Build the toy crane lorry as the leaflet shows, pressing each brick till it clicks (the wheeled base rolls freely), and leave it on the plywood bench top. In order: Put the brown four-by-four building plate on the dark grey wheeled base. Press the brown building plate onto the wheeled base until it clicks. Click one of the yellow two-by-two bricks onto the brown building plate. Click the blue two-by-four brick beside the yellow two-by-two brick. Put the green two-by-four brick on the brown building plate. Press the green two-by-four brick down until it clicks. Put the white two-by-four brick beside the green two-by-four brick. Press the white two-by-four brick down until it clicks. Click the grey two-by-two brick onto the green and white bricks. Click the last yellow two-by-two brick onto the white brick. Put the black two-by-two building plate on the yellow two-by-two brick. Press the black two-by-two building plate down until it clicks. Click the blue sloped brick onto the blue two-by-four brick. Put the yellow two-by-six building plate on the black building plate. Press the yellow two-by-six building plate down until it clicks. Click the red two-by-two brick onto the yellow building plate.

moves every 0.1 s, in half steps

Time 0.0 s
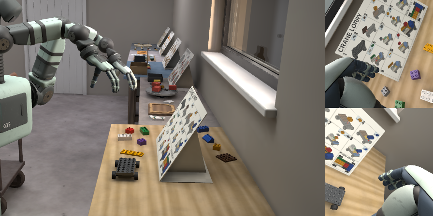C516 R453574572501600500593499462081t513490603i518589604m503590605r489590602e371535552 L461595663500600501407499537081t513510603i518411604m503411605r489410602e400530630

R497498498 L497498498
Lm500501500
Li498500500m500516499r500509501
Li497500500m500537488r500536496
Li496500500m501546468r502553473
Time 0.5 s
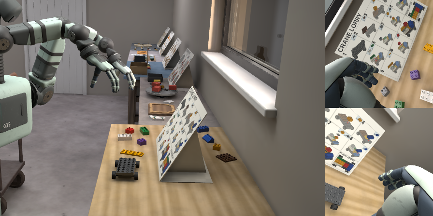C516 R453574572501600500593500462081t513490603i518589604m503590605r489590602e371535552 L461595663499600500407499537072t513510603i515411604m503440598r489436601e400530630

Li497500500m502534464r502543457
Lm501515474r502519463
hold
Lm500501494r500501494
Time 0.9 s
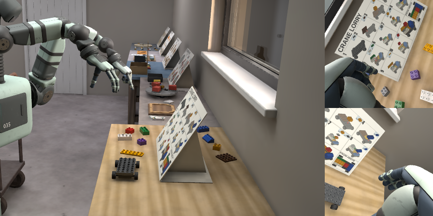C516 R453574572501600500593500462081t513490603i518589604m503590605r489590602e371535552 L461595663499600500407499537061t513511603i513411604m505463566r491467560e399530630

Lr500499496
R492502486 Lt500497501i500503501
R483504466 Lt500493501i500507501
R473506440 Lt500491499i500510498
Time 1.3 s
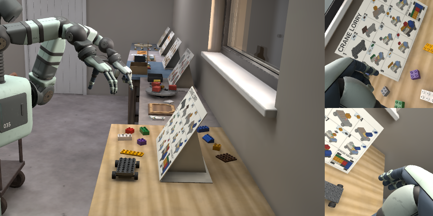C516 R451575567501600500593499462081t513490603i518589604m503590605r489590602e370534548 L461595663499600500407499537052t513506604i513417605m505464563r491466556e399530630

R465508418 Lt500490494i500510493
R461510409 L497498498t500489489i500509489
R459510405 Lt500490488i500508489
R459510405 Lt500490491i500509493
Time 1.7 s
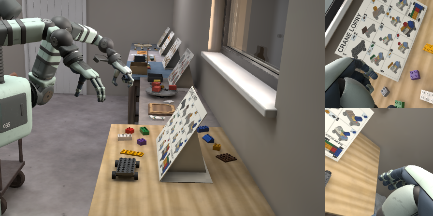C516 R443577547501600500593499462081t513490603i518589604m503590605r489590602e362531529 L461595663499600500407499537032t513491593i513431593m505464563r491466556e400530630

R459510405 Lt500490496i500509497
R458510403 Lt501490499i501508500
R458510403e459518424 Lt501496500
R458510403 Li500504500
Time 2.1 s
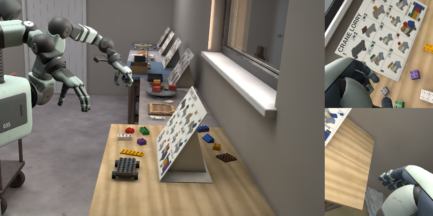C516 R435580526501600500593499463081t513490603i518589604m503590605r489590602e352534511 L461595663499600500407499537018t514482591i514440592m505464563r491466556e400530630

R460512404
R459510405 Lt500499500i500502500
R459510405499500502500 Lt500498500
R459510405 Lt500496498i501505498m500500499r500500499
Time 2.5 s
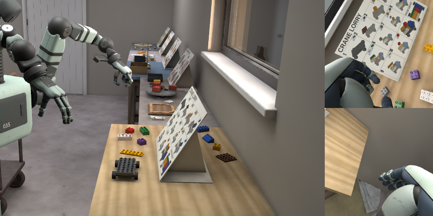C516 R426583505500600500593500463081t513490603i518589604m503590605r489590602e341539498 L461595663499600500407499537015t514481591i514442592m505464563r491466556e400530630

R461510406 Lt500499500i500500499
R464508416 Lt500499500i500499500
R470506430e475530468
R480504455 Lr500500501
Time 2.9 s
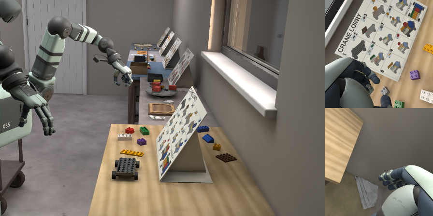C516 R419585488500600500593500463081t513490603i518589604m503590605r489590602e333546490 L461595663499600501407499537014t514479590i514442591m505464562r491466555e400530630

R491502483
hold
hold
hold
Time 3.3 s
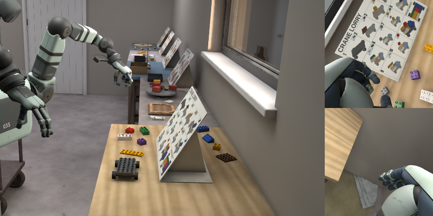C516 R419585487500600500593500463081t513490603i518589604m503590605r489590602e332547489 L461595663499600501407499537014t514479590i514442591m505464562r491466556e400530630

hold
R497498501
R496498502 L497498501
L496498502
hold
R497498501
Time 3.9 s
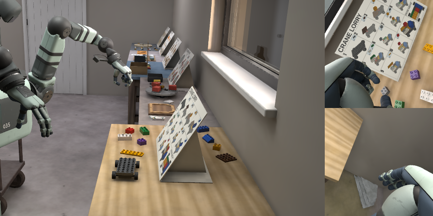C516 R419585487500600500593500463081t513490603i518589604m503590605r489590602e332547489 L461595663500600501407499537014t514479590i514442591m505464562r491466556e399530630

hold
R497498501
R499492502e503492499 L497492501e501492498
R499480502e503480499 L497480501e501480498
R497468501e503468499 L497468501e503470499
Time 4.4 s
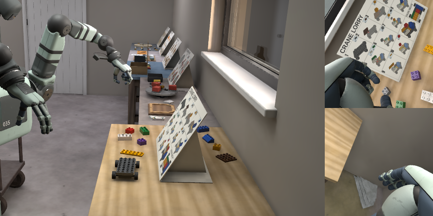C516 R419582487500600500593500463081t513490603i518589604m503590605r489590602e332545489 L461592663499600501407499537014t514479590i514442591m505464562r491466556e399528630

R497458501e502460501 L499460502e501462498
R497450501e502454504 L499450502e497458501
R499448502e504454505 L499448502e497458501
R498454503e503458502 L497454501e500460500
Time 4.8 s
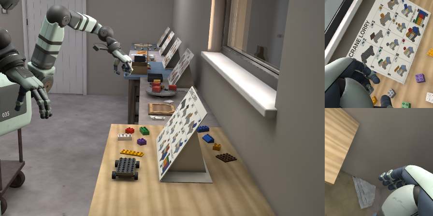C516 R419571487500600500593500463081t513490603i518589604m503590605r489590602e332536489 L461581663500600501407499537014t514479590i514442591m505464562r491466556e399519631

R496458502e503460499 L497460501e501460498
R497458501e503460499 L497460501e501460498
R498458499e502458501 L499458502e500460500
R497462501e502460501 L499460502e503460499
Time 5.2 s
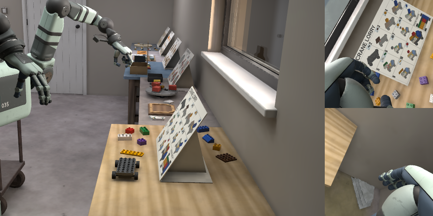C516 R419563486500600500593500463081t513490603i518589604m503590605r489590602e332527489 L461573663500600501407499537014t514479590i514442591m505464562r491466556e398510631

R498460503e503460499 L497462501e503460499
R499460502e503460499 L497460501e503460499
R497456501e502458501 L499456502e501460498
R497458501e502460501 L499458502e503460499
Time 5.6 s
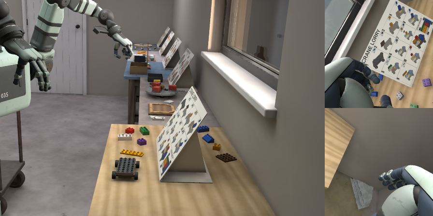C516 R419553487500600500593500463081t513490603i518589604m503590605r489590602e332518489 L461563663500600501407499537014t514479590i514442591m505464562r491466556e399501631

R497460501e503460499 L497460501e503460499
R497458501e503460499 L497460501e501460498
R499458502e503460499 L497460501e500460500
R498464503e503462499 L497464501e503460499
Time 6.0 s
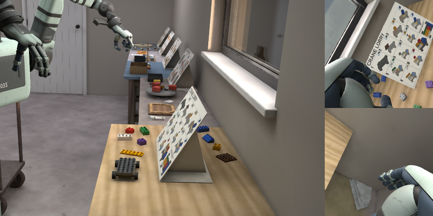C516 R419544487500600500593500463081t513490603i518589604m503590605r489590602e332509489 L461555663500600501407499537014t514479590i514442591m505464562r491466556e399492631

R496474502e500466496 L497474501e508464498
R497486501e500480496 L499486502e508478498
L499494502
hold
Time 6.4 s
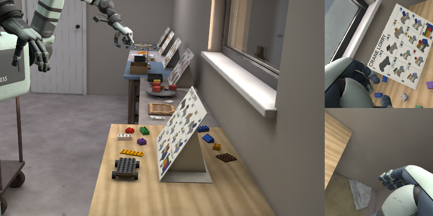C516 R419542487500600500593500463081t513490603i518589604m503590605r489590602e332504488 L461552663499600501407499537014t514479590i514442591m505464562r491466556e400487630

hold
hold
hold
B504502500
B511507500
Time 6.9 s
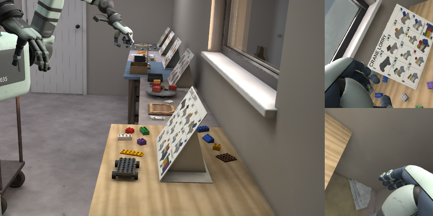C516 R419542487501600500593499463081t513490603i518589604m503590605r489590602e333504489 L461552663500600501407500537014t514479590i514442591m505464562r491466556e400487630

B519512500
B527516500
B534519500
B541523500
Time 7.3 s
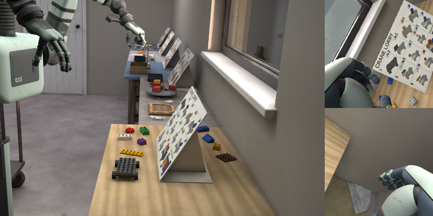C516 R434542489500600500593500463081t513490603i518589604m503590605r489590602e346504491 L476552665500600501407499537014t514479590i514442591m505464562r491466556e413487632

B546527500
B549529499
B552531499
B555532500
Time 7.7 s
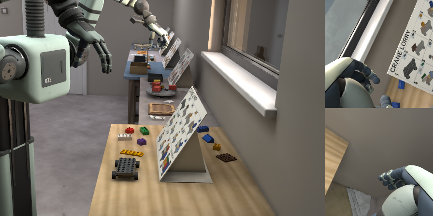C516 R460542492500600500593500462081t513490603i518589604m503590605r489590602e370504494 L502552668500600501407499537014t514479590i514442591m505464562r491466556e438487636

B556532500
B555532500
B554532500
B552530500
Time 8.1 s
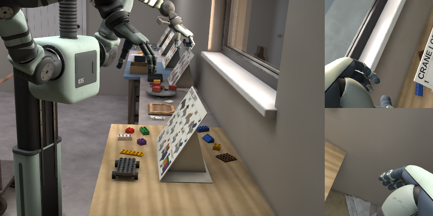C516 R488542496500600500593500462081t513490603i518589604m503590605r489590602e398504498 L531552673499600501407499537014t514479590i514442591m505464562r491466556e466487640

B548528500
B543525500
B537522500
B530518500
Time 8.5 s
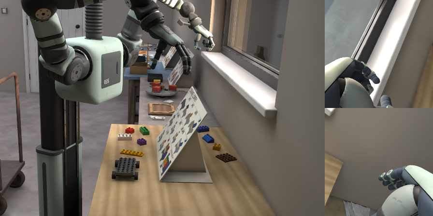C516 R508542500500600500593500462081t513490603i518589604m503590605r489590602e420504501 L550552676499600500407499537014t514479590i514442591m505464562r491466556e488487643

B523514499
B516509499
B508505500
hold
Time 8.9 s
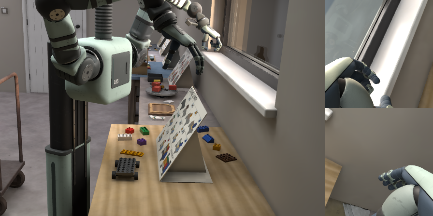C516 R516542501500600500593500462081t513490603i518589604m503590605r489590602e428504503 L558552677499600500407499537014t514479590i514442591m505464562r491466556e496487644

hold
hold
L500500500
hold
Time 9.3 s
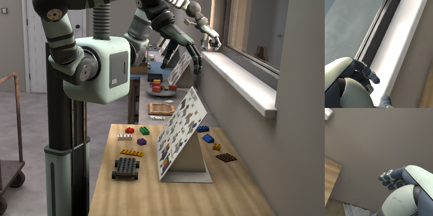C516 R515542500500600500593500462081t513490603i518589604m503590605r489590602e429504503 L557552677500600501407499537014t514479590i514442591m505464562r491466556e496487644

hold
hold
hold
hold
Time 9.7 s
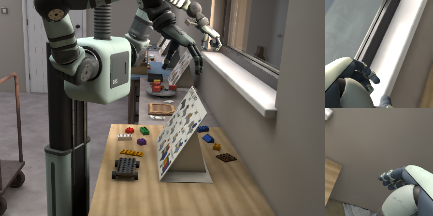C516 R515542501500600500593500462081t513490603i518589604m503590605r489590602e429504503 L558552677499600501407499537014t514479590i514442591m505464562r491466556e496487644

L497502501
L500520496499508497500
L504544489497518493500
L508566486496526491500
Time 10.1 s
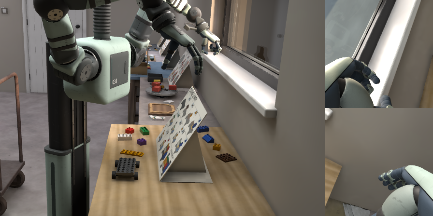C516 R515542500500600500593500462081t513490603i518589604m503590605r489590602e429504503 L559559675503600499411503546014t514479590i514442591m505464562r491466556e499488646

L509582482495532490500e536512549
L509592477493536489500e542518565
L509598477491538488500e557532569
L508602475491540488500e555542580
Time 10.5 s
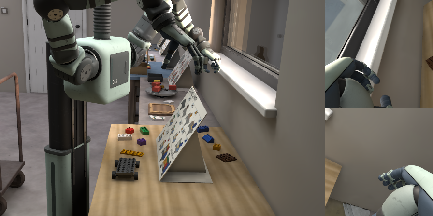C516 R515542501500600500593500462081t513490603i518589604m503590605r489590602e429504503 L561580669509599492428512568014t514479590i514442591m505464562r491466556e509492659

L508600472493540489500e557552576
L506596466493536491500e554556565
L502594462496534495500e550558553
L503590464498534496500
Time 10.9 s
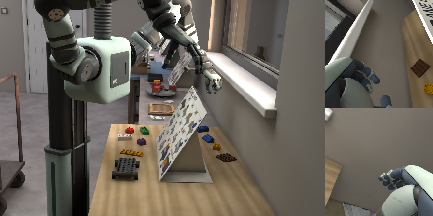C516 R515542501500600500593500462081t513490603i518589604m503590605r489590602e429504503 L563601661510598484451519585014t514479590i514442591m505464562r491466556e520504674

L505586468497532498500
L510582464498526499500
L515576460500520500500
L522568452501512503500
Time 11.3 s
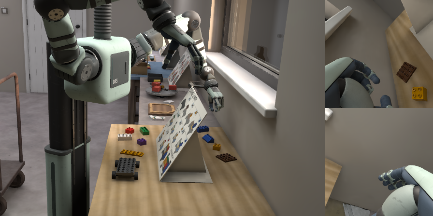C516 R515542501500600500593500462081t513490603i518589604m503590605r489590602e429504503 L566620653507598481467520592014t514479590i514442591m505464562r491466556e531520676

L527562444503502502500
L526554434508494502500
L524548426510488503500
L522542420511486504500
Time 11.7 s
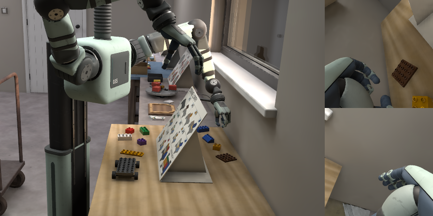C516 R515542501500600500593500462081t513490603i518589604m503590605r489590602e429504503 L571632638505599487462514591014t514479590i514442591m505464562r491466556e538528667

L520536421513484505500
L518536424515482507500
L517536429513484505500
L514536445511488504500
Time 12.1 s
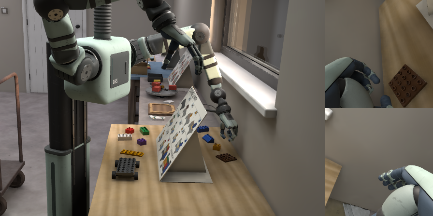C516 R515542500500600500593500462081t513490603i518589604m503590605r489590602e428504503 L575640623501600496452504588014t514479590i514442591m505464562r491466556e540531651

L509534466508492502500
L502520485
L499506497500498500500
hold
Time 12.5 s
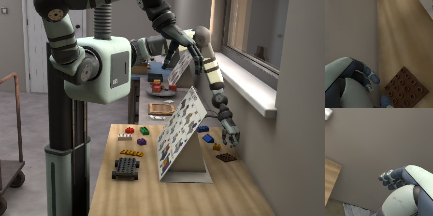C516 R515542500500600500593500462081t513490603i518589604m503590605r489590602e428504503 L576645618500600500449500586014t514479590i514442591m505464562r491466556e540534646

hold
hold
hold
hold
L498498503
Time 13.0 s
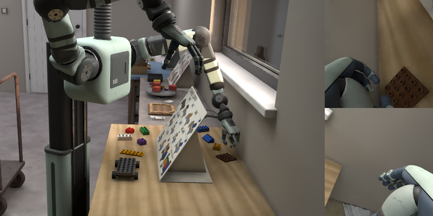C516 R515542500500600500593500462081t513490603i518589604m503590605r489590602e428504503 L576645618500600500448500586014t514479590i514442591m505464562r491466556e540534646

hold
L499498502
hold
hold
L503518499
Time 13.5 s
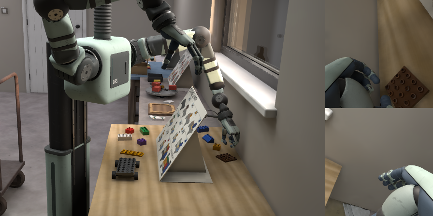C516 R515542500500600500593500462081t513490603i518589604m503590605r489590602e428504503 L577645618500600500448500586014t514479590i514442591m505464562r491466556e540534646

L507536500
L507542500
L505542499501502498500
L503536499
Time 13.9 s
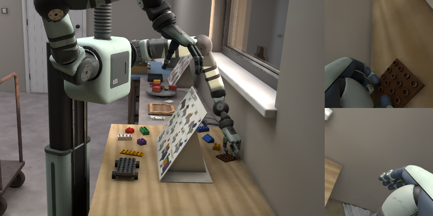C516 R515542501500600500593500462081t513490603i518589604m503590605r489590602e428504503 L578655618500600500449500586014t514479590i514442591m505464562r491466556e542543646

L499524502500500500500
L498512503
hold
Lt500497501i500503501
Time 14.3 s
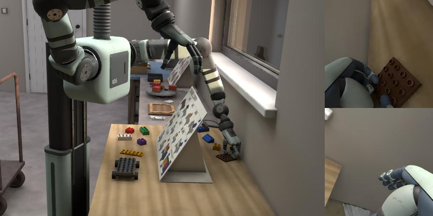C516 R515542500500600500593500462081t513490603i518589604m503590605r489590602e428504503 L578656617500600500449500586013t514479590i514442591m505464562r491466556e543546646

Lt500496501i500504501
Li500504501
L497506501t500497501i501505500
Lt500502501i501505500
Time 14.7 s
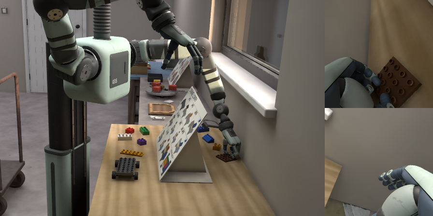C516 R515542500500600500593500462081t513490603i518589604m503590605r489590602e429504503 L578656618500600500449500586008t515477590i515447592m505464562r491466556e543546646

Li500503500
Lt499499499i500502499r500500499
Lt500495499i501503498m500500498r500500497
Lm500500497
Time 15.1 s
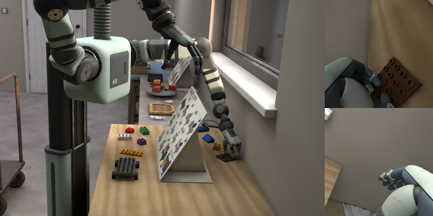C516 R515542500500600500593500462081t513490603i518589604m503590605r489590602e429504503 L578656617500600500449500586008t515477590i515448592m505464561r491466555e543546646

L496506502t500495499i501504498r500500498
Li501505498m501500497r500500498
Lr500500498
hold
Lm500500497r500500498e502508508
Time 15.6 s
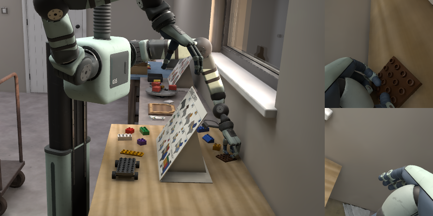C516 R515542501500600500593500462081t513490603i518589604m503590605r489590602e429504503 L578656618500600500449500586007t515476590i515448592m506464557r491466551e543546646

Le504506535
L496508502r500499498e504504556
Lm500499498r500499498e503508558
Le502516555
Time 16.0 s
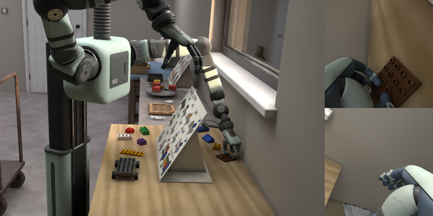C516 R515542501500600500593500462081t513490603i518589604m503590605r489590602e429504503 L578656618500600500449500586008t515476590i515448592m506463554r491465549e543545655

Le499518560
Lm500499499r500499498e498522555
L496510502e496528554
L496510502500500500500e494532552
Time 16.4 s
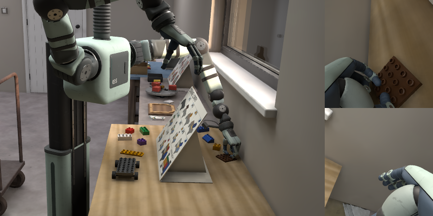C516 R515542501500600500593500462081t513490603i518589604m503590605r489590602e429504503 L578656617500600500449500586008t515476590i515448591m506462553r491464547e542548667

Le492532549
Re502500501 Le490534543
Le491536539
Re502500504 L495510504e490536536
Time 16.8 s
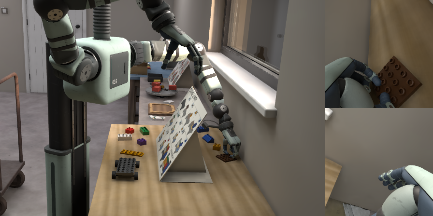C516 R515542501500600500593500462081t513490603i518589604m503590605r489590602e429504503 L578656617500600500449500586008t515476590i516448591m506462553r491464547e540554677

L493500503e492522525
L492486502500502500500e493496515
L490468497498506499500i500504498e495482513
L488450493497508501500t500499499i500502499m500500501r500500501
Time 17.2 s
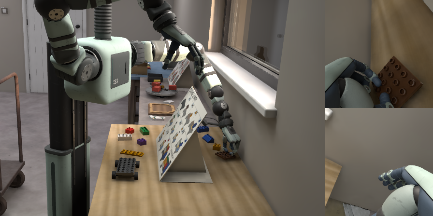C516 R516542501500600500593500462081t513490603i518589604m503590605r489590602e428504503 L577651617500600500451500587008t515476590i515449591m506462553r491464547e539554682

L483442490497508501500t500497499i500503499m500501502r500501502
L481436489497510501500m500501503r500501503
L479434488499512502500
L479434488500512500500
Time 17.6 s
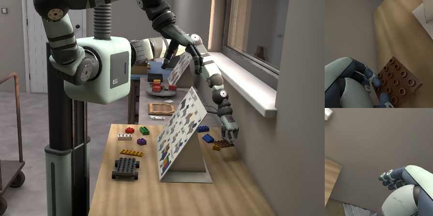C516 R515542501500600500593500462081t513490603i518589604m503590605r489590602e428504503 L574639615500600499457501590007t514475591i515449592m506463555r491465549e536545686

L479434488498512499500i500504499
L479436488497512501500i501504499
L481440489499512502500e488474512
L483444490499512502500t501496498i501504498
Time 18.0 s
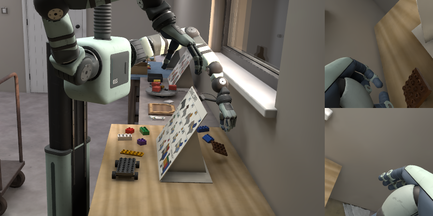C516 R515542501500600500593500462081t513490603i518589604m503590605r489590602e428504503 L570624613500600498467502594003t515473590i516452591m506463556r491465550e533538689

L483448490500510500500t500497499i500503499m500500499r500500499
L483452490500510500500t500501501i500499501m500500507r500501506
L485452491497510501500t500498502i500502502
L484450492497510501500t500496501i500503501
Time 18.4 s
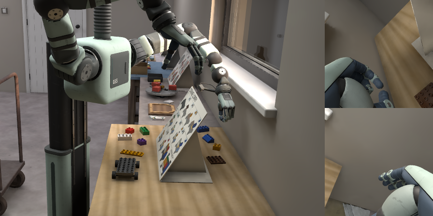C516 R515542501500600500593500462081t513490603i518589604m503590605r489590602e428504503 L566613610499600497474503597000t515471591i516454592m506463562r491466555e531533691

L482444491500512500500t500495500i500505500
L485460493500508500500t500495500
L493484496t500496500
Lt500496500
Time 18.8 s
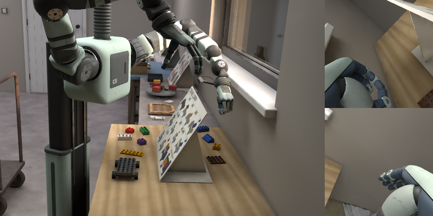C516 R515542501500600500593500462081t513490603i518589604m503590605r489590602e428504503 L564607609499600497478503598000t515466591i516457592m506463563r491466555e529529691

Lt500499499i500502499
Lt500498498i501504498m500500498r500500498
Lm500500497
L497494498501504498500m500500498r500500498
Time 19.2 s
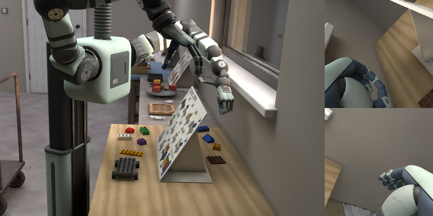C516 R515542501500600500593500462081t513490603i518589604m503590605r489590602e428504503 L565607609499600497479503598000t514467590i516458592m506463560r491466554e529529691

L499480486503518490500t500502499i499497499
L501468475507534481500t500509500i499489500m500500502r500500501
L501466471507544476500t500512500i498485500r500500502
L500478472506548475500t500510501
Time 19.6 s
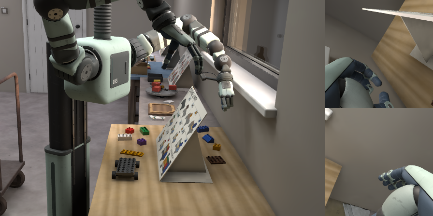C516 R515542501500600500593500462081t513490603i518589604m503590605r489590602e428504503 L565601605511599500501500600006t514474590i515448592m506463562r491466554e530524686

L498512480506550475500
L497548489504546477500
L500570496501530482500i500499500
L503578499497510489500
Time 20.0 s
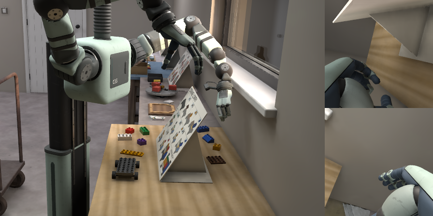C516 R515542500500600500593500462081t513490603i518589604m503590605r489590602e428504503 L566612601527596496533494594014t514479591i514442592m506463562r491466555e533525679

L502584508496486502500e523554497
L501584517498466515500e521558501
L500584523500456523500e518558501
L500584523499454525500
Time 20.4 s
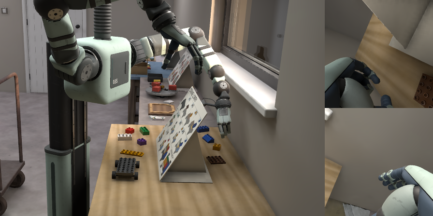C516 R515542501500600500593500462081t513490603i518589604m503590605r489590602e428504503 L566628604518598500513498599014t514479591i514442592m506463562r491466555e538537679

L498584522498454522500
L499578521497460521500
L500564516495470516500
L500548512498480508500
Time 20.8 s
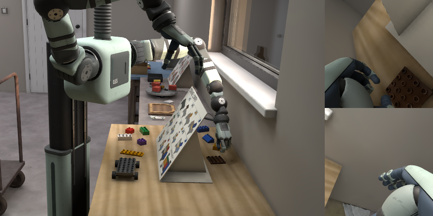C516 R515542501500600500593500462081t513490603i518589604m503590605r489590602e428504503 L566646608501600501483499599014t514479591i514442592m506463562r491466555e540548679

L499526506
hold
L497498501498500499500
hold
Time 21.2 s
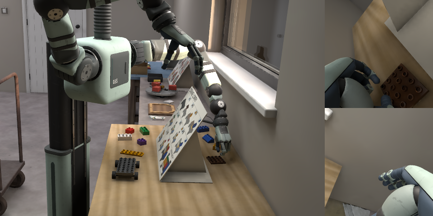C516 R515542501500600500593500462081t513490603i518589604m503590605r489590602e428504503 L566649608500600500479500598014t514479591i514442592m506463562r491466555e540551679

hold
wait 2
L498498499
hold
L498498499
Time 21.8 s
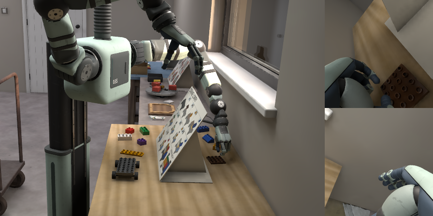C516 R515542501500600500593500462081t513490603i518589604m503590605r489590602e428504503 L566649608500600500479500598014t514479591i514442592m506463562r491466555e540551679

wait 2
L499500502
L500516504500502500500
L503532507
L501534505
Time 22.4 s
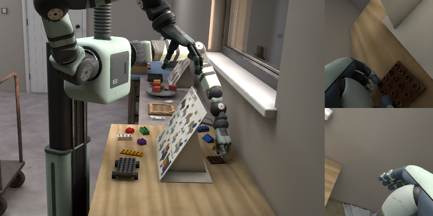C516 R515542501500600500593500462081t513490603i518589604m503590605r489590602e428504503 L567653609500600500480500598014t514479591i514442592m506463562r491466555e540553678

L501526503
L499514502
L498510503t500498500i500501501
Lt500495500i500504501
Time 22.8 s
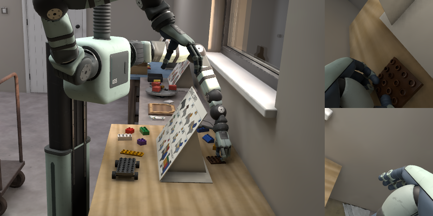C516 R515542501500600500593500462081t513490603i518589604m503590605r489590602e428504503 L567655608501600499480501598013t515479590i514443590m506463562r491466555e541555676

hold
Lt499500500i500503501
Li500504500
Li500505500
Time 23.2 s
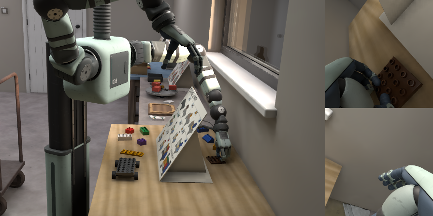C516 R515542501500600500593500462081t513490603i518589604m503590605r489590602e429504503 L567655608500600500480500598009t515477590i515447591m506463562r491466555e541555676

Li501505500
Lt500500501i500500499
Lt500497500i500502499m500500499r500500499
Lt500495499i501504498m500500497r500500497
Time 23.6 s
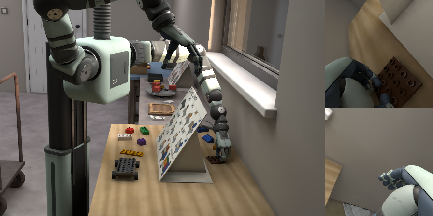C516 R515542501500600500593500462081t513490603i518589604m503590605r489590602e428504503 L567655608500600500480500598008t515477590i515449591m506463562r491466555e541555676

hold
Lm500500497r500500498
Lm500500497r500500498
Lr500500498
Lm500500497r500500498
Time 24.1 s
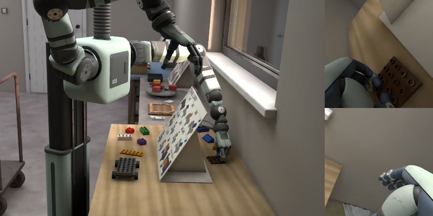C516 R515542501500600500593500462081t513490603i518589604m503590605r489590602e429504503 L567655608500600500480500598007t515476590i515449592m506463557r491466551e541555676

L498506503
L496494502m500500498r500499498
L496480502m500500498r500499498
L497462501i500504498r500499498e494482517
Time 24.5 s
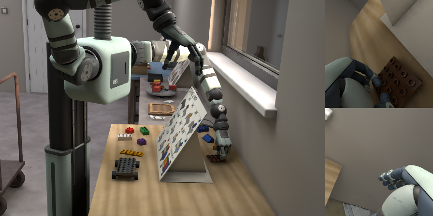C516 R516542500500600500593500462081t513490603i518589604m503590605r489590602e428504503 L567653609500600500480500598007t515476591i515449592m506463554r491465548e541554677

L497454501i500504499
L497468501t500498499m500500501r500500501
Lm500500502r500500502
Lm500500503
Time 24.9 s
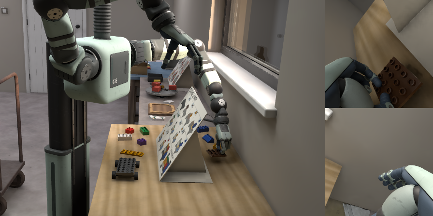C516 R515542501500600500593500462081t513490603i518589604m503590605r489590602e428504503 L567647609500600500480500598007t515476591i515449592m506463555r491465549e539550680

hold
hold
hold
L497484498500502500500
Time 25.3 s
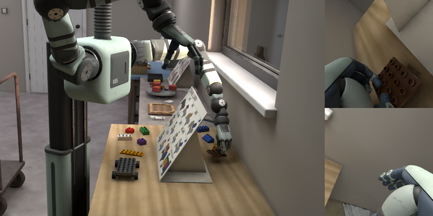C516 R515542501500600500593500462081t513490603i518589604m503590605r489590602e428504503 L567647609500600500480500598007t515476591i515449592m506463557r491465550e539551680

L498466496499506497500
L497450486501514491500
L496436476502524485500t500497498
L497426466502534478500i501504498
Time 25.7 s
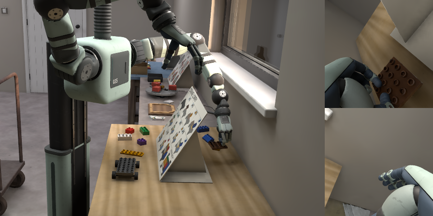C516 R515542501500600500593500462081t513490603i518589604m503590605r489590602e428504503 L567637606507600500491500600007t515476591i515449592m506463557r491465550e539544680

L496422460502540473500
L494418459500544472500
L493416461497544475500
L493414468496538484500t500497499e489462496
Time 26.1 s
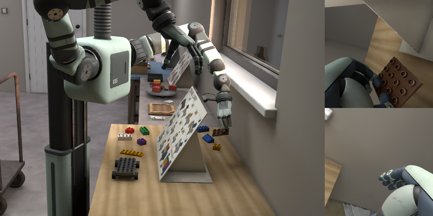C516 R515542500500600500593500462081t513490603i518589604m503590605r489590602e428504503 L567618596527596493526499596007t515476591i515449592m506463557r491465550e537532676

L493408477497532493500
L491404488499526502500r500501501
L489400496501520510500
L484396500504514516500
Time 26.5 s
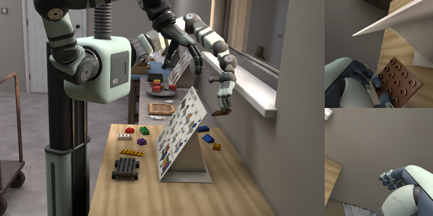C516 R515542501500600500593500462081t513490603i518589604m503590605r489590602e428504503 L565599593524596488542500591007t515476591i515449592m506463557r491465550e533522677

L474400501509510520500
L456416495510512518500t500496498i500505498
L441438486508514514500i501505498m500500499r500499499
L421464476506516506500t500495498
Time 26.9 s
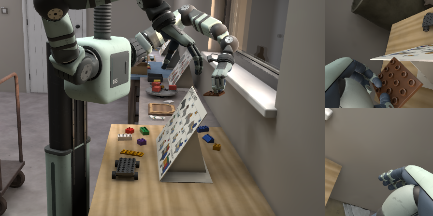C516 R515542500500600500593500462081t513490603i518589604m503590605r489590602e428504503 L554580591510599494552500586007t514476591i515449592m506463556r491465550e528514674

L407486468504518500500r500499498e493486489
L404504466502518497500t501496498m500500499
L406518467500516496500t500497498i500504498r500501500
L410526467499516495500m500500501r500501501
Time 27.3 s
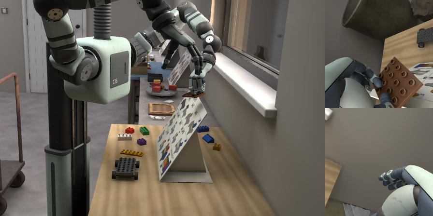C516 R515542500500600500593500462081t513490603i518589604m503590605r489590602e428504503 L533582584513599494562497578007t514475591i515450592m506463555r491465549e527510671

L411532470499518495500
L412540473499520497500r500500501
L411550477502522501500
L416564485504524505500
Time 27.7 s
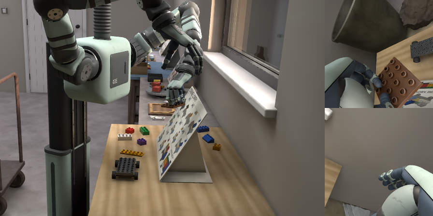C516 R515542500500600500593500462081t513490603i518589604m503590605r489590602e428504503 L514592578513599493574495567006t514475591i515450592m506463556r491465550e528510662

L424574494506526506500
L432582501508528510500e527542435
L438586502510530511500e527550428
L436584499508534510500e519550418
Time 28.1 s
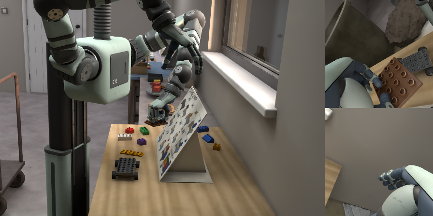C516 R515542500500600500593500462081t513490603i518589604m503590605r489590602e428504503 L499611578504600498587497549006t514475591i515450592m506463556r491465550e533518647

L430580493506538506500e508550409
L427576486503540502500
L426572483503540502500
L427568482502540501500
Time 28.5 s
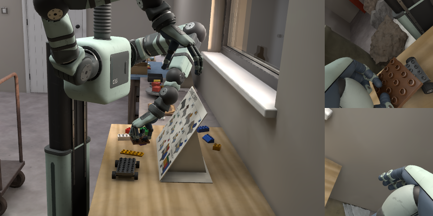C516 R515542500500600500593500462081t513490603i518589604m503590605r489590602e428504503 L483627575501600501598499520006t514475591i515450592m506463556r491465550e533529625

L433564483499536502500
L449554488499528502500t501496498i501505498
L466540494500520500500t500495498m500500499r500500499
L484522500500510500500i501506497r500499499
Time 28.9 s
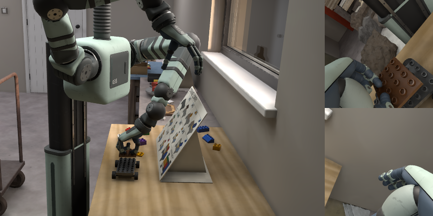C516 R515542500500600500593500462081t513490603i518589604m503590605r489590602e428504503 L472638572500600500600500500006t514475591i515450592m506463556r491465550e526538610

L495506501m500500498r500499498
hold
hold
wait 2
L500500504
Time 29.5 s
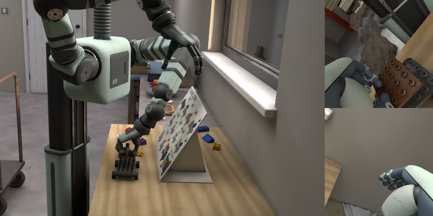C516 R515542500500600500593500462081t513490603i518589604m503590605r489590602e428504503 L472638572500600500600500500006t514475591i515450592m506463554r491464548e526539609

hold
hold
hold
L498500515500502500500
L496502526
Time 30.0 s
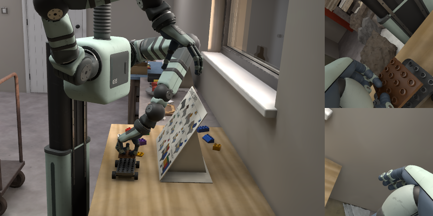C516 R515542500500600500593500462081t513490603i518589604m503590605r489590602e428504503 L472639573500600500600500500006t514475591i515450592m506463554r491464548e526539610

L498516522501502503500
L499530513501504503500
L498530508
L500520504
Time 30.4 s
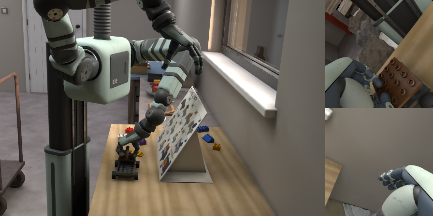C516 R515542500500600500593500462081t513490603i518589604m503590605r489590602e428504503 L472643576498600501600502497006t514475591i515450592m506463554r491464548e527542609

L499510502
hold
hold
hold
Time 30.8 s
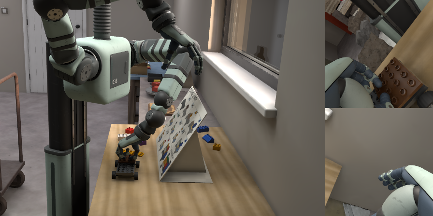C516 R515542500500600500593500462081t513490603i518589604m503590605r489590602e428504503 L472645576498600501600502497006t514475591i515450592m506463554r491464548e527544609

L498502503499498502500
L498506503
L498508503
L499508502
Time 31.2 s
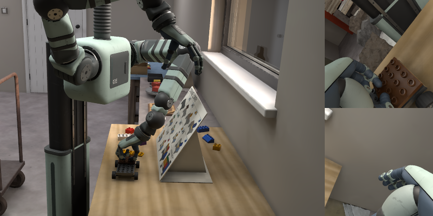C516 R515542500500600500593500462081t513490603i518589604m503590605r489590602e428504503 L472646576497600500600503498006t514475591i515450592m506463554r491464548e527545609

L499512502
L500518504
L499528506i501506498
L499536506
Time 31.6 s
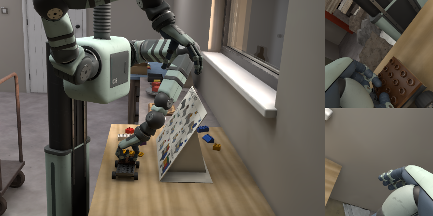C516 R515542501500600500593500462081t513490603i518589604m503590605r489590602e428504503 L472646576498600499600502499006t514475590i515450591m506463554r491464548e527545609

L499538506r500500501
L499538509502500501500
hold
hold
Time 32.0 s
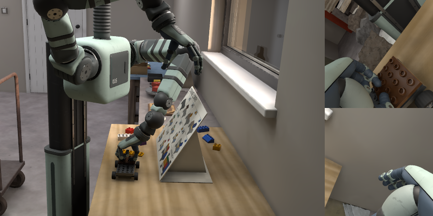C516 R515542501500600500593500462081t513490603i518589604m503590605r489590602e429504503 L472646575499600499600501499006t514475590i515449591m506463554r491464549e527544608

hold
hold
L498520508e509528505
L499504506e508512507
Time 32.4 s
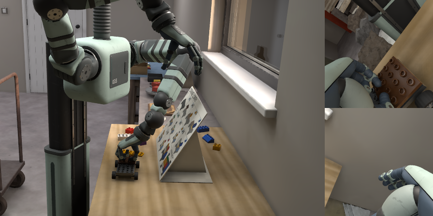C516 R515542501500600500593500462081t513490603i518589604m503590605r489590602e429504503 L472646576499600499600501498006t514475590i515449591m506463554r491464549e527545609

L498496503
L498494503
L498494503
Li501505498
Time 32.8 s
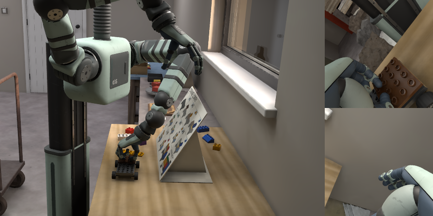C516 R515542500500600500593500462081t513490603i518589604m503590605r489590602e428504503 L472645576498600500600502498006t514475591i515450592m506463554r491464549e527545609

Lt501497498i501504498m500500501
Lm500500502r500501501
hold
L500500500500498500500
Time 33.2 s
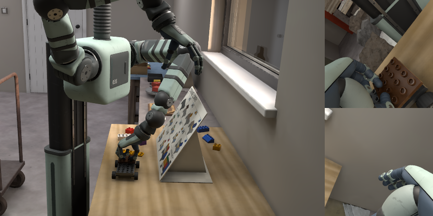C516 R515542500500600500593500462081t513490603i518589604m503590605r489590602e428504503 L472645576498600500600502499006t515475591i515451592m506463556r491465550e527545609

L500500500
L500500500
hold
hold
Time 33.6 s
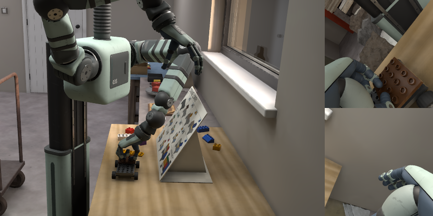C516 R515542500500600500593500462081t513490603i518589604m503590605r489590602e428504503 L472645576498600500600502499006t515475591i516451592m506463556r491465550e528545609

L499500502500504500500
L500500500501506503500
L500500500501504503500
hold
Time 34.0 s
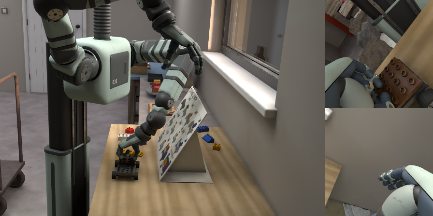C516 R515542500500600500593500462081t513490603i518589604m503590605r489590602e428504503 L472645575496600501600504496006t515475591i516451592m506463556r491465550e527545609

L498504503
L498508503
L498510503
L500516504
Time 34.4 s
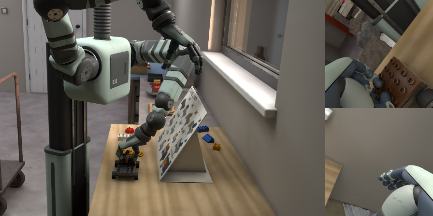C516 R515542500500600500593500462081t513490603i518589604m503590605r489590602e428504503 L472646575496600500600504496006t515475590i516451591m506463556r491465550e527546609

L500524504t499496499i500504499
L500532504
L499530506t499495499m500500499r500499499
Li500503500m500500498
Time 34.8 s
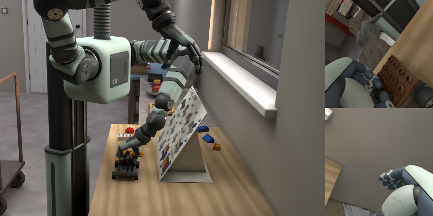C516 R515542501500600500593500462081t513490603i518589604m503590605r489590602e428504503 L472647575497600500600503497002t515474589i516454589m506463556r491465549e527546608

Lr500499498
L496528507m500499498
Lt500496500i500501501m500500499r500500498
Lt500498501i500499502r500501500
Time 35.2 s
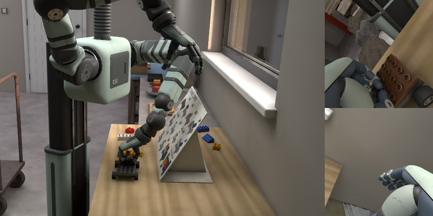C516 R515542501500600500593500462081t513490603i518589604m503590605r489590602e429504503 L473647575498600500600502497000t516472588i516456588m506463554r491464547e527546608

Lt499502502i499493503m500501504r500501503
Lt499506503i498488503m499500505r500502507
Lt499507502i498486503m499500505r500501507
Lt498508503i497485504m500500504
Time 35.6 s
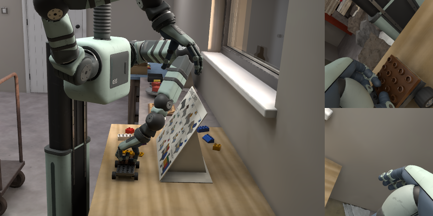C516 R515542501500600500593500462081t513490603i518589604m503590605r489590602e428504503 L472647575498600500600502497008t515476588i515447590m505463559r491466554e526546608

Lt498507503i498487504m500500502
Lm500500502
Lt499505504i499492503m500500502
L502520508i498491503
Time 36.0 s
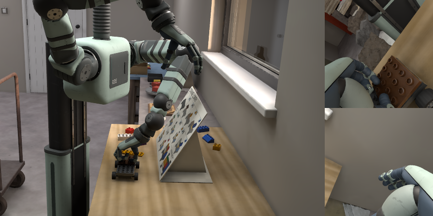C516 R515542501500600500593500462081t513490603i518589604m503590605r489590602e429504503 L472647575498600500600502497011t515477588i515444590m505463562r491466555e526546608

L502508508t498506504
L501502505t498507504
L501498503i499492502
L498496503t499504502i500497501
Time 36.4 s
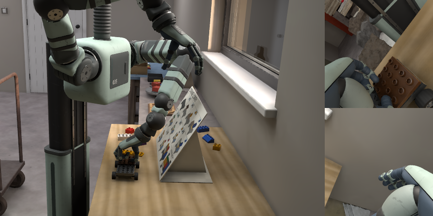C516 R515542500500600500593500462081t513490603i518589604m503590605r489590602e429504503 L472646575497600501600503497017t514480591i513438592m505463562r491466555e527545608

L498494503t500496499i501507498m500500499r500500499
L499486502t501488495i503515494m500500497r500500497
L499478502t502482492i504519491
L497484512499498497500t500503501i499497502m500500502r500500501
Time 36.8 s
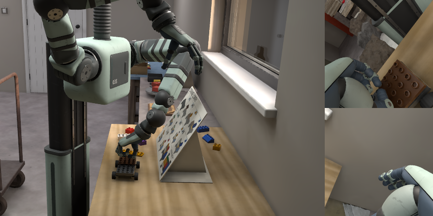C516 R515542500500600500593500462081t513490603i518589604m503590605r489590602e428504503 L472643575497600501600503497000t515468586i518454586m505463560r491466553e527543609

L497496524499496495500t499508503i497491505m500500503
L498502531500496493500t499513504i498487505
L497504533501494491500t499511501i498490501
L496502526500496493500t499508501e507498509
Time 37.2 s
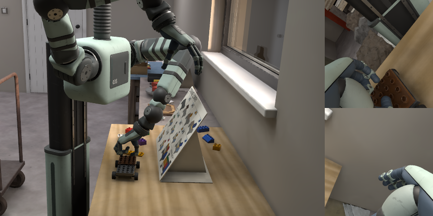C516 R515542500500600500593500462081t513490603i518589604m503590605r489590602e428504503 L472644582503600501600497501019t514482591i514439592m505463562r491466555e528541611

Lt500504500
Lt500502500
hold
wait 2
L498502503
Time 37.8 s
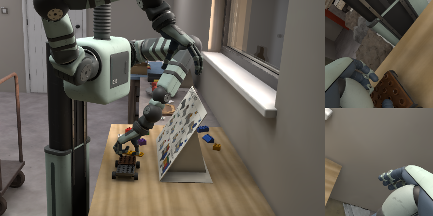C516 R515542500500600500593500462081t513490603i518589604m503590605r489590602e428504503 L472644582503600500600497500023t514485591i513437592m505463563r491466555e528541612

hold
hold
hold
L503506502500502500500
L509512501500504500500
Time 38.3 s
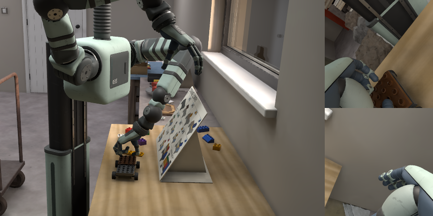C516 R515542500500600500593500462081t513490603i518589604m503590605r489590602e428504503 L472644582503600500600497500023t514485591i513436592m505463563r491466555e528541611

L507514500
L502514501
L500518504
L501524505
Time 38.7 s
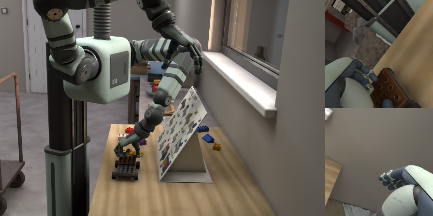C516 R515542500500600500593500462081t513490603i518589604m503590605r489590602e428504503 L473646582502600500600498499022t514485590i514438590m505463563r491466555e528543611

L502530504i500498502
L502534504i499498503
L503532507
L502532508t500501502i499498504
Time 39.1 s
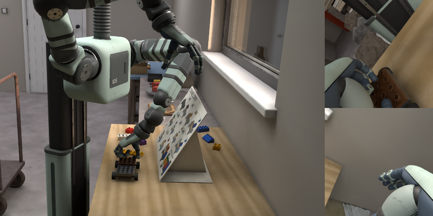C516 R515542501500600500593500462081t513490603i518589604m503590605r489590602e429504503 L473647581502600499600498499022t513484589i514437589m505463563r491466555e528543610

Li499497504
Li499497505
Lt500503502i499495505
L502522508t499504502i498494505
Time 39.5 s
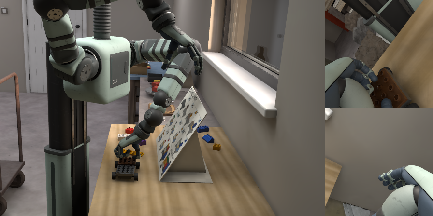C516 R515542500500600500593500462081t513490603i518589604m503590605r489590602e429504503 L473647581502600499600498499022t513485590i514437589m505463563r491466555e528544610

L502512508t499504503i498493506
L502508504t499505503
L502504504i498491505
L501502503t500504501i498491504
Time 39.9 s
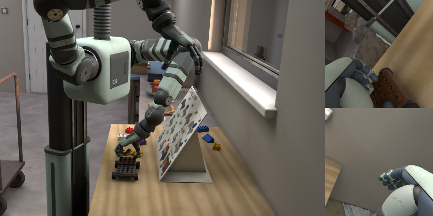C516 R515542500500600500593500462081t513490603i518589604m503590605r489590602e429504503 L473646582502600500600498499026t512488592i513436592m505463563r491466555e528543611

L498500503i498491503
L496494502t501500499i499491502
L495490501t501498499i500498501
L496492491t500497499i500501498
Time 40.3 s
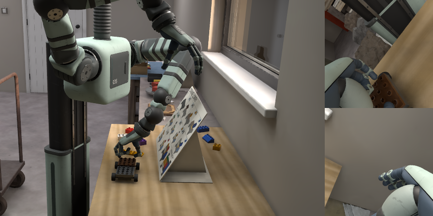C516 R515542500500600500593500462081t513490603i518589604m503590605r489590602e428504503 L473645581503600500600497499029t514488591i513431594m505463563r491466555e528541611

L499496483t500496499i501503497
L500498477i500502497
L500502477i500502499
L500506488
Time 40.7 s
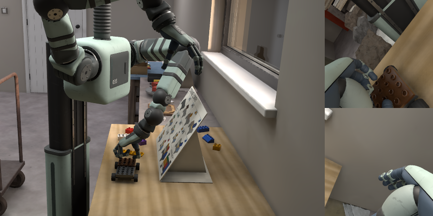C516 R515542500500600500593500462081t513490603i518589604m503590605r489590602e428504503 L473645576503600500600497499024t513485591i513434591m505463563r491466555e526542609

L498510499t500497499i501506499m500500499
L499510502t500501500i500501500m500501500
L501512503t500499500i500503500m500500499
L501516503t501492498i502509497m500500498r500500498
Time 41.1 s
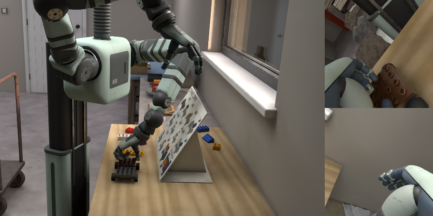C516 R515542500500600500593500462081t513490603i518589604m503590605r489590602e428504503 L473647576503600500600497499021t513484590i514438590m505464562r491466555e526544608

L500520504t500501500i500501500m500499500r500500501
L500526504i499497502m500500501
L499530506t501504502
L499532506t502504503i499494502
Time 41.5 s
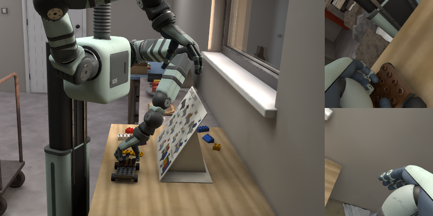C516 R515542501500600500593500462081t513490603i518589604m503590605r489590602e429504503 L473647575504600499600496499018t513483589i514441590m505463562r491466556e526544607

Li499493502
Lt502505504i499493503
Li499492503
Lt502506504i499491503
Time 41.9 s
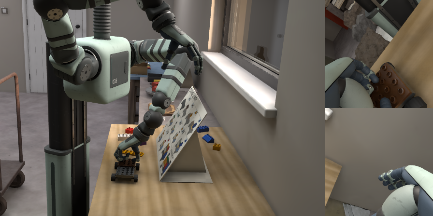C516 R515542501500600500593500462081t513490603i518589604m503590605r489590602e429504503 L473647575504600499600496499018t513483589i514441590m505463562r491466556e525544607

Li498490503
Lt502506505i498490504
L499526509t502510504i498485503
L499516509t502511504i498484503
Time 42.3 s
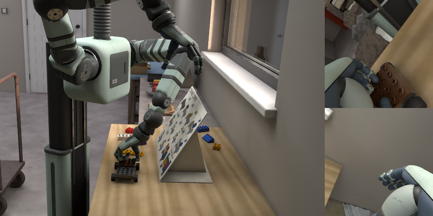C516 R515542501500600500593500462081t513490603i518589604m503590605r489590602e429504503 L473647576504600499600496499018t513482589i514440590m505463562r491466556e525544607

L498510508t501513505i497483503
L499506506t502514503i498482502
L497504505t502514503i497482502
L502500504t503511501i499492500e503506502
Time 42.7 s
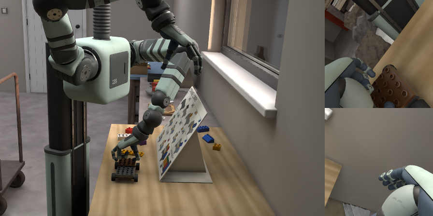C516 R515542500500600500593500462081t513490603i518589604m503590605r489590602e428504503 L472646576504600500600496498035t514490592i511422593m505463562r491466556e525543607

L507492504i501507499e508500510
L502482504t500500499i502511499
L498470503t498493498i501509499
L496464502t498492498
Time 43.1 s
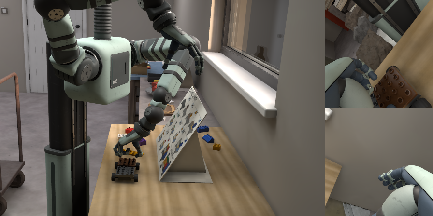C516 R516542500500600500593500462081t513490603i518589604m503590605r489590602e429504503 L473642576503600500600497499031t514491592i513433592m505463562r491466556e526541609

L495464501
L497464501
L499474502
hold
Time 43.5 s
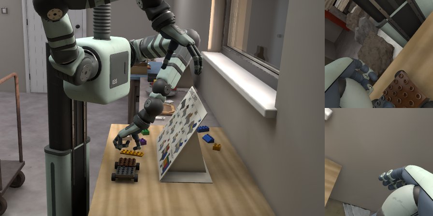C516 R515542500500600500593500462081t513490603i518589604m503590605r489590602e428504503 L473636576503600500600497499027t513488591i513433591m505463562r491466556e526535611

hold
hold
hold
Lt500500501i500499502m500500501
Lt501504507i501494509m499499512
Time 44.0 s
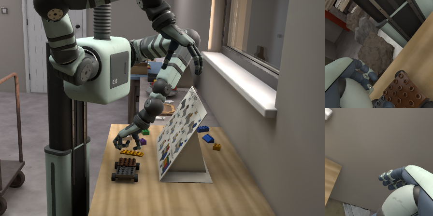C516 R515542500500600500593500462081t513490603i518589604m503590605r489590602e428504503 L473636576503600500600497499027t513488591i513433591m505463562r491466556e526535611

Lt503511512i503485513m499486531
Lt500519511i503481509m499466539
Lt501517505i505487503m501456528
Lt498511500i502494500m501462511
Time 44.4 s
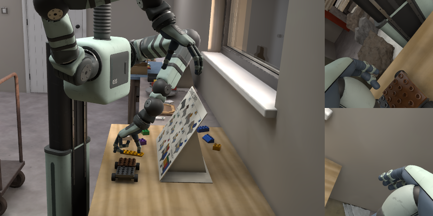C516 R515542500500600500593500462081t513490603i518589604m503590605r489590602e428504503 L473636576503600500600497499070t515506604i517413604m504433604r491466556e526535611

Li503498500m501477501
hold
Lt499501500i502500500
hold
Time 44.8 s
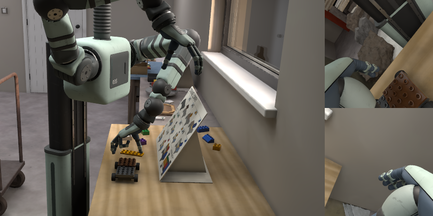C516 R515542500500600500593500462081t513490603i518589604m503590605r489590602e428504503 L473636576503600500600497499081t513511603i519411604m505411605r491466556e526535611

hold
L501498505t500496501i500501500m500501500
L509490520502492501500t500492501i500504500m500505500
L521482536503482502500t500489501i500506500m500508500
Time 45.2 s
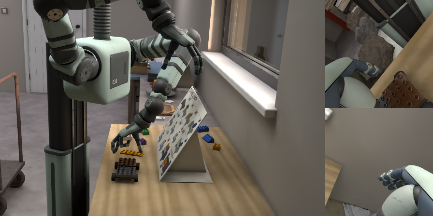C516 R515542500500600500593500462081t513490603i518589604m503590605r489590602e428504503 L473635577503600501600497499081t513508604i520414605m505411605r491466556e527534613

L533476555503474502500t500489500i500507499m500510500
L540470569505470503500t500489500i500507499m500510500
L545464576507466504500t500494500i500507499m500511500e537472606
L549462581507464504500t500494500m500510500e530472621
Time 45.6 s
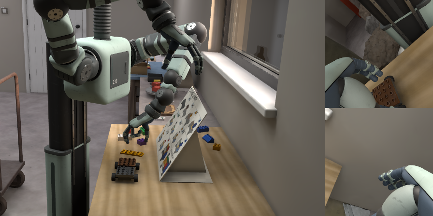C516 R515542500500600500593500462081t513490603i518589604m503590605r489590602e428504503 L483628591500600505597499523056t513494604i519425605m505425605r491466556e535528632

L549464585506464506500t500495500i500505500m500505500
L547464584506466506500t500498500i500501500m500500501
L546466586503470507500t500489499i500506500m500504499r500500499
L544470590501476505500t500499500i501502500m500502500
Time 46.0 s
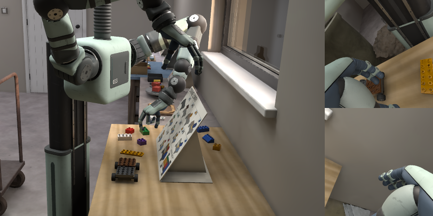C516 R515542500500600500593500462081t513490603i518589604m503590605r489590602e428504503 L494621610494599508588501548045t513488604i519430605m505431605r491466556e536522661

L539474594500478507500t500497500i500503500m500503500
L537476594500480507500t500504500m500500501e451500632
L531480596502474508500
L523484593504468509500
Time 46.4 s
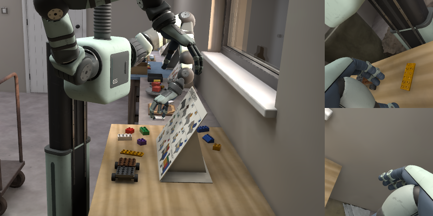C516 R515542501500600500593500462081t513490603i518589604m503590605r489590602e428504503 L502616628488599507579505561042t513488604i520433605m505433606r491466555e525522692

L513492583504470505500
L509498571502476501500
L504500563498480499500r500500501e438478537
L506502560499482497500e458414477
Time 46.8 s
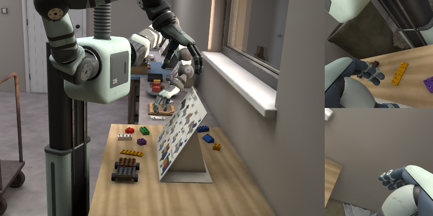C516 R515542501500600500593500462081t513490603i518589604m503590605r489590602e428504503 L505614646484599503563508578044t513489604i519433605m505432606r491466555e509524710

L508504556501482494500e476402446
L511506560500482493500e482430452
L517516576498478492500e491460469
L525526590498476492500e506484478
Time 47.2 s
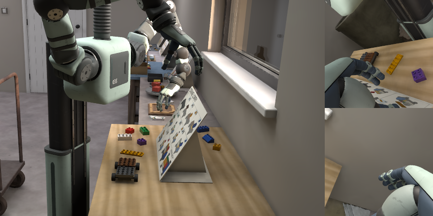C516 R515542500500600500593500462081t513490603i518589604m503590605r489590602e429504503 L508616660488599500551506586044t513489604i519433605m505432606r491466556e504508700

L530534590500480493500e525502482
L535540582501484494500e540520487
L539546575504486493500e546534493
L543550572504486493500e547546500
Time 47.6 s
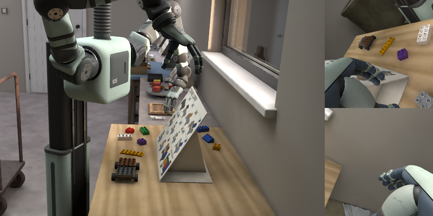C516 R515542501500600500593500462081t513490603i518589604m503590605r489590602e429504503 L516625678493600498539504592044t513489604i519433605m505432606r491466556e512511698

L545552569502488492500e535558516
L545554569502490492500
L541556564501490494500
L537554555503490495500
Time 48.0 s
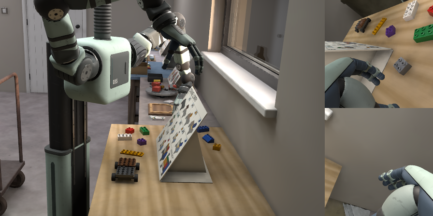C516 R515542501500600500593500462081t513490603i518589604m503590605r489590602e428504503 L526635691497600499532502595044t513489604i519433605m505432606r491466556e516525704

L527546540503492495500
L518536525
L507518509501498498500
L499504502
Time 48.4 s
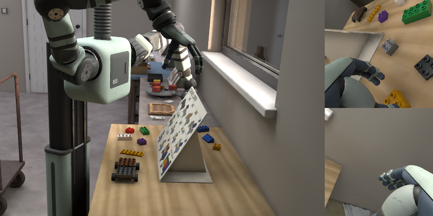C516 R515542501500600500593500462081t513490603i518589604m503590605r489590602e429504503 L532645699500600500528500596044t513489604i519433605m505432606r491466556e516534709

hold
hold
hold
L498498499
L499496497
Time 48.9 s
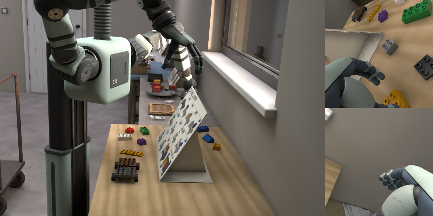C516 R515542501500600500593500462081t513490603i518589604m503590605r489590602e429504503 L532645699500600500527500596044t513489604i519433605m505432606r491466556e516534709

L499496495
hold
hold
L499500502
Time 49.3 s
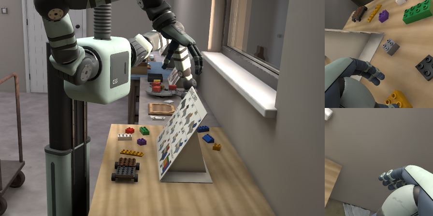C516 R515542501500600500593500462081t513490603i518589604m503590605r489590602e429504503 L532644698500600500527500596044t513489604i519433605m505432606r491466556e516533708

L507512509
L515522514
L512526512
L504524505t500498500i500501500m500502499
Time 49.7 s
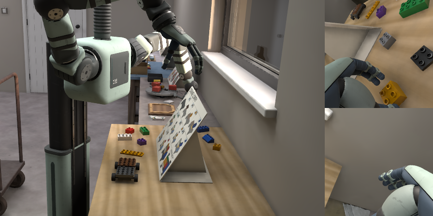C516 R515542501500600500593500462081t513490603i518589604m503590605r489590602e429504503 L534649701500600500527500596044t513489604i519433605m505432606r491466556e516539710

L497514501t500495500i500505500m500506499
L498504499m500505500
Lt500495500i500505500m500504500
L497500498t500496500i500505500m500504500
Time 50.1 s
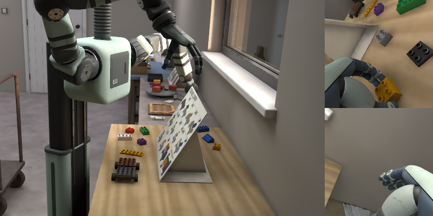C516 R515542501500600500593500462081t513490603i518589604m503590605r489590602e429504503 L535651701500600500527500596034t513484604i519438605m505438605r491466556e517541710

Lt500497500m500505500
L498502499t500497500i500504500m500505500
Lt500501500i500505500m500499500
Lt500496500i500501500m500501500r500500499
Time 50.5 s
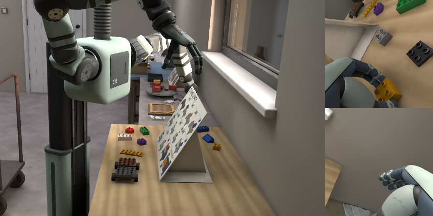C516 R515542501500600500593500462081t513490603i518589604m503590605r489590602e429504503 L534651700500600500527500596029t513483604i520442605m505441605r491466556e517541710

Lt501488498i500504499m500505498r500500498
Lt501480495i499507498m500509497r500500497
L497496498t501480495i499509498m500509497
L491478492500502500500t502480495i499510498m500511497r500500498
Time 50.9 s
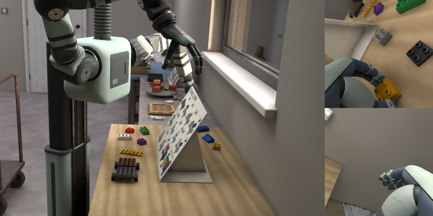C516 R515542501500600500593500462081t513490603i518589604m503590605r489590602e429504503 L534651700500600500527500596027t513481604i520442605m505442605r491466553e517541710

L484458484500504500500r500500498
L473444467501508503500i499510497r500500498
L457440451500512504500r500500498
L448438439500516504500e504428458
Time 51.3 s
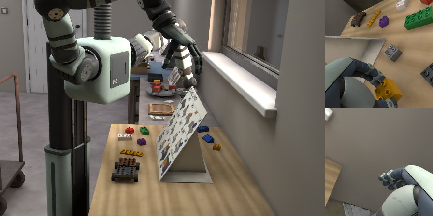C516 R515542501500600500593500462081t513490603i518589604m503590605r489590602e429504503 L529641694498600500533500594026t513481604i520443605m506442605r491466551e518528704

L442440433500518504500m499510496r500499498
L440444429500518504500
L441448427499518506500
L448452424499518506500r500499498
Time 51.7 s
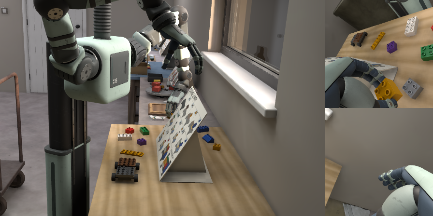C516 R515542501500600500593500462081t513490603i518589604m503590605r489590602e429504503 L516628679495600501546501589026t513481604i520443605m505443605r491465549e519514692

L455458424499518506500
L462464423499520506500
L467468419499520506500
L477472414499520506500
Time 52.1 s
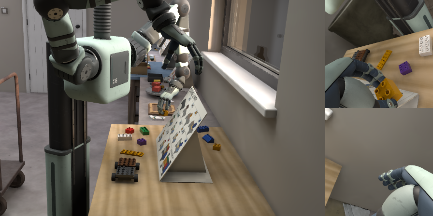C516 R515542501500600500593500462081t513490603i518589604m503590605r489590602e429504503 L507620661490600502558504581026t513481605i520443605m505443605r491464547e519505680

L484478411498522508500
L486484410500524507500
L487490408501524505500
L484496406501524503500
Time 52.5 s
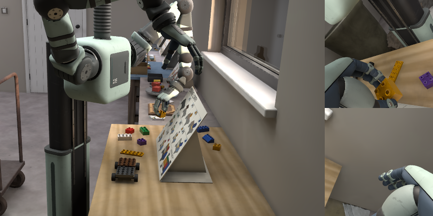C516 R515542501500600500593500462081t513490603i518589604m503590605r489590602e429504503 L503617642486599505572507569026t513481605i520443605m505443605r491464547e522504666

L478502405503526499500
L470510403503528495500
L464520401503528490500
L458526403504528489500
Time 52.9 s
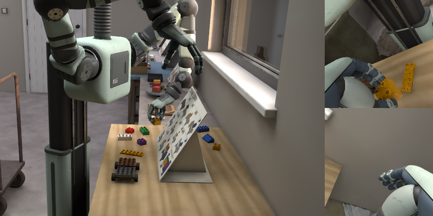C516 R515542501500600500593500462081t513490603i518589604m503590605r489590602e428504503 L497620620491599511585502553026t513481605i520443605m505443605r491464547e525506645

L457528404502528492500
L459530405498524496500
L460530408494520499500
L460530411492520502500
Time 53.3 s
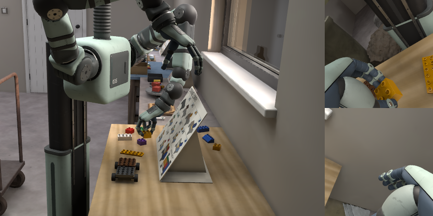C516 R515542500500600500593500462081t513490603i518589604m503590605r489590602e428504503 L488627599496599512593499536026t513481605i520443605m505443605r491464547e522514623

L460530411492520502500e496552441
L459528410491524499500e503558455
L459526410489526498500e507558462
L460524415489526496500e500564458
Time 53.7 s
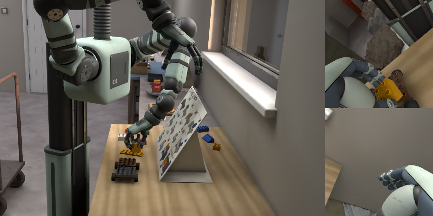C516 R515542500500600500593500462081t513490603i518589604m503590605r489590602e428504503 L479633578497600507598502518026t513481605i520443605m505443605r491464547e522526611

L462524423489524496500e494562459
L471524440492520498500e492552467
L480522460495514497500e490544473
L490514482497508498500e493526484
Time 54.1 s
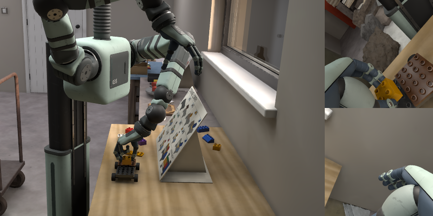C516 R515542500500600500593500462081t513490603i518589604m503590605r489590602e428504503 L472639564500600501600500503026t513481605i520443605m505443605r491464547e520537603

Le497510493
hold
hold
L499498502
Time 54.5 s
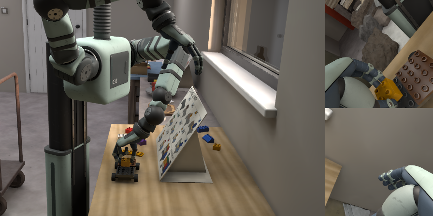C516 R515542500500600500593500462081t513490603i518589604m503590605r489590602e428504503 L472639563500600500600500501026t513481605i520443605m505443605r491464547e520538603

hold
hold
L500500504
L501500505
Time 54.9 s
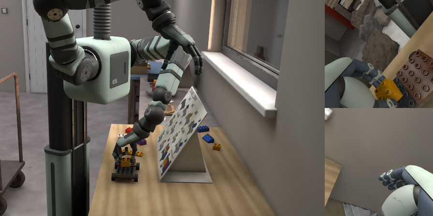C516 R515542500500600500593500462081t513490603i518589604m503590605r489590602e428504503 L472639563500600500600500501026t513481605i520443605m505443605r491464547e520538603

hold
hold
Lt501479494m500509497
L498504503t502470489i498514496m499514495
L498514508500504500500t503464484i498517494m499517493e502518497
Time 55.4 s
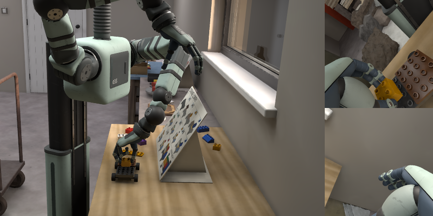C516 R515542500500600500593500462081t513490603i518589604m503590605r489590602e428504503 L472640563500600500600500502026t513481604i520443605m505443605r491464547e520538603

L497516510t504463483i498519494m499519492e505520499
L499508506
hold
hold
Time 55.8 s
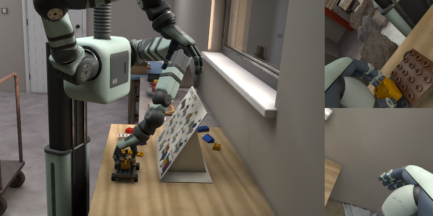C516 R515542500500600500593500462081t513490603i518589604m503590605r489590602e428503503 L472642564500600500600500500025t513480604i520442605m505442606r491464547e521541603

hold
hold
hold
L498500503
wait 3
L501502503498502503500
L502504504499502506500e512520507
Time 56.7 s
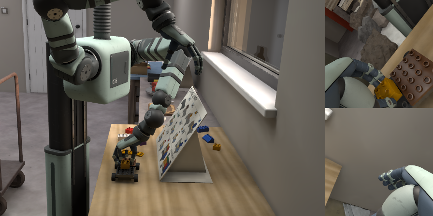C516 R515542500500600500593500462081t513490603i518589604m503590605r489590602e428503503 L472642564499600500600501499025t513480604i520442606m505442606r491464547e521541603

L502506504e512524507
L501508503e509518505
L500510504
L500516504i498520493m499520491
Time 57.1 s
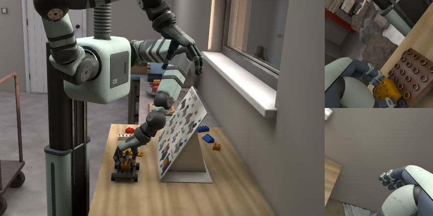C516 R515542500500600500593500462081t513490603i518589604m503590605r489590602e428504503 L472643564497600500600503499025t513480604i520442606m505442606r491464547e523545604

L501520503
L501520503e503522499
Le501522498
L501518505
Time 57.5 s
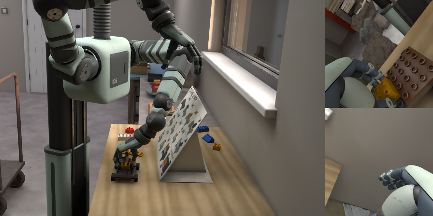C516 R515542501500600500593500462081t513490603i518589604m503590605r489590602e429504503 L472644564496600499600503499025t513481604i521443605m504443605r491464547e524546605

hold
hold
hold
hold
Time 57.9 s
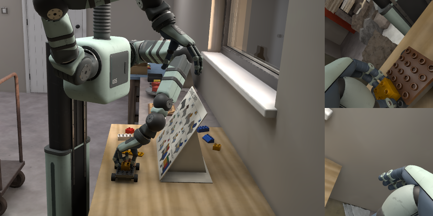C516 R515542500500600500593500462081t513490603i518589604m503590605r489590602e429504503 L472644564497600499600503499025t513481604i521443605m504443605r491464547e524546605

hold
L501510505t503468488i497516495m500516494
L501502505t501486497i499507499m500507498
L500502504t500501500i501500500m500501500
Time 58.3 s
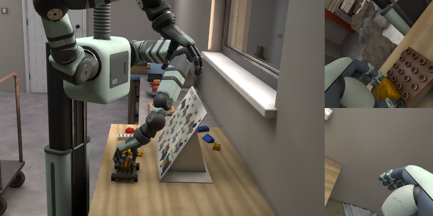C516 R515542500500600500593500462081t513490603i518589604m503590605r489590602e429504503 L472644564497600500600503499026t513481604i520442605m504442605r491464547e524546605

L501502503i501500500m500500499
Li500499500m500500499
Lt500500499m500499500
Lt500502500i500498500m500498500
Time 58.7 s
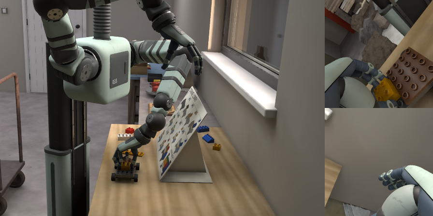C516 R515542500500600500593500462081t513490603i518589604m503590605r489590602e429504503 L472644564497600500600503499030t513483604i521440606m504440605r491464547e524546605

Lt500506500i500495499m500495500r500501502
Lt500506500i500492499m501491500r500501504
Lt500504500i499494499m501494500r500502505
L498498503t500500501i499499500m501499500r500501505
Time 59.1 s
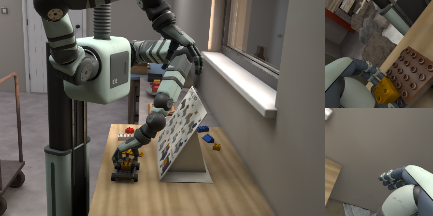C516 R515542500500600500593500462081t513490603i518589604m503590605r489590602e428504503 L472644564497600500600503499043t512488604i520433605m505433605r491466551e524546605

L502482508500496500500t500502501i500498501m501498500r500501504
L510462515502490501500t500506500i500494500m500494500
L523450532502480504500t500509500i500491500m500491500
L536446549506468506500t500511500i500490500m500490500r500500501
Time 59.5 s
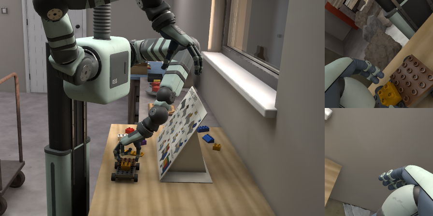C516 R515542500500600500593500462081t513490603i518589604m503590605r489590602e428504503 L475638568496600501600504507053t512493604i520428605m505427605r491467555e528541611

L545446562507458509500t500511500i500489500m500489500e555470603
L552450569507454509500t500508500e553476621
L553452571507452509500
L553450571507452509500
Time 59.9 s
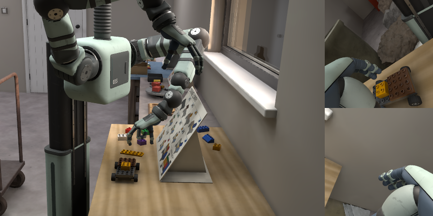C516 R515542500500600500593500462081t513490603i518589604m503590605r489590602e428504503 L486626582490599503591508541075t512505605i520417605m505417605r491466555e538534636

L550450568507452509500
L551450566504452509500
L551450566504452509500
L550448565505452508500
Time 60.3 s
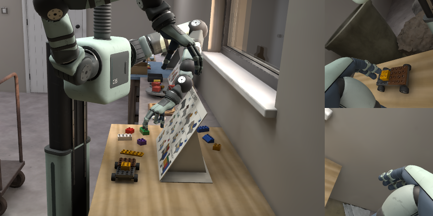C516 R515542500500600500593500462081t513490603i518589604m503590605r489590602e428504503 L498615596482598502569511571076t512505605i520417605m505417605r491466555e538528667

L548448564503452507500
L548448564502452508500
L548448564502452508500e431518631
L547448566501454505500e422536621
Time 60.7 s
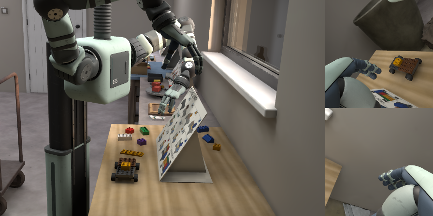C516 R515542501500600500593500462081t513490603i518589604m503590605r489590602e428504503 L509604610478597496537512592076t512505605i520417605m505416605r491466555e525528697

L546448567501454503500e415556615
L545448569501452503500e416592601
L543450572502452501500e427622575
L544452575501452498500
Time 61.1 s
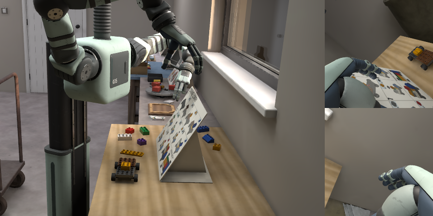C516 R515542501500600500593500462081t513490603i518589604m503590605r489590602e428504503 L520592625480597487501513599076t512505605i520417605m505416605r491466555e506549719

L545454581503450495500e448592529
L542456581506450494500e453558516
L539464582509452493500e461534511
L539474579509452493500e466518510
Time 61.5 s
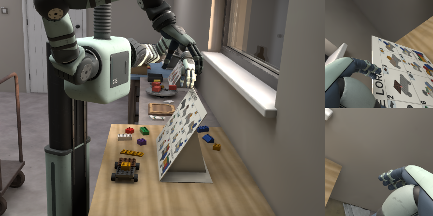C516 R515542501500600500593500462081t513490603i518589604m503590605r489590602e429504503 L530583642490598483465513593076t512505605i520417605m505416605r491466555e495565724

L539490579508452495500e463510511
L539504579509450496500e458504512
L537520578510450499500e452498513
L534538576511450502500e449498511
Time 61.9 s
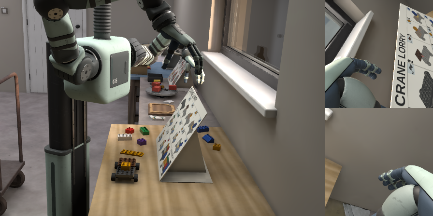C516 R515542501500600500593500462081t513490603i518589604m503590605r489590602e429504503 L539584659498599485433510574076t512505605i520417605m505416605r491466555e485567726

L531554572510450503500e443496510
L530564570507450504500e438488510
L527572568507450504500e444478508
L526574562505450503500e457482505
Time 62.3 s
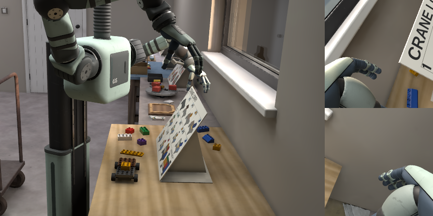C516 R515542501500600500593500462081t513490603i518589604m503590605r489590602e429504503 L545596673499599489413505549076t512505605i520417605m505416605r491466555e473565728

L524576557506450501500
L524576554506450501500
L521576550506450501500
L518578548506450501500
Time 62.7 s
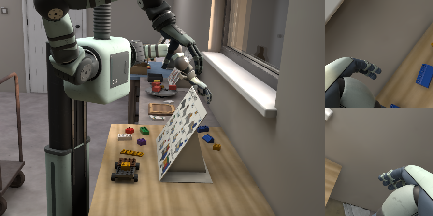C516 R515542501500600500593500462081t513490603i518589604m503590605r489590602e429504503 L551613686501600493401501513076t512505605i520417605m505416605r491466555e469564728

L517580545506450501500
L518580544506450501500
L517578541506452501500
L515576537506456501500
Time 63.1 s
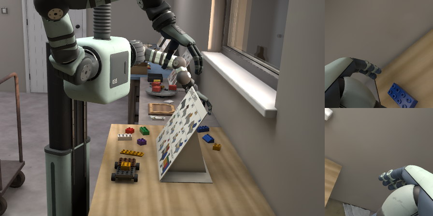C516 R515542501500600500593500462081t513490603i518589604m503590605r489590602e429504503 L556632697501600498404500471076t512505605i520417605m505416605r491466555e476564728

L512566531505466503500
L505550522503478502500
L500528512503488499500
L498510503
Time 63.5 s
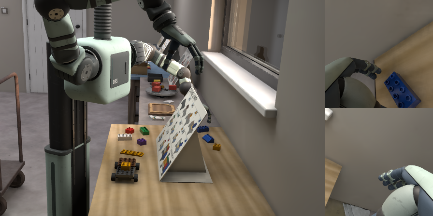C516 R516542501500600500593500462081t513490603i518589604m503590605r489590602e429504503 L558644702500600500411500454076t512505605i520417605m505416605r491466555e485563727

hold
hold
hold
hold
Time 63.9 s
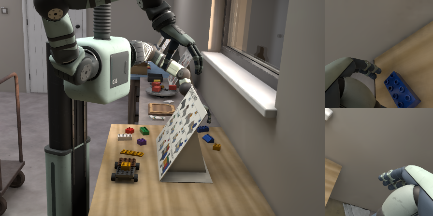C516 R515542501500600500593500462081t513490603i518589604m503590605r489590602e429504503 L558644702500600500411500453076t512505605i520417605m505416605r491466555e485563727

L499498497
L499498495
hold
hold
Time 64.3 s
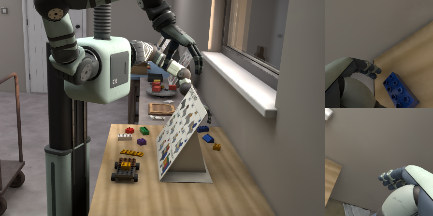C516 R515542501500600500593500462081t513490603i518589604m503590605r489590602e429504503 L558644701500600500411500454076t512505605i520417605m505416605r491466555e486563727

L501512498
L505528496500502500500
L502530497
L498522499t500499500i500503500m500502500
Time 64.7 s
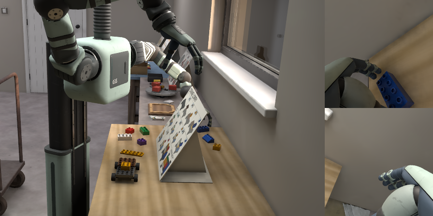C516 R515542501500600500593500462081t513490603i518589604m503590605r489590602e429504503 L559649700500600500411500454076t512505605i520417605m505416605r491466555e489562726

L497512501t500496500i500506500m500505500
Lt500496500m500505500
L498500499t500496500i500505500m500505500
Lt500496500i500506500m500505500
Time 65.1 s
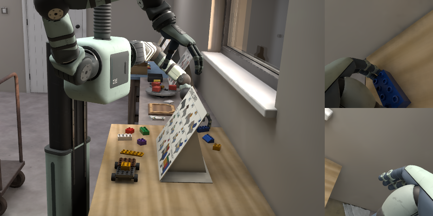C516 R515542501500600500593500462081t513490603i518589604m503590605r489590602e429504503 L559651701500600500411500454065t512500605i520423605m505422605r491466555e490562726

L498502499t500496500i500506500m500505500
Lt500501500i500501500m500505500
Lm500502500
Lt501490501i500505501m500504500r500500499
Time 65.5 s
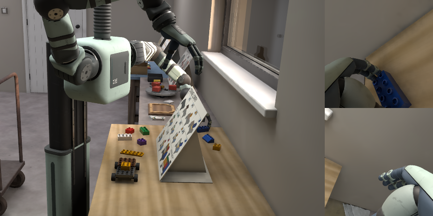C516 R515542501500600500593500462081t513490603i518589604m503590605r489590602e429504503 L559651700500600500411500454062t512501605i520426605m505426605r491466555e491562726

Lt501478500i499511500m500508499r500500498
Lt502471497i499514499m500512498r500500497
hold
Li499514499r500500498
L497500501t501474498r500500498
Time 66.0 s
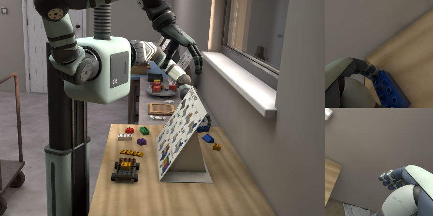C516 R515542501500600500593500462081t513490603i518589604m503590605r489590602e429504503 L559651700500600500411500454058t513497605i520427605m505427605r491466552e491562726

Lr500500498
hold
Lr500499498
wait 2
L497482501r500499498
L495462501
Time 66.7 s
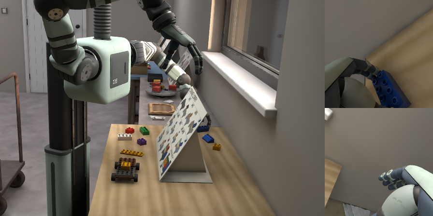C516 R515542501500600500593500462081t513490603i518589604m503590605r489590602e429504503 L559650701500600500411500454058t512498605i520427605m505427605r491465549e489562726

L485444502
L473436507
L457438514
L446446519
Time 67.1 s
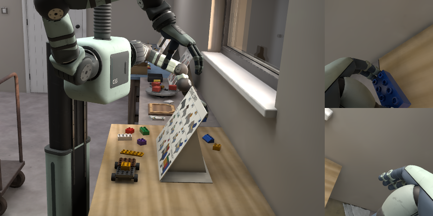C516 R515542501500600500593500462081t513490603i518589604m503590605r489590602e429504503 L554637703500600501411501454058t512498605i520427605m505427605r491465547e477564728

L449454518
L458464515499500502500
L477480507
L492492502
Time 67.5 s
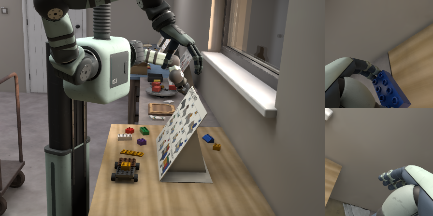C516 R515542501500600500593500462081t513490603i518589604m503590605r489590602e429504503 L545630706500600500411500454058t512498605i520427605m505427605r491465547e466565728

L500498500
hold
hold
B496496500
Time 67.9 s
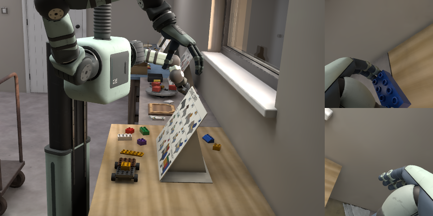C516 R516542501500600500593500462081t513490603i518589604m503590605r489590602e429504503 L545630706500600500411500454058t512498605i520427605m505427605r491465547e466565728

B489488500
B481479500
L489492496 B475472500
B469465500
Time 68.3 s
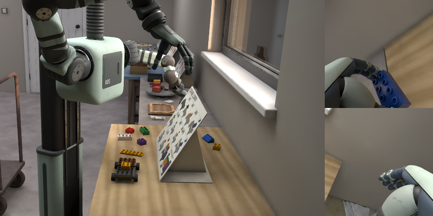C516 R506542496500600500593500462081t513490603i518589604m503590605r489590602e418504498 L536630702499600500411500454058t512498605i520427605m505427605r491465547e455565723

B463460500
B459456500
B457453500
B457452499
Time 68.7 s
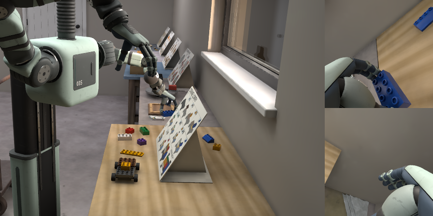C516 R482542485500600500593500462081t513490603i518589604m503590605r489590602e395504487 L512630691500600500411500454058t512498605i520427605m505427605r491465547e432565712

B457453499
B458454500
B461457500
B466462500
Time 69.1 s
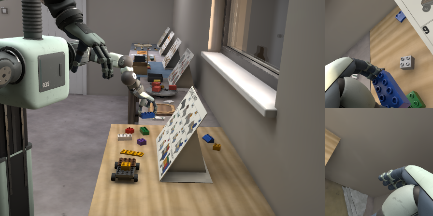C516 R457542473500600500593500462081t513490603i518589604m503590605r489590602e371504475 L487629678500600501411500454058t512498605i520427605m505427605r491465547e408565700

B471469500
B477476500
B485483500
B493491500
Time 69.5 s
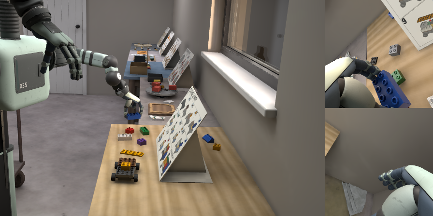C516 R443542466500600500593500462081t513490603i518589604m503590605r489590602e357504469 L473629672500600501411500454058t512498605i520427605m505427605r491465547e394565694

hold
hold
hold
hold
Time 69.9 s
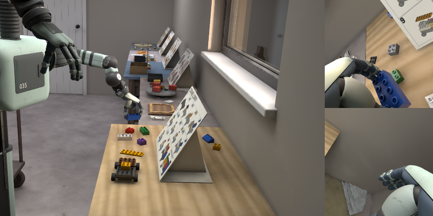C516 R443542466500600500593500462081t513490603i518589604m503590605r489590602e356504468 L473630672500600500411500454058t512498605i520427605m505427605r491465547e394565694

hold
hold
hold
hold
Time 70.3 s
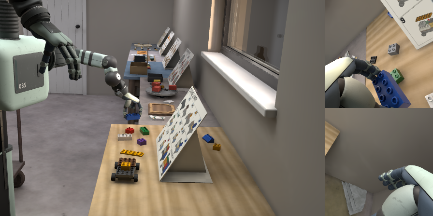C516 R442542466500600500593500462081t513490603i518589604m503590605r489590602e356504468 L473630671500600500411500454058t512498605i520427605m505427605r491465547e394565694

hold
L498498496
L501498475500502500500
L507500450500504500500
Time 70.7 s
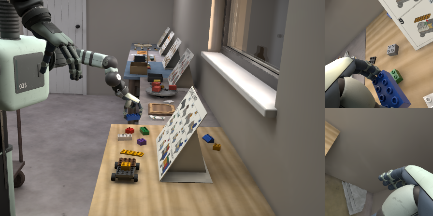C516 R443542466500600500593500462081t513490603i518589604m503590605r489590602e356504468 L473630669500600500411500455058t512498605i520427605m505427605r491465547e396564694

L512502426500506500500
L514502406500508500500
L516502395500510500500
L517502394502512501500
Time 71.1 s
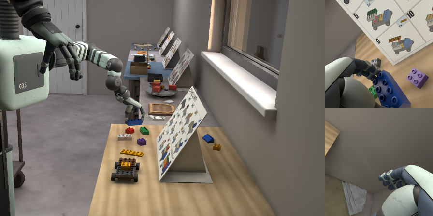C516 R443542466500600500593500462081t513490603i518589604m503590605r489590602e356504468 L476630653500600500409500460058t512498605i520427605m505427605r491465547e419560691

L517502394502512501500
L515502393500512500500
L514502392500514500500e629460391
L512502391499514502500e615448375
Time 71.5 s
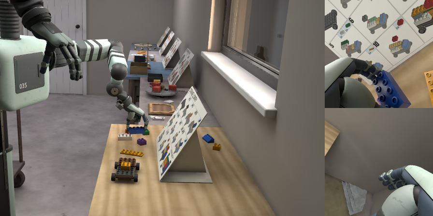C516 R443542466500600500593500462081t513490603i518589604m503590605r489590602e356504468 L480632626500600501404500471058t512498605i520427605m505427605r491465547e450553672

L509498391500514500500e594442363
L502498392500514500500e573440350
L495500392498514499500e552444344
L489500391498514499500e531452344
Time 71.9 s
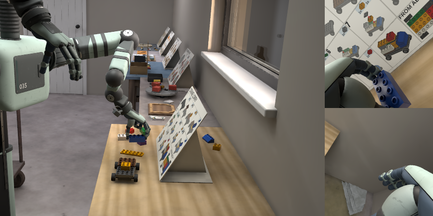C516 R443542466500600500593500462081t513490603i518589604m503590605r489590602e356504468 L481632602500600500402500481058t512498605i520427605m505427605r491465547e467540640

L487500390500514500500e511456346
L486500391500514500500e493464356
L486500391500514500500e484480379
L487502394500514500500
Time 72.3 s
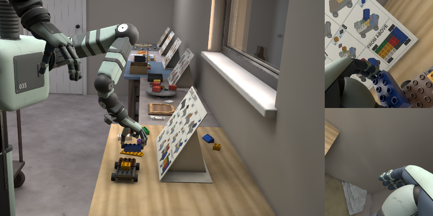C516 R443542466500600500593500462081t513490603i518589604m503590605r489590602e356504468 L478633578500600501400500491058t512498605i520427605m505427605r491465547e467533608

L485504400498512499500
L487506408498510499500
L491508429
L494512452500504500500
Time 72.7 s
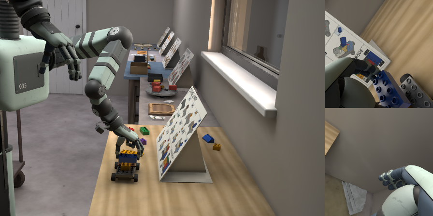C516 R443542465500600500593500462081t513490603i518589604m503590605r489590602e356504468 L475635558500600501400500498058t512498605i520427605m505427605r491465547e463535592

L496508476
hold
hold
hold
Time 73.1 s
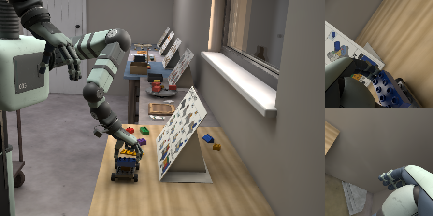C516 R443542466500600500593500462081t513490603i518589604m503590605r489590602e356504468 L475636555500600501400500499058t512498605i520427605m505427605r491465547e462536590

hold
hold
hold
L500498504
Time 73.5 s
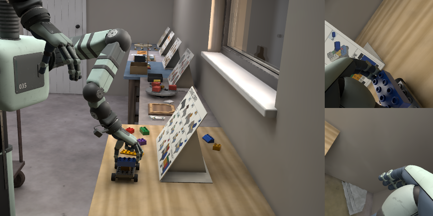C516 R443542465500600500593500462081t513490603i518589604m503590605r489590602e356504468 L475636555500600501400500499058t512498605i520427605m505427605r491465547e462536590

hold
hold
hold
hold
L492514502498502499500
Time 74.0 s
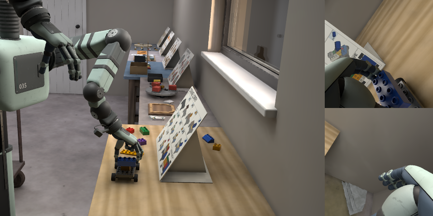C516 R443542466500600500593500462081t513490603i518589604m503590605r489590602e356504468 L475636555500600501400500499058t512498605i520427605m505427605r491465547e462536590

L487526502498504499500
L491528504
L497524505
L499514506498500499500
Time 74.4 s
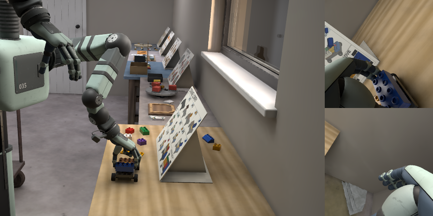C516 R443542466500600500593500462081t513490603i518589604m503590605r489590602e356504468 L473642555500600500400500501058t512498605i520427605m505427605r491465547e463541588

hold
hold
hold
L499502502
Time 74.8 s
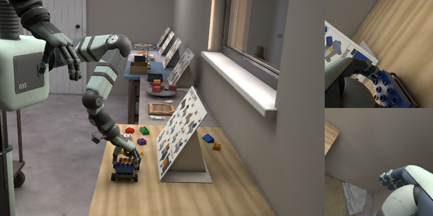C516 R442542466500600500593500462081t513490603i518589604m503590605r489590602e356504468 L473642555501600499400501501058t512498605i520427605m505427605r491465547e463541588

L499506502502500501500
L499506502
L498506503
L498506503
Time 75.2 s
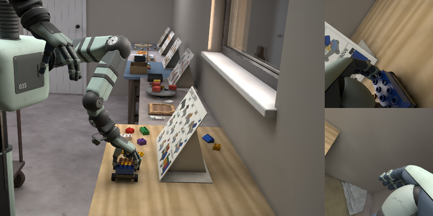C516 R442542466500600500593500462081t513490603i518589604m503590605r489590602e356504468 L473643555500600500400500501058t512498605i520427605m505427605r491465547e463542588

L498506503
hold
hold
L499508502t502468496i499516498m499514498r500499500
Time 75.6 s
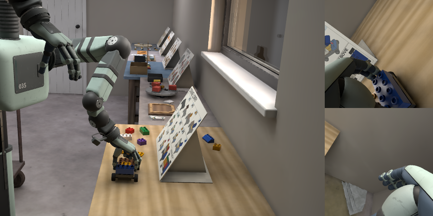C516 R442542466500600500593500462081t513490603i518589604m503590605r489590602e356504468 L473644555500600500400500500058t512498605i520427605m505427605r491465547e463542588

L498512503t503456490i499522497m499520496e503514502
L498516503t503454489i498523497e505520503
L498522503t504453487i498524496m500522495e503520499
L497528505
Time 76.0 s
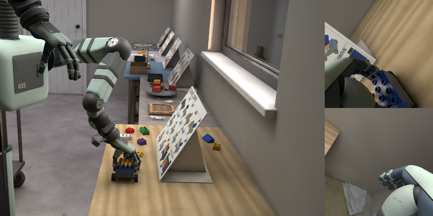C516 R442542466500600500593500462081t513490603i518589604m503590605r489590602e356504468 L473645555501600500400501501057t512497605i520428605m505428605r491464547e463544588

L498528503
L497528505
hold
hold
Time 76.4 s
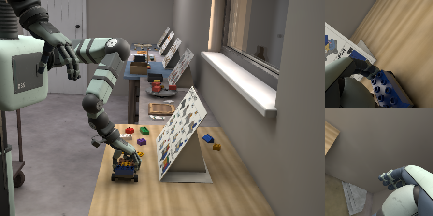C516 R442542466500600500593500462081t513490603i518589604m503590605r489590602e356504468 L474645555501600500400501501057t512498604i520428605m505428604r491464547e463545588

L497514505t503459492i499521497m500519496
L497504505t501482500i499509500m500508500
L497502505t500500499i499500500m500500501
Lt499500500i500499500m500499500
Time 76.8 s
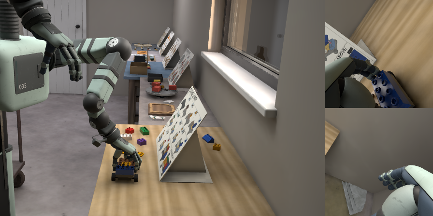C516 R443542465500600500593500462081t513490603i518589604m503590605r489590602e356504468 L474645555500600500400500501060t512500604i520427605m505427605r491464547e463544588

Lt500499500i500499500
Lt500499500i500499500m500499499
L496500502t500501500i500498500m500498500
Lt500504500i500494500m500495500r500501502
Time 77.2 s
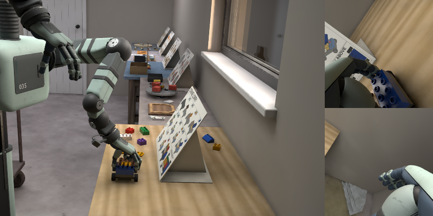C516 R442542466500600500593500462081t513490603i518589604m503590605r489590602e356504468 L473645555500600500400500501063t512500604i520425605m505425604r491464547e463544588

Lt500506500i500490500m500491500r500501504
Lt501503500i500494500m500494500r500501504
Lr500501504
L499486502t500499500i500501500r500501504
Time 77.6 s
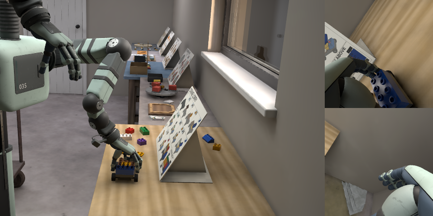C516 R443542466500600500593500462081t513490603i518589604m503590605r489590602e356504468 L473645555500600500400500501075t513505604i520417605m505418605r491465553e463544588

L498462503
L498446522500498500500t500495500i500504500m500505500r500501502
L501442552499496502500t500491500i500508500m500508500
L505454580499494502500t500489500i500510500m500510500e504442556
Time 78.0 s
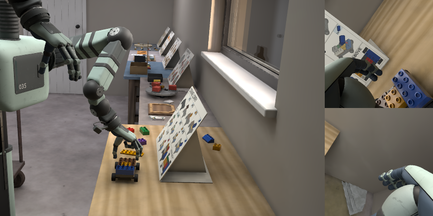C516 R442542465500600500593500462081t513490603i518589604m503590605r489590602e356504468 L474634563500600500400500499062t513498604i520424605m505424605r491467555e464535594

L507476600500494500500t500493500i500506500m500505500
L507492609500492500500t500494500i500506500m500505500
L507500612500492500500t500495500i500505500m500505500
L507500609500492500500t500499500i500501500m500500501
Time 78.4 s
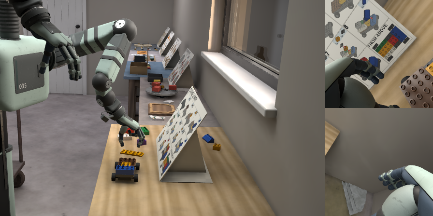C516 R443542466500600500593500462081t513490603i518589604m503590605r489590602e356504468 L476632583500600500400500494048t513491604i520431605m505430605r491467555e466528610

L507500609500492500500t500489500i500505500m500504500r500500499
L507500609500490500500t500499500i500501500m500501500r500499500e497504626
L507500609500490500500t500494500i500504500m500504500e482510643
L507502609500490500500t500503500i500499500m500501500r500500501e462514657
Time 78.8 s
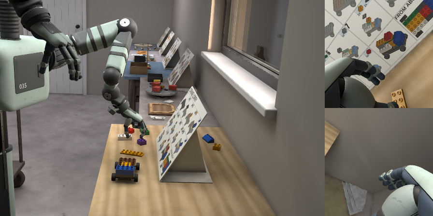C516 R443542466500600500593500462081t513490603i518589604m503590605r489590602e356504468 L479632610500600500401500486040t513486604i520434605m505433605r491466555e464529638

L507502609500490500500t500503500e438524666
L505504596500492500500e422536654
L503504576500494500500
L502504562500496500500
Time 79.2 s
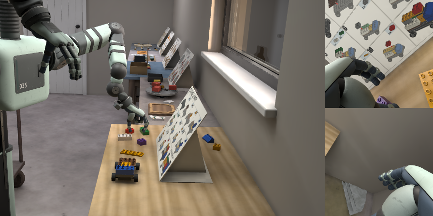C516 R443542466500600500593500462081t513490603i518589604m503590605r489590602e356504468 L480632628500600500402500480043t512489604i520433605m505433605r491466556e448536670

L504504556500496500500e427540575
L503506553500496500500e443510545
L503504553500496500500e465472516
L503502558500496500500e481450496
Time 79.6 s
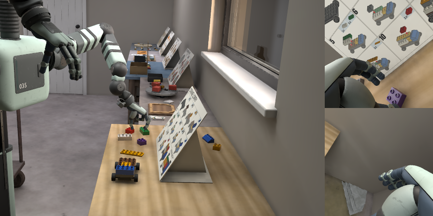C516 R443542466500600500593500462081t513490603i518589604m503590605r489590602e356504468 L482633641500600500403500477044t512489604i520432605m505433605r491466556e436538681

L503502569500494500500e488438486
L505504589501494498500e497434475
L507504605501492498500e509442466
L507504612501492498500e519458465
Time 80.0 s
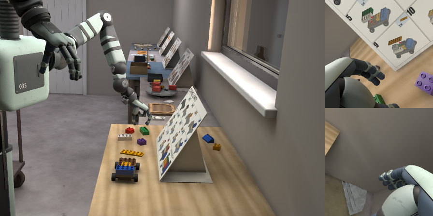C516 R443542466500600500593500462081t513490603i518589604m503590605r489590602e356504468 L483635663500600500404500471044t513489604i520432605m505433605r491466556e435524676

L508508607500492500500e527482470
L507518597500494500500e535506477
L505530578501496498500e537526485
L501540545501496498500e529540499
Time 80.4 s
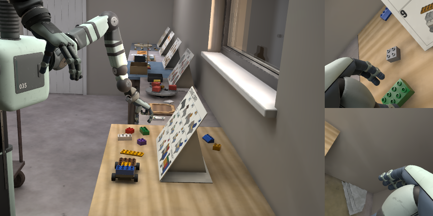C516 R443542466500600500593500462081t513490603i518589604m503590605r489590602e356504468 L485640681499600501406500467044t513489604i520432605m505433605r491466556e442524671

L499536518e514538508
L497518505
hold
L497498498
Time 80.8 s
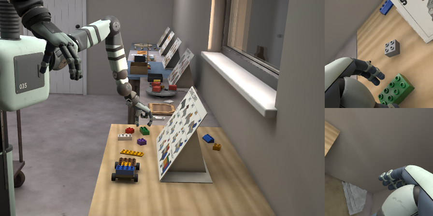C516 R443542466500600500593500462081t513490603i518589604m503590605r489590602e356504468 L485644683500600500406500466044t513489604i520432605m505433605r491466556e443529672

hold
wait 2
L498498499
L498498496
hold
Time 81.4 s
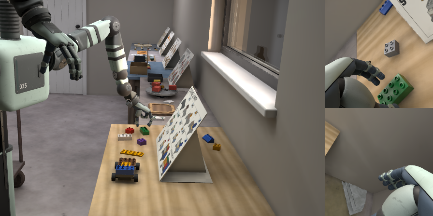C516 R443542466500600500593500462081t513490603i518589604m503590605r489590602e356504468 L485644682500600500406500466044t513489604i520432605m505433605r491466556e443529672

hold
L501514505
L505528510
L505528508
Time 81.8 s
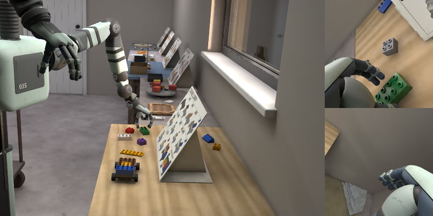C516 R443542466500600500593500462081t513490603i518589604m503590605r489590602e356504468 L486646683500600500406500466044t513489604i520432605m505433605r491466556e443533674

L500522504t500498500i500502500m500501500
L497512501t500495500i500505500m500505500
L498504499
L498500499t500495500i500505500m500505500
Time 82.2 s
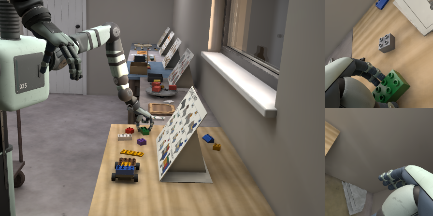C516 R443542466500600500593500462081t513490603i518589604m503590605r489590602e356504468 L487651684500600500406500466036t513485604i520436605m505437605r491466556e443536675

L497500498t500496500i500505500m500505500
L498500499t500496500i500504500m500504500
L498502499t500497500i500505500m500504500
Lt500498500i500501500m500501500
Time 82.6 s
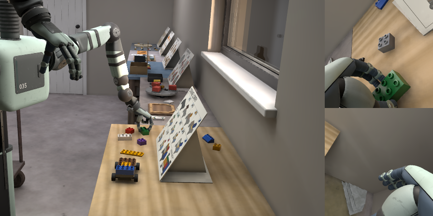C516 R443542466500600500593500462081t513490603i518589604m503590605r489590602e356504468 L487651684500600500406500466029t513483604i520441605m505441605r491466556e443537675

Lt501491498i500503499m500503499r500500498
Lt501485497i499506499m500506498
Lt501483496i499507498m500507498r500500497
L498494499t501483496i499509498m500508498
L499476495r500500498
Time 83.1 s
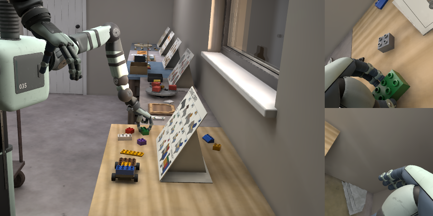C516 R443542466500600500593500462081t513490603i518589604m503590605r489590602e356504468 L487651684500600500406500466027t513481604i520442605m505441605r491466553e443537675

L498456485m500509497r500500498
L495452455500504500500r500500498
L491460422500506500500
L491472402500506500500r500499498e510472476
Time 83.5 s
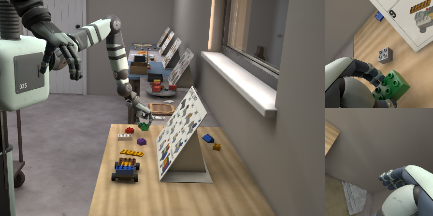C516 R443542466500600500593500462081t513490603i518589604m503590605r489590602e356504468 L486642674500600500405500469027t512481604i520442605m506442605r491466551e445527669

L490484396500508500500
L490490396500510500500
L490490396500510500500t502483495m499508497r500499498
L491490394500510500500
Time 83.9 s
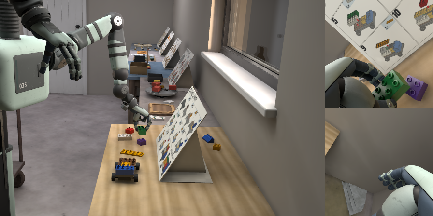C516 R443542466500600500593500462081t513490603i518589604m503590605r489590602e356504468 L484640651500600501403500476027t512481604i520442605m506442605r491465549e449525664

L491490394500510500500
L491488394499510502500
L490488396499510502500
L490490396500512500500
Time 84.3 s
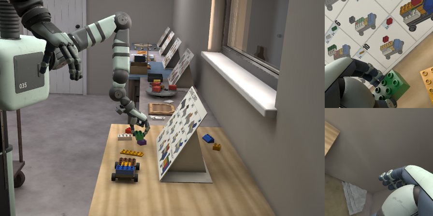C516 R443542466500600500593500462081t513490603i518589604m503590605r489590602e356504468 L482638627499600500401499484026t513481604i520442605m505442605r491464547e459524648

L491490394500512500500
L491490394500510500500
L491488394500510500500
L491488394498510499500
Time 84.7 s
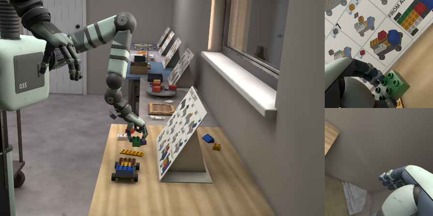C516 R443542466500600500593500462081t513490603i518589604m503590605r489590602e356504468 L480636604499600501400499493026t513481604i520442605m505442605r491464547e464523620

L490490396498508499500
L490492403500508500500
L492494412500506500500
L495502431500504500500
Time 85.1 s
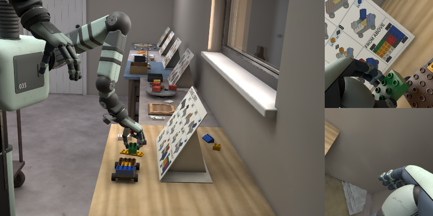C516 R442542466500600500593500462081t513490603i518589604m503590605r489590602e356504468 L478635582500600501400500499026t513481604i520442605m505442605r491464547e460522599

L497508451500504500500
L498506476
hold
L498498503498500499500
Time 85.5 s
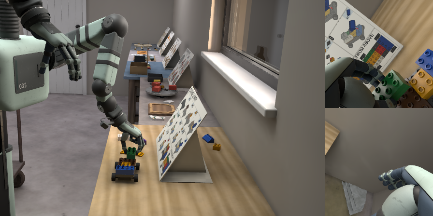C516 R443542465500600500593500462081t513490603i518589604m503590605r489590602e356504468 L478636575499600501400499500026t513481604i520442605m505442605r491464547e459524593

hold
hold
hold
hold
L500500504
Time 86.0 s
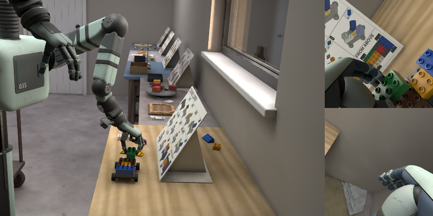C516 R443542466500600500593500462081t513490603i518589604m503590605r489590602e356504468 L477636575500600500400500501026t513481604i520442605m505442605r491464547e459524593

L501500505
hold
hold
hold
L498508503501502498500
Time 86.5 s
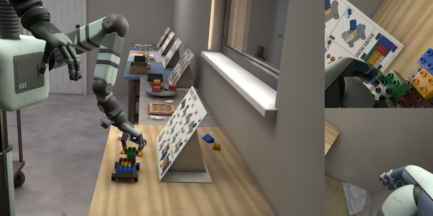C516 R443542466500600500593500462081t513490603i518589604m503590605r489590602e356504468 L478636575500600500400500500026t513481604i520442605m505442605r491464547e459524594

L497518505502504497500
L498520503
L499516502
L497510501
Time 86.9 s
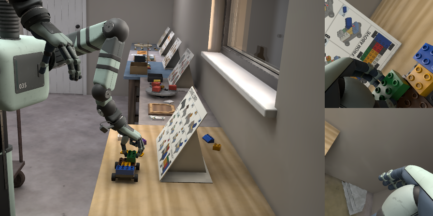C516 R443542466500600500593500462081t513490603i518589604m503590605r489590602e356504468 L478640576501600501400501502026t513481604i520442605m505442605r491464547e460528591

hold
hold
hold
L499502502500502500500
L499504502
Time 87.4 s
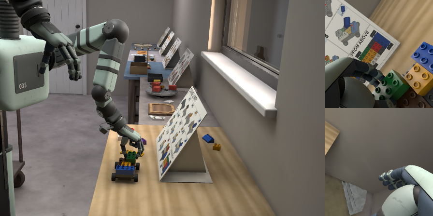C516 R442542466500600500593500462081t513490603i518589604m503590605r489590602e356504468 L477640575501600501400501502026t513481604i520442605m505442605r491464547e460529591

L501506503
L499506502
L499506502
L499506502
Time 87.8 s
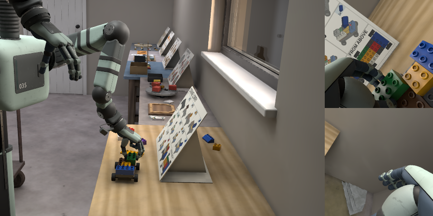C516 R442542466500600500593500462081t513490603i518589604m503590605r489590602e356504468 L478642575501600501400501503026t513481604i520442605m505442605r491464547e461530591

L498506503
hold
L498506503
hold
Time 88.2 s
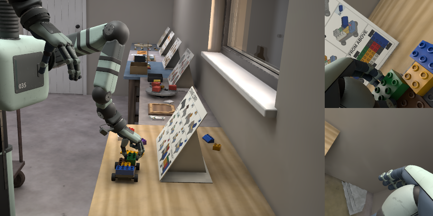C516 R442542466500600500593500462081t513490603i518589604m503590605r489590602e356504468 L478642575501600501400501503026t513481604i520442605m505442605r491464547e461530591

Lt502479495i499511498m500510497
L498508503t503467488i498517495m499516494
L498512503t504462483i498520493m499519492
L498516503t505461481i497521492m499520491
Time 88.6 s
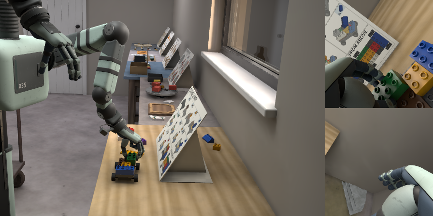C516 R442542466500600500593500462081t513490603i518589604m503590605r489590602e356504468 L478642575501600501400501503025t513480604i520442605m505442605r491464547e461530591

L498522503r500499500
L497526505t505461481
L499530506
hold
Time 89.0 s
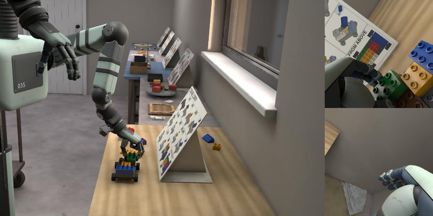C516 R442542466500600500593500462081t513490603i518589604m503590605r489590602e356504468 L478643575502600501400502503025t512481604i518443605m504443604r491464547e461531591

hold
L497512505
L495500504t505465486i500516495m501515495r500500499
L495496504t504469489i500514496m501513496
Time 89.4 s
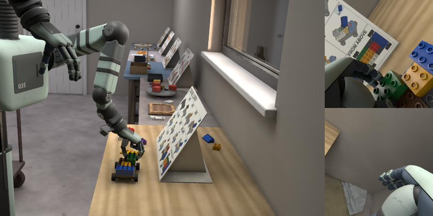C516 R443542466500600500593500462081t513490603i518589604m503590605r489590602e356504468 L478642575501600501400501503025t512481604i519444605m504444604r491463547e461530591

L495492504t503472491i499512497m501512496
L495492501t502475492i498511497m500511496
L495492501t502477493
Lt502478494i499511497m499510496
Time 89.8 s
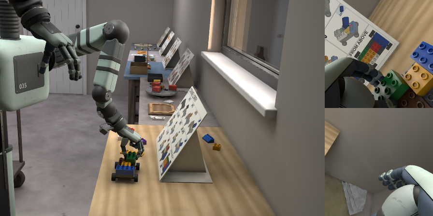C516 R442542466500600500593500462081t513490603i518589604m503590605r489590602e356504468 L477641575501600501400501503026t512481604i519443605m505443605r491464546e460529591

Lt502479494i499510497
Lt502480495m500509497
Li499509498
L499500502t502480495
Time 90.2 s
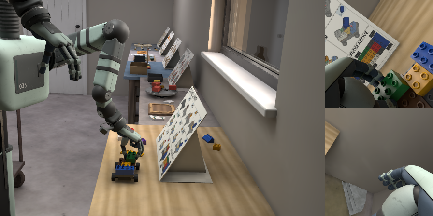C516 R443542466500600500593500462081t513490603i518589604m503590605r489590602e356504468 L478641575501600501400501503026t513482604i519443605m505443605r491464546e460529591

L499502502500500496500
L500506500501500491500
hold
L499500502499500497500
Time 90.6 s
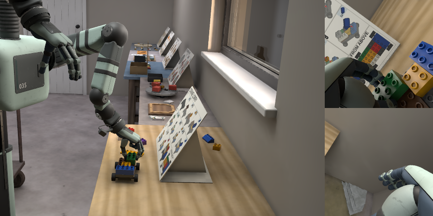C516 R442542466500600500593500462081t513490603i518589604m503590605r489590602e356504468 L478642575505600502400505503026t513482604i519443605m505443605r491464546e460531588

hold
L498500503
hold
hold
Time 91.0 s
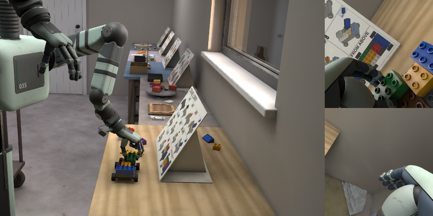C516 R443542466500600500593500462081t513490603i518589604m503590605r489590602e356504468 L478642575505600501400505503026t513482604i519443605m505443605r491464546e459531588

L497498501501500498500t502481496
L497500501
L497502501
L499504502
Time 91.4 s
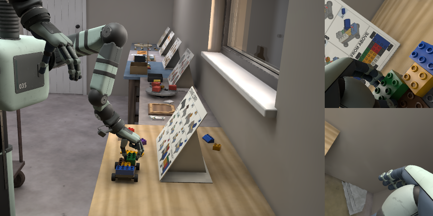C516 R442542466500600500593500462081t513490603i518589604m503590605r489590602e356504468 L478642575506600502400506503026t513482605i519443605m505443605r491464546e459531587

L498506503
L498508503
hold
Lt501481495
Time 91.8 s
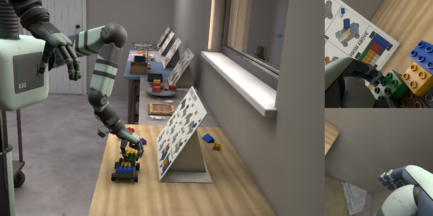C516 R442542466500600500593500462081t513490603i518589604m503590605r489590602e356504468 L478642575506600502400506503026t513482605i519443605m505443605r491464546e459532586

hold
Li500508498
Lt502477493i499510497m499511496r500500501
L498508503t504465485i498517494m499517492
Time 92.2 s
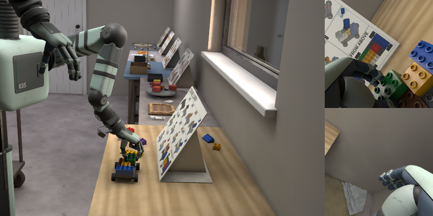C516 R442542466500600500593500462081t513490603i518589604m503590605r489590602e356504468 L478642575506600502400506503026t513482605i520443605m505443605r491464546e459532587

L498512503t505460481i498520493m499520491
L498516503
L500522504t505460481
L500526504m501519492
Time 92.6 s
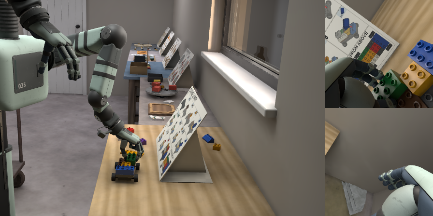C516 R442542466500600500593500462081t513490603i518589604m503590605r489590602e356504468 L478643575507600502400507503025t513481604i521443605m503443604r491464547e460533586

L500528504
L500528504
hold
hold
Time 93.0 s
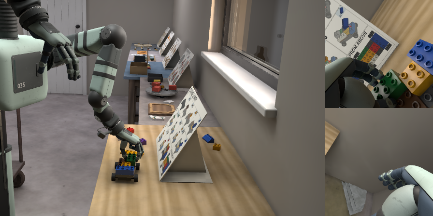C516 R442542466500600500593500462081t513490603i518589604m503590605r489590602e356504468 L478643574506600502400506503025t513480604i521443605m504443605r491464547e460533587

L500514504t504464485i497518494m500517493
L500504504t501482495i498509498m500508497
L500500504t499500500i501500500m500501500
Lt500501500i501499500m500499500
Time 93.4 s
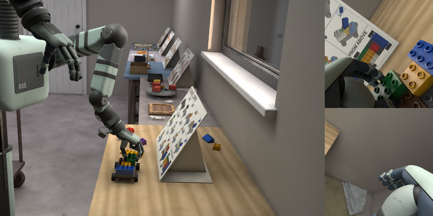C516 R443542466500600500593500462081t513490603i518589604m503590605r489590602e356504468 L478643575505600502400505503027t513482604i520443605m504443605r491464547e459532587

L496500502
L496500502i500499500m500499500
L499498502t501500500i500498500m500498500
L499496502t501505500i499494500m500495500r500501501
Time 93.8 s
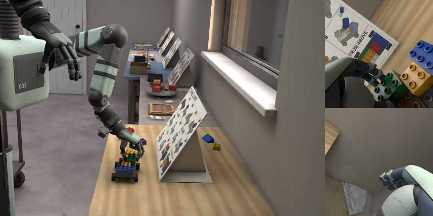C516 R443542466500600500593500462081t513490603i518589604m503590605r489590602e356504468 L478643575506600502400506503030t513483604i521440606m504440605r491464547e459532586

L499484502t500507500i499492500m501492500r500501504
L497470501t500505500i499495500m501494500r500502505
L497462501t500501500m501498500r500502505
L496460502499500502500t500499500r500501504e494462525
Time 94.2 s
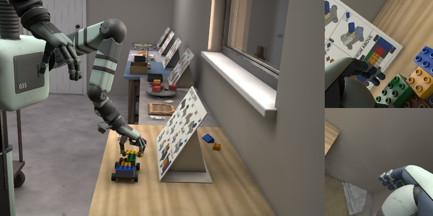C516 R443542466500600500593500462081t513490603i518589604m503590605r489590602e356504468 L478637575506600502400506503043t513489604i520434606m505433605r491466552e458527588

L487476499499500509500e501472529
L476494497498498515500r500500502
L474502496498498520500
L474504496498498520500
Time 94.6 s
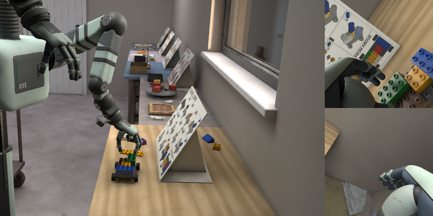C516 R443542466500600500593500462081t513490603i518589604m503590605r489590602e356504468 L473634574496600501400496502041t513488604i520434606m505434605r491466555e458522593

L482502499
L492500502500500504500
hold
hold
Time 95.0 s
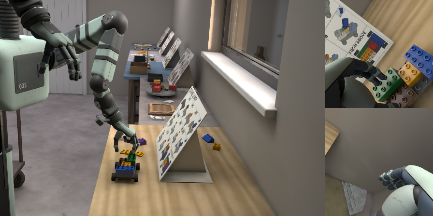C516 R442542466500600500593500462081t513490603i518589604m503590605r489590602e356504468 L471635573490600501400490502041t513488604i520434606m505434605r491466556e459521595

L499504509
L501506514
L500508512
L499510506
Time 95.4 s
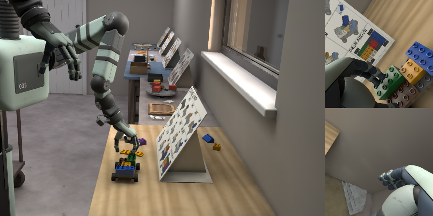C516 R443542466500600500593500462081t513490603i518589604m503590605r489590602e356504468 L471636575490600501400490502041t513488604i520434606m505434605r491466556e459522596

L498512503
L499514502
L499516502
L497518501
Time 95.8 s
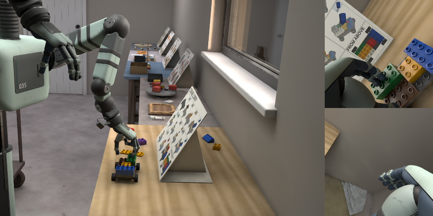C516 R442542466500600500593500462081t513490603i518589604m503590605r489590602e356504468 L471638575491600501400491502040t513488604i520435605m505435604r491466556e460525595

L498524503m500498501
L497528505m500497502
L497526505m500496502
L496526507501500505500i500495501m501494502
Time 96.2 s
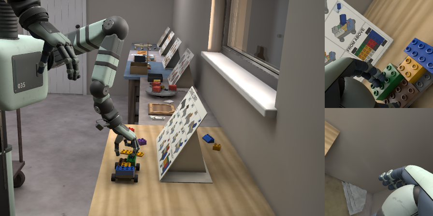C516 R442542466500600500593500462081t513490603i518589604m503590605r489590602e356504468 L472639575494600500400494502037t513488604i520438605m505438604r491466556e461526594

Li500494501m501493503
Li500493501m501492503
L494524506i500492501m501491503
L494516506i499491501m501490503
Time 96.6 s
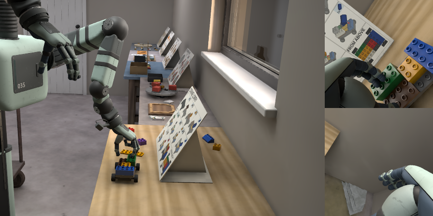C516 R442542466500600500593500462081t513490603i518589604m503590605r489590602e356504468 L472639575495600500400495502038t513488604i520437605m505438604r491466556e460527594

L495510504i499491501m501490503
L498506503i499491501m501490503
L500502504
L500500504m500490503
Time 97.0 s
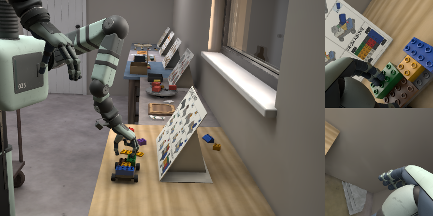C516 R442542466500600500593500462081t513490603i518589604m503590605r489590602e356504468 L471639575492600501400492502041t513488604i520434606m505434605r491466556e460525594

L501496503m500491502
L501490503
L500482504t500502500i501495500m500491501
L499468509499500502500t500505500m500490499
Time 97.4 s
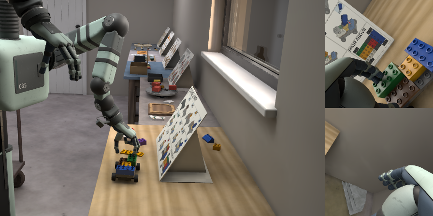C516 R443542466500600500593500462081t513490603i518589604m503590605r489590602e356504468 L471637575491600501400491502047t513488604i519428606m506428607r491466556e459523596

L499458521t500509500i501497499m500494498
L503468553t500511500i500495499
L507486586499498497500t500511500i500492500m500496499
L510504604499496497500t500509500i500492500m500496500e519506600
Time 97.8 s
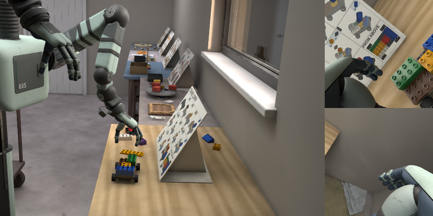C516 R442542465500600500593500462081t513490603i518589604m503590605r489590602e356504468 L472630583491600501400491502064t513498604i520423605m506420605r491466556e459516608

L511512609499494497500e519516616
L511516609499494497500e509520629
L505516608500494496500e494524641
L496516607500494496500e474530652
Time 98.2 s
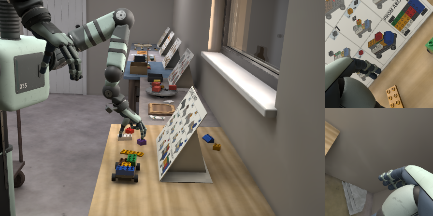C516 R443542466500600500593500462081t513490603i518589604m503590605r489590602e356504468 L476633610494600500400494497076t513505604i520416605m506417606r491466556e461520636

L490514606500494496500e448532660
L482514599500496496500e427536652
L477516589499496497500e416536632
L472516581501498498500e427520587
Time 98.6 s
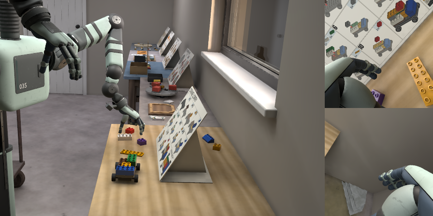C516 R443542466500600500593500462081t513490603i518589604m503590605r489590602e356504468 L473636632497600499400497492076t513505604i520416605m506417606r491466556e446527669

L472516581502498497500e453496539
L473514584502496497500e479486508
L471512590502496497500e499490495
L475516585502496497500e510504495
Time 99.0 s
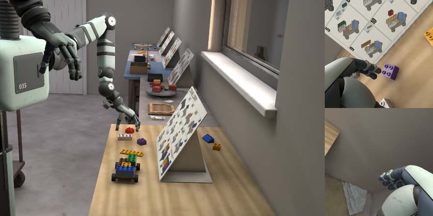C516 R443542466500600500593500462081t513490603i518589604m503590605r489590602e356504468 L468638647498600500401498490076t513505604i520416605m506417606r491466556e439526674

L481522563e505522508
L486524538e498526515
L492514516
L495504504
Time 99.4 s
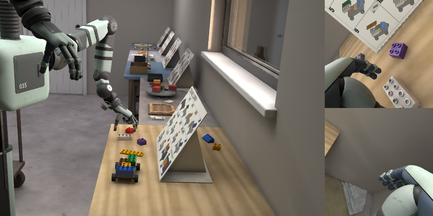C516 R443542466500600500593500462081t513490603i518589604m503590605r489590602e356504468 L465643660499600500401499489076t513505604i520416605m506417606r491466556e440530675

hold
hold
hold
hold
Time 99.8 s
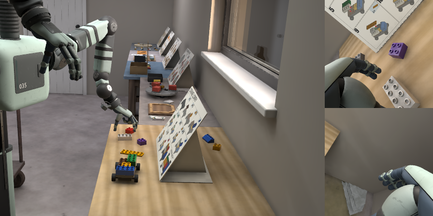C516 R443542466500600500593500462081t513490603i518589604m503590605r489590602e356504468 L465643660499600500401499488076t513505604i520416605m506417606r491466556e440530675

L498498496
hold
hold
L496516502
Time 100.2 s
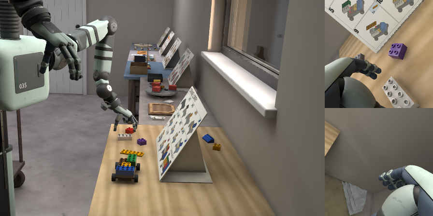C516 R443542466500600500593500462081t513490603i518589604m503590605r489590602e356504468 L465644659499600501401499488076t513505604i520416605m506417606r491466556e440530675

L494532506
L496532507
L498524503t500498500i500502500m500501500
L497514501t500494500i500506500m500504500
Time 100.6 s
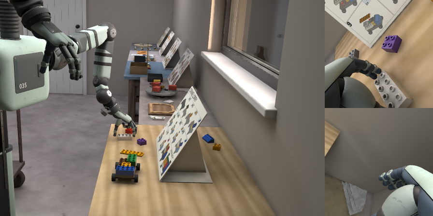C516 R443542466500600500593500462081t513490603i518589604m503590605r489590602e356504468 L465650660499600500401499488074t513504604i520418605m506417606r491466556e438537679

L497506498
Lt500495500i500505500m500504500
L498500499t500495500i500506500m500504500
Lt500495500i500506500m500504500
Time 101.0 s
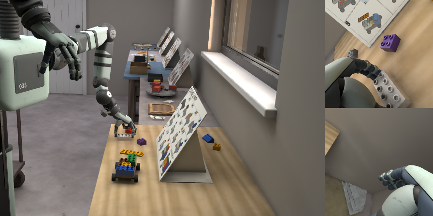C516 R443542466500600500593500462081t513490603i518589604m503590605r489590602e356504468 L465651660499600500401499488062t513498604i520424605m506423606r491466556e438538680

L497502501t500499500i500501500m500505500
Lm500505500
Lt500498500i500502500m500500499
Lt500491500i499505500m500502499r500500499
Lt500484500i499509500m500505499r500500497
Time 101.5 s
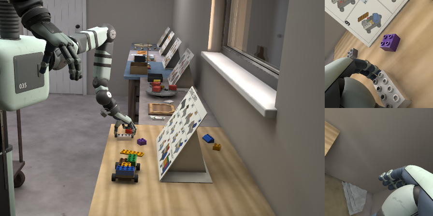C516 R443542466500600500593500462081t513490603i518589604m503590605r489590602e356504468 L464651660499600500401499488060t513497604i520425605m506425605r491466555e438539680

L498496499t500480499i499510500m500508499
L500476496r500500498
L502454485t501481499i499512500m499510499r500500498
L510454457500488500500r500500498
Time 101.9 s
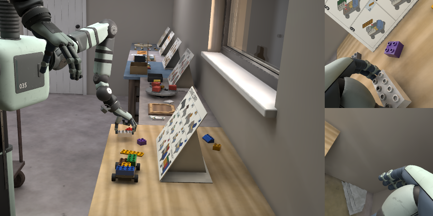C516 R443542466500600500593500462081t513490603i518589604m503590605r489590602e356504468 L465645658499600500401499487058t512496604i520425605m505425605r491466552e440533677

L514462429500474500500t502481499r500500498
L512474433500474500500
L508486451502478501500i500511500m500508499r500499498
L507492462501480503500
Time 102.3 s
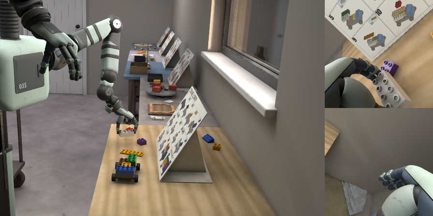C516 R443542466500600500593500462081t513490603i518589604m503590605r489590602e356504468 L468641644499600501405499470058t513497604i520425605m505426605r491466549e446529669

L509492466500480500500e566504421
L509492466501478498500t501480499r500499498e574508395
L510492460500476500500
L511492451500474500500
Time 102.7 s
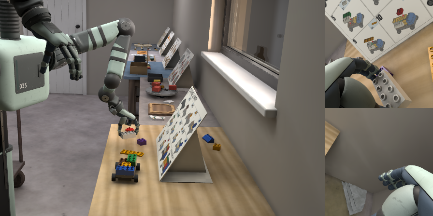C516 R443542466500600500593500462081t513490603i518589604m503590605r489590602e356504468 L470639635499600500411499455058t513497604i520425605m505426605r491464547e462529647

L510490448501470498500
L510490448501468498500
L510490433500460500500
L509488412500448500500
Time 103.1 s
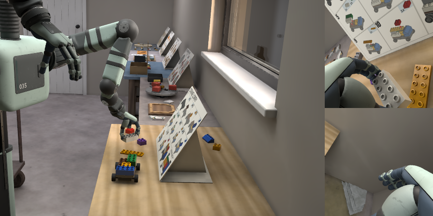C516 R443542466500600500593500462081t513490603i518589604m503590605r489590602e356504468 L473638621499600500426500433058t513497604i520425605m505426605r491464547e467529618

L502486396500440500500
L493486391500440500500
L488488392500442500500e484508430
L484488395500444500500
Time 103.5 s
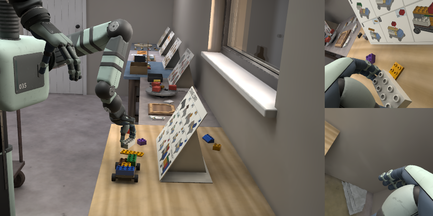C516 R443542465500600500593500462081t513490603i518589604m503590605r489590602e356504468 L471635596501600500463500407058t513497604i520425605m505426605r491464547e463529598

L481488400499450502500
L480488404499458502500
L485494421499468502500e476516443
L490504443500478500500
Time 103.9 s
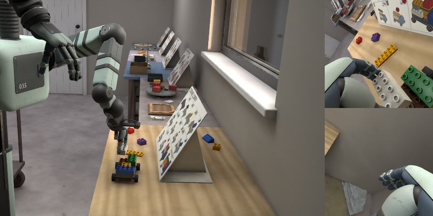C516 R442542465500600500593500462081t513490603i518589604m503590605r489590602e356504468 L467634577500600500491500400058t513497604i520425605m505426605r491464547e458532585

L493506468500490500500
L497504489
hold
hold
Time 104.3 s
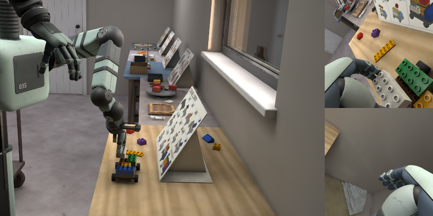C516 R443542466500600500593500462081t513490603i518589604m503590605r489590602e356504468 L467635574500600501494501400058t513497604i520425605m505426605r491464547e457534581

hold
hold
L498498503
L499498506
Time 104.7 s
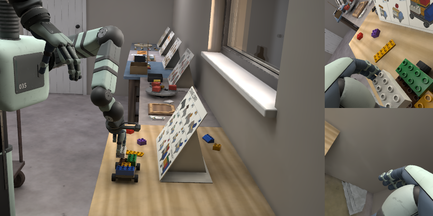C516 R442542465500600500593500462081t513490603i518589604m503590605r489590602e356504468 L467634574500600501494501400058t513497604i520425605m505426605r491464547e457534581

hold
hold
L501500503
hold
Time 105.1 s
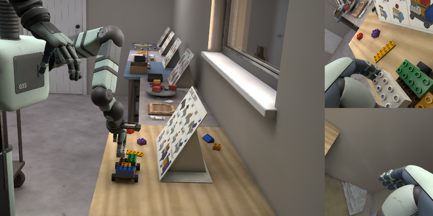C516 R443542466500600500593500462081t513490603i518589604m503590605r489590602e356504468 L467634574500600500494500400058t513497604i520425605m505426605r491464547e457533581

L500502504
L503512507499500497500
L507524509
L506526506499500497500
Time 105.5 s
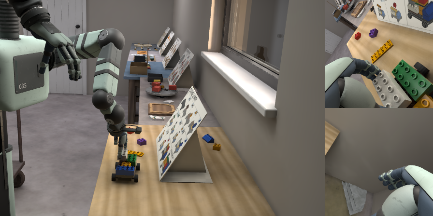C516 R442542466500600500593500462081t513490603i518589604m503590605r489590602e356504468 L468638575501600500494500400058t513497604i520425605m505426605r491464547e457536581

L503522502
L502512501
hold
hold
L498498503
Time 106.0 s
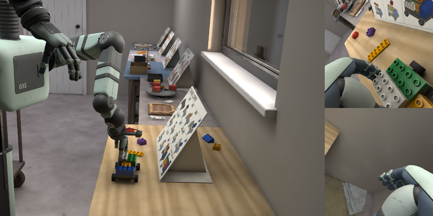C516 R443542465500600500593500462081t513490603i518589604m503590605r489590602e356504468 L469641575501600500494500400058t513497604i520425605m505426605r491464547e458538580

L497500501499500497500
L498502499499500495500
hold
hold
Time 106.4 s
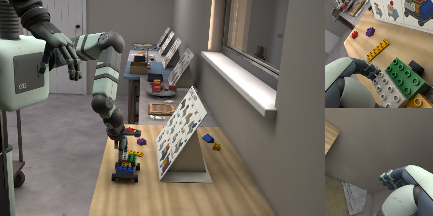C516 R443542466500600500593500462081t513490603i518589604m503590605r489590602e356504468 L469641574504600500494500400058t513497604i520425605m505426605r491464547e457538580

hold
L498502503500502500500
L499506502
L499510502
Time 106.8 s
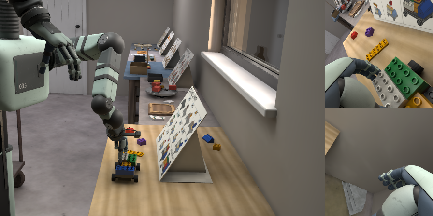C516 R442542466500600500593500462081t513490603i518589604m503590605r489590602e356504468 L469642574504600500493500400058t513497604i520425605m505426605r491464547e457539580

L498510503501500498500
L498510503
L499510502
hold
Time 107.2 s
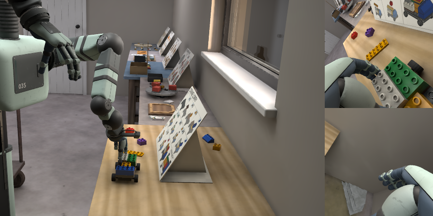C516 R442542466500600500593500462081t513490603i518589604m503590605r489590602e356504468 L468642574505600500493501400058t513497604i520425605m505426605r491464547e457540579

hold
L499506502t500485499i499508500m500506500
L499502502t500495500i500503500m500502500
L499500502t500501500i500499500m500499500
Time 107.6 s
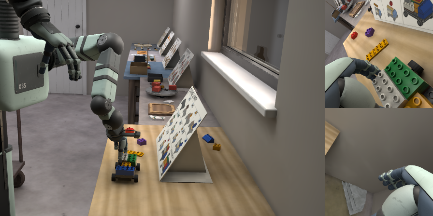C516 R443542466500600500593500462081t513490603i518589604m503590605r489590602e356504468 L469642574505600500493501400060t512498604i520425605m505425605r491464547e457539579

hold
L498498503i500499500m500499500
Lt501500500i500499500m500499500
Lt500502500i500497500m500497500
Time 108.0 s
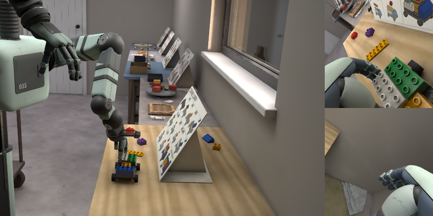C516 R443542466500600500593500462081t513490603i518589604m503590605r489590602e356504468 L468642574505600500493501400063t513499604i520423605m505424605r491464547e457539579

L499496502t500506500i500494500m500494500r500501502
L499488502t500505500r500501504
L499480502r500502505
L498474503r500501505
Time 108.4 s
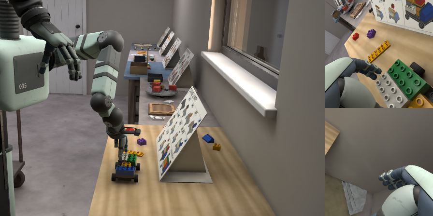C516 R443542466500600500593500462081t513490603i518589604m503590605r489590602e356504468 L469639574505600500493501400074t513504604i520418605m505418605r491466552e457537580

L498474503499504502500t500499500r500500504
L499482502502528501500
L499492502506554501500
L499498502507564500500r500500501
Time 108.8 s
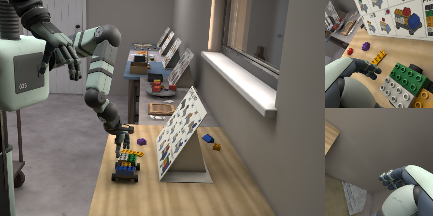C516 R443542466500600500593500462081t513490603i518589604m503590605r489590602e356504468 L469636575504600502466503406073t513503604i520418605m505418605r491466555e454533578

L502498501505566499500
L501498503505566499500
L500498504507564497500e489490491
L498500503505564496500e503504502
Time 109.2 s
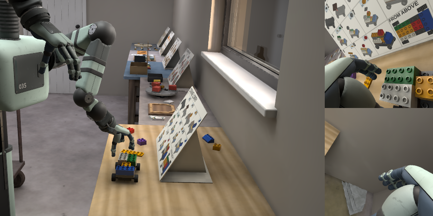C516 R442542466500600500593500462081t513490603i518589604m503590605r489590602e356504468 L469635574507600504425508434073t513503604i520418605m505418605r491466555e450530575

L499500502505566496500
L501500503503566495500
L501498503503566495500e500500500
L500498504503566495500
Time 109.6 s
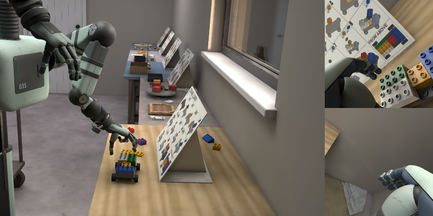C516 R442542466500600500593500462081t513490603i518589604m503590605r489590602e356504468 L469635574511599503403512480073t513503604i520418605m505418605r491466555e450530575

L500498504501560494500e527512525
L500500504500536496500
L501500503
L499498502500502500500
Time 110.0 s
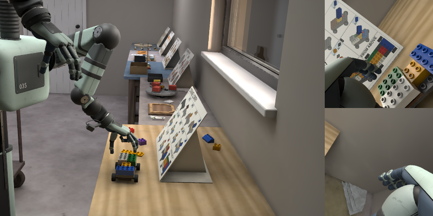C516 R443542466500600500593500462081t513490603i518589604m503590605r489590602e356504468 L470635574514599500401514502073t513503604i520418605m505418605r491466555e454531578

L497498501
hold
hold
Lt514497501i500494498m500497501r500500501
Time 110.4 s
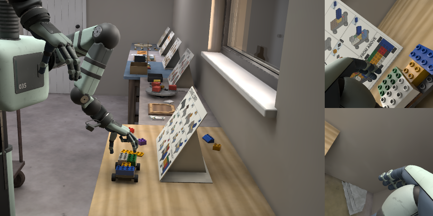C516 R442542466500600500593500462081t513490603i518589604m503590605r489590602e356504468 L470635574514599501401514502073t513503604i520417605m505418605r491466556e454531578

Lt537472497i501484495m500484499r500500515
Lt547448483i502470484m499468492r498481539
Lt532431467i502471480m499462483r495438539
Lt501436461i501482485m499476487r494416510
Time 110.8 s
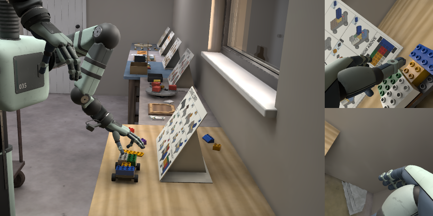C516 R443542466500600500593500462081t513490603i518589604m503590605r489590602e356504468 L470635574514599501401514502056t565456589i522389591m505386598r489445597e454531578

Lt485458474m499489492r496434487
Lt484480488i500497497m499494495r499477489
Lt491496500i497507507m499502502r500497497
Lt495510508i492532521m499533516r501520511
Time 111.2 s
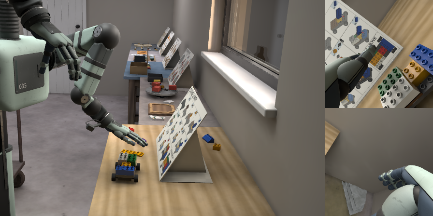C516 R443542466500600500593500462081t513490603i518589604m503590605r489590602e356504468 L470635574514599500401514502021t549416565i520386589m503377592r485386589e454531578

Lt491523511i493559523m500574506r504560507
Lt483533506i496562512m502578474r506577477
Lt474537496i499546500m502550458r505555459
Lt481526494i500524497m502517469r503521465
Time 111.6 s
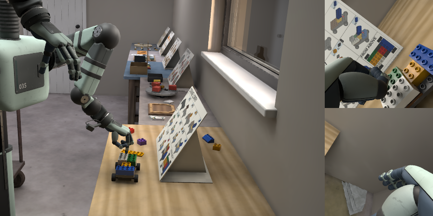C516 R443542466500600500593500462081t513490603i518589604m503590605r489590602e356504468 L470635574514599500401514502000t527452571i514454606m505462569r491465566e454531578

Lt488516497
Lt495506498m500501496r500501494
L499502502t497503499r500500496
L498510503498502499500i500502500
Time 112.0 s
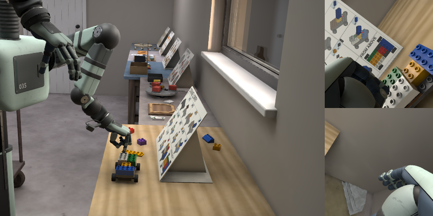C516 R442542466500600500593500462081t513490603i518589604m503590605r489590602e356504468 L470636574514599500401514502000t518462568i514459605m505463562r492467556e454531578

L498518503500504500500
L499518502500502500500i500501500
L499516502
L498518503
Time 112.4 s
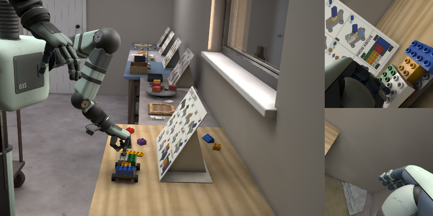C516 R442542466500600500593500462081t513490603i518589604m503590605r489590602e356504468 L470639574514599500401514504000t518463568i515461604m505463562r492467556e454535577

L497524505
L495532504i500498501
L496532502
L495532504
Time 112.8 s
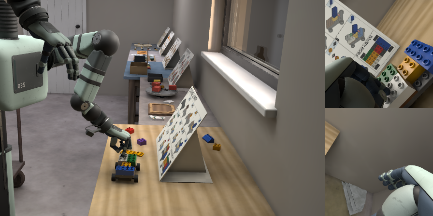C516 R442542466500600500593499462081t513490603i518589604m503590605r489590602e356504468 L470640574516599499401516504000t518463568i515463603m505463562r492467556e455537576

Li499497501
hold
Li499494502
Li499493502
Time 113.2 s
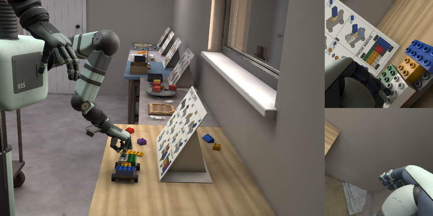C516 R442542466500600500593500462081t513490603i518589604m503590605r489590602e356504468 L470640574516599499401516504000t518464568i515464603m505463562r492467556e455537577

L493526503
L493514503i498491503
L495506504i499492502e504504505
L496502502i499494502
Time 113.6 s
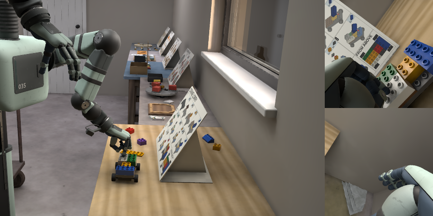C516 R443542466500600500593500462081t513490603i518589604m503590605r489590602e356504468 L470640574514599500401514504000t518463568i515461604m505463562r492467556e455536577

L496500502
L496496502i499494502
L498488503i499496501
L498482503
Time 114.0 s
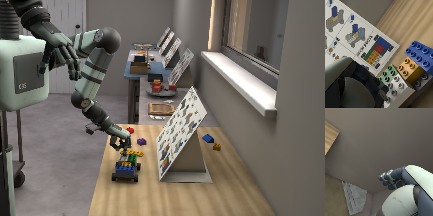C516 R443542466500600500593500462081t513490603i518589604m503590605r489590602e356504468 L470638574514599500401514504000t518463568i514456606m505463562r492467556e455535578

L499478502i500501500
L499476502i500502499
L496482502i500502499
hold
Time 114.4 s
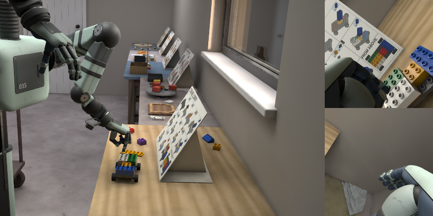C516 R442542466500600500593500462081t513490603i518589604m503590605r489590602e356504468 L469634574514599500401514504000t518463568i514459604m505463562r492467556e454530579

Li500502500
Li500502499
Li500500501
Lt500500502i500496501m500500501
Lt499502516i499483504m500499511
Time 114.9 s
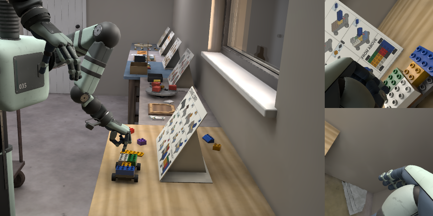C516 R443542466500600500593500462081t513490603i518589604m503590605r489590602e356504468 L469634574514599500401514504000t518463568i515459604m505464562r492467556e454530579

Lt497518533i500468504m499486531
Lt496538532i504461500m499466539
Lt496541518i505469496m501454528
Lt498531504i505482496m501464511
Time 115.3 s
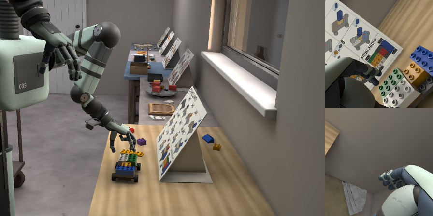C516 R443542466500600500593500462081t513490603i518589604m503590605r489590602e356504468 L469634574514599500401514504056t514495605i517420607m504433604r492467556e454530579

Lm501477502
Lt500507499
hold
Lt500498501i500498500
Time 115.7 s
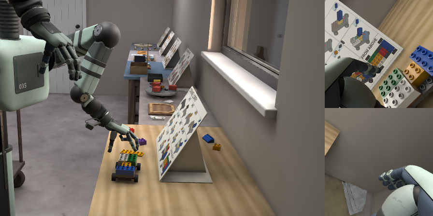C516 R443542466500600500593500462081t513490603i518589604m503590605r489590602e356504468 L469634574514599500401514504081t513511603i520414605m505410606r492467556e454530579

L499484502t500492501i500502500m500504499
L499460502499502502500t500489501i500506500m500507499
L499432502t500489501i500509500m500510500
L503410502499504502500i500509499m500510500
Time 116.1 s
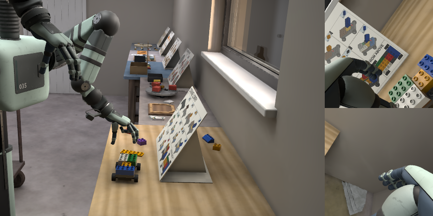C516 R443542465500600500593500462081t513490603i518589604m503590605r489590602e356504468 L470623574513599500401513505065t513498606i519422606m505419605r492467556e452521584

L521404508499504502500t500496499i500510500m500511500e494410611
L546412513498504503500t499496498i501505500m500511500
L572434520500506504500t499494499i501505500m500505500
L592458525501506503500t500497500i500504500m500504500
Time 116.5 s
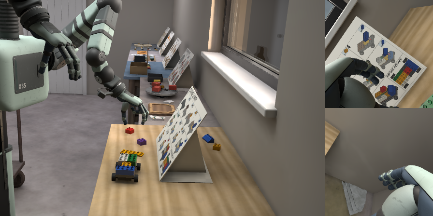C516 R442542466500600500593500462081t513490603i518589604m503590605r489590602e356504468 L480607577512599499401512508051t512493605i520430605m505430605r492467556e452506612

L603474531501506503500t500496500i500503500
L602480536499506502500t500497500m500503500
L587488557499508502500t500491499i500504499m500505499r500500498
L567492580502508501500t500499500i499500500m500501500r499500500
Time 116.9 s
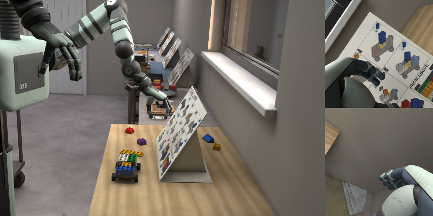C516 R443542465500600500593500462081t513490603i518589604m503590605r489590602e356504468 L503603587509600499401509512040t513487604i520434605m505434605r492466555e454510635

L543496596502506501500i500499500e483534609
L521504606499506502500r500500501e471538614
L506508611501506503500e460542614
L502508609501508503500
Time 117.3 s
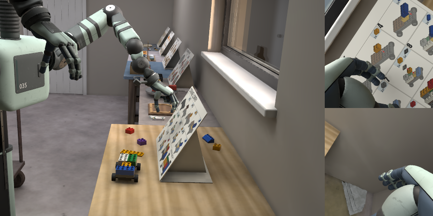C516 R443542466500600500593500462081t513490603i518589604m503590605r489590602e356504468 L508603607507600499402507516043t512489605i520433605m505433605r492467556e447518660

L501508608501508503500
L502508606501506503500
L501512580501506503500e461502530
L500506554e484416460
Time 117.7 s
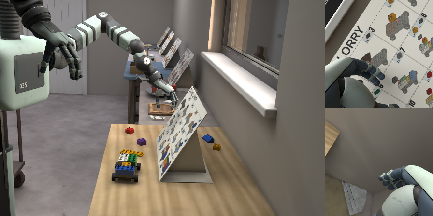C516 R443542467500600500593500462081t513490603i518589604m503590605r489590602e356504468 L509605631505600498402505521044t512489605i520432605m505433605r492467556e436526677

L499496541503502499500e495412446
L497496533e494460475
L498500534500502500500e494488494
L499502537e496494500
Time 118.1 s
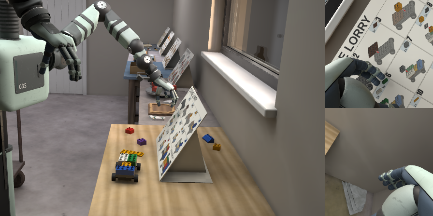C516 R443542465500600500593500462081t513490603i518589604m503590605r489590602e356504468 L509605638504600499403504522044t512489605i520432605m505433605r492467556e434514670

L500502542500502500500e495496501
L501504568502504501500e495492497
L502506594501504503500e500492493
L502506606501506503500e508496491
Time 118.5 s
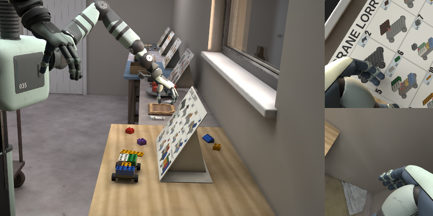C516 R443542466500600500593500462081t513490603i518589604m503590605r489590602e356504468 L510606655503600499403503525044t512489605i520432605m505433605r492467556e433512669

L501514608502506501500e520506491
L500534600502504501500e535526496
L499560583501504503500e545550503
L497584552501504503500e540568515
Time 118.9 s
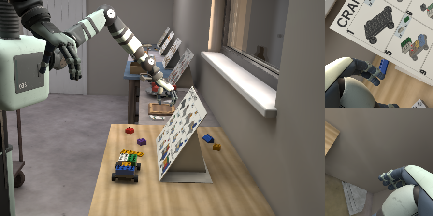C516 R443542466500600500593500462081t513490603i518589604m503590605r489590602e356504468 L511616675501600500404501529044t512489605i520432605m505433605r492467556e439518669

L497598524502504501500
L498600508
L496594502503502499500
L496574500
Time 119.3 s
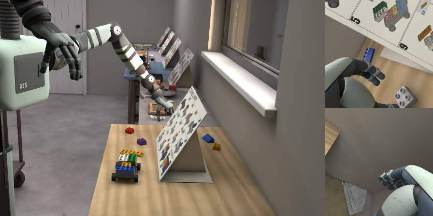C516 R443542466500600500593500462081t513490603i518589604m503590605r489590602e356504468 L511636677500600500405500531044t512489605i520432605m505433605r492467556e445535673

L497554501500502500500
L497526501
hold
L498496496
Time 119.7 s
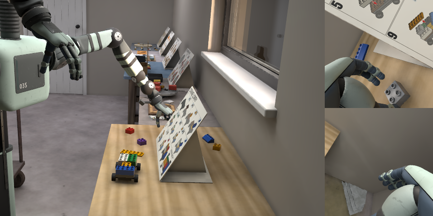C516 R443542466500600500593500462081t513490603i518589604m503590605r489590602e356504468 L511644677499600500405500532044t512489605i520432605m505433605r492467556e446542675

hold
hold
L498498499
L501506498
L501522498
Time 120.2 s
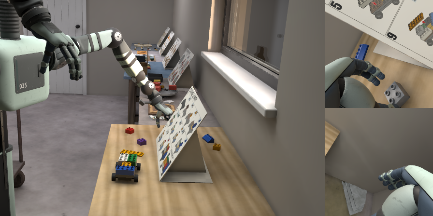C516 R443542466500600500593500462081t513490603i518589604m503590605r489590602e356504468 L511644676500600500405500532044t512489605i520432605m505433605r492467556e446543675

L501530498
L500526500
L499518502503498499500t500496500i500503500m500503500
Lt500494500i500505500m500505500
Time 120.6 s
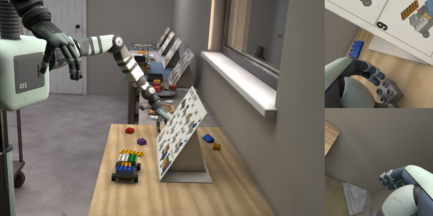C516 R443542466500600500593500462081t513490603i518589604m503590605r489590602e356504468 L512651676499600500405499531042t512488605i520433605m505434605r492467556e447548675

L497500498
Lt500495500i500505500m500505500
L498500499t500496500i500505500m500505500
L497500501t500496500i500504500m500505500
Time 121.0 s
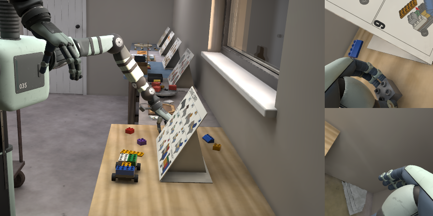C516 R443542466500600500593500462081t513490603i518589604m503590605r489590602e356504468 L512651676500600501405499531030t513482605i520440605m505440605r492467556e447549675

L497500501t500501500i500504500m501500500
Lt500496499i500501500m500502499
Lt501488497i499504499m500505498r500500498
Lt502480495i499507498m500509497
Lt502480495i499509498m500509497r500500497
Lt502480495m499510497
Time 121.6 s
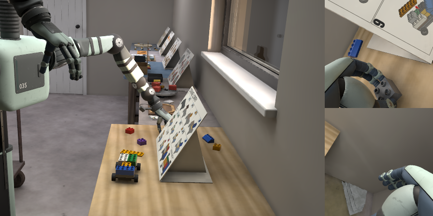C516 R443542466500600500593500462081t513490603i518589604m503590605r489590602e356504468 L512652676500600501405499531026t513480604i520441605m506441605r492466553e447549675

Li499509498m499510497r500500498
L496498495r500500498
Li499510498r500500498
hold
Lr500500498
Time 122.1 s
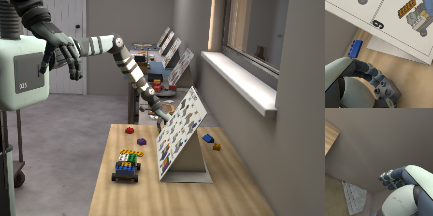C516 R443542466500600500593500462081t513490603i518589604m503590605r489590602e356504468 L512651676500600501405499531026t513480604i520441605m505441605r492466550e447549675

hold
L497494498
L494474494r500499498
L487454487
L460448474498500499500
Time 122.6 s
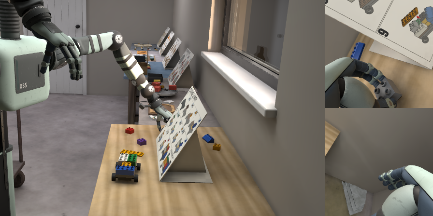C516 R443542466500600500593500462081t513490603i518589604m503590605r489590602e356504468 L511648675500600501405499531026t513480604i520441605m505441605r492466548e446543675

L430452461498498499500
L416460450500494500500t501481494r500499500
L414470441499492502500e486440485
L425478427499492502500e489452484
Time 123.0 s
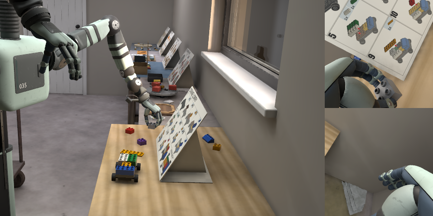C516 R443542466500600500593500462081t513490603i518589604m503590605r489590602e356504468 L494638665500600501404500527026t513480604i520441605m505441605r492465547e443527672

L440482413499492502500e498464480
L458486403499490502500
L472490395500490500500
L480492390500492500500
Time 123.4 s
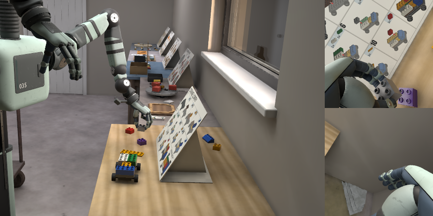C516 R443542466500600500593500462081t513490603i518589604m503590605r489590602e356504468 L485635647500600500402500521026t513480604i520441605m505441605r492465547e444522667

L483490392499492502500
L484488395499490502500
L485488393500490500500
L485490393500490500500
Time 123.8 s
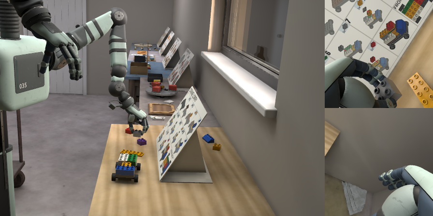C516 R443542466500600500593500462081t513490603i518589604m503590605r489590602e356504468 L481633621500600501401500514026t513480604i520441605m505441605r492465547e454519652

L486490391500490500500
L484490390500490500500
L482490391499490502500
L483492396500492500500
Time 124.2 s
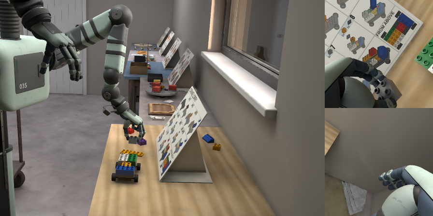C516 R443542466500600500593500462081t513490603i518589604m503590605r489590602e356504468 L477632599499600501400499509026t513480604i520441605m505441605r492465547e460516612

L486494407498494499500
L488500430498494499500
L493506454
L496506476
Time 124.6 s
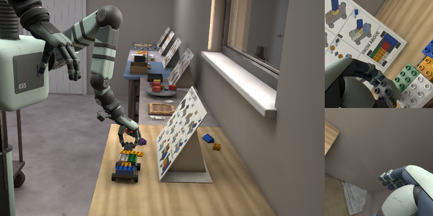C516 R442542465500600500593500462081t513490603i518589604m503590605r489590602e356504468 L474632581500600501400500505026t513480604i520441605m505441605r492465547e454517591

L500502493
hold
hold
hold
hold
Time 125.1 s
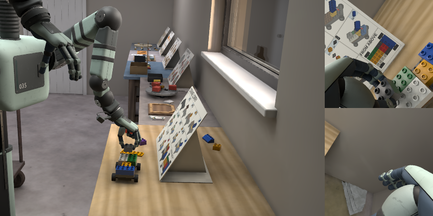C516 R443542466500600500593500462081t513490603i518589604m503590605r489590602e356504468 L474632579500600500400500505026t513480604i520441605m505441605r492465547e454518590

L500500504
L500500507
hold
hold
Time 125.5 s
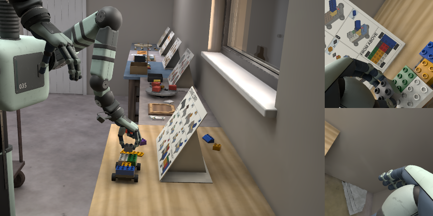C516 R443542466500600500593500462081t513490603i518589604m503590605r489590602e356504468 L474632579500600500400500505026t513480604i520441605m505441605r492465547e454518590

hold
L497512501501500498500t502477493i498512496m500512496r500499500
L498522499500500496500t503467486i498518494m500517493
L498516499t503465485m499518493
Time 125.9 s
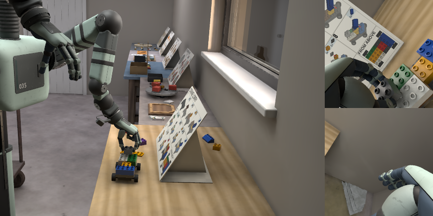C516 R442542466500600500593500462081t513490603i518589604m503590605r489590602e356504468 L474635579501600501400501505025t512480604i520442605m506442605r492464547e454521587

Lt504464484i498519493m499518492
Lm499519492
hold
L499500502
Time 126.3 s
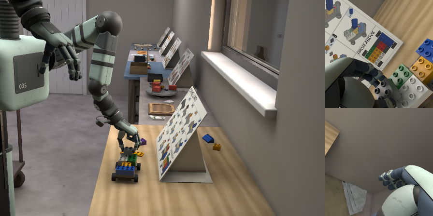C516 R442542466500600500593500462081t513490603i518589604m503590605r489590602e356504468 L474636579501600500400501505025t512480604i521442605m505442605r492464547e454521587

L499502502500498500500
L499504502503496499500
L499506502
L499508502
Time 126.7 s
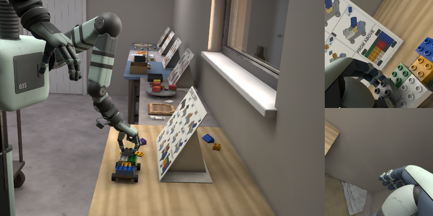C516 R443542465500600500593500462081t513490603i518589604m503590605r489590602e356504468 L474637578502600502400502503025t512480604i521442605m505442605r492464547e454523585

L499510502
L498514503
L498518503
L498520503
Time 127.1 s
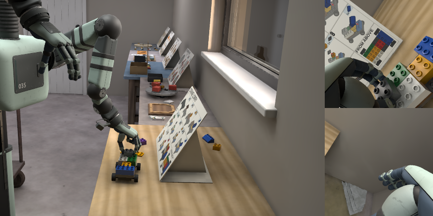C516 R442542466500600500593500462081t513490603i518589604m503590605r489590602e356504468 L474638578502600502400502503025t512480604i520443605m505442605r492464547e455524584

L498518503
hold
hold
L498510503t504471489i498513496m499514495
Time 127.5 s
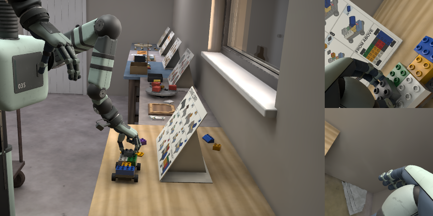C516 R442542466500600500593500462081t513490603i518589604m503590605r489590602e356504468 L474638578502600502400502503025t512480604i520443605m505442605r492464547e455525584

L498502503t501490498i499505499m500505499
L498502503t500501500i500499500m501500500
L498502503m500499500
L496500502i500499500
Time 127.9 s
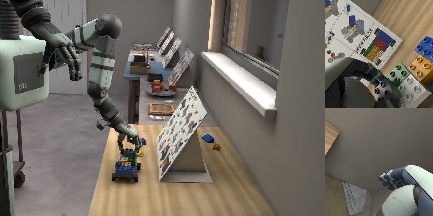C516 R443542466500600500593500462081t513490603i518589604m503590605r489590602e356504468 L475638578502600502400502503029t512483604i520441605m505441605r492464547e455524585

Lt500499500i500499500m500499500
Lt500502500i500497500m500497500
Lt500507500i500493500m500493500r500501502
Lt501507500i500492500m500493500r500501504
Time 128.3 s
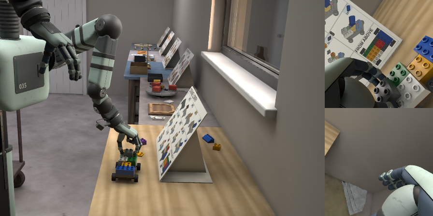C516 R443542466500600500593500462081t513490603i518589604m503590605r489590602e356504468 L474638578502600502400502503038t512487604i520436605m505435605r492464549e454524584

Lt501503500i500495500m500496500r500501504
L499488502r500501504
L499468502t500501500m500499500r500501504
L497444501t500501500
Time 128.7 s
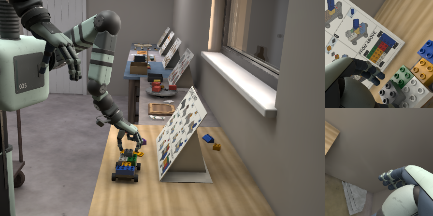C516 R443542466500600500593500462081t513490603i518589604m503590605r489590602e356504468 L475633578502600502400502503044t512489604i520433605m505433605r492466554e453521586

L496424500497500501500
L497410501r500500501
L497404501499500502500
L497402501
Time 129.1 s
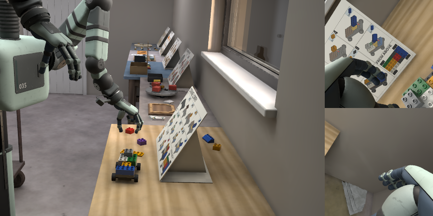C516 R442542466500600500593500462081t513490603i518589604m503590605r489590602e356504468 L474616578502600501400502503044t512489604i520433605m505432605r492466555e444503596

L497402501498502503500
L497400501
L497400501
L499402502499500502500e450466580
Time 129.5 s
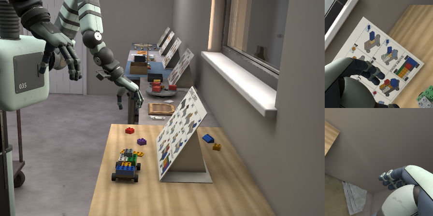C516 R442542466500600500593500462081t513490603i518589604m503590605r489590602e356504468 L474592578501600501400501503044t512489604i520433605m505432605r492466555e429489612

L499404502e475486592
L501414503e493500585
L501428503501502503500e503508565
L501450503e504506540
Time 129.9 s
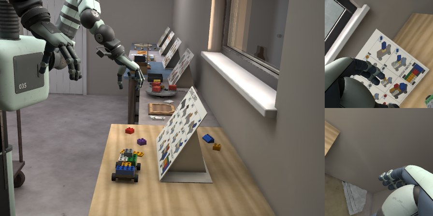C516 R443542466500600500593500462081t513490603i518589604m503590605r489590602e356504468 L475574578499600500400499503044t512489604i520433605m505432605r492466555e426488630

L499478502500500500500e503504514
hold
hold
hold
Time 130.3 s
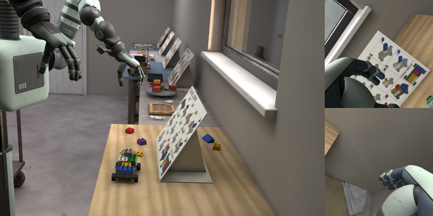C516 R443542466500600500593500462081t513490603i518589604m503590605r489590602e356504468 L474572578500600500400500503044t512489604i520433605m505432605r492466555e426488632

hold
hold
B505502500
B513504500
B521507500
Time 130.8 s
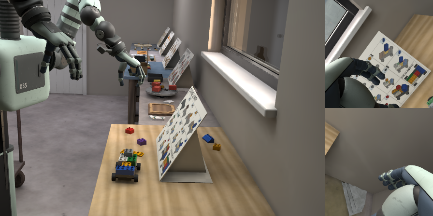C516 R444541466501600500593499462081t513490603i518589604m503590605r489590602e359504468 L476572578500600500400500503044t512489604i520433605m505432605r492466555e429488632

B529511500
B537514500
B544515499
B549517499
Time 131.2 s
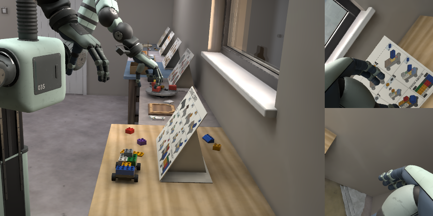C516 R459542465500600500593500462081t513490603i518589604m503590605r489590602e375504467 L491573577500600500400500503044t512489604i520433605m505432605r492466555e445488631

B552519500
B553519500
B553519500
B553519500
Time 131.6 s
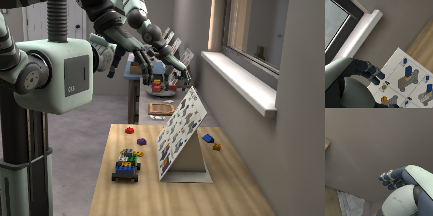C516 R483542463500600500593500462081t513490603i518589604m503590605r489590602e400504466 L516573576499600501400499503044t512489604i520433605m505432605r492466555e470488630

B551518500
B547516499
B541514499
B534512500
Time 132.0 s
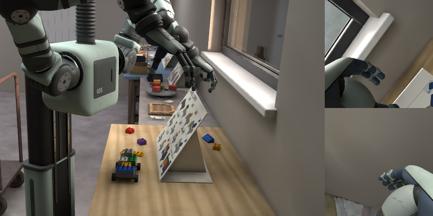C516 R507542462500600500592500462081t513490603i518589604m503590605r489590602e421504465 L539573575499600500400499503044t512489604i520433605m505432605r492466555e492488629

B527510500
B518507500
B510504500
hold
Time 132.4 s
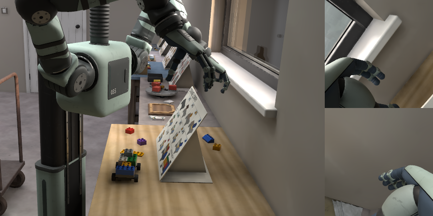C516 R518542462500600500592500462081t513490603i518589604m503590605r489590602e430504465 L550573574499600500400499503044t512489604i520433605m505432605r492466555e501488629

hold
hold
hold
hold
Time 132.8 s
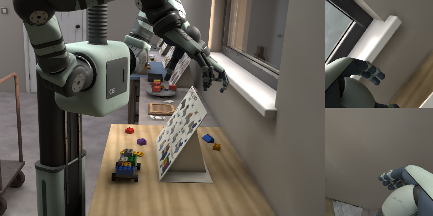C516 R517542462500600500592500462081t513490603i518589604m503590605r489590602e431504465 L549572574500600500400500503044t512489604i520433605m505432605r492466555e501488628

hold
hold
hold
hold
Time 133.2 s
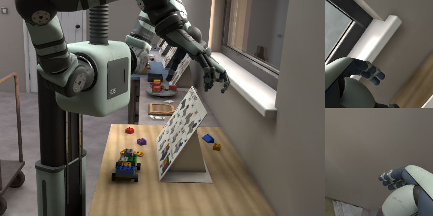C516 R518542462500600500592500462081t513490603i518589604m503590605r489590602e431504465 L550573574499600500400499503044t512489604i520433605m505432605r492466555e501488628

L504514516500490500500e520508498
L511530532500478500500e539518500
L519544546502468501500e554528500
L526552558503462499500e554528492
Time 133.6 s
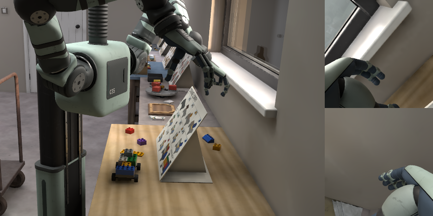C516 R517542462500600500592500462081t513490603i518589604m503590605r489590602e431504465 L552578580499600501401499489044t512489604i520433605m505432605r492466555e509492628

L526556562503462499500
L523558563502462501500
L522562564502460501500
L524568566502458501500
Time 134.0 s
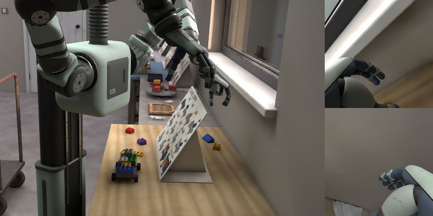C516 R518542462500600500592500462081t513490603i518589604m503590605r489590602e431504465 L558589592499600501407499464044t512489604i520433605m505432605r492466555e518497626

L523570567502460501500
L523570567501460503500
L518570567501460503500
L516566566501462503500
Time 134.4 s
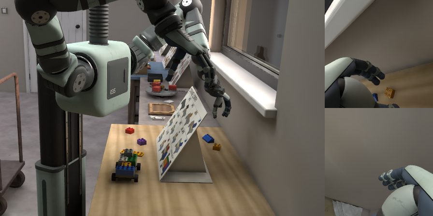C516 R518542462500600500592500462081t513490603i518589604m503590605r489590602e431504465 L563607607496600501425498434044t512489604i520433605m505432605r492466555e528507625

L514562562502466501500
L513560559500468500500
L513562559500468500500
L510564562500470500500
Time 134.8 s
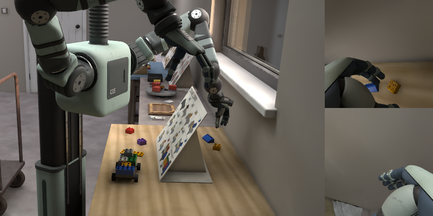C516 R518542462500600500592500462081t513490603i518589604m503590605r489590602e431504465 L567621621495600500444497417044t512489604i520433605m505432605r492466555e536517627

L507564562501472498500
L502562559500476496500
L499560556501482494500
L495558551503484495500
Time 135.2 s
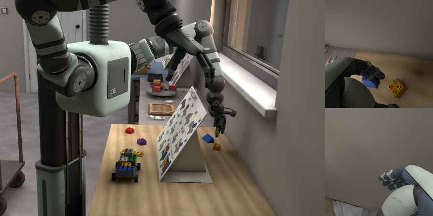C516 R518542462500600500592500462081t513490603i518589604m503590605r489590602e431504465 L568634632497600499459498409044t512489604i520433605m505432605r492466555e541528630

L495552539503488495500
L497542524
L497522512501498498500
hold
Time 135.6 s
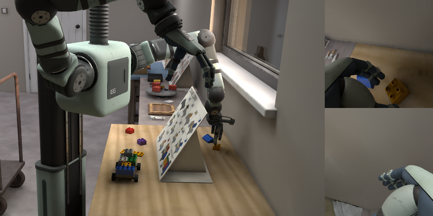C516 R518542462500600500592500462081t513490603i518589604m503590605r489590602e431504465 L568645639499600501465501406044t512489604i520433605m505432605r492466555e543536631

L498498499
hold
hold
hold
L498498499
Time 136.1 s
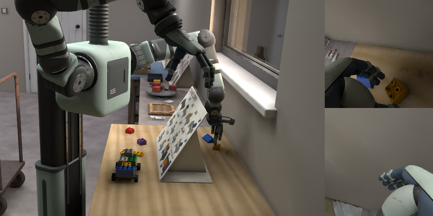C516 R518542462500600500592500462081t513490603i518589604m503590605r489590602e431504465 L568644639500600501465501406044t512489604i520433605m505432605r492466555e543536631

L497498498
hold
L498500499
hold
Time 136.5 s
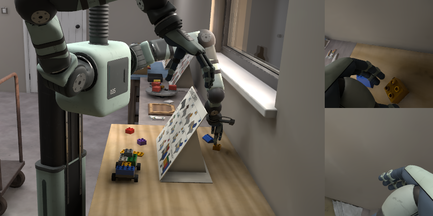C516 R518542462500600500592500462081t513490603i518589604m503590605r489590602e431504465 L568645639500600501465501406044t512489604i520433605m505432605r492466555e543536631

hold
L502514508
L506528513500502500500
L503530511
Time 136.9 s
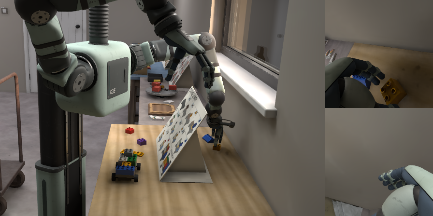C516 R518542462500600500592500462081t513490603i518589604m503590605r489590602e431504465 L569648640500600501465501406044t512489604i520433605m505432605r492466555e544539630

L500524504t500498500i499502500m500502500
L499514502t500495500i499505500m500505500
Lm500505500
L498502499t500495500i500505500m500505500
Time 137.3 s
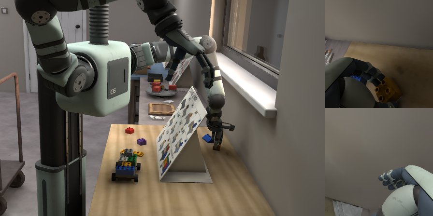C516 R518542462500600500592500462081t513490603i518589604m503590605r489590602e431504465 L569652640499600501465500406036t512485604i519437605m505437605r492466555e544542630

Lt500496500i500504500m500505500
L497502501t500496500i500504500m500505500
Lt500496500i500504500m500505500
Lt500501500i500504500m500500499
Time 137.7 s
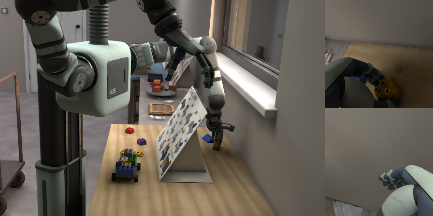C516 R518542462500600500592500462081t513490603i518589604m503590605r489590602e431504465 L569652640500600501465501406029t513483605i520441605m505441606r492466555e545542630

Lt500494499i500502500m500503499
Lt501485497i500504499m500506498r500500498
Lt502479494i499507498m500509497
L500496500r500500498
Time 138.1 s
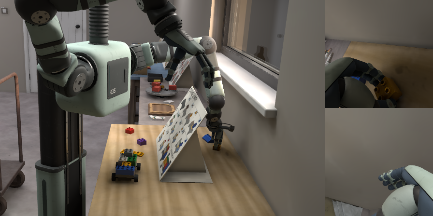C516 R518542462500600500592500462081t513490603i518589604m503590605r489590602e431504465 L569652640500600501465500406027t513481604i520441605m506441605r492466554e545542630

L499478497t502480495i499510498m499511497r500500498
L500458488t501481495r500500498
L503448460r500500498
L507450427
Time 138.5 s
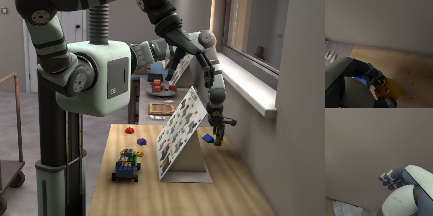C516 R518542462500600500592500462081t513490603i518589604m503590605r489590602e431504465 L570643634500600501465501406026t513481604i520442605m505442605r492466551e544536628

L509458407500500500500r500500498
L511468400
L512472398
L510474398r500499498
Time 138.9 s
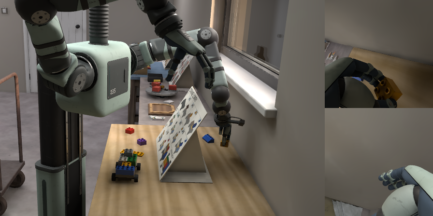C516 R518542462500600500592500462081t513490603i518589604m503590605r489590602e431504465 L572637612500600501465501406026t513481604i520442605m505442605r492466549e543533613

L511476400
L511476400
L510474401
L511474400498504499500r500499499e475500417
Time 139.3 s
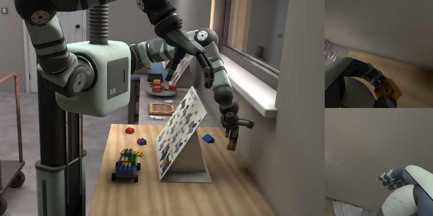C516 R518542462500600500592500462081t513490603i518589604m503590605r489590602e431504465 L574631589500600501465501406026t513481604i520442605m505442605r492465548e541533597

L512474398498518499500
L511474400500532500500
L510474401500542500500
L508472402498548499500
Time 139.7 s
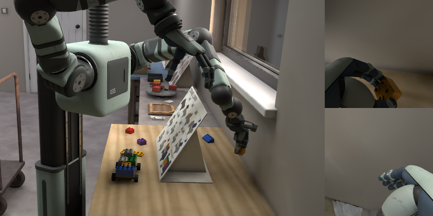C516 R517542462500600500592500462081t513490603i518589604m503590605r489590602e431504465 L576627569499600501446500416026t513481604i520442605m505442605r492464547e534531581

L499468404498554499500e472488465
L486464407498556499500
L461456421498556499500
L438450437498558499500
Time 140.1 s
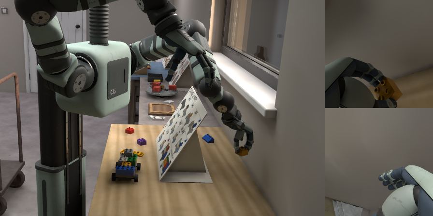C516 R518542462500600500592500462081t513490603i518589604m503590605r489590602e431504465 L573619549500600501416500445026t513481604i520442605m505442605r492464547e527525576

L423448454500556500500
L416446466499554502500
L414446469499550502500
L418450469499544502500
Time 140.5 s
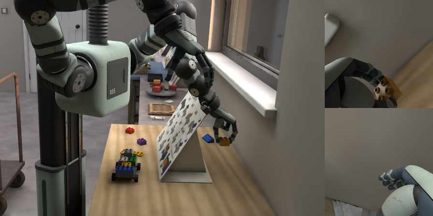C516 R517542462500600500592500462081t513490603i518589604m503590605r489590602e431504465 L553606539500600501401500488026t513481604i520442605m505442605r492464547e518510579

L429456474500534500500
L444464480500524500500
L467480489499512502500
hold
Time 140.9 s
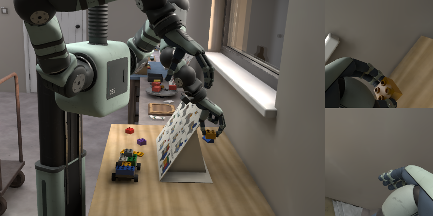C516 R517542462500600500592500462081t513490603i518589604m503590605r489590602e431504465 L543600535500600501400500503026t513481604i520442605m505442605r492464547e512503581

hold
hold
hold
hold
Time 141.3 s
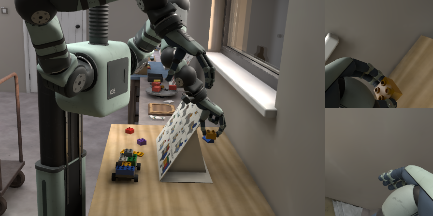C516 R518542462500600500592500462081t513490603i518589604m503590605r489590602e431504465 L543600535499600501400499503026t513481604i520442605m505442605r492464547e512503582

L497498505
hold
hold
hold
B497500500
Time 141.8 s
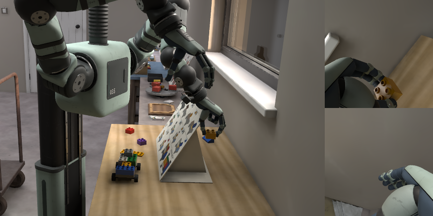C516 R518542462500600500592500462081t513490603i518589604m503590605r489590602e431504465 L543600536499600501400499503026t513481604i520442605m505442605r492464547e512503582

B489500500
B478499500
B466499500
B455499500
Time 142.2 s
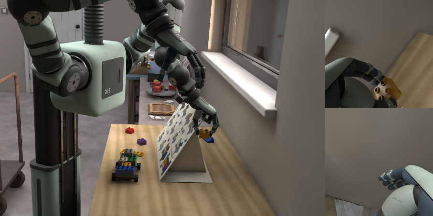C516 R510543464500600500592500462081t513490603i518589604m503590605r489590602e422504468 L536601538499600501400499503026t513481604i520442605m505442605r492464547e503502585

B447499500
B441498500
B437498500
B436498501
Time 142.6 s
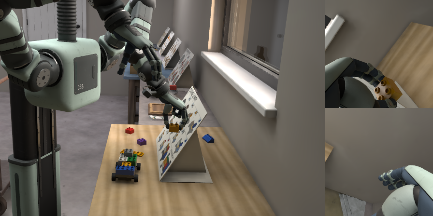C516 R485542474500600500592500462081t513490603i518589604m503590605r489590602e398504477 L511600548500600501400500503026t513481604i520442605m505442605r492464547e480502594

B437498501
B440498500
B445499500
B452499500
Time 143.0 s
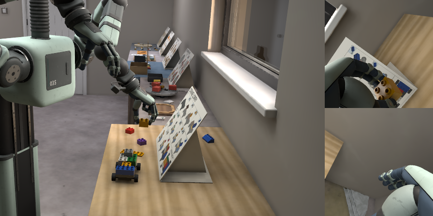C516 R460542484500600500593500462081t513490603i518589604m503590605r489590602e374504486 L486600558500600501400500503026t513481604i520442605m505442605r492464547e455503604

B461499500
B472499500
B483500500
hold
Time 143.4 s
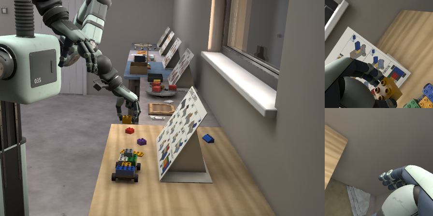C516 R447542489501600500593499462081t513490603i518589604m503590605r489590602e362504491 L473600562500600501400500503026t513481604i520442605m505442605r492464547e443503608

hold
L504520500 B500500500
L502538501
L495554501
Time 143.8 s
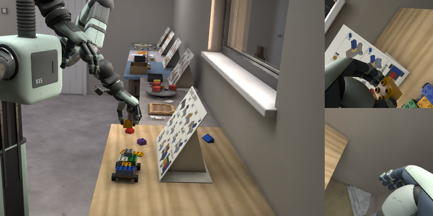C516 R449542488500600500593500462081t513490603i518589604m503590605r489590602e362504491 L475605562499600501400499503026t513481604i520442605m505442605r492464547e444505606

L495568501
L499582502e540568468
L504586500e552584475
L506582501500498500500e544580482
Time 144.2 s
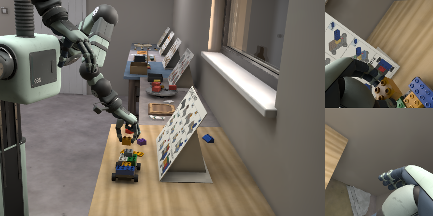C516 R448542488500600500593500462081t513490603i518589604m503590605r489590602e361504491 L474622561499600500400499503026t513481604i520442605m505442605r492464547e451519600

L502572504e526570480
L498554503501500498500e520558486
L496540502e521548496
L498522503e513530498
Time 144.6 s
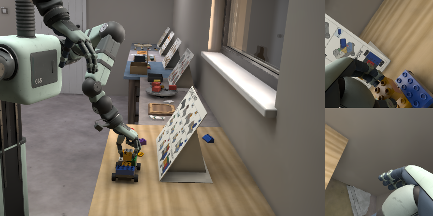C516 R448542488500600500593500462081t513490603i518589604m503590605r489590602e361504491 L474635561499600501400499503026t513481604i520442605m505442605r492464547e456532597

hold
hold
Lt500481495i498510497
L498500503t501477493i498512496m500512495
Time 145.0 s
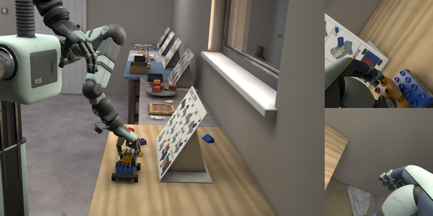C516 R448542488500600500593500462081t513490603i518589604m503590605r489590602e361504491 L474636561499600501400499503026t513481604i520442605m505442605r492464547e457533597

L495506509499504497500t503466486i498518493m500517492
L492514514500508496500t504464485m500518492
L494510510t504463484i499519493m499518492
Li498518494
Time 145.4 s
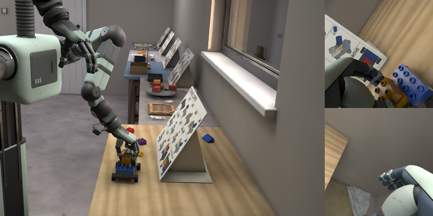C516 R448542488500600500593500462081t513490603i518589604m503590605r489590602e361504491 L473638563501600501400501506025t511481604i520443605m506443605r492464547e457534597

L498498503498500499500
hold
hold
L499502502499496502500
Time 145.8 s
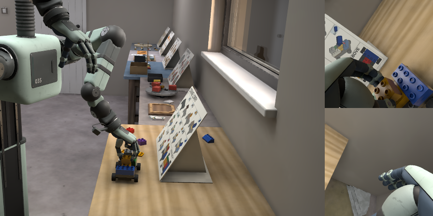C516 R448542488500600500593500462081t513490603i518589604m503590605r489590602e361504491 L473638563501600500400501506025t511481604i518443605m505442605r492464547e457534597

L499504502498492503500
L499502502499492502500
hold
Lt506463483
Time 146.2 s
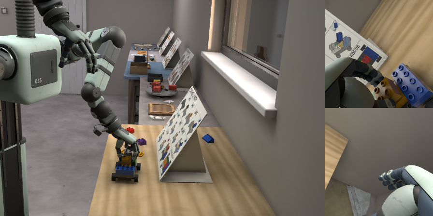C516 R448542488500600500593500462081t513490603i518589604m503590605r489590602e361504491 L473638563500600500400500501025t511480604i518443605m505442605r492464547e457535596

hold
hold
hold
L499500502497502501500
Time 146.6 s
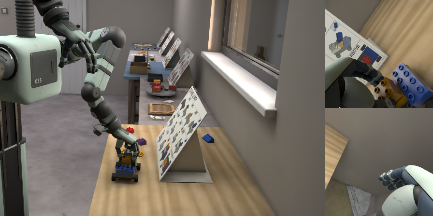C516 R448542488500600500593500462081t513490603i518589604m503590605r489590602e361504491 L473638563500600500400500501025t512480604i518442605m505442605r492464547e457535596

L499502502495504501500
L500504504495502501500
L500508504
L500514504
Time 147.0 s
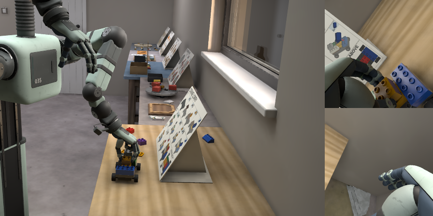C516 R448542489500600500593500462081t513490603i518589604m503590605r489590602e361504491 L473639563499600497400500503025t512480604i518443605m505443605r492464547e458535598

L499520502
L499524502
L500528504
L499528506
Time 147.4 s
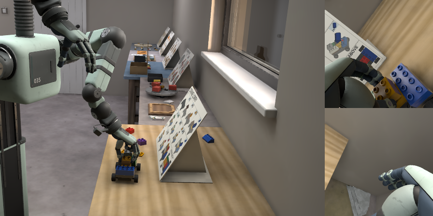C516 R447542489500600500593500462081t513490603i518589604m503590605r489590602e362504491 L473639562500600497400500503025t512481604i518443605m505444604r492464547e458536597

hold
hold
hold
L497516505
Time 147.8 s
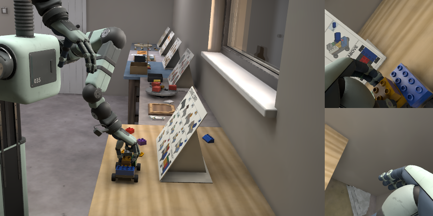C516 R448542489500600500593500462081t513490603i518589604m503590605r489590602e362504491 L474639562500600496400500503025t512482604i518444604m505444603r492464547e458536597

L497506505
L497498505
L497494505
L497494501
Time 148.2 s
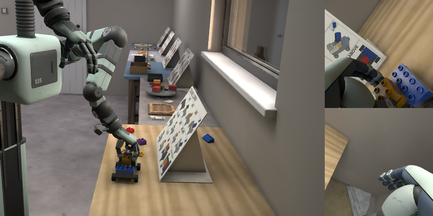C516 R448542488500600500593500462081t513490603i518589604m503590605r489590602e362504491 L474639563499600497400499503025t512481604i518443605m505444604r492464547e458535598

hold
hold
hold
hold
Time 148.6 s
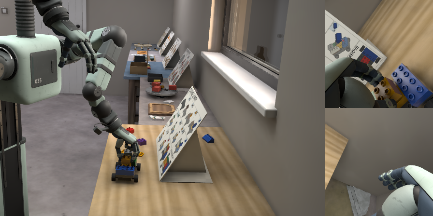C516 R448542488500600500593500462081t513490603i518589604m503590605r489590602e361504491 L473638562499600497400499503025t512481604i518443605m505443604r492464547e458534598

hold
hold
L499500502498504496500
L499500502497506493500
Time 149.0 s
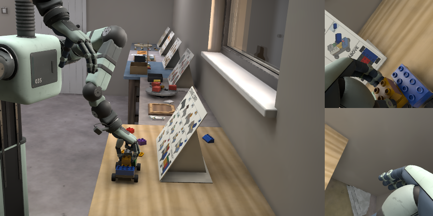C516 R448542488500600500593500462081t513490603i518589604m503590605r489590602e361504491 L474638562500600496400500504025t512481604i518443605m505443604r492464547e458534597

L499502502t505463484m499518492
L498504503
hold
hold
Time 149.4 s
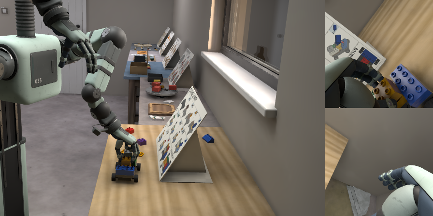C516 R448542488500600500593500462081t513490603i518589604m503590605r489590602e361504491 L473639562502600496400502506025t513481604i518443605m503444604r492464547e458535597

hold
L501498503497506501500
L501498503497512501500
L500500504t502463484
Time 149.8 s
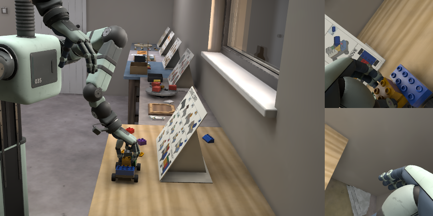C516 R448542488500600500593500462081t513490603i518589604m503590605r489590602e361504491 L474639562501600495400502509025t513481604i518443605m503444604r492464547e458534598

L500504504
L499510502500502500500
L499516502
L498522503
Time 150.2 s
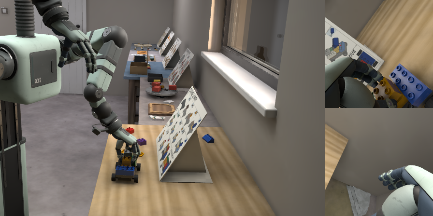C516 R448542489500600500593500462081t513490603i518589604m503590605r489590602e361504491 L474639562502600494401502512025t513481604i518443605m503444604r492464547e459535598

L498526503t504462483i500517494m501517493
hold
hold
L499524506
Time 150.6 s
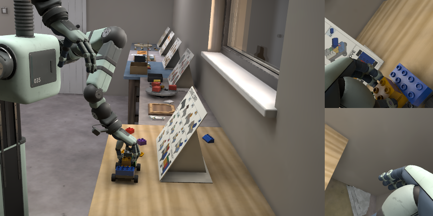C516 R447542489500600500593500462081t513490603i518589604m503590605r489590602e362504491 L474640562502600494401503512025t514481604i519443605m503444604r492464547e459535598

hold
hold
L499514506
L497504505
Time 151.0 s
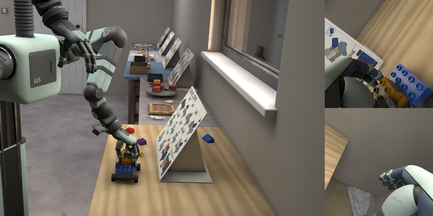C516 R447542489500600500593500462081t513490603i518589604m503590605r489590602e362504491 L474640562502600494401503512025t514482604i519443604m503445604r492464547e459535599

L498498503
L498494503
hold
hold
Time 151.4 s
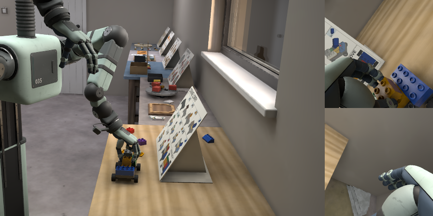C516 R448542488500600500593500462081t513490603i518589604m503590605r489590602e361504491 L474639562501600495401502512025t514481604i519443605m503444604r492464547e459534599

hold
hold
L497500501503500499500
L496498500504498498500
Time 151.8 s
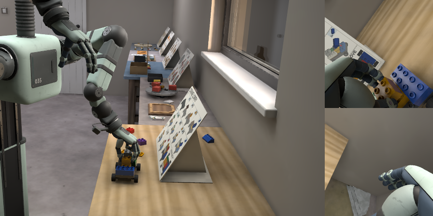C516 R448542489500600500593500462081t513490603i518589604m503590605r489590602e361504491 L474639562501600496401502512025t514481604i519443605m503444604r492464547e458534598

L496498500
L499498502501500498500
hold
hold
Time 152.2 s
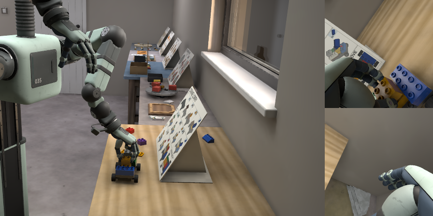C516 R448542488500600500593500462081t513490603i518589604m503590605r489590602e361504491 L473638562503600497401503511025t514481604i519443605m503444604r492464547e457534597

hold
hold
L499502502502500501500
hold
L498504503
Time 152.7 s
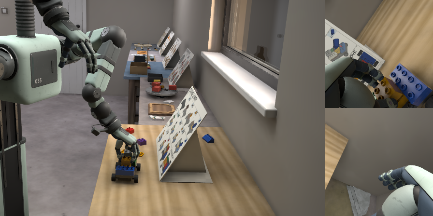C516 R448542488500600500593500462081t513490603i518589604m503590605r489590602e361504491 L473639562502600498401502511025t514481604i519443605m503444604r492464547e457534597

L498506503
L498508503e512516507
L498514503e515524509
L500520504e513526505
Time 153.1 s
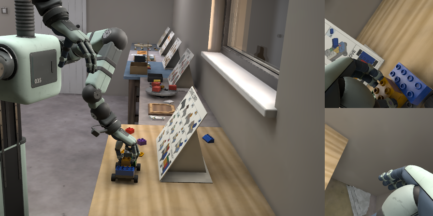C516 R448542488500600500593500462081t513490603i518589604m503590605r489590602e361504491 L473640562502600498401503511025t514481604i519443605m503444604r492464547e459537598

L500522504e511526504
L498520503
hold
hold
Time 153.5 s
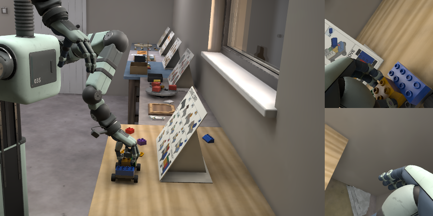C516 R447542489500600500593500462081t513490603i518589604m503590605r489590602e362504491 L473640562503600497401503511025t514482604i519443604m503444604r492464547e460539599

hold
hold
L499518506t503463485i498516495m501516494
L499514506t501481495i499508498m501508497
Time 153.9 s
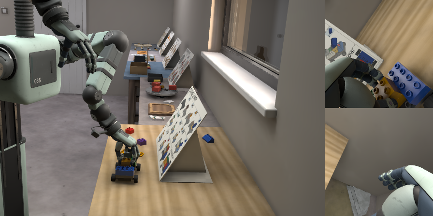C516 R448542489500600500593500462081t513490603i518589604m503590605r489590602e362504491 L473640562503600497401503511025t514482604i519443604m504444604r492464547e460539599

L499508506t499500500i501500500m499500500
Lt500501500i501500500m499500500
L498506503i500499500m499500500
Lt500499500m500499500
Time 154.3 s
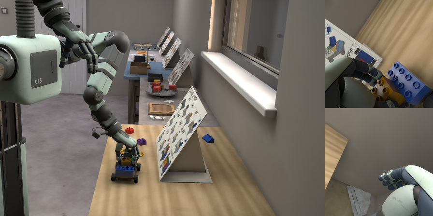C516 R448542488500600500593500462081t513490603i518589604m503590605r489590602e362504491 L474641562502600498401502511029t514485605i520442605m503443604r492464547e460539599

Lt500500499i500498500m500498500
Lt500504499i500494500m500494500r500500501
Lt500506499i500490500m501490500r500501504
Lt499504501i500493501m501493501r500502505
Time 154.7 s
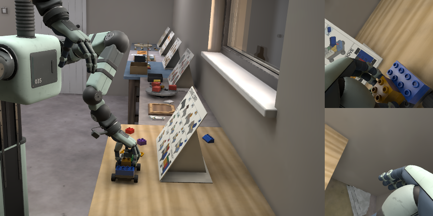C516 R448542488500600500593500462081t513490603i518589604m503590605r489590602e361504491 L473641562502600498401502511039t514488604i520436605m503437604r492464548e460539598

Lt499501501i500497501m502497501r500502506
L498490503t499499500i500501500
L498478503t500498500r500500503
L499470502
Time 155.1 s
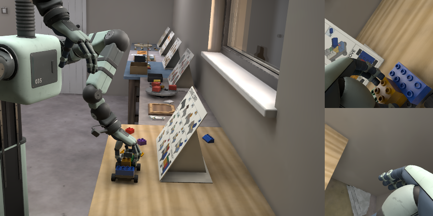C516 R448542488500600500593500462081t513490603i518589604m503590605r489590602e361504491 L473639562502600498401503511042t513488604i520434605m505434605r492466554e460537599

L499470502r500500501
L499480502
hold
hold
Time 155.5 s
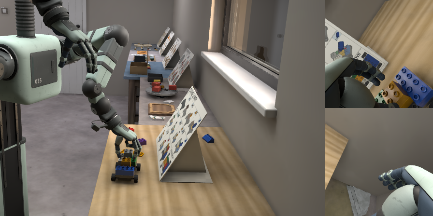C516 R448542488500600500593500462081t513490603i518589604m503590605r489590602e361504491 L474635562502600498401503511041t513488604i520434605m505434605r492466555e460534600

hold
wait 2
Lt500502501i500497501m500504498
Lt500509501i498489501m499517490
Lt500517500i495482500m499527473
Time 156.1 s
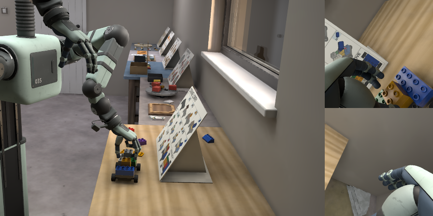C516 R448542488500600500593500462081t513490603i518589604m503590605r489590602e361504491 L474635562502600498401502511044t513493605i518426606m505446598r492466555e460534600

Lt500519498i495482498m500522466
Lt500514498i495489498m501512473
hold
Lm500502494
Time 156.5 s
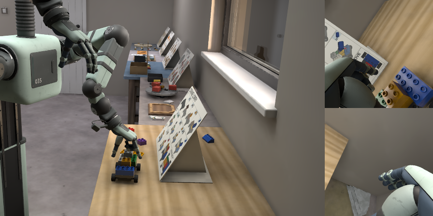C516 R448542488500600500593500462081t513490603i518589604m503590605r489590602e361504491 L474635562502600498401502511059t513510603i513413604m505464566r492466555e460534600

Lm500500496
L499498506t500499500i500502500m500499497
L498500527t500496501i500505501
L499504553500502500500t500493501i500508497
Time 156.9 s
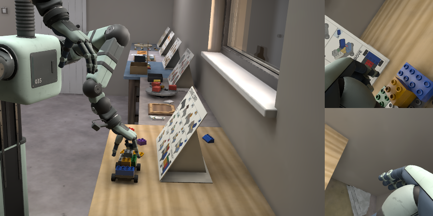C516 R448542488500600500593500462081t513490603i518589604m503590605r489590602e361504491 L474635566502600498401503512054t513508604i513419606m505463563r492466555e460533601

L500506577499504502500t500491497i500508491
L501506596499504502500t500489491i500507488
L502506606500504500500t500489488i500506488
L501508608500504500500t500490489i500503494e536500573
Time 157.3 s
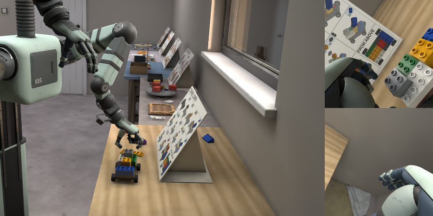C516 R448542489500600500593500462081t513490603i518589604m503590605r489590602e361504491 L474636583502600498401502515036t513495597i513429594m505463563r492466555e466531612

L501508608502504501500t500496494i500504497
L500508609502506501500t500497497i500503499
L501508610500506500500t499499500
L501508608500506500500t500491499i501509498m500500498r500500498
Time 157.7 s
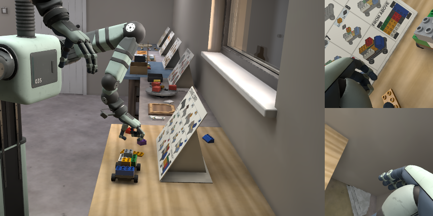C516 R448542488500600500593500462081t513490603i518589604m503590605r489590602e361504491 L475639610501600498402501519028t513489591i513433591m505463563r492466555e473532634

L500508598502506501500t500499500i500501500m500500499r499500500e499504672
L500506589501506503500m500500501r500500501e474500676
L503506584499506502500i499496501m500500501r500500501e452502669
L509504582500508500500e437510651
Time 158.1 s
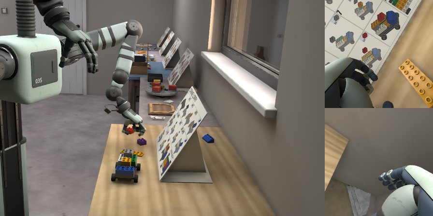C516 R448542489500600500593500462081t513490603i518589604m503590605r489590602e361504491 L477640630500600499403500522026t513488591i513434591m505463562r492466555e468533671

L517504585501508498500i500499500e427516629
L526508588498508499500e427508603
L536510592500510500500e442494565
L545508592500510500500e462486533
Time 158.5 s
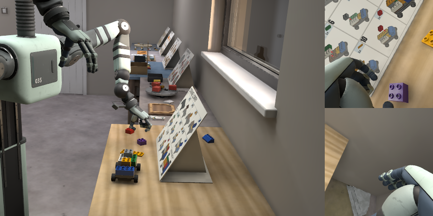C516 R448542489500600500593500462081t513490603i518589604m503590605r489590602e361504491 L483641647500600499404500528027t513488591i513433591m505463562r492466555e453534693

L549508593502508501500e476488516
L551508594503506499500e489494507
L552508592501506498500e494502506
L551508594502506501500e494512510
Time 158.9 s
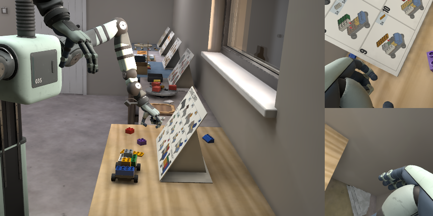C516 R448542489500600500593500462081t513490603i518589604m503590605r489590602e361504491 L496644670499600500406500533027t513488591i513433591m505463562r492466555e449532696

L549508593502506501500e495520513
L550508591501506498500
L550508591501506498500
L548508587502504501500
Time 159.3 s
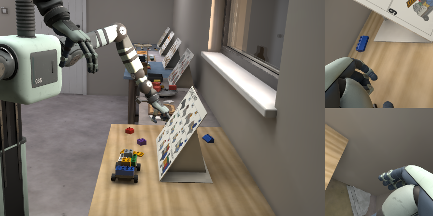C516 R448542489500600500593500462081t513490603i518589604m503590605r489590602e361504491 L508646690499600500407499537027t513488591i513433591m505463562r492466555e448538699

L544512578502502501500
L532518559503502499500
L519520539
L507512520
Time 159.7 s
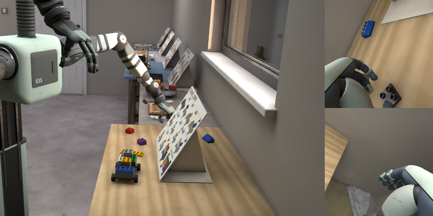C516 R448542489500600500593500462081t513490603i518589604m503590605r489590602e361504491 L515650702498600501408498538027t513488591i513433591m505463562r492466555e448548702

hold
hold
hold
hold
hold
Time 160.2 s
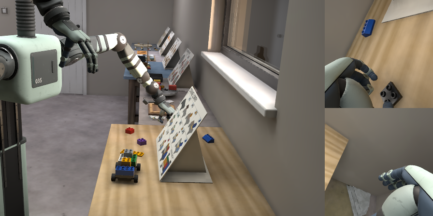C516 R448542489500600500593500462081t513490603i518589604m503590605r489590602e361504491 L515650702499600501408499538027t513488591i513433591m505463562r492466555e448549702

L498496496
hold
hold
hold
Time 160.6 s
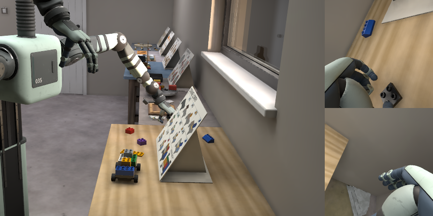C516 R448542489500600500593500462081t513490603i518589604m503590605r489590602e361504491 L515650702499600501408499538027t513488591i513433591m505463562r492466555e448549702

L498516503
L498532511
L498532511
L500524504
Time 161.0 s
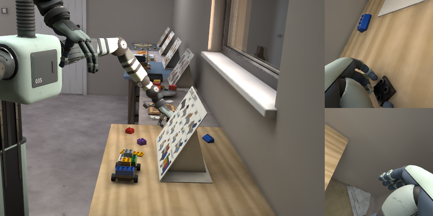C516 R448542489500600500593500462081t513490603i518589604m503590605r489590602e361504491 L515657703498600500408498538027t513488591i513433591m505463562r492466555e449555701

L497512501
hold
Lt501497500i500503501
Lt501495500i500504501
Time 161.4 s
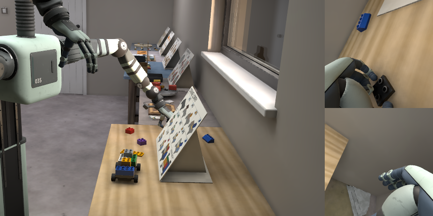C516 R448542489500600500593500462081t513490603i518589604m503590605r489590602e362504491 L515657703499600500408499539026t513488591i513434591m505463562r492466555e449556701

Li500505501
hold
Li500505501
hold
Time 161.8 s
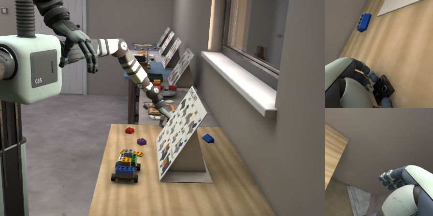C516 R448542489500600500593500462081t513490603i518589604m503590605r489590602e361504491 L516657702500600500408500539019t514483591i514439591m505463562r492466555e449556701

Lt500498500i500505501
Lt501497500i501504501
Lt500501500i500501500
Lt500498499i500502499m500500499r500500499
Lt500497499i500503499m500500497r500500497
Lt500496499i500504499
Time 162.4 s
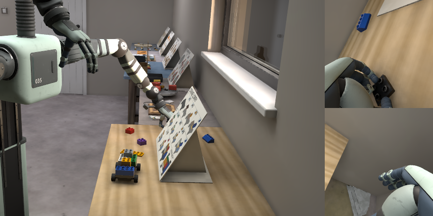C516 R448542489500600500593500462081t513490603i518589604m503590605r489590602e361504491 L516657702499600500408499539017t514482590i514441590m505463562r492466555e449556701

Lm500500497r500500498
Lm500500497r500500498
Lr500500498
Lm500500497r500500498
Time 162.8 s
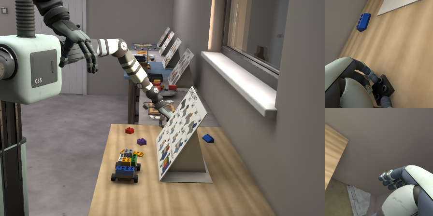C516 R448542489500600500593500462081t513490603i518589604m503590605r489590602e361504491 L515657703499600500408499539016t514481590i514441590m505463557r492466551e449556701

hold
L496494500m500500498r500499498
L497480498
L492468486
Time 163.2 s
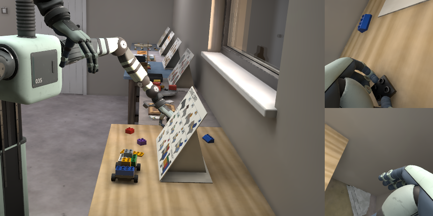C516 R449542489500600500593500462081t513490603i518589604m503590605r489590602e362504491 L515655703499600501408499538016t514481590i514441591m505463555r492465549e449555702

L482460468e498450499
L473456456500498500500e502438492
L463458438500496500500e505432484
L451464422498494499500e502432480
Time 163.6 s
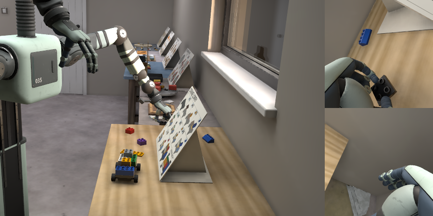C516 R448542489500600500592500462081t513490603i518589604m503590605r489590602e361504491 L509646692499600501407499536016t514481590i514441591m505463555r492465549e448542700

L447470414497494501500e503440479
L449476411499494502500e503452479
L456480406500492500500e508466479
L463484403500492500500e510474480
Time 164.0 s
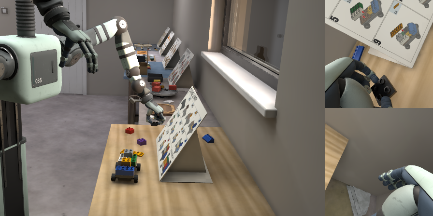C516 R448542489500600500593500462081t513490603i518589604m503590605r489590602e361504491 L498641672500600501405499531016t514481590i514441591m505463555r492465549e449531696

L467486399499492502500e514488480
L473490397499492502500e524496475
L477490398500492500500
L478492401500490500500
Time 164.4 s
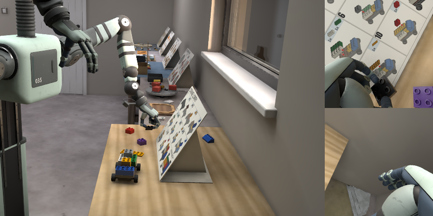C516 R448542489500600500593500462081t513490603i518589604m503590605r489590602e361504491 L493639650499600501403499525016t514481590i514441591m505463555r492465549e454529690

L478492401500490500500
L477490398502490501500
L477490398502492501500
L478492396500492500500
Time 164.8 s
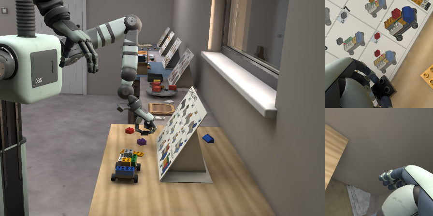C516 R448542489500600500593500462081t513490603i518589604m503590605r489590602e361504491 L488638627499600502402499519016t514481590i514441591m505463555r492465549e467527668

L477492395497490501500
L476490397497490501500
L476490399500490500500
L478492401500490500500
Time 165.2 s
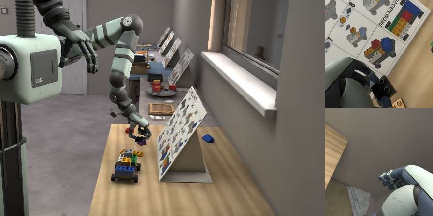C516 R448542488500600500593500462081t513490603i518589604m503590605r489590602e361504491 L482636604499600501401499513016t514481590i514441591m505463555r492465549e470525633

L479492399500490500500
L479492399501490498500
L479492399501492498500
L478492401500494500500e470516433
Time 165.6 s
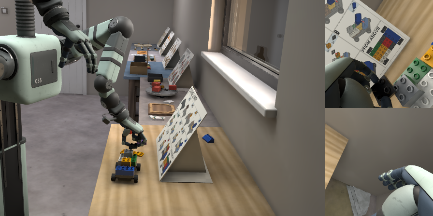C516 R448542488500600500593500462081t513490603i518589604m503590605r489590602e361504491 L478635581499600501400499506016t514481590i514441591m505463555r492465549e463526610

L479492406500494500500e476522446
L482496414498494499500
L485502432
L488508453e489526472
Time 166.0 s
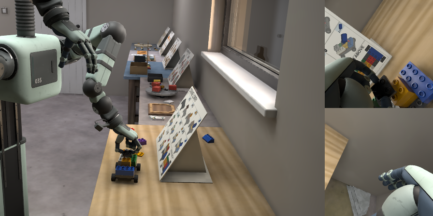C516 R448542488500600500593500462081t513490603i518589604m503590605r489590602e361504491 L474635563499600501400499503016t514481590i514441591m505463555r492465549e457531598

L494506475500500500500e501520491
hold
hold
hold
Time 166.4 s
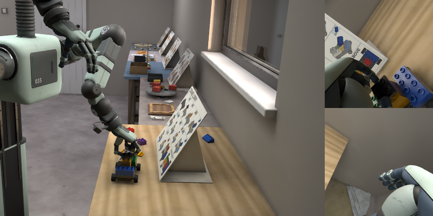C516 R448542489500600500593500462081t513490603i518589604m503590605r489590602e361504491 L473636561499600501400499503016t514481590i514441591m505463555r492465549e457533597

hold
hold
L500500504
hold
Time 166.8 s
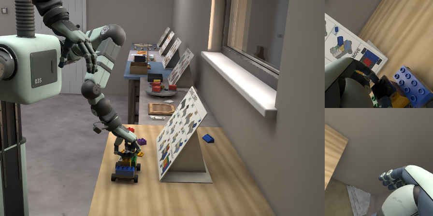C516 R448542488500600500593500462081t513490603i518589604m503590605r489590602e361504491 L473636561499600501400499503016t514481590i514441591m505463555r492465549e457533597

hold
L500500504
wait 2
L499500506493500508500
L499502509485500517500
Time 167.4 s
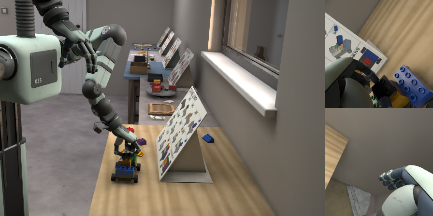C516 R448542488500600500593500462081t513490603i518589604m503590605r489590602e361504491 L473636562498600500400498503016t514481590i514441591m505463555r492465549e458533599

L499506509485502517500
L500508507487502513500
hold
hold
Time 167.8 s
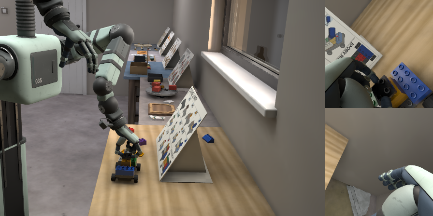C516 R448542489500600500593500462081t513490603i518589604m503590605r489590602e361504491 L473638563487599490401487504016t514481590i514441591m505463555r492465549e464533606

hold
hold
L499498502502498504500
L497498501503498507500
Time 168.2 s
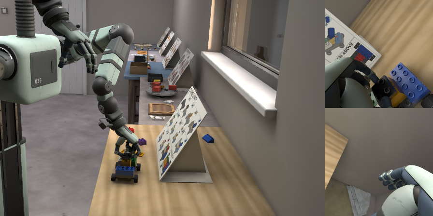C516 R448542488500600500593500462081t513490603i518589604m503590605r489590602e361504491 L473638562487599491401487504016t514481590i514441591m505463555r492465549e463533606

L497498501501498505500
hold
hold
L498502503497502498500
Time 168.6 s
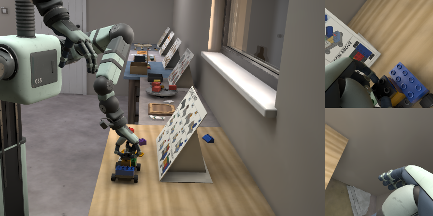C516 R448542488500600500593500462081t513490603i518589604m503590605r489590602e361504491 L473637562484598492401484503016t514481590i514441591m505463555r492465549e464533607

L500504504496504495500
L500504504
L501504503
L499506502
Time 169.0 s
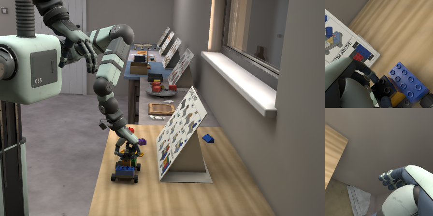C516 R448542489500600500593500462081t513490603i518589604m503590605r489590602e361504491 L473638562485598491401486505016t514481591i514441591m505463555r492465549e464533607

L499506502
hold
hold
L500500504i500503500r500499499
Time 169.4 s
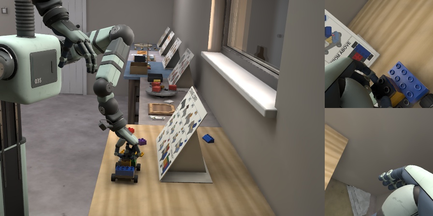C516 R448542488500600500593500462081t513490603i518589604m503590605r489590602e361504491 L473639562485598490401486505016t514481590i514441590m505463555r492465549e464534606

Lt500499500i500501500r500500499
L501498503t500501500i500499500r500501500
L499494502r500501501
L499480502t500501500i500499500r500500501
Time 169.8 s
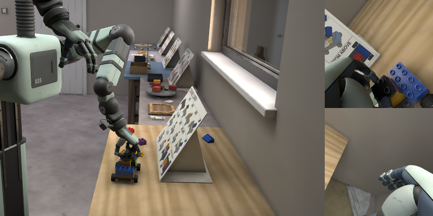C516 R448542488500600500593500462081t513490603i518589604m503590605r489590602e361504491 L473638562485598491401486505017t514482590i514440591m505463555r492466549e464533607

L499468502i500501501m500500508r500501507
L497476501502500497500i500504501
L496490500504502493500
L497498498507502492500i501505500
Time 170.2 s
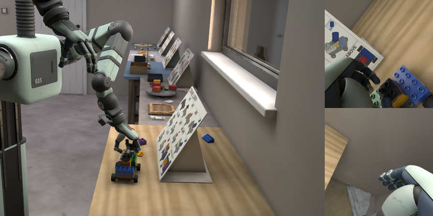C516 R448542489500600500593500462081t513490603i518589604m503590605r489590602e361504491 L473634562488599492401488505016t514482590i514443592m505464562r492467555e462530606

L499498497508500491500
L499498497507500492500t501490497i502509496m500500499r500500499
L498500499507500492500t500499500i500501500m500500499r500499500
L498500499505500491500t500497501i499500501m500501500
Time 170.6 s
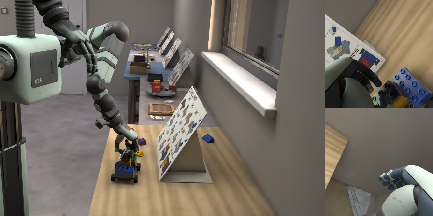C516 R448542488500600500593500462081t513490603i518589604m503590605r489590602e361504491 L473634561494600498400494505008t514477589i516450590m505463562r492466555e459531601

L498498499505500491500t500498501i499498502m500500501r500500501
hold
L499500502501500498500t500497499i500502499
Lt501490496i502511495m500500498r500500498
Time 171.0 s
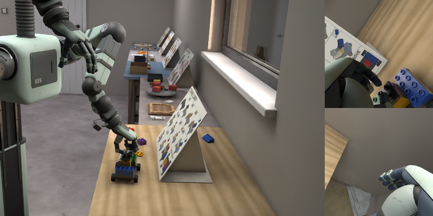C516 R448542488500600500593500462081t513490603i518589604m503590605r489590602e361504491 L473634561498600500400498505007t514475590i515448592m505464563r492466556e457531598

Lt500499500i500500501m500500499r500500499
L500498504t500498500i500501500
L498502511t500503502i499494502m500500501r500500501
L498506515
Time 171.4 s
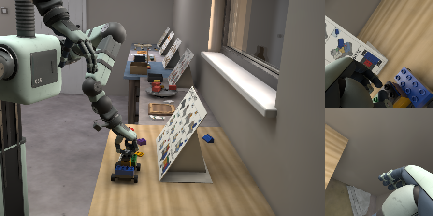C516 R448542488500600500593500462081t513490603i518589604m503590605r489590602e361504491 L473634561498600500400498505002t515471590i515451591m505464562r492466555e457531598

L498508511
L499510506
L499512502
L499512502501500498500
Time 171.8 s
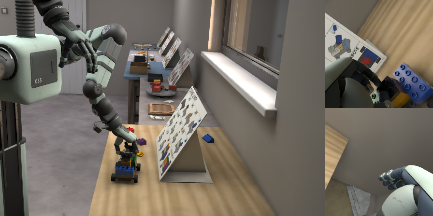C516 R448542488500600500593500462081t513490603i518589604m503590605r489590602e361504491 L473637562498600500400498505004t515473590i515448591m505464562r492466556e458533598

L498514503i500500501
L500520504
L500522504
L500522504t500501503
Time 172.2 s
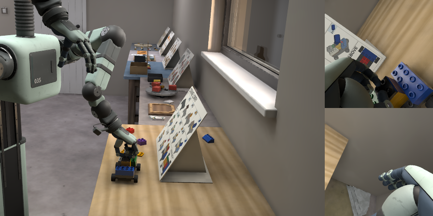C516 R448542489500600500593500462081t513490603i518589604m503590605r489590602e361504491 L473638562499600500400499505004t515472588i515448591m505464562r492466556e457535597

L500522504
Lt499501505
hold
Lt499502506
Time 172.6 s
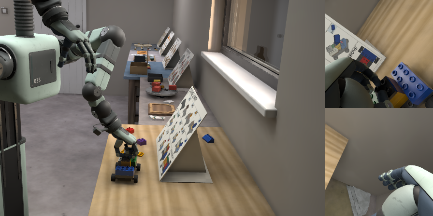C516 R447542489500600500593500462081t513490603i518589604m503590605r489590602e362504491 L473638562499600500400499505004t515472587i515448591m505464562r492466556e458535597

hold
Lt499504506i499498501
L499518506t499505507
L499510506t499506507
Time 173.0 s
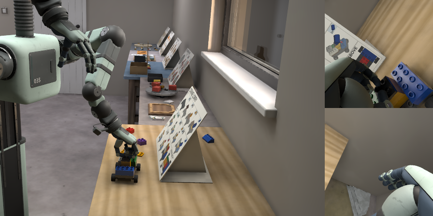C516 R447542489500600500593500462081t513490603i518589604m503590605r489590602e362504491 L473638562499600500400499505004t515472588i515448591m505464562r492466556e458535597

L500506504t499507508i499498502
L500504504t499507507i500499500
L497502505t499507506
L495502504t499507505
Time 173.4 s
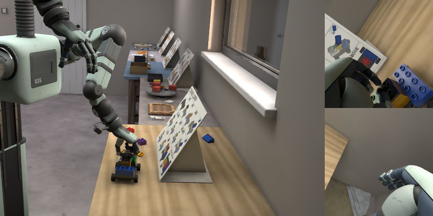C516 R448542488500600500593500462081t513490603i518589604m503590605r489590602e362504491 L474637562498600500400498505006t514474591i514446592m505464562r492466556e457533598

L495496504
L493490503i500501500
L496488502t500505502
L498492503500500500500t501498497
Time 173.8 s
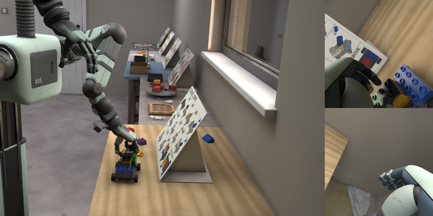C516 R448542488500600500593500462081t513490603i518589604m503590605r489590602e361504491 L473635562498600501400498505012t514480595i515446592m505464562r492466556e457532598

Lt501496496
Lt501496496
hold
Lt500499500i500498502m500500501
L499498502t500507507i499490509m499499511
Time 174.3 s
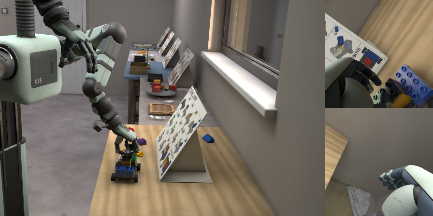C516 R448542488500600500593500462081t513490603i518589604m503590605r489590602e361504491 L473635563498600501400498505009t515476592i515445594m505464563r492466556e457532598

Lt500520513i500477513m499488529
Lt499529511i503471509m499462539
Lt499526505i504479503m500454529
Lt498515500i502489499m501460512
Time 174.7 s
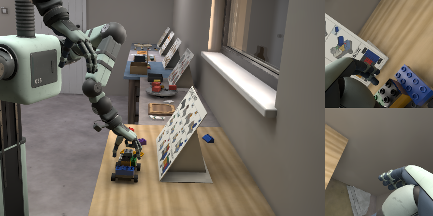C516 R448542488500600500593500462081t513490603i518589604m503590605r489590602e361504491 L473635563498600501400498505074t514506604i517414605m504425605r492466556e457531598

Lt499507498i503496499m501479501
Lt499503499
hold
Lm500499500
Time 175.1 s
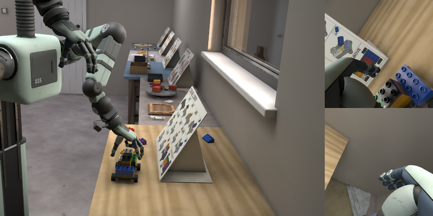C516 R448542488500600500593500462081t513490603i518589604m503590605r489590602e361504491 L473635563498600501400498505081t513510603i519413605m505411605r492466556e457531598

L503490511500504500500t500495501i501503500m500504500
L509472524500510500500t500491503i501502501m500503501
L517452541500518500500t500481503i500506501m500508501r500500498e523456563
L524436554497528501500t500499500i500499499m500503500r500501500
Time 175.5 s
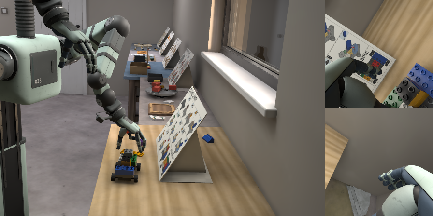C516 R448542488500600500593500462081t513490603i518589604m503590605r489590602e361504491 L476628568498600501401498515067t513498606i520420607m505417606r492466555e460526605

L529426564497538501500t500496501i500498500m500502500r500500499
L530420567500544500500t500488500i500502500m500506500r500499498
L530420567500548500500t500505499i500497499m500499500r500500501
L529420564497550501500
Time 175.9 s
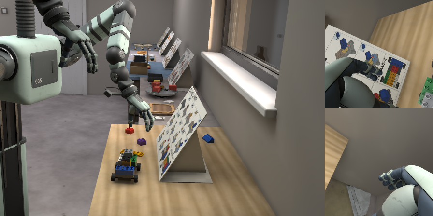C516 R448542489500600500593500462081t513490603i518589604m503590605r489590602e361504491 L484610583498600501412498547066t512497606i520419606m505419606r492466555e463512636

L529418564497552501500r500500502
L530420567498554499500i500499499e469510668
L530420567498554499500e462522645
L531420565498552499500e458524612
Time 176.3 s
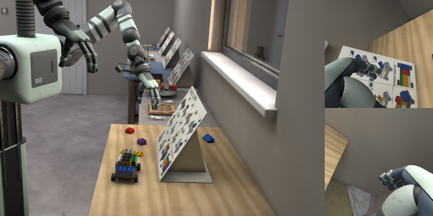C516 R448542489500600500593500462081t513490603i518589604m503590605r489590602e361504491 L490595595499600501433499574075t512505605i520417605m505417606r492466556e456512673

L532420563498548499500
L532422563501544498500
L528428559501538498500
L521438550500528500500
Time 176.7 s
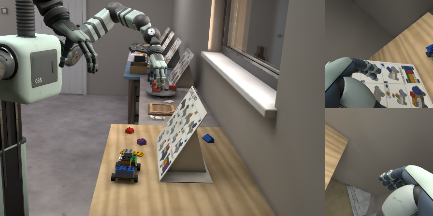C516 R448542489500600500593500462081t513490603i518589604m503590605r489590602e361504491 L498576610499600500463500593076t512505605i520417605m505417606r492466556e447515687

L514458534500516500500
L505482515
L500496504502502501500
hold
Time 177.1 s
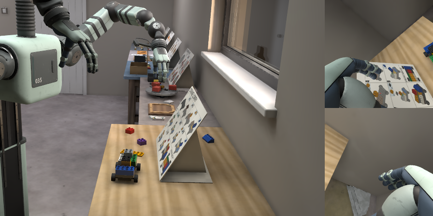C516 R448542489500600500593500462081t513490603i518589604m503590605r489590602e361504491 L499572613499600500468499595076t512505605i520417605m505417606r492466556e446514688

L498500499
B503501500
B512506500
B524511500
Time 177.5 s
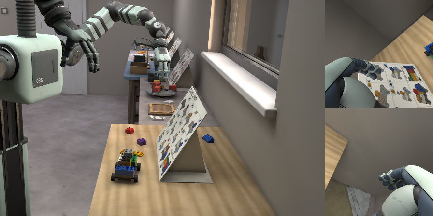C516 R450541489501600500593499462081t513490603i518589604m503590605r489590602e364504491 L502571613499600501468499595076t512505605i520417605m505417606r492466556e448514688

B535516500
B542520500
B546522500
B545520500
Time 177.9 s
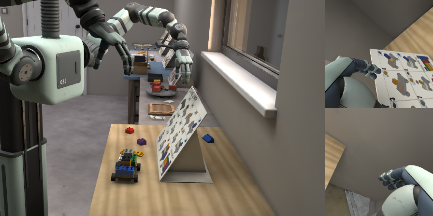C516 R474542490500600500593500462081t513490603i518589604m503590605r489590602e383504492 L525573614498600501468499595076t512505605i520417605m505417606r492466556e468514689

L492496502 B539518500
B529514500
B518508499
hold
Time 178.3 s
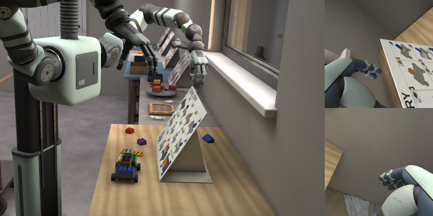C516 R486542491500600500592500462081t513490603i518589604m503590605r489590602e397504493 L537573615498600501468499595076t512505605i520417605m505417606r492466556e482514690

hold
hold
hold
hold
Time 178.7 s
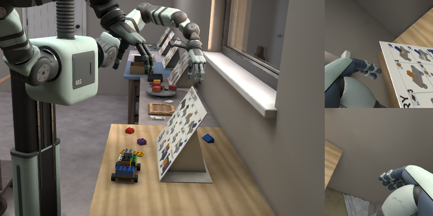C516 R483542490501600500592499462081t513490603i518589604m503590605r489590602e397504493 L535572614499600501468499595076t512505605i520417605m505417606r492466556e482514689

hold
hold
hold
hold
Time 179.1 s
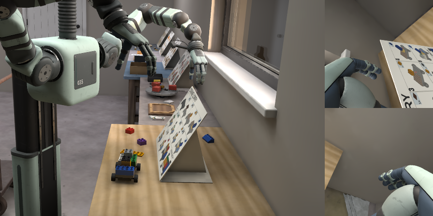C516 R485542490500600500592500462081t513490603i518589604m503590605r489590602e398504493 L536572615499600501468499595076t512505605i520417605m505417606r492466556e482514689

hold
L511500521
L524502545
L536502568
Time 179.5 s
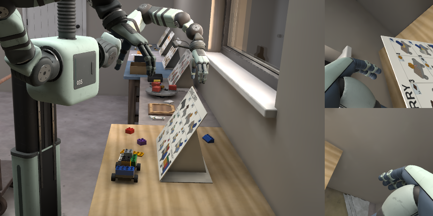C516 R485542490500600500592500462081t513490603i518589604m503590605r489590602e398504493 L540573621499600501468499595076t512505605i520417605m505417606r492466556e482515691

L543504584
L543516591
L542532589
L538554577
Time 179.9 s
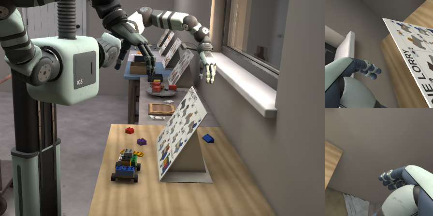C516 R484542490500600500592500462081t513490603i518589604m503590605r489590602e398504493 L550578640498600500468499595076t512505605i520417605m505417606r492466556e482519694

L532574563
L526588553501500498500
L521594547
L517594545
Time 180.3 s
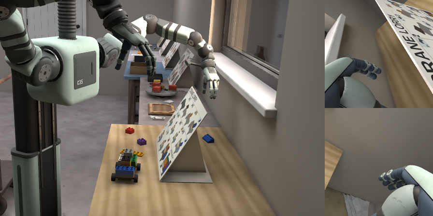C516 R485542490500600500592500462081t513490603i518589604m503590605r489590602e398504493 L556597652498600500468499595076t512505605i520417605m505417606r492466556e486527695

L517592545501498498500
L517594545
L518594544503500499500
L517594541
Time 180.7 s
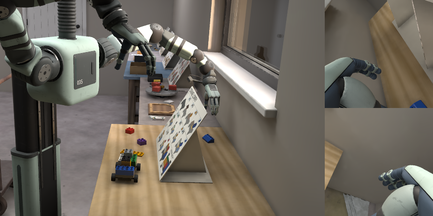C516 R484542490500600500592500462081t513490603i518589604m503590605r489590602e398504493 L561619661498600501468499595076t512505605i520417605m505417606r492466556e492536694

L515594537501500498500
L509592531
L504586521
L500570512501500498500
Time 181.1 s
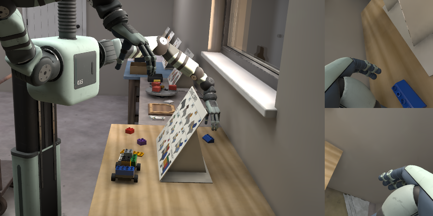C516 R485542490500600500592500462081t513490603i518589604m503590605r489590602e398504493 L563637666498600500468499595076t512505605i520417605m505417606r492466556e498550690

L498552503
L496528500
hold
hold
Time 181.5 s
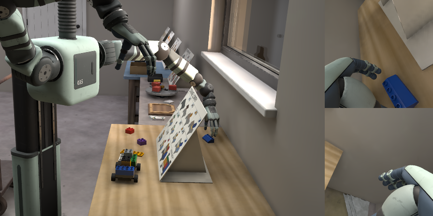C516 R485542490500600500592500462081t513490603i518589604m503590605r489590602e398504493 L563645666498600500468499595076t512505605i520417605m505417606r492466556e499555688

hold
hold
L498498499
L499506497
L498522492
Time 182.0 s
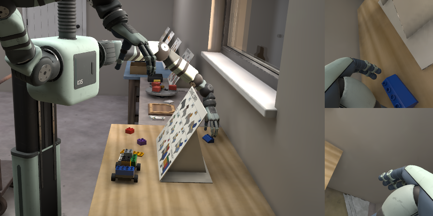C516 R485542490500600500592500462081t513490603i518589604m503590605r489590602e398504493 L563646666498600500468499595076t512505605i520417605m505417606r492466556e500556688

L498530492501500498500
L498528496
L496518500t500497500i500504500m500503500
L497508501t500496500i500505500m500504500
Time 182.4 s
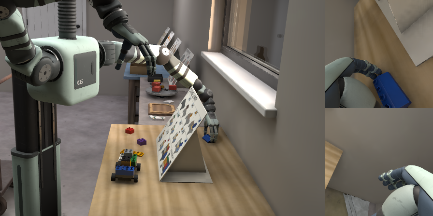C516 R485542490500600500592500462081t513490603i518589604m503590605r489590602e398504493 L563652665499600501468499595072t513503605i520419605m505418606r492466556e501560686

L498502499t500496500i500505500m500504500
Lt500496500i500505500m500505500
L497500498t500496500i500505500m500505500
Lt500496500i500505500m500505500
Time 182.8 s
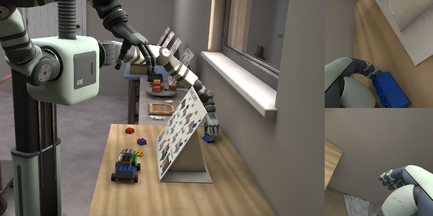C516 R485542490500600500592500462081t513490603i518589604m503590605r489590602e398504493 L563653665499600500468499595061t513499605i520425605m505424606r492466556e501561686

Lt500501500i501500500m500505500
L497500501m500501500
Lt500490500i500505500m500503499r500500499
Lt501478500i499511500m500507499r500500497
Lt501472498i499514500m500513498
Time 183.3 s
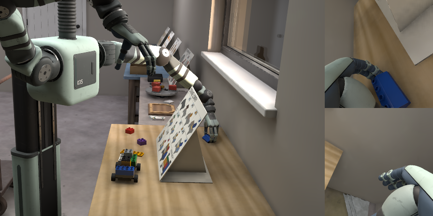C516 R485542490500600500592500462081t513490603i518589604m503590605r489590602e398504493 L563653665499600500468499595060t512498605i520426605m505426605r492466555e501562686

Lr500500498
L497496498i499515499m500514498r500500498
L498496496t502473497r500500498
Lr500500498
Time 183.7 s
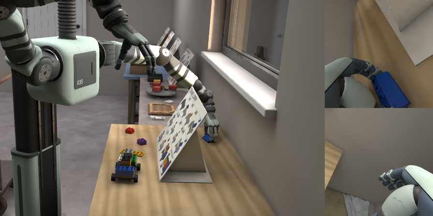C516 R485542490500600500592500462081t513490603i518589604m503590605r489590602e398504493 L563653665499600500468499595058t512497605i520427605m505427605r492466552e501561686

hold
Lr500500498
hold
L497494498
L495474497r500499498
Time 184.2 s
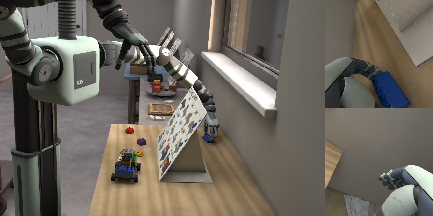C516 R485542490500600500592500462081t513490603i518589604m503590605r489590602e398504493 L563652665499600500468499595058t512497605i520427605m505427605r492466549e501561686

L493448496
L488422488500498500500e483442525
L480406483499498502500
L474398477r500499499
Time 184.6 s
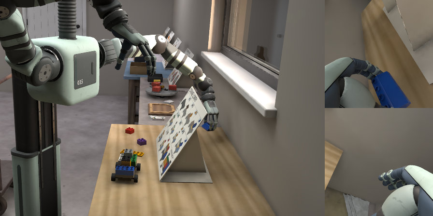C516 R485542490500600500592500462081t513490603i518589604m503590605r489590602e398504493 L561637663499600501467499595058t512497605i520427605m505427605r492465548e496549692

L472398474
L473398467499500502500
L475398464
L481400454499494502500
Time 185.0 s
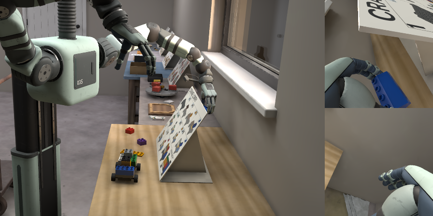C516 R485542490500600500592500462081t513490603i518589604m503590605r489590602e398504493 L555612656499600501467499594058t512497605i520427605m505427605r492464547e488536697

L488406442499484502500e481468505
L495412431499476502500
L499418425500472500500
L503422420502470501500
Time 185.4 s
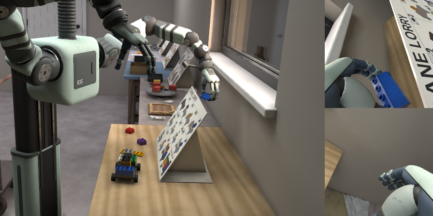C516 R485542490500600500592500462081t513490603i518589604m503590605r489590602e398504493 L555593641499600501449499586058t512497605i520427605m505427605r492464547e485528697

L504422419501468503500
L504424419500468500500
L504426423500472500500
L502434434498478499500
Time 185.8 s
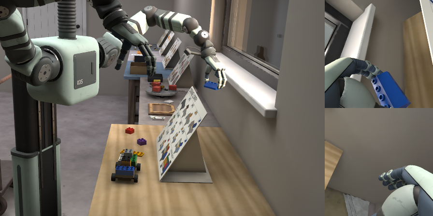C516 R485542490500600500592500462081t513490603i518589604m503590605r489590602e398504493 L556577624498600501432498573058t512497605i520427605m505427605r492464547e487517687

L501448447498484499500
L501470471500492500500
hold
hold
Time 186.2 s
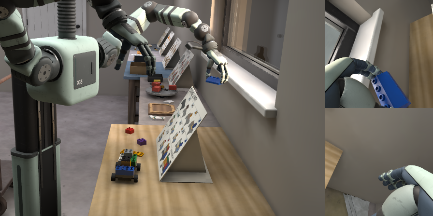C516 R484542490500600500592500462081t513490603i518589604m503590605r489590602e398504493 L557572618498600501428498569058t512497605i520427605m505427605r492464547e488512681

hold
hold
hold
hold
hold
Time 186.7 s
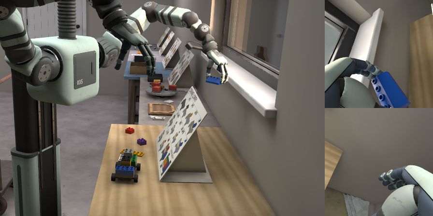C516 R484542490500600500592500462081t513490603i518589604m503590605r489590602e398504493 L557572618499600501428498569058t512497605i520427605m505427605r492464547e488512681

L496500502
hold
hold
hold
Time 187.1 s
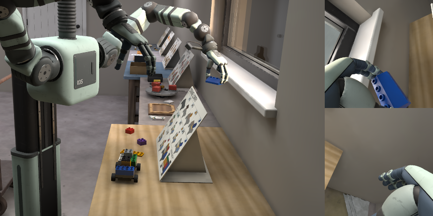C516 R484542490500600500592500462081t513490603i518589604m503590605r489590602e398504493 L556573618499600501428498569058t512497605i520427605m505427605r492464547e488513682

B497498500
B488491500
L496496500 B476482500
B465474500
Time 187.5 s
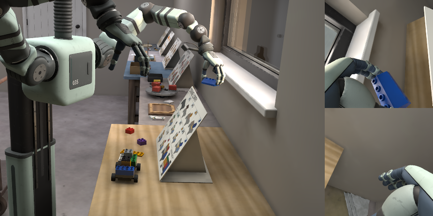C516 R478542489499600499592500462081t513490603i518589604m503590605r489590602e391504491 L550574617498600501428498569058t512497605i520427605m505427605r492464547e481512680

B458468499
B456466499
B459468500
B465473500
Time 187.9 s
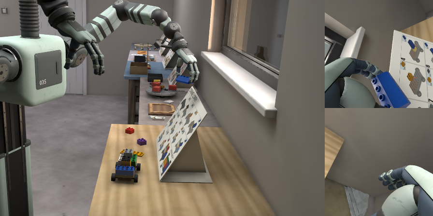C516 R451542481501600500592499462081t513490603i518589604m503590605r489590602e368504485 L524571609499600501428499569058t512497605i520427605m505427605r492464547e459512674

B475481500
B487490500
hold
hold
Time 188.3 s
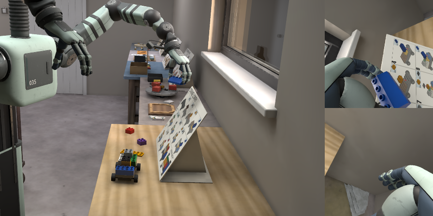C516 R447542480500600500592500462081t513490603i518589604m503590605r489590602e361504483 L519572608499600501428498569058t512497605i520427605m505427605r492464547e451513671

hold
hold
hold
hold
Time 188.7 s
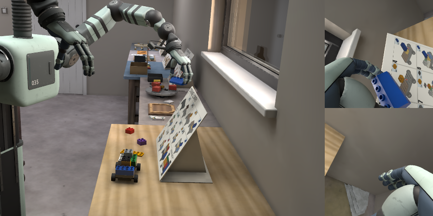C516 R447542480500600500592500462081t513490603i518589604m503590605r489590602e360504483 L519572608499600501428499569058t512497605i520427605m505427605r492464547e451512672

hold
hold
R502500501 L498504499
L487514487500496500500
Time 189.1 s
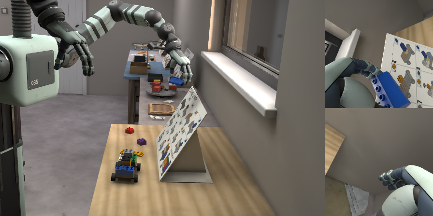C516 R447542480500600500592500462081t513490603i518589604m503590605r489590602e360504483 L519573608498600501428498569058t512497605i520427605m505427605r492464547e451513672

L471526471500492500500
L457540455500486500500
L450552444500482500500t503473497i499514499m499513498
L445562439500478500500
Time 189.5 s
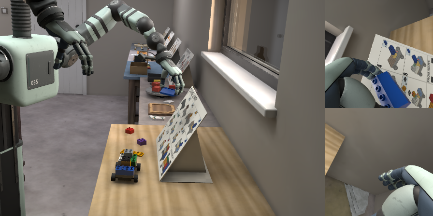C516 R447542480500600500592500462081t513490603i518589604m503590605r489590602e360504483 L510584598499600501420498560058t513497605i520427605m505427605r492464547e453512668

L443564435500474500500
L442564437500472500500
L444562438500472500500
L444562438502470501500
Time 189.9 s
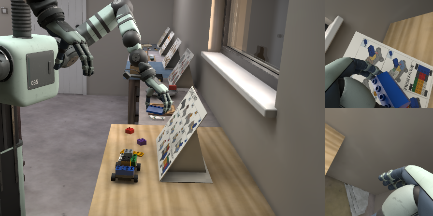C516 R447542480500600500592500462081t513490603i518589604m503590605r489590602e360504483 L498598584499600501409498542058t514497605i520427605m504427605r492464547e458510652

L442564437500470500500
L442564437500472500500
L444564438500472500500t500473497e510530366
L445564439500472500500
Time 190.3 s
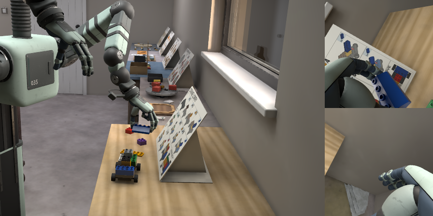C516 R447542480500600500592500462081t513490603i518589604m503590605r489590602e360504483 L485613569499600501403498523058t513497605i520427605m504427605r492464547e462512623

L447562440500474500500
L450560444500476500500
L454556449500480500500
L464548462500486500500
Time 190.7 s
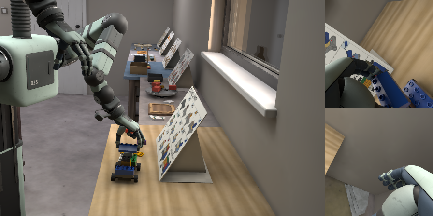C516 R447542480500600500592500462081t513490603i518589604m503590605r489590602e360504483 L475626557498600501400498506058t513497605i520427605m504427605r492464547e458523598

L475538476498492499500
L486522492
hold
L501500503500500500500
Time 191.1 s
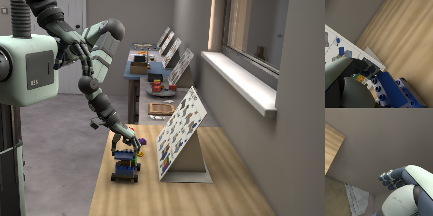C516 R447542480500600500592500462081t513490603i518589604m503590605r489590602e360504483 L472630555498600500400498504058t513497605i520427605m504427605r492464547e457528592

hold
L499498502
hold
hold
L500498504
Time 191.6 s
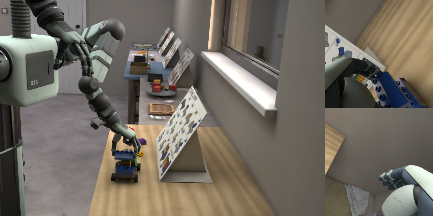C516 R447542480500600500592500462081t513490603i518589604m503590605r489590602e360504483 L472630554498600501400498504058t513497605i520427605m504427605r492464547e456528592

hold
hold
hold
L502516504501502498500t500473497
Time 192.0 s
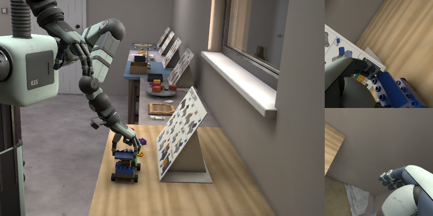C516 R447542480500600500592500462081t513490603i518589604m503590605r489590602e360504483 L473630555499600501400499504058t513497605i520427605m504427605r492464547e457528592

L506534506499504497500
L503538507
L501530505
L500518504
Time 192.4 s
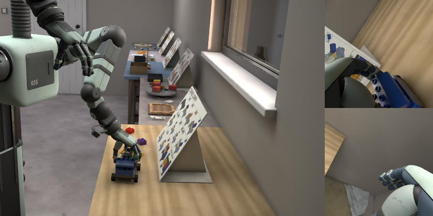C516 R447542480500600500592500462081t513490603i518589604m503590605r489590602e360504483 L473638555499600500400499506058t512497605i520427605m504427605r492464547e458534590

hold
hold
hold
L496498502499500497500
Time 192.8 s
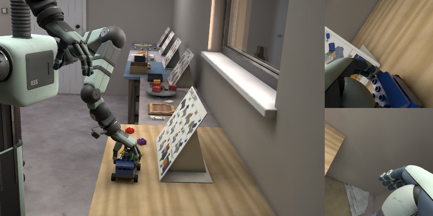C516 R447542480500600500592500462081t513490603i518589604m503590605r489590602e360504483 L473638555499600500400499506058t512497605i520427605m504427605r492464547e458534590

hold
L497500501
hold
hold
hold
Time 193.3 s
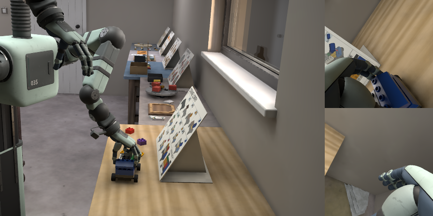C516 R447542480500600500592500462081t513490603i518589604m503590605r489590602e360504483 L473638555500600500400500506058t512497605i520427605m504427605r492464547e457535589

L498500503498498499500
L500502504497496501500
L500504504
L501504503
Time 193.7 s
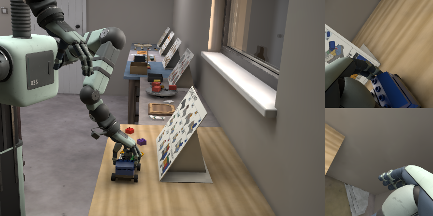C516 R447542480500600500592500462081t513490603i518589604m503590605r489590602e360504483 L473639555500600499400500504058t512497605i520427605m504427605r492464547e457535589

L499506502
L498506503
L498506503
hold
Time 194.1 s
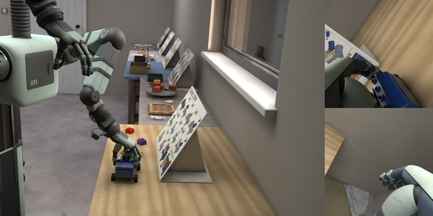C516 R447542480500600500592500462081t513490603i518589604m503590605r489590602e360504483 L473639555500600499400500504058t511498604i520427605m504427605r492464547e458536589

hold
L498508503t503468496i499516499m500515498
L498512503t505456490i498522497m500521496
L498516503t505454488i498523496
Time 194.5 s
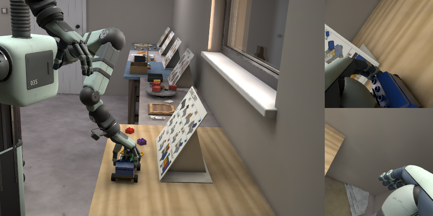C516 R447542480500600500592500462081t513490603i518589604m503590605r489590602e360504483 L473640555501600499400501504057t512497604i520428605m505427605r492464547e458536589

L498522503t505453487i498524496m500522495
L498528503502500501500e507530497
L498528503e508534498
L497528505e507526500
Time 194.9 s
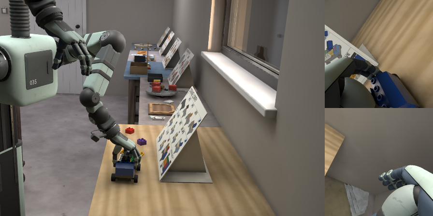C516 R446542480500600500592500462081t513490603i518589604m503590605r489590602e361504483 L473641555501600499400501504057t512497604i520428605m505428605r492464547e459538589

hold
hold
L497514505t503463493i499518498m500517497
L497504505t501487500i500506500m500506500
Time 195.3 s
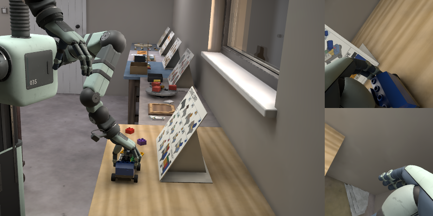C516 R446542480500600500592500462081t513490603i518589604m503590605r489590602e361504483 L473641555501600499400501504057t512498604i520428605m505428605r492464547e459538589

L497502505t500501500i499500500m500500501
L497502505i500499500m500499500
Li500499500
Lt500499500i500499500m500499499
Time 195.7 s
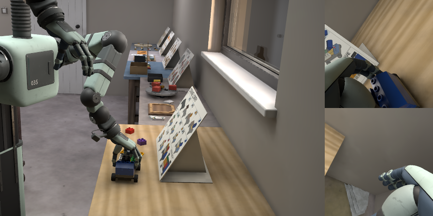C516 R447542480500600500592500462081t513490603i518589604m503590605r489590602e360504483 L473641555500600499400500504062t512500604i520426605m505426605r492464547e459538589

Lt500502500i500497500m500497500
Lt500505500i500494500m500494500r500501502
Lt501505500i500491500m500491500r500502505
L499498502t501502500i500495500m500495500r500502505
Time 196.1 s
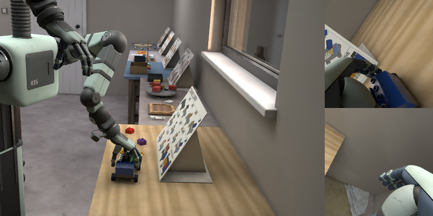C516 R447542480500600500592500462081t513490603i518589604m503590605r489590602e360504483 L473641555500600499400500504075t512505604i520418605m505418605r492466550e459538589

Lr500501505
L499492502t500499500r500500504
L499480502
L499470502r500500502
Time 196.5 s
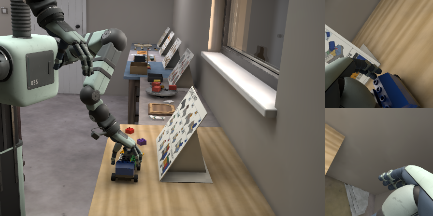C516 R447542480500600500592500462081t513490603i518589604m503590605r489590602e360504483 L473638555500600499400500504074t512504604i520418605m505417605r492466555e459536590

L499464502
L498470503
L498484503
hold
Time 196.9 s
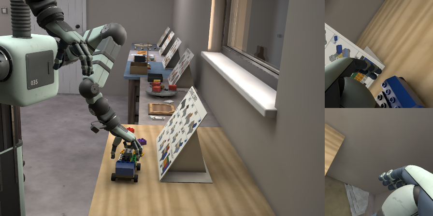C516 R447542480500600500592500462081t513490603i518589604m503590605r489590602e360504483 L473633555500600499400500504074t512504604i520418605m505417605r492466556e458532591

hold
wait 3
Li498499500m500505500
Lt500502500i496497500m499520494
Lt500505499i494495499m499538478
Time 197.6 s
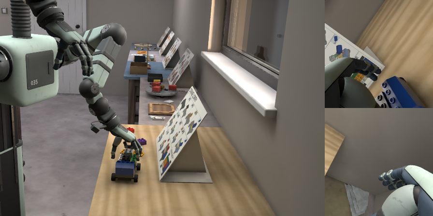C516 R447542480500600500592500462081t513490603i518589604m503590605r489590602e360504483 L473633555500600499400500504071t512505604i518416605m505426604r492466556e458532591

Lt501506499i495495499m500536465
Lm501523466
Lm501508483
Lt500501500i499500500m500502494
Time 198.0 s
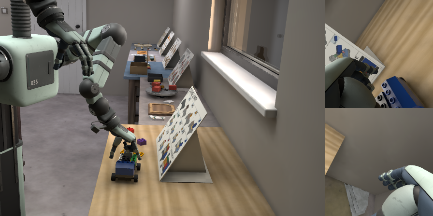C516 R447542480500600500592500462081t513490603i518589604m503590605r489590602e360504483 L473633555500600499400500504061t513510603i513411604m505463566r492466556e458532591

Lm500500496
L499498506500498500500t500493501i500502500
L493498526500490500500t500490499i500505501
L486500550500478500500t500488494i500507500
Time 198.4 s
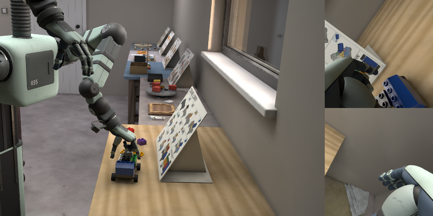C516 R447542480500600500592500462081t513490603i518589604m503590605r489590602e360504483 L473633557500600500400500501053t513505604i513414604m505463562r492466556e458532592

L480500576500460500500t500489489i500509496
L474500594502446501500t500489489i500510492e497490501
L478502599502438501500t500495493i500509488e496492500
L486508597502434501500t500495496i500509491e499492502
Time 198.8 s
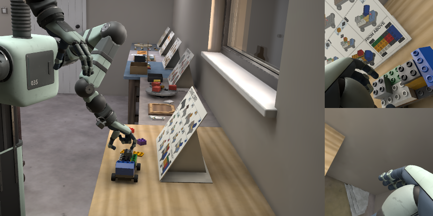C516 R447542480500600500592500462081t513490603i518589604m503590605r489590602e360504483 L468633576500600500407500464033t513491592i513428597m505463562r492466556e458530592

L494514595502432501500i500503495e511502513
L504520594502434501500t499500500i500499500e518510520
L514530593502434501500t500493499i501506498m500501499r500500499e526514530
L523534591501434503500t500499500i500502499m500501500r500499500e535526542
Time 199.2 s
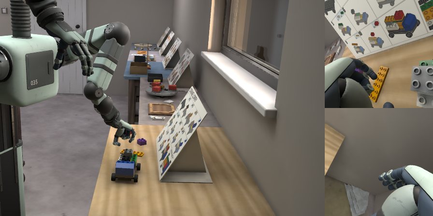C516 R447542480500600500592500462081t513490603i518589604m503590605r489590602e360504483 L469637594500600500431500427029t513489591i513431592m505463562r492466555e462532597

L524538589501440503500r500500501
L523540582502450501500m500500501r500500501
L518540562500466500500
L510536541500480500500
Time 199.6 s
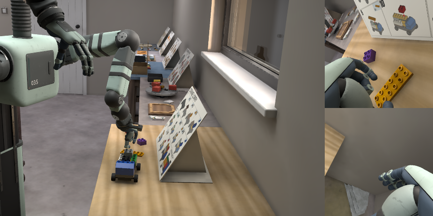C516 R447542480500600500592500462081t513490603i518589604m503590605r489590602e360504483 L475647613498600501469500405026t513488591i513433591m505464563r492466556e470539608

L504520521
L500506504500498500500
L500498500
L499498502
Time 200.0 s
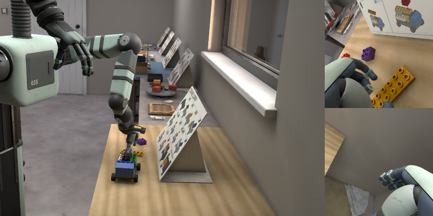C516 R447542480500600500592500462081t513490603i518589604m503590605r489590602e360504483 L476650615498600501473500404027t513488591i513433591m505464563r492466556e471541609

L498502503
L498520508500502500500
L496534511
L495536509
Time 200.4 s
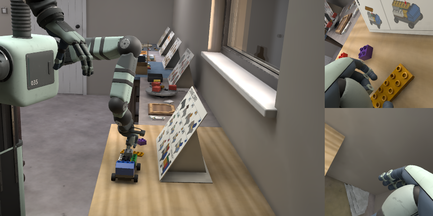C516 R447542480500600500592500462081t513490603i518589604m503590605r489590602e360504483 L475653616498600501473500404027t513488591i513433591m505464563r492466556e471545608

L498530503
L499516502501502498500
Li500500501
L498506503t501497500i500503501
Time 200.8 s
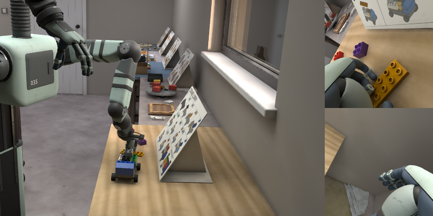C516 R447542480500600500592500462081t513490603i518589604m503590605r489590602e360504483 L475657616499600501472501404026t513487590i513433591m505464563r492466556e471548607

Lt501495500i501505501
hold
Li501505501
hold
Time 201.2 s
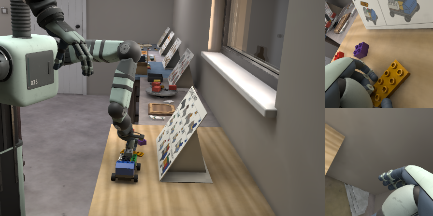C516 R447542480500600500592500462081t513490603i518589604m503590605r489590602e360504483 L475657617499600502472501404021t514483590i514436591m505464563r492466556e471548607

L498506499497500501500i500505500
Lt499504500
Li500504501
L498504499i501504501
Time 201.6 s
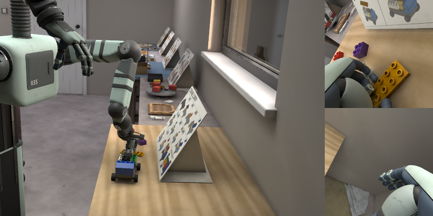C516 R447542480500600500592500462081t513490603i518589604m503590605r489590602e360504483 L475657617499600501472501404020t513484590i514440590m505464563r492466556e471548608

Lt500503501i500504501
Li500504501
Li500500501
Lt500498500i500501500m500500499r500500498
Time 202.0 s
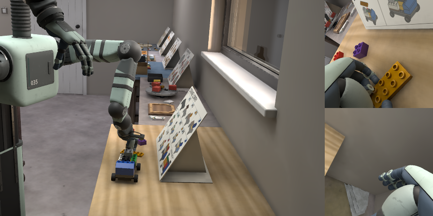C516 R447542480500600500592500462081t513490603i518589604m503590605r489590602e360504483 L475657617499600501472501404020t513486590i514443591m505464563r492466556e471548608

Lt500497500i500502500m500500497
Lt501497500i501504500r500500497
Lt501497500m500500497
Li501505500m500500497r500500498
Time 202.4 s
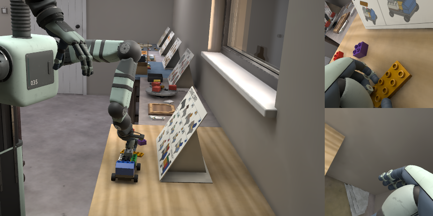C516 R447542480500600500592500462081t513490603i518589604m503590605r489590602e360504483 L475657616499600501472500404017t513483590i515443591m505464559r492466553e471548608

hold
Lt500498499i500505499m500500497r500500498
L499498502
L498484499m500500498r500500498
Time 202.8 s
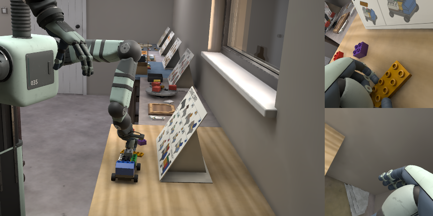C516 R447542480500600500592500462081t513490603i518589604m503590605r489590602e360504483 L475657616499600501472500404017t513483590i514443591m505463556r492466551e471548608

L498464492500504500500
L498444480500514500500
L497436463499530502500m500499499r500499499
L499438448499546502500
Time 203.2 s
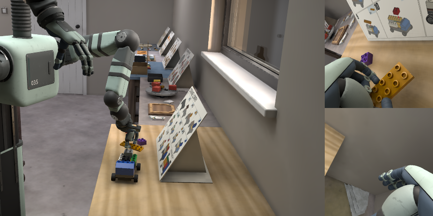C516 R447542480500600500592500462081t513490603i518589604m503590605r489590602e360504483 L475646612498600501461500408017t514483591i514443591m505463555r492466549e469538606

L498444441498556499500
L498452441498560499500
L500460442500560500500e475462483
L501466440499560502500
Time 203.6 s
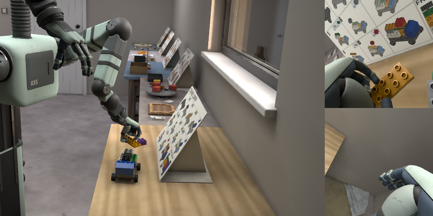C516 R447542480500600500592500462081t513490603i518589604m503590605r489590602e360504483 L475636598499600501425500434017t514483591i514443591m505463554r492465549e462527600

L499472439497560501500
L500480434498562499500
L498488429498560499500
L499494425498556499500
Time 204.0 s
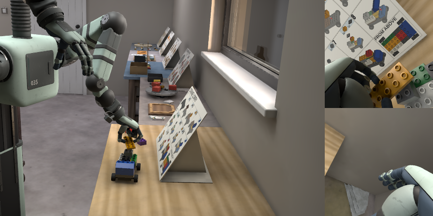C516 R447542480500600500592500462081t513490603i518589604m503590605r489590602e360504483 L475631581499600501402499480017t514483591i514443591m505463554r492465549e457522597

L500502434497546501500
L499510451497530501500
L499512471498516499500
L499506490
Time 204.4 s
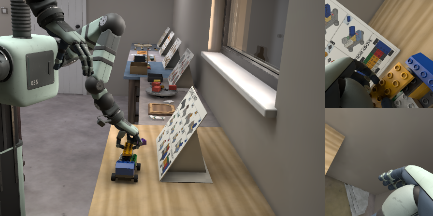C516 R447542480500600500592500462081t513490603i518589604m503590605r489590602e360504483 L475633571499600501400499500017t514483591i514443591m505463554r492465549e456523595

hold
hold
L497504505493502508500
L497508505487502513500
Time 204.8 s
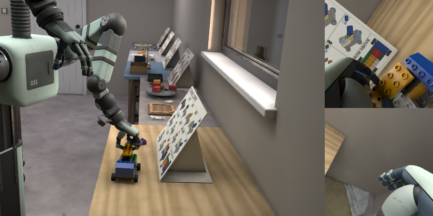C516 R447542480500600500592500462081t513490603i518589604m503590605r489590602e360504483 L474634571495600498400495501017t514483591i514443591m505463554r492465549e458523596

L499512506488502512500
L500512504492502509500
hold
hold
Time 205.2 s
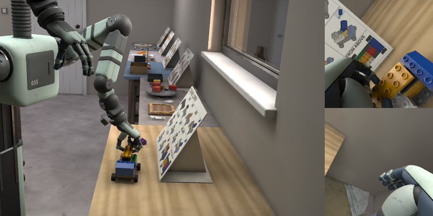C516 R447542480500600500592500462081t513490603i518589604m503590605r489590602e360504483 L474636571489599493401490503017t514483591i514443591m505463554r492465549e461524602

hold
Lt498498499i501506498r500499499
L498500503
L498502503
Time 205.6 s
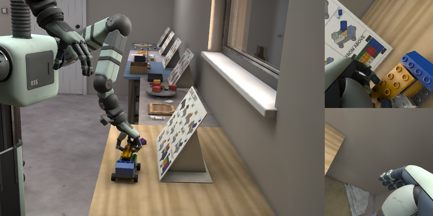C516 R447542480500600500592500462081t513490603i518589604m503590605r489590602e360504483 L474636571490599493401490503017t512483591i514443591m505463554r492464548e461524602

L497502501499500502500
hold
hold
hold
L498498503498496499500
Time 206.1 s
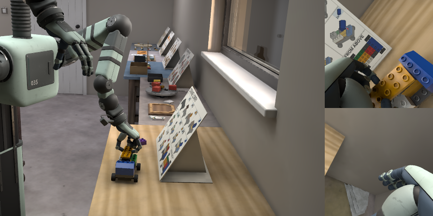C516 R447542480500600500592500462081t513490603i518589604m503590605r489590602e360504483 L474636571489599493401489503017t512483591i514443591m505463554r492464548e462524602

L500498504497494501500
L501498503496494502500
L501498503497494501500
L499500502
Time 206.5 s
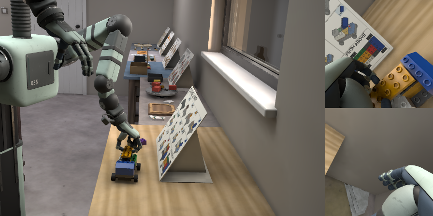C516 R447542480500600500592500462081t513490603i518589604m503590605r489590602e360504483 L474636571489599490401488498017t512483591i514443591m505463554r492464548e462524602

hold
hold
hold
L499500502499500502500
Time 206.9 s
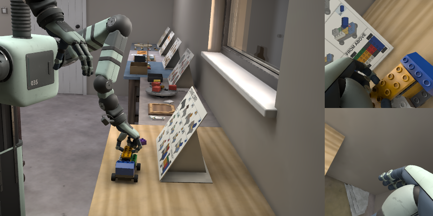C516 R447542480500600500592500462081t513490603i518589604m503590605r489590602e360504483 L474636571489599490401488498017t512483591i514443591m505463554r492464548e462525602

hold
L501502503
L499504502498498499500
L498504503
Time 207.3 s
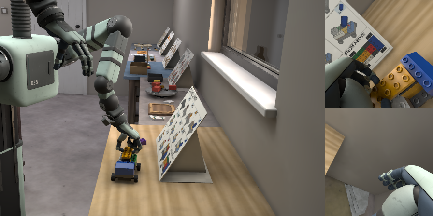C516 R447542480500600500592500462081t513490603i518589604m503590605r489590602e360504483 L474637570488599489401488497017t512483591i514443591m505463554r492464548e462525602

L498504503500500500500t501498498i501505498
hold
hold
hold
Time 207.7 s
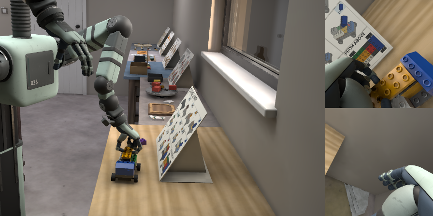C516 R447542480500600500592500462081t513490603i518589604m503590605r489590602e360504483 L474637571488599489401488497018t512483590i515443591m505463554r492464548e462526602

L498500503t500499499i500503499
Lt500499500i500501500
L498498503t500501500i500499500
L499494502
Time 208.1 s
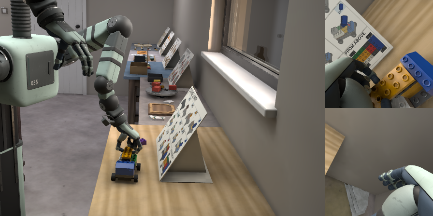C516 R447542480500600500592500462081t513490603i518589604m503590605r489590602e360504483 L474637571488599490401488497018t512483590i515442591m505463554r492464548e462525602

L499482502t500502500i500499500
L499470502t502498500i500502500m500501508r500502507
L497478501502502497500t502494500i500505500
L496492500506506494500t502491500r500501506
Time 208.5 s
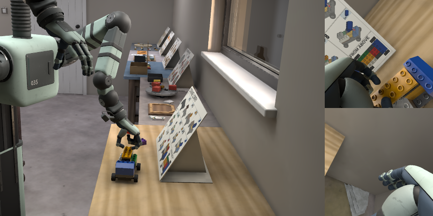C516 R447542480500600500592500462081t513490603i518589604m503590605r489590602e360504483 L474633571490599491401490498013t514480590i515445591m505464561r492466554e461522603

L497498498508506495500t500496500i500504500
L498498499506506494500t500498500
L498500499507506492500t500499500
L496500500507506492500t500497500
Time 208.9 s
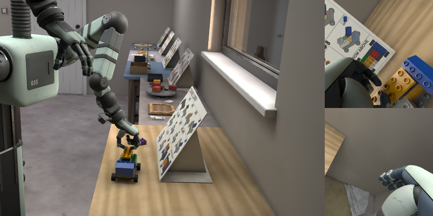C516 R447542480500600500592500462081t513490603i518589604m503590605r489590602e360504483 L474633570494600496400494502008t514477591i515448591m505464562r492466556e458522599

L496498500506506494500t500499500
L496498500506504494500t501496498i501505498m500500499r500500499
L497500501505502496500t500499500i500501500m500500501r500501500
L499500502t500499500i500501500
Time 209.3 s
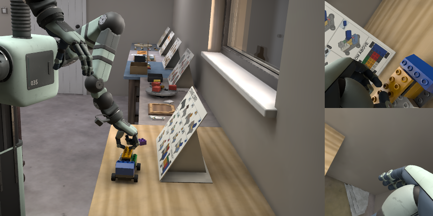C516 R447542480500600500592500462081t513490603i518589604m503590605r489590602e360504483 L473633570498600501400498505004t515473590i515450591m505464562r492466555e456522595

Li500498501m500500501
hold
Lr500499500
L499502509
L501506514e514508511
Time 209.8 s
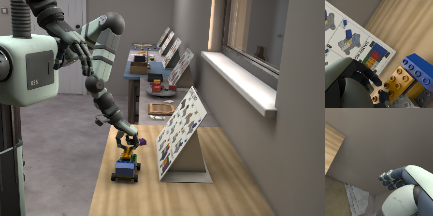C516 R447542480500600500592500462081t513490603i518589604m503590605r489590602e360504483 L474633571498600501400498505005t514473590i515448592m505464563r492466556e456523595

L502508513e514512508
L500510507
L499512502
L497514501
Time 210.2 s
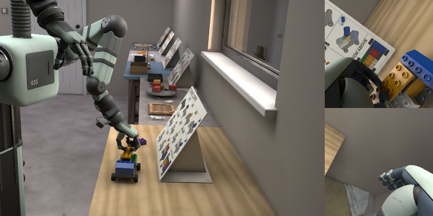C516 R447542480500600500592500462081t513490603i518589604m503590605r489590602e360504483 L474635571498600501400498505004t514473589i515448592m505464563r492466556e458525595

L498516503t500500501
L500524504
L500530504t501500502i500502500
L500534504t501496500i500505498m500500498r500500498
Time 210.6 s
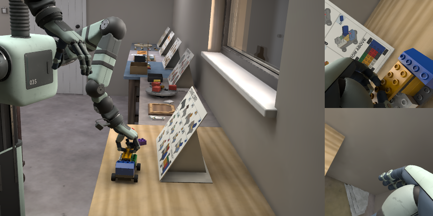C516 R446542480500600500592499462081t513490603i518589604m503590605r489590602e360504483 L474637571499600500400499505004t514472586i515448591m505464563r492466556e458527595

Li501506498m500500497
Lr500500497
L499528506t500496502i501506499m500500497
Lt500495502r500500498
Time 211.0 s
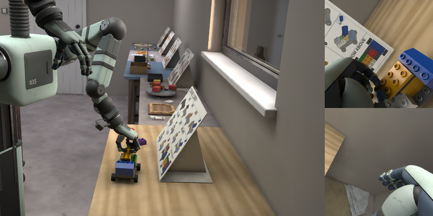C516 R446542480500600500592500462081t513490603i518589604m503590605r489590602e361504483 L474637571499600500400499505003t515472586i516449589m505464559r492466552e459527595

Li501507499m500500498r500500498
L499520506t500496502i501506499r500500499
L499512506t500500504i500502501m500500502r500500502
L497506505t499503504i499498501m500500504r500500504
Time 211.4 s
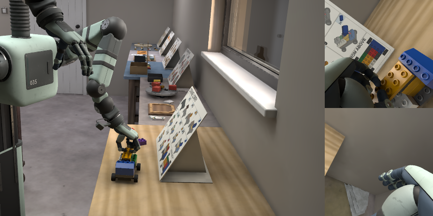C516 R447542480500600500592500462081t513490603i518589604m503590605r489590602e361504483 L474637571498600500400498505002t515472587i516450590m505464559r492466552e459527595

L498502503i499497502m500500504
L498500503t499504505i499496502m500500502r500500502
L495496504t499504504m500500501
L495490504t499504504
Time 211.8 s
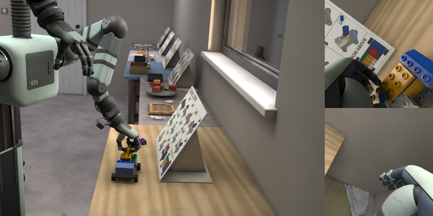C516 R447542480500600500592500462081t513490603i518589604m503590605r489590602e360504483 L474636571497600501400497505006t515474590i515446592m505464562r492466555e458526595

L496484502t499505504
L497484501t500502501i500500499
Lt500499499
hold
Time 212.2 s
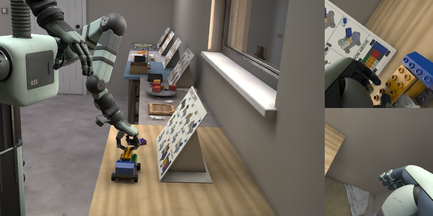C516 R447542480500600500592500462081t513490603i518589604m503590605r489590602e360504483 L474634571498600501400497505008t514476591i515446591m505464562r492466555e457523596

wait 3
Li500500501
Lt501503504i500495507m500499506
Lt500514512i500484513m499496521
Lt500526513i503472512m499476538
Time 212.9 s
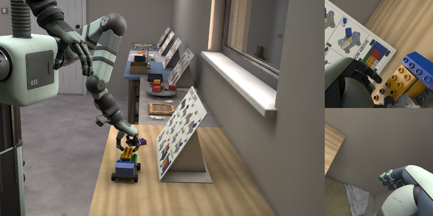C516 R447542480500600500592500462081t513490603i518589604m503590605r489590602e360504483 L474634571498600501400497505023t515484600i514434603m505463577r492466555e457524596

Lt500530507i505473505m499456535
Lt498521501i505486500m500458520
Li503494498m502469504
Lt499504499m501485500
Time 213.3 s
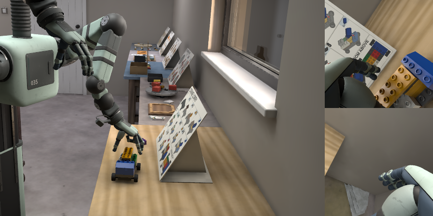C516 R447542480500600500592500462081t513490603i518589604m503590605r489590602e360504483 L474634571498600501400497505081t513509604i519413605m505415606r492466555e457524596

hold
hold
L500500528500502500500t500493501i500501500m500502500
L500502554500504500500t500490502i500504500m500506500
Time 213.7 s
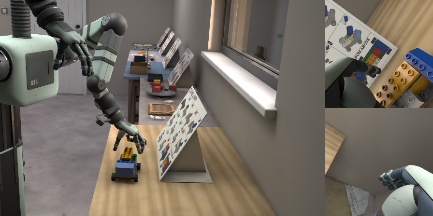C516 R447542479500600500592500462081t513490603i518589604m503590605r489590602e360504483 L474634575498600501400497506080t513507604i519417606m505412606r492466555e458523597

L502504578500506500500t500488501i500506500m500509500
L503504595500510500500t500489500i501506499m500511500
L501504603497512501500t500490499m500511499
L502504606498512499500t499496500i500505499m500511500
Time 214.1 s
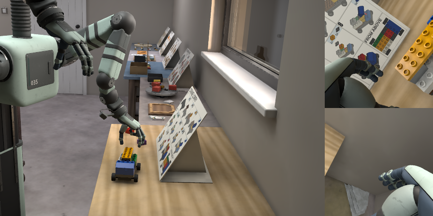C516 R447542480500600500592500462081t513490603i518589604m503590605r489590602e360504483 L475635595497600500401497514055t513493604i520425606m505426605r492466555e464522611

L503504607500512500500t499496500i500507500m500505500e536506645
L502504606500514500500t500496500i500504500m500505500e522506681
L501504599500514500500i500504500e495508691
L501504592500514500500t500496500i500502500m500503500e467520699
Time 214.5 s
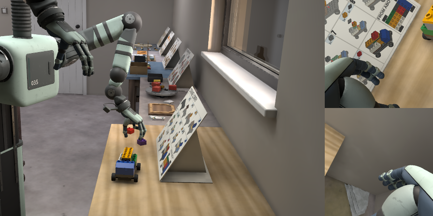C516 R447542480500600500592500462081t513490603i518589604m503590605r489590602e360504483 L477635617498600501403497523045t513489604i520431606m505432605r492466555e468523647

L502504590500514500500t501485498i499508499m500508498r500500498e435534706
L500504593498516499500t500501500i500501500m501500500r500500501e406538688
L498506592498518499500t500504500m500498500r500500501
L497506594498518499500m500496501e437490558
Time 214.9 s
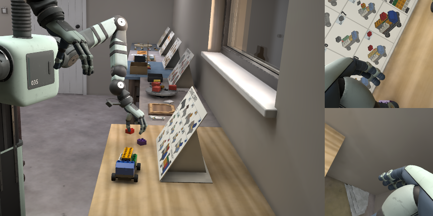C516 R447542481500600500592500462081t513490603i518589604m503590605r489590602e360504483 L477636638498600500406498534042t513487604i520433606m505433605r492466556e450529685

L499506599500516500500e477466503
L498504604501514498500e501468479
L491506604501514498500e501486491
L479510604501514498500e497502505
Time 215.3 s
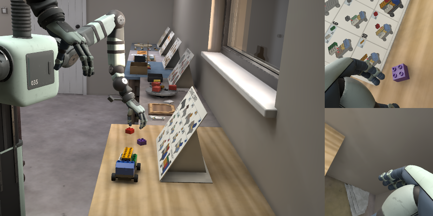C516 R447542480500600500592500462081t513490603i518589604m503590605r489590602e360504483 L477638660498600500410498544044t513489604i520432606m505432605r492466556e447523684

L467512602501512498500e503514507
L462514591501510498500e498524515
L465520574500508500500
L473526549
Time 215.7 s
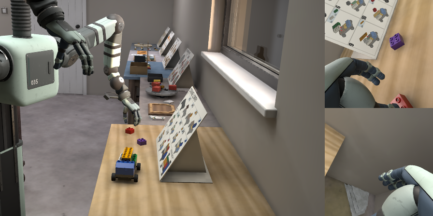C516 R447542480500600500592500462081t513490603i518589604m503590605r489590602e360504483 L470641677499600500413499550044t513489604i520432606m505432605r492466556e446528688

L482524529500502500500
L491514511
L496504502
L498498499
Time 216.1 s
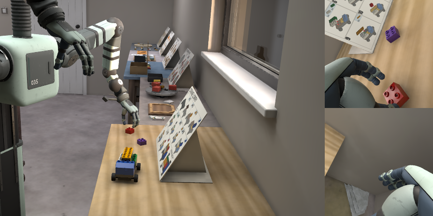C516 R447542480500600500592500462081t513490603i518589604m503590605r489590602e360504483 L468644681498600500414499551044t513489604i520432606m505432605r492466556e445532691

hold
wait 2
L499498497
hold
hold
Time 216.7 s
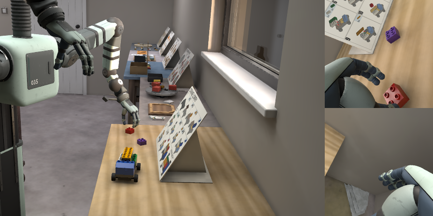C516 R447542480500600500592500462081t513490603i518589604m503590605r489590602e360504483 L469644681498600500414498551044t513489604i520432606m505432605r492466556e445532690

L499516502
L501530505
L501532505
L498524503t500498500i500502500m500502500
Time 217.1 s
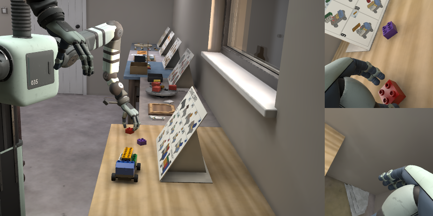C516 R447542480500600500592500462081t513490603i518589604m503590605r489590602e360504483 L469649682498600500414498551044t513489604i520432606m505432605r492466556e444536693

L497514501t500495500i500505500m500505500
Lt500495500i500505500m500505500
L497500498t500495500i500506500m500505500
L497500498t500496500i500506500m500505500
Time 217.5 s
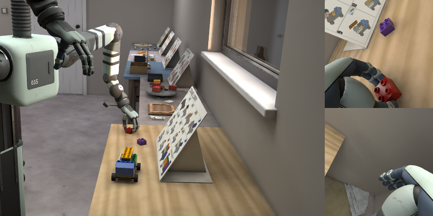C516 R447542480500600500592500462081t513490603i518589604m503590605r489590602e360504483 L469652682498600500414498551034t513484604i520438606m505438605r492466556e444538694

L498502499t500496500i500506500m500505500
Lt500496500i500506500m500505500
Lt500498499i500503499m500501499
Lt501490498i499506498m500504498r500500498
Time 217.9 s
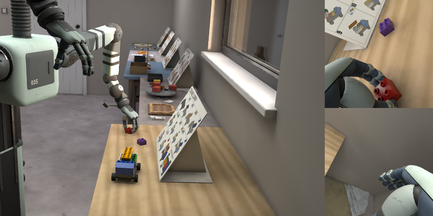C516 R447542480500600500592500462081t513490603i518589604m503590605r489590602e360504483 L469652682499600500414499551029t513483605i520442606m505441605r492466556e444539694

Lt501482495i499509497m500507497
Lt502479494i499510497m500508497r500500497
L498496499t502480495m500508498
L499476495i499510497r500500498
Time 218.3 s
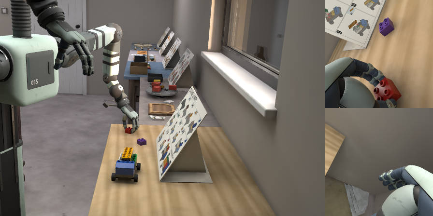C516 R447542480500600500592500462081t513490603i518589604m503590605r489590602e360504483 L469651682498600500414498551026t513481604i520443605m506442605r492466552e444539694

L502454485m499509497r500500498
L508450456500498500500r500500498
L513456424500494500500
L517466405500490500500r500500498e510462471
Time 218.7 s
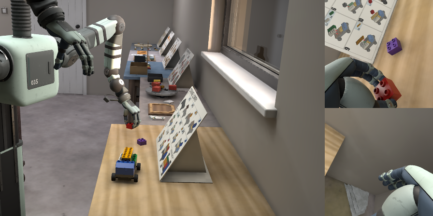C516 R447542480500600500592500462081t513490603i518589604m503590605r489590602e360504483 L471643673498600500413498549026t513481604i520443605m505442605r492466550e447529688

L519476399500488500500
L518480396500486500500
L518482396500486500500r500499498
L518484396500486500500
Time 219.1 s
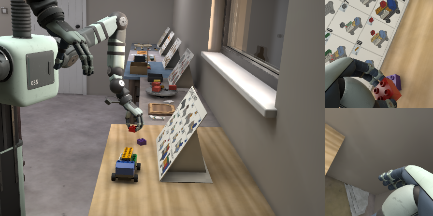C516 R447542480500600500592500462081t513490603i518589604m503590605r489590602e360504483 L476638647498600501408498539026t513481604i520443605m505442605r492465548e451525682

L520482397500486500500
L518480396500484500500
L513480396500484500500r500499499
L507482399500484500500
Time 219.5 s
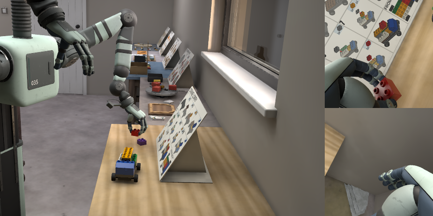C516 R447542480500600500592500462081t513490603i518589604m503590605r489590602e360504483 L479634625499600501404498528026t513481604i520443605m505442605r492464547e462521662

L501482401499484502500
L496482402497484501500
L490482403498484499500
L488482404500484500500
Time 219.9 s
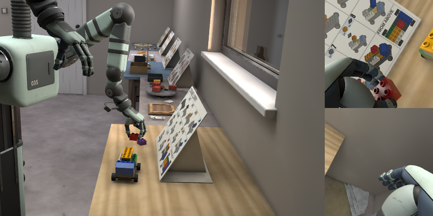C516 R447542480500600500592500462081t513490603i518589604m503590605r489590602e360504483 L478631603498600500402498518026t513481604i520443605m505442605r492464546e462514619

L488482399500484500500
L489482398500486500500e441494404
L489482398500486500500e461500441
L490484401500488500500e487510471
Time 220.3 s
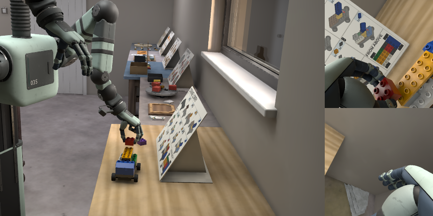C516 R447542480500600500592500462081t513490603i518589604m503590605r489590602e360504483 L475628580498600501400498507026t513481604i520443605m505442605r492464546e450513596

L491486406500490500500e505522484
L492492423500492500500e508526484
L493500442500494500500e508530484
L494504464498496499500e509526489
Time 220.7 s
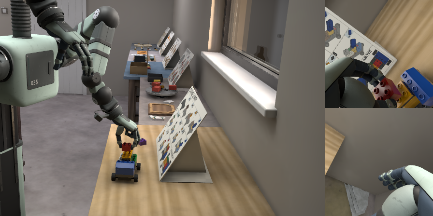C516 R447542480500600500592500462081t513490603i518589604m503590605r489590602e360504483 L474627565498600501400498502026t513481604i520443605m505442605r492464546e451518593

hold
hold
hold
hold
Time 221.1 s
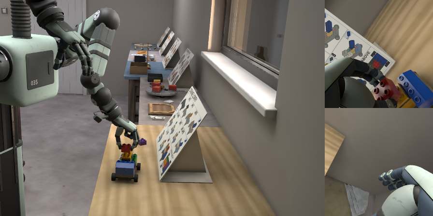C516 R447542480500600500592500462081t513490603i518589604m503590605r489590602e360504483 L473627563499600500400499501026t513481604i520443605m505442605r492464546e452519592

hold
hold
L500500504
hold
hold
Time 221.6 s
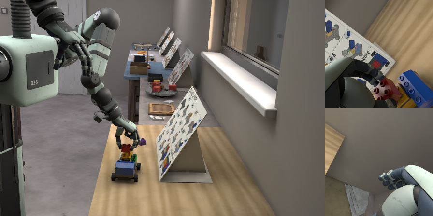C516 R447542480500600500592500462081t513490603i518589604m503590605r489590602e360504483 L473627563499600500400499501026t513481604i520443605m505442605r492464546e452519592

hold
L501512503t504471489i498515495m500513495r500500501
L502522504500502500500t505465485i497519494m500516493
L501514505t505464484i497520493m499517493
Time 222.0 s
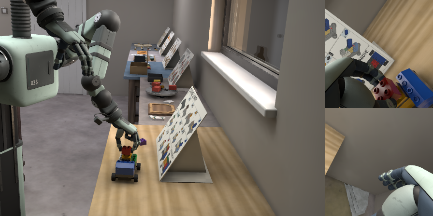C516 R447542480500600500592500462081t513490603i518589604m503590605r489590602e360504483 L474630563498600500400498502026t513481604i520443605m506442605r492464547e452521592

L500504504
hold
hold
hold
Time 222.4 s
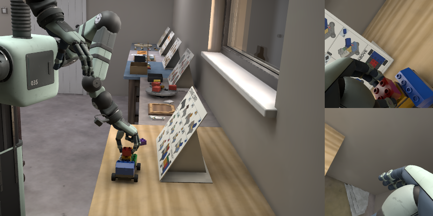C516 R447542480500600500592500462081t513490603i518589604m503590605r489590602e360504483 L474630563498600500400498502025t514480604i520442605m504443605r492464547e453522591

hold
L499500502498506499500
L496500502497510498500
L496498502497508498500
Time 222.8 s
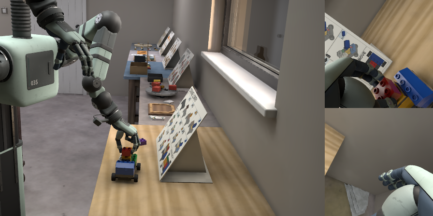C516 R447542480500600500592500462081t513490603i518589604m503590605r489590602e360504483 L474631563499600499400499506025t514480604i520442605m504443605r492464547e453521592

L498498503
hold
hold
L499502502
L499504502
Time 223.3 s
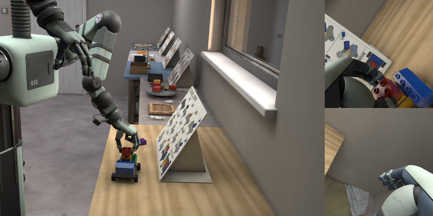C516 R447542480500600500592500462081t513490603i518589604m503590605r489590602e360504483 L473631563500600499400500508025t514480604i520442605m504443605r492464547e453521592

L499506502t503464484r500500499
L498506503
L498510503
L500516504
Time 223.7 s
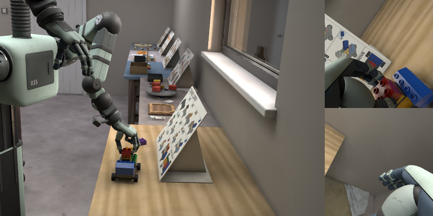C516 R447542480500600500592500462081t513490603i518589604m503590605r489590602e360504483 L473632563500600498400500508025t514480604i520442605m504443605r492464547e453523591

L500520504e513518501
L498520503e515522502
Le512520500
hold
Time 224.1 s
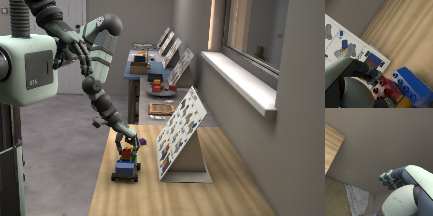C516 R446542480500600500592500462081t513490603i518589604m503590605r489590602e360504483 L474632563500600498400501508025t514480604i519443605m504443604r492464546e455524592

hold
hold
hold
hold
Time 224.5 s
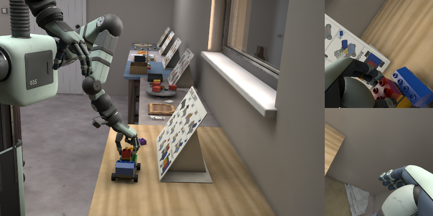C516 R446542480500600500592500462081t513490603i518589604m503590605r489590602e361504483 L474633563500600498400500508025t514480604i519443605m504443604r492464546e455525592

hold
L498510503t502477493i499512497m500510497
L498502503t500496500i500502500m500502500
L498502503t500501500i500499500m500500499
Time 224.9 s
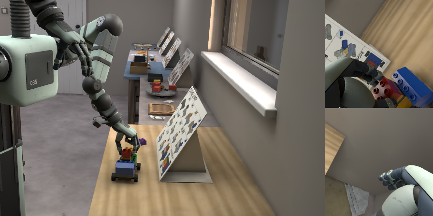C516 R447542480500600500592500462081t513490603i518589604m503590605r489590602e361504483 L474632563500600498400500508027t514482604i520442605m504442605r492464546e455524593

L498502503m500499500
Lt500500499i500499500m500499500
Li500499500m500499500
Lt500503500i500496500m500496500
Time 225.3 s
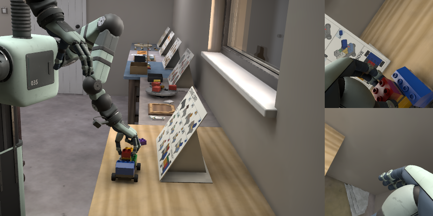C516 R447542480500600500592500462081t513490603i518589604m503590605r489590602e360504483 L474632563499600499400500508030t513483604i520441605m504441605r492464546e455524592

Lt500507500i500492500m500491500r500501504
Lt500505501r500502505
Li500497500m501496501r500502506
L498488503t499499501m501501501r500501505
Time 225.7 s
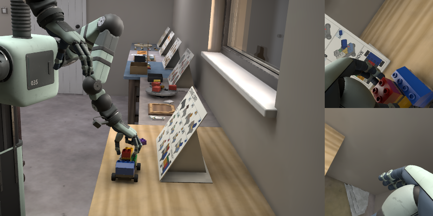C516 R447542480500600500592500462081t513490603i518589604m503590605r489590602e360504483 L474633563499600499400500508043t513489604i520433605m504433605r492466551e455524592

L500468504t499499500
L504452516500502500500m500501500r500500502
L510442541499506502500
L517446564499510502500t500503500i500497500m500497500
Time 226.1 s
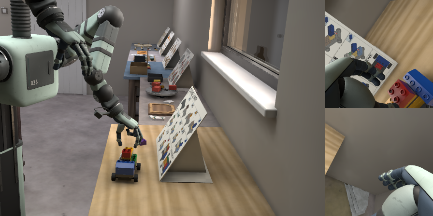C516 R447542480500600500592500462081t513490603i518589604m503590605r489590602e360504483 L474625565500600499400500509041t513488605i520434605m505434606r492466555e455515600

L524464584500514500500t500506500i500494500m500493500
L528480594502516501500t500509500i500491500m500490500
L528492596502518501500t500511500i500490500m500489500
L528498596500518500500t500511500i500489500m500489500e527506645
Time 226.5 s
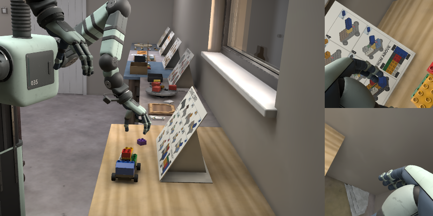C516 R447542480500600500592500462081t513490603i518589604m503590605r489590602e360504483 L481618586499600500402499522060t512497605i520424606m505424606r492466555e460509624

L528500596500518500500t500511500i500490500m500489500e516518659
L527500598500518500500t500510499i500491499m500490500e497526664
L525500594500516500500i500495499e479534660
L523500586502514501500i500497499e468538639
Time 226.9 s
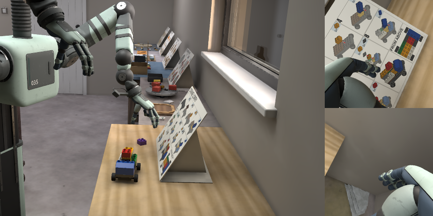C516 R447542480500600500592500462081t513490603i518589604m503590605r489590602e360504483 L488618607499600500406499533081t512509604i520412605m505411606r492466555e459514659

L520500572502510501500
L514500550500508500500
L505500522
L500500504
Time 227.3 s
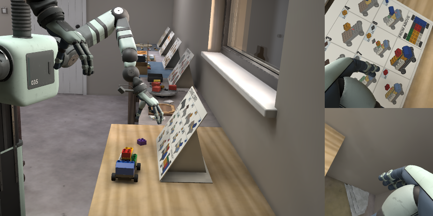C516 R447542480500600500592500462081t513490603i518589604m503590605r489590602e360504483 L492618619498600500408498539081t512510603i520411604m505410606r492466555e453520676

hold
hold
hold
hold
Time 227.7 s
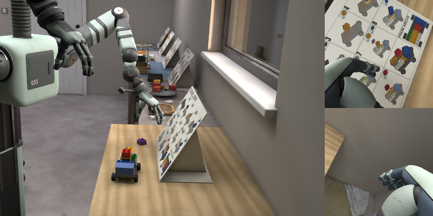C516 R447542480500600500592500462081t513490603i518589604m503590605r489590602e360504483 L492618618498600500408498539081t512510603i520411604m505410606r492466555e453520676

L497498501
L496498500
hold
hold
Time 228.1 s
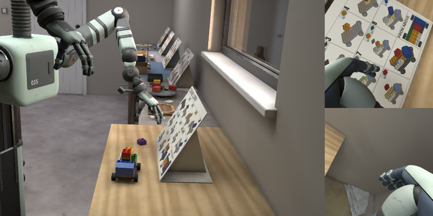C516 R447542480500600500592500462081t513490603i518589604m503590605r489590602e360504483 L491618618498600500408498539081t512510603i520411604m505410606r492466555e453520676

hold
hold
hold
hold
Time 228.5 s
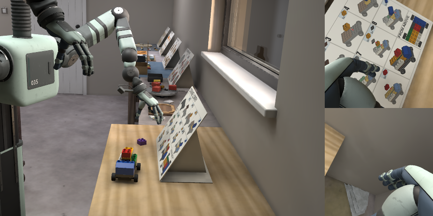C516 R447542480500600500592500462081t513490603i518589604m503590605r489590602e360504483 L491618618498600500408498539081t512510603i520411604m505410606r492466555e453520676

hold
hold
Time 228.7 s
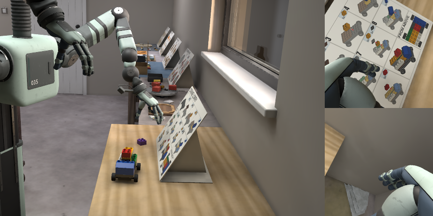C516 R447542480500600500592500462081t513490603i518589604m503590605r489590602e360504483 L491618618498600500408498539081t512510603i520411604m505410606r492466555e453520676

hold
hold
hold
hold
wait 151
done
